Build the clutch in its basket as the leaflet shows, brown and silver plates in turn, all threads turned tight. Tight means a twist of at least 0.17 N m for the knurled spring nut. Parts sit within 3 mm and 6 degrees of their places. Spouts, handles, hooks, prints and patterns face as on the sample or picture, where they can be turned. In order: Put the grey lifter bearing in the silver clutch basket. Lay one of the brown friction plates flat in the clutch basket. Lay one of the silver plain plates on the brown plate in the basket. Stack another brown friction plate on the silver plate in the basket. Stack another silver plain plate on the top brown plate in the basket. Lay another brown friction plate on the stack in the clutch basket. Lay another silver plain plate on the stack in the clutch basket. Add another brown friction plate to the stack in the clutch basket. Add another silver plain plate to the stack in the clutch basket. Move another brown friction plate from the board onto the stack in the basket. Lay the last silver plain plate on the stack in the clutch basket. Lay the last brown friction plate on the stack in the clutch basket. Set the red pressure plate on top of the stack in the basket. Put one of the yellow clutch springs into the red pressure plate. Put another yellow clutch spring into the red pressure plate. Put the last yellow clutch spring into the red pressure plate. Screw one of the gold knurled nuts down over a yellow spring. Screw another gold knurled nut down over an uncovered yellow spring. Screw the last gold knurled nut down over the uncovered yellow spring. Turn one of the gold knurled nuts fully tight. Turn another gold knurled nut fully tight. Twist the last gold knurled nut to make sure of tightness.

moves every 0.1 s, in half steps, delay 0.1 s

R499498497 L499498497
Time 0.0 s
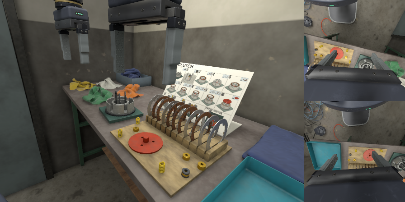C520 R497510315500600500426500567110e494449236 L446510363500600500426500567110e380451320

B501503499
B504510497
R498500499 B508521494
B512531491
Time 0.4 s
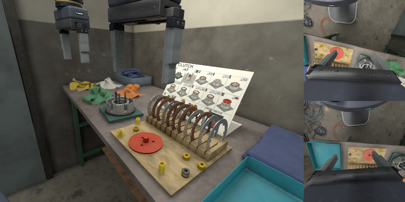C520 R497510316500600500426500567110e493449237 L445510365500600500426500567110e380451322

B516541488
B519550485
B522556483
B524561481
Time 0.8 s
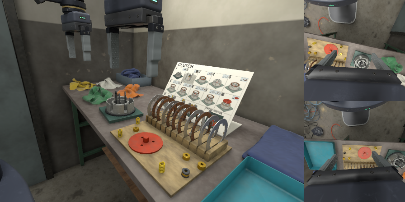C520 R489510333500600500429500570110e482449255 L440510384500600500429500570110e372451345

B525564481
B526566480
B526566480
B525563481
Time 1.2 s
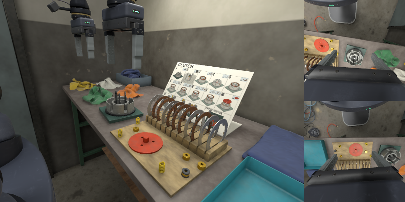C520 R481510356500600500433500574110e470449278 L435510409500600500433500574110e365451374

B523559483
B521555484
B518547485
B515538488
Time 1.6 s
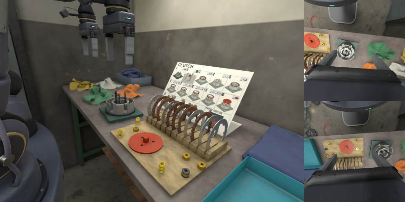C520 R474510375500600500437500577110e460449297 L431510431500600500437500577110e360451398

B511528491
B507518495
hold
hold
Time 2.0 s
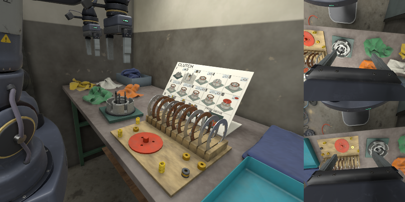C520 R473510382500600500438500578110e457449305 L430510439500600500438500579110e358451407

hold
hold
hold
hold
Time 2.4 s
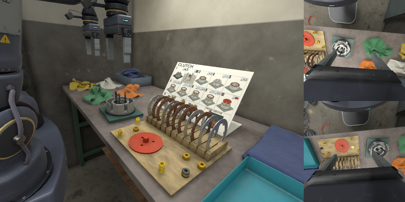C520 R473510381500600500438500578110e457449305 L430510438500600500438500578110e359451407

hold
hold
R502498461 L524514470501512498460
R504498422 L551532441499524497460
R509498394 L568542419499530496460
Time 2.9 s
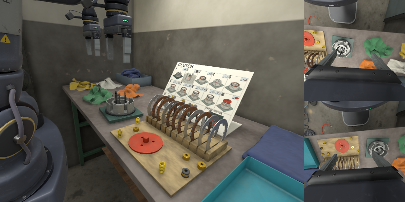C520 R473510377500600500438500578110e456449298 L434512435501600500442501582110e361450408

R509500387 L571542416499532496460
R509500387 L573544416499532496460
R508500389 L571544418497532495460
R508500389 L573544416498532493464
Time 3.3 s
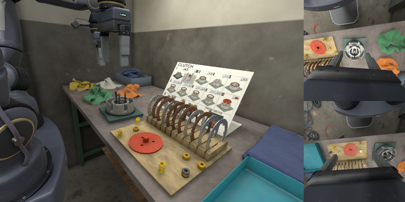C520 R475510358500600500438500578110e453450282 L447520421502600499459502591070e368450410

R506498389 L571542418500530494500
R506498391 L571542418500530494500
R506498391 L571542418500530494500
R505500399 L571542418500530494500
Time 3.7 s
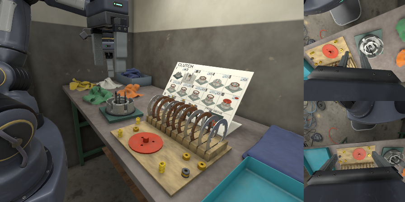C520 R477510332500600501438500578110e444459259 L464530402506600497483504598034e387452410

R504500409e470540438 L573544416500530494500
R504498430 L572544420500530494500
R504498449 L572544420500530494500
R500498473 L569542421500530494500
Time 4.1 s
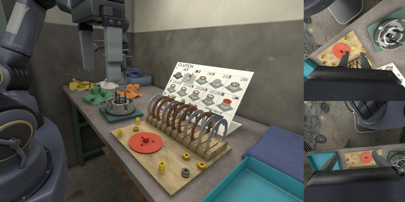C520 R479510315500600501438499578110e439466249 L479540385509600496505504600034e405456407

L570542419500530494500
L570542419500530494500
L570544419502530494500
L567544421502530492500
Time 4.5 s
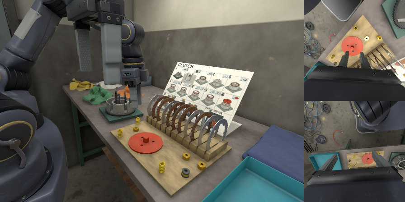C520 R479510313500600500438500578110e438466248 L494549368511599494527503596034e423465400

L569544421502528492500
L569546421500522494500
L569546423499514496500
L566544426
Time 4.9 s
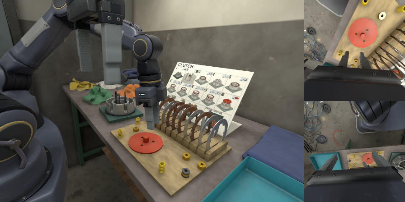C520 R479510313500600500438500578110e438466248 L509559352513599493543500590034e438477389

L561542429
L553540439
L546536448
L538530460
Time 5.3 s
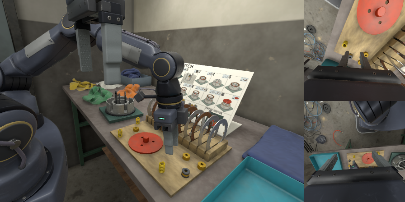C520 R479510313500600500438500578110e438466248 L522568338513599493545500589034e447492376

L527522469
L514512483
hold
hold
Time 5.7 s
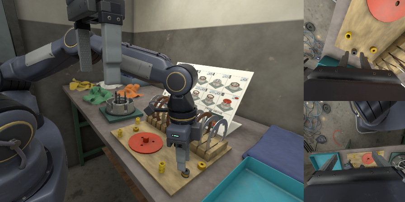C520 R479510313500600500438500578110e438466248 L527572332514599493545500589034e450499370

hold
hold
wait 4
R494498500 L496496501
hold
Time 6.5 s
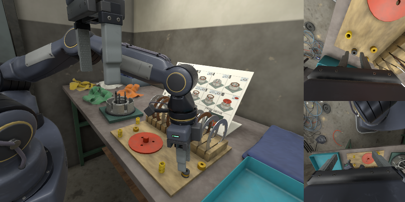C520 R479510313500600500438500578110e438466248 L527572332514599493545500590034e450499371

hold
hold
L500508500
L501518498
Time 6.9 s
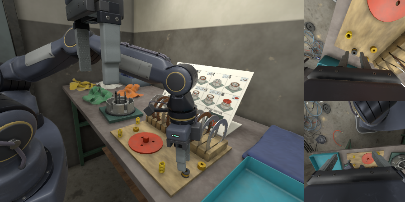C520 R479510313500600500438500578110e438466248 L527572332514599493545500590034e450499371

L501526498
L503528499
L503522499
L500516500
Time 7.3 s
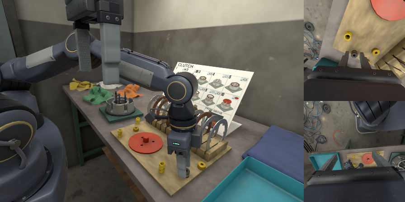C520 R479510313500600500438500578110e438466248 L528578332514599493545500590034e451503370

L498506499
hold
hold
L498498499500500500466
hold
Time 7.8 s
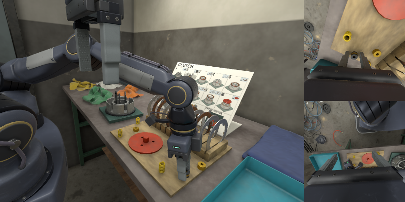C520 R479510313500600500438500578110e438466248 L528579332514599493545500590034e451503370

hold
L496498501
hold
hold
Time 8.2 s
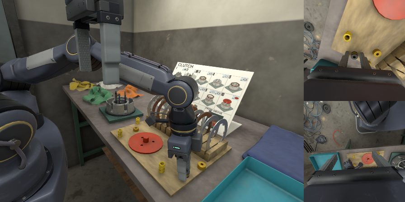C520 R479510313500600500438500578110e438466248 L528579332514599493545500590034e451503369

hold
hold
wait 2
L498490499
L498474499
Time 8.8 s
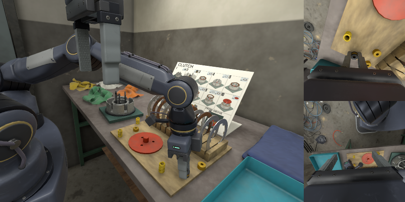C520 R479510313500600500438500578110e438466248 L528579332514599493545500590020e451503369

L486460517
L468456547
L451452575
L443452585
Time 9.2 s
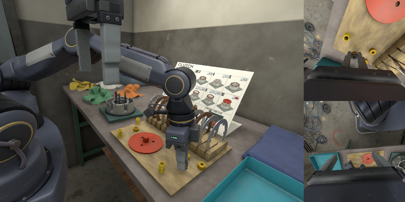C520 R479510313500600500438500578110e438466248 L525572337514599493544500590020e447491378

R509508518503500497460 L440450590
R531524548507500490460 L440452590e450434578
R550538573511500485460 L440452588e446442575
R560544587512500483500 L440452590
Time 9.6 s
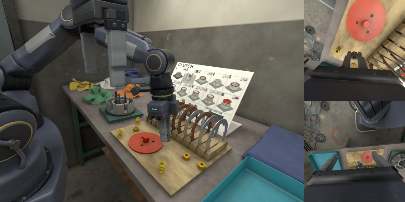C520 R482512317503600502438500578110e440465250 L514563353514599493545500590020e439479390

R563546592514500481500 L439454592
R563546592514500481460 L439456592
R563546592514500481460 L440458590
R564548594514500481460 L439460592
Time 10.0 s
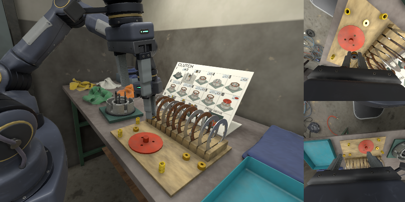C520 R496523338515598512438500578070e447455267 L500553374514599493545500590020e422466407

R563546592516500482460 L438464594
R564544590516500482460 L438466594
R566546590514500481500 L436468595
R563548592515500480500 L438472596
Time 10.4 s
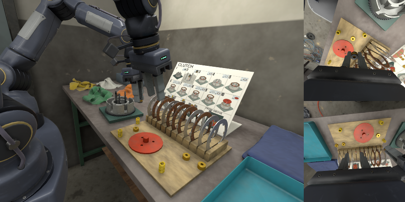C520 R508532354525595521438500578026e452451280 L490547391514599493545500590020e410462414

R562548587515500480500 L437478598
R558546582516500482500 L435484597
R550540568514500483500 L437494593
R540532551511500487500 L439502592
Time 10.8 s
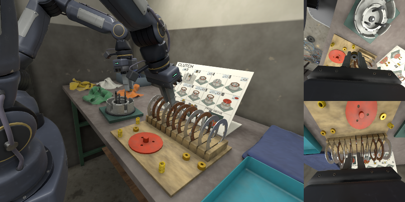C520 R522543374538588530438500578015e462450303 L475542413514599493545500590020e392458421

R525520533507498490500 L444514583
L453524569
L464532554
L473532540
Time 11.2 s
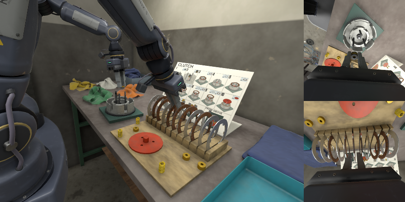C520 R526547380542584534437500578015e464451309 L465546429514599493545500590020e384458424

L484524524
L493512510
hold
hold
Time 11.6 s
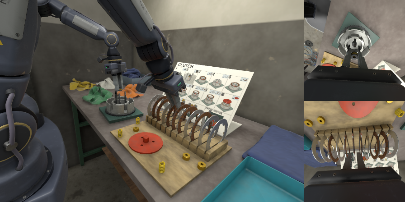C520 R526547380542584534437500578015e464451309 L462550434514599493545500590020e384458425

hold
hold
L499498497
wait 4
R501498498 L499498497
hold
hold
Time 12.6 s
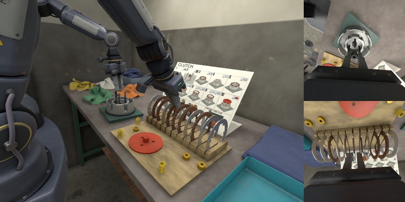C520 R527547379542584534437500578015e464451309 L462550433514599493545500590020e384458425

R499500497
hold
L499500497
R503508503 L501502498
R508518507 L501508498
R512526510 L501520498
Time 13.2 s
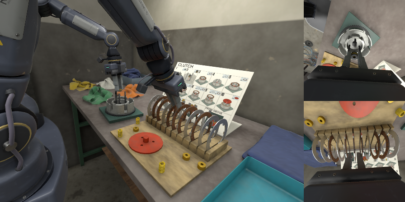C520 R527547380542584534437500578015e464451309 L462550433514599493545500590020e384458425

R514528509 L499532497
R512524508 L499546497
R507516504 L498554499
R503506503 L498552499
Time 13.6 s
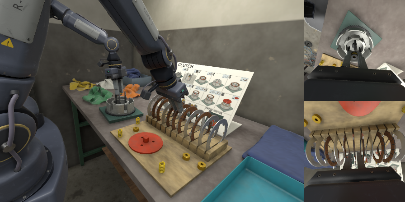C520 R530553382542584534437500578015e468453316 L462558433514599493545500589020e388461428

R500502500 L498540499
L499528497
L498520499
L498514499
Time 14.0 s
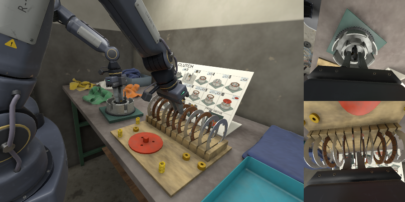C520 R530554382542584534437500578015e468453316 L462567433514599493545500590020e391463430

L498510499
hold
hold
R499498497502502501485 L498498499500500500510
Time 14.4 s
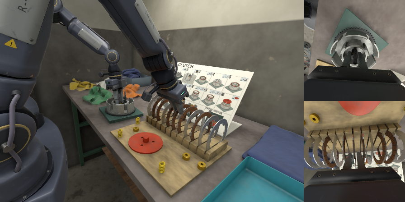C520 R530554382542584534437500578015e468453316 L462569433514599493545500590020e392463430

L498498499500500500507
R499498497500500500500
hold
hold
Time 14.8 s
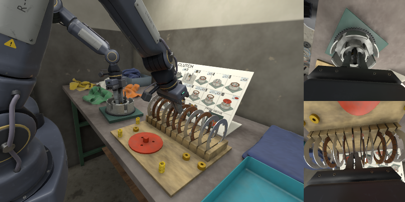C520 R530554382542584534437499578004e468453316 L462568433514599493545500589020e392463430

hold
R498494499 L499494497
R497466497 L499468497
R492434493 L499436497
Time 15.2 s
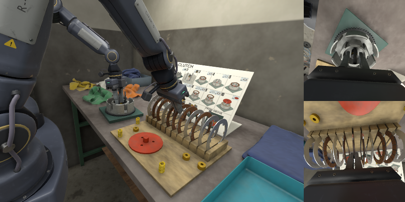C520 R530552382542584534437500578003e467453314 L462566433514599493545500590027e391462430

R481416481 L499418497
R470412469502500501500 L501418496501500498503
R462410462508498507500 L521434492494494494500
R457410463515496513500 L543452484485488489500
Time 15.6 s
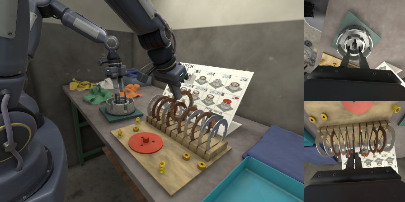C520 R525534377541584536437497578003e460450299 L464551432516598492543500590027e385459426

R452410466521492519500 L563462480478484484500
R447410470526490523500 L575462476474482481500
R446422478527490526500 L580464473474482481500
R447436489527490528500 L584466472474482483500
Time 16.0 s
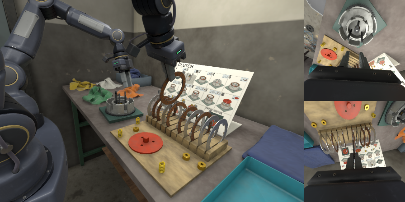C520 R515517371525582552435474571003e452451280 L479543428529593478533512594030e389461428

R453468508525490527500 L586470473474482483500
R460498527524490529500 L588470474473484485500
R473524544524490529500 L581470476475486486500
R484538556524490529500 L572472479475486486500
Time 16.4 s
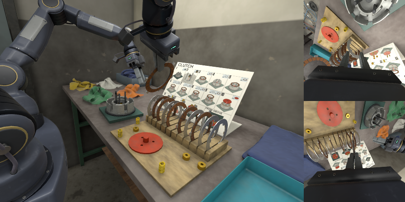C520 R507514374507576565437453562003e451451278 L494538424540586467525524594030e395465431

R494544563524492529500 L554476484480488489500
R500542565522492528500e553500584 L535484488485492493500
R503532562520492523500 L518490491
R503524558517492520500
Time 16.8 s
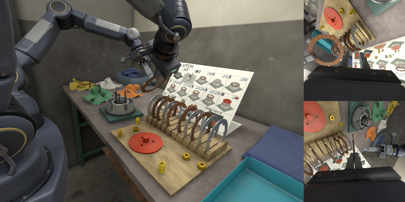C520 R507524388487563577446431548003e463451296 L505534420548578460520535592030e402469433

R504516545513494517500
R504510533510494514500
R501502517
R498498506
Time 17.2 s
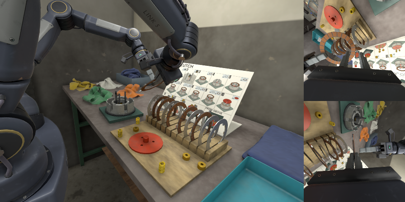C520 R508526396478556580452422540003e470453305 L506534420548578460520535592030e402469433

R496498499502500501500
hold
hold
hold
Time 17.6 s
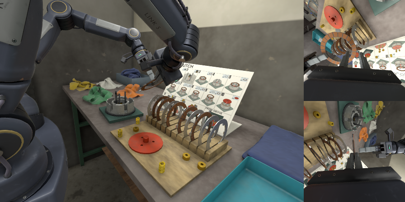C520 R508526396478555580452422540003e470453305 L505534420548578460520535592030e401469433

L504508493
L511520487500498500500
L515524486
L512520489
L506508494498500499500
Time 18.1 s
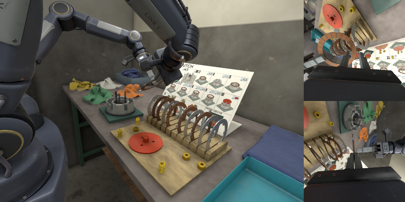C520 R508526396478555580452422540003e470453305 L507537419548578460519535592030e404471433

L499502496
L499498497500500500500
L498498499500500500470
L498498499
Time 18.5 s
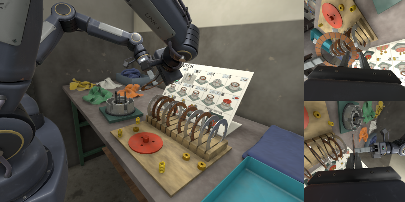C520 R508526396478555580452422540003e470453305 L508538418548578460519536591030e405471434

hold
hold
hold
hold
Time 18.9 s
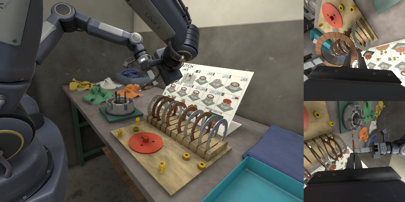C520 R508526396478555580452422540003e470453305 L508538418548578459519536591016e405471434

R498498499500500500512
hold
hold
hold
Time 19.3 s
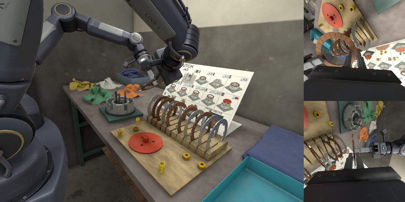C520 R508526396478555580452422540015e470453305 L508538418548578459519536591016e405472434

R498496493
R504482474
R513472454499500497500 L493500502502500501500
R523480447493504489500 L467504517510498509500
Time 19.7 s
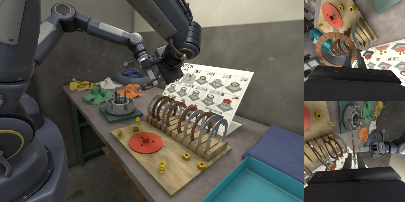C520 R509524393478555580452422540015e469453303 L508538418548578460519536591016e405471434

R531500449487508481500 L438510535517494520500
R540518448483510476500 L419512550522492528500
R550526442479510472500 L409512555526492531500
R556530438478510472500 L406512558526492531500
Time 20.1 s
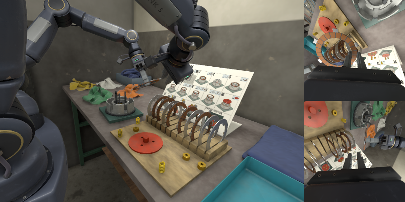C520 R516525382490565576444433549015e465452297 L496541426537588471511526596016e401467431

R558532437476510471500 L403512559526490531500
R558534437476510471500 L403514559526490531500
R557534439478510472500 L409514555526490529500
R557538439477510474500 L416518551526492529500
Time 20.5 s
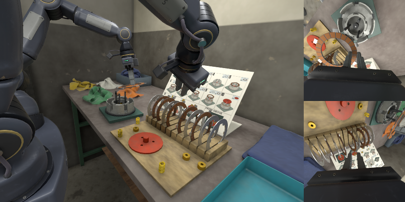C520 R529532369509576564437455563015e464451295 L477544438518598490500510600016e395461425

R557538441475510473500 L427520544525492527500
R558538445475510473500 L445520533520494521500
R555538446474510475500 L461514523514494515500
R548536455476508478500 L480508510508498507500
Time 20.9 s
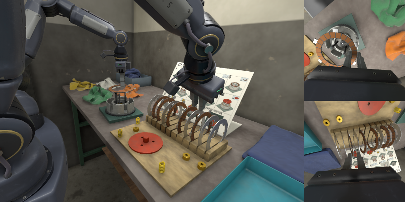C520 R543541356530583547435481574015e465452298 L463548446500600508494492600016e393458422

R541530465479506481500 L493502502
R531524474482506484500
R520516483487504489500e505502531
R509508492494502494500e502500521
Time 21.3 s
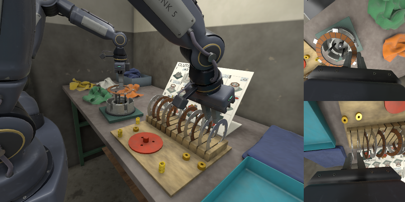C520 R550547351541584535437499578015e467452303 L462549447500600509494491599016e393458422

hold
hold
hold
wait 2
R501508503 L498516499
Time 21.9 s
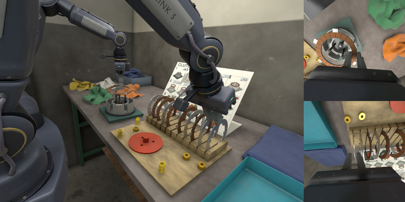C520 R550547350542584534437500578015e467452304 L462549447500600509494491599016e393458422

R508518507 L498534499497500501500
R513528511 L498550499
R513528511 L499556497e519518519
R510522509 L499550497
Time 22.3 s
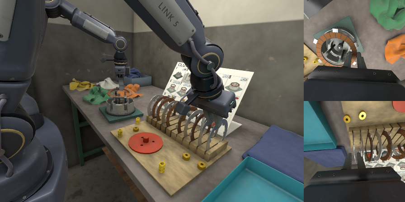C520 R552552352542584534437500578015e471454307 L462556447499600508494492600016e397461424

R506514506 L496538499
R503508503 L498522499
L498512499
hold
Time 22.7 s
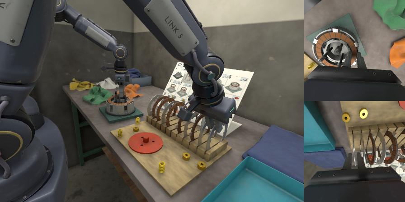C520 R554555353542584534437500578015e474455309 L462564447499600508494492600016e399463426

hold
R496498499500500500485 L498498499500500500514
hold
R498498499
hold
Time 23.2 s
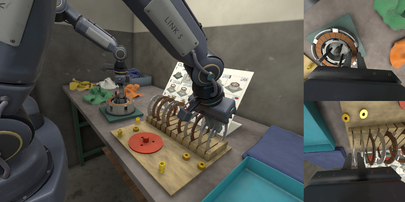C520 R554555353542584534437500578013e473455308 L462564447499600508494492600016e399463426

hold
hold
hold
hold
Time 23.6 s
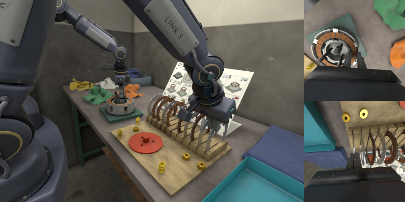C520 R554555353542584534437500578002e473455309 L462564447499600508494492600023e399463426

R498492499 L498494499
R497466497 L499478497
R493432496 L499454497499500497500
R484408491 L502428492495500490500
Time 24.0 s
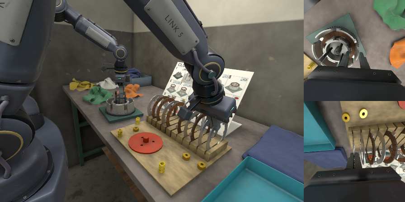C520 R554553353542584534437500578002e472455308 L462563447499600508494492600030e398462425

R476400490 L510414488491500482500
R471394493 L518402485486498479500
R465392499502500501500 L523396480485498476500
R455396511506494508500 L531394474483498474500
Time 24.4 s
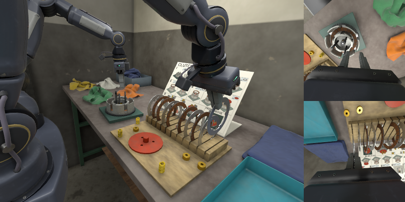C520 R549530351542584534437500578002e458449297 L465543444511599501493500600030e387457422

R443408526512488516500 L538400466482500471500
R437432545516482522500 L549416459480500471500
R432454562519480527500 L558432449479498468500
R431484572520480529500 L564466443479498468500
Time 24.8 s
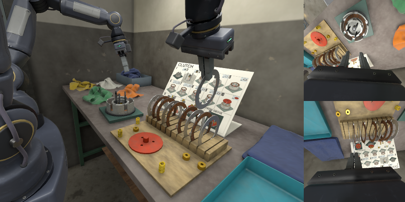C520 R537514358528585545432485571002e456449291 L474524437531594488494514599030e382456421

R431504579522480530500 L570494440479498468500
R429522582522478530500 L570522440479500468500
R432532581521478528500e521502551 L567540442479500468500
R433538579521480528500 L556550449480498471500
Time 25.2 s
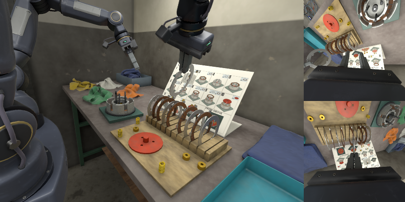C520 R523515374502581559428461557002e459449298 L489524425551582476498530595030e385458424

R436538576521480528500 L547552458481498473500
R442532563517482526500 L533542469486500479500
R449526553515484524500 L524532478490500484500
R458518539513488519500 L511518487494500492500
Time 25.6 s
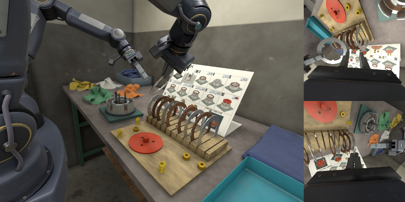C520 R511523389479571567431441541002e465451308 L498534417564569467503541591030e389463431

R469510526508492513500
R481502513504494506500
R492498504
R498498499502500501500
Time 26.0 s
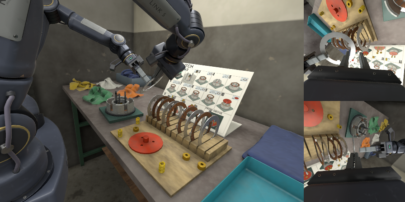C520 R506525394470566569433434534002e467452310 L499535416566567466504542591030e389464432

hold
hold
hold
L509506492
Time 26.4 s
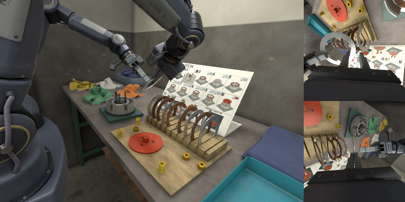C520 R506525394470565569434433534002e467452310 L499535416566567466504542591030e389464432

L519514487
L522518484
L516514488
L506508494
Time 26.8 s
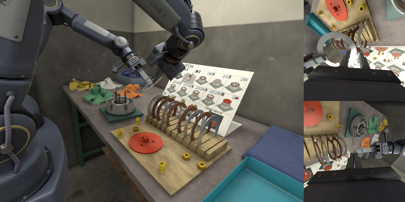C520 R506525394470565569434433534002e467452310 L503538414566567466504542591030e393465432

L501502496
hold
L498498499500500500470
hold
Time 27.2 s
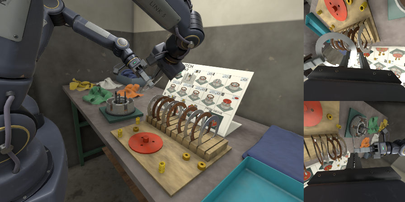C520 R506525394470565569434433534002e467452310 L504539414566567466504542591030e394466432

L498498499
hold
hold
hold
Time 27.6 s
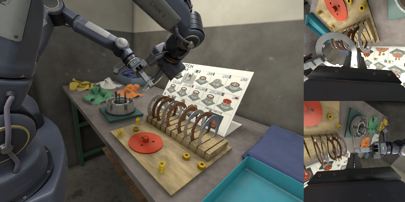C520 R506525394470565570434433534002e467452310 L504539414566567466504542591017e394466432

R499498497500500500513
hold
hold
hold
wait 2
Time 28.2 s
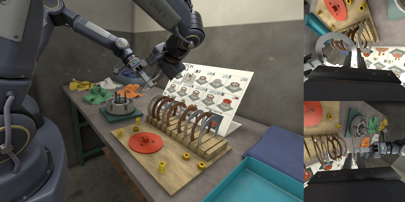C520 R506525393470565569434433534015e467452310 L504539414566567466504542591017e394466432

R499496496
R507480479
R514466463499502497500 L495498503502500501500
R518478464495506490500 L476502515507500511500
R516506476487512481500 L454508533516500522500
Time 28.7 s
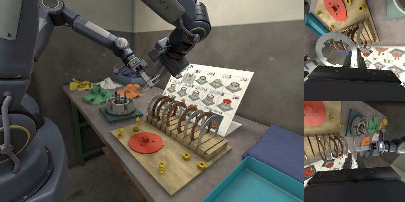C520 R509521388473567569433436536015e465451306 L502539415564570467503540591017e394465431

R519528485483518476500 L439510548520500529500
R520538490481520473500 L433510552523500533500
R520544492482520471500 L430510555523500533500
R519546493480520471500 L430510555523500533500
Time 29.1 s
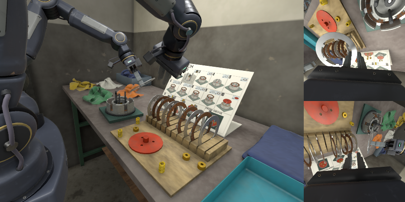C520 R513527386492577563429452550015e462450304 L491541424549584478497527596017e392460426

R518546495480520471500e479494525 L429510557523500535500
R518548497480520471500e478494537 L430510555523502535500
R518548497481520473500e476496549 L430512553523502535500
R520546498481520473500 L431512551523502535500
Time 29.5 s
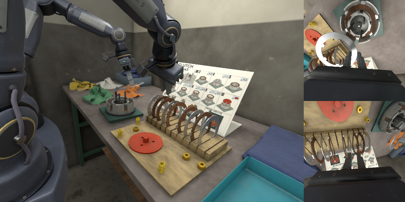C520 R517538385520584550430477567015e456449310 L475544437524597494493508599017e391457421

R520538498483518474500 L439514546521502532500
R515532499485516476500 L447516540518500529500
R511526499487512481500 L460516527515500524500
R509518499490508486500 L474512517511500518500
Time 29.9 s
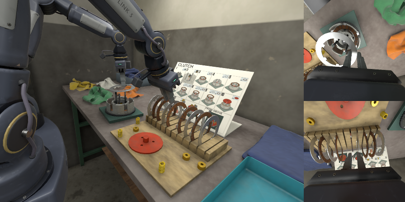C520 R521545385537584538435495576015e451449320 L465547445506600505493495600017e392457420

R505508497 L487506506505502510500
R501502498499502497500 L496500501
hold
hold
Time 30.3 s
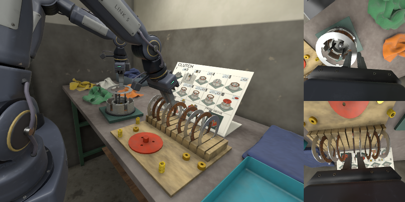C520 R522547385542584534437500578015e447450327 L462549447499600509494491599017e395458420

hold
R504508501 L497514497
R509518505 L497532497499498502500
R514526509 L497552497
R514526509 L499556497
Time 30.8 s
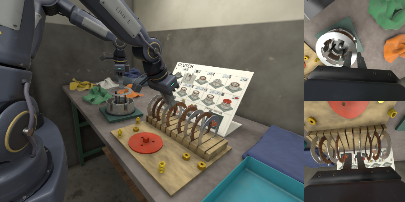C520 R523550386542584534437500578015e450451330 L462553446498600509493491599017e397459421

R510522507 L497550497
R507514504 L499536497
R503508503 L499522497
L498512499
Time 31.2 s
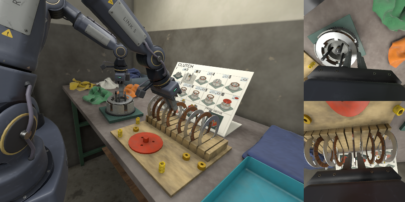C520 R525554388542584534437500578015e453453332 L462562446498600509493491599017e400461422

hold
L499500497
R499498497500500500485 L499498497498500499513
R499498497
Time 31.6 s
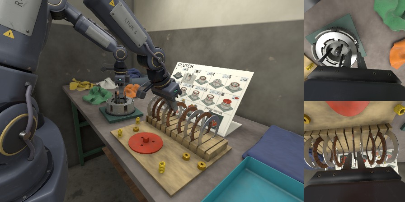C520 R526554388542584534437500578015e453453332 L462564446498600509493491599017e401461422

hold
hold
hold
hold
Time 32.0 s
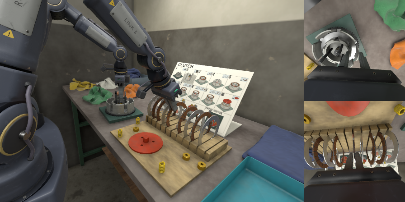C520 R526554388542584534437500578004e453453332 L462564446499600508493492599030e400461423

R499492497 L499496497
R497466497 L499478497
R492434493 L504458501501500498500
R481418479 L527452513492502491500
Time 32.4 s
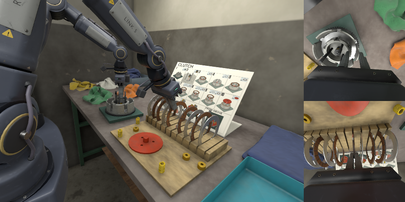C520 R525550388542584534437500578003e450451329 L462561446499600508493492599030e399460422

R471418466 L555458526484506484500
R465418457504500501500 L577462527480508479500
R460416456508498507500 L590460514477510474500
R458426459515496513500 L591456491478510472500
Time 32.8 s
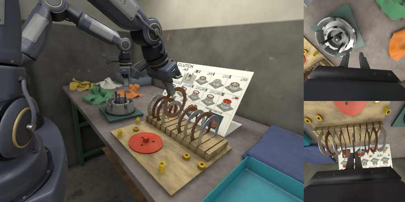C520 R519533381541584536437498577003e441446312 L474553451511599497497504600030e401465428

R461438471521494519500 L588456474478508472500
R462450480526492525500 L586456456478508472500
R464460488527490528500 L580456442478508472500
R470478503526490525500 L567458427479508474500
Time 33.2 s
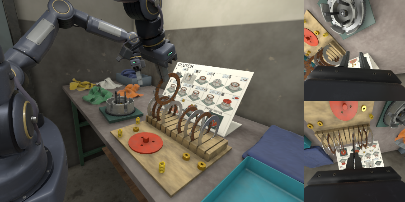C520 R513522376529583548435480574003e445447293 L491545447527595481505518598030e404469431

R474490515522492524500 L555460419479508474500
R479502525522492524500 L542464421481508475500
R487508534522492524500 L527470429484506478500
R494516540521492526500 L517476440488504484500
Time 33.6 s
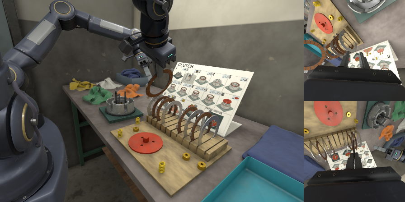C520 R508519378511577562436457564003e450449288 L503537431541585466515530594030e405470432

R498520546523490526500 L508482454492502487500
R501520549523490526500 L504490474494502492500
R504516545520492523500 L499496491
R503512543518492523500
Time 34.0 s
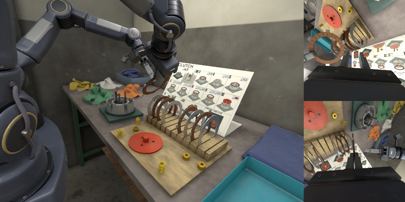C520 R507524387493568573442437552003e454448305 L506533422548578460520534592030e402469432

R503508537515492519500
R503504528512494516500
R503502522509496511500
R500500513506498506500
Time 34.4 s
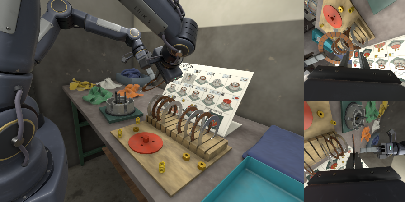C520 R509526396479557579451424542003e462452318 L506533422548578460520535592030e402469432

R499500504
hold
hold
hold
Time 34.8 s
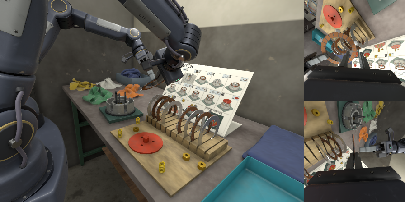C520 R509526397478555580452422540003e463452319 L506533422548578460520535592030e402469432

L504506495
L507512492
L512518489499498502500
L513518487
L510516488
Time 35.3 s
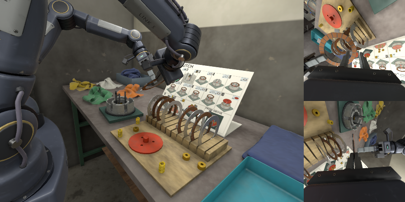C520 R509526397478555580452422540003e463452319 L508536420548578460519535592030e405470432

L506510494
hold
hold
hold
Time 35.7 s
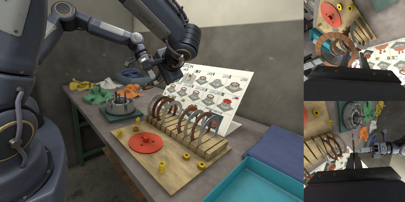C520 R509526397478555580452422540003e463452319 L509538419548578460519535592030e406471432

L496498499500500500470
hold
L499500497
hold
hold
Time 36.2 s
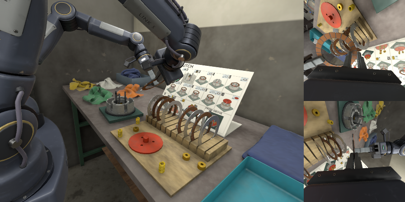C520 R509526397478555580452422540003e463452319 L509538419548578460519535592016e406471432

L498498499500500500500
R496496499500498500512
hold
hold
hold
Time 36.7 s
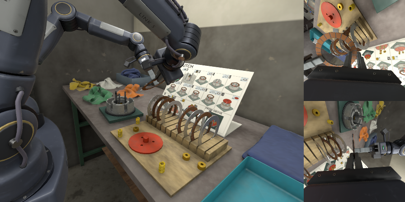C520 R509526397478556580451422540015e463452319 L509538419548578460519536592016e406471432

R502490486e497500501
R507476464
R516474449497502495500 L480502508504498506500
R525492447490506486500 L452508525512496516500
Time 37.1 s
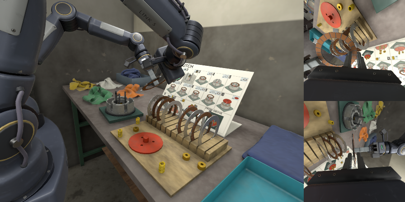C520 R510523393478556580451423540015e462451315 L509539419548578460519535592016e406470431

R532512452484510478500 L426512541520494523500
R539522450479512472500 L412512552524492529500
R545526445479510472500 L405512554526492531500
R547530444478510472500e490496499 L405512554526490531500
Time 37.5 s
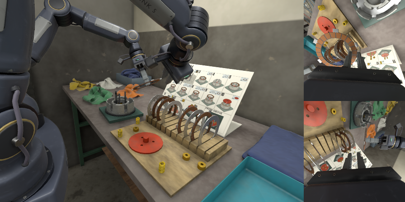C520 R518526382493567574443436552015e459449310 L494541428535590474509524597016e400464427

R549534444478510472500e490498505 L405512554526490529500
R547534446478510472500e493498508 L407512554526492529500
R549536446477510474500 L410516551526492529500
R551540447475510473500 L418520547527492528500
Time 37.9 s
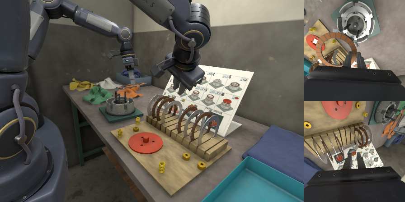C520 R528533371512577563436457564015e457449311 L475544439516599493499507600016e394459422

R550540449475510473500 L436520536522492524500
R547540450475510473500 L452518526517494518500
R544536455476508476500 L472512514511496512500
R539532464477508480500
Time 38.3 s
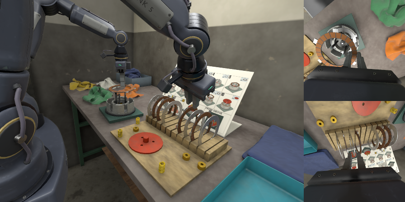C520 R539542361530583547435481574015e458450315 L463548446501600508494492600016e394458420

R532526472480506483500
R521520481485504487500 L498498499
R513514487490504491500
hold
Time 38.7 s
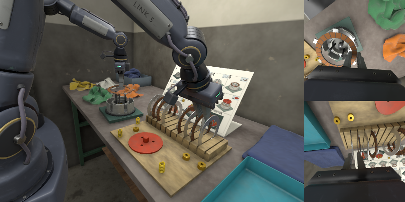C520 R545546357540584536437497577015e459451320 L462549447499600509494491599016e394458420

hold
hold
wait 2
R503506503 L499514497
R508518509e517512520 L497532497
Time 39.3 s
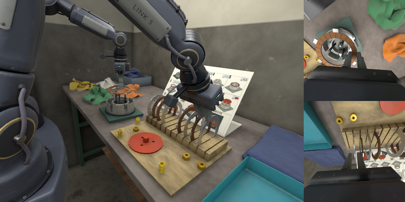C520 R545547356542584535437499578015e460451321 L462549447499600509494491599016e395458420

R513526511 L497550497
R515528513 L498556499
R512522508 L498550499
R508516507 L498536499
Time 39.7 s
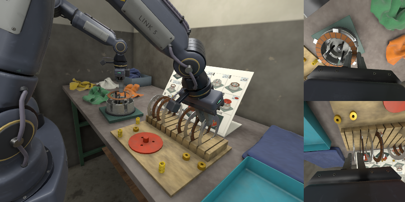C520 R548553359542584534438499578015e464454325 L462559446499600509494491599016e399460422

L497522497
R500502500 L499512497
L498504499
hold
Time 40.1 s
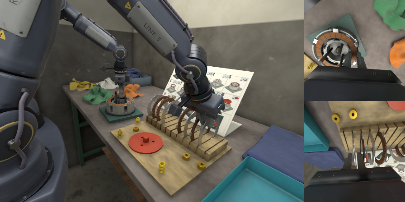C520 R549555359542584534437499578015e466455326 L462564446499600509494491599016e400461423

L498498499
R498498499500500500485 L498496499500500500514
hold
hold
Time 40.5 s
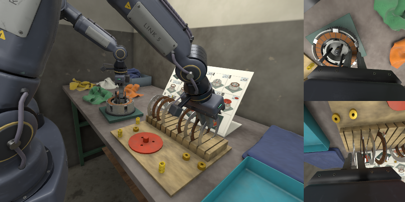C520 R549555359542584534437499578015e466455326 L462564446499600509494491599020e400461422

hold
L499500497
hold
R496492499 L498496499
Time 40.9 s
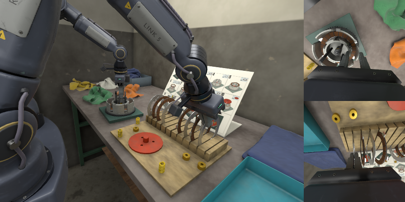C520 R549555359542584534437499578002e466455326 L462564446499600509494491599030e400461422

R495466496 L498476499
R492434493 L502454501501500498500
R478414484 L515434507495500490500
R464408474e431472472 L529426514487498481500
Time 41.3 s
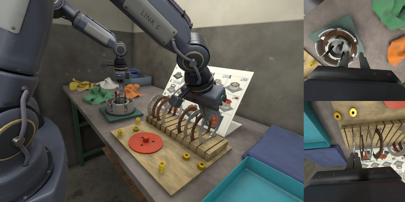C520 R547544358542584534437499578002e458452323 L464556447502600508494492600030e397459422

R453408468e422474462 L543418518483498474500
R445404470e417476457 L551416516482498471500
R434408477501496503500e416482454 L556422509481500469500
R426416489506494508500e422488460 L560436502481500469500
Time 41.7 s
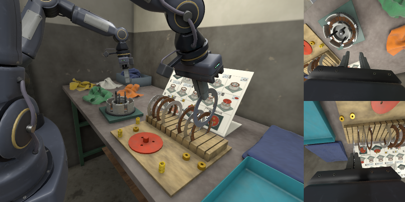C520 R537525352541584535437499577002e441446314 L474539450521598495492506600030e392459424

R413434510512488516500 L560460490481498469500
R406452531515484524500 L556482476479498468500
R405480554519480527500 L546504460479498468500
R410504572521480528500 L535520448481500469500
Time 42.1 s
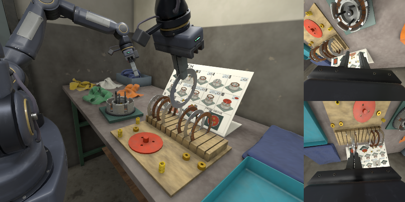C520 R521515355528585545432485572002e432446308 L484534447540590483494520598030e391461427

R421526584521480528500 L522530438480500471500
R432536587519480527500 L513534433480500471500
R442540589519482527500e562504503 L502530434481500473500
R450540589517482524500e555506539 L496524440482500477500
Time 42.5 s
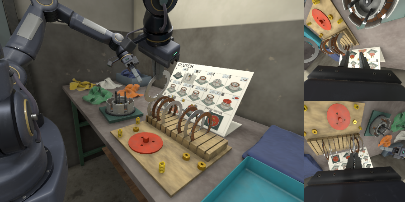C520 R504522375501581559428460557002e440446303 L489541433559575471501536593030e386463432

R456542591517482524500e550508573 L492514453487500483500
R462542591517484524500e547514589 L490510465492500487500
R471536585516484522500e545520590 L494504479494500492500
R477530577515486519500e543524581
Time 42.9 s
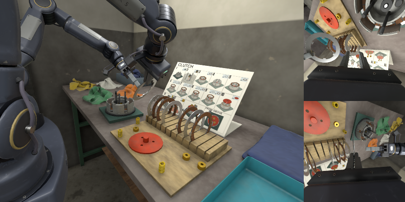C520 R497529391483573566430444545002e447447315 L488544426566567466504542591030e383464435

R486520565513488517500e537524567
R491514548511492512500
R494506525506496506500
hold
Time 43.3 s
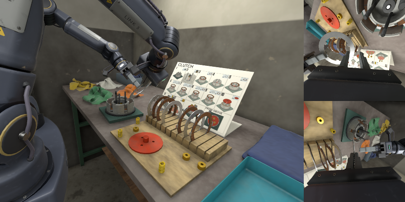C520 R494534403470566569434434534002e455452329 L488544426566567466504543590030e382465435

hold
R501498498
hold
hold
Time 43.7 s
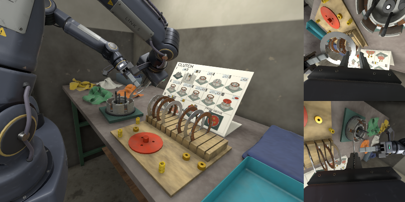C520 R494534403470565570434434534002e455452329 L488544426566567466504543590030e382465435

hold
L507508492
L517516487
L522518484
L516514488
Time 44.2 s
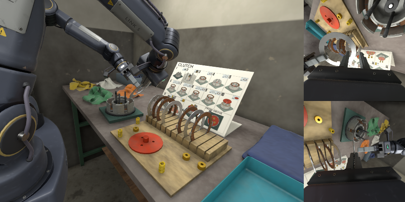C520 R494534403470565570434434534002e455452329 L490546425566567465504543590030e385467437

L507508492
L502502494
hold
L499498497500502500470
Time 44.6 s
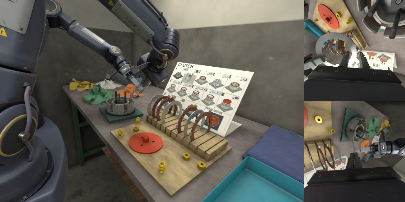C520 R494534403470565570434434534002e455452329 L492548423566567466504543590030e387467437

hold
hold
hold
hold
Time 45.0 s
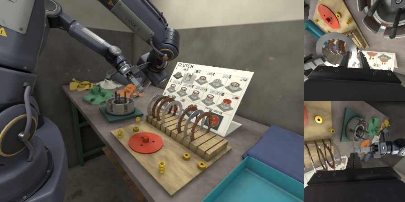C520 R494534403470565570434434534002e455452329 L492548423566567465505543590023e387467437

hold
R499498497500500500513
hold
hold
hold
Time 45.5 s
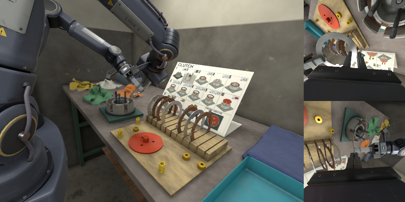C520 R494534403471565570434434534006e455452329 L492548423566567465505543590017e387467437

R499496496
R507480479
R515466461498500499500 L496498501502500501500
R521474461494506492500 L482496511509500511500
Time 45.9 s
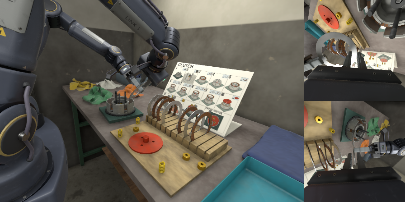C520 R495532402471565570434434534015e455452328 L492548423566567465505542590017e387467437

R522498476487514481500 L467494523516500522500
R523516486483518474500 L455486534522500530500
R523522493482518471500e460496514 L450484539523500533500
R525528495480520471500 L447480540524500535500
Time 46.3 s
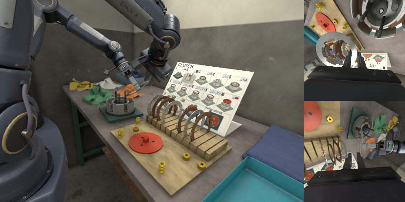C520 R501531396486574566429446546015e449449323 L485546429554580473499532595017e387460428

R526530498480520471500 L447480542524500535500
R524532497480520471500 L445480541524500535500
R523534499482520471500 L445486539524500535500
R523534501482520471500 L448494538523500535500
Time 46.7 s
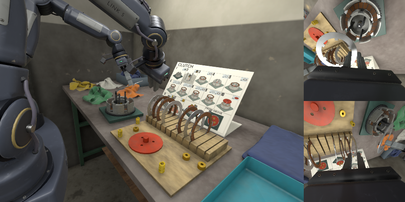C520 R506538396511583555428469562015e439450331 L474543437532594488494514599017e387456421

R523532501481520473500 L450504537523500535500
R521528500481518473500 L456516532521502532500
R517522499485516476500 L465522524518502529500
R515518499489512482500 L474524515514500523500
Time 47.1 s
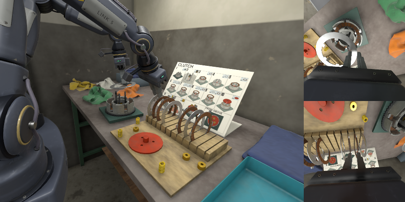C520 R510544397531585543432488573015e432454340 L466544444512599501493499600017e390456419

R511512499492510487500 L485520508510500516500
R505506497 L493512502506500508500
L496504499
hold
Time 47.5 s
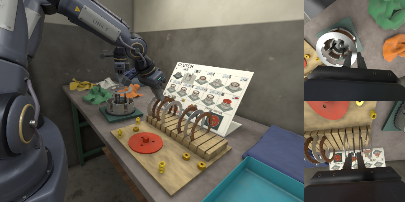C520 R513547397543584535437500578015e425459348 L462548447499600509494491599017e395457419

hold
hold
R504510501e506508514 L499514496497500501500
R509520505e514512521 L499532496497498501500
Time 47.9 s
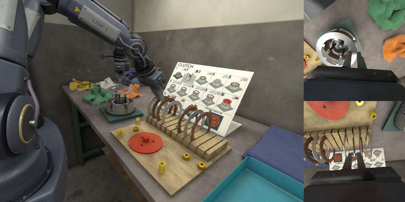C520 R513547397542584535437500578015e425459348 L462549446500600509494491599017e395457419

R514528509e522512522 L499550497
R516526509e528510517 L499556497
R512522508500500500500e525510514 L497550497
R508516507e518508510 L499538497
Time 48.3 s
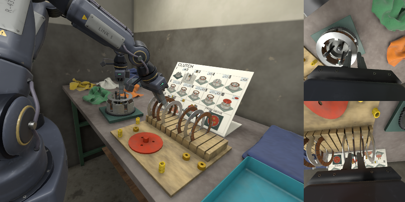C520 R516552399542584535437500578015e429461352 L462560446499600508493492599017e398459420

R502508501e510504507 L499520497
Re505502504 L499510497
L499502497
hold
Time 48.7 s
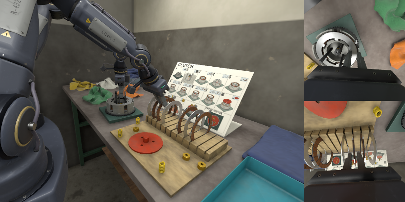C520 R516554400542584534437500578015e431462353 L462564446499600508493492599017e401461422

hold
R501498498500500500485 L499498497500500500513
hold
hold
hold
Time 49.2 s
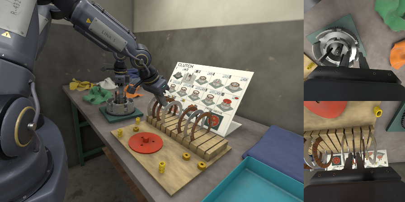C520 R516554400542584534437500578004e431462353 L462564446499600508493492599030e401461422

hold
hold
R497480497 L501488498
R495450496 L501466498
R488426486 L512454510496502494500
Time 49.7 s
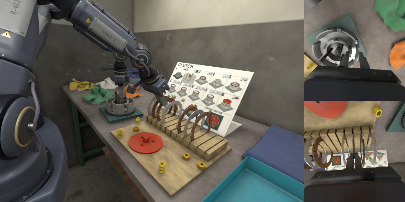C520 R516553400542584534437500578003e431462353 L462563446499600508493492599030e401461422

R478418470 L535458530486506485500
R469422459507498504500 L556468541478508478500
R464420455515496513500e481458414 L571468535473510472500
R458422453521494519500e495456398 L579466515474510471500
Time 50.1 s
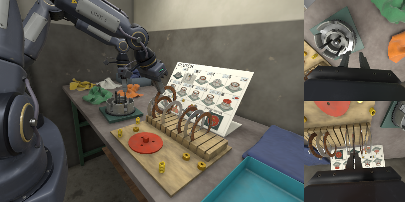C520 R512538395541584536437498577003e423457344 L468555451508600499496501600030e398462425

R455428456526492523500e506460391 L580466492474510469500
R457448465527492526500e520466397 L574468467475510467500
R458468474527490528500 L566468445475510467500
R463496492525490527500 L552472429476508469500
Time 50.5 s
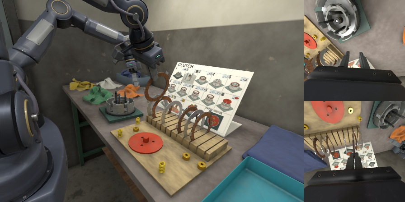C520 R503523386524581554435472571003e425447317 L486548450531592477507522597030e400469434

R471520512525490527500 L540474420478508472500
R481536527523492526500 L523478428483506476500
R487542540523492526500 L513484441485506481500
R493540548522490528500e575512547 L505490459489504488500
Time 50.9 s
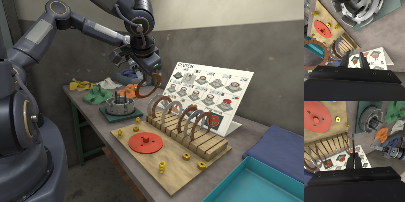C520 R497528389504573568439448560003e441446312 L494543435546581463517533593030e396469436

R497534554521490526500e565520571 L502494482496502494500
R498528558521490526500
R497516554518492523500
R498508546515492519500
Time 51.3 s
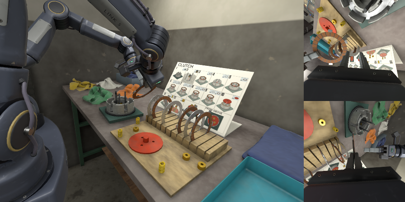C520 R497535401486562577447430547003e452450325 L495542432548578460520535592030e395469436

R499502535510494514500
R499500523508496509500
R499498510
hold
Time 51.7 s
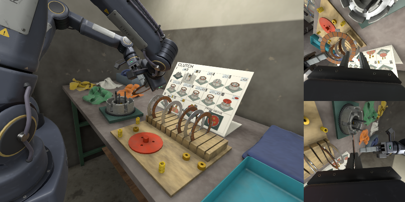C520 R497535407478555580452422540003e457453330 L494542432548578460520535592030e395469436

hold
hold
hold
L506510494
L512520489
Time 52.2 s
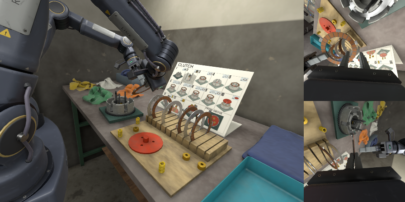C520 R497535408478555581452422540003e457453331 L495543432548578460520535592030e396469436

L515524486499498502500
L513520487
hold
L501502496
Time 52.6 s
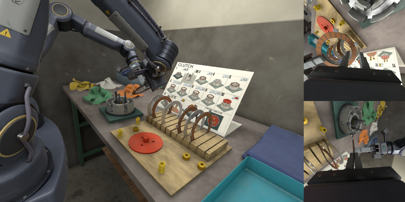C520 R497535408478555580452422540003e457453331 L498547429548578460519536592030e399471437

hold
L499500497502500501470
hold
L498498499
hold
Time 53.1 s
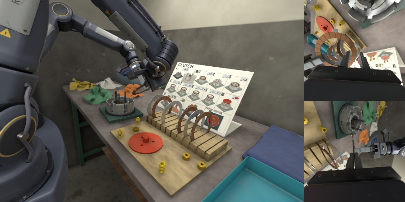C520 R497535408478555580452422540003e457453331 L498547429548579460519535592030e399471436

hold
hold
hold
hold
R499498497499500502512
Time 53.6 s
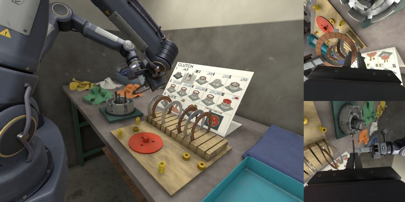C520 R497535408478555581452422540003e457453331 L498547429548578460519535592016e399471436

hold
L499498497501500498500
hold
L499498497
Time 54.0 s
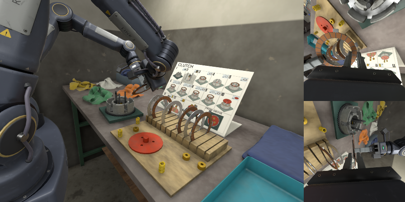C520 R497535408478555580452422540015e457453331 L498547430548578460519535592016e399471436

R499498497
R502490486
R508474463
R517472447498502493500 L486496504504498506500
R525486449490506484500e482488471 L462492513513496517500
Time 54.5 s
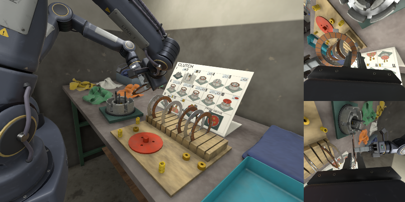C520 R499532403478555580452422541015e456451325 L497547430548578460519535592016e399470436

R534502452484508478500e476490484 L441488525519494525500
R541510452479510474500e478492489 L431484532522492528500
R549516446478510472500e482494492 L426480535526490531500
R551518447478510470500e484496499 L424478533528490532500
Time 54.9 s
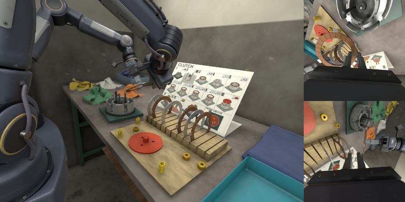C520 R506533393493567574443436552015e452449321 L486545435535590474509524597016e395463428

R553520446478510472500e486500506 L424482534528490532500
R553520446478510472500e487502513 L426492535526492529500
R555524446475510473500 L431504532526492529500
R554524448475510473500 L441518527525492527500
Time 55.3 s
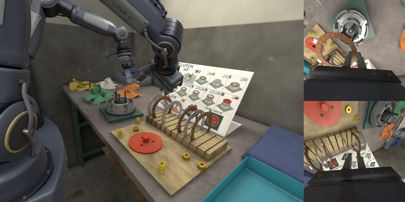C520 R518537382512577563436457564015e449449323 L471543442515599494499506600016e392458422

R554524450475508473500 L454528519520492523500
R553526452474508475500 L469528513515494518500
R549526457476508478500 L483520507512496510500
R543524465478508478500e497514547 L493510502
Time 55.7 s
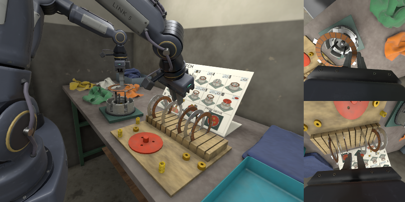C520 R528542374528582549435478573015e448450327 L463547446501600507494493600016e394457420

R532520472481508481500e497514543
R523514482485506487500e497514535
R514510488490502491500e500510521
hold
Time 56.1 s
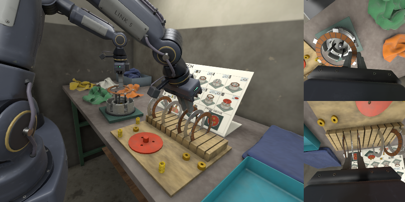C520 R535547368541584536437497578015e448453335 L462549447500600509494491599016e394457419

hold
hold
hold
hold
R503508503 L499514497499500502500
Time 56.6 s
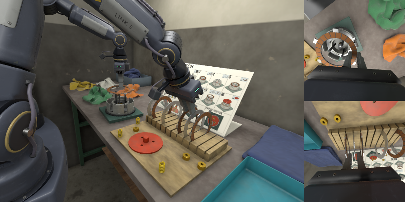C520 R536547368543584535437500578015e448453336 L462549447500600509494491599016e394457419

R508518507 L499532497499498504500
R513526511 L499550497
R513528513 L499556497
R512522510 L497548497
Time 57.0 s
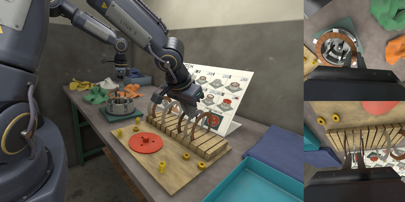C520 R539552370542584534437500578015e452455338 L462558446498600509493491599016e399460421

R506516506 L499536497
R501506503 L499520497
L498512499
L498504499
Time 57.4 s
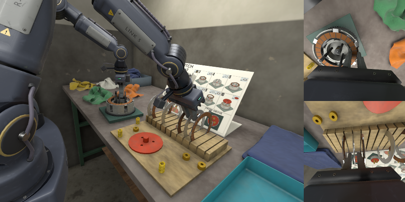C520 R540554371543584535437500578015e455456339 L462564446498600509493491599016e401461422

hold
hold
R499500497500502500485 L499498497502500501514
hold
hold
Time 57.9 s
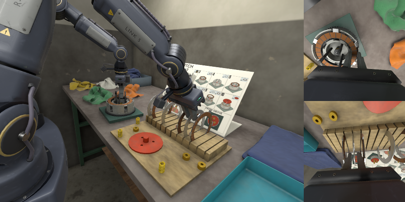C520 R540554371543584534437500578015e454456339 L462564446498600509493491599016e401461422

hold
hold
hold
R498480499 L498488499
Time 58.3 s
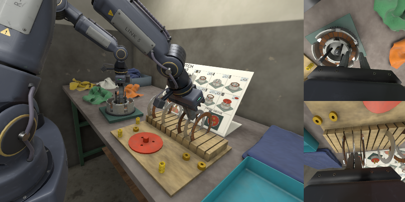C520 R540555371543584534438500578002e454456339 L462564446498600509493490599030e401461422

R495448496 L498466499
R485424487 L509442505499500497500
R471418474e440480479 L529426515497502497500
R459418464e433478468 L552420521492504491500
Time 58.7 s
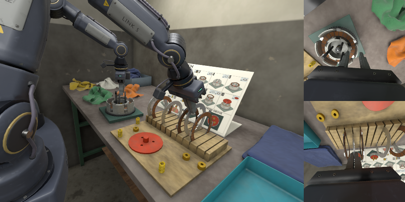C520 R539546370543584534438500578002e448454338 L463558447498600509493491599030e399460421

R452414459502498501500e424478461 L570418518484506484500
R445418461506498506500e432480451 L580428505476508476500
R440426470513496513500e446482441 L590442489474508471500
R438440484520494517500e464484434 L592460469474510471500
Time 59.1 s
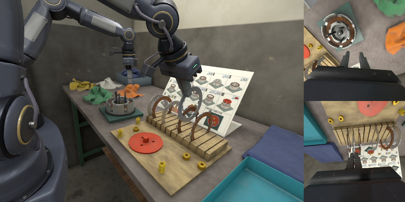C520 R528527362540584537437496577002e431449326 L478541450511599496498504600030e401463425

R438456497524492522500e481486435 L587476450474510471500
R441476513527492526500e499490443 L578490433474510469500
R447494529527490526500 L566496418474508469500
R454510544527490528500 L552494410476508469500
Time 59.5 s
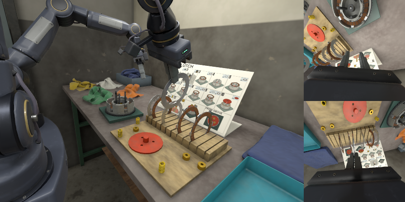C520 R516520362524581553435473571002e430447314 L496536439531592477507522597030e405467429

R461518557527490528500 L538490409478508472500
R470522560525492527500 L523488421483506476500
R475522564525490527500e571504495 L512486437485504481500
R481518567524490529500e567508528 L503488457489502488500
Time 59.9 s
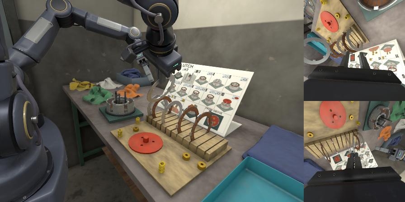C520 R509523372507575566438452562002e439446308 L503535424544582464516532593030e403467430

R487514567523490526500e561514553 L500494481
R493508563520492523500
R494504557516492522500
R495498547513492519500
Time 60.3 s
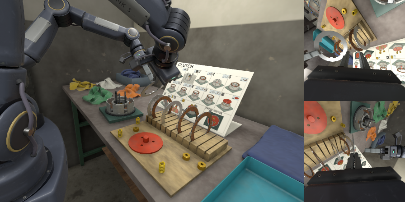C520 R506527387487562577447430547002e453449319 L504534419548578460519536591030e401467430

R499494537512494514500
R501494523510496509500
hold
R497498501
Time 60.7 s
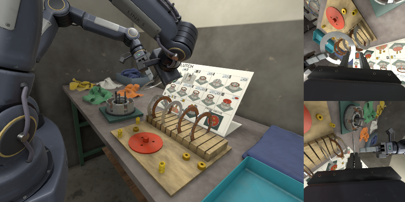C520 R506526394479555581452422540002e457451324 L504534419548578460519536591030e401467430

hold
hold
hold
L504510493
L513520487
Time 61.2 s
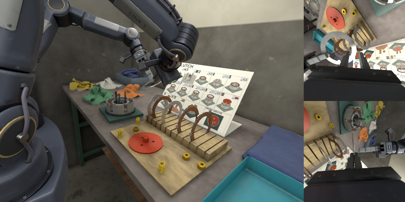C520 R506526394478555581452422540002e457451324 L504534419548578460519536591030e401467430

L513524485
L512518489502500501500
L504508493
L502502494
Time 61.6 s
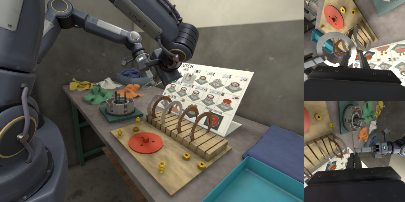C520 R506526394478555581452422540002e457451324 L507538416548578460519535592030e405468430

hold
L498498499501500498470
hold
hold
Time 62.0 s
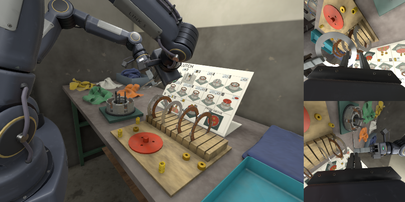C520 R506526394478555581452422540002e457451324 L507538416548578460519535592030e404468430

hold
L498500499
hold
R499496497500500500513
hold
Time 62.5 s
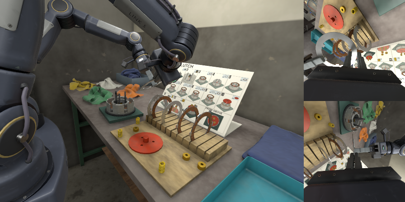C520 R506526394478555581452422540002e457451324 L507538416548578460519535592017e404468430

hold
hold
hold
hold
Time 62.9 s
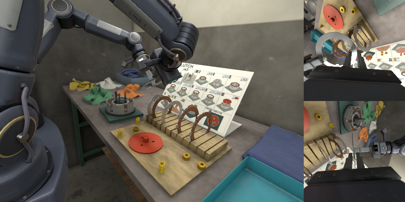C520 R506526394478555581452422540015e457451324 L507539416548578460519535592017e404468430

R497498495
R504484476
R508472456499502497500 L493498502501500503500
R507484464495506488500 L469502517507498511500
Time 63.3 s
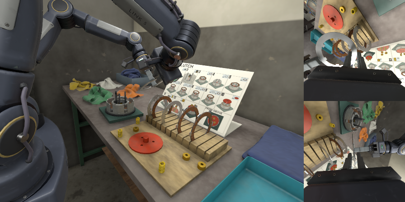C520 R508523390479555581452423541015e456450320 L507539416548579461519535592017e404468430

R498506487492510479500e468488481 L442508538517494520500
R491524508488512471500 L420512554521492526500
R491532514486514466500 L412514560524492531500
R491538516484514465500 L409514561526492531500
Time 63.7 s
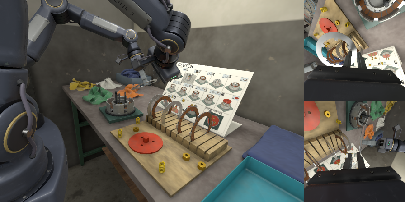C520 R507526389494562578443433548015e451448317 L495541424537588472510526596017e401464427

R490538518484514465500 L410512559526490531500
R489540520483514467500 L410512559526490529500
R489540520481514467500e457504535 L410516559526490529500
R492540518481514467500e456508545 L420518554525492527500
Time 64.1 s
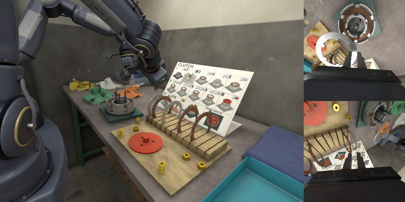C520 R505536394520570569435457563015e441447320 L474544438516599493499507600017e394459422

R493540521481512469500 L428520546523492526500
R496538520480512471500 L447518534520492521500
R498538518480512471500 L464516522516494516500
R497532516481512473500 L482508511
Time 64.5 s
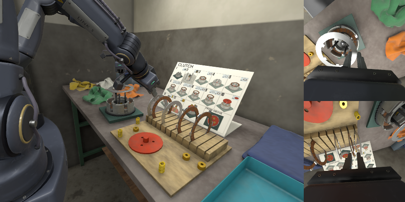C520 R505543398539572557434479572015e434449328 L463548446502600507494493600017e394458420

R501528511482510477500
R501520509485508481500
R503514505490506486500 L501498498500500500500
R501506503
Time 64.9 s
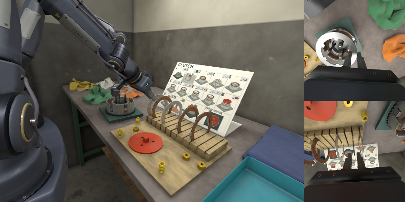C520 R505549401554571545437499578015e424456341 L462549447500600509494491599017e394457419

hold
R501498498500500500500 L499496496
hold
R499498497
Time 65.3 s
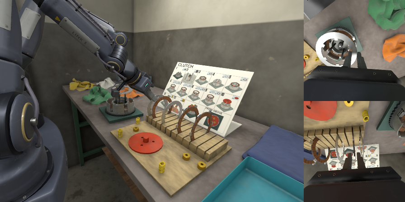C520 R505549401555571545437500578015e422457343 L462549447500600509494491599017e394457419

hold
hold
R505508504e514502509 L499514497499500502500
R512516508e527504515 L499532496
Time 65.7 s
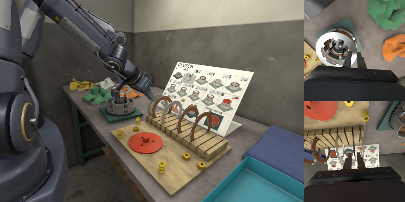C520 R505550401555571545437500578015e423457343 L462549447499600509494491599017e395458419

R519522512e514518534 L499550496
R519524512e497532549 L499556497
R515520511e489532547 L498550499
R510514507e495524534 L499536497
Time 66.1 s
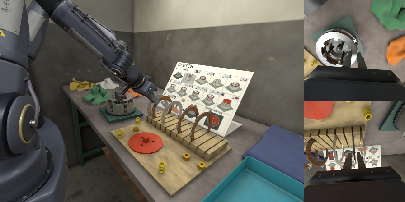C520 R509555404555571545437500578015e424461351 L462560447499600509494491599017e399460421

R506506502e499512516 L499520496
Re500504506 L499512497
hold
hold
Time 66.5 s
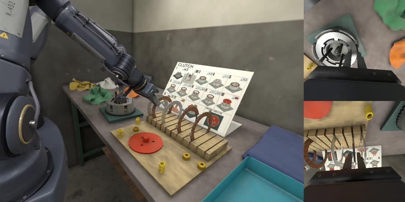C520 R510555405555571545437500578015e424463353 L462564446499600509494491599017e401461422

R499500497
R499500497500500500485 L499498497500500500513
hold
hold
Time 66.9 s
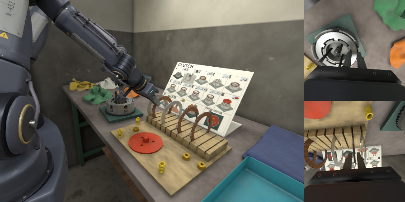C520 R510556405555571545437500578013e424463353 L462564446499600509494491599017e401461422

hold
hold
hold
R497488495 L501490498
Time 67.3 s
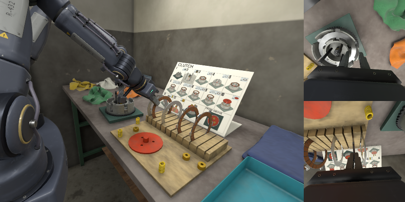C520 R510556405555571545437500578003e424463353 L462564446499600509494491599030e401461422

R497466497e517470461 L499476497
R497448497e484484472 L499466496
R492434487502500501500e447498483 L508462507496502494500
R482422471504500501500e430500476 L529464528487504487500
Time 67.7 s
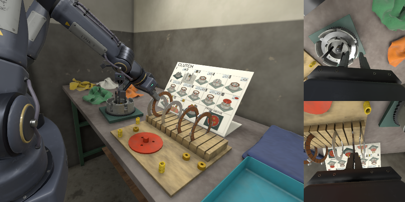C520 R509547404554571545437499578003e420460348 L463558447500600508494492600030e398460421

R477414461510498507500e456478442 L545462542481506481500
R477416461520494517500e493458412 L559462540478508476500
R476424463528492524500e521450395 L565460525477510474500
R475426467531490527500e530454392 L568456511477510474500
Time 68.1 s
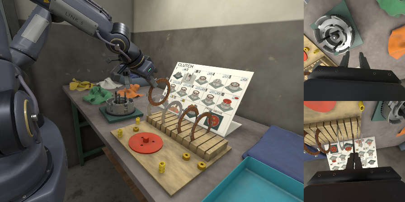C520 R505530396545570555435483574003e416453331 L474551455516599492500508600030e398464429

R474440475531490527500e533466403 L566456490479508474500
R474452483529490528500e539476416 L564454472479506472500
R477474499527490528500e555482434 L556456455478508472500
R480496517526490529500e575486455 L552456443478508472500
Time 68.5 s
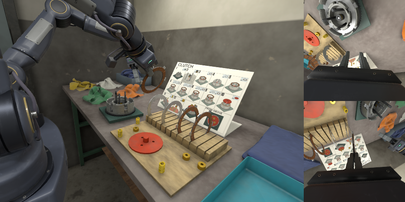C520 R499520393527564572437456563003e425447314 L487542450533591476508522597030e399468433

R485514533526488531500e585494485 L542462436479508474500
R487522540524488531500e579502517 L530468434482506477500
R490522543522488528500e564508544 L519474441485504481500
R490520543519490527500 L511478451488504486500
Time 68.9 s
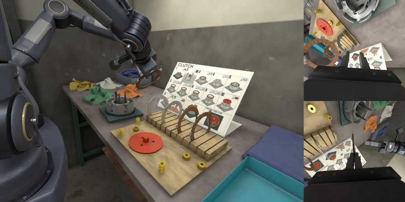C520 R497524401508555583444433549003e440447315 L494535438545581463517532593030e396468434

R492516539516492522500 L507486466492502491500
R492510531512492516500
R494504519507494511500
R498502508
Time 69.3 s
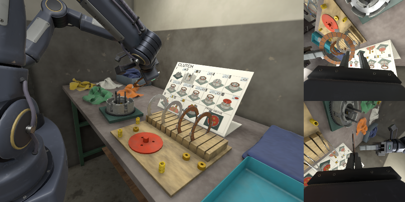C520 R496527408496548587451423541003e446449324 L495533434548578460519535592030e395467434

R497500501501500503500
R499498497
hold
hold
hold
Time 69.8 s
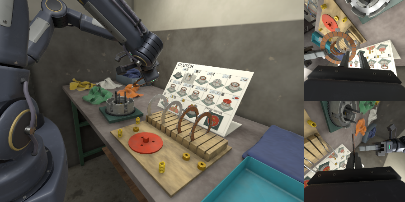C520 R496527408496548588452422540003e446449325 L495533434548578460519535592030e395467434

L505510491
L511522487499500502500
L511526485
L510520488
L505510491
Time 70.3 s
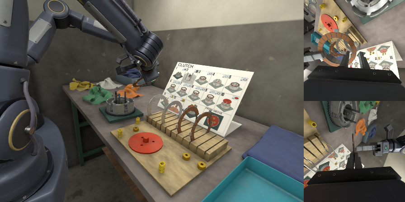C520 R496527408496548588452422540003e446449325 L497538432547578460519536592030e398469435

hold
hold
L498500499500500500470
hold
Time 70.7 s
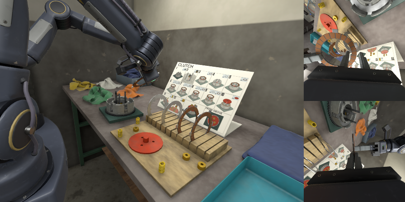C520 R496527408496548588452422540003e446449325 L498538431547578460519535592030e398469435

hold
hold
hold
hold
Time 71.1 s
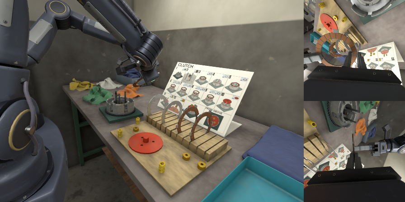C520 R496527409496548588452422540003e446449325 L498539431547578460518536591016e398469435

R499498497500498500512
hold
hold
hold
L499496496500500500500
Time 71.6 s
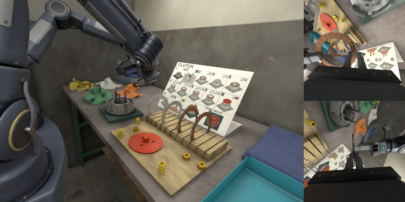C520 R496527409496548588452422540015e446449325 L498539432547578460519535592016e398469435

hold
R498496493
R498484472
R501474452498502499500 L496500501502500501500
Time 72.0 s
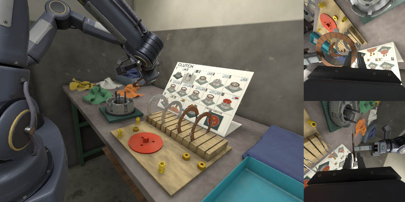C520 R496527408496548588452422540015e446449325 L498539431547578460518536592016e398469435

R508484450492504491500 L477504507509498511500
R516504463482506484500 L453510516517494520500
R522520476476506478500e472498508 L435512525523492526500
R526524479474508477500e469500524 L430512530524492529500
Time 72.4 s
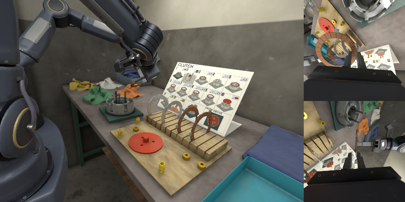C520 R498525399502555584447429547015e443447316 L492540434541585467513530595016e396465431

R528530479472508476500e470504535 L425512531526492531500
R529532480472508476500e472506541 L426512529526490531500
R531534483471506478500e473510552 L426514529526490529500
R531534483471506478500e473514559 L428514529526490529500
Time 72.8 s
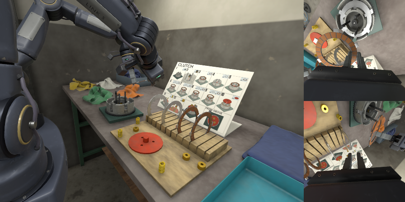C520 R504532396517568571440450562015e437448324 L477543440523596486502514599016e393460424

R530536484471506478500e473520565 L435516525525492527500
R531536487469506478500 L445520522524492524500
R529534488470504482500 L459518516519494521500
R527534488470504482500 L471514512514496515500
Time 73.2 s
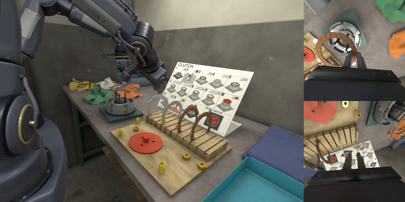C520 R511539393530578555437474573015e431453337 L464547446505600504495496600016e393458420

R525530489473504485500 L486506504508498507500
R520526492475504486500
R514520494482504490500
R509514497486502491500
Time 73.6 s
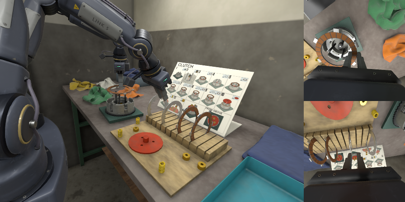C520 R516546391540583539437495577015e427459349 L462549447500600509494491599016e394457420

R506508496
hold
hold
hold
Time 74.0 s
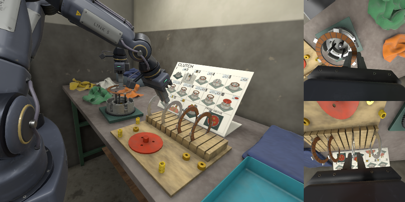C520 R517547391543584534437500578015e426461351 L462549447500600509494491599016e394457420

hold
R506506500 L499516497499496502500
R516514501 L499532497499494502500
R521524507 L499552497499496502500
R515528511e524516522 L499556497
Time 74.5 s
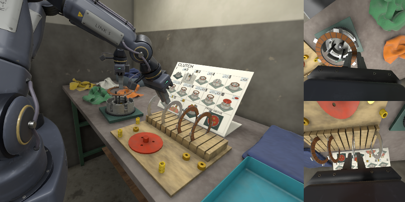C520 R520549392543584534437500578015e430462353 L462553447499600509491491599016e397459421

R509526511 L497550497
R505518510 L497534497
R503508505 L499520497
L499512497
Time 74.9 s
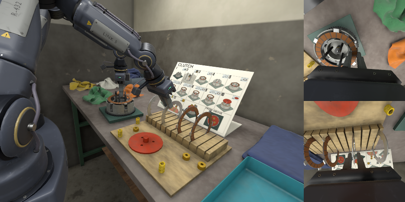C520 R521554394543584534437500578015e432464356 L462562446498600509491491599016e400461422

L499504497
L499500497
hold
R499498497500500500485 L501498498500500500514
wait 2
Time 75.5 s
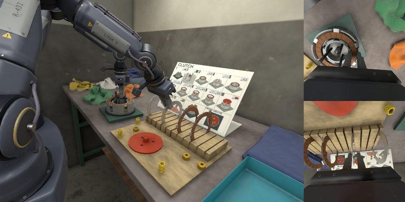C520 R522554394542584534437500578015e432464356 L462564446498600509491491599016e401461422

hold
R499500497
hold
R497482497 L499486497
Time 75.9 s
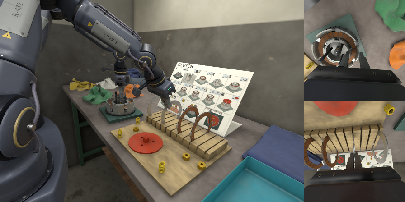C520 R521554394543584534437500578002e432464356 L462564446498600508491491599030e401461422

R496450494 L499466497
R486426491505498504500 L510456507496502494500
R471426485513496511500 L530462524487504487500
R462432481521494519500e499454426 L549470537481506481500
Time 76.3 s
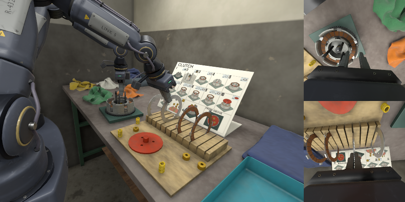C520 R520546394541584535437499578002e429462353 L463559447500600507492493599030e398460422

R457436482526492523500e505456420 L560472534478508476500
R454436485526492525500 L567472521477510474500
R452438493526492525500 L568470505477510474500
R456452505526492525500 L566472483479510474500
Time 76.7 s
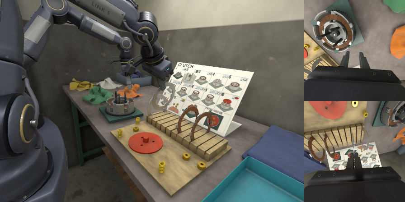C520 R511531390524581553435473571002e429451332 L476552454517598490499511599030e399467431

R461468517526492525500 L563472466479508472500
R466486529523490526500 L556472451479508472500
R473504540523490526500 L543474438479508472500
R478518543522490528500e560506515 L533476431479508474500
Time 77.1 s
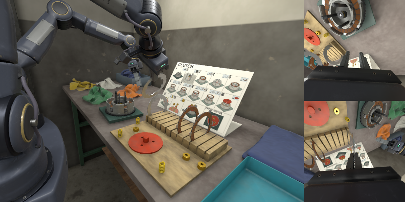C520 R503526395506574567438450561002e437449325 L489547447534590474508525597030e399469435

R480524542522490528500e560512530 L524480432483508476500
R481528538521490526500 L515482440485506481500
R481528532520492523500 L508486450488504484500
R483524522517492520500 L503490465493502489500
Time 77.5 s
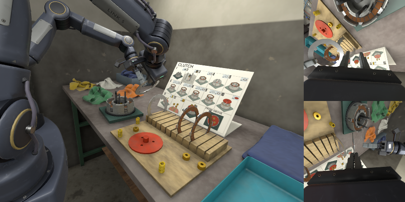C520 R499531404487563577446431548002e448452331 L494543434546580462517534592030e395469436

R486518512512494516500
R489510507507496511500
hold
hold
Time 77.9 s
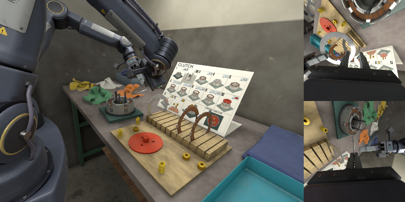C520 R497535406479556580452422541002e453453334 L494542431548578460519535592030e394469436

hold
hold
hold
L505510491
R499498497502500501500 L511520485
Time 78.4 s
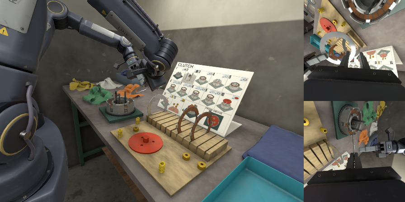C520 R497535406479555580452422541002e453454334 L494542431548578460519535592030e394469436

L514522483497500501500
L511516485
L505510491500500500500
hold
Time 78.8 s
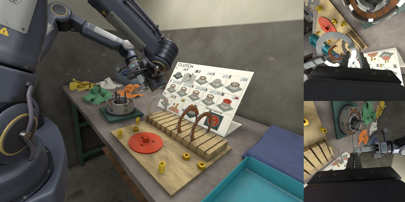C520 R497535406478555581452422540002e453454334 L497547428548578459519536591030e398471437

hold
L499498497500500500470
L499498497
hold
hold
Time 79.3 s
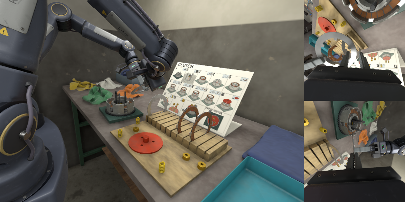C520 R497535406478555581452422540002e453454334 L497547428548578459519536591024e398471437

R497498497
hold
R497498497500500500513
hold
hold
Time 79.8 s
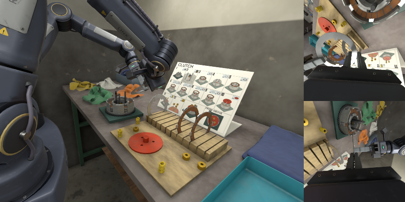C520 R497535407479555581452422540002e453453334 L497547428548578459519536591017e398471437

hold
hold
hold
R500496494
R506484475
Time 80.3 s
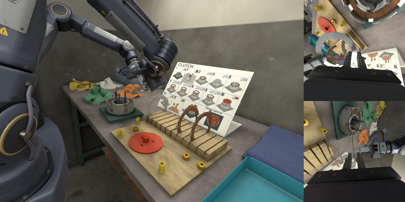C520 R496535406479555581452422540015e453453334 L497547428548578460519536591017e398471437

R513470452500500500521 L494498500501500503500
R532466433e508490463 L476498509509498511500
R549474425e521498475 L456498519517494520500
R564488418502502501500e539506483 L440498529523492526500
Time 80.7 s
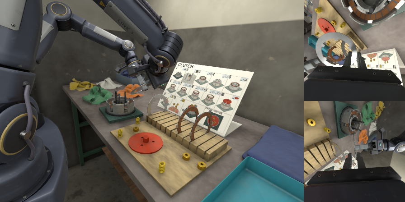C520 R501530396479555581452422540020e455451326 L494547430544582463516533593017e397468434

R568500413507504504500e553512485 L432496535524492529500
R570508413513510511500e566520490 L431494537526492531500
R574514414520516517500e580530494 L429494538526490531500
R572520418525518521500e589540499 L430494534526490529500
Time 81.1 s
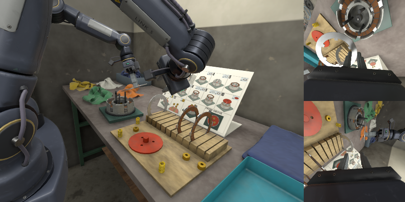C520 R516530379480548585458417537036e467455324 L480547437527594481505518598017e394461426

R574526421525516521500e597552500 L432498535526490529500
R576532426527516521500e604564496 L437502532527492528500
R578538433527516521500e606576492 L445506528523492526500
R580546446528516524500e605584475 L455508521520492521500
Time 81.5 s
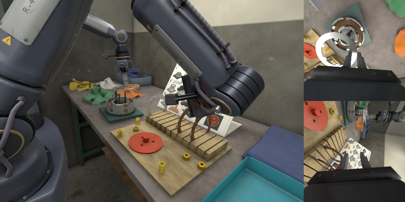C520 R532536364484529594476406525036e488467323 L467547444509600500497500600017e393458421

R575550463528514524500e593584452 L470508514514494515500
R564548489527512521500e574576452 L486504506
R551546510524512518500e558570464 L493502502501500503500
R533534529519508514500e538552479
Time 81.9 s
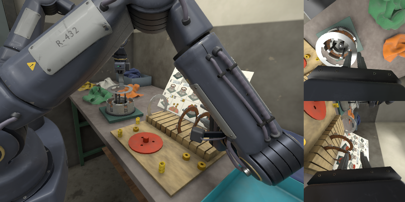C520 R545545358489511599491401510036e502480316 L462548446500600509494491599017e394458420

R517524531513506511500e524536491 L498500499500500500500
R507510519506504506500
R500504506
R497498501
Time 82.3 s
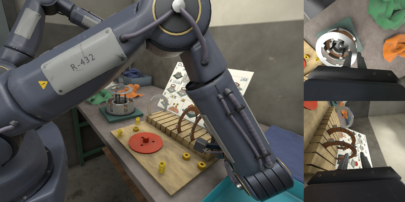C520 R550550363493500600500400499036e507488313 L462549446499600509494491599017e394458420

hold
hold
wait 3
R496498501
hold
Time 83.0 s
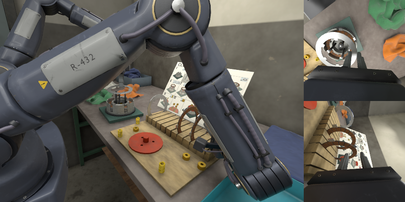C520 R550550363494500600500400500036e507488313 L462549446499600509494491599017e394458420

L496498501
hold
hold
L498514499
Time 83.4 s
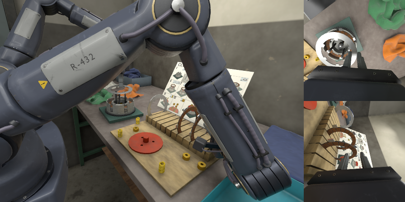C520 R550550363494500600500400500036e507488313 L462549446499600509494491599017e394458420

L496532499
L496550499
L497556501498500499500
L497550501
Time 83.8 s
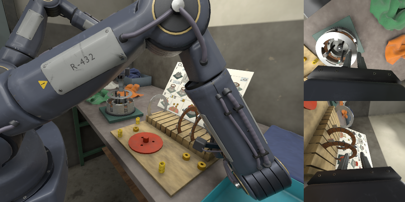C520 R550550363494500600500400500036e507488313 L462558446499600509494491599017e397460422

L496538499
L496522499
L498512499500500500513
L498504499
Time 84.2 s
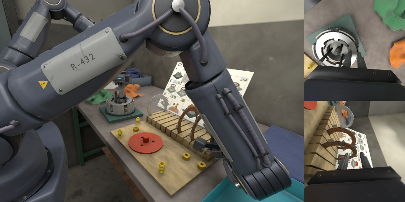C520 R550550363494500600500400500036e507488313 L462564447499600508494492599017e400461423

L498500499
hold
L498496499
L498478499
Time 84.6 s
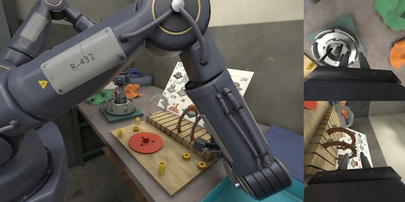C520 R550550363494500600500400500036e507488313 L462564446499600508494492599030e400461423

L503456499500500500470
L527440494501500498500
L557436487499500496500
L577438474498500493500
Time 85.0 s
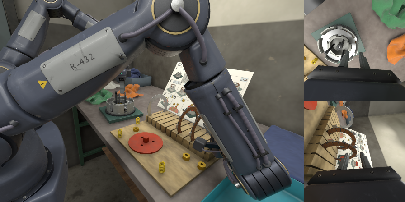C520 R550550363494500600500400500036e507488313 L468553445501600508493492599020e399460421

L584444460498500493500
L587452446498500493500
L585462433498500493500
L579476424498500493500
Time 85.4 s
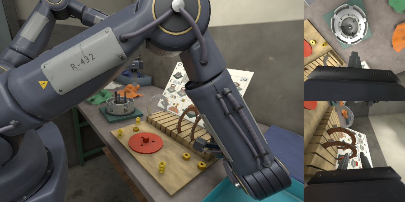C520 R550550363494500600500400500036e507488313 L486544435505600507493494600000e408462417

L576486419498500493500
L572498414498500493500
L567506410498502493500
L562518406499502491500
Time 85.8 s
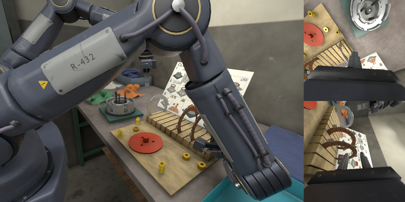C520 R550550363494500600500400500036e507488313 L501543418509599505493495600000e419466410

L555526408499500491500
L547538406496500492500
L542546408496500492500
L532554414498500493500
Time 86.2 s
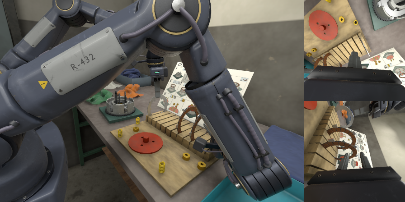C520 R550550363494500600500400500036e507488313 L511549401514599504493497600000e426469404

L524560417498500493500
L515562427497500495500
L507562437497500495500
L503556451497500495500
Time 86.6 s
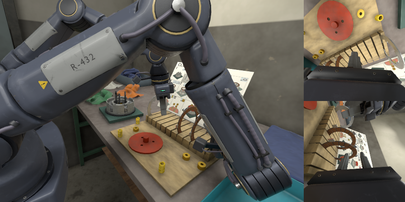C520 R550550363494500600500400500036e507488313 L517563383518598503493499600000e435475395

L498552460499502496500
L496548465499500496500
L495536475499500496500
L496520486
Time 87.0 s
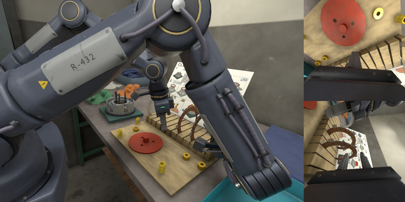C520 R550550363494500600500400500036e507488313 L517572376520598502493499600000e437477392

hold
hold
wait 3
R496496511 L498506499
R497496522 L500514500
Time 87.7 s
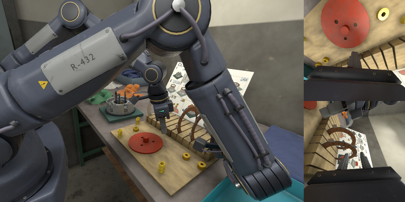C520 R550550363494500600500400500036e507488314 L517574375521598502493500600000e438478391

R497496530 L502522501
R497496530 L501522503
R496496526 L502518501
R496496520 L500512500
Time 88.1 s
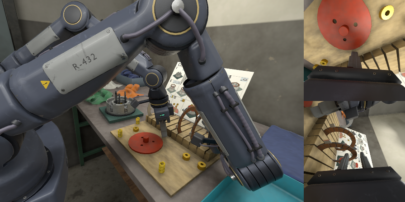C520 R550550369493500600500400500036e507487315 L517578375521598502493500600000e440480391

hold
L497500501
hold
R496498499500500500464
hold
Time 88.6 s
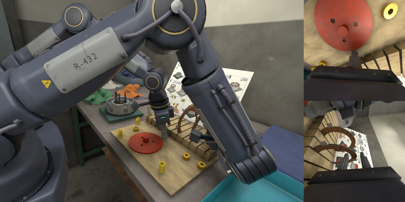C520 R550550371494500600500400500036e506487316 L518580375521598502493500600000e440481390

hold
R497498501
hold
hold
hold
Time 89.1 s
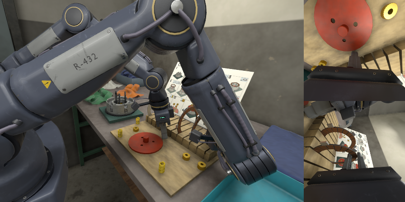C520 R550550371494500600501400500017e506487316 L518580375521598502493500600000e440481391

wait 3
L497504501
L496508501
L496512501499500502500
R497496501 L496518501
R497494501 L496522501
R497490501503498497500 L494526500
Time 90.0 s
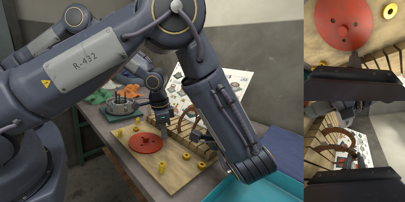C520 R550550371494500600501400500016e506487316 L518580375521598501493500600000e441481391

R497486501 L494530500
R499484504506500496500 L493534502501500503500
R499480504508500496500
R499478504
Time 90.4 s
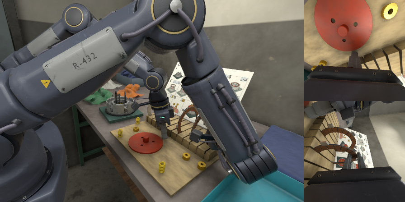C520 R550550371493501600501400501016e506487316 L518580375520598502493500600000e441481390

R499476504510500495500
hold
hold
hold
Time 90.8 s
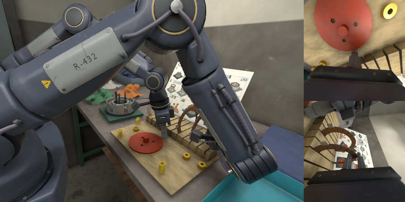C520 R550550371493501600500400501016e506487316 L518580376520598502493499600000e441481390

R498478499509500497500
hold
hold
L492536499
hold
L492538499
hold
R499478502
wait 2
L492540499
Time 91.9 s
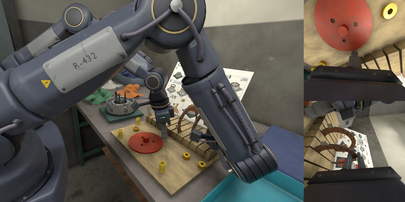C520 R550550371493501600500400501016e506487316 L518580375520598502493499600000e441481390

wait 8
R497476501 L492540499
hold
hold
R499476502 L492542499
hold
hold
L492544499
hold
hold
hold
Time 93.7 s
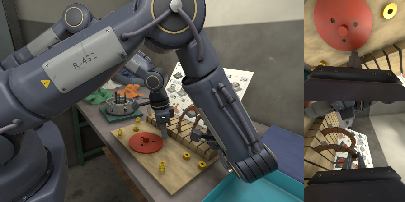C520 R550550371493501600500400501016e506487316 L518580375520598502493499600000e441481390

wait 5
R497474501
hold
hold
hold
R499474502
hold
hold
hold
hold
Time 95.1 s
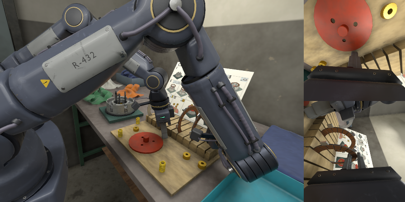C520 R550549371493501600500400501016e506487316 L518580375521598502493499600000e441481390

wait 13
L490546499
hold
hold
L490548499
hold
hold
hold
hold
hold
hold
hold
L490548499499500504500
hold
hold
hold
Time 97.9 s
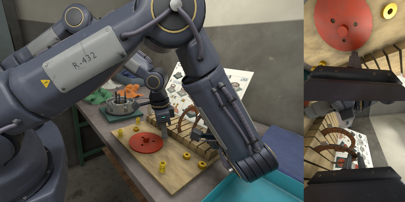C520 R550549371493501600500400501016e506487316 L518580375520598502493499600000e441481390

hold
R498474499
hold
hold
R499474502
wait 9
L489550501
hold
hold
hold
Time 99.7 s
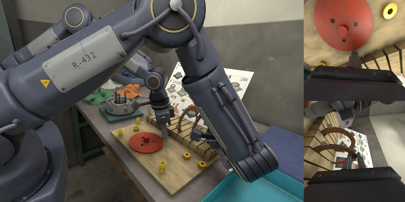C520 R550549371493501600500400501016e506487316 L518580375520598502493500600000e441481391

R497472501 L489552501
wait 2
R497498501500500500500 L497498501500500500510
L497498501500500500505
R497502497
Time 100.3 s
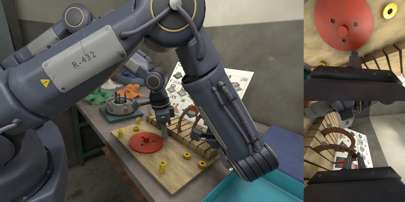C520 R550549372492502600500400502016e506486316 L518579376520598502493500600000e441481391

hold
L497498497
hold
hold
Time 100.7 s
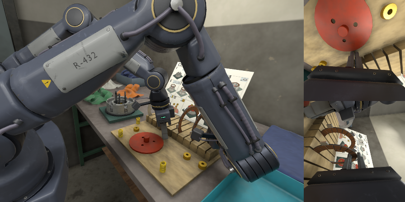C520 R550549371493502600500400502016e506486316 L518580375520598502493500600000e441481390

R494496498 L496502499
R492496498503502499500 L494508498
R492496498 L492512498
L492518498
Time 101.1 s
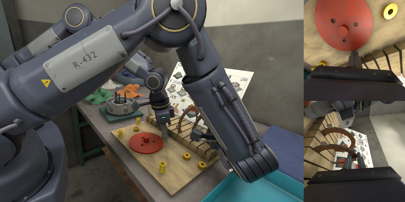C520 R550550371493501600500400501016e506486316 L518580375521598502493500600000e441481390

R494494500504500499500 L492524499
R496490501 L492528499
R496488501505500497500 L492534499
R496484501507500498500 L492538499
R495480503 L490540499
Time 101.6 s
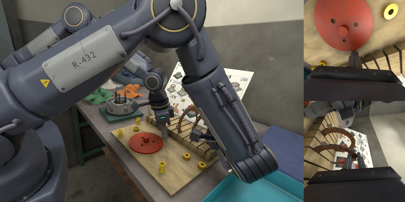C520 R550550371493501600500400501016e506486316 L518580375522598502493500600000e440481390

R495478503509500497500
R495476503
hold
hold
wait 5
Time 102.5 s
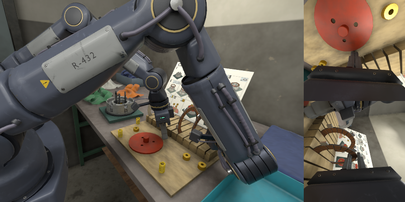C520 R550549370494500600499400500016e506486315 L518580375522598502493500600000e440481390

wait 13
R497476503
hold
hold
R497474503
hold
hold
hold
hold
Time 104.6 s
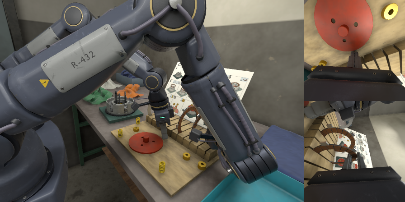C520 R550549371494501600499400501016e506486315 L518580375522598502493500600000e440481390

hold
hold
hold
hold
hold
hold
L490544499
hold
hold
hold
L490546499
hold
hold
hold
hold
hold
hold
hold
L490546499
R497476503
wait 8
L490548499
hold
hold
hold
L490550499
hold
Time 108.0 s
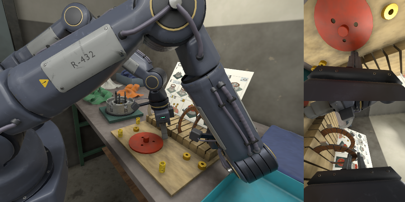C520 R550549371493501600499400501016e506486315 L518580375522598502493500600000e440481390

L490550499501500504500
hold
hold
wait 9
R497474503
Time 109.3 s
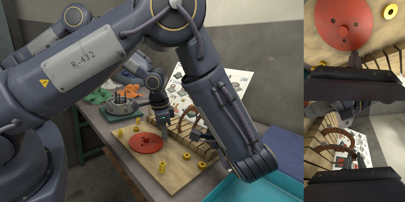C520 R550549371493501600499400501016e506486315 L518580375521598502493499600000e441481390

hold
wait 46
R497474503
hold
hold
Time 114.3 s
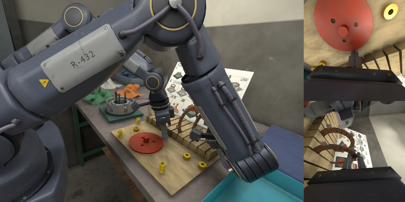C520 R550549371493501600499400501016e506486315 L518580375521598502493499600000e441481390

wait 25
R495474503
hold
hold
hold
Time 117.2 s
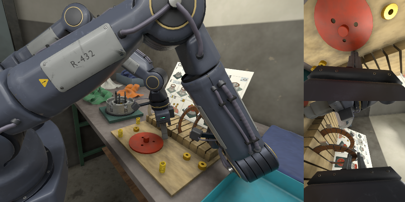C520 R550548370493501600499400501016e506486315 L518580375521598502493499600000e441481390

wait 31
R497474503
hold
hold
hold
hold
hold
hold
hold
hold
hold
hold
hold
hold
hold
hold
hold
L487552500
hold
hold
hold
L487554500
hold
hold
hold
hold
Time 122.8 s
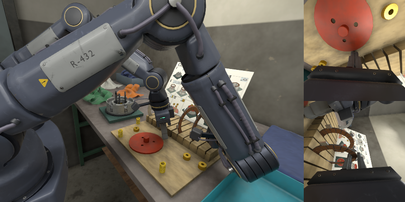C520 R550548370493501600499400501016e506486315 L518580375521598502493499600000e441481390

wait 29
R495474503
hold
hold
hold
hold
hold
hold
hold
hold
hold
hold
hold
hold
hold
hold
hold
hold
hold
hold
hold
R497474503
hold
hold
hold
hold
hold
hold
hold
hold
hold
hold
hold
hold
hold
hold
hold
R497474503
hold
hold
hold
hold
hold
hold
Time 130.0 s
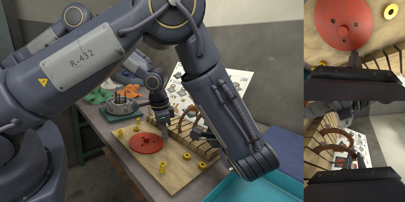C520 R550548370493501600499400501016e505485315 L518580375522598502493499600000e441481390

hold
hold
R495474503
hold
hold
hold
hold
hold
hold
R497474503
hold
hold
hold
hold
hold
hold
hold
hold
hold
hold
hold
hold
hold
hold
hold
R495474503
hold
hold
hold
hold
hold
hold
hold
hold
hold
R497474503
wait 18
R495474503
hold
hold
hold
hold
hold
hold
hold
R497474503
hold
hold
hold
hold
hold
hold
hold
hold
R497472503
hold
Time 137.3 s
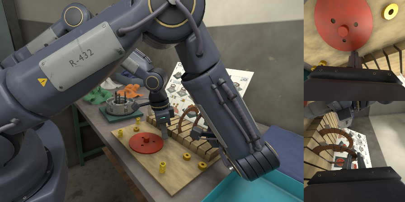C520 R550548370493501600499400501016e505485315 L518580375522598502493499600000e441481390

hold
R497474503
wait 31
R495472503
hold
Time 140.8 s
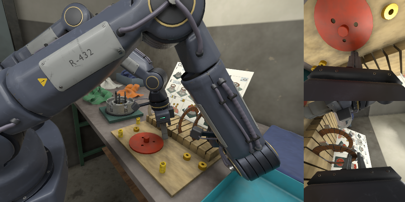C520 R550547370493501600499400501016e505485315 L518580375522598502493499600000e441481390

R497498501500500500500 L497498501500500500500
hold
R497502497
hold
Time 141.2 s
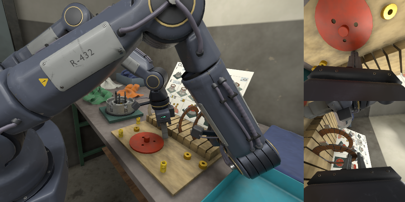C520 R550547371493501600499400501016e505485315 L518580375521598502493499600000e440481390

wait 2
R494498500 L495504503
R493500502501500503500 L493510502499500502500
L491516503
R493498502 L491520503
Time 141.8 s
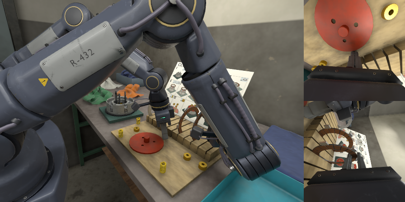C520 R550547371493501600499400501016e505485315 L518580375521598502493500600000e441481390

R495496503 L491526503
R495492503504500501500 L489532503
R495490503 L489536503501500504500
R495486503506500500500 L489540503
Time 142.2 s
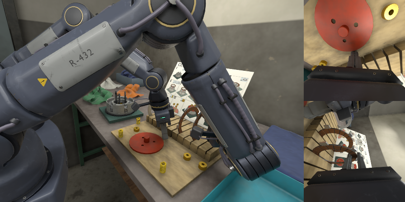C520 R550547371493501600499400500016e505485315 L518580375522598502493500600000e441481390

R495482503 L489542503
R495480503
R494480504507500498500
hold
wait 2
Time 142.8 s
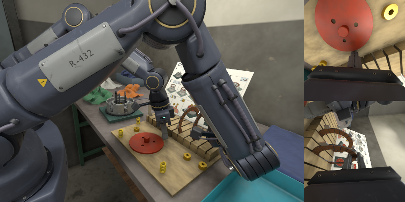C520 R550547370493500600499400500016e505485315 L518580375521598502493500600000e441481390

hold
hold
hold
hold
R495478503
R495478503506500500500
hold
hold
hold
hold
hold
hold
hold
hold
R496478505
hold
hold
hold
hold
R496476505
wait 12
R496474505
hold
hold
hold
hold
hold
hold
hold
R496472505
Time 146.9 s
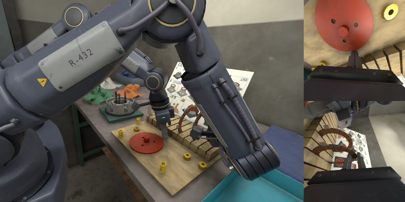C520 R550547370493501600499400501016e505485315 L518580375521598502493500600000e441481390

hold
hold
R497474503
hold
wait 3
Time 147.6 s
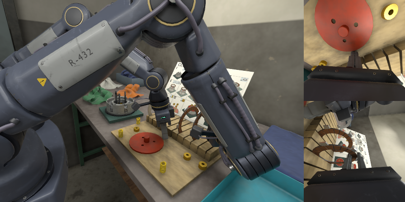C520 R550547371493501600499400501016e505484315 L518580375521598502493500600000e441481390

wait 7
L487546502
hold
hold
R496480501
L487548502
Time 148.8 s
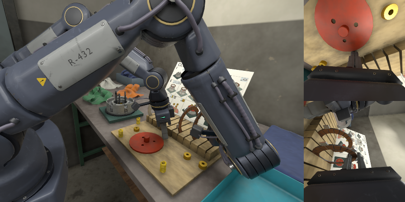C520 R550547371493501600499400501016e505484315 L518580375522598502493500600000e440481390

R496478501
hold
hold
hold
hold
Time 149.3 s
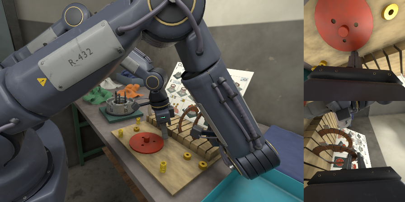C520 R550547371493501600499400501016e505484314 L518580375522598502493500600000e440481390

hold
hold
hold
hold
hold
hold
hold
hold
hold
hold
hold
hold
hold
hold
hold
R497476503
hold
hold
hold
hold
hold
hold
hold
hold
R496478501
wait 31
R495476503
hold
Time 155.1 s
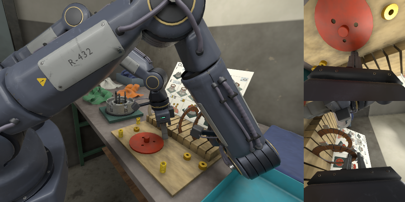C520 R550547371493501600499400501016e505484314 L518580375522598502493500600000e441481390

hold
hold
hold
hold
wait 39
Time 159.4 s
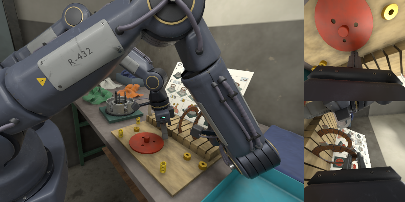C520 R550546371493501600499400501016e505484314 L518580375522598502493500600000e441481390

hold
hold
hold
hold
hold
hold
hold
hold
hold
R495476503
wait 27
R495476503
hold
hold
hold
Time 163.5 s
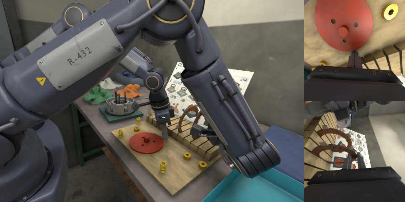C520 R550546371493501600499400501016e504484314 L518580375522598502493500600000e440481390

hold
hold
hold
hold
hold
hold
hold
hold
hold
hold
hold
hold
hold
hold
hold
hold
hold
hold
hold
hold
hold
hold
R496476501
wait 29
R497476503
hold
hold
hold
hold
hold
hold
hold
hold
hold
hold
hold
hold
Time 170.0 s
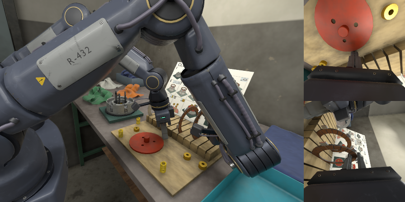C520 R550546371493501600499400501016e504484314 L518580375522598502493500600000e441481390

hold
hold
hold
hold
R496476501
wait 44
R496476501
hold
hold
hold
hold
hold
hold
hold
hold
hold
hold
hold
hold
hold
hold
hold
R497476503
hold
hold
hold
hold
hold
hold
hold
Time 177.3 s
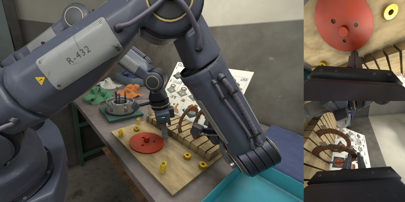C520 R550545371493501600499400501016e504483314 L518580375522598502493500600000e441481390

hold
hold
hold
R496476501
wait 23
R497476503
hold
hold
hold
R497476501
hold
hold
hold
hold
hold
hold
hold
hold
hold
hold
hold
hold
hold
hold
hold
hold
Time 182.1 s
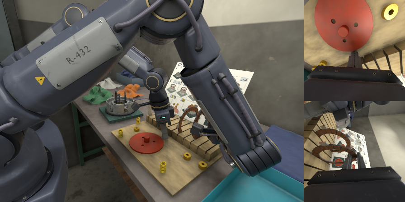C520 R550545371493501600498400501016e504483314 L518580375522598502493500600000e441481390

hold
hold
hold
hold
hold
hold
hold
hold
hold
hold
hold
hold
hold
hold
hold
R497476501
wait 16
R497476501
hold
hold
L487546502
hold
hold
hold
hold
hold
hold
hold
hold
R496476501
hold
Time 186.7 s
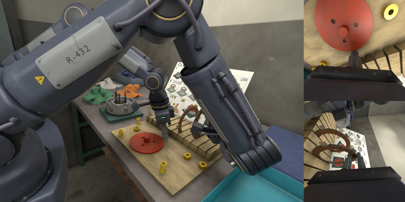C520 R550545371493501600499400501016e504483314 L518580375522598502493500600000e441481390

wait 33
R497478501
hold
hold
hold
hold
hold
R496478501
hold
hold
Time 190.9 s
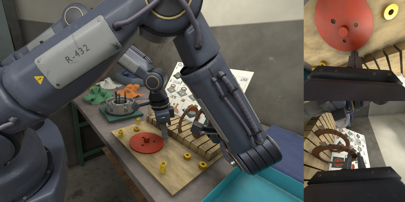C520 R550544371493501600498400501016e504483314 L518580375522598502493500600000e441481390

hold
hold
hold
hold
hold
hold
R497478501
hold
hold
hold
hold
R496476501
hold
hold
hold
hold
hold
hold
hold
hold
R497476501
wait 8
R496476501
hold
hold
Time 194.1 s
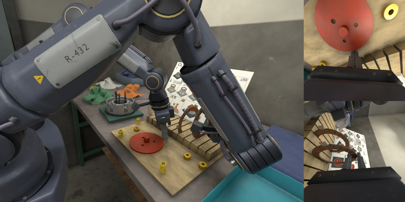C520 R550544371493501600499400501016e504482314 L518580375522598502493500600000e441481390

hold
hold
hold
hold
hold
hold
hold
hold
hold
hold
hold
hold
R497476501
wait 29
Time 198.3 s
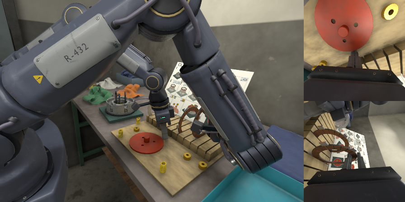C520 R550543371493501600499400501016e503482314 L518580375522598502493500600000e441481390

hold
hold
R496476501
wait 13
R497476501
hold
hold
hold
hold
hold
hold
hold
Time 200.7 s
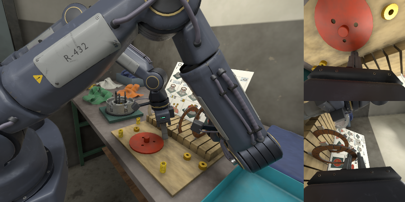C520 R550543371493501600499400501016e503482314 L518580375522598502493500600000e441481390

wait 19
R497478501
R497476501
hold
hold
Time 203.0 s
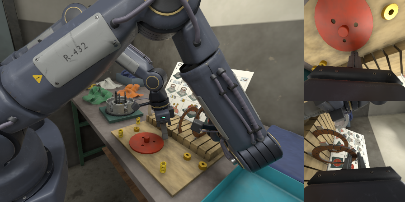C520 R550540371493498600498400498016e503481313 L518580375522598502493500600000e441481390

hold
hold
hold
R498502499
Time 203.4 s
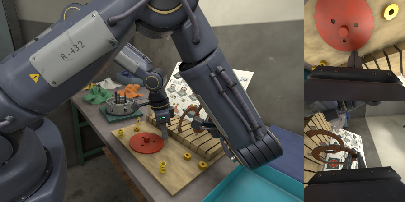C520 R549539371493497600498400497016e503482313 L518580375522597502493500600000e441481390

hold
R498500499500500500500
R500500500
hold
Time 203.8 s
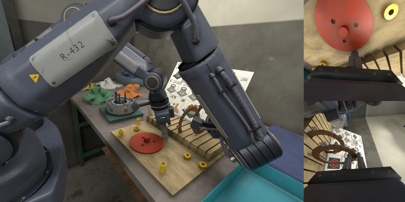C520 R549540371493497600498400497016e503482313 L518580375522597502493500600000e441481390

hold
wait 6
R501488503 L491524501501500504500
R497474501499500497500 L496500501499500502500
R477458499494496487500 L492470499
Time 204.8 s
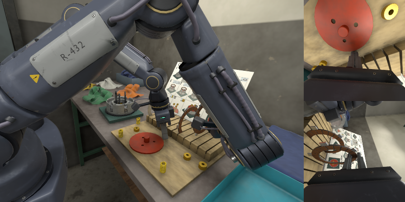C520 R550538371493497600498400497016e502480313 L518580375521598502493500600000e441481390

R454444494488492477500 L484438503
R437440494486490470500e441432494 L467424525
R431446499483490467500 L449438553
R425456510483488467500 L441448573
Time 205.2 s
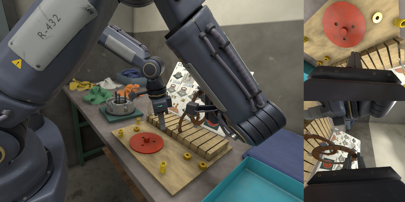C520 R541528370489507599482402505016e494470311 L514569378521598501493500600000e436475392

R422460513484486465500 L437450579
R421470517485484468500 L435452580
R417476522485482468500 L431454583
R416484528487482469500 L433456584
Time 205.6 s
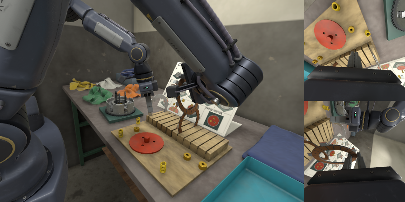C520 R524521374481523596457411513016e476456305 L500558396522598501493500600000e418463404

R412490531487482469500 L433456586
R414496533487480469500 L433456584
R413500535487480469500 L433458584
R416506538486480470500 L434460582
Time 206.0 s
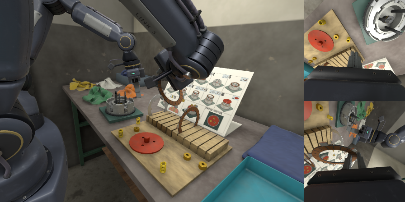C520 R506520380475536590436424513016e465451298 L486549414522598501493500600000e403457412

R415510542488478471500 L433458584
R418514545488476471500 L433458584
R418518545488474471500 L433458586
R420520546490474472500 L433460584
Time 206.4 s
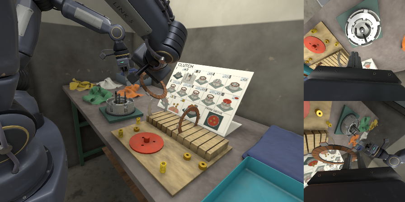C520 R489522389470549582420440506016e460450296 L472541431522598501493500600000e388454416

R422524548490474472500e490496526 L433458584
R426526548491474474500 L440460575
R427528550491472476500 L444464570
R434530550491472476500 L451468562
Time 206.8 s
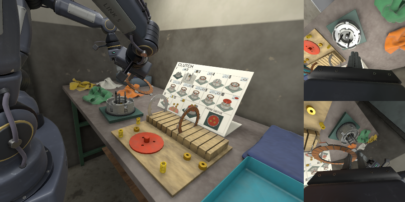C520 R474528399465560572410456493016e459449302 L460532447522598501493500600000e378453417

R434532555491470476500 L455472555
R439534552493470477500 L465476543
R443534553492470479500 L470480535
R450534551493472481500 L484488518
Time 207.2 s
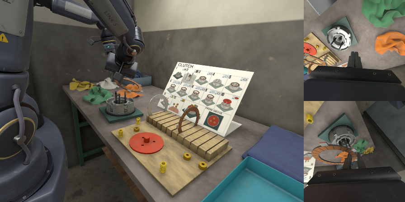C520 R461535411462570560408471476016e458450316 L452527457522598501493500600000e374453417

R457532549495472484500e486512575
R465532543495472484500
R473528540496476486500
R478524535495478488500
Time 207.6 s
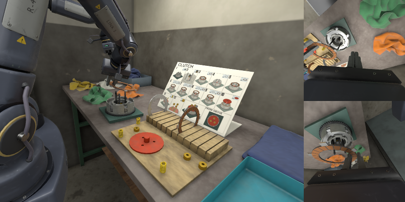C520 R454542420459577549411479459016e455453330 L451527458521598501493500600000e373453417

R486522531497480491500
R490518526497484491500
R491514520498488493500
R494508511499492496500
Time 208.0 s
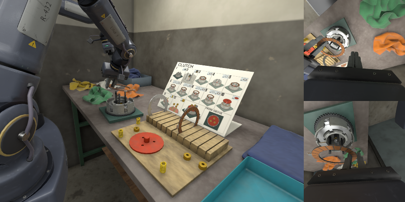C520 R451546426459581543415484450016e455456338 L451527458521598501493500600000e373453417

hold
R501498496
hold
hold
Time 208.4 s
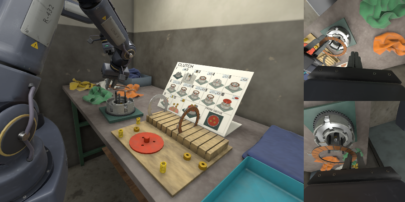C520 R451546427459581542416484448016e454457340 L451527458521598501493500600000e373453417

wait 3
R500498494 L501498496
hold
R501498496
hold
hold
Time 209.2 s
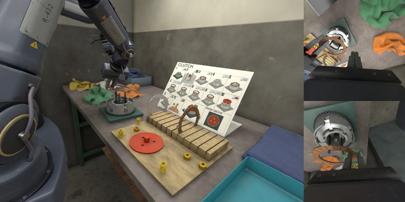C520 R451546427459581542416484448016e454456339 L452527458521598501493500600000e373453417

R497516497
R497534495
R497554495
R499560497
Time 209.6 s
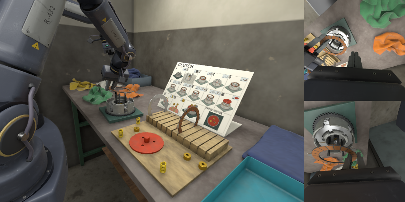C520 R451550426459581541416484448016e455457341 L452527458521598501493500600000e373453417

R499554497
R501538498
R501522496e503510516
R499514496500500500514
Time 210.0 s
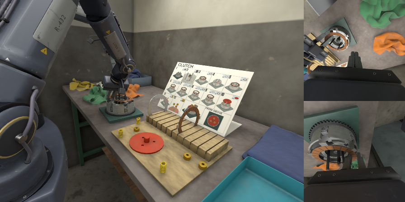C520 R451561427459581542416484448016e459461346 L452527458521598501493500600000e373453417

hold
hold
R501498498
R501496498
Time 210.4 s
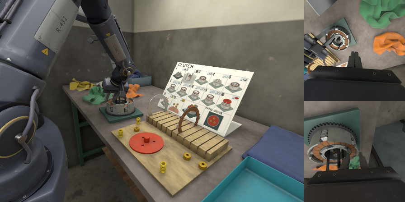C520 R451563426459581541416484448030e459462347 L452527458521598501493500600000e373453417

R499478497
R501458496500502500485
R508446494497512497500
R515444492494524492500
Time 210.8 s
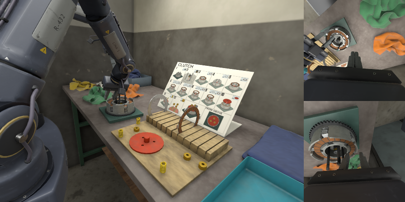C520 R451559426459581542416484448030e458460345 L452527458521598501493500600000e373453417

R521446488492534491500
R526448485493538489500
R533452481495538490500
R536456478497538491500
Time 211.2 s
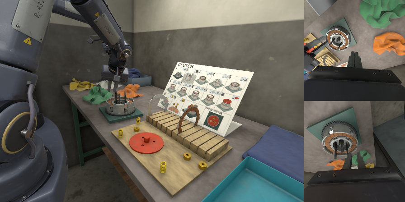C520 R455548425473585545406487468015e449454337 L452527458521598501493500600000e373453417

R540466473497538491500
R543474472499540491500e454488475
R545482470501538492500
R548488469501540492500
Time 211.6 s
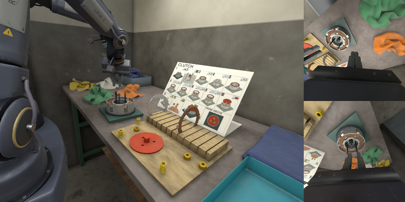C520 R463541420491587548400493495015e440450330 L452527458521598501493500600000e374453417

R550494468501540490500
R550500470503538490500
R550506470505538491500
R552510470507538492500
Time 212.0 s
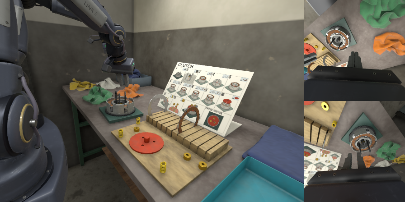C520 R475539413513586549403500526015e431449327 L452527458521598501493500600000e374453417

R551514472509538490500
R552518475509538490500
R551520479509536490500
R550520482511536491500
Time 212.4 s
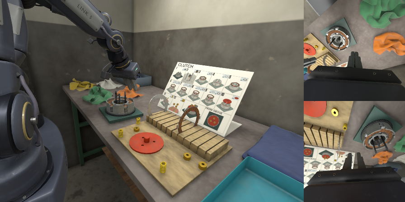C520 R486543408531582548414503551015e426451331 L452527458521598501493500600000e374453417

R547520486513534492500
R542520488513530492500
R538518493511526491500
R531514495511522493500
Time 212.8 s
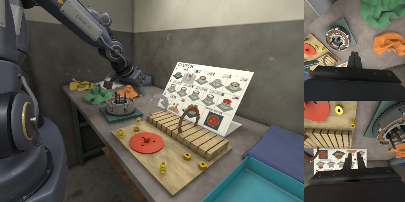C520 R494547406545576547426502568015e423453337 L452527458521598501493500600000e374453417

R526512498510520495500
R520510498508514496500
R511504499503508497500
hold
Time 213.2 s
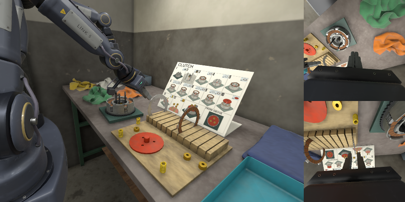C520 R500550406554571544436500577015e422457343 L452527458521598501493500600000e373453417

hold
hold
hold
R504506506
R510514514
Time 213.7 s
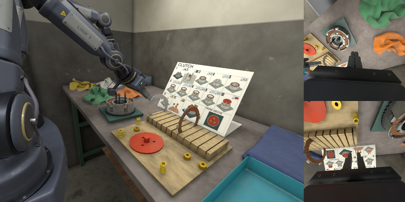C520 R500550406555571544438500578015e421457344 L452527458521598501493500600000e373453417

R518522516
R521524513
R521522507
R516514501
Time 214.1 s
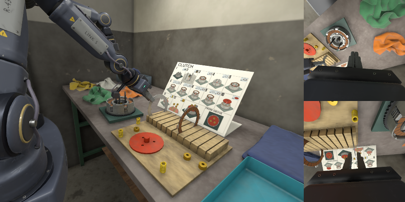C520 R504554410555571544438500578015e426459348 L452527458521598501493500600000e374453417

R509506499
hold
hold
R499498497502500501485
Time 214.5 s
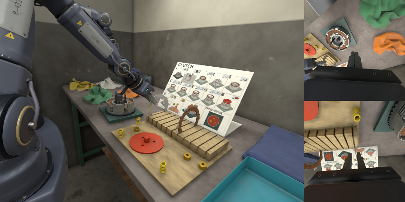C520 R506556410555571544438500578015e430460350 L452527458521598501493500600000e373453417

hold
R501498496500500500500
hold
hold
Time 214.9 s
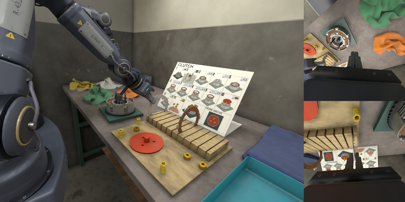C520 R506556410555571544438500578002e430459349 L452527458521598501493500600000e373453417

hold
R499494497 L504498495498502499530
R497466497 L522496484492506493500
R494436494502500501500 L545494470483508486500
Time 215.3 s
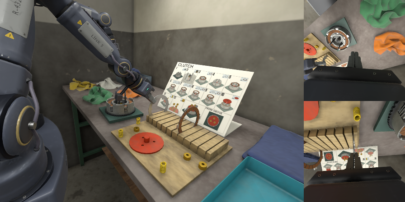C520 R506555410555571544438500578002e430459349 L452527457522598500494502600000e374453417

R487430494510498507500 L560492463477510480500
R483440495520494515500 L568492459474512477500
R480450496526492519500 L572490458474514477500
R477448499529492522500 L572490458474514477500
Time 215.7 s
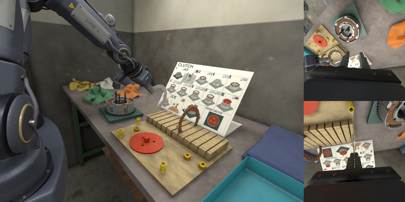C520 R503541410547570554436486575002e432451334 L467526449536591479505520598030e380456422

R472448503528492524500 L565490460476512478500
R469452505526492525500 L560490465478510478500
R467456506526492525500 L547490471483508482500
R463458509526492525500 L534492479487506487500
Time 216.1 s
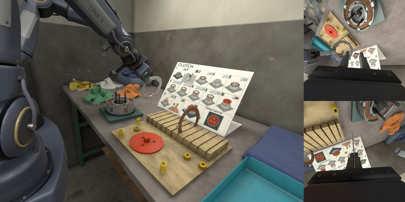C520 R497532411532566569436461567002e446447316 L480524442546580463516534593030e385460428

R463460511525490527500 L517494487492504493500
R461462511523490526500
R463462511522490528500e548510455
R461464511521490528500e535510469
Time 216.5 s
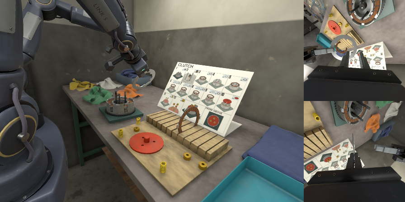C520 R489525413515558580442439555002e457449304 L482523441548578459519537591030e386461429

R465466512521490526500e528508478
R470470507518490523500e519506485
R477474505513492519500e511504491
R484478503508494513500
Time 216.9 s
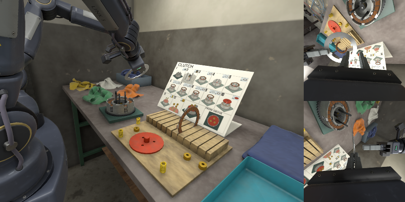C520 R484519415501549587450425543002e461450300 L482523441548578459519537591030e386461429

R489488501
R496494499
R499498497502500501500
hold
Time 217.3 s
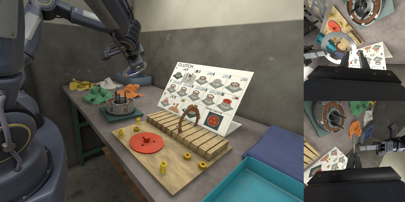C520 R482517416498548588452422541002e461450300 L482523441548578459519537591030e386461429

hold
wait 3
R496498499
hold
hold
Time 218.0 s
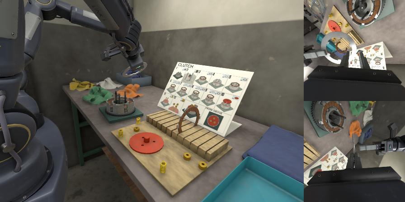C520 R482517416498547588453422541002e461450300 L482523441548578459519537591030e386461429

hold
L504506495
L509514490
L513518487503502499500
L513518487503504499500
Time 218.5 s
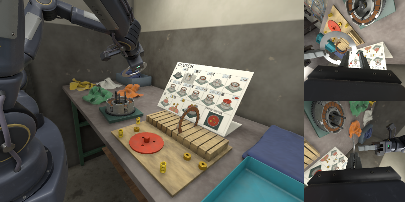C520 R482517416498547588452422541002e461450300 L483525440548578459519537591030e387462430

L510516488
L507512492
L504504495
hold
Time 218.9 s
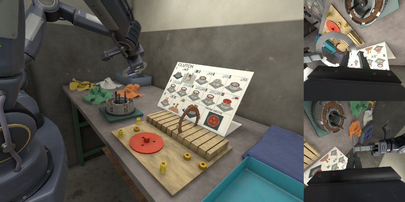C520 R482517416498547588452422541002e461450300 L486529438548578459521536591030e389462430

hold
L498498499500500500470
hold
hold
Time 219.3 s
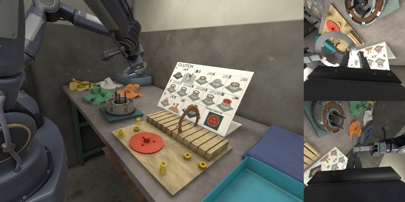C520 R482517416498547588452422541002e461450300 L486529438548578459521536591022e389462430

hold
hold
hold
R499496497500502500513 L499498497500498500500
hold
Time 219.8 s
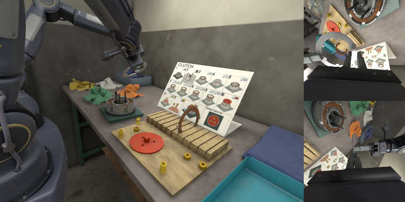C520 R482517416498548588452422541002e461450300 L486529438547578459522535591017e389462430

hold
R499498497501500498500
hold
hold
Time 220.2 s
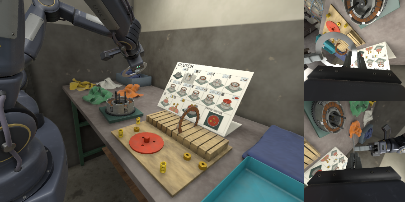C520 R482517416498548588452422541006e461450300 L486529438548578459521535591017e389462430

hold
hold
R498496493
R498484472
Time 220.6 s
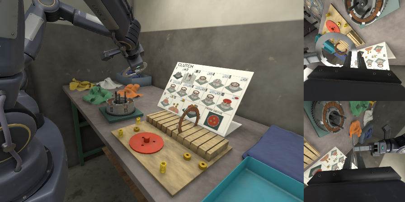C520 R482517415498548588452422541015e461450299 L486529438548578459520535591017e389462430

R502474448502500501521 L496500499501500503500
R520482431506498508500 L482512503509498511500
R542500427512496514500 L468524509517494520500
R559516427513494517500 L460530514521490526500
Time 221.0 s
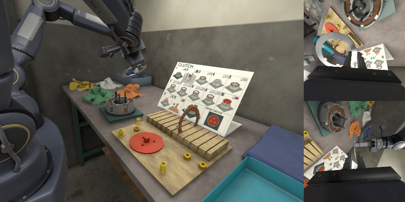C520 R485514405496545589455420539016e458450291 L483530439544582463518533593017e389462429

R567524427515492518500 L453534514524490529500
R571530430513492517500 L451532516526490531500
R574534433513494517500 L449534515526490531500
R575538438513492517500 L451534516526490529500
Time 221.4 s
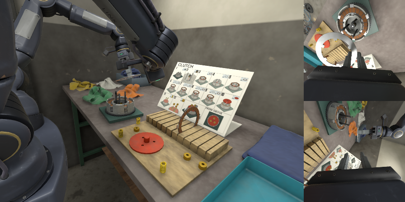C520 R499519391486535593464411528036e462451291 L474538442528594481506518598017e389459424

R575542442513492519500 L453536514526490529500
R574544446511492518500 L458534512525490527500
R575546449512492516500 L463534511524490524500
R578548452512492516500 L472526508519492519500
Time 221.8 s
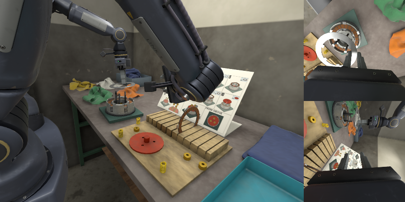C520 R515528379477525594474405519036e476457299 L465545445509600500496500600017e392457420

R581552457513492519500e596576535 L482520505514496515500
R578554466513490519500 L491510501508498509500
R574558478513488519500 L496502501
R568558497512488521500
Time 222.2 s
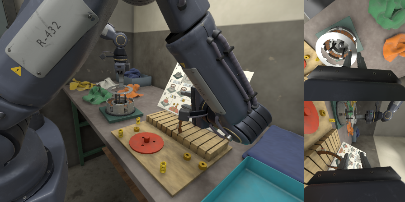C520 R532539371468513594486401509036e495472306 L462549446500600509494491599017e395457417

R553552517511490518500
R532538531510492516500
R512520535507494511500
R500506525504498506500
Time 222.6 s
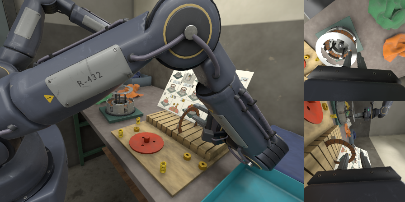C520 R542550375460501592499400501036e511494311 L463549446500600509494491599017e395457417

R497500510501500503500
hold
R498498499
hold
hold
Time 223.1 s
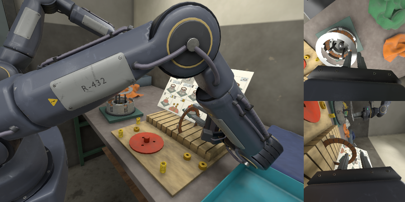C520 R542550377460500592500400500036e511495312 L462549446500600509494491599017e395457417

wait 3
R497496501 L496498501
hold
R496498501
hold
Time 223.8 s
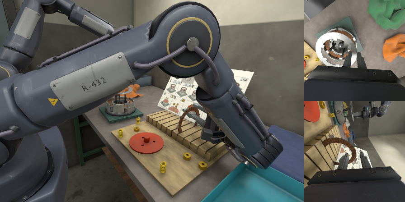C520 R542550377460500592500400500036e511495312 L462549447500600509494491599017e395457417

hold
L498514499500502500500
L500532500498506499500
L498550499
L498556499
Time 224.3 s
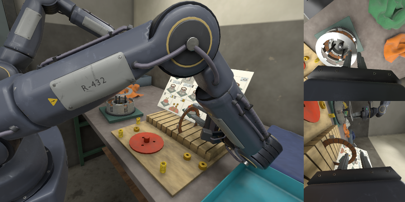C520 R542550377460500592500400500036e511495312 L462553447500600508496492600017e398458419

L498548499
L498534499
L498522499
L498512499500502500513
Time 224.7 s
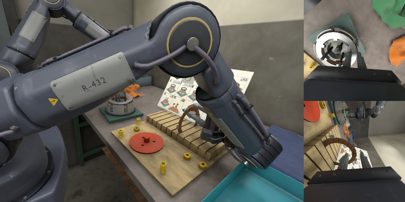C520 R542550377460500592500400500036e511495312 L462563447500600508496492600017e401460420

L497504501
L498500499500500500500
hold
hold
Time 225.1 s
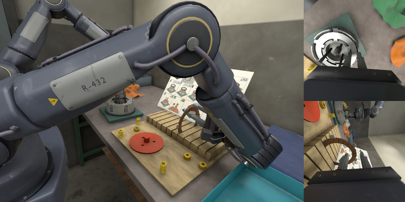C520 R542550377460500592500400500036e511495312 L463564447500600508497492600023e401461420

hold
L496494501
L496478501
L504460499500500500470
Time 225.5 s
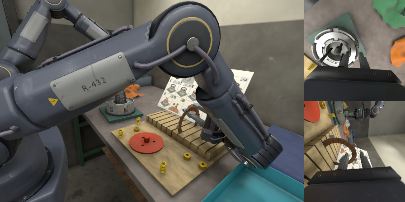C520 R542550377460500592500400500036e511495312 L462563447500600508497492600030e401461420

L538462500
L574478499
L599492486
L607498469499500496500
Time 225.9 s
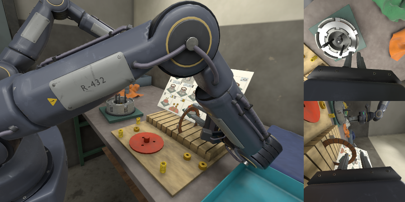C520 R542550377460500592500400500036e511495312 L473557447500600508497492600007e404462420

L604500451498500493500
L599502441497498489500
L594506429497498489500
L583508424497498489500
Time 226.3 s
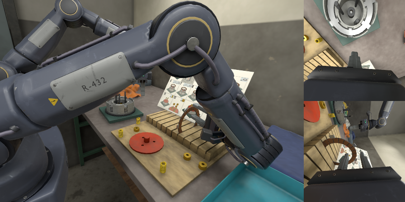C520 R542550377460500592500400500036e511495312 L494558437504600507496493600000e419469417

L577512418497500489500
L573514410496500486500
L562516404496500486500
L551516401495498488500
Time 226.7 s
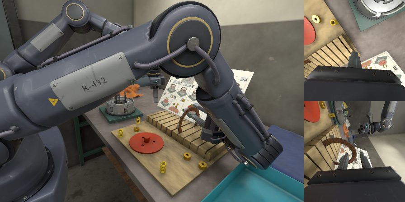C520 R542550377460500592500400500036e511495312 L512561416513599504495497600000e431475408

L536516407497498489500
L521516414497498491500
L507514433496500492500
L499510449496500492500
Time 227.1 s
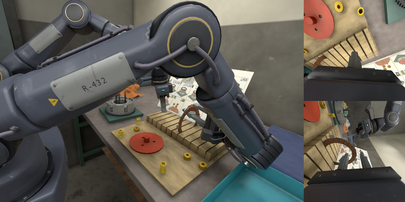C520 R542550377460500592500400500036e511495312 L518564400519598503493499600000e434476402

L497506472
hold
hold
hold
hold
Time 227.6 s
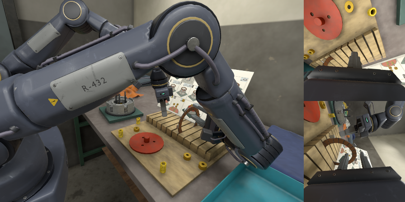C520 R542550377460500592500400500036e511495312 L518566395521598501493500600000e434475399

R494498513 L498506499
R488498524 L500514500
R486498529498498499500 L501522503
R489498522 L501524503
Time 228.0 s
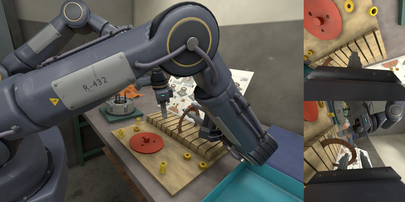C520 R541550381459500591500400500036e511494313 L519568395521598501493500600000e435477399

R492498512 L502520501
L501514498
L500506500
hold
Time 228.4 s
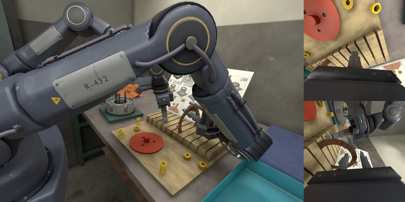C520 R540550382459501591500400501036e510494314 L519572395521598501493500600000e437478399

hold
R497498501500500500464
hold
hold
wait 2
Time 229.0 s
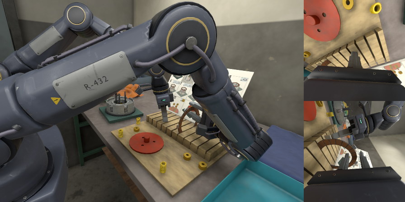C520 R540550382459501591500400501025e510494314 L519572395521598501493500600000e437478399

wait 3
L496504501
L496508501
L496512501
L494518500501500503500
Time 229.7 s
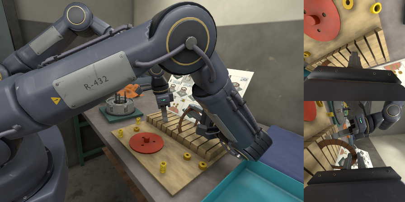C520 R540550382459501591500400501016e510494314 L519572395522598501493500600000e437478399

R498494499503500499500 L494522500
R497490501 L494526500
R497486501505500497500 L493532502
R497482501507500498500 L491534501499500504500
R497480501 L491536501
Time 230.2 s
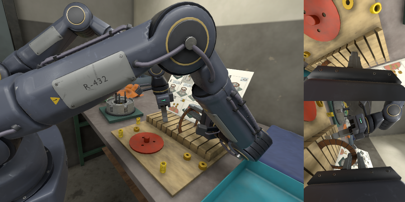C520 R540550382459501591500400501016e510494314 L519572395522598502493500600000e437479399

R497476501509500499500
hold
hold
hold
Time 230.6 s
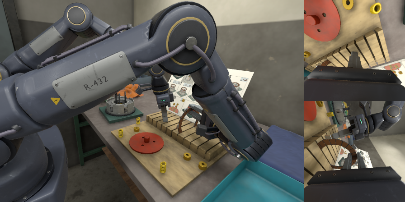C520 R540550382459501591500400501016e510494314 L519572395521598501493500600000e437479399

hold
hold
hold
hold
R499478502
L492540499
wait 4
R499476502
hold
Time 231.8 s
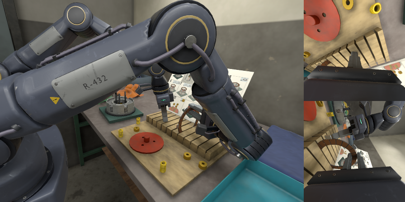C520 R540550382459501591499400501016e510494314 L519572395521598501493500600000e437479399

hold
R500478500 L492542499
hold
hold
hold
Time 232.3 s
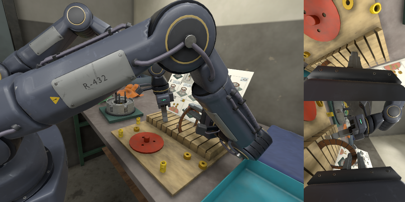C520 R540550382459501591499400501016e510494314 L519572395521598501493500600000e437479399

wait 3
R499476502 L491544501
hold
R497498501500500500500 L497498501500500500510
L497498501500500500505
hold
L496502499
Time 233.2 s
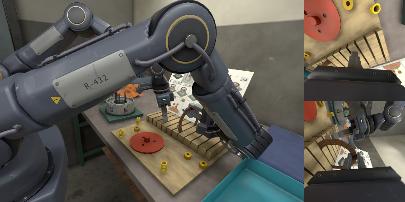C520 R540550383459502591499400502016e510494314 L520572395520598501493500600000e437479399

hold
hold
hold
R494496498 L496504499
R495496496504500501500 L494508498
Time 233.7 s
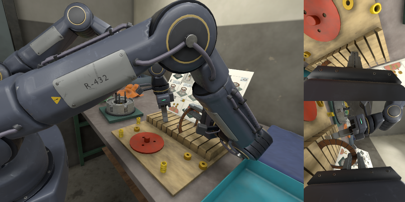C520 R540550382459502591499400502016e510493314 L520572395521598501493500600000e437478399

L492514499
R494494498 L492518499
R494492500 L491522501
R494488500504500499500 L491526501501500504500
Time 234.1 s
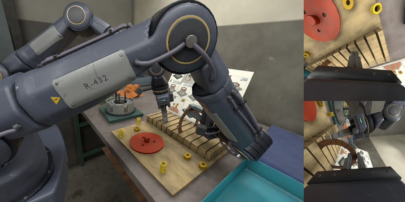C520 R540550382460501591500400501016e510494314 L520572395522598501493500600000e437478399

R494486500506498500500 L491532501
R494482500 L491534501
R496480501508498501500 L491536501
R496478501
R496476501
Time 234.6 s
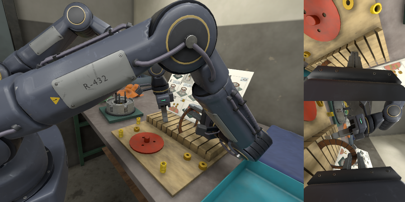C520 R540550382460501591500400501016e510494314 L520572395522598502493500600000e437478399

hold
hold
hold
hold
hold
R496478501508498501500
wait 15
R495476503508498501500 L489538501
hold
hold
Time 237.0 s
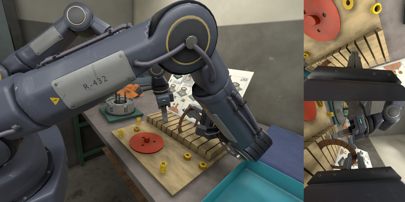C520 R540550382459501591499400500016e510494313 L520572395522598502493500600000e437478399

hold
R497478501
L489542501
hold
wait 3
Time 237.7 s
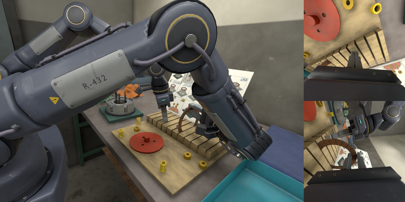C520 R540549382459501591499400500016e510493313 L520572395522598502493500600000e437478399

hold
hold
hold
hold
hold
hold
L489544501
hold
hold
hold
L489546501
hold
hold
hold
hold
hold
hold
hold
R497478501
hold
hold
hold
hold
hold
hold
hold
hold
hold
hold
R497480501
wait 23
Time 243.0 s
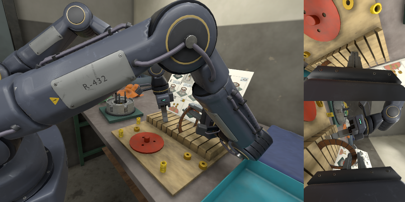C520 R540549382459501591499400500016e510494313 L520572395522598502493500600000e437478399

hold
hold
hold
R497478501
hold
hold
hold
R497480501
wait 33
R497478501
hold
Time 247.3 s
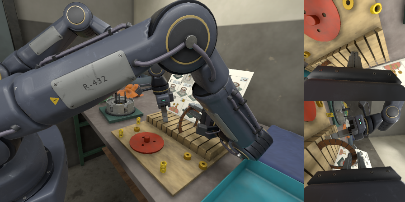C520 R540549382459500591499400500016e510494313 L520572395522598502493500600000e437478399

hold
R497480501
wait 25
R497478501
hold
hold
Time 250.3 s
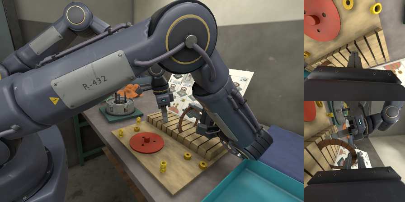C520 R540549382459500591499400500016e510494313 L520572395522598502493500600000e437478399

R497480501
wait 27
R497480501
hold
hold
hold
hold
hold
hold
hold
hold
hold
hold
hold
hold
hold
hold
hold
R497478501
hold
hold
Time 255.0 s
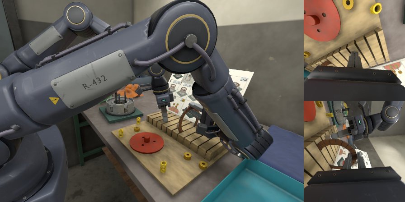C520 R540549382459500591499400500016e510493313 L520572395522598502493500600000e437478399

hold
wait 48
R497478501
hold
hold
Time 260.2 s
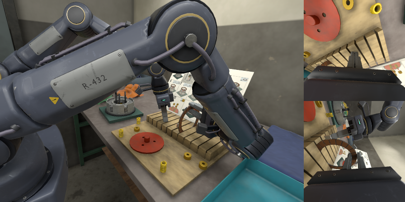C520 R540548382459500591499400500016e510493313 L520572395522598502493500600000e437478399

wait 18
R497482501
hold
hold
hold
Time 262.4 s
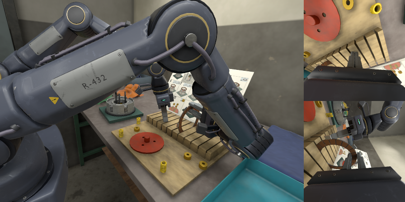C520 R540548382459500591499400500016e510493313 L520572395522598502493500600000e437478399

hold
hold
hold
hold
hold
hold
hold
hold
hold
hold
hold
hold
hold
hold
hold
hold
R497480501
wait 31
R497480501
hold
hold
hold
hold
hold
hold
hold
hold
hold
hold
hold
hold
hold
hold
hold
hold
hold
hold
hold
hold
hold
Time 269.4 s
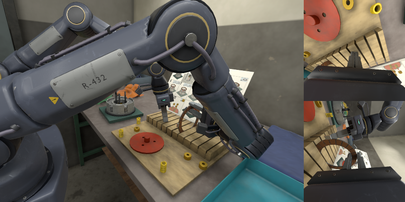C520 R540548382459500591499400500016e510493313 L520572395522598502493500600000e437478399

hold
hold
hold
hold
hold
hold
hold
hold
hold
hold
hold
hold
hold
hold
hold
hold
hold
hold
hold
hold
hold
hold
hold
hold
R497480501
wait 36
R497480501
hold
hold
L489546501500500506500
hold
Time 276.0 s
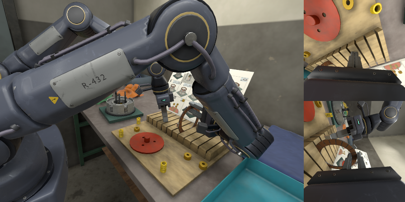C520 R540548382459500591499400500016e510493313 L520572395522598502493500600000e437479399

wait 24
R497480501
hold
hold
hold
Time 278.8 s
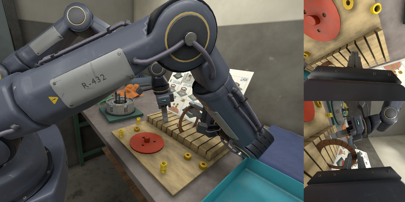C520 R540548382459500591499400500016e510493313 L520572395521598502493500600000e437479399

hold
hold
hold
hold
hold
hold
hold
hold
hold
hold
hold
hold
hold
hold
R497480503
hold
hold
R497480501
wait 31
R497480503
hold
R497478501
hold
hold
R497480501
hold
hold
hold
hold
hold
hold
hold
hold
hold
hold
hold
hold
hold
hold
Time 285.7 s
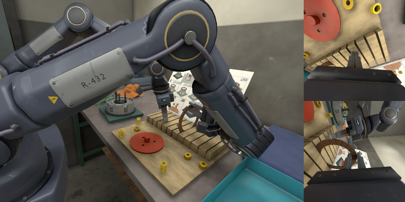C520 R540547382459500591499400500016e510493313 L520572395521598502493500600000e437479399

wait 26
R497478503
hold
hold
R497480501
hold
hold
hold
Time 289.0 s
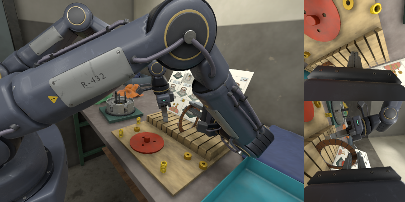C520 R540547382459500591499400500016e510492313 L520572395521598502493500600000e437479399

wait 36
R497480501
hold
hold
hold
hold
hold
hold
hold
hold
hold
hold
hold
hold
hold
hold
hold
hold
hold
hold
hold
hold
hold
hold
R497478501
hold
hold
R497480501 L487546500
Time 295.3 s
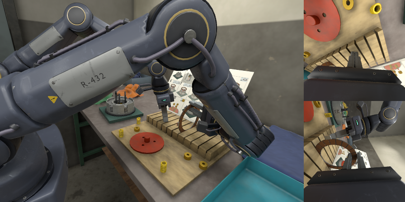C520 R540547382459500591499400500016e509492313 L520572395521598502493500600000e437479399

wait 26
R497480501
hold
hold
hold
hold
hold
hold
hold
R497478501
hold
hold
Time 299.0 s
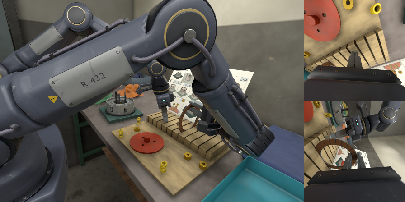C520 R540546382459500591499400500016e509492313 L520572395521598502493500600000e437479399

R497480501
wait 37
R497480501
hold
hold
hold
hold
hold
hold
hold
hold
hold
hold
hold
hold
hold
R497478501
hold
hold
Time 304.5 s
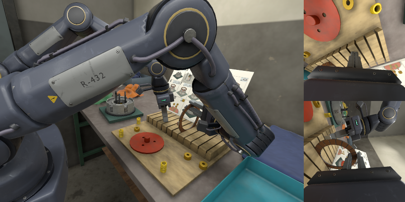C520 R540546382459500591499400500016e509492313 L520572395521598502493500600000e437479399

R497480501
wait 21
R497478501
hold
hold
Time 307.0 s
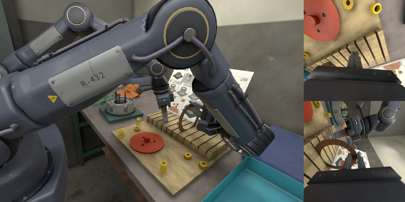C520 R540546382459500591499400500016e509492313 L520572395521598502493500600000e437479399

R497480501
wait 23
R497478501
hold
hold
R497480501
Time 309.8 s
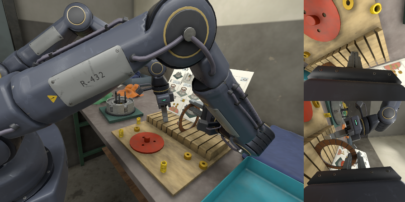C520 R540546382459500591499400500016e509491313 L520572395521598502493500600000e437479399

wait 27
R497478501
hold
hold
hold
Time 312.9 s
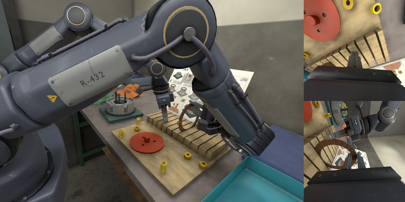C520 R540546382459500591499400500016e509491313 L520572395521598502493500600000e437479399

hold
R497480501
hold
R497482501
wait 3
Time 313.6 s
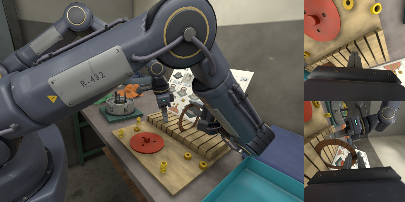C520 R540546382459500591499400500016e509492313 L520572395521598502493500600000e437479399

hold
hold
hold
hold
hold
hold
hold
hold
hold
R497480501
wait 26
R497480501
hold
hold
hold
hold
hold
hold
hold
hold
hold
hold
hold
hold
hold
hold
hold
hold
hold
hold
hold
hold
hold
R497478501
hold
hold
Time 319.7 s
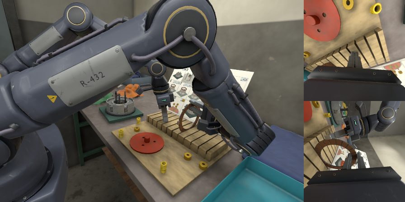C520 R540545382459500591499400500016e509491313 L520572395521598502493500600000e437479399

R497480501
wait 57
R497480501
hold
hold
hold
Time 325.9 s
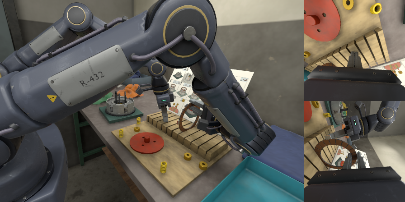C520 R540545382459500591499400500016e509491313 L520572395521598502493500600000e437479399

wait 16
R497480501
hold
hold
hold
R497478503
hold
hold
R497480501
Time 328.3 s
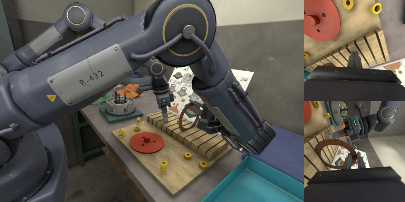C520 R540545382459500591499400500016e509491313 L520572395521598502493500600000e437479399

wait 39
R497480501
hold
hold
hold
hold
hold
hold
hold
hold
hold
hold
hold
hold
hold
hold
hold
hold
hold
hold
hold
hold
hold
hold
hold
hold
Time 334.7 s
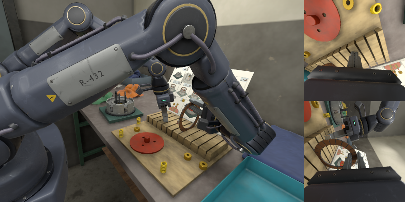C520 R540545382459500591499400499016e509491312 L520572395521598502493500600000e437479399

hold
R497480503
hold
hold
R497480501
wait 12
R497480501
hold
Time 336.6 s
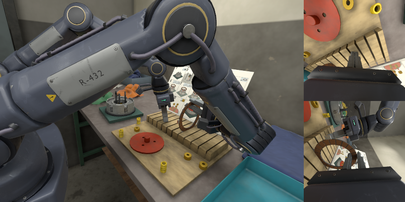C520 R540544382459500591499400500016e509491312 L520572395521598502493500600000e437479399

hold
R497480501
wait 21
R497480501
hold
hold
hold
hold
hold
hold
hold
hold
hold
hold
hold
hold
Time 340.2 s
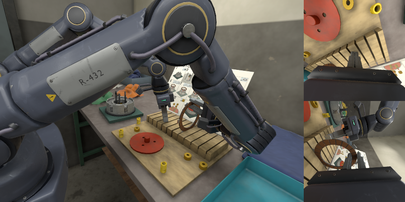C520 R540544382459500591499400500016e509491312 L520572395521598502493500600000e437479399

hold
hold
hold
hold
hold
R497480501
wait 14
R497480501
hold
hold
hold
hold
R497480501
hold
hold
hold
hold
R497480501
hold
hold
hold
hold
hold
hold
hold
hold
hold
R497480501
hold
hold
hold
hold
hold
hold
hold
hold
hold
hold
hold
R497480501
hold
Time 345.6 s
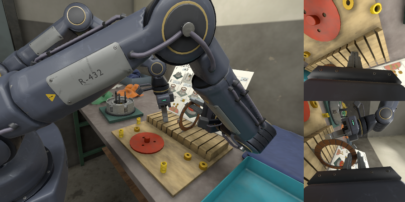C520 R540544382459500591499400500016e509490312 L520572395521598502493500600000e437479399

hold
hold
hold
hold
hold
hold
hold
hold
hold
hold
R497480501
hold
hold
hold
hold
hold
hold
hold
hold
hold
hold
R496480501
hold
hold
R497480501
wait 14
R497480501
hold
hold
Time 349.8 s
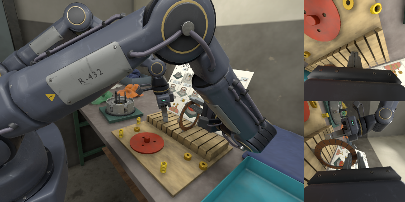C520 R540543382459500591499400500016e508490312 L520572395521598502493500600000e437479399

R497478501
hold
hold
hold
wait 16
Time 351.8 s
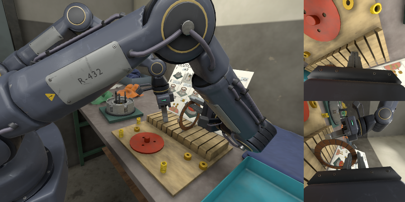C520 R540543382459500591499400500016e508490312 L520572395521598502493500600000e437479399

hold
hold
hold
hold
hold
hold
hold
R497478501
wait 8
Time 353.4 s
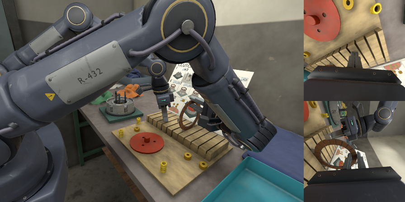C520 R540543382459500591499400500016e508490312 L520572395521598502493500600000e437479399

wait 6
R497478501
hold
hold
hold
hold
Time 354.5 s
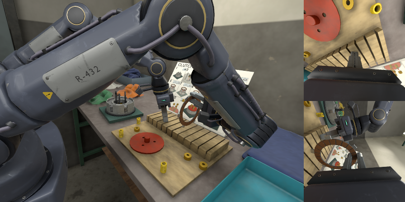C520 R540538382458497591499400496016e508489312 L520572395522598502493500600000e437479399

hold
hold
hold
hold
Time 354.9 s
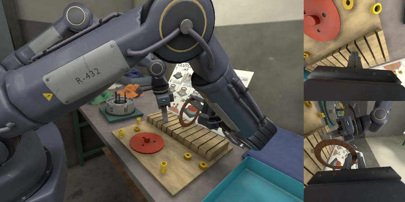C520 R540540382459497591500400496016e508490312 L520572395522598502493500600000e437479399

hold
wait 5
R499500502 L491524501499500502500
R499498502 L494500500
R497486501 L489470501
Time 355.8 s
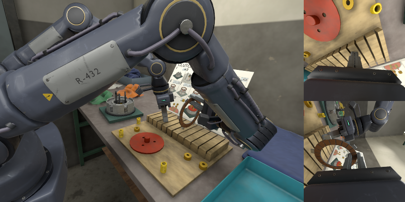C520 R540540382459497591500400497016e508490312 L520572395522598502493500600000e437479399

R491474503498502499500 L482442505500500500500
R476476517487504494500 L464438526
R459490535474508490500 L449462555
R444496551466510489500e441426525 L437480579
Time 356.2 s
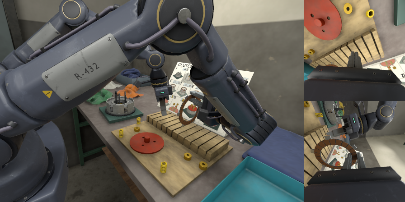C520 R538537384460503592497400502016e503481312 L515563398521598502493500600000e430472402

R436500557464512488500 L430484587
R430502560464512488500 L431486585
R429504559463512486500 L431488585
R425506562463512486500 L431492585
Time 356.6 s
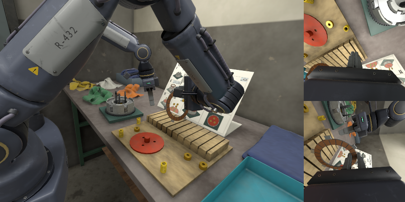C520 R525537396470530591491404528016e488466316 L501560416521598501493500600000e418465412

R423506564464512488500 L431492585
R422506565464514488500 L433492586
R420508567463514486500 L430492589
R422508567463514486500e424470547 L430494587
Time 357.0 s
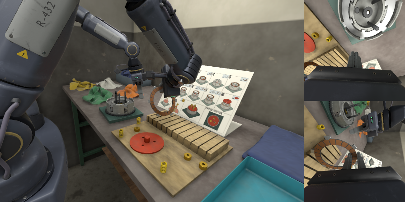C520 R511539408480552583487414550016e477459318 L489558431521598501493500600000e409463418

R422508567464514487500e417478562 L432494587
R420508567464512487500 L433496586
R420510565464512487500 L431496585
R421510563464514487500 L431494585
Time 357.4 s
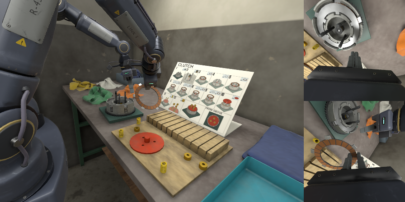C520 R495541421493573568484432571016e460454329 L475557449521598501493500600000e398462424

R422508561464516487500 L433494586
R422510559464516487500 L433494586
R425510558464516487500 L433494586
R434512550466514487500e402566584 L436494582
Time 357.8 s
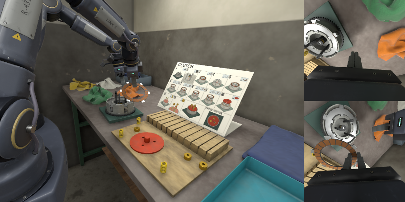C520 R478543436509589544487457589016e430461352 L459556469521598501493500600000e388463431

R442512544470512488500 L437494579
R453512535474512490500 L444494570
R460510527476510490500 L448494565
R471508518482508492500 L454494557
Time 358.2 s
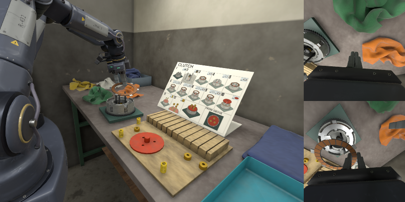C520 R466546445520595523493478597016e418474365 L447555486521598501493500600000e383465435

R479506512487506494500 L459494550
R488504505493504496500 L463494543
L473496533
L484496516
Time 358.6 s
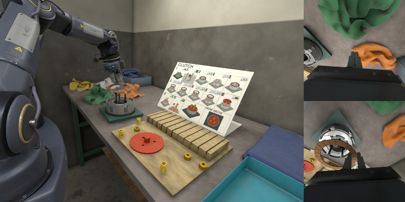C520 R462547448525596514496486599016e416479368 L439554495521598501493500600000e381467437

R501496496499500502500
hold
hold
hold
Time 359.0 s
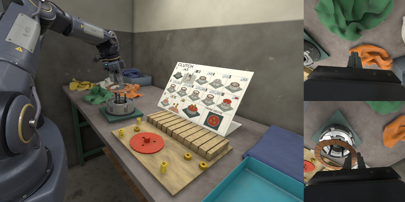C520 R462547448524596514496487599016e416479368 L437554497521598501493500600000e381467438

hold
hold
R500498494 L501498496
L502498494
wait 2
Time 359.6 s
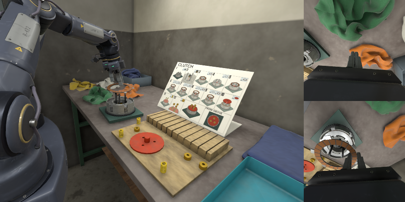C520 R463547447524596514496487599016e416479368 L437554497521598501493500600000e381467438

L501498498
R501502496
R502516494
R500534494498500499500
R500552494
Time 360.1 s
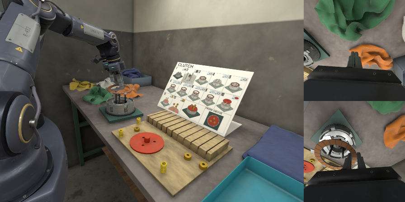C520 R463550447524596514496487599016e416480369 L438554497521598501493500600000e381467438

R499560496
R501554496
R499540497
R499524497
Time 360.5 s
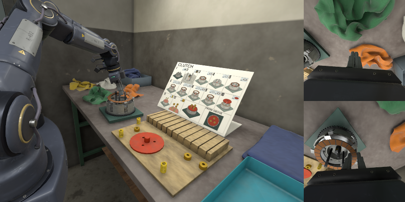C520 R463562447524596513496487599016e415483371 L438554497521598501493500600000e381467438

R499514497500500500514
hold
hold
hold
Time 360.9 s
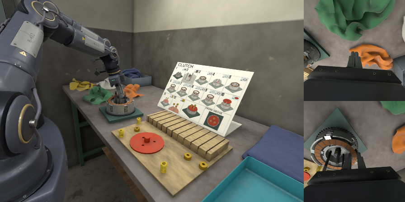C520 R463564447524596513496488599026e415484371 L438554497521598501493500600000e381467438

hold
hold
R501494496
R501478496
R502454494500500500508
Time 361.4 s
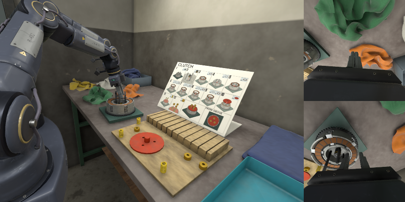C520 R463563447524596513496488599030e415483371 L438554497521598501493500600000e381467438

R505428485e500474481
R513412473e501464471
R520404456501500504500e510452461
R528402444499500508500e523444455
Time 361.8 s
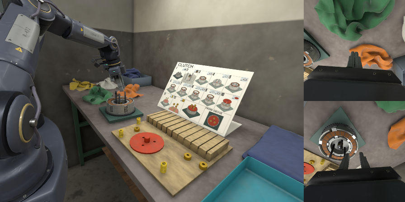C520 R465548443524596513496487599038e416475365 L438554497521598501493500600000e381467438

R534412433496500511500
R540422422495500515500
R543440411496500518500
R548456402496500518500
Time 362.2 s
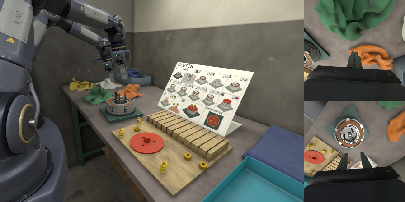C520 R472531429515598512497489599038e424463354 L438554497521598501493500600000e381467438

R549478398495498517500
R552494397495498517500
R552512397495500517500e543476459
R551524399496500518500e542482467
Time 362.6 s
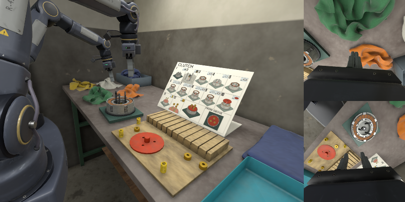C520 R483527409502600509497491600038e433456343 L438554497521598501493500600000e381467438

R548538402496500518500
R545548405495500517500
R544562409495500517500
R539568418495500515500
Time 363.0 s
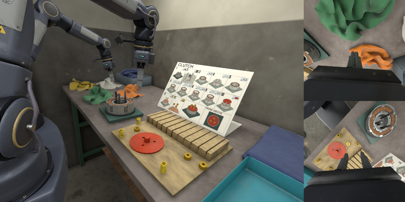C520 R493536390490599505498494600038e443454338 L438554497521598501493500600000e381467438

R535578423495500515500
R530580432495500515500
R524578445498500514500e553526525
R518572456498500512500
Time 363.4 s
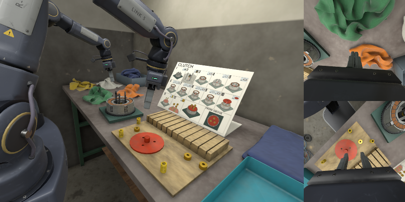C520 R500552375478598502498497600038e454457341 L438554497521598501493500600000e381467438

R513568464497500510500
R510562470497500510500
R507554477498500508500
R504542482498500506500
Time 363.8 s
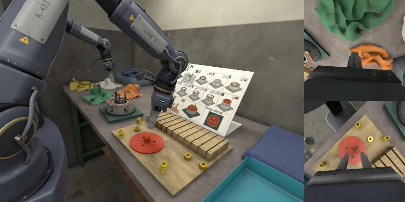C520 R503566368471596500498499600038e463463345 L438554497521598501493500600000e381467438

R501524490
hold
hold
hold
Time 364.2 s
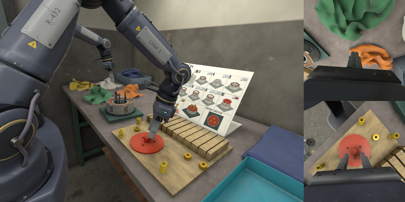C520 R503571367469595500498500600038e465464346 L438554497521598501493500600000e381467438

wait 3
R497514497
R492528498
R489532496
R490526497
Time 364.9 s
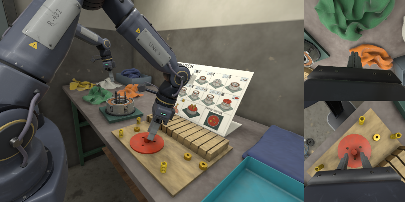C520 R503574367469595500498500600038e466466348 L438554497521598501493500600000e381467438

R495516496
R499504497
hold
R499498497502500501462
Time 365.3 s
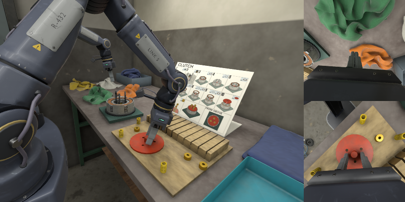C520 R502577367469595500498500600038e467466348 L438554497521598501493500600000e381467438

hold
hold
hold
hold
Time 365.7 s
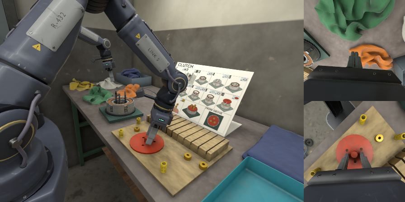C520 R502577367469595500498499600021e467466348 L438554497521598501493500600000e381467438

hold
R499496497
R499484497
R497466501e484490497
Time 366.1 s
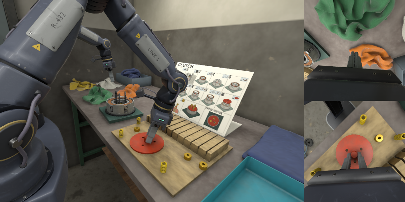C520 R502576367469595500498499600020e466466348 L438554497521598501493500600000e381467438

R491444516
R481426532500498500500
R472418548500492500500
R465422558500486500500
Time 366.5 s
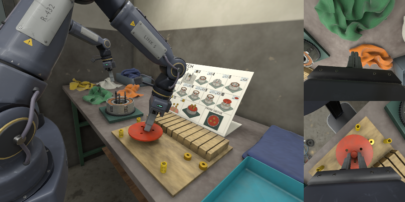C520 R498563373469595500496499600020e459461345 L438554497521598501493500600000e381467438

R461432569500480500500
R458440573501480498500
R453446580501480498500e467506523
R453454580500480500500e471512531
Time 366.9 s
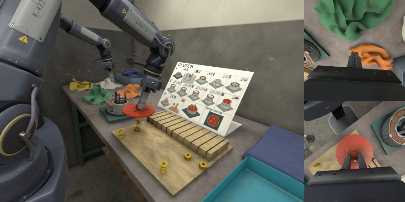C520 R491551386471595496484500599020e453459346 L438554497521598501493500600000e381467438

R450462585500478500500e478520537
R449468587502478501500e483524539
R452476585502480501500e486528544
R450480589502480501500
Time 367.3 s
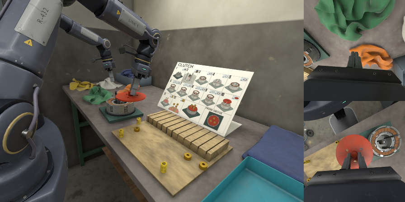C520 R480544406472595491468500595020e447464354 L438554497521598501493500600000e381467438

R449488589500478500500
R449496589500478500500
R453506582499480502500
R458514573501480503500
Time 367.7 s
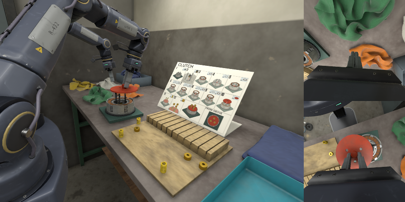C520 R469543424474595486453500589020e446474365 L438554497521598501493500600000e381467438

R468520555501482503500
R478518537502486501500
R488510517
R495502503500498500500
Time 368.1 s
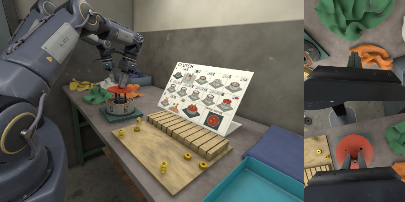C520 R464547433474595484445500584020e446482372 L438554497521598501493500600000e381467438

hold
hold
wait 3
R501500496
R501502496
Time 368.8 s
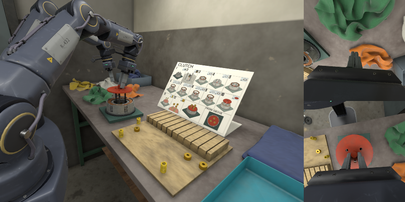C520 R464547433474595483445500583020e446482372 L438554497521598501493500600000e381467438

R501506496
R499510496
R499516497
R499522497
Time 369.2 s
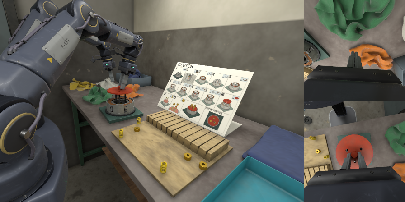C520 R464549433474595483445500583020e446482372 L438554497521598501493500600000e381467438

R501532498
R501540496
R501542498e496518511
R499540497e494518511
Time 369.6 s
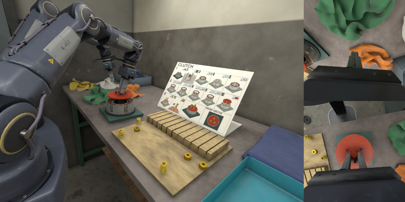C520 R464556433474595483445500583020e446485374 L438554497521598501493500600000e381467438

R499528496e497514510
R499516496502500501512
hold
R499500497
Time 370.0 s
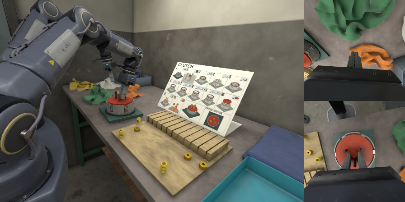C520 R464562433474595484445499583020e445486375 L438554497521598501493500600000e381467438

hold
hold
hold
R501496496
R501478496
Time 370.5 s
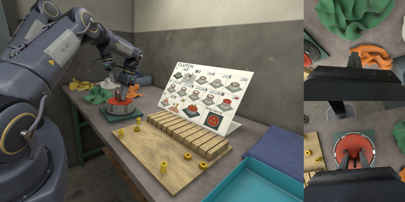C520 R464562433474595484445499583032e445486375 L438554497521598501493500600000e381467438

R499458497
R499448497
R502446492501500498500
R522456471505500491500
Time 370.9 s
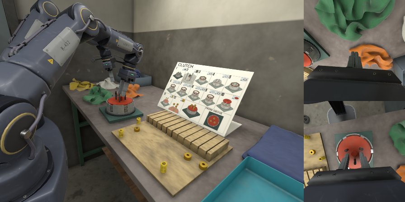C520 R464555433474595484445499583032e445484373 L438554497521598501493500600000e381467438

R540466448510500482500
R554494429513500479500
R563522421516500478500e477442448
R565544422514500477500e482458458
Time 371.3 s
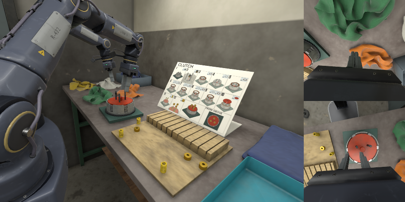C520 R473550423485599491445499584032e441470362 L438554497521598501493500600000e381467438

R560552425513500479500e489468467
R555560427509500484500
R549562434506500489500
R538556447504500493500
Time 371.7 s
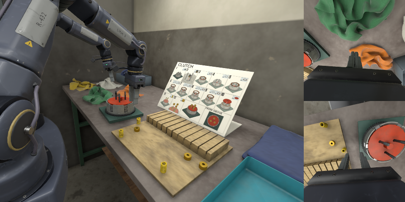C520 R485562408498600499445499583032e442465357 L438554497521598501493500600000e381467438

R527540462
R513520479
hold
R499500497
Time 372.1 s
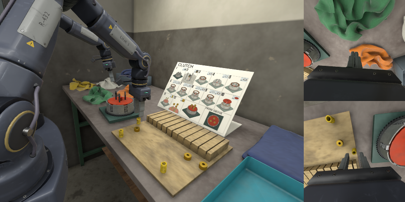C520 R490569402500600501445499583032e444465356 L438554497521598501493500600000e381467438

hold
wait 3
R499508497
R499518497
R499526497
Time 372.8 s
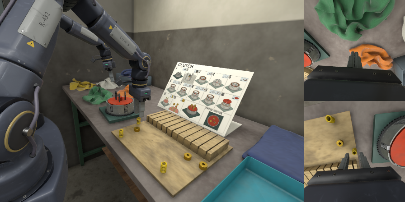C520 R490570402500600501445499583032e445466357 L438554497521598501493500600000e381467438

R500528500
R501524498
R499516497
R499508497500500500500
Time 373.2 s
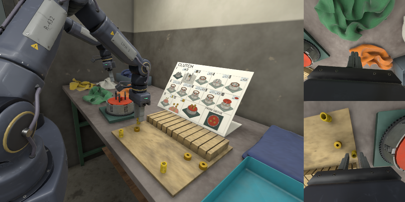C520 R490576402500600501445499583032e446468359 L438554497521598501493500600000e381467438

hold
hold
R499498497500500500468
hold
hold
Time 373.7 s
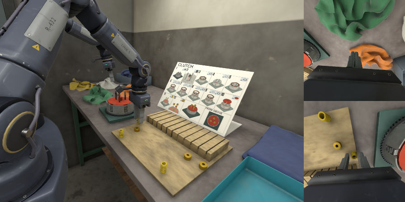C520 R490576402500600500445500583032e446468360 L438554497521598501493500600000e381467438

hold
hold
hold
R501496498
R501484496
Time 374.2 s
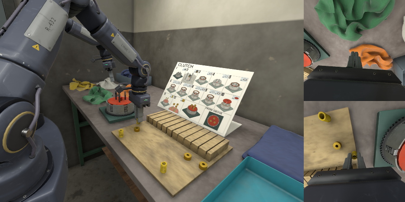C520 R490576402500600500445500583016e446468360 L438554497521598501493500600000e381467438

R498466499
R489442513
R480424529e472488489
R470418549e467494498
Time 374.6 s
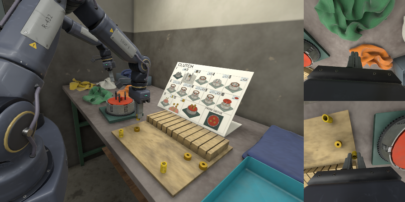C520 R489570403500600501445500583016e444466357 L438554497521598501493500600000e381467438

R462424561e470504507
R454432571
R452444577
R448454584
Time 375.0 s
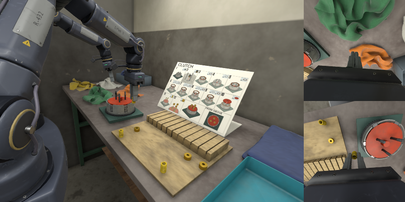C520 R482554416500600500445500583016e437465358 L438554497521598501493500600000e381467438

R447462586
R453476573
R466488552
R483496526
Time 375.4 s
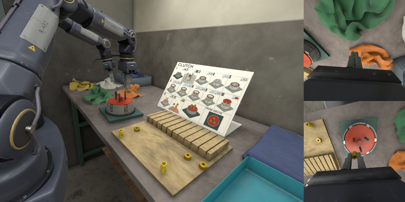C520 R470546434500600500445500583016e435473366 L438554497521598501493500600000e381467438

R494498506
hold
hold
hold
hold
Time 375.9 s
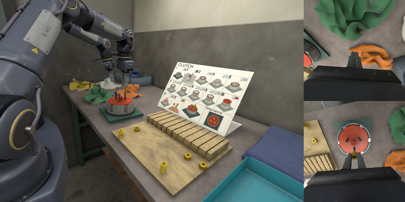C520 R469546436500600500445500583016e435474366 L438554497521598501493500600000e381467438

hold
R501500498
R501504498
R499508497
R499510497
R499514497
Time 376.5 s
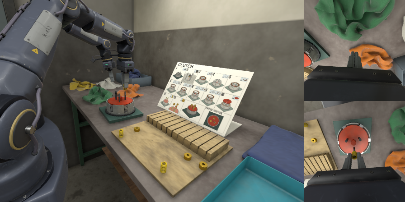C520 R469548437500600500445500583016e435474367 L438554497521598501493500600000e381467438

R499520497
R499528496
R499536496e494514513
R501540496
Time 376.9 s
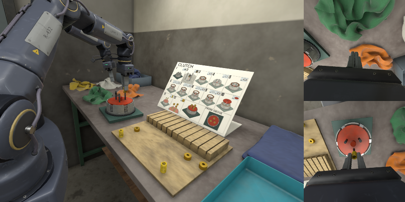C520 R469552437500600500445500583016e434476368 L438554497521598501493500600000e381467438

R501538498
R499526497
R499514497500500500512
hold
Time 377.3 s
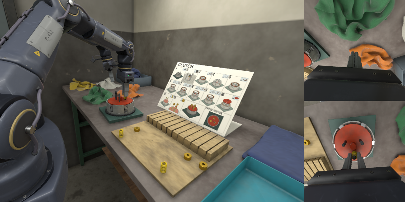C520 R469559437500600500445500583016e434478370 L438554497521598501493500600000e381467438

hold
hold
hold
hold
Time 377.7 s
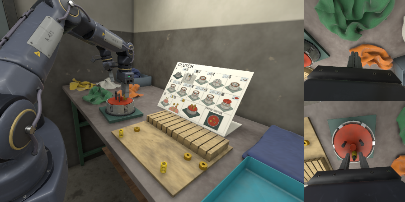C520 R469560437500600500445500583028e434478370 L438554497521598501493500600000e381467438

R499494497
R499468497
R500438494502500501505
R503420472502498501500
R505424445500494500500
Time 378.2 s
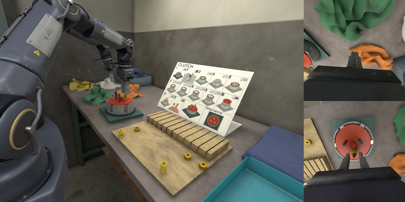C520 R469552436500600501445499583028e434473366 L438554497521598501493500600000e381467438

R508448416500486500500
R510474396498478499500e490438427
R511506388498474499500e493446431
R511528388500474500500e499454432
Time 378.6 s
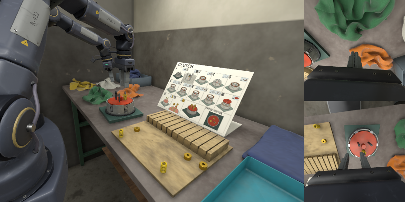C520 R471543422500600501438499578033e433463355 L438554497521598501493500600000e381467438

R510544390500474500500
R511552394500476500500
R509558400498476499500
R509564400498476499500
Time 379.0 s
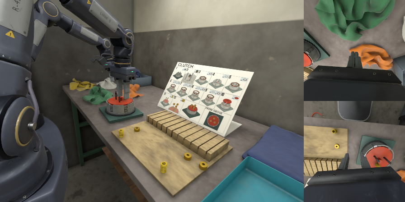C520 R473553397500600501423499564033e436454340 L438554497521598501493500600000e381467438

R508564408500476500500
R508560415500476500500
R505550432500480500500
R504538449498484499500
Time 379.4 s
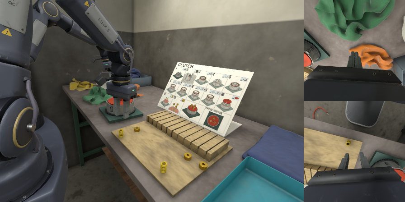C520 R475566379499600501413499549033e442452334 L438554497521598501493500600000e381467438

R502518473500492500500
hold
hold
hold
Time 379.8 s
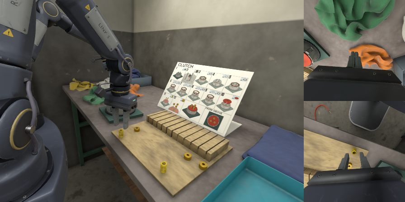C520 R475569375499600501411499545033e443452334 L438554497521598501493500600000e381467438

hold
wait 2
R499508496
R499520496
R501528496
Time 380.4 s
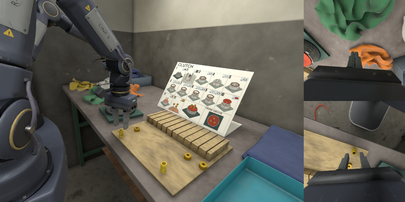C520 R475571375499600500411499545033e444452335 L438554497521598501493500600000e381467438

R501528498
R499524497
R499516497
R501508498
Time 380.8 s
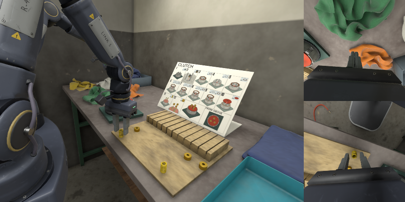C520 R476576375499600501411499545033e446454339 L438554497521598501493500600000e381467438

hold
hold
R499498497500500500467
hold
hold
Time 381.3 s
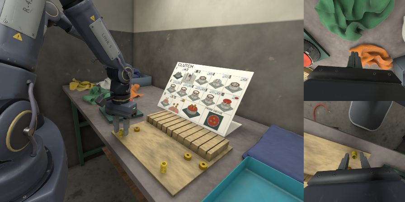C520 R476577375499600500411499545033e446455339 L438554497521598501493500600000e381467438

hold
hold
hold
R499496496
R499484496e487496494
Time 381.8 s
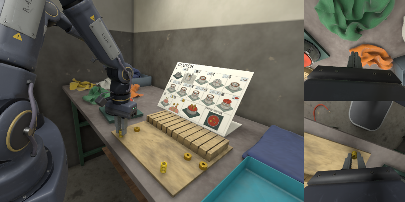C520 R476576375499600500411499545016e446454339 L438554497521598501493500600000e381467438

R499468502e481490486
R493452527
R487444553
R483442574
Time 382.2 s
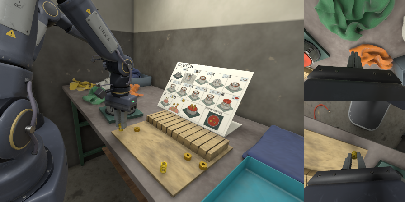C520 R475569378499600501411499545016e443453337 L438554497521598501493500600000e381467438

R481442584
R480444590
R478448589
R477452591
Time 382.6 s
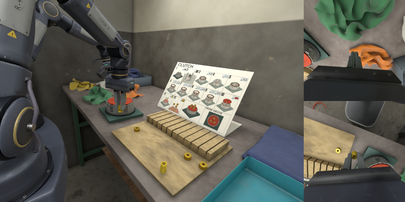C520 R470556399500600500411500545016e437455342 L438554497521598501493500600000e381467438

R477454591
R479458592e485532552
R480464590
R483476574
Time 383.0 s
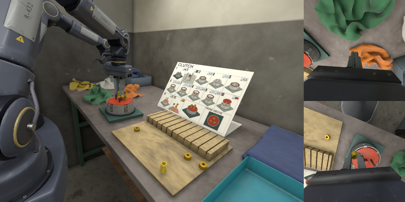C520 R465548418500600500411500545016e434461352 L438554497521598501493500600000e381467438

R487486555
R493494527
hold
hold
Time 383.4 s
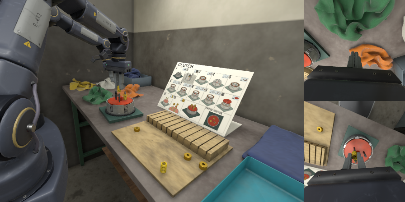C520 R464546426500600500411500545016e434464356 L438554497521598501493500600000e381467438

hold
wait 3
R499500497
R500504500
R500508500
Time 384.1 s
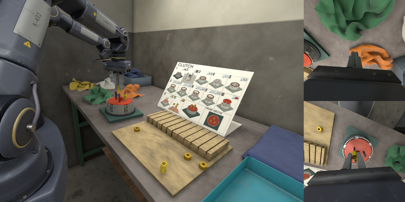C520 R464546426499600500411499545016e434464356 L438554497521598501493500600000e381467438

R501510498
R499514497
R499520496
R499530496
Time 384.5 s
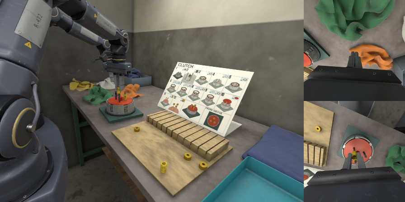C520 R463549426499600501411499545016e434465358 L438554497521598501493500600000e381467438

R499536497
R499540497
R501536498
R501526496
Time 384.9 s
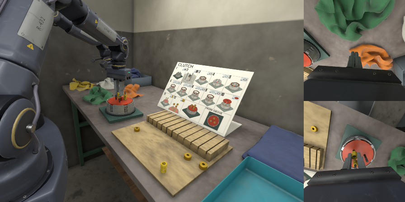C520 R463557426499600500411499545016e434468360 L438554497521598501493500600000e381467438

R499512496501500498512
R499502497
R499500497
hold
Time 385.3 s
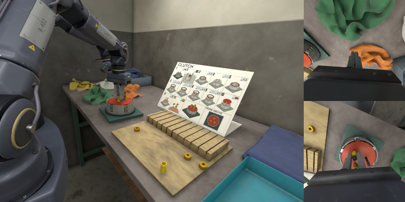C520 R463560426500600501411500545018e434468361 L438554497521598501493500600000e381467438

R501494496
R499468497
R502438494500498500505
R513426473500488500500e505470466
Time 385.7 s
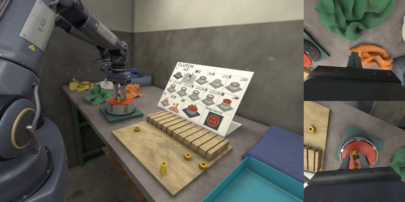C520 R463558426500600500411500545028e434467360 L438554497521598501493500600000e381467438

R525434447500478500500e511462451
R540448422500470500500e520456437
R546464410500468500500
R551482401500470500500
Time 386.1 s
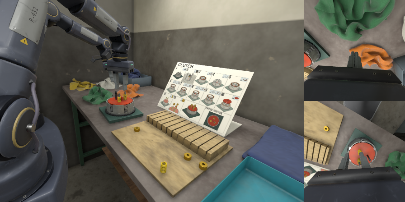C520 R469544415500600501405500530033e438457346 L438554497521598501493500600000e381467438

R551496401500472500500
R551506401500472500500
R551514401498472499500
R550520403498472499500e528486446
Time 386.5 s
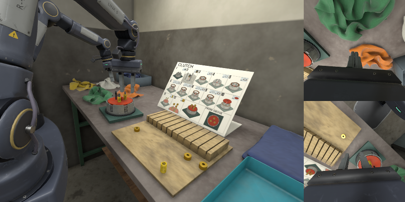C520 R480543395500600501400500510033e445451331 L438554497521598501493500600000e381467438

R550526403500472500500e527488450
R550530403500474500500
R548532404500474500500
R547536406498474499500
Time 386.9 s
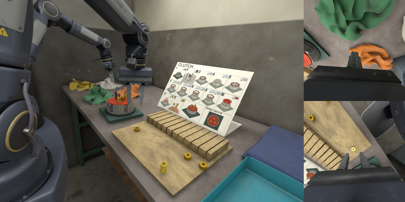C520 R491549376499600501400500490033e452449320 L438554497521598501493500600000e381467438

R546536408499474497500
R549540406501474498500
R548540408500472500500
R546542410500472500500
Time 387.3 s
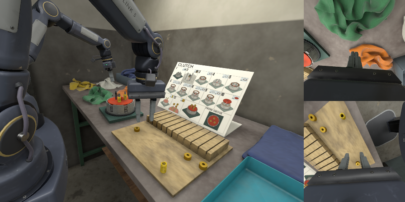C520 R501557357500600501404500472033e458450313 L438554497521598501493500600000e381467438

R545542413498472499500
R541540419501474498500
R535534431501474498500
R526528445500478500500e521508498
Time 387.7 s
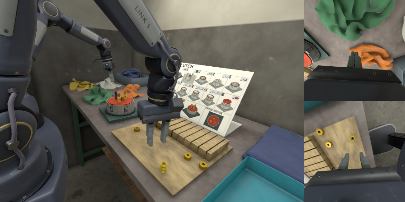C520 R510566340500600501411500454033e465452308 L438554497521598501493500600000e381467438

R519520460498484499500
R512510476
R502502492501496498500
hold
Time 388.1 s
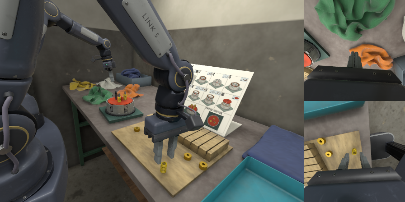C520 R514570334500600500416500445033e467452309 L438554497521598501493500600000e381467438

R498498499500500500500
hold
hold
hold
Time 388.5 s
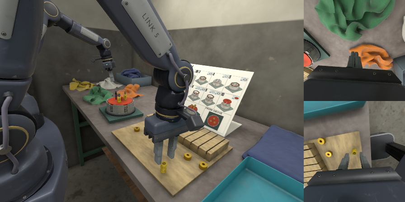C520 R513569334500600500417500445033e467452309 L438554497521598501493500600000e381467438

hold
hold
R498500499
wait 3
R498514499
R498530499
R498534499
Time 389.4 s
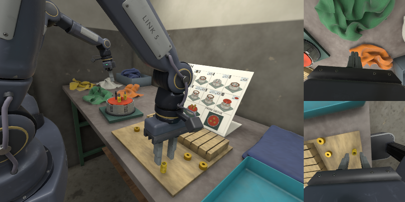C520 R513572334500600500417500445033e468453309 L438554497521598501493500600000e381467438

R501528498
R499516497
hold
hold
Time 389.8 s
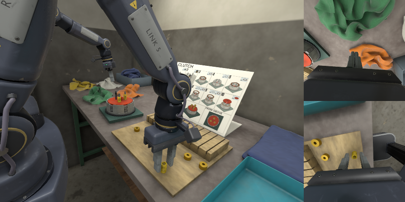C520 R513577334500600500417500445033e471455313 L438554497521598501493500600000e381467438

R498498499500500500467
hold
R501500498
hold
hold
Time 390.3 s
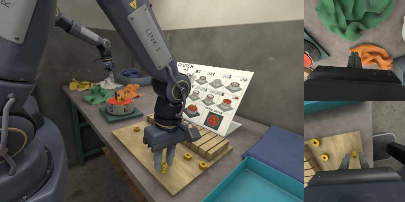C520 R513577334500600500417500445017e472455313 L438554497521598501493500600000e381467438

hold
R498496499
R498484499
R497468503
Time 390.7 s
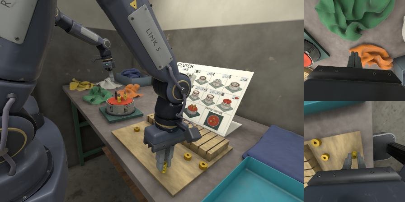C520 R513576334500600500417500445016e471455313 L438554497521598501493500600000e381467438

R486452525
R471446550
R461444569
R455446580
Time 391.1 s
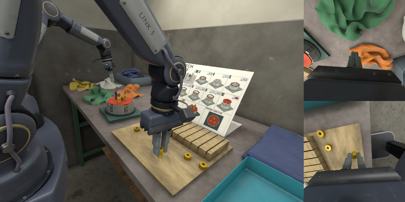C520 R510567341500600500417500445016e466452310 L438554497521598501493500600000e381467438

R452452583
R450456585e471494524
R449460589e473496533
R450462589e476498536
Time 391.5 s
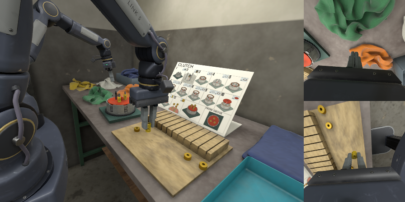C520 R498556361500600500417500445016e457450314 L438554497521598501493500600000e381468438

R450466589e481500540
R450468589e480502544
R449472589
R448474590
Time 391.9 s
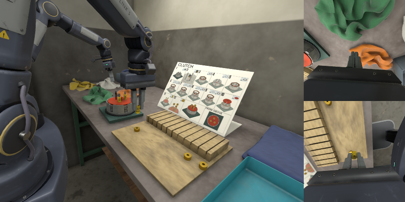C520 R488549380500600500417500445016e453450322 L438554497521598501493500600000e381467438

R447476592
R449478593
R449480593
R450482591e475520564
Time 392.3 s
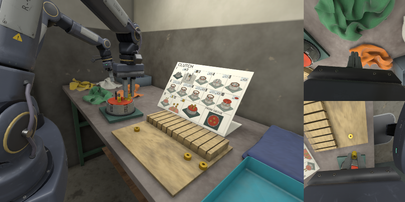C520 R477545399500600500417500445016e449453334 L438554497521598501493500600000e381467438

R448486590e473524565
R448490590e475530565
R450494589
R451498587
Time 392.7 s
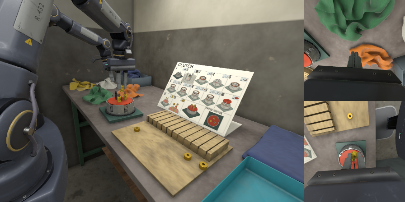C520 R468543416500600500417500445016e445457344 L438554497521598501493500600000e381467438

R456504578
R462510567
R471514552
R480514536
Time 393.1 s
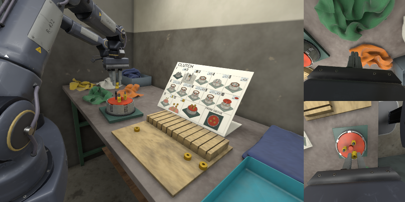C520 R458545434500600500417500445016e441467359 L438554497521598501493500600000e381467438

R488508517
R496502505
hold
hold
hold
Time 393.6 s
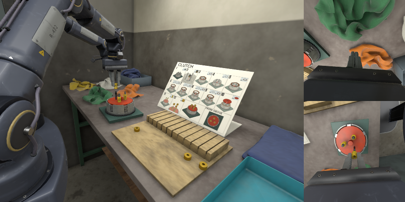C520 R457546436500600500417500445016e440469361 L438554497521598501493500600000e381467438

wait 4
R499496496
hold
hold
hold
R499502496
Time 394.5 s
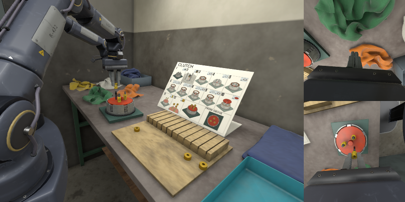C520 R457546436500600500417500445016e440469361 L438554497521598501493500600000e381467438

R499504496
R499508496
R499510496
R499514496
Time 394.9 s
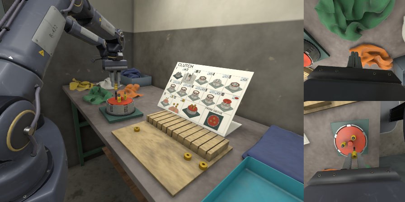C520 R457547436500600500417500445016e440469361 L438554497521598501493500600000e381467438

R499520496
R501528496
R501536498
R499540497e494512513
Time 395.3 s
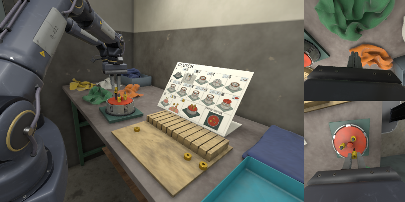C520 R457552436500600500417500445016e440470362 L438554497521598501493500600000e381467438

R499540496
R499526497
R499514497500500500512
R499506496
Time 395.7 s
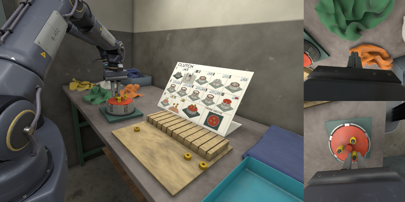C520 R457559436500600500417500445016e440472364 L438554497521598501493500600000e381467438

hold
hold
R501492498
R501466498
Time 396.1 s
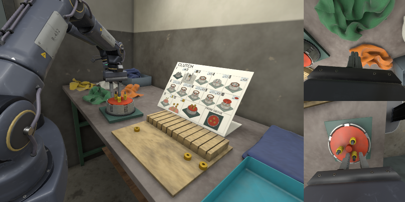C520 R457559436500600500417500445028e440472364 L438554497521598501493500600000e381467438

R502440492502498501510
R516434469502486501500
R535446444500472500500
R553466418500464500500
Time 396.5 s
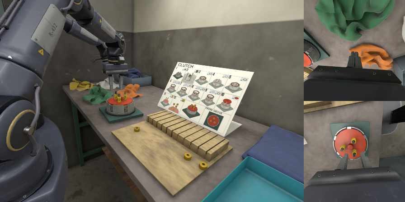C520 R459549432500600501420500439038e441468360 L438554497521598501493500600000e381467438

R560484406500462500500
R561502400501462498500e534462433
R561516400501462498500e533470437
R561532402498464499500e536480446
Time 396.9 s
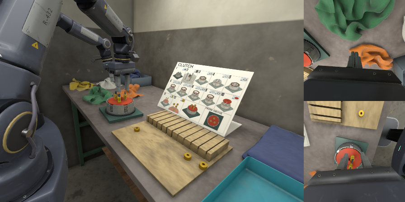C520 R473548411500600501442501418038e450457342 L438554497521598501493500600000e381467438

R558544410498466499500e541490457
R553558418500466500500e539496469
R547566427500466500500
R539572437500470500500
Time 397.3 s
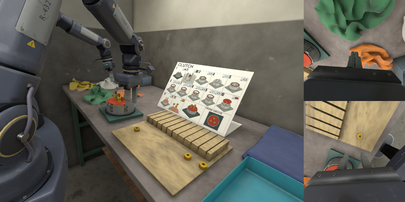C520 R485560394500600501464500407038e458456335 L438554497521598501493500600000e381467438

R527568454500474500500
R519560466501478498500
R511546478501484498500
R506524489
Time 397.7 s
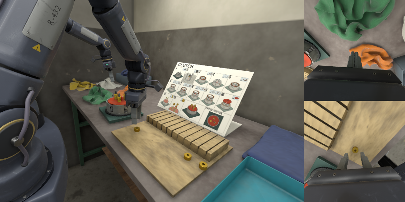C520 R489572387500600501479501402038e464458336 L438554497521598501493500600000e381467438

R502508494500498500500
hold
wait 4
R500514500
R500530500
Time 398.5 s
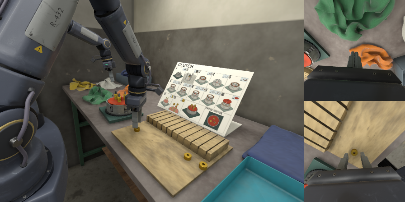C520 R489573387500600501480501402038e465459337 L438554497521598501493500600000e381467438

R498536499
R499528497
R499516497
R499506497
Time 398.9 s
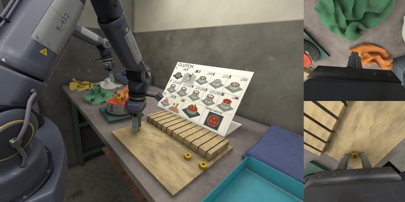C520 R489580387500600500480500402038e467462341 L438554497521598501493500600000e381467438

hold
R499498497500500500462
hold
hold
hold
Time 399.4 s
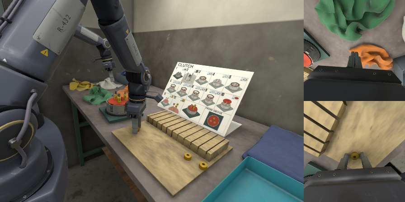C520 R489580387500600500480500402036e467462341 L438554497521598501493500600000e381467438

hold
hold
hold
R499484497
R497466501500498500500
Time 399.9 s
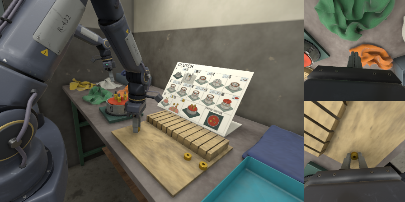C520 R489580387500600500480500402022e467462341 L438554497521598501493500600000e381467438

R486448519500490500500
R473438538500480500500
R464432554500476500500e473490500
R459430562500474500500e472492508
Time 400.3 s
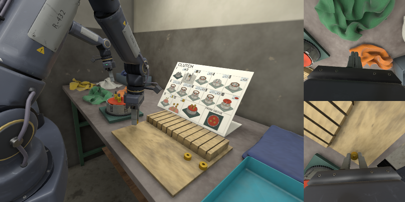C520 R486569393500600500489500401022e463458338 L438554497521598501493500600000e381467438

R454434565500474500500e477498514
R453436567500476500500e479502519
R453440569500476500500e481506526
R452444573502474501500e481510532
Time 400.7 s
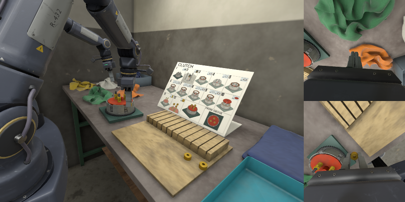C520 R478557405500600500505500400022e459458340 L438554497521598501493500600000e381467438

R449458574502472501500
R449470574502472501500
R458494558500478500500
R473510540500484500500
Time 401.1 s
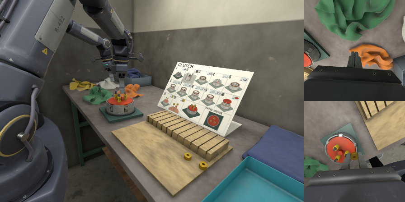C520 R466548422500600500526500403022e455462350 L438554497521598501493500600000e381467438

R488512519500490500500
hold
hold
R499498496
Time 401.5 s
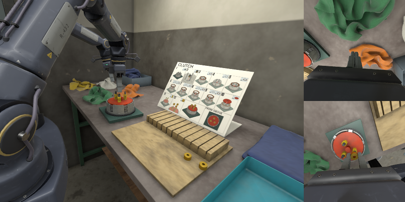C520 R463550426500600500532500405022e454464353 L438554497521598501493500600000e381467438

hold
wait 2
R499502497
R499506497
R499510496
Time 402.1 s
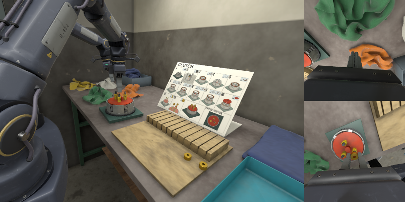C520 R463551426500600500532500405022e454464353 L438554497521598501493500600000e381467438

R499512496
R499516497
R499518497
R501514498
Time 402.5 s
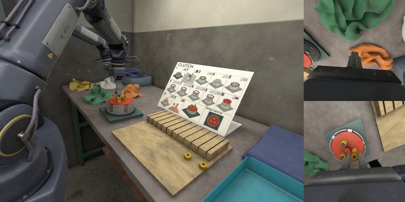C520 R463554426500600500532500405022e454465354 L438554497521598501493500600000e381467438

R501510496502508501500
R501504498502544501500
R501500498500584500500
R501500498500608500500e461498511
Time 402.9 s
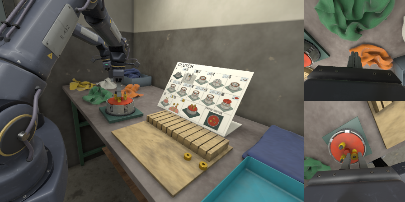C520 R463556426500600500502500400022e453465354 L438554497521598501493500600000e381467438

R501500498500612500500
R501500498500614500500
R501500496500612500500
R499500496500612500500
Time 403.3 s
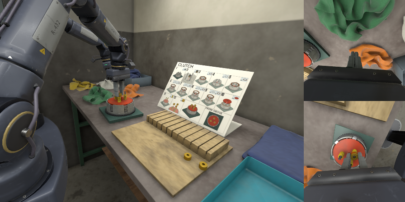C520 R463556426500600501430500429022e445465356 L438554497521598501493500600000e381467438

R499500496500612500500e460506512
R499500496500612500500
R499500496500610500500
R499500496499610502500
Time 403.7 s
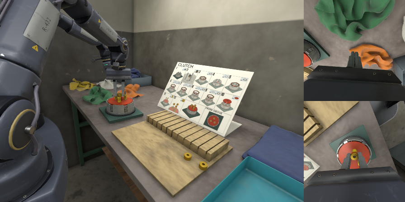C520 R463556426500600501400500500022e437466358 L438554497521598501493500600000e381467438

R499500496499612502500e462514515
R499500496499612502500
R497500495499612502500
R497500495499612502500
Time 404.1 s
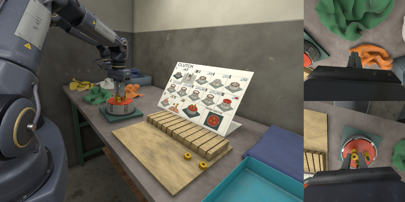C520 R464556426500600501430500572022e430468361 L438554497521598501493500600000e381467438

R497500497499614502500
R497500497499612502500e463522518
R497500497500612500500
R497500497500612500500
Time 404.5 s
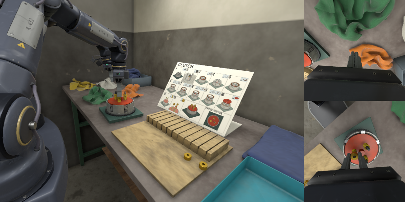C520 R464556426500600500504500600022e422472363 L438554497521598501493500600000e381467438

R497500497500612500500
R497500497502614501500e470526516
R497500497501612503500
R497500497501612503500
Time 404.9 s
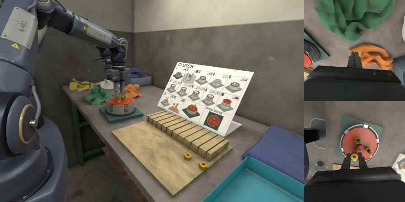C520 R464556426500600500574500568022e416477366 L438554497521598501493500600000e381467438

R496500499500614500500
R498500499500612500500e476530517
R498500499500612500500
R498500499502612501500
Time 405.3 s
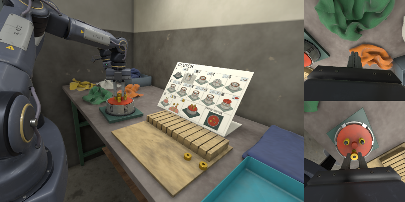C520 R463556426500600500600500505022e413480368 L438554497521598501493500600000e381467438

R498500499502608501500e483528513
R498500499502568501500
hold
hold
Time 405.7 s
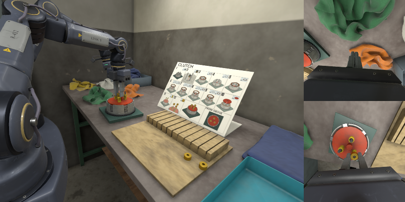C520 R463556426500600500584500446022e409485370 L438554497521598501493500600000e381467438

hold
R498500499500500500510
R498500499500500500509
hold
R498500499502498501500
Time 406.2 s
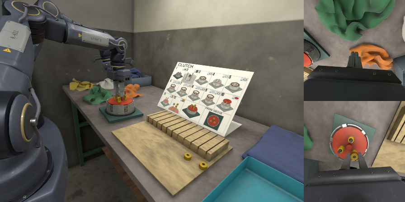C520 R463556426500600500584500446032e409486370 L438554497521598501493500600000e381467438

R501498496
hold
R501498496500476500500
R501500498500434500500
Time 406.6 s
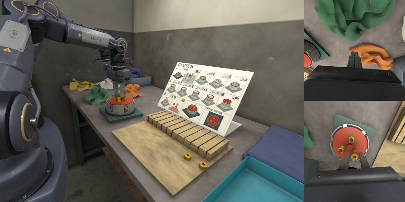C520 R463556426500600501585500447031e409485370 L438554497521598501493500600000e381467438

R499498497500402500500e517482493
R499498496500390500500
R501498496500390500500
R501498496500388500500
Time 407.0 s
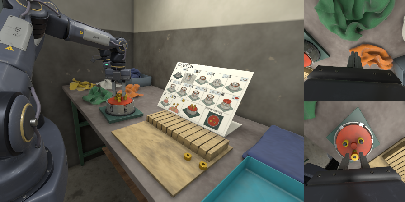C520 R463556426500600500598500521031e413480368 L438554497521598501493500600000e381467438

R501498498501390498500e522478490
R499498497501392498500
R499498497500392500500
R501498498500388500500e531480489
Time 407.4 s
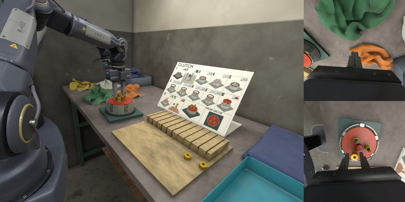C520 R463556426500600500554500584031e418475365 L438554497521598501493500600000e381467438

R501498498500390500500
R499500497500388500500
R499498497500388500500e531482489
R501498496500390500500
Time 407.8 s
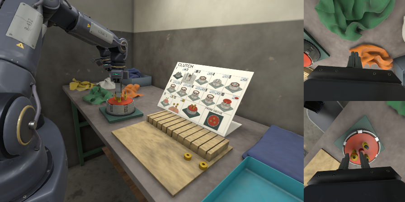C520 R463556426500600500480500598031e425471363 L438554497521598501493500600000e381467438

R499498496500390500500
R499498496500392500500
R499498497500390500500e530490491
R501500498500390500500
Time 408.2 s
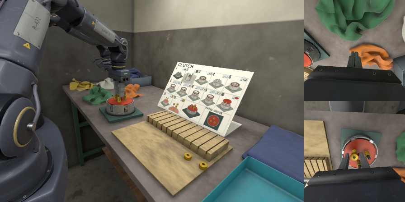C520 R463556426500600500417500555031e432467360 L438554497521598501493500600000e381467438

R501500498500390500500
R499498497502392501500
R499498497502392501500
R499498496501390498500e530496493
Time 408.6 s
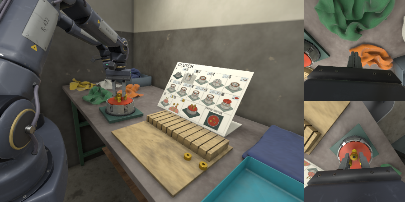C520 R463556426499600501401500490031e437466358 L438554497521598501493500600000e381467438

R499498496501390498500
R499498497500390500500
R501498498500392500500
R501498498500390500500
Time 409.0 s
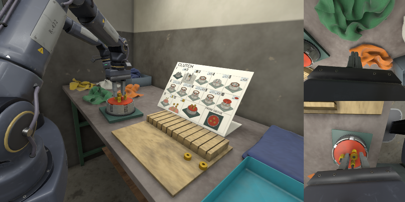C520 R463556426500600500445500417031e447465356 L438554497521598501493500600000e381467438

R499498496501390498500e529502495
R499500496501390498500
R499500497500388500500
R501498498500392500500
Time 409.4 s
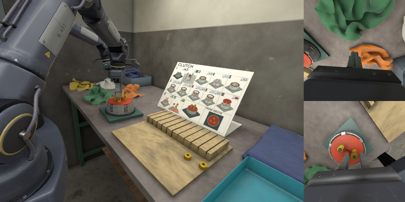C520 R463556426500600500510500401031e451465355 L438554497521598501493500600000e381467438

R501498498500392500500e531506495
R499498496500388500500
R499498496500390500500
R499500496502390501500
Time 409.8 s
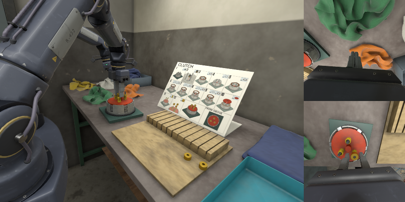C520 R463556426500600500577500436031e458466354 L438554497521598501493500600000e381467438

R499500497502412501500
R501498498500456500500
hold
R499498497500500500500
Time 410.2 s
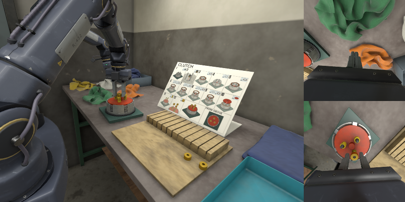C520 R463556426500600500598500480031e464468353 L438554497521598501493500600000e381467438

R499498497500500500479
hold
hold
hold
hold
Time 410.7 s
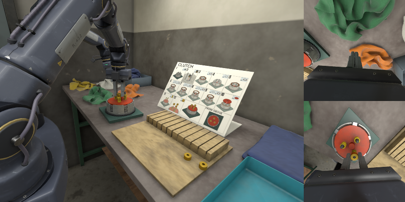C520 R463556426500600500598500480023e464468353 L438554497521598501493500600000e381467438

hold
R499500497502524501500
R499500497502566501500
R497500497500598500500
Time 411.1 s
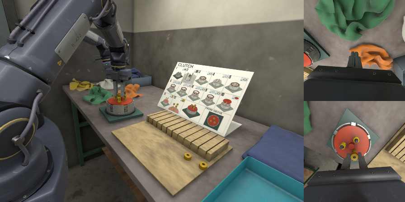C520 R463556426500600500595500469022e464468353 L438554497521598501493500600000e381467438

R497500497499608502500
R497500497499612502500
R497500497500612500500
R497500497500610500500
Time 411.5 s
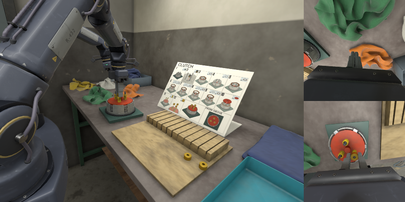C520 R463556426500600500539500408022e457466354 L438554497521598501493500600000e381467438

R497500497502612501500e462496509
R497500497502612501500
R497500497502610501500
R499500497501610503500
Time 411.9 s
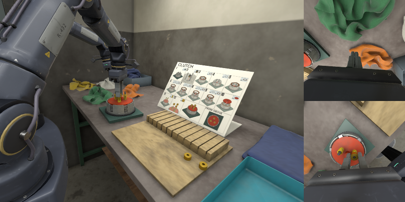C520 R463556426500600500462500407022e449465355 L438554497521598501493500600000e381467438

R499500497501610503500
R499500497500612500500e460504514
R499500497500612500500
R499500497500608500500
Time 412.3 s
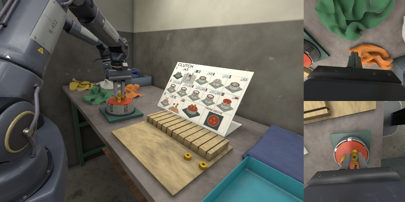C520 R463556426500600500412500453022e444465356 L438554497521598501493500600000e381467438

R499500497500608500500
R499500497500610500500e462510515
R499500497499612502500
R499500497499612502500
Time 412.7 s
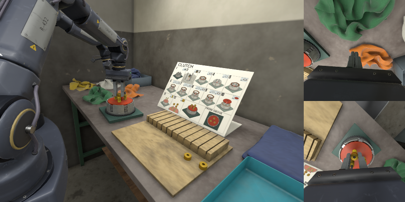C520 R463556426500600500404500528022e437466358 L438554497521598501493500600000e381467438

R499500497500608500500
R499500497502610501500e462516515
R499500497502610501500
R499500497500612500500
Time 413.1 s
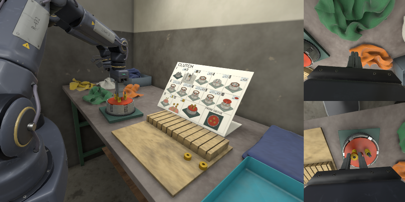C520 R463556426500600500461500592022e427469362 L438554497521598501493500600000e381467438

R499500497500608500500
R499500497500608500500
R499500497500610500500e468524515
R499500497502612501500
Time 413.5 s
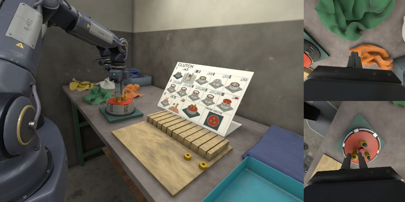C520 R463556426500600500527500596022e423472363 L438554497521598501493500600000e381467438

R499500497502610501500
R499500497500610500500e472526516
R499500497500610500500
R499500497500610500500
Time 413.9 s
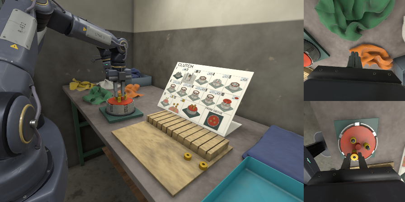C520 R463556426500600500587500550022e417477366 L438554497521598501493500600000e381467438

R499500497502612501500e476528515
R499500497502610501500
R499500497500610500500
R497500497499588502500
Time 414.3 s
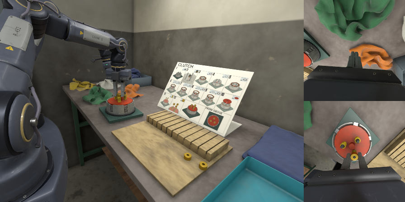C520 R463556426500600500593500464022e410483369 L438554497521598501493500600000e381467438

R497500497500544500500
R497500497500512500500
hold
hold
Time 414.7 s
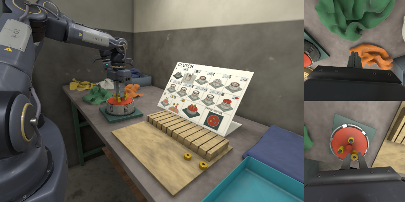C520 R463556426500600500584500446022e409484370 L438554497521598501493500600000e381467438

R497500497500498500510
R497500497500498500509
hold
hold
R501498496
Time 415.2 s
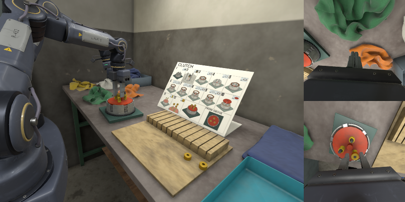C520 R463556426500600500584500446031e409484370 L437554497521598501493500600000e381467438

hold
R501498496500476500500e504500501
R501498496500434500500
R501498498500402500500
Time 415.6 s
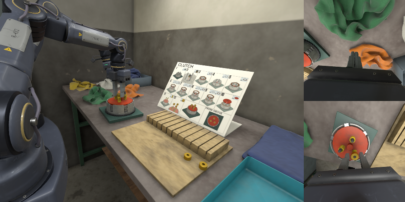C520 R463556426500600500593500464031e410483369 L438554497521598501493500600000e381467438

R501498498500390500500e522476490
R501500496500390500500
R499498496500390500500
R499498497502390501500e525478489
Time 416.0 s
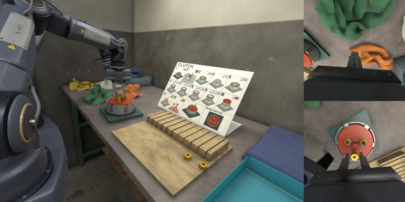C520 R463556426500600500595500532031e414479367 L438554497521598501493500600000e381467438

R501498498500390500500
R501498498500390500500
R499498497500390500500
R499498496500388500500
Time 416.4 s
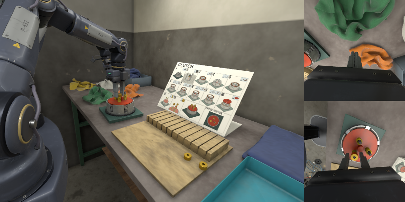C520 R463556426500600500535500594031e421473364 L438554497521598501493500600000e381467438

R499498496500390500500e528484490
R501498498502388501500
R499500497500388500500
R501498498501388498500
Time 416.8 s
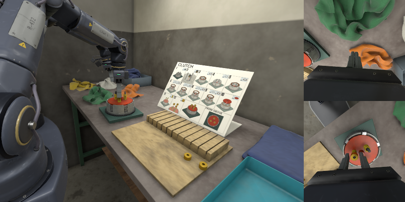C520 R463556426500600500457500590031e428469362 L438554497521598501493500600000e381467438

R501498498501390498500
R499498497500390500500e533492489
R499498497500388500500
R499498497500390500500
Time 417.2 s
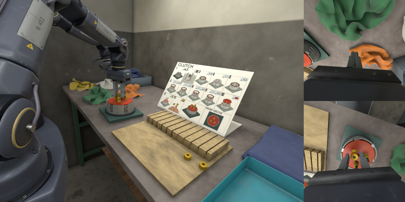C520 R463556426500600500406500534031e435467359 L438554497521598501493500600000e381467438

R501498496500388500500
R501498496500388500500e534496492
R499500497500390500500
R497498497500388500500
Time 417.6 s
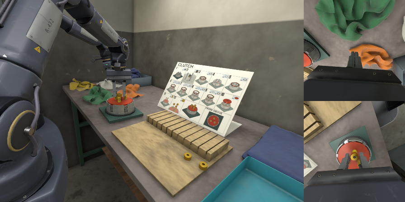C520 R463556426500600500406500466031e441466357 L438554497521598501493500600000e381467438

R499498497500390500500
R501498496502414501500
R501500496502456501500
R499498496501486498500
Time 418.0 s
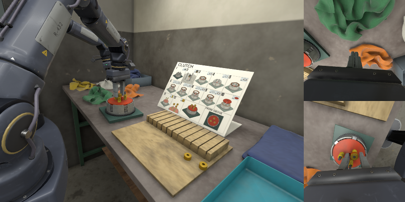C520 R463556426499600500448500414031e448465356 L438554497521598501493500600000e381467438

hold
R499498497500500500479
R501500498
hold
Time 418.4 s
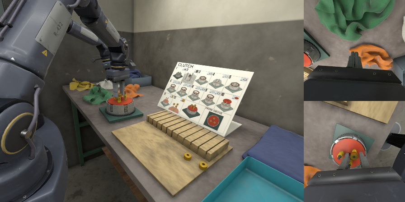C520 R463556426500600500450500413025e449465355 L438554497521598501493500600000e381467438

hold
hold
hold
R499498497500524500500
R499500497500566500500e472502508
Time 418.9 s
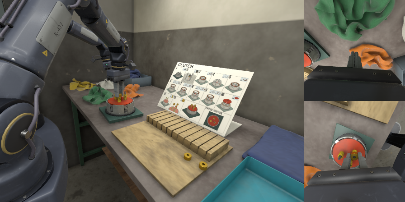C520 R463556426500600500446500416022e448465355 L438554497521598501493500600000e381467438

R499500497500600500500
R499500497500612500500
R499500497500612500500
R499500497500610500500e462506513
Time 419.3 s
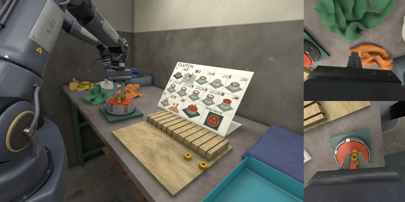C520 R463556426500600500403500474022e441466357 L438554497521598501493500600000e381467438

R499500497500612500500
R499500496500610500500
R499500497502612501500e462512513
R499500497501612503500
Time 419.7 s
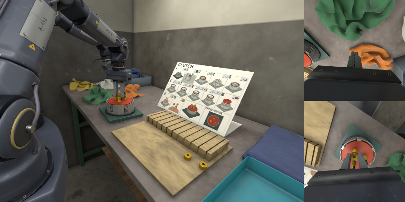C520 R463556426500600500414500551022e433467360 L438554497521598501493500600000e381467438

R499500497499612502500
R499500497499612502500
R497500497500612500500e462518515
R497500497500610500500
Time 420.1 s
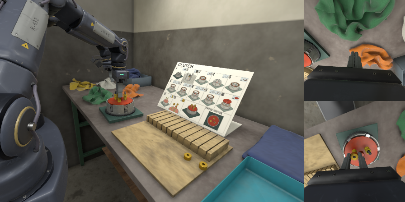C520 R464556426500600500476500597022e426470362 L438554497521598501493500600000e381467438

R497500497500612500500
R497500497502612501500e468524515
R497498497502610501500
R497498497500612500500
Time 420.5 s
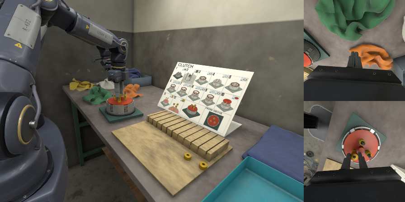C520 R464556426500600500552500586022e419474365 L438554497521598501493500600000e381467438

R497498497500612500500
R497498497502612501500e472528516
R499498497502612501500
R499500497500610500500
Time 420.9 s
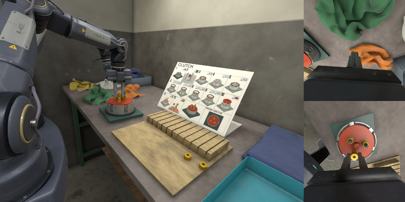C520 R463556426500600501595500532022e415478367 L438554497521598501493500600000e381467438

R499498497500610500500
R499498497500614500500e478530516
R499498497502588501500
R499498497500546500500
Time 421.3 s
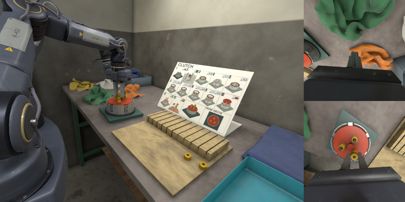C520 R463556426500600500590500457022e410483369 L438554497521598501493500600000e381467438

R499498497500514500500
hold
hold
R499498497500500500510
R499498497500500500509
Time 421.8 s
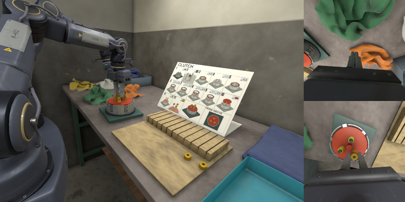C520 R463556426500600500584500446022e409485370 L438554497521598501493500600000e381467438

hold
hold
hold
hold
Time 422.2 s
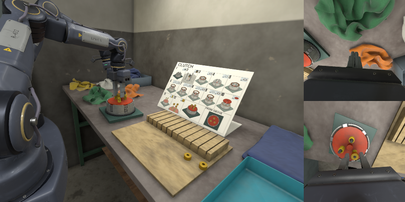C520 R463556426500600500584500446031e409485370 L437554497521598501493500600000e381467438

R501490496
R499472497
R511456485502492501507
R531448462500480500500
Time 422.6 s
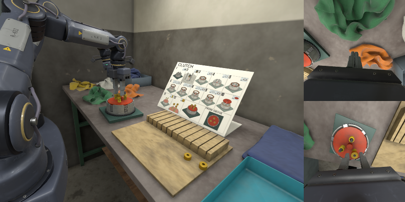C520 R464552425500600501585500448031e410482368 L438554497521598501493500600000e381467438

R551452439500470500500e524460476
R564460424500466500500e529458474
R571476416500466500500e533460475
R573490416500468500500e539464477
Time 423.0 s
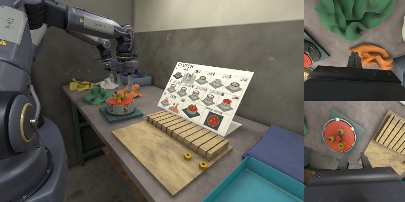C520 R476544411500600501595500468038e415473363 L438554497521598501493500600000e381467438

R574502414500468500500e542468480
R574508414500468500500
R574514414498470499500
R573520416498470499500
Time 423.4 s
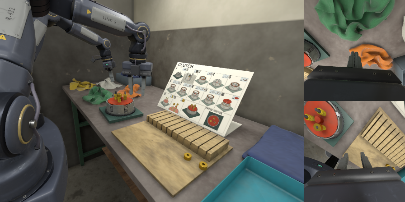C520 R492545394499600501600501490038e425467358 L438554497521598501493500600000e381467438

R571526418501470498500
R571528416501470498500
R571532416500470500500
R570536419500470500500e571496489
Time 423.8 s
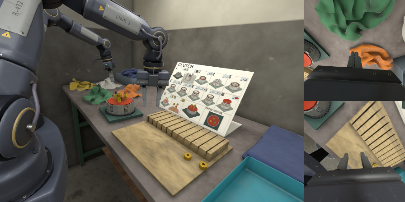C520 R505550380500600501600500509038e434463355 L438554497521598501493500600000e381467438

R569538421500470500500
R567542421501470498500
R567546423501470498500
R564548426500470500500
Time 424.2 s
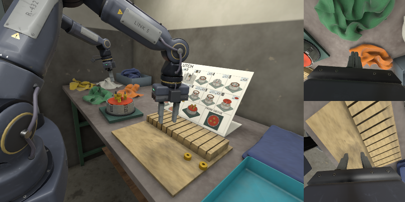C520 R519559364500600501595500530038e450463352 L438554497521598501493500600000e381467438

R557548434500472500500
R548546442501472498500
R537542455501476498500
R528534465500482500500
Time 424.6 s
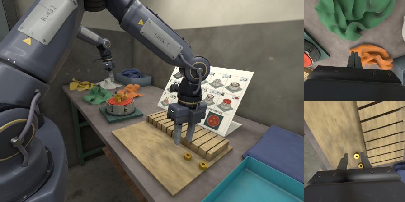C520 R531569352500600501587500549038e465465348 L438554497521598501493500600000e381467438

R517524478500488500500
hold
hold
R499498497
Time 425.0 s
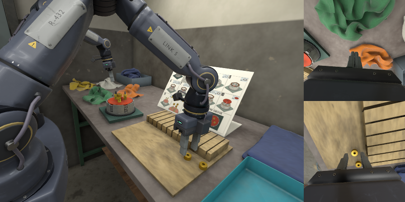C520 R534573348499600501583500555038e472467346 L438554497521598501493500600000e381467438

hold
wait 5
R498500499
hold
hold
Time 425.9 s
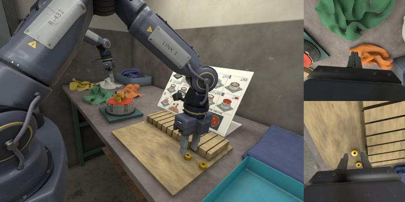C520 R534574348500600501584500555038e472467346 L438554497521598501493500600000e381467438

hold
R500514500
R500530500
R501536498
R499528497e510518514
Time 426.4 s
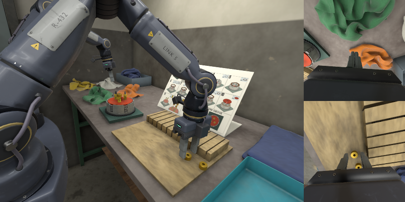C520 R534578349499600501584500555038e473469347 L438554497521598501493500600000e381467438

R499514497
hold
hold
R501500498500500500462
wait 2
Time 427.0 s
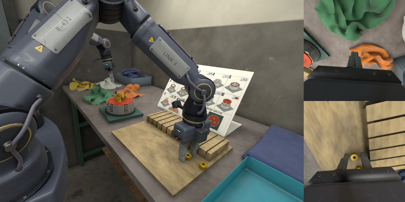C520 R534580349500600501584500555038e474471349 L438554497521598501493500600000e381467438

hold
hold
hold
R497492497
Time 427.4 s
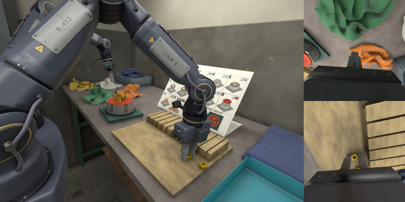C520 R534580349500600501584500555022e474471349 L438554497521598501493500600000e381467438

R499478497
R491460510501492498500
R474448534501478498500
R456444557500468500500
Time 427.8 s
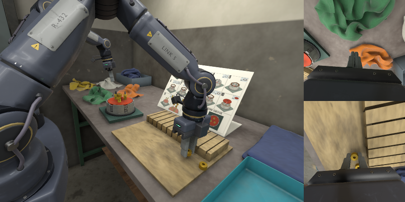C520 R533575350500600501581499558022e472469348 L438554497521598501493500600000e381467438

R446446571500464500500
R440450582500462500500
R435456586500462500500
R435464586500464500500
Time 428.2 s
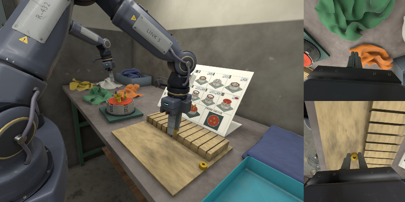C520 R522564365500600501564499577022e460463347 L438554497521598501493500600000e381467438

R435468586500464500500e451494514
R434470588500464500500e455500517
R433472590500466500500e458504518
R433474590502466501500e465506518
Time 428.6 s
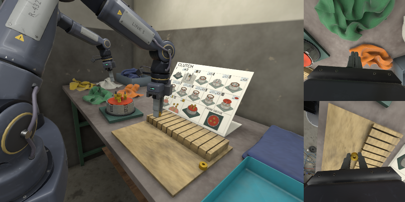C520 R508558384500600500542500591022e449461349 L438554497521598501493500600000e381467438

R431476591502466501500
R434480588500466500500
R432480587500466500500
R434482588500464500500
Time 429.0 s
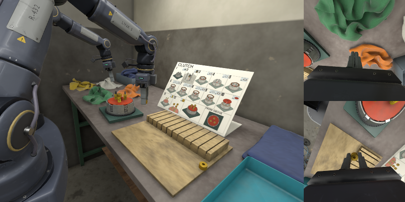C520 R494554402500600500519500598022e442462353 L438554497521598501493500600000e381467438

R431484589502464501500
R434488588502464501500
R435488586502464501500
R441490580500466500500e487536540
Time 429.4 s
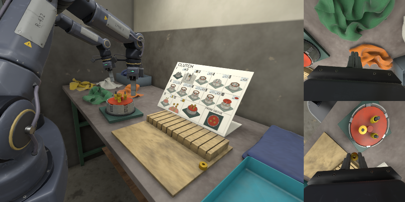C520 R480551421500600500493500600022e438466358 L438554497521598501493500600000e381467438

R450494566500470500500e490536537
R460496552502474501500e495530528
R471498537502478501500
R483498520502486501500
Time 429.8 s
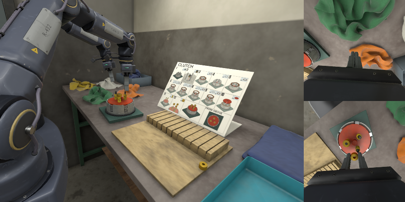C520 R470550436500600501471500596022e436474366 L438554497521598501493500600000e381467438

R492500506
hold
R501498498500500500500
hold
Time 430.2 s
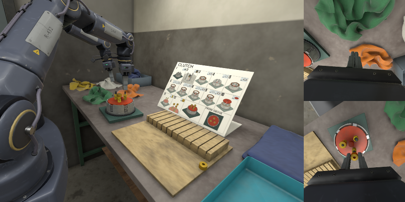C520 R469550437500600501469499595022e436474367 L438554497521598501493500600000e381467438

hold
R499498496
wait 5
R501498496
hold
hold
hold
R499500496
R497504495
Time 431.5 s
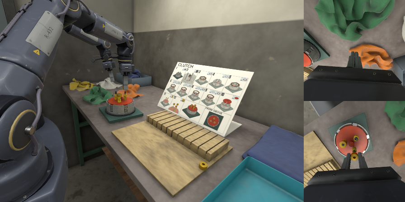C520 R469550437500600501468500595022e436474367 L438554497521598501493500600000e381467438

R497510495
R497514497
R499518497
R501518498
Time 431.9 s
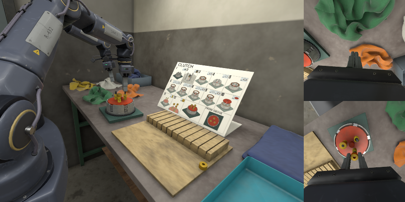C520 R468552436500600501468500595022e435475367 L438554497521598501493500600000e381467438

R501516496
R499512496500506500500
R499506497500544500500
R501500498500584500500
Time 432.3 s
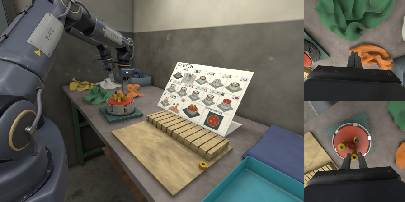C520 R468555436500600501470499595022e436475368 L438554497521598501493500600000e381467438

R499498497500604500500
R501498498500610500500
R501498498500612500500e474520515
R501498498500612500500
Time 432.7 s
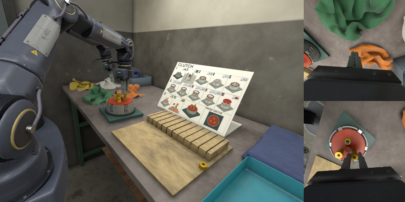C520 R469556437500600500545500590022e430479370 L438554497521598501493500600000e381467438

R501498498502608501500
R501498498502608501500
R501498498499610502500
R501498498499610502500e482524515
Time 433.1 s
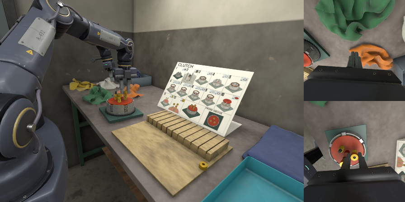C520 R469556437500600500595500532022e426482372 L438554497521598501493500600000e381467438

R503498499500610500500
R503498499500602500500
R503498499500568500500
hold
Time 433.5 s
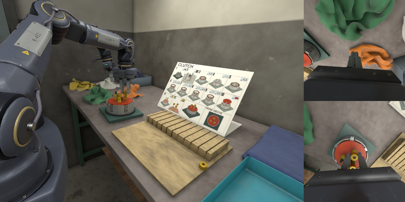C520 R469556437500600500592500460022e423485374 L438554497521598501493500600000e381467438

hold
hold
R501498498502500501510
R501498498503500499509
hold
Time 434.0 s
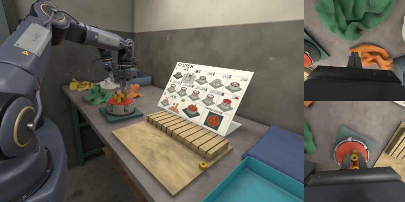C520 R469556437500600500589501455022e423485374 L438554497521598501493500600000e381467438

R501498498500498500500
hold
hold
R499500496500476500500
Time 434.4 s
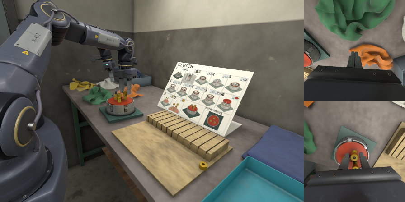C520 R469556437500600500590500456031e423485374 L438554497521598501493500600000e381467438

R499500497500432500500
R499498497500398500500e514488494
R499498497503388499500
R497498497503388499500
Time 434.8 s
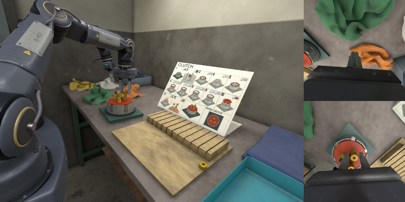C520 R469556437500600500600500505031e425483373 L438554497521598501493500600000e381467438

R497498495500386500500
R499498496500388500500
R499498496500384500500e521490492
R499498496501386498500
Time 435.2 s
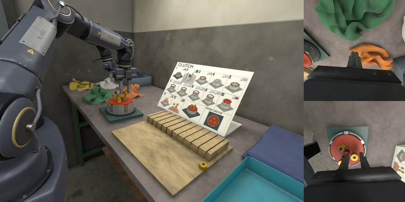C520 R469556437500600501573500569031e429479371 L438554497521598501493500600000e381467438

R499498496501384498500
R499498496500386500500
R499498496500386500500
R501498496500388500500
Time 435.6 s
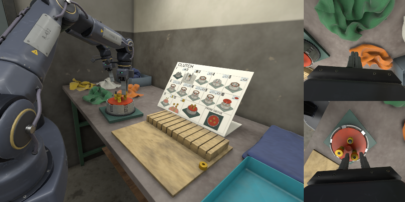C520 R468556436500600500491500600031e435476368 L438554497521598501493500600000e381467438

R501498496500384500500e525494493
R501500496500384500500
R499498496501384498500
R501498496501386498500
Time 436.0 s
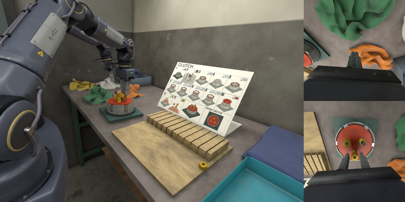C520 R469556436500600500427499569031e439474367 L438554497521598501493500600000e381467438

R501498496500386500500
R501498496500386500500
R501498496500384500500e527500494
R501500498500386500500
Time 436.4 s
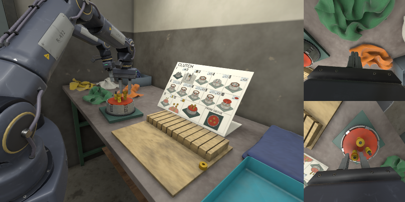C520 R469556436500600501401500485031e447473364 L438554497521598501493500600000e381467438

R501498498500384500500
R501498498501384498500
R501498498503384499500
R501498498500386500500
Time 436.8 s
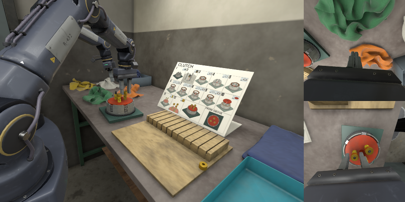C520 R469556436500600500435500424031e452473363 L438554497521598501493500600000e381467438

R501498498500386500500e526508498
R500500500500388500500
R498500499500388500500
R498498499501384498500
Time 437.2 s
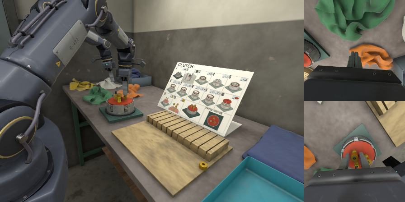C520 R469556437500600500510500401031e457474362 L438554497521598501493500600000e381468438

R499498497501384498500
R499498497500386500500
R499500497500384500500
R499500497502410501500e517506499
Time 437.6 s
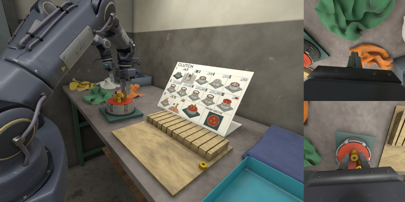C520 R469556437500600500580500439031e463476361 L438554497521598501493500600000e381467438

R499498497500452500500
hold
hold
R499500496502502501479
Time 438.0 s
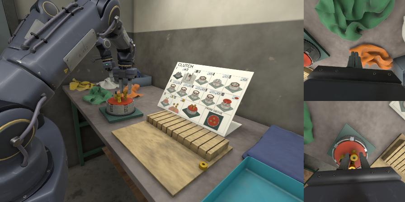C520 R469556437500600500597500477031e465476361 L438554497521598501493500600000e381467438

hold
hold
R499498497500500500500
hold
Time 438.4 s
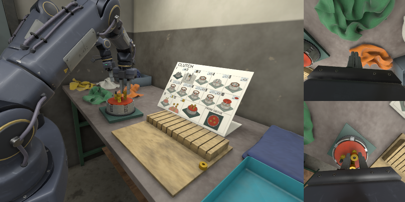C520 R469556437500600501597500476023e465476361 L438554497521598501493500600000e381467438

hold
R501498498500524500500
R501498496500568500500
R503498497500600500500
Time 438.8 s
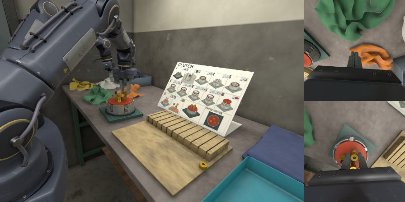C520 R469556437500600501594500465023e465476361 L438554497521598501493500600000e381467438

R503498497500614500500
R503498497500616500500
R501498496500616500500
R501498496500614500500
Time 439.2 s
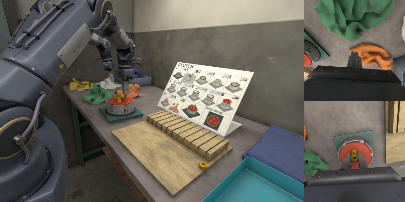C520 R469556437500600500531500405023e459474362 L438554497521598501493500600000e381467438

R501498496500614500500e468496509
R501498496500614500500
R501498496500616500500
R501498496500614500500
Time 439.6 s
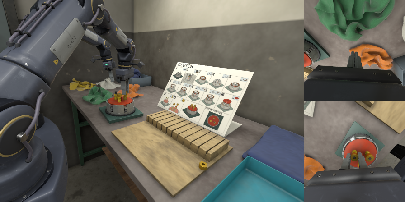C520 R469556436500600500452500412023e453473363 L438554497521598501493500600000e381467438

R501498496500614500500
R501498496500616500500e465502510
R499498496500614500500
R499498496500614500500
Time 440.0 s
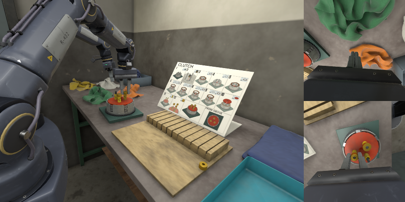C520 R469556436500600501404500474023e447473364 L438554497521598501493500600000e381467438

R499498496500614500500
R499498496500614500500
R499498496499616502500
R499498497499616502500e468512515
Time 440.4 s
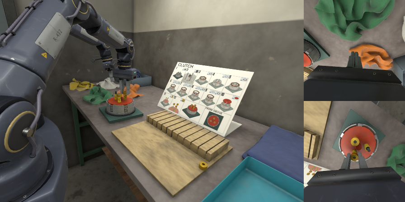C520 R469556436500600501410500543023e442473365 L438554497521598501493500600000e381467438

R499498497500616500500
R499498497500612500500
R501498498500612500500
R501498498500616500500
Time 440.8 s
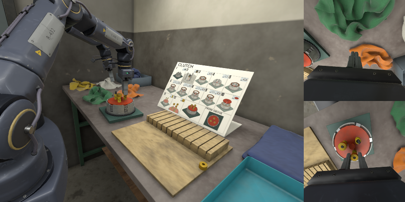C520 R468556436500600500479500598023e435476368 L438554497521598501493500600000e381467438

R501498498500614500500
R501498498500616500500e472520514
R501498498500614500500
R501498498500616500500
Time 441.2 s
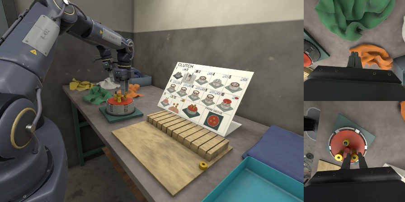C520 R468556437500600500548500588023e431478370 L438554497521598501493500600000e381467438

R501498498500612500500
R501498498500614500500
R503498499500616500500e479524514
R503498499500614500500
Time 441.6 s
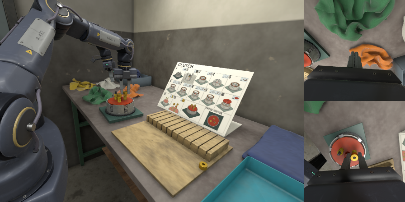C520 R469556437500600501596500526023e427481372 L438554497521598501493500600000e381467438

R503498497500616500500
R503498497500590500500
R501498498500550500500
hold
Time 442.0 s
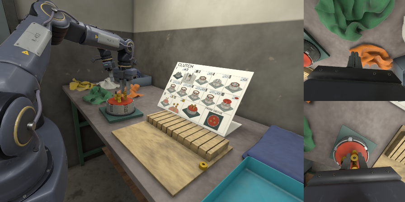C520 R469556437500600500591500458023e423485374 L438554497521598501493500600000e381467438

hold
hold
R501498498500498500510
R501498498500498500508
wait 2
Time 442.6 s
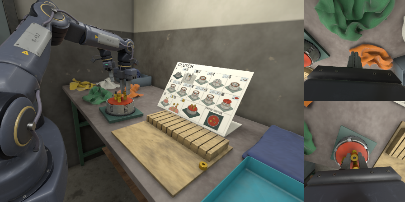C520 R469556437500600500589500455029e423485374 L438554497521598501493500600000e381467438

hold
R499498496
R499498496500476500500
R499498496500432500500e508494496
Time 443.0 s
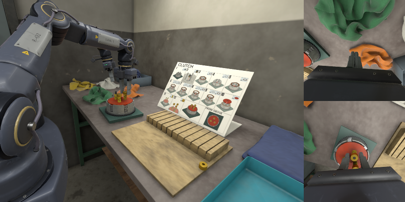C520 R469556437500600500592500461031e423485374 L438554497521598501493500600000e381467438

R499498497500398500500
R497498497500386500500
R499498497502388501500
R499498496502386501500
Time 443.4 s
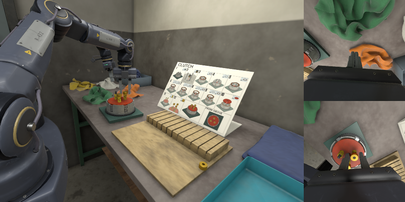C520 R469556437500600500597500525031e425483373 L438554497521598501493500600000e381467438

R499498496501388498500e517488493
R497498497501384498500
R497500495500384500500
R499498496500384500500
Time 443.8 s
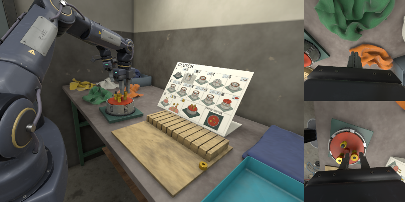C520 R468556437500600500549500587031e429479371 L438554497521598501493500600000e381467438

R501498496500386500500
R499498496500386500500e523492493
R501498496500384500500
R499498496501386498500
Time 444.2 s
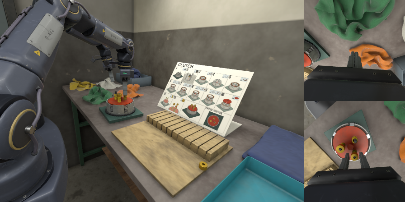C520 R468556436500600500461500592031e436476368 L438554497521598501493500600000e381467438

R501498496501386498500
R499498496500386500500
R501498496500386500500
R501498496500384500500e527496494
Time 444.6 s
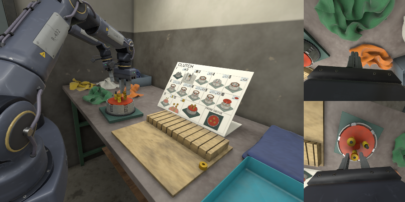C520 R469556436500600500406500535031e443473366 L438554497521598501493500600000e381467438

R501498496500386500500
R501498496500384500500
R503500497500386500500
R501500498500388500500
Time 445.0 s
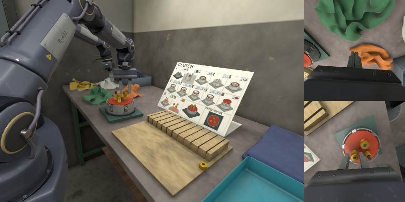C520 R469556436500600500407500465031e447473364 L438554497521598501493500600000e381467438

R501498498501386498500
R501496498503386499500e525504495
R501498498500386500500
R498500499500386500500
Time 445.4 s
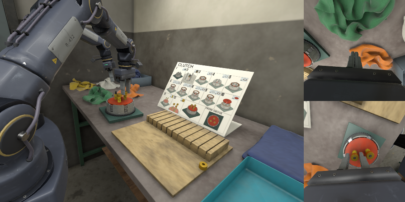C520 R469556436500600500471500404031e454473363 L438554497521598501493500600000e381468438

R500500500500388500500
R501498498500388500500
R499498497501386498500
R497498497502384501500
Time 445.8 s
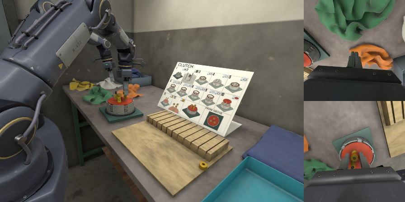C520 R469556437500600500548500412031e461475362 L438554497521598501493500600000e381467438

R499498497500384500500e521508498
R499498497500384500500
R496500499501410498500
R499500497500454500500
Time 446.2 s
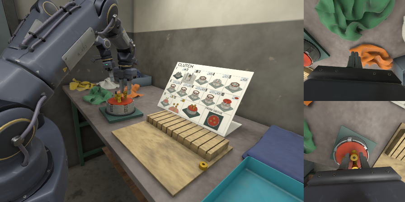C520 R469556437500600500595500470031e465476361 L438554497521598501493500600000e381467438

hold
hold
R499498497502502501480
hold
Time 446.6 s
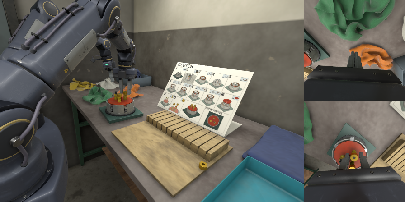C520 R469556437500600500597500476031e465476361 L438554497521598501493500600000e381467438

hold
hold
hold
hold
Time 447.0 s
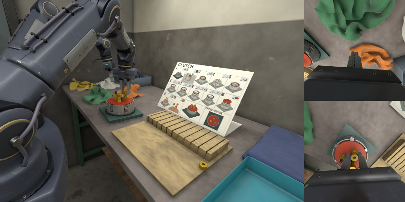C520 R469556437500600501597501476023e466476361 L438554497521598501493500600000e381467438

R501498496500524500500
R501498496500566500500
R501498496500600500500
R501498496500612500500
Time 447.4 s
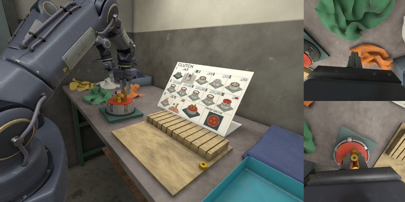C520 R469556437500600501580501440023e463475361 L438554497521598501493500600000e381467438

R501498496500614500500
R501498496500616500500
R501498496499614502500e468496509
R501498496499612502500
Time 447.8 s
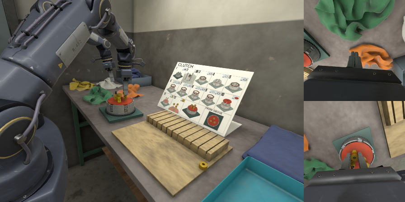C520 R469556437500600501521501402023e459474362 L438554497521598501493500600000e381467438

R501498496500612500500
R501498496500614500500
R499498496500614500500
R499498496500614500500
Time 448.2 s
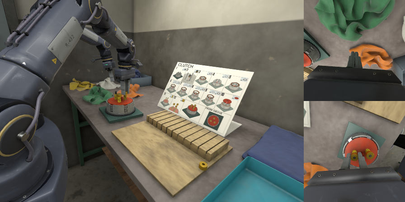C520 R469556436500600501436500423023e452473363 L438554497521598501493500600000e381467438

R499498496500614500500
R499498496500614500500e467504512
R499498496499616502500
R499498496499614502500
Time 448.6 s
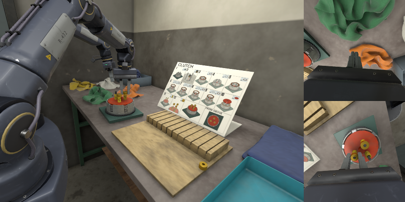C520 R469556436500600501400500494023e445473365 L438554497521598501493500600000e381467438

R499498497499614502500
R499498497500614500500
R501498498500614500500e468514515
R501498498500614500500
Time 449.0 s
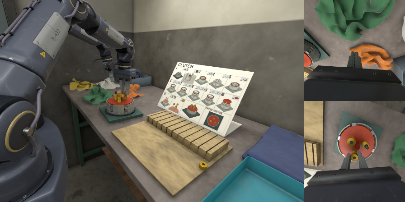C520 R468556436500600501427500569023e439474367 L438554497521598501493500600000e381467438

R501498498500612500500
R501498498500616500500
R501498498500616500500
R501498498500614500500e472518514
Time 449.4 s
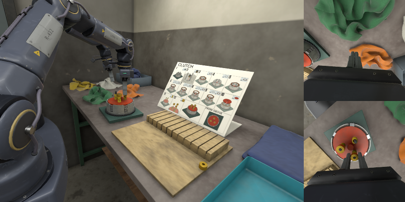C520 R468556437500600500499500600023e434477369 L438554497521598501493500600000e381467438

R501498498500616500500
R501498498500612500500
R503498499500616500500
R503498499500616500500
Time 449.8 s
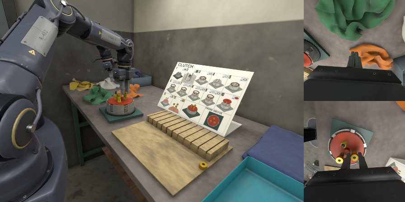C520 R468556437500600500572500569023e429480371 L438554497521598501493500600000e381467438

R503498497500614500500e479522514
R503498497500616500500
R503498497500614500500
R503498497500614500500
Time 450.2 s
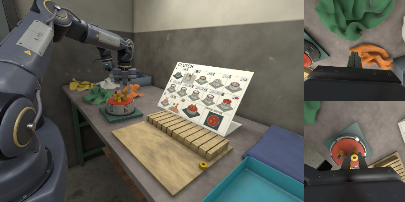C520 R469556437500600500600500496023e424484373 L438554497521598501493500600000e381467438

R501498496500590500500
R501498496500548500500
hold
hold
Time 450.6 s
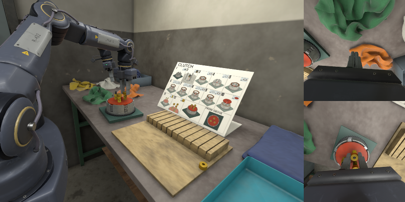C520 R469556437500600500590500456023e423485374 L438554497521598501493500600000e381467438

hold
R501498496500500500510
R501498496500500500508
hold
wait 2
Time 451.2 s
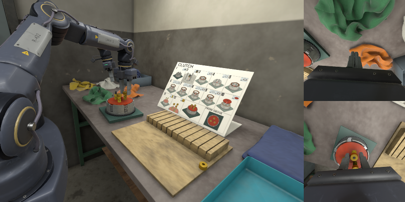C520 R469556437500600500590500455033e423485374 L438554497521598501493500600000e381467438

hold
R497500497500476500500e501504503
R497500497500436500500
R497498497500404500500
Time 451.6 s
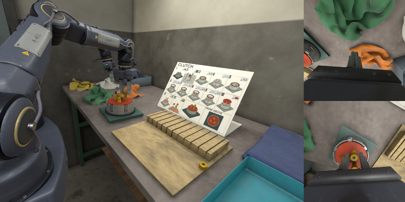C520 R469557437500600500594500466031e423485374 L438554497521598501493500600000e381467438

R499496497502394501500
R499498497502392501500e516486495
R499498497500394500500
R499500497501392498500
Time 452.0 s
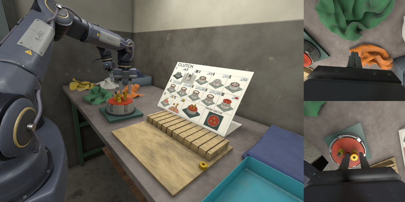C520 R469556437500600501592500539031e426482372 L438554497521598501493500600000e381467438

R499498496501392498500
R497498495500392500500
R499498496500392500500
R501498496500416500500
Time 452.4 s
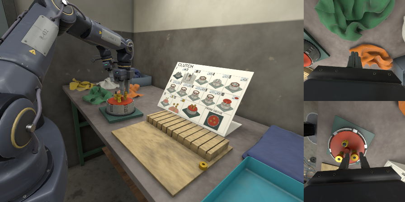C520 R469556437500600501530500595031e432478370 L438554497521598501493500600000e381467438

R499498496500456500500
hold
hold
R499498497500502500480
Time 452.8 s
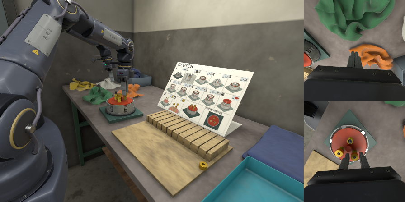C520 R468556436500600500511500599031e433477369 L438554497521598501493500600000e381467438

hold
hold
hold
hold
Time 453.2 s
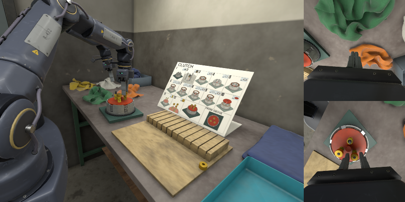C520 R468556437500600500511500599023e433477369 L438554497521598501493500600000e381467438

hold
hold
hold
R501500496500522500500e490510505
R501500498500562500500
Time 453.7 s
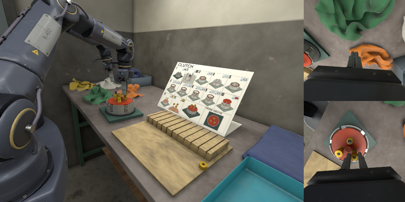C520 R468556437500600500516500599022e432477369 L438554497521598501493500600000e381467438

R501500498500594500500
R501500498500606500500
R501500498500608500500
R501500498500608500500
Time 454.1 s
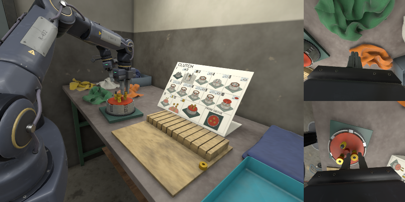C520 R469556437500600500576500565022e428480371 L438554497521598501493500600000e381467438

R501500498500608500500e479522514
R503500499500608500500
R503500497500608500500
R503500497500608500500
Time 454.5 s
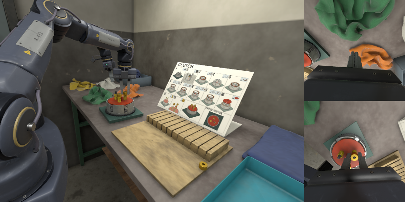C520 R469556437500600500600500494022e424484373 L438554497521598501493500600000e381467438

R501500496500584500500
R501500498500544500500
hold
hold
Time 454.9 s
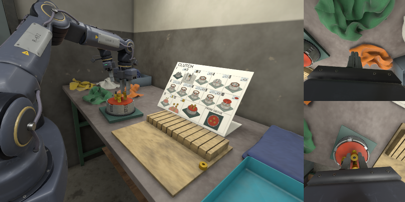C520 R469556437500600500591500457022e423485374 L438554497521598501493500600000e381467438

hold
R501500498502500501510
R501500498502500501509
hold
R501498496500500500500
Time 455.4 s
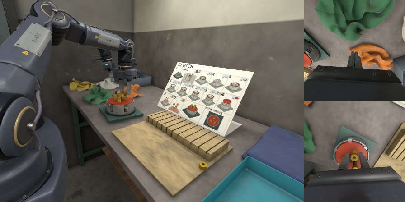C520 R469557437500600501590501457032e423485374 L438554497521598501493500600000e381467438

R499488496
R499470496e499498497
R510454482500494500507
R530446457500484500500
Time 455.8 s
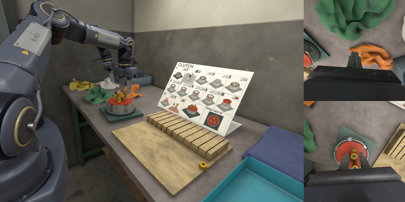C520 R469553437500600501591500458031e423485374 L438554497521598501493500600000e381467438

R550452430500476500500
R562464413500472500500
R565476408500472500500
R568486404500472500500e524460466
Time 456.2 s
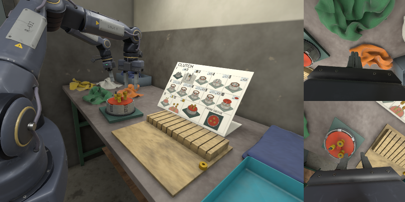C520 R482544420499600501597501476038e427473365 L438554497521598501493500600000e381467438

R568498404501474498500
R571506403501476498500
R568510404498476499500
R569514402498476499500
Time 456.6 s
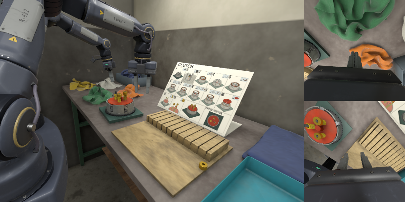C520 R496545401500600501600500493038e433466358 L438554497521598501493500600000e381467438

R568518404500476500500
R568522404500476500500
R567526408500476500500e553490479
R568528406500476500500
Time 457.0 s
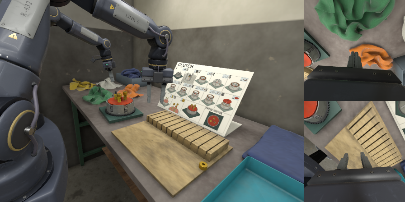C520 R511550382499600501599500511038e444462352 L438554497521598501493500600000e381467438

R565530409500476500500
R565534408501476498500
R567538408499480497500
R564540411498484499500
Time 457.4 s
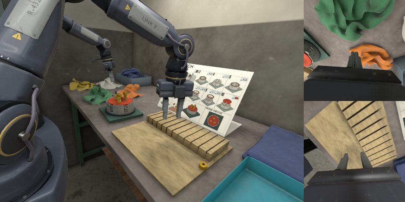C520 R523556366500600501597500525038e454461348 L438554497521598501493500600000e381467438

R561542415500488500500
R560544416
R553544427
R547544433
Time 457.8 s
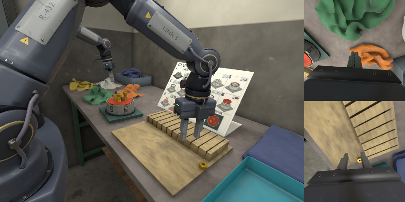C520 R537566347499600501595500532038e471465342 L438554497521598501493500600000e381467438

R535540448
R528534459
R519522474
hold
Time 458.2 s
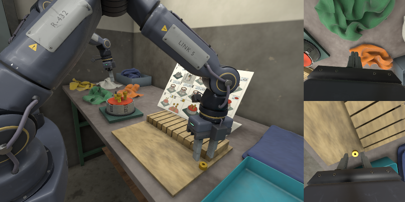C520 R543573339500600501595500532038e478468341 L438554497521598501493500600000e381467438

hold
R498498499
hold
R499500497
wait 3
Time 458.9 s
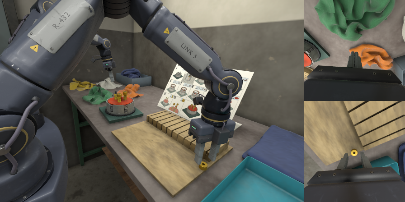C520 R544574339500600501595500532038e480469340 L438554497521598501493500600000e381467438

hold
hold
R498498499
hold
R498500499
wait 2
R499514497e505512512
R499528497
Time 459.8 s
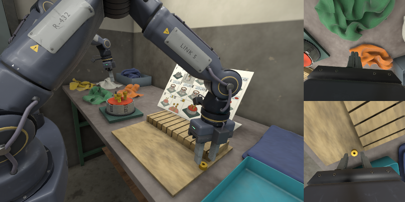C520 R544574339500600501595500532038e480470341 L438554497521598501493500600000e381467438

R499534497
R498528499
R498516499
hold
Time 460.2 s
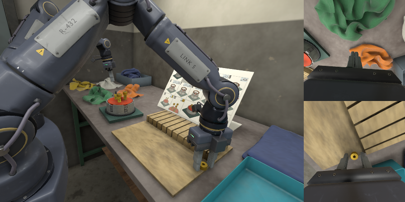C520 R543580339500600500595500532038e482473343 L438554497521598501493500600000e381467438

hold
R501500498500500500462
hold
hold
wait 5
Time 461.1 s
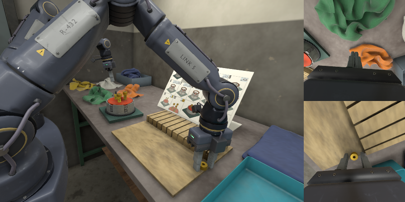C520 R544580339500600500595500532025e482473343 L438554497521598501493500600000e381467438

hold
hold
R498498499
R498484499
R492470499500498500500
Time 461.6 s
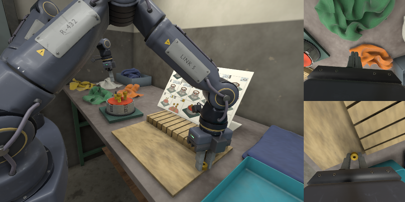C520 R544579339500600500595500532023e482472343 L438554497521598501493500600000e381467438

R465464505500486500500
R434466517500472500500
R410464532501464498500
R404462545500462500500
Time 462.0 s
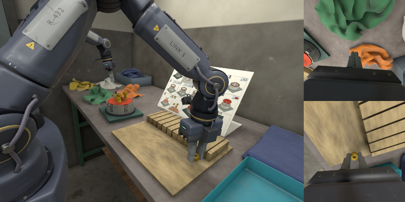C520 R532572343500600501588499547023e471463340 L438554497521598501493500600000e381467438

R405462554500462500500
R407464561499462502500
R410464566499464502500
R412464571500464500500
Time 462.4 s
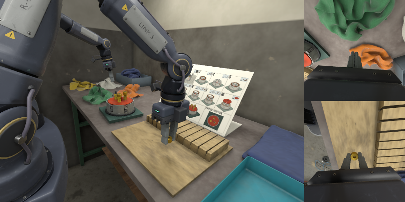C520 R515566353500600500575500566023e459457337 L438554497521598501493500600000e381467438

R416466572500464500500
R415466576500464500500e441488500
R421468576502466501500e448494504
R422468580502466501500e454496506
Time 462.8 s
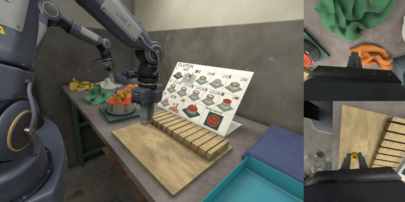C520 R496558370500600500553499585023e443452335 L438554497521598501493500600000e381467438

R425470583499466502500e462502509
R424472585500466500500e466506514
R428474586502466501500e471508520
R430474587502466501500
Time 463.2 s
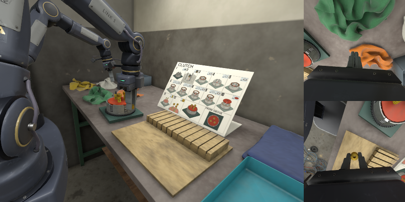C520 R480552388500600500531500595023e435453338 L438554497521598501493500600000e381467438

R433478590500464500500
R434480594500464500500
R440484596502464501500
R445486598502464501500
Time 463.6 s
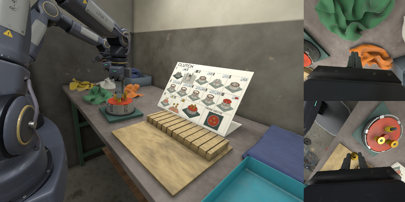C520 R467548408500600500506500600023e431457345 L438554497521598501493500600000e381467438

R453492594502464501500
R461496590500464500500
R472504579500468500500
R482508568502472501500
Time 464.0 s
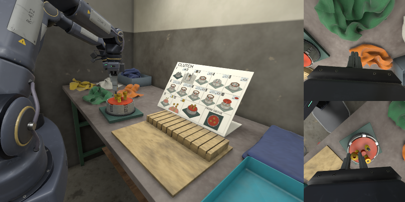C520 R459547425500600500483500599023e431463354 L438554497521598501493500600000e381467438

R492510552502478501500
R496508539502484501500
R498504520502490501500
R500500506
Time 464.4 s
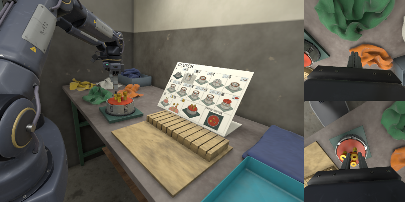C520 R457550436500600500469500595023e433470363 L438554497521598501493500600000e381467438

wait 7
R501498496
hold
hold
R499498496
hold
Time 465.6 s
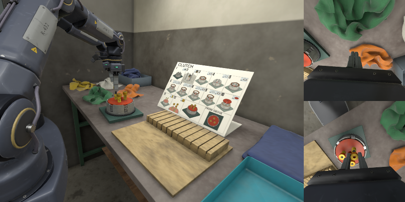C520 R457550436500600501468499595023e433470363 L438554497521598501493500600000e381467438

hold
R499500497
R499502497
R497506497
R497510495
R497512495
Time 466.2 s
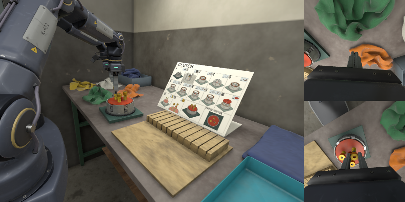C520 R457551436500600501468499595023e433471363 L438554497521598501493500600000e381467438

R499514497
R501514498e494512511
R501514498e494510511
R497512495
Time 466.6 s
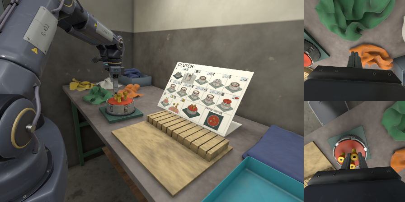C520 R457553436500600501468499595023e432471364 L438554497521598501493500600000e381467438

R499508496500508500500
R499504496500542500500
R497502497499580502500
R497498497499600502500
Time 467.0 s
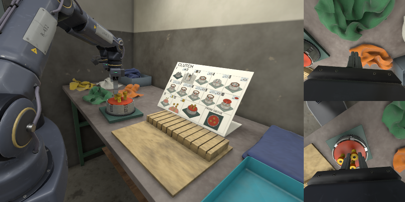C520 R457556436500600501479499598023e431472365 L438554497521598501493500600000e381467438

R497498497499606502500
R497498497500606500500
R497498497500606500500
R497498497499606502500e471520512
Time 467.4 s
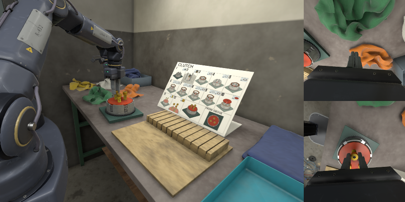C520 R457556436500600501557499582023e425475367 L438554497521598501493500600000e381467438

R497498497499606502500
R499498497500604500500
R499498497500606500500
R499498497502604501500
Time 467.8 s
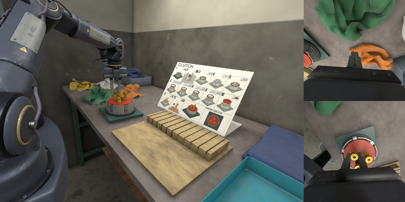C520 R457556436500600500598500521023e419479369 L438554497521598501493500600000e381467438

R499498497502600501500
R499498497500566500500
hold
hold
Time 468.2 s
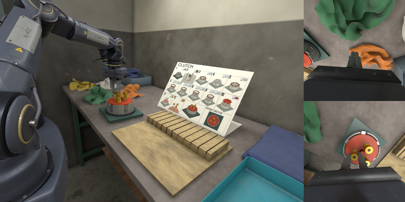C520 R457556436500600500594500465023e416481370 L438554497521598501493500600000e381467438

hold
R499498497500500500510
R499498497500500500508
hold
hold
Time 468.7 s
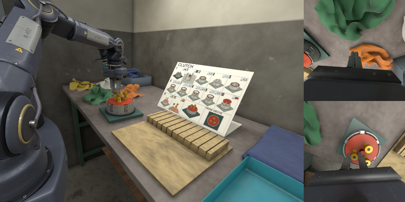C520 R457556436500600500593500464028e416481370 L438554497521598501493500600000e381467438

hold
hold
R501498496500474500500e504502501
R501498498500432500500
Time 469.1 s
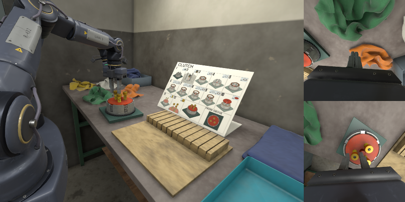C520 R457556436500600500595500470031e417481370 L438554497521598501493500600000e381467438

R499498497500398500500
R499498497500384500500
R499498496500386500500
R501498496502386501500e523486493
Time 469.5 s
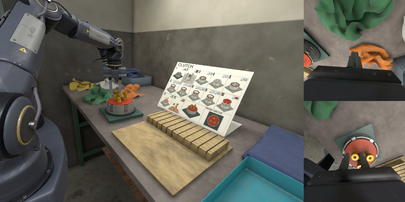C520 R456556436500600500594500535031e420478368 L438554497521598501493500600000e381467438

R499498496502386501500
R499498496501386498500
R501498496501386498500
R501498498500386500500
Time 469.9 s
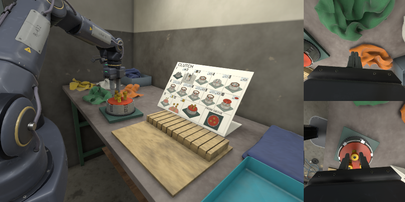C520 R457556436500600501528499596031e427474366 L438554497521598501493500600000e381467438

R501500498500388500500
R499498497500384500500
R499498496500384500500
R501498496501386498500e527494496
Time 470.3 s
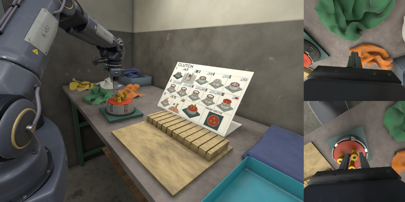C520 R457556436500600500459499591031e433472365 L438554497521598501493500600000e381467438

R501498496501386498500
R499498497500384500500
R499500496500386500500
R501498496500386500500
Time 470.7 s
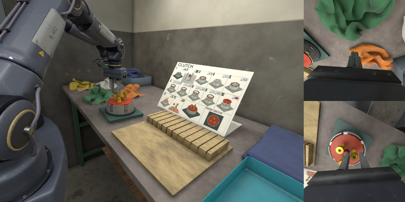C520 R457556436500600501403500522031e441470363 L438554497521598501493500600000e381467438

R501498498501386498500
R501498498500386500500
R499498497500386500500e526504498
R499498497500386500500
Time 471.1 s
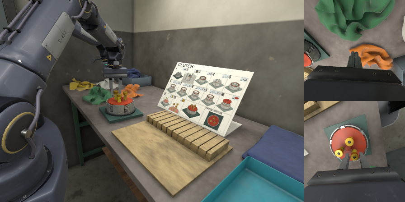C520 R457556436500600500412500453031e446470362 L438554497521598501493500600000e381467438

R499498497501386498500
R501498498501384498500
R501498498500384500500
R499500497500384500500
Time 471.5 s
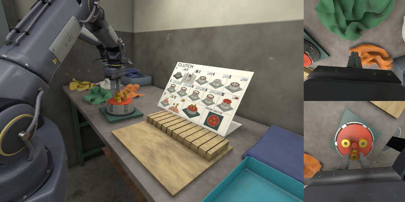C520 R457556436500600500474500404031e452471361 L438554497521598501493500600000e381467438

R499500497500384500500
R499498497500384500500
R499498497500386500500
R499500497502384501500e523510499
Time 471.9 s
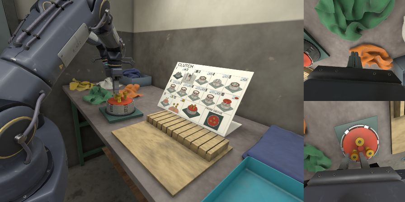C520 R457556436500600500561500421031e460474361 L438554497521598501493500600000e381467438

R499500496502386501500
R499498497500384500500
R501498496501408498500
R499498497500454500500
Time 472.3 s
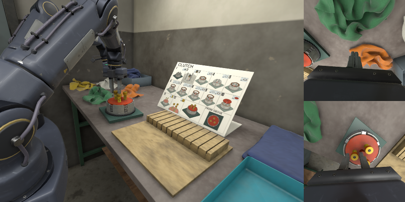C520 R457556436500600500598500479031e464475360 L438554497521598501493500600000e381467438

hold
hold
R499498497502500501480
hold
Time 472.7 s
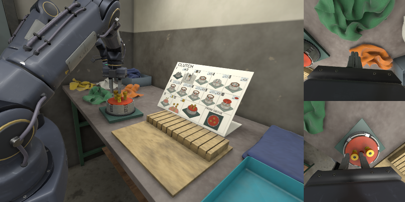C520 R457556436500600500600500491031e465476360 L438554497521598501493500600000e381467438

hold
hold
hold
hold
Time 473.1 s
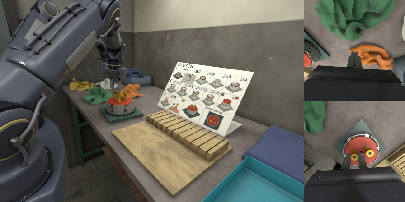C520 R457556436500600501600500491022e466476360 L438554497521598501493500600000e381467438

R499500497500524500500
R499500497500568500500
R499500497500602500500
R499500497500616500500
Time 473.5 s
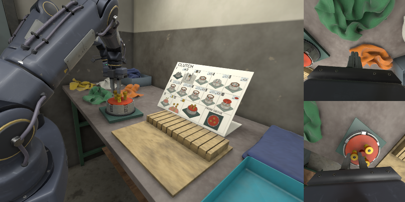C520 R457556436500600501592500462022e464475360 L438554497521598501493500600000e381467438

R499500497499616502500
R499500497499616502500
R499500497499616502500
R499500496500614500500e467492506
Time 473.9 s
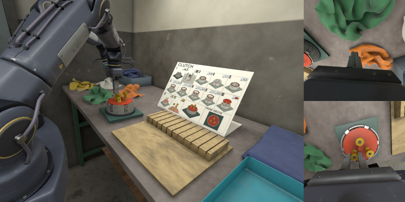C520 R457556436500600500535500406022e459473361 L438554497521598501493500600000e381467438

R499500496500614500500
R499500496500614500500
R499500496500616500500
R499500496500616500500
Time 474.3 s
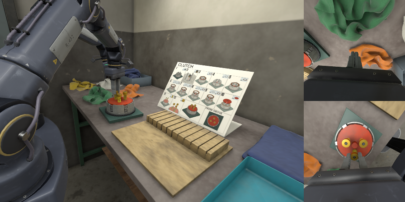C520 R457556436500600500446500416022e451471361 L438554497521598501493500600000e381467438

R499500496500614500500
R499500496500616500500e464500507
R499500496500616500500
R499500496500614500500
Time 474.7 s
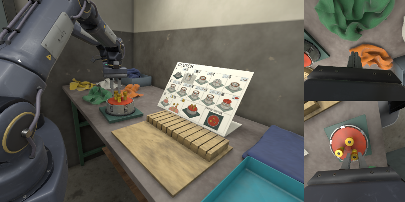C520 R457556436500600500402500480022e444470362 L438554497521598501493500600000e381467438

R499500496502616501500
R499500496502616501500
R499500496499618502500e463508511
R499500496499616502500
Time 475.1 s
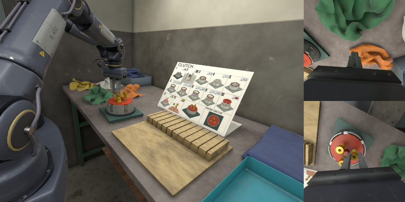C520 R457556436500600501414500550022e439471363 L438554497521598501493500600000e381467438

R499500496499614502500
R499500496500614500500
R499500497500614500500
R499500497500614500500
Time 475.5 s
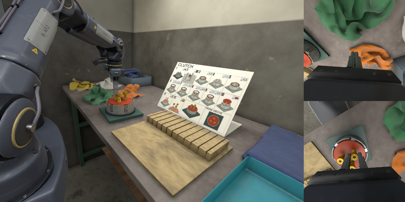C520 R457556436500600500488500599022e430473365 L438554497521598501493500600000e381467438

R499500497500614500500
R499500497500614500500e467518511
R499500497500616500500
R499500497500616500500
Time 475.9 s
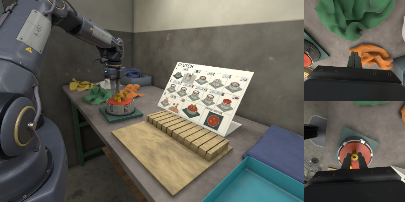C520 R457556436500600500564500577022e424476367 L438554497521598501493500600000e381467438

R499500497502616501500
R499500497502616501500
R499500497502616501500e473524512
R499500497500614500500
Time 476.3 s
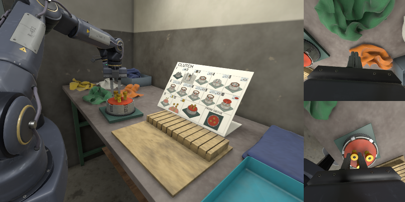C520 R457556436500600500599500516022e420478368 L438554497521598501493500600000e381467438

R499500497500592500500
R499498497500548500500
hold
hold
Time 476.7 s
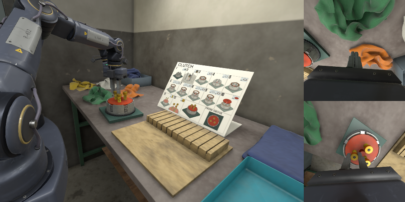C520 R457556436500600500593500464022e416482370 L438554497521598501493500600000e381467438

hold
R499498497500498500510
R499498497500498500509
hold
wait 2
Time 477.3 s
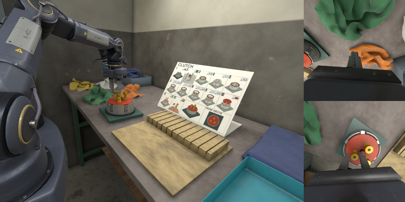C520 R457556436500600500594500465032e416482370 L438554497521598501493500600000e381467438

hold
R499500496502476501500
R499500496500432500500
R499498496500398500500e520486496
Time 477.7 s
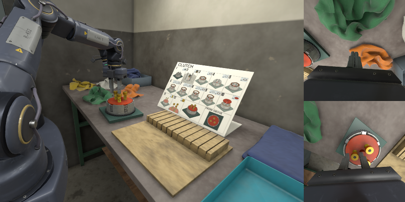C520 R457556436500600501599500485031e418480369 L438554497521598501493500600000e381467438

R501498498500386500500
R499498497500384500500
R501498496500384500500
R499498496500384500500
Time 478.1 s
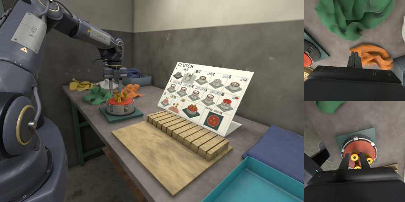C520 R457556436500600500579500561031e423477368 L438554497521598501493500600000e381467438

R499498496500384500500
R499498497500384500500e525490493
R501498498502384501500
R501498498502384501500
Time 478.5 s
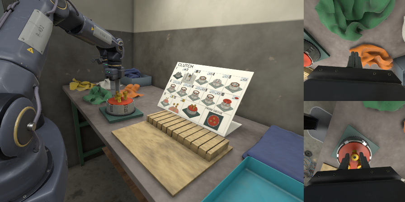C520 R457556436500600500520500598031e427474366 L438554497521598501493500600000e381467438

R499498496501384498500
R499498496501384498500
R499500496500384500500
R501498496500382500500e531498495
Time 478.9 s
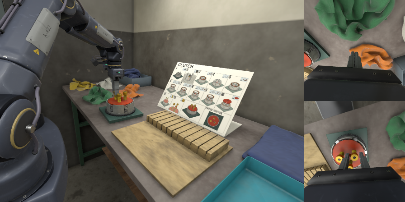C520 R457556436500600501433499574031e436471364 L438554497521598501493500600000e381467438

R501498496500386500500
R499498497500386500500
R501498498500386500500
R501498498501386498500
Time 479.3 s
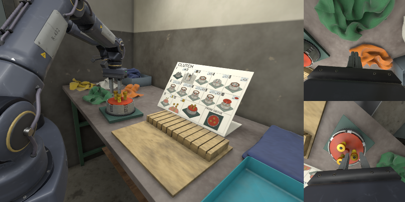C520 R457556436500600500401500512031e441471363 L438554497521598501493500600000e381468438

R501498498501386498500
R499498497500384500500
R499500496500384500500
R501500498500384500500e528504498
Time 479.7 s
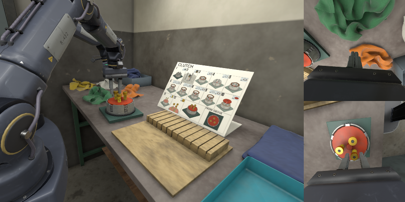C520 R457556436500600500430500429031e450471362 L438554497521598501493500600000e381467438

R501498498500384500500
R499498497500384500500
R499498497502384501500
R499498497502386501500
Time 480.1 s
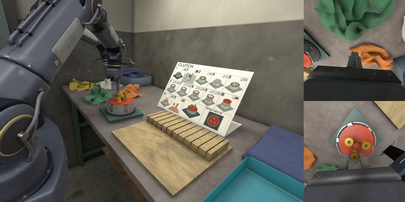C520 R457556436500600500504500400031e456472361 L438554497521598501493500600000e381467438

R499498497501384498500
R499500497501386498500
R499500497500384500500
R501498496500386500500e523512499
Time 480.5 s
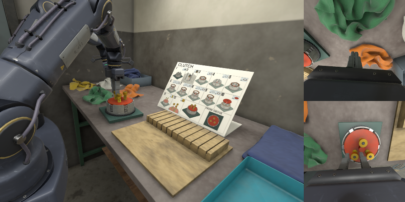C520 R457556436500600500569500427031e460474361 L438554497521598501493500600000e381467438

R499498497500384500500
R499498497500408500500
R499498497502452501500
hold
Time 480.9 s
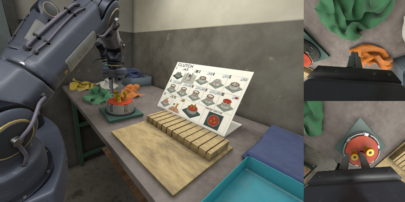C520 R457556436500600500600500490031e466476360 L438554497521598501493500600000e381467438

hold
R499500496500500500479
hold
hold
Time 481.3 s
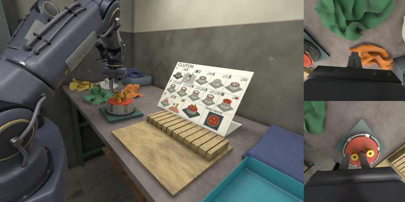C520 R457556436500600501600500491024e466476360 L438554497521598501493500600000e381467438

R499498497
hold
hold
R499498497500526500500
R499498497500568500500
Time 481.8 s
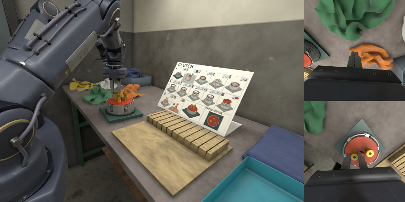C520 R457556436500600501599500486023e465476360 L438554497521598501493500600000e381467438

R499498497500602500500
R499498497499612502500
R499498497499616502500
R499498497500616500500
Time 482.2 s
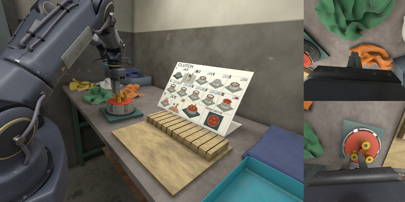C520 R457556436500600500563500422023e460474361 L438554497521598501493500600000e381467438

R499498497500618500500
R501498498500616500500e465492505
R501498496500616500500
R501498496500616500500
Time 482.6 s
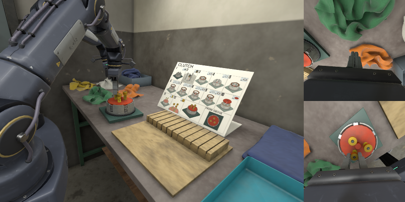C520 R457556436500600500495500400023e456472361 L438554497521598501493500600000e381467438

R499498496500616500500
R499498496500614500500
R499498496500614500500
R499498496500614500500
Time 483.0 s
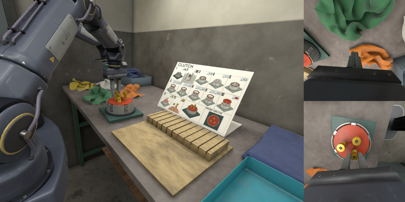C520 R457556436500600500418500443023e448471362 L438554497521598501493500600000e381467438

R499498496500616500500e462500507
R499498496500616500500
R499498496500616500500
R499498496500614500500
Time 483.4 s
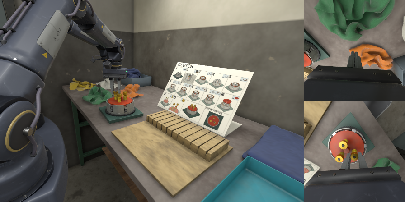C520 R457556436500600501402500522023e440471363 L438554497521598501493500600000e381467438

R497498495499614502500
R497498495499618502500
R497498495500616500500e463510509
R497498495500614500500
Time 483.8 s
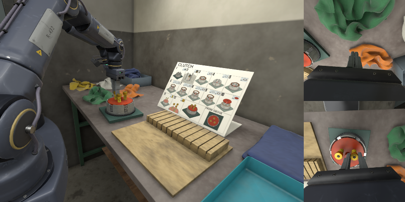C520 R457556436500600500441500581023e436471364 L438554497521598501493500600000e381467438

R497498495499614502500
R497498495501616503500
R497498497500616500500
R497498497500614500500e465518512
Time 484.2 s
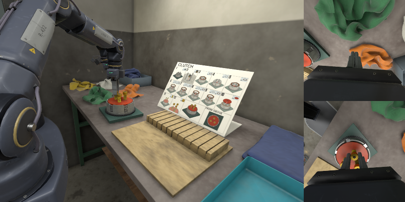C520 R457556436500600500527500596023e428474366 L438554497521598501493500600000e381467438

R497498497500618500500
R497498497500616500500
R497498497502614501500
R499498497502616501500
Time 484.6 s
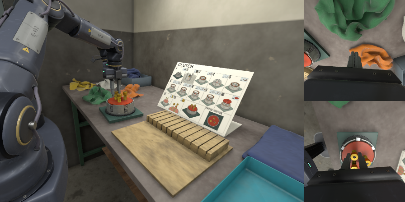C520 R457556436500600500589500545023e421477368 L438554497521598501493500600000e381467438

R499498497500616500500e473524512
R499498497500614500500
R499498497500590500500
R499498497500546500500
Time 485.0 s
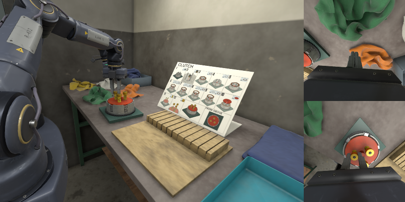C520 R457556436500600500597500476023e417481370 L438554497521598501493500600000e381467438

hold
hold
R499498497500500500510
R499498497500500500508
hold
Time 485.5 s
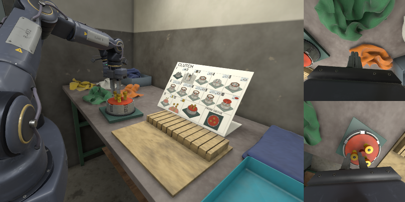C520 R457556436500600500594500465022e416482370 L438554497521598501493500600000e381467438

hold
hold
hold
R501498496502492501500
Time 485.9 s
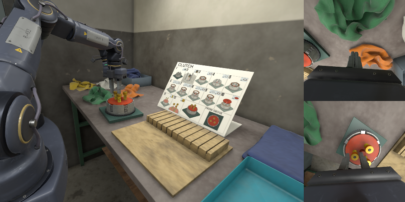C520 R457556436500600500594500465030e416482370 L438554497521598501493500600000e381467438

R499498497502454501500
R499498497500412500500
R501498496498390499500e522490497
R501498496500384500500
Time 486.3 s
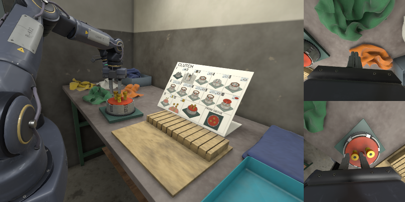C520 R457556436500600500600500505030e418480369 L438554497521598501493500600000e381467438

R499498496500382500500
R499498496501382498500
R499498497501382498500
R499498497500384500500
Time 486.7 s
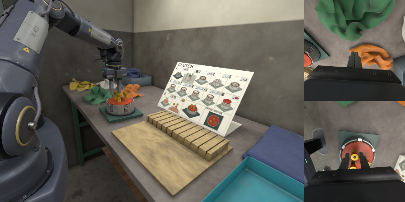C520 R457556436500600500556499583030e425475367 L438554497521598501493500600000e381467438

R501498496500382500500e529490495
R501498496500382500500
R499500496500384500500
R499498497500386500500
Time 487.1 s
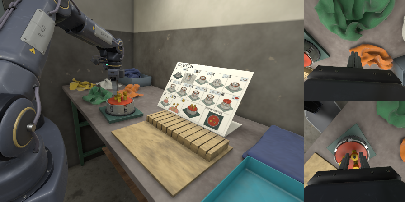C520 R457556436500600500486500599030e429473366 L438554497521598501493500600000e381467438

R501498496500382500500
R501498498500384500500
R501498496500382500500
R499498497500386500500e528498497
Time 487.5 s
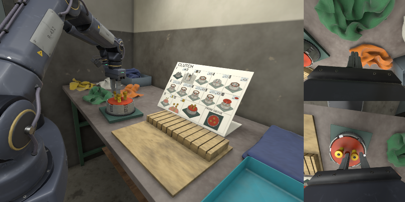C520 R457556436500600500412500547030e439471364 L438554497521598501493500600000e381467438

R499498497500386500500
R499498497500384500500
R501500496500382500500
R501500496501384498500
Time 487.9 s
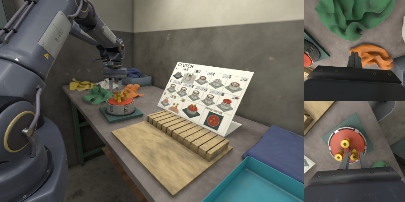C520 R457556436500600500402500478030e444471363 L438554497521598501493500600000e381467438

R501498498503382499500
R499498497502382501500
R499498497500384500500e528508498
R499498497500392500500
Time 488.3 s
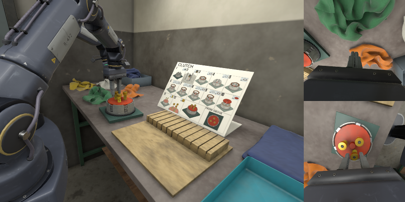C520 R457556436500600501450500413030e451471361 L438554497521598501493500600000e381467438

R499498497501428498500
R501498498500472500500
hold
R501500496500500500480
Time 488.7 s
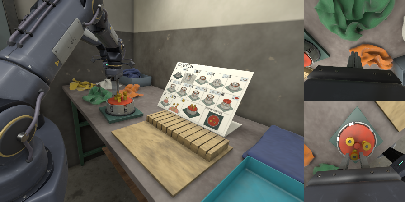C520 R457556436500600500491500400030e455472361 L438554497521598501493500600000e381467438

hold
R499498497
R499498497
R499498497500508500500
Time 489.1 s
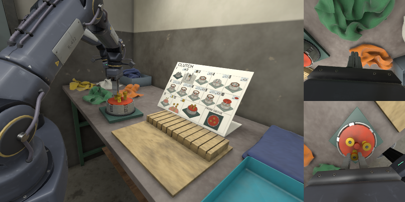C520 R457556436500600500490500400023e454472361 L438554497521598501493500600000e381467438

R499498497500546500500
R499498497500588500500
R499498497500612500500
R499498497500616500500
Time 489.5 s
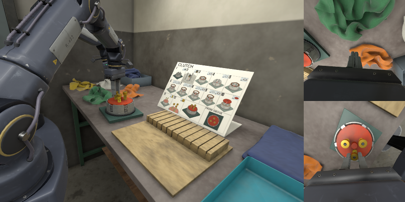C520 R457556436500600500443500418023e451471362 L438554497521598501493500600000e381467438

R499498497500616500500e462498507
R499498497500618500500
R499498497500616500500
R499498497502616501500
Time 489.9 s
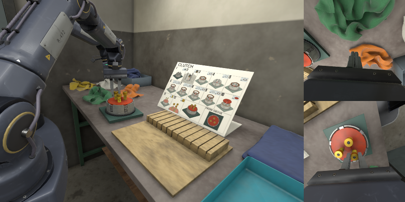C520 R457556436500600500401500486023e443471363 L438554497521598501493500600000e381467438

R499498497502618501500
R499498497500616500500
R499498497499618502500e463508511
R499498497502618501500
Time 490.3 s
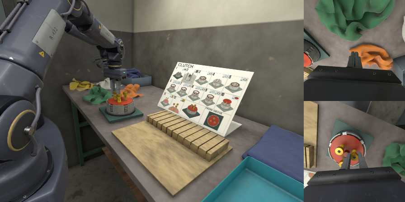C520 R457557436500600500423500563023e437471364 L438554497521598501493500600000e381467438

R499498497502616501500
R499498497500618500500
R499498497500616500500
R499498497502616501500
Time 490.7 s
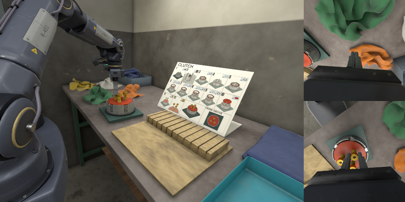C520 R457557436500600500483500599023e431473365 L438554497521598501493500600000e381467438

R499498496502618501500
R499498496500618500500e467520511
R499498496499618502500
R499498496499620502500
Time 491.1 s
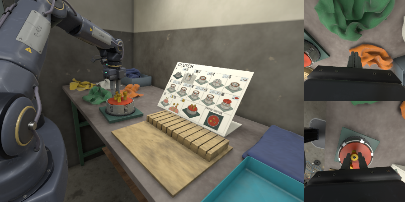C520 R457557436500600500569500572023e423476367 L438554497521598501493500600000e381467438

R499498496500616500500
R499498496500618500500
R499498496500618500500e472524514
R499498496500612500500
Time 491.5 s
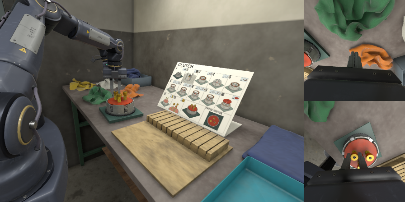C520 R457557436500600501600500499023e418480369 L438554497521598501493500600000e381467438

R499498497500574500500
R499498497
hold
hold
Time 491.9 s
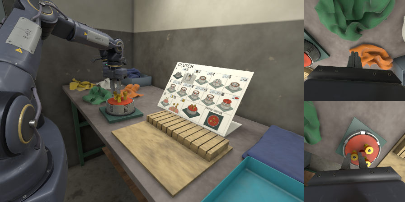C520 R457557436500600500595500467022e416482370 L438554497521598501493500600000e381467438

R499498497500502500510
R499498497500502500509
hold
hold
R501492496502490501500
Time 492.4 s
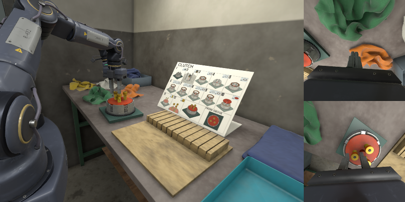C520 R457556436500600500594500467032e416482370 L438554497521598501493500600000e381467438

R501478496502474501500
R501472496500464500500
R502476494500460500500
R507484485500458500500
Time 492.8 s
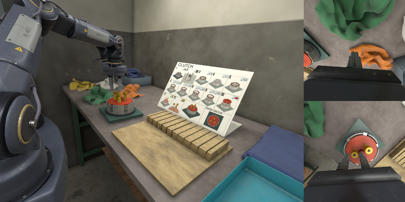C520 R457552436500600501599500488031e418479368 L438554497521598501493500600000e381467438

R513490473500458500500
R520494464500458500500
R524498459500458500500e507480483
R522498463500460500500e509482484
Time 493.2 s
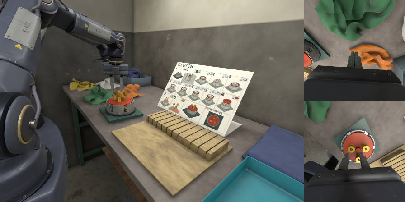C520 R461551430500600501598500518031e420474365 L438554497521598501493500600000e381467438

R516498469500460500500
R511498480500446500500
R506498489501420498500
R501498496501402498500
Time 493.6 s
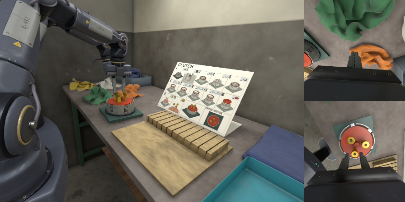C520 R463551426499600501588500548031e422471362 L438554497521598501493500600000e381467438

R499498497500394500500
R499500497500394500500
R501498496500394500500e528490492
R499498496501394498500
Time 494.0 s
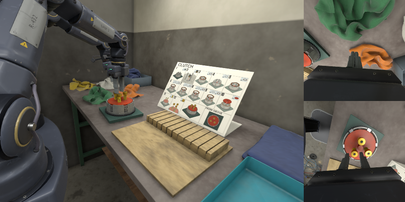C520 R463551426500600500522500598031e430467359 L438554497521598501493500600000e381467438

R499498497501396498500
R499498497500394500500
R501498498500392500500
R501498498500394500500
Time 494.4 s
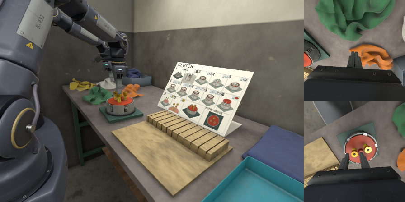C520 R463551426500600500458500591031e435465357 L438554497521598501493500600000e381467438

R499498497500394500500
R499498497500394500500
R499500496500394500500
R501498496500396500500e527500494
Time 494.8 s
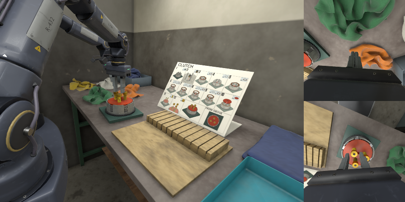C520 R463551426500600500404500529031e444464355 L438554497521598501493500600000e381467438

R501498496500392500500
R499498497501392498500
R499500497503396499500
R499498497500394500500
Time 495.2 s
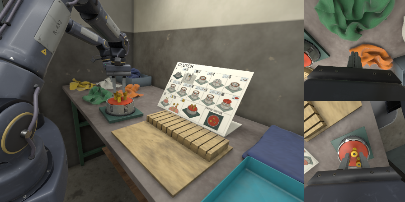C520 R463551426500600501411501454031e451464353 L438554497521598501493500600000e381467438

R501498496500396500500
R499504497500408500500
R499510497500430500500
R499516497500452500500
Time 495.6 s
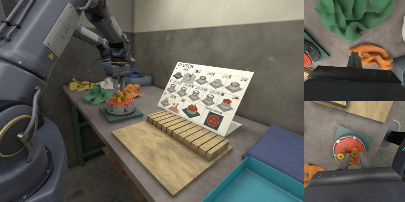C520 R463552426500600500456500410031e457465352 L438554497521598501493500600000e381467438

R499520497500460500500
R499520496500460500500
R499514496500460500500e507506504
R501506496502468501500
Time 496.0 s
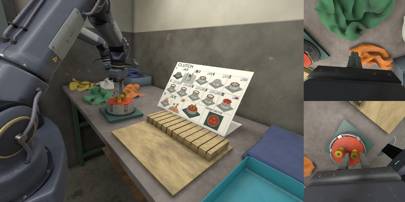C520 R463556426500600500480500402031e459466353 L438554497521598501493500600000e381467438

R501502498502482501500
R501498498
hold
R499498497501502498479
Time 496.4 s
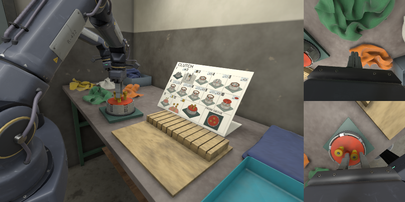C520 R463556426499600501492500400031e460467353 L438554497521598501493500600000e381467438

hold
R499498497500500500500
hold
hold
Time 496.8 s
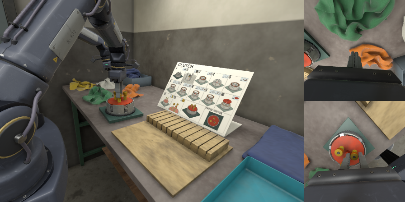C520 R463556426500600500491500400023e459467353 L438554497521598501493500600000e381467438

hold
R499498496500524500500
R499498496500564500500
R499498496500596500500
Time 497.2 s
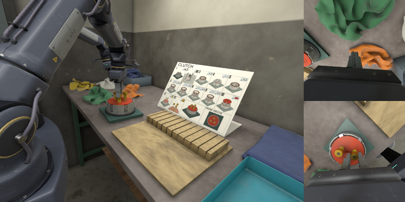C520 R463556426500600501472501404022e458466353 L438554497521598501493500600000e381467438

R499498496500608500500
R499498496500612500500
R499498496500610500500
R499498496500610500500e461500511
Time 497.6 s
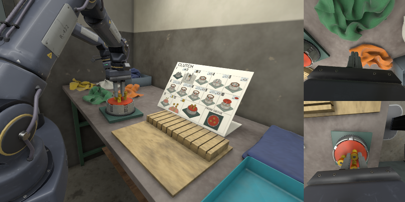C520 R463556426500600501413500450022e452465355 L438554497521598501493500600000e381467438

R499498496499610502500
R499498496499610502500
R499498496500608500500
R499498496500612500500
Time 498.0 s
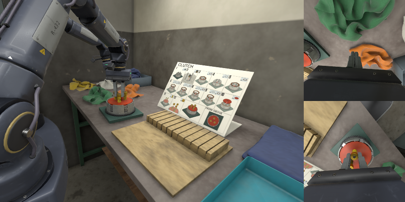C520 R463556426500600501401500517022e446465356 L438554497521598501493500600000e381467438

R497498495499610502500e462506515
R497498495499610502500
R497498495499610502500
R497498495500612500500
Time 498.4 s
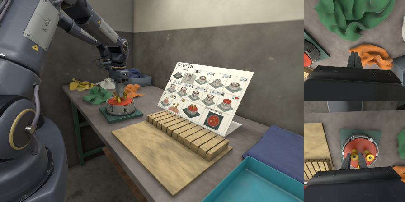C520 R464556426500600501441500581022e438466358 L438554497521598501493500600000e381467438

R497498495500612500500
R501498498500612500500
R503498497500614500500e463518518
R501498496502610501500
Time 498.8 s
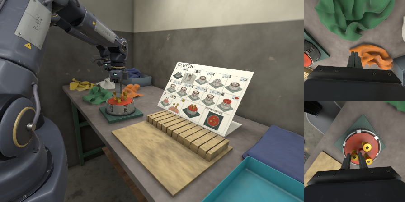C520 R463556426500600500525500597023e429469361 L438554497521598501493500600000e381467438

R499498496502610501500
R499500496500610500500
R499500496499610502500
R499500497499612502500e465528518
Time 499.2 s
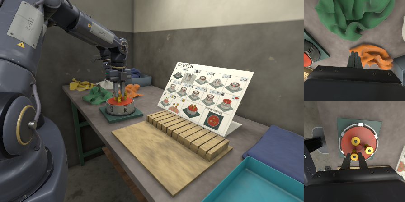C520 R463556426500600500580500560023e424471363 L438554497521598501493500600000e381467438

R499500497500610500500
R499500497500612500500
R499500497500610500500
R499500496500590500500
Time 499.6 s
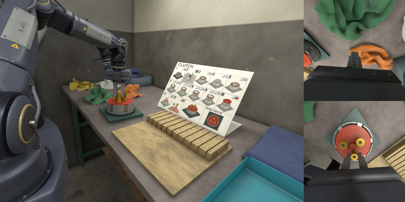C520 R463556426500600501597500477023e416477366 L438554497521598501493500600000e381467438

R499500497500548500500
hold
hold
R499500497500502500510
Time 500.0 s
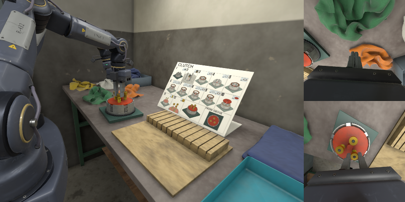C520 R463556426500600500591500458023e415478367 L438554497521598501493500600000e381467438

R499500497500502500508
hold
hold
hold
hold
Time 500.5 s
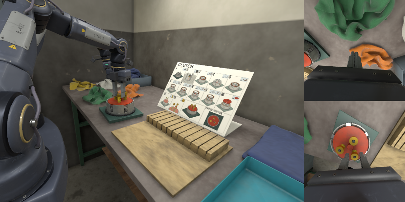C520 R463557426500600500591500458031e415478367 L438554497521598501493500600000e381467438

R501494496500498500500
R501484496500484500500
R501472498500468500500
R500472500502460501500
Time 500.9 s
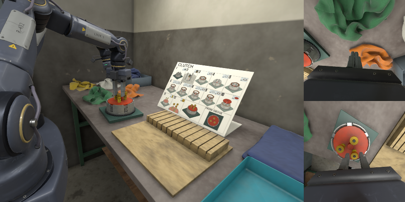C520 R463554426500600500595500468031e416476366 L438554497521598501493500600000e381467438

R503478503502458501500
R508488513500458500500
R515494526500458500500
R519500533500460500500
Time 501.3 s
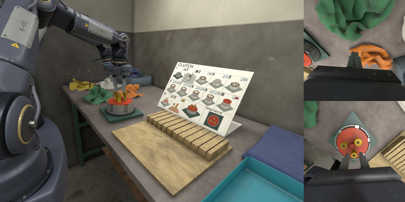C520 R464551428500600500600500493031e419475365 L438554497521598501493500600000e381467438

R519498538500458500500e532524525
R517498531501458498500
R512498521501454498500
R506498508502434501500
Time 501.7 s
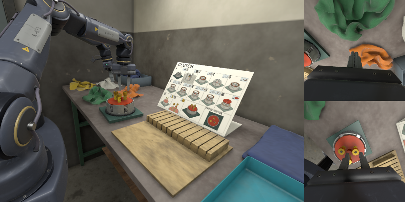C520 R468551435500600500597500523031e426479370 L438554497521598501493500600000e381467438

R501498503502410501500
R501498498500398500500
R499498497500396500500
R499498497500394500500e519492493
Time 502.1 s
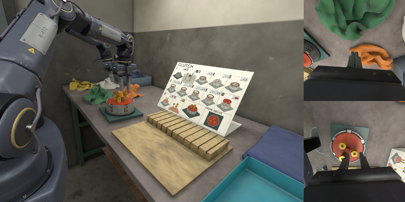C520 R469551437500600500557500582031e432476369 L438554497521598501493500600000e381467438

R499498496501396498500
R499500496501394498500
R501498496500394500500
R499498497500394500500
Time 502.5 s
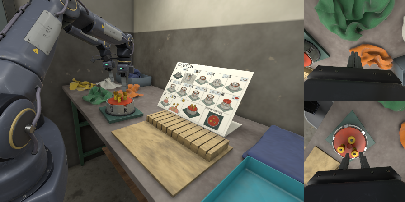C520 R469551436500600500495500600031e435474367 L438554497521598501493500600000e381467438

R501498498500394500500
R499498497500394500500e523498495
R499500497500392500500
R499498497500392500500
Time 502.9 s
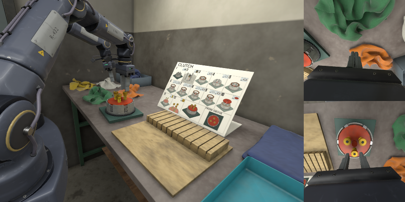C520 R469551436500600500427500569031e440473365 L438554497521598501493500600000e381467438

R501498496500396500500
R501498496500394500500
R499498497500394500500
R499498497500394500500
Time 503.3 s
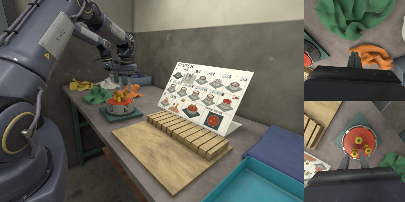C520 R469551436500600500400500501031e446472364 L438554497521598501493500600000e381467438

R499498496501396498500e520500496
R499498496501396498500
R499500497500396500500
R501506498500418500500
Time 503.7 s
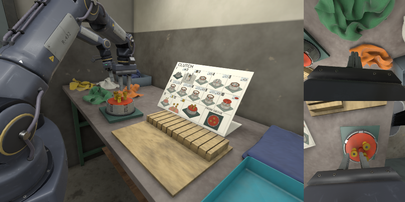C520 R469551436500600500433500426031e452472362 L438554497521598501493500600000e381467438

R501514498502442501500
R499518497502456501500
R499520496500460500500
R499516496500460500500
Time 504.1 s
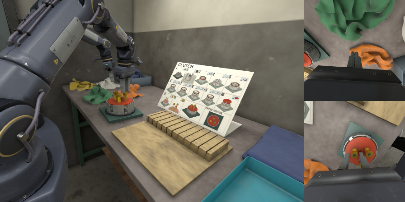C520 R469554437500600501460501408031e455473362 L438554497521598501493500600000e381467438

R499510497500462500500
R501504498500476500500
R499500497500490500500
hold
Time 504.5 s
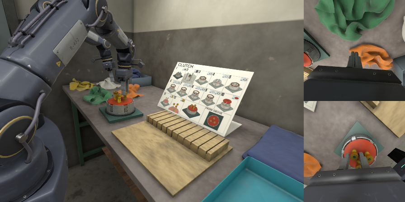C520 R469556437500600500481500402031e457474362 L438554497521598501493500600000e381467438

R499498497500500500480
hold
hold
hold
hold
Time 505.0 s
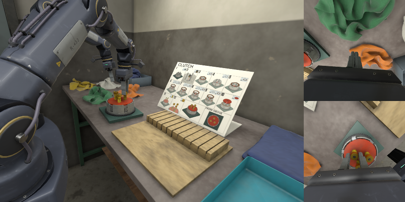C520 R469556437500600500481500402023e457474362 L438554497521598501493500600000e381467438

hold
R499498496501508498500
R499498496500546500500e482498505
R499498496500588500500
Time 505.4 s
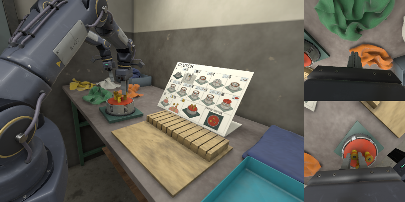C520 R469556437500600500477500403023e456473362 L438554497521598501493500600000e381467438

R499498496500612500500
R499498496500618500500
R499498496500616500500
R499498496500618500500
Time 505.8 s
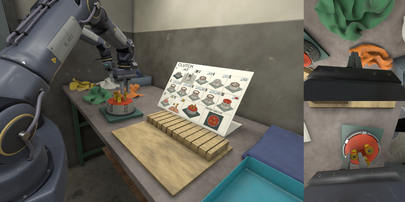C520 R469556437500600500416500447023e450473364 L438554497521598501493500600000e381467438

R499498496500616500500
R499498496500616500500e465506512
R499498496500618500500
R499498496500616500500
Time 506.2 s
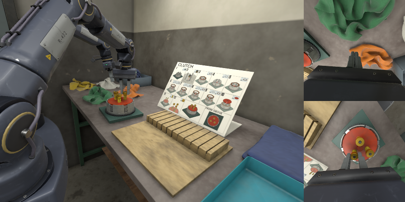C520 R469556437500600501403500526023e443474366 L438554497521598501493500600000e381467438

R497498495499616502500
R497498495499618502500
R499498496500618500500
R499498497500618500500e469514513
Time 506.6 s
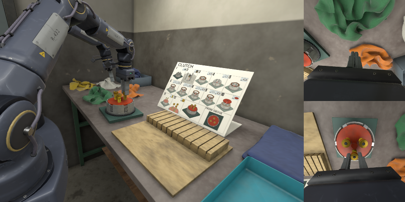C520 R469556437500600500453500588023e438475367 L438554497521598501493500600000e381467438

R499498497500618500500
R499498496500618500500
R501498496502618501500
R501498496502618501500e473518512
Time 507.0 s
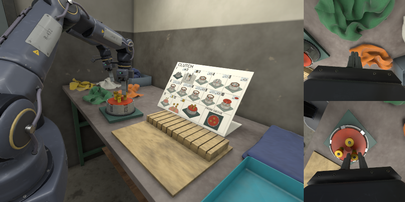C520 R468556437500600500532500595023e432477369 L438554497521598501493500600000e381467438

R501498496500620500500
R499500496500618500500
R499500496500618500500
R499500496500620500500
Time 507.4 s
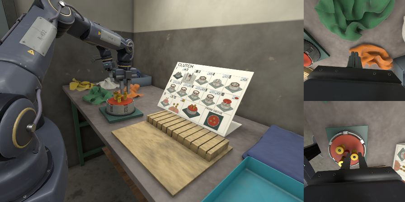C520 R469556437500600501591500541023e427481371 L438554497521598501493500600000e381467438

R499500497499620502500e479524514
R499500497502610501500
R499500497500572500500
R499500497500530500500
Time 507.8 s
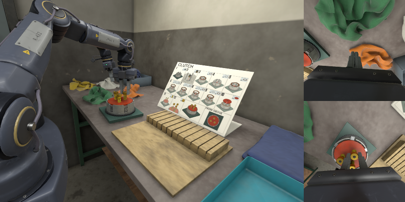C520 R469556436500600501594500465023e423484373 L438554497521598501493500600000e381467438

hold
hold
R499498497500502500510
R499498497500502500508
hold
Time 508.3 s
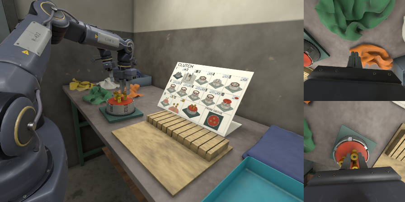C520 R469556436500600500591500459023e423484374 L438554497521598501493500600000e381467438

hold
hold
hold
R501496496500498500500
R501486496500484500500
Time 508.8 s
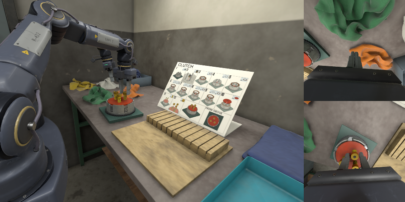C520 R469556437500600500591500459031e423484374 L438554497521598501493500600000e381467438

R499474496500468500500
R497472497502460501500
R493478496502458501500
R480488496500458500500
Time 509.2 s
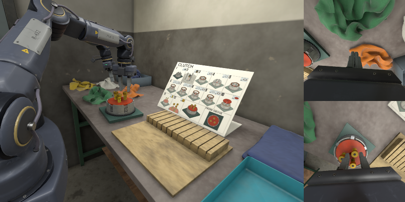C520 R468552436500600501599501483031e424481372 L438554497521598501493500600000e381467438

R466494495500458500500
R457498497500460500500
R456498494500460500500e476496490
R462498494501458498500
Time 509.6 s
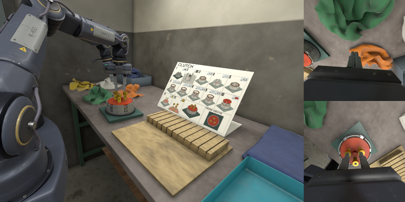C520 R460551436500600500599500512031e421479369 L438554497521598501493500600000e381467438

R472498495501454498500
R486498498500436500500
R495500496500414500500
R501498496500400500500
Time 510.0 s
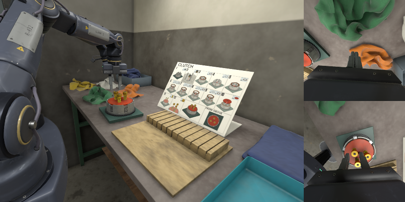C520 R457551436500600501584500555031e421477367 L438554497521598501493500600000e381467438

R501498496500396500500
R501498498500394500500e524490497
R499498497500396500500
R499498497500398500500
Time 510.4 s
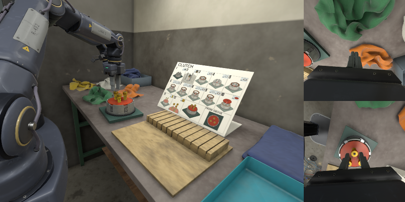C520 R457551436500600500524500597031e426474366 L438554497521598501493500600000e381467438

R499498497500398500500
R501498496500398500500
R499498497500396500500
R501500496501396498500e525494495
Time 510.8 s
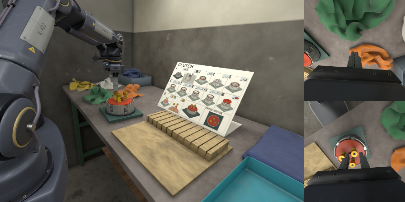C520 R457551436500600500453500588031e432471364 L438554497521598501493500600000e381467438

R499500497502400501500
R499506497500420500500
R499514497500442500500
R499518497500456500500
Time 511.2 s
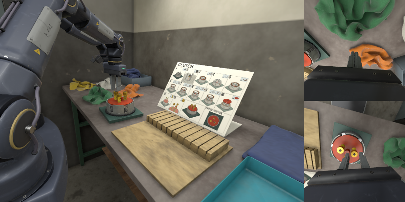C520 R457553436500600500412500548031e436471363 L438554497521598501493500600000e381467438

R499518496500460500500
R501514496500460500500
R501510498500462500500
R499504497502476501500
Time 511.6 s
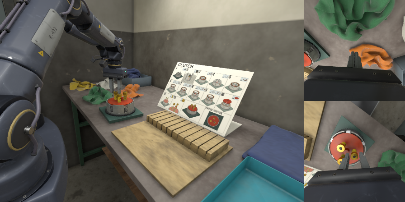C520 R457556436500600500402500522031e439471364 L438554497521598501493500600000e381467438

hold
hold
R501498498500500500480
hold
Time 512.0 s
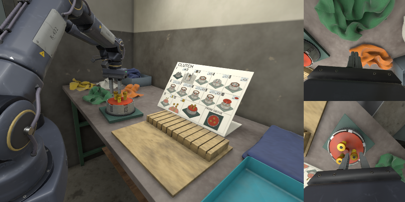C520 R457556436499600501402499517031e439471363 L438554497521598501493500600000e381467438

hold
hold
R499498496
hold
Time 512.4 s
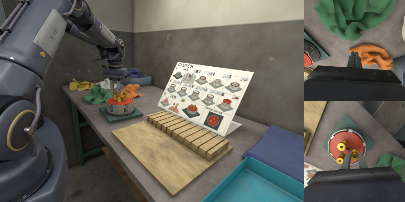C520 R457556436500600501401499517023e439471363 L438554497521598501493500600000e381467438

R499498496500508500500
R499498496500542500500e479506506
R499498496500580500500
R499498497500600500500
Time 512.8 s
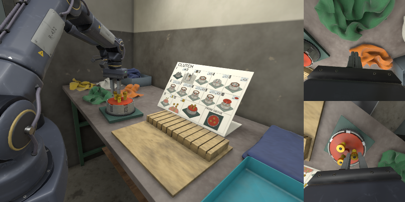C520 R457556436500600501410499543023e436471364 L438554497521598501493500600000e381467438

R499498497500606500500
R501498498500606500500
R501500498500608500500
R501500498500608500500
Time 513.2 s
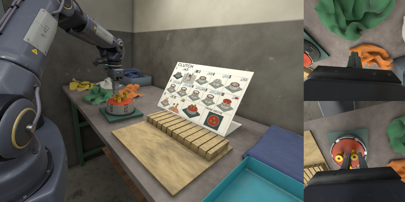C520 R457556436500600500462500592023e430473365 L438554497521598501493500600000e381467438

R499500496500608500500
R499498497502606501500e467516511
R499498496502606501500
R499498496500608500500
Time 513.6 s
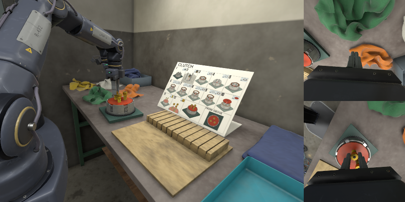C520 R457556436500600501535499594023e424476367 L438554497521598501493500600000e381467438

R499500496499608502500
R499500496499606502500
R499500496500606500500
R499500497500606500500e473522512
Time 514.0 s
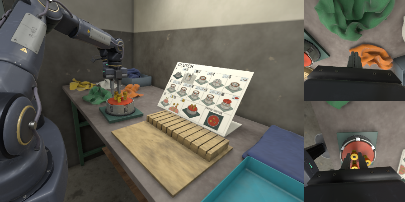C520 R457556436500600500585500553023e421478368 L438554497521598501493500600000e381467438

R499500497500608500500
R499500497500606500500
R499500496500600500500
R499500496500566500500
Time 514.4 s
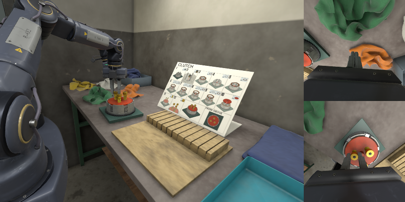C520 R457556436500600500597500475023e415482370 L438554497521598501493500600000e381467438

R499498497500530500500
hold
hold
R499498497502500501510
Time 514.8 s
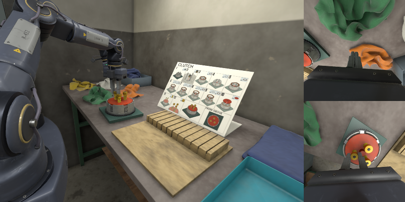C520 R457556436500600500593500463023e415483371 L438554497521598501493500600000e381467438

R499498497502500501508
hold
hold
R501496496
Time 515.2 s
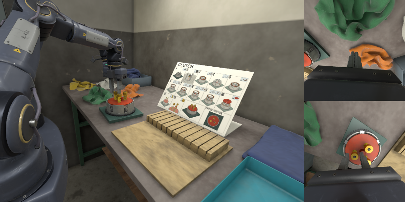C520 R457556436500600501593500463031e415483371 L438554497521598501493500600000e381467438

R501482496
R499464496500498500529
R496452494500486500500
R490450491500474500500e500484487
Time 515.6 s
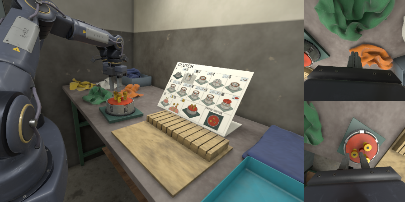C520 R457552436500600501593500464031e415481370 L438554497521598501493500600000e381467438

R485450487500464500500
R482448484500462500500
R481446481500460500500
R479446481500460500500
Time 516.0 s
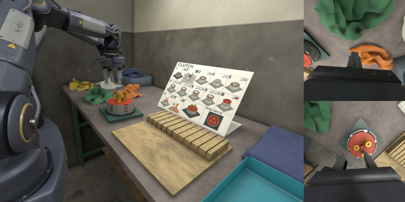C520 R453540433500600501600500491060e415475364 L438554497521598501493500600000e381467438

R479450481500460500500
R483454482500464500500
R486464485500472500500
R488472490500480500500
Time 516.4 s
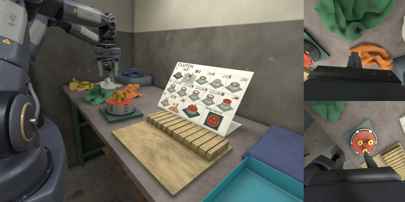C520 R450531430500600501599500517060e415470359 L438554497521598501493500600000e381467438

R494486494500490500500
R499494496
hold
R499498496500500500500
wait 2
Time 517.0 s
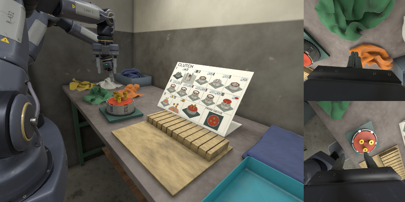C520 R449529429500600500598500521060e415469358 L438554497521598501493500600000e381467438

hold
R501498498
hold
hold
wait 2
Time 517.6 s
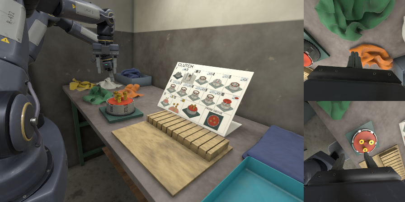C520 R449529429500600500598500521060e415469358 L438554497521598501493500600000e381467438

hold
hold
hold
hold
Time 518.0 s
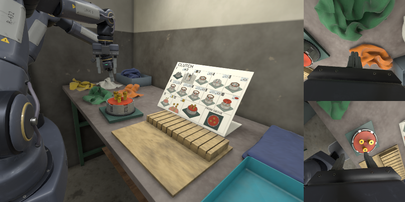C520 R449529429500600500598500521060e415469358 L438554497521598501493500600000e381467438

done
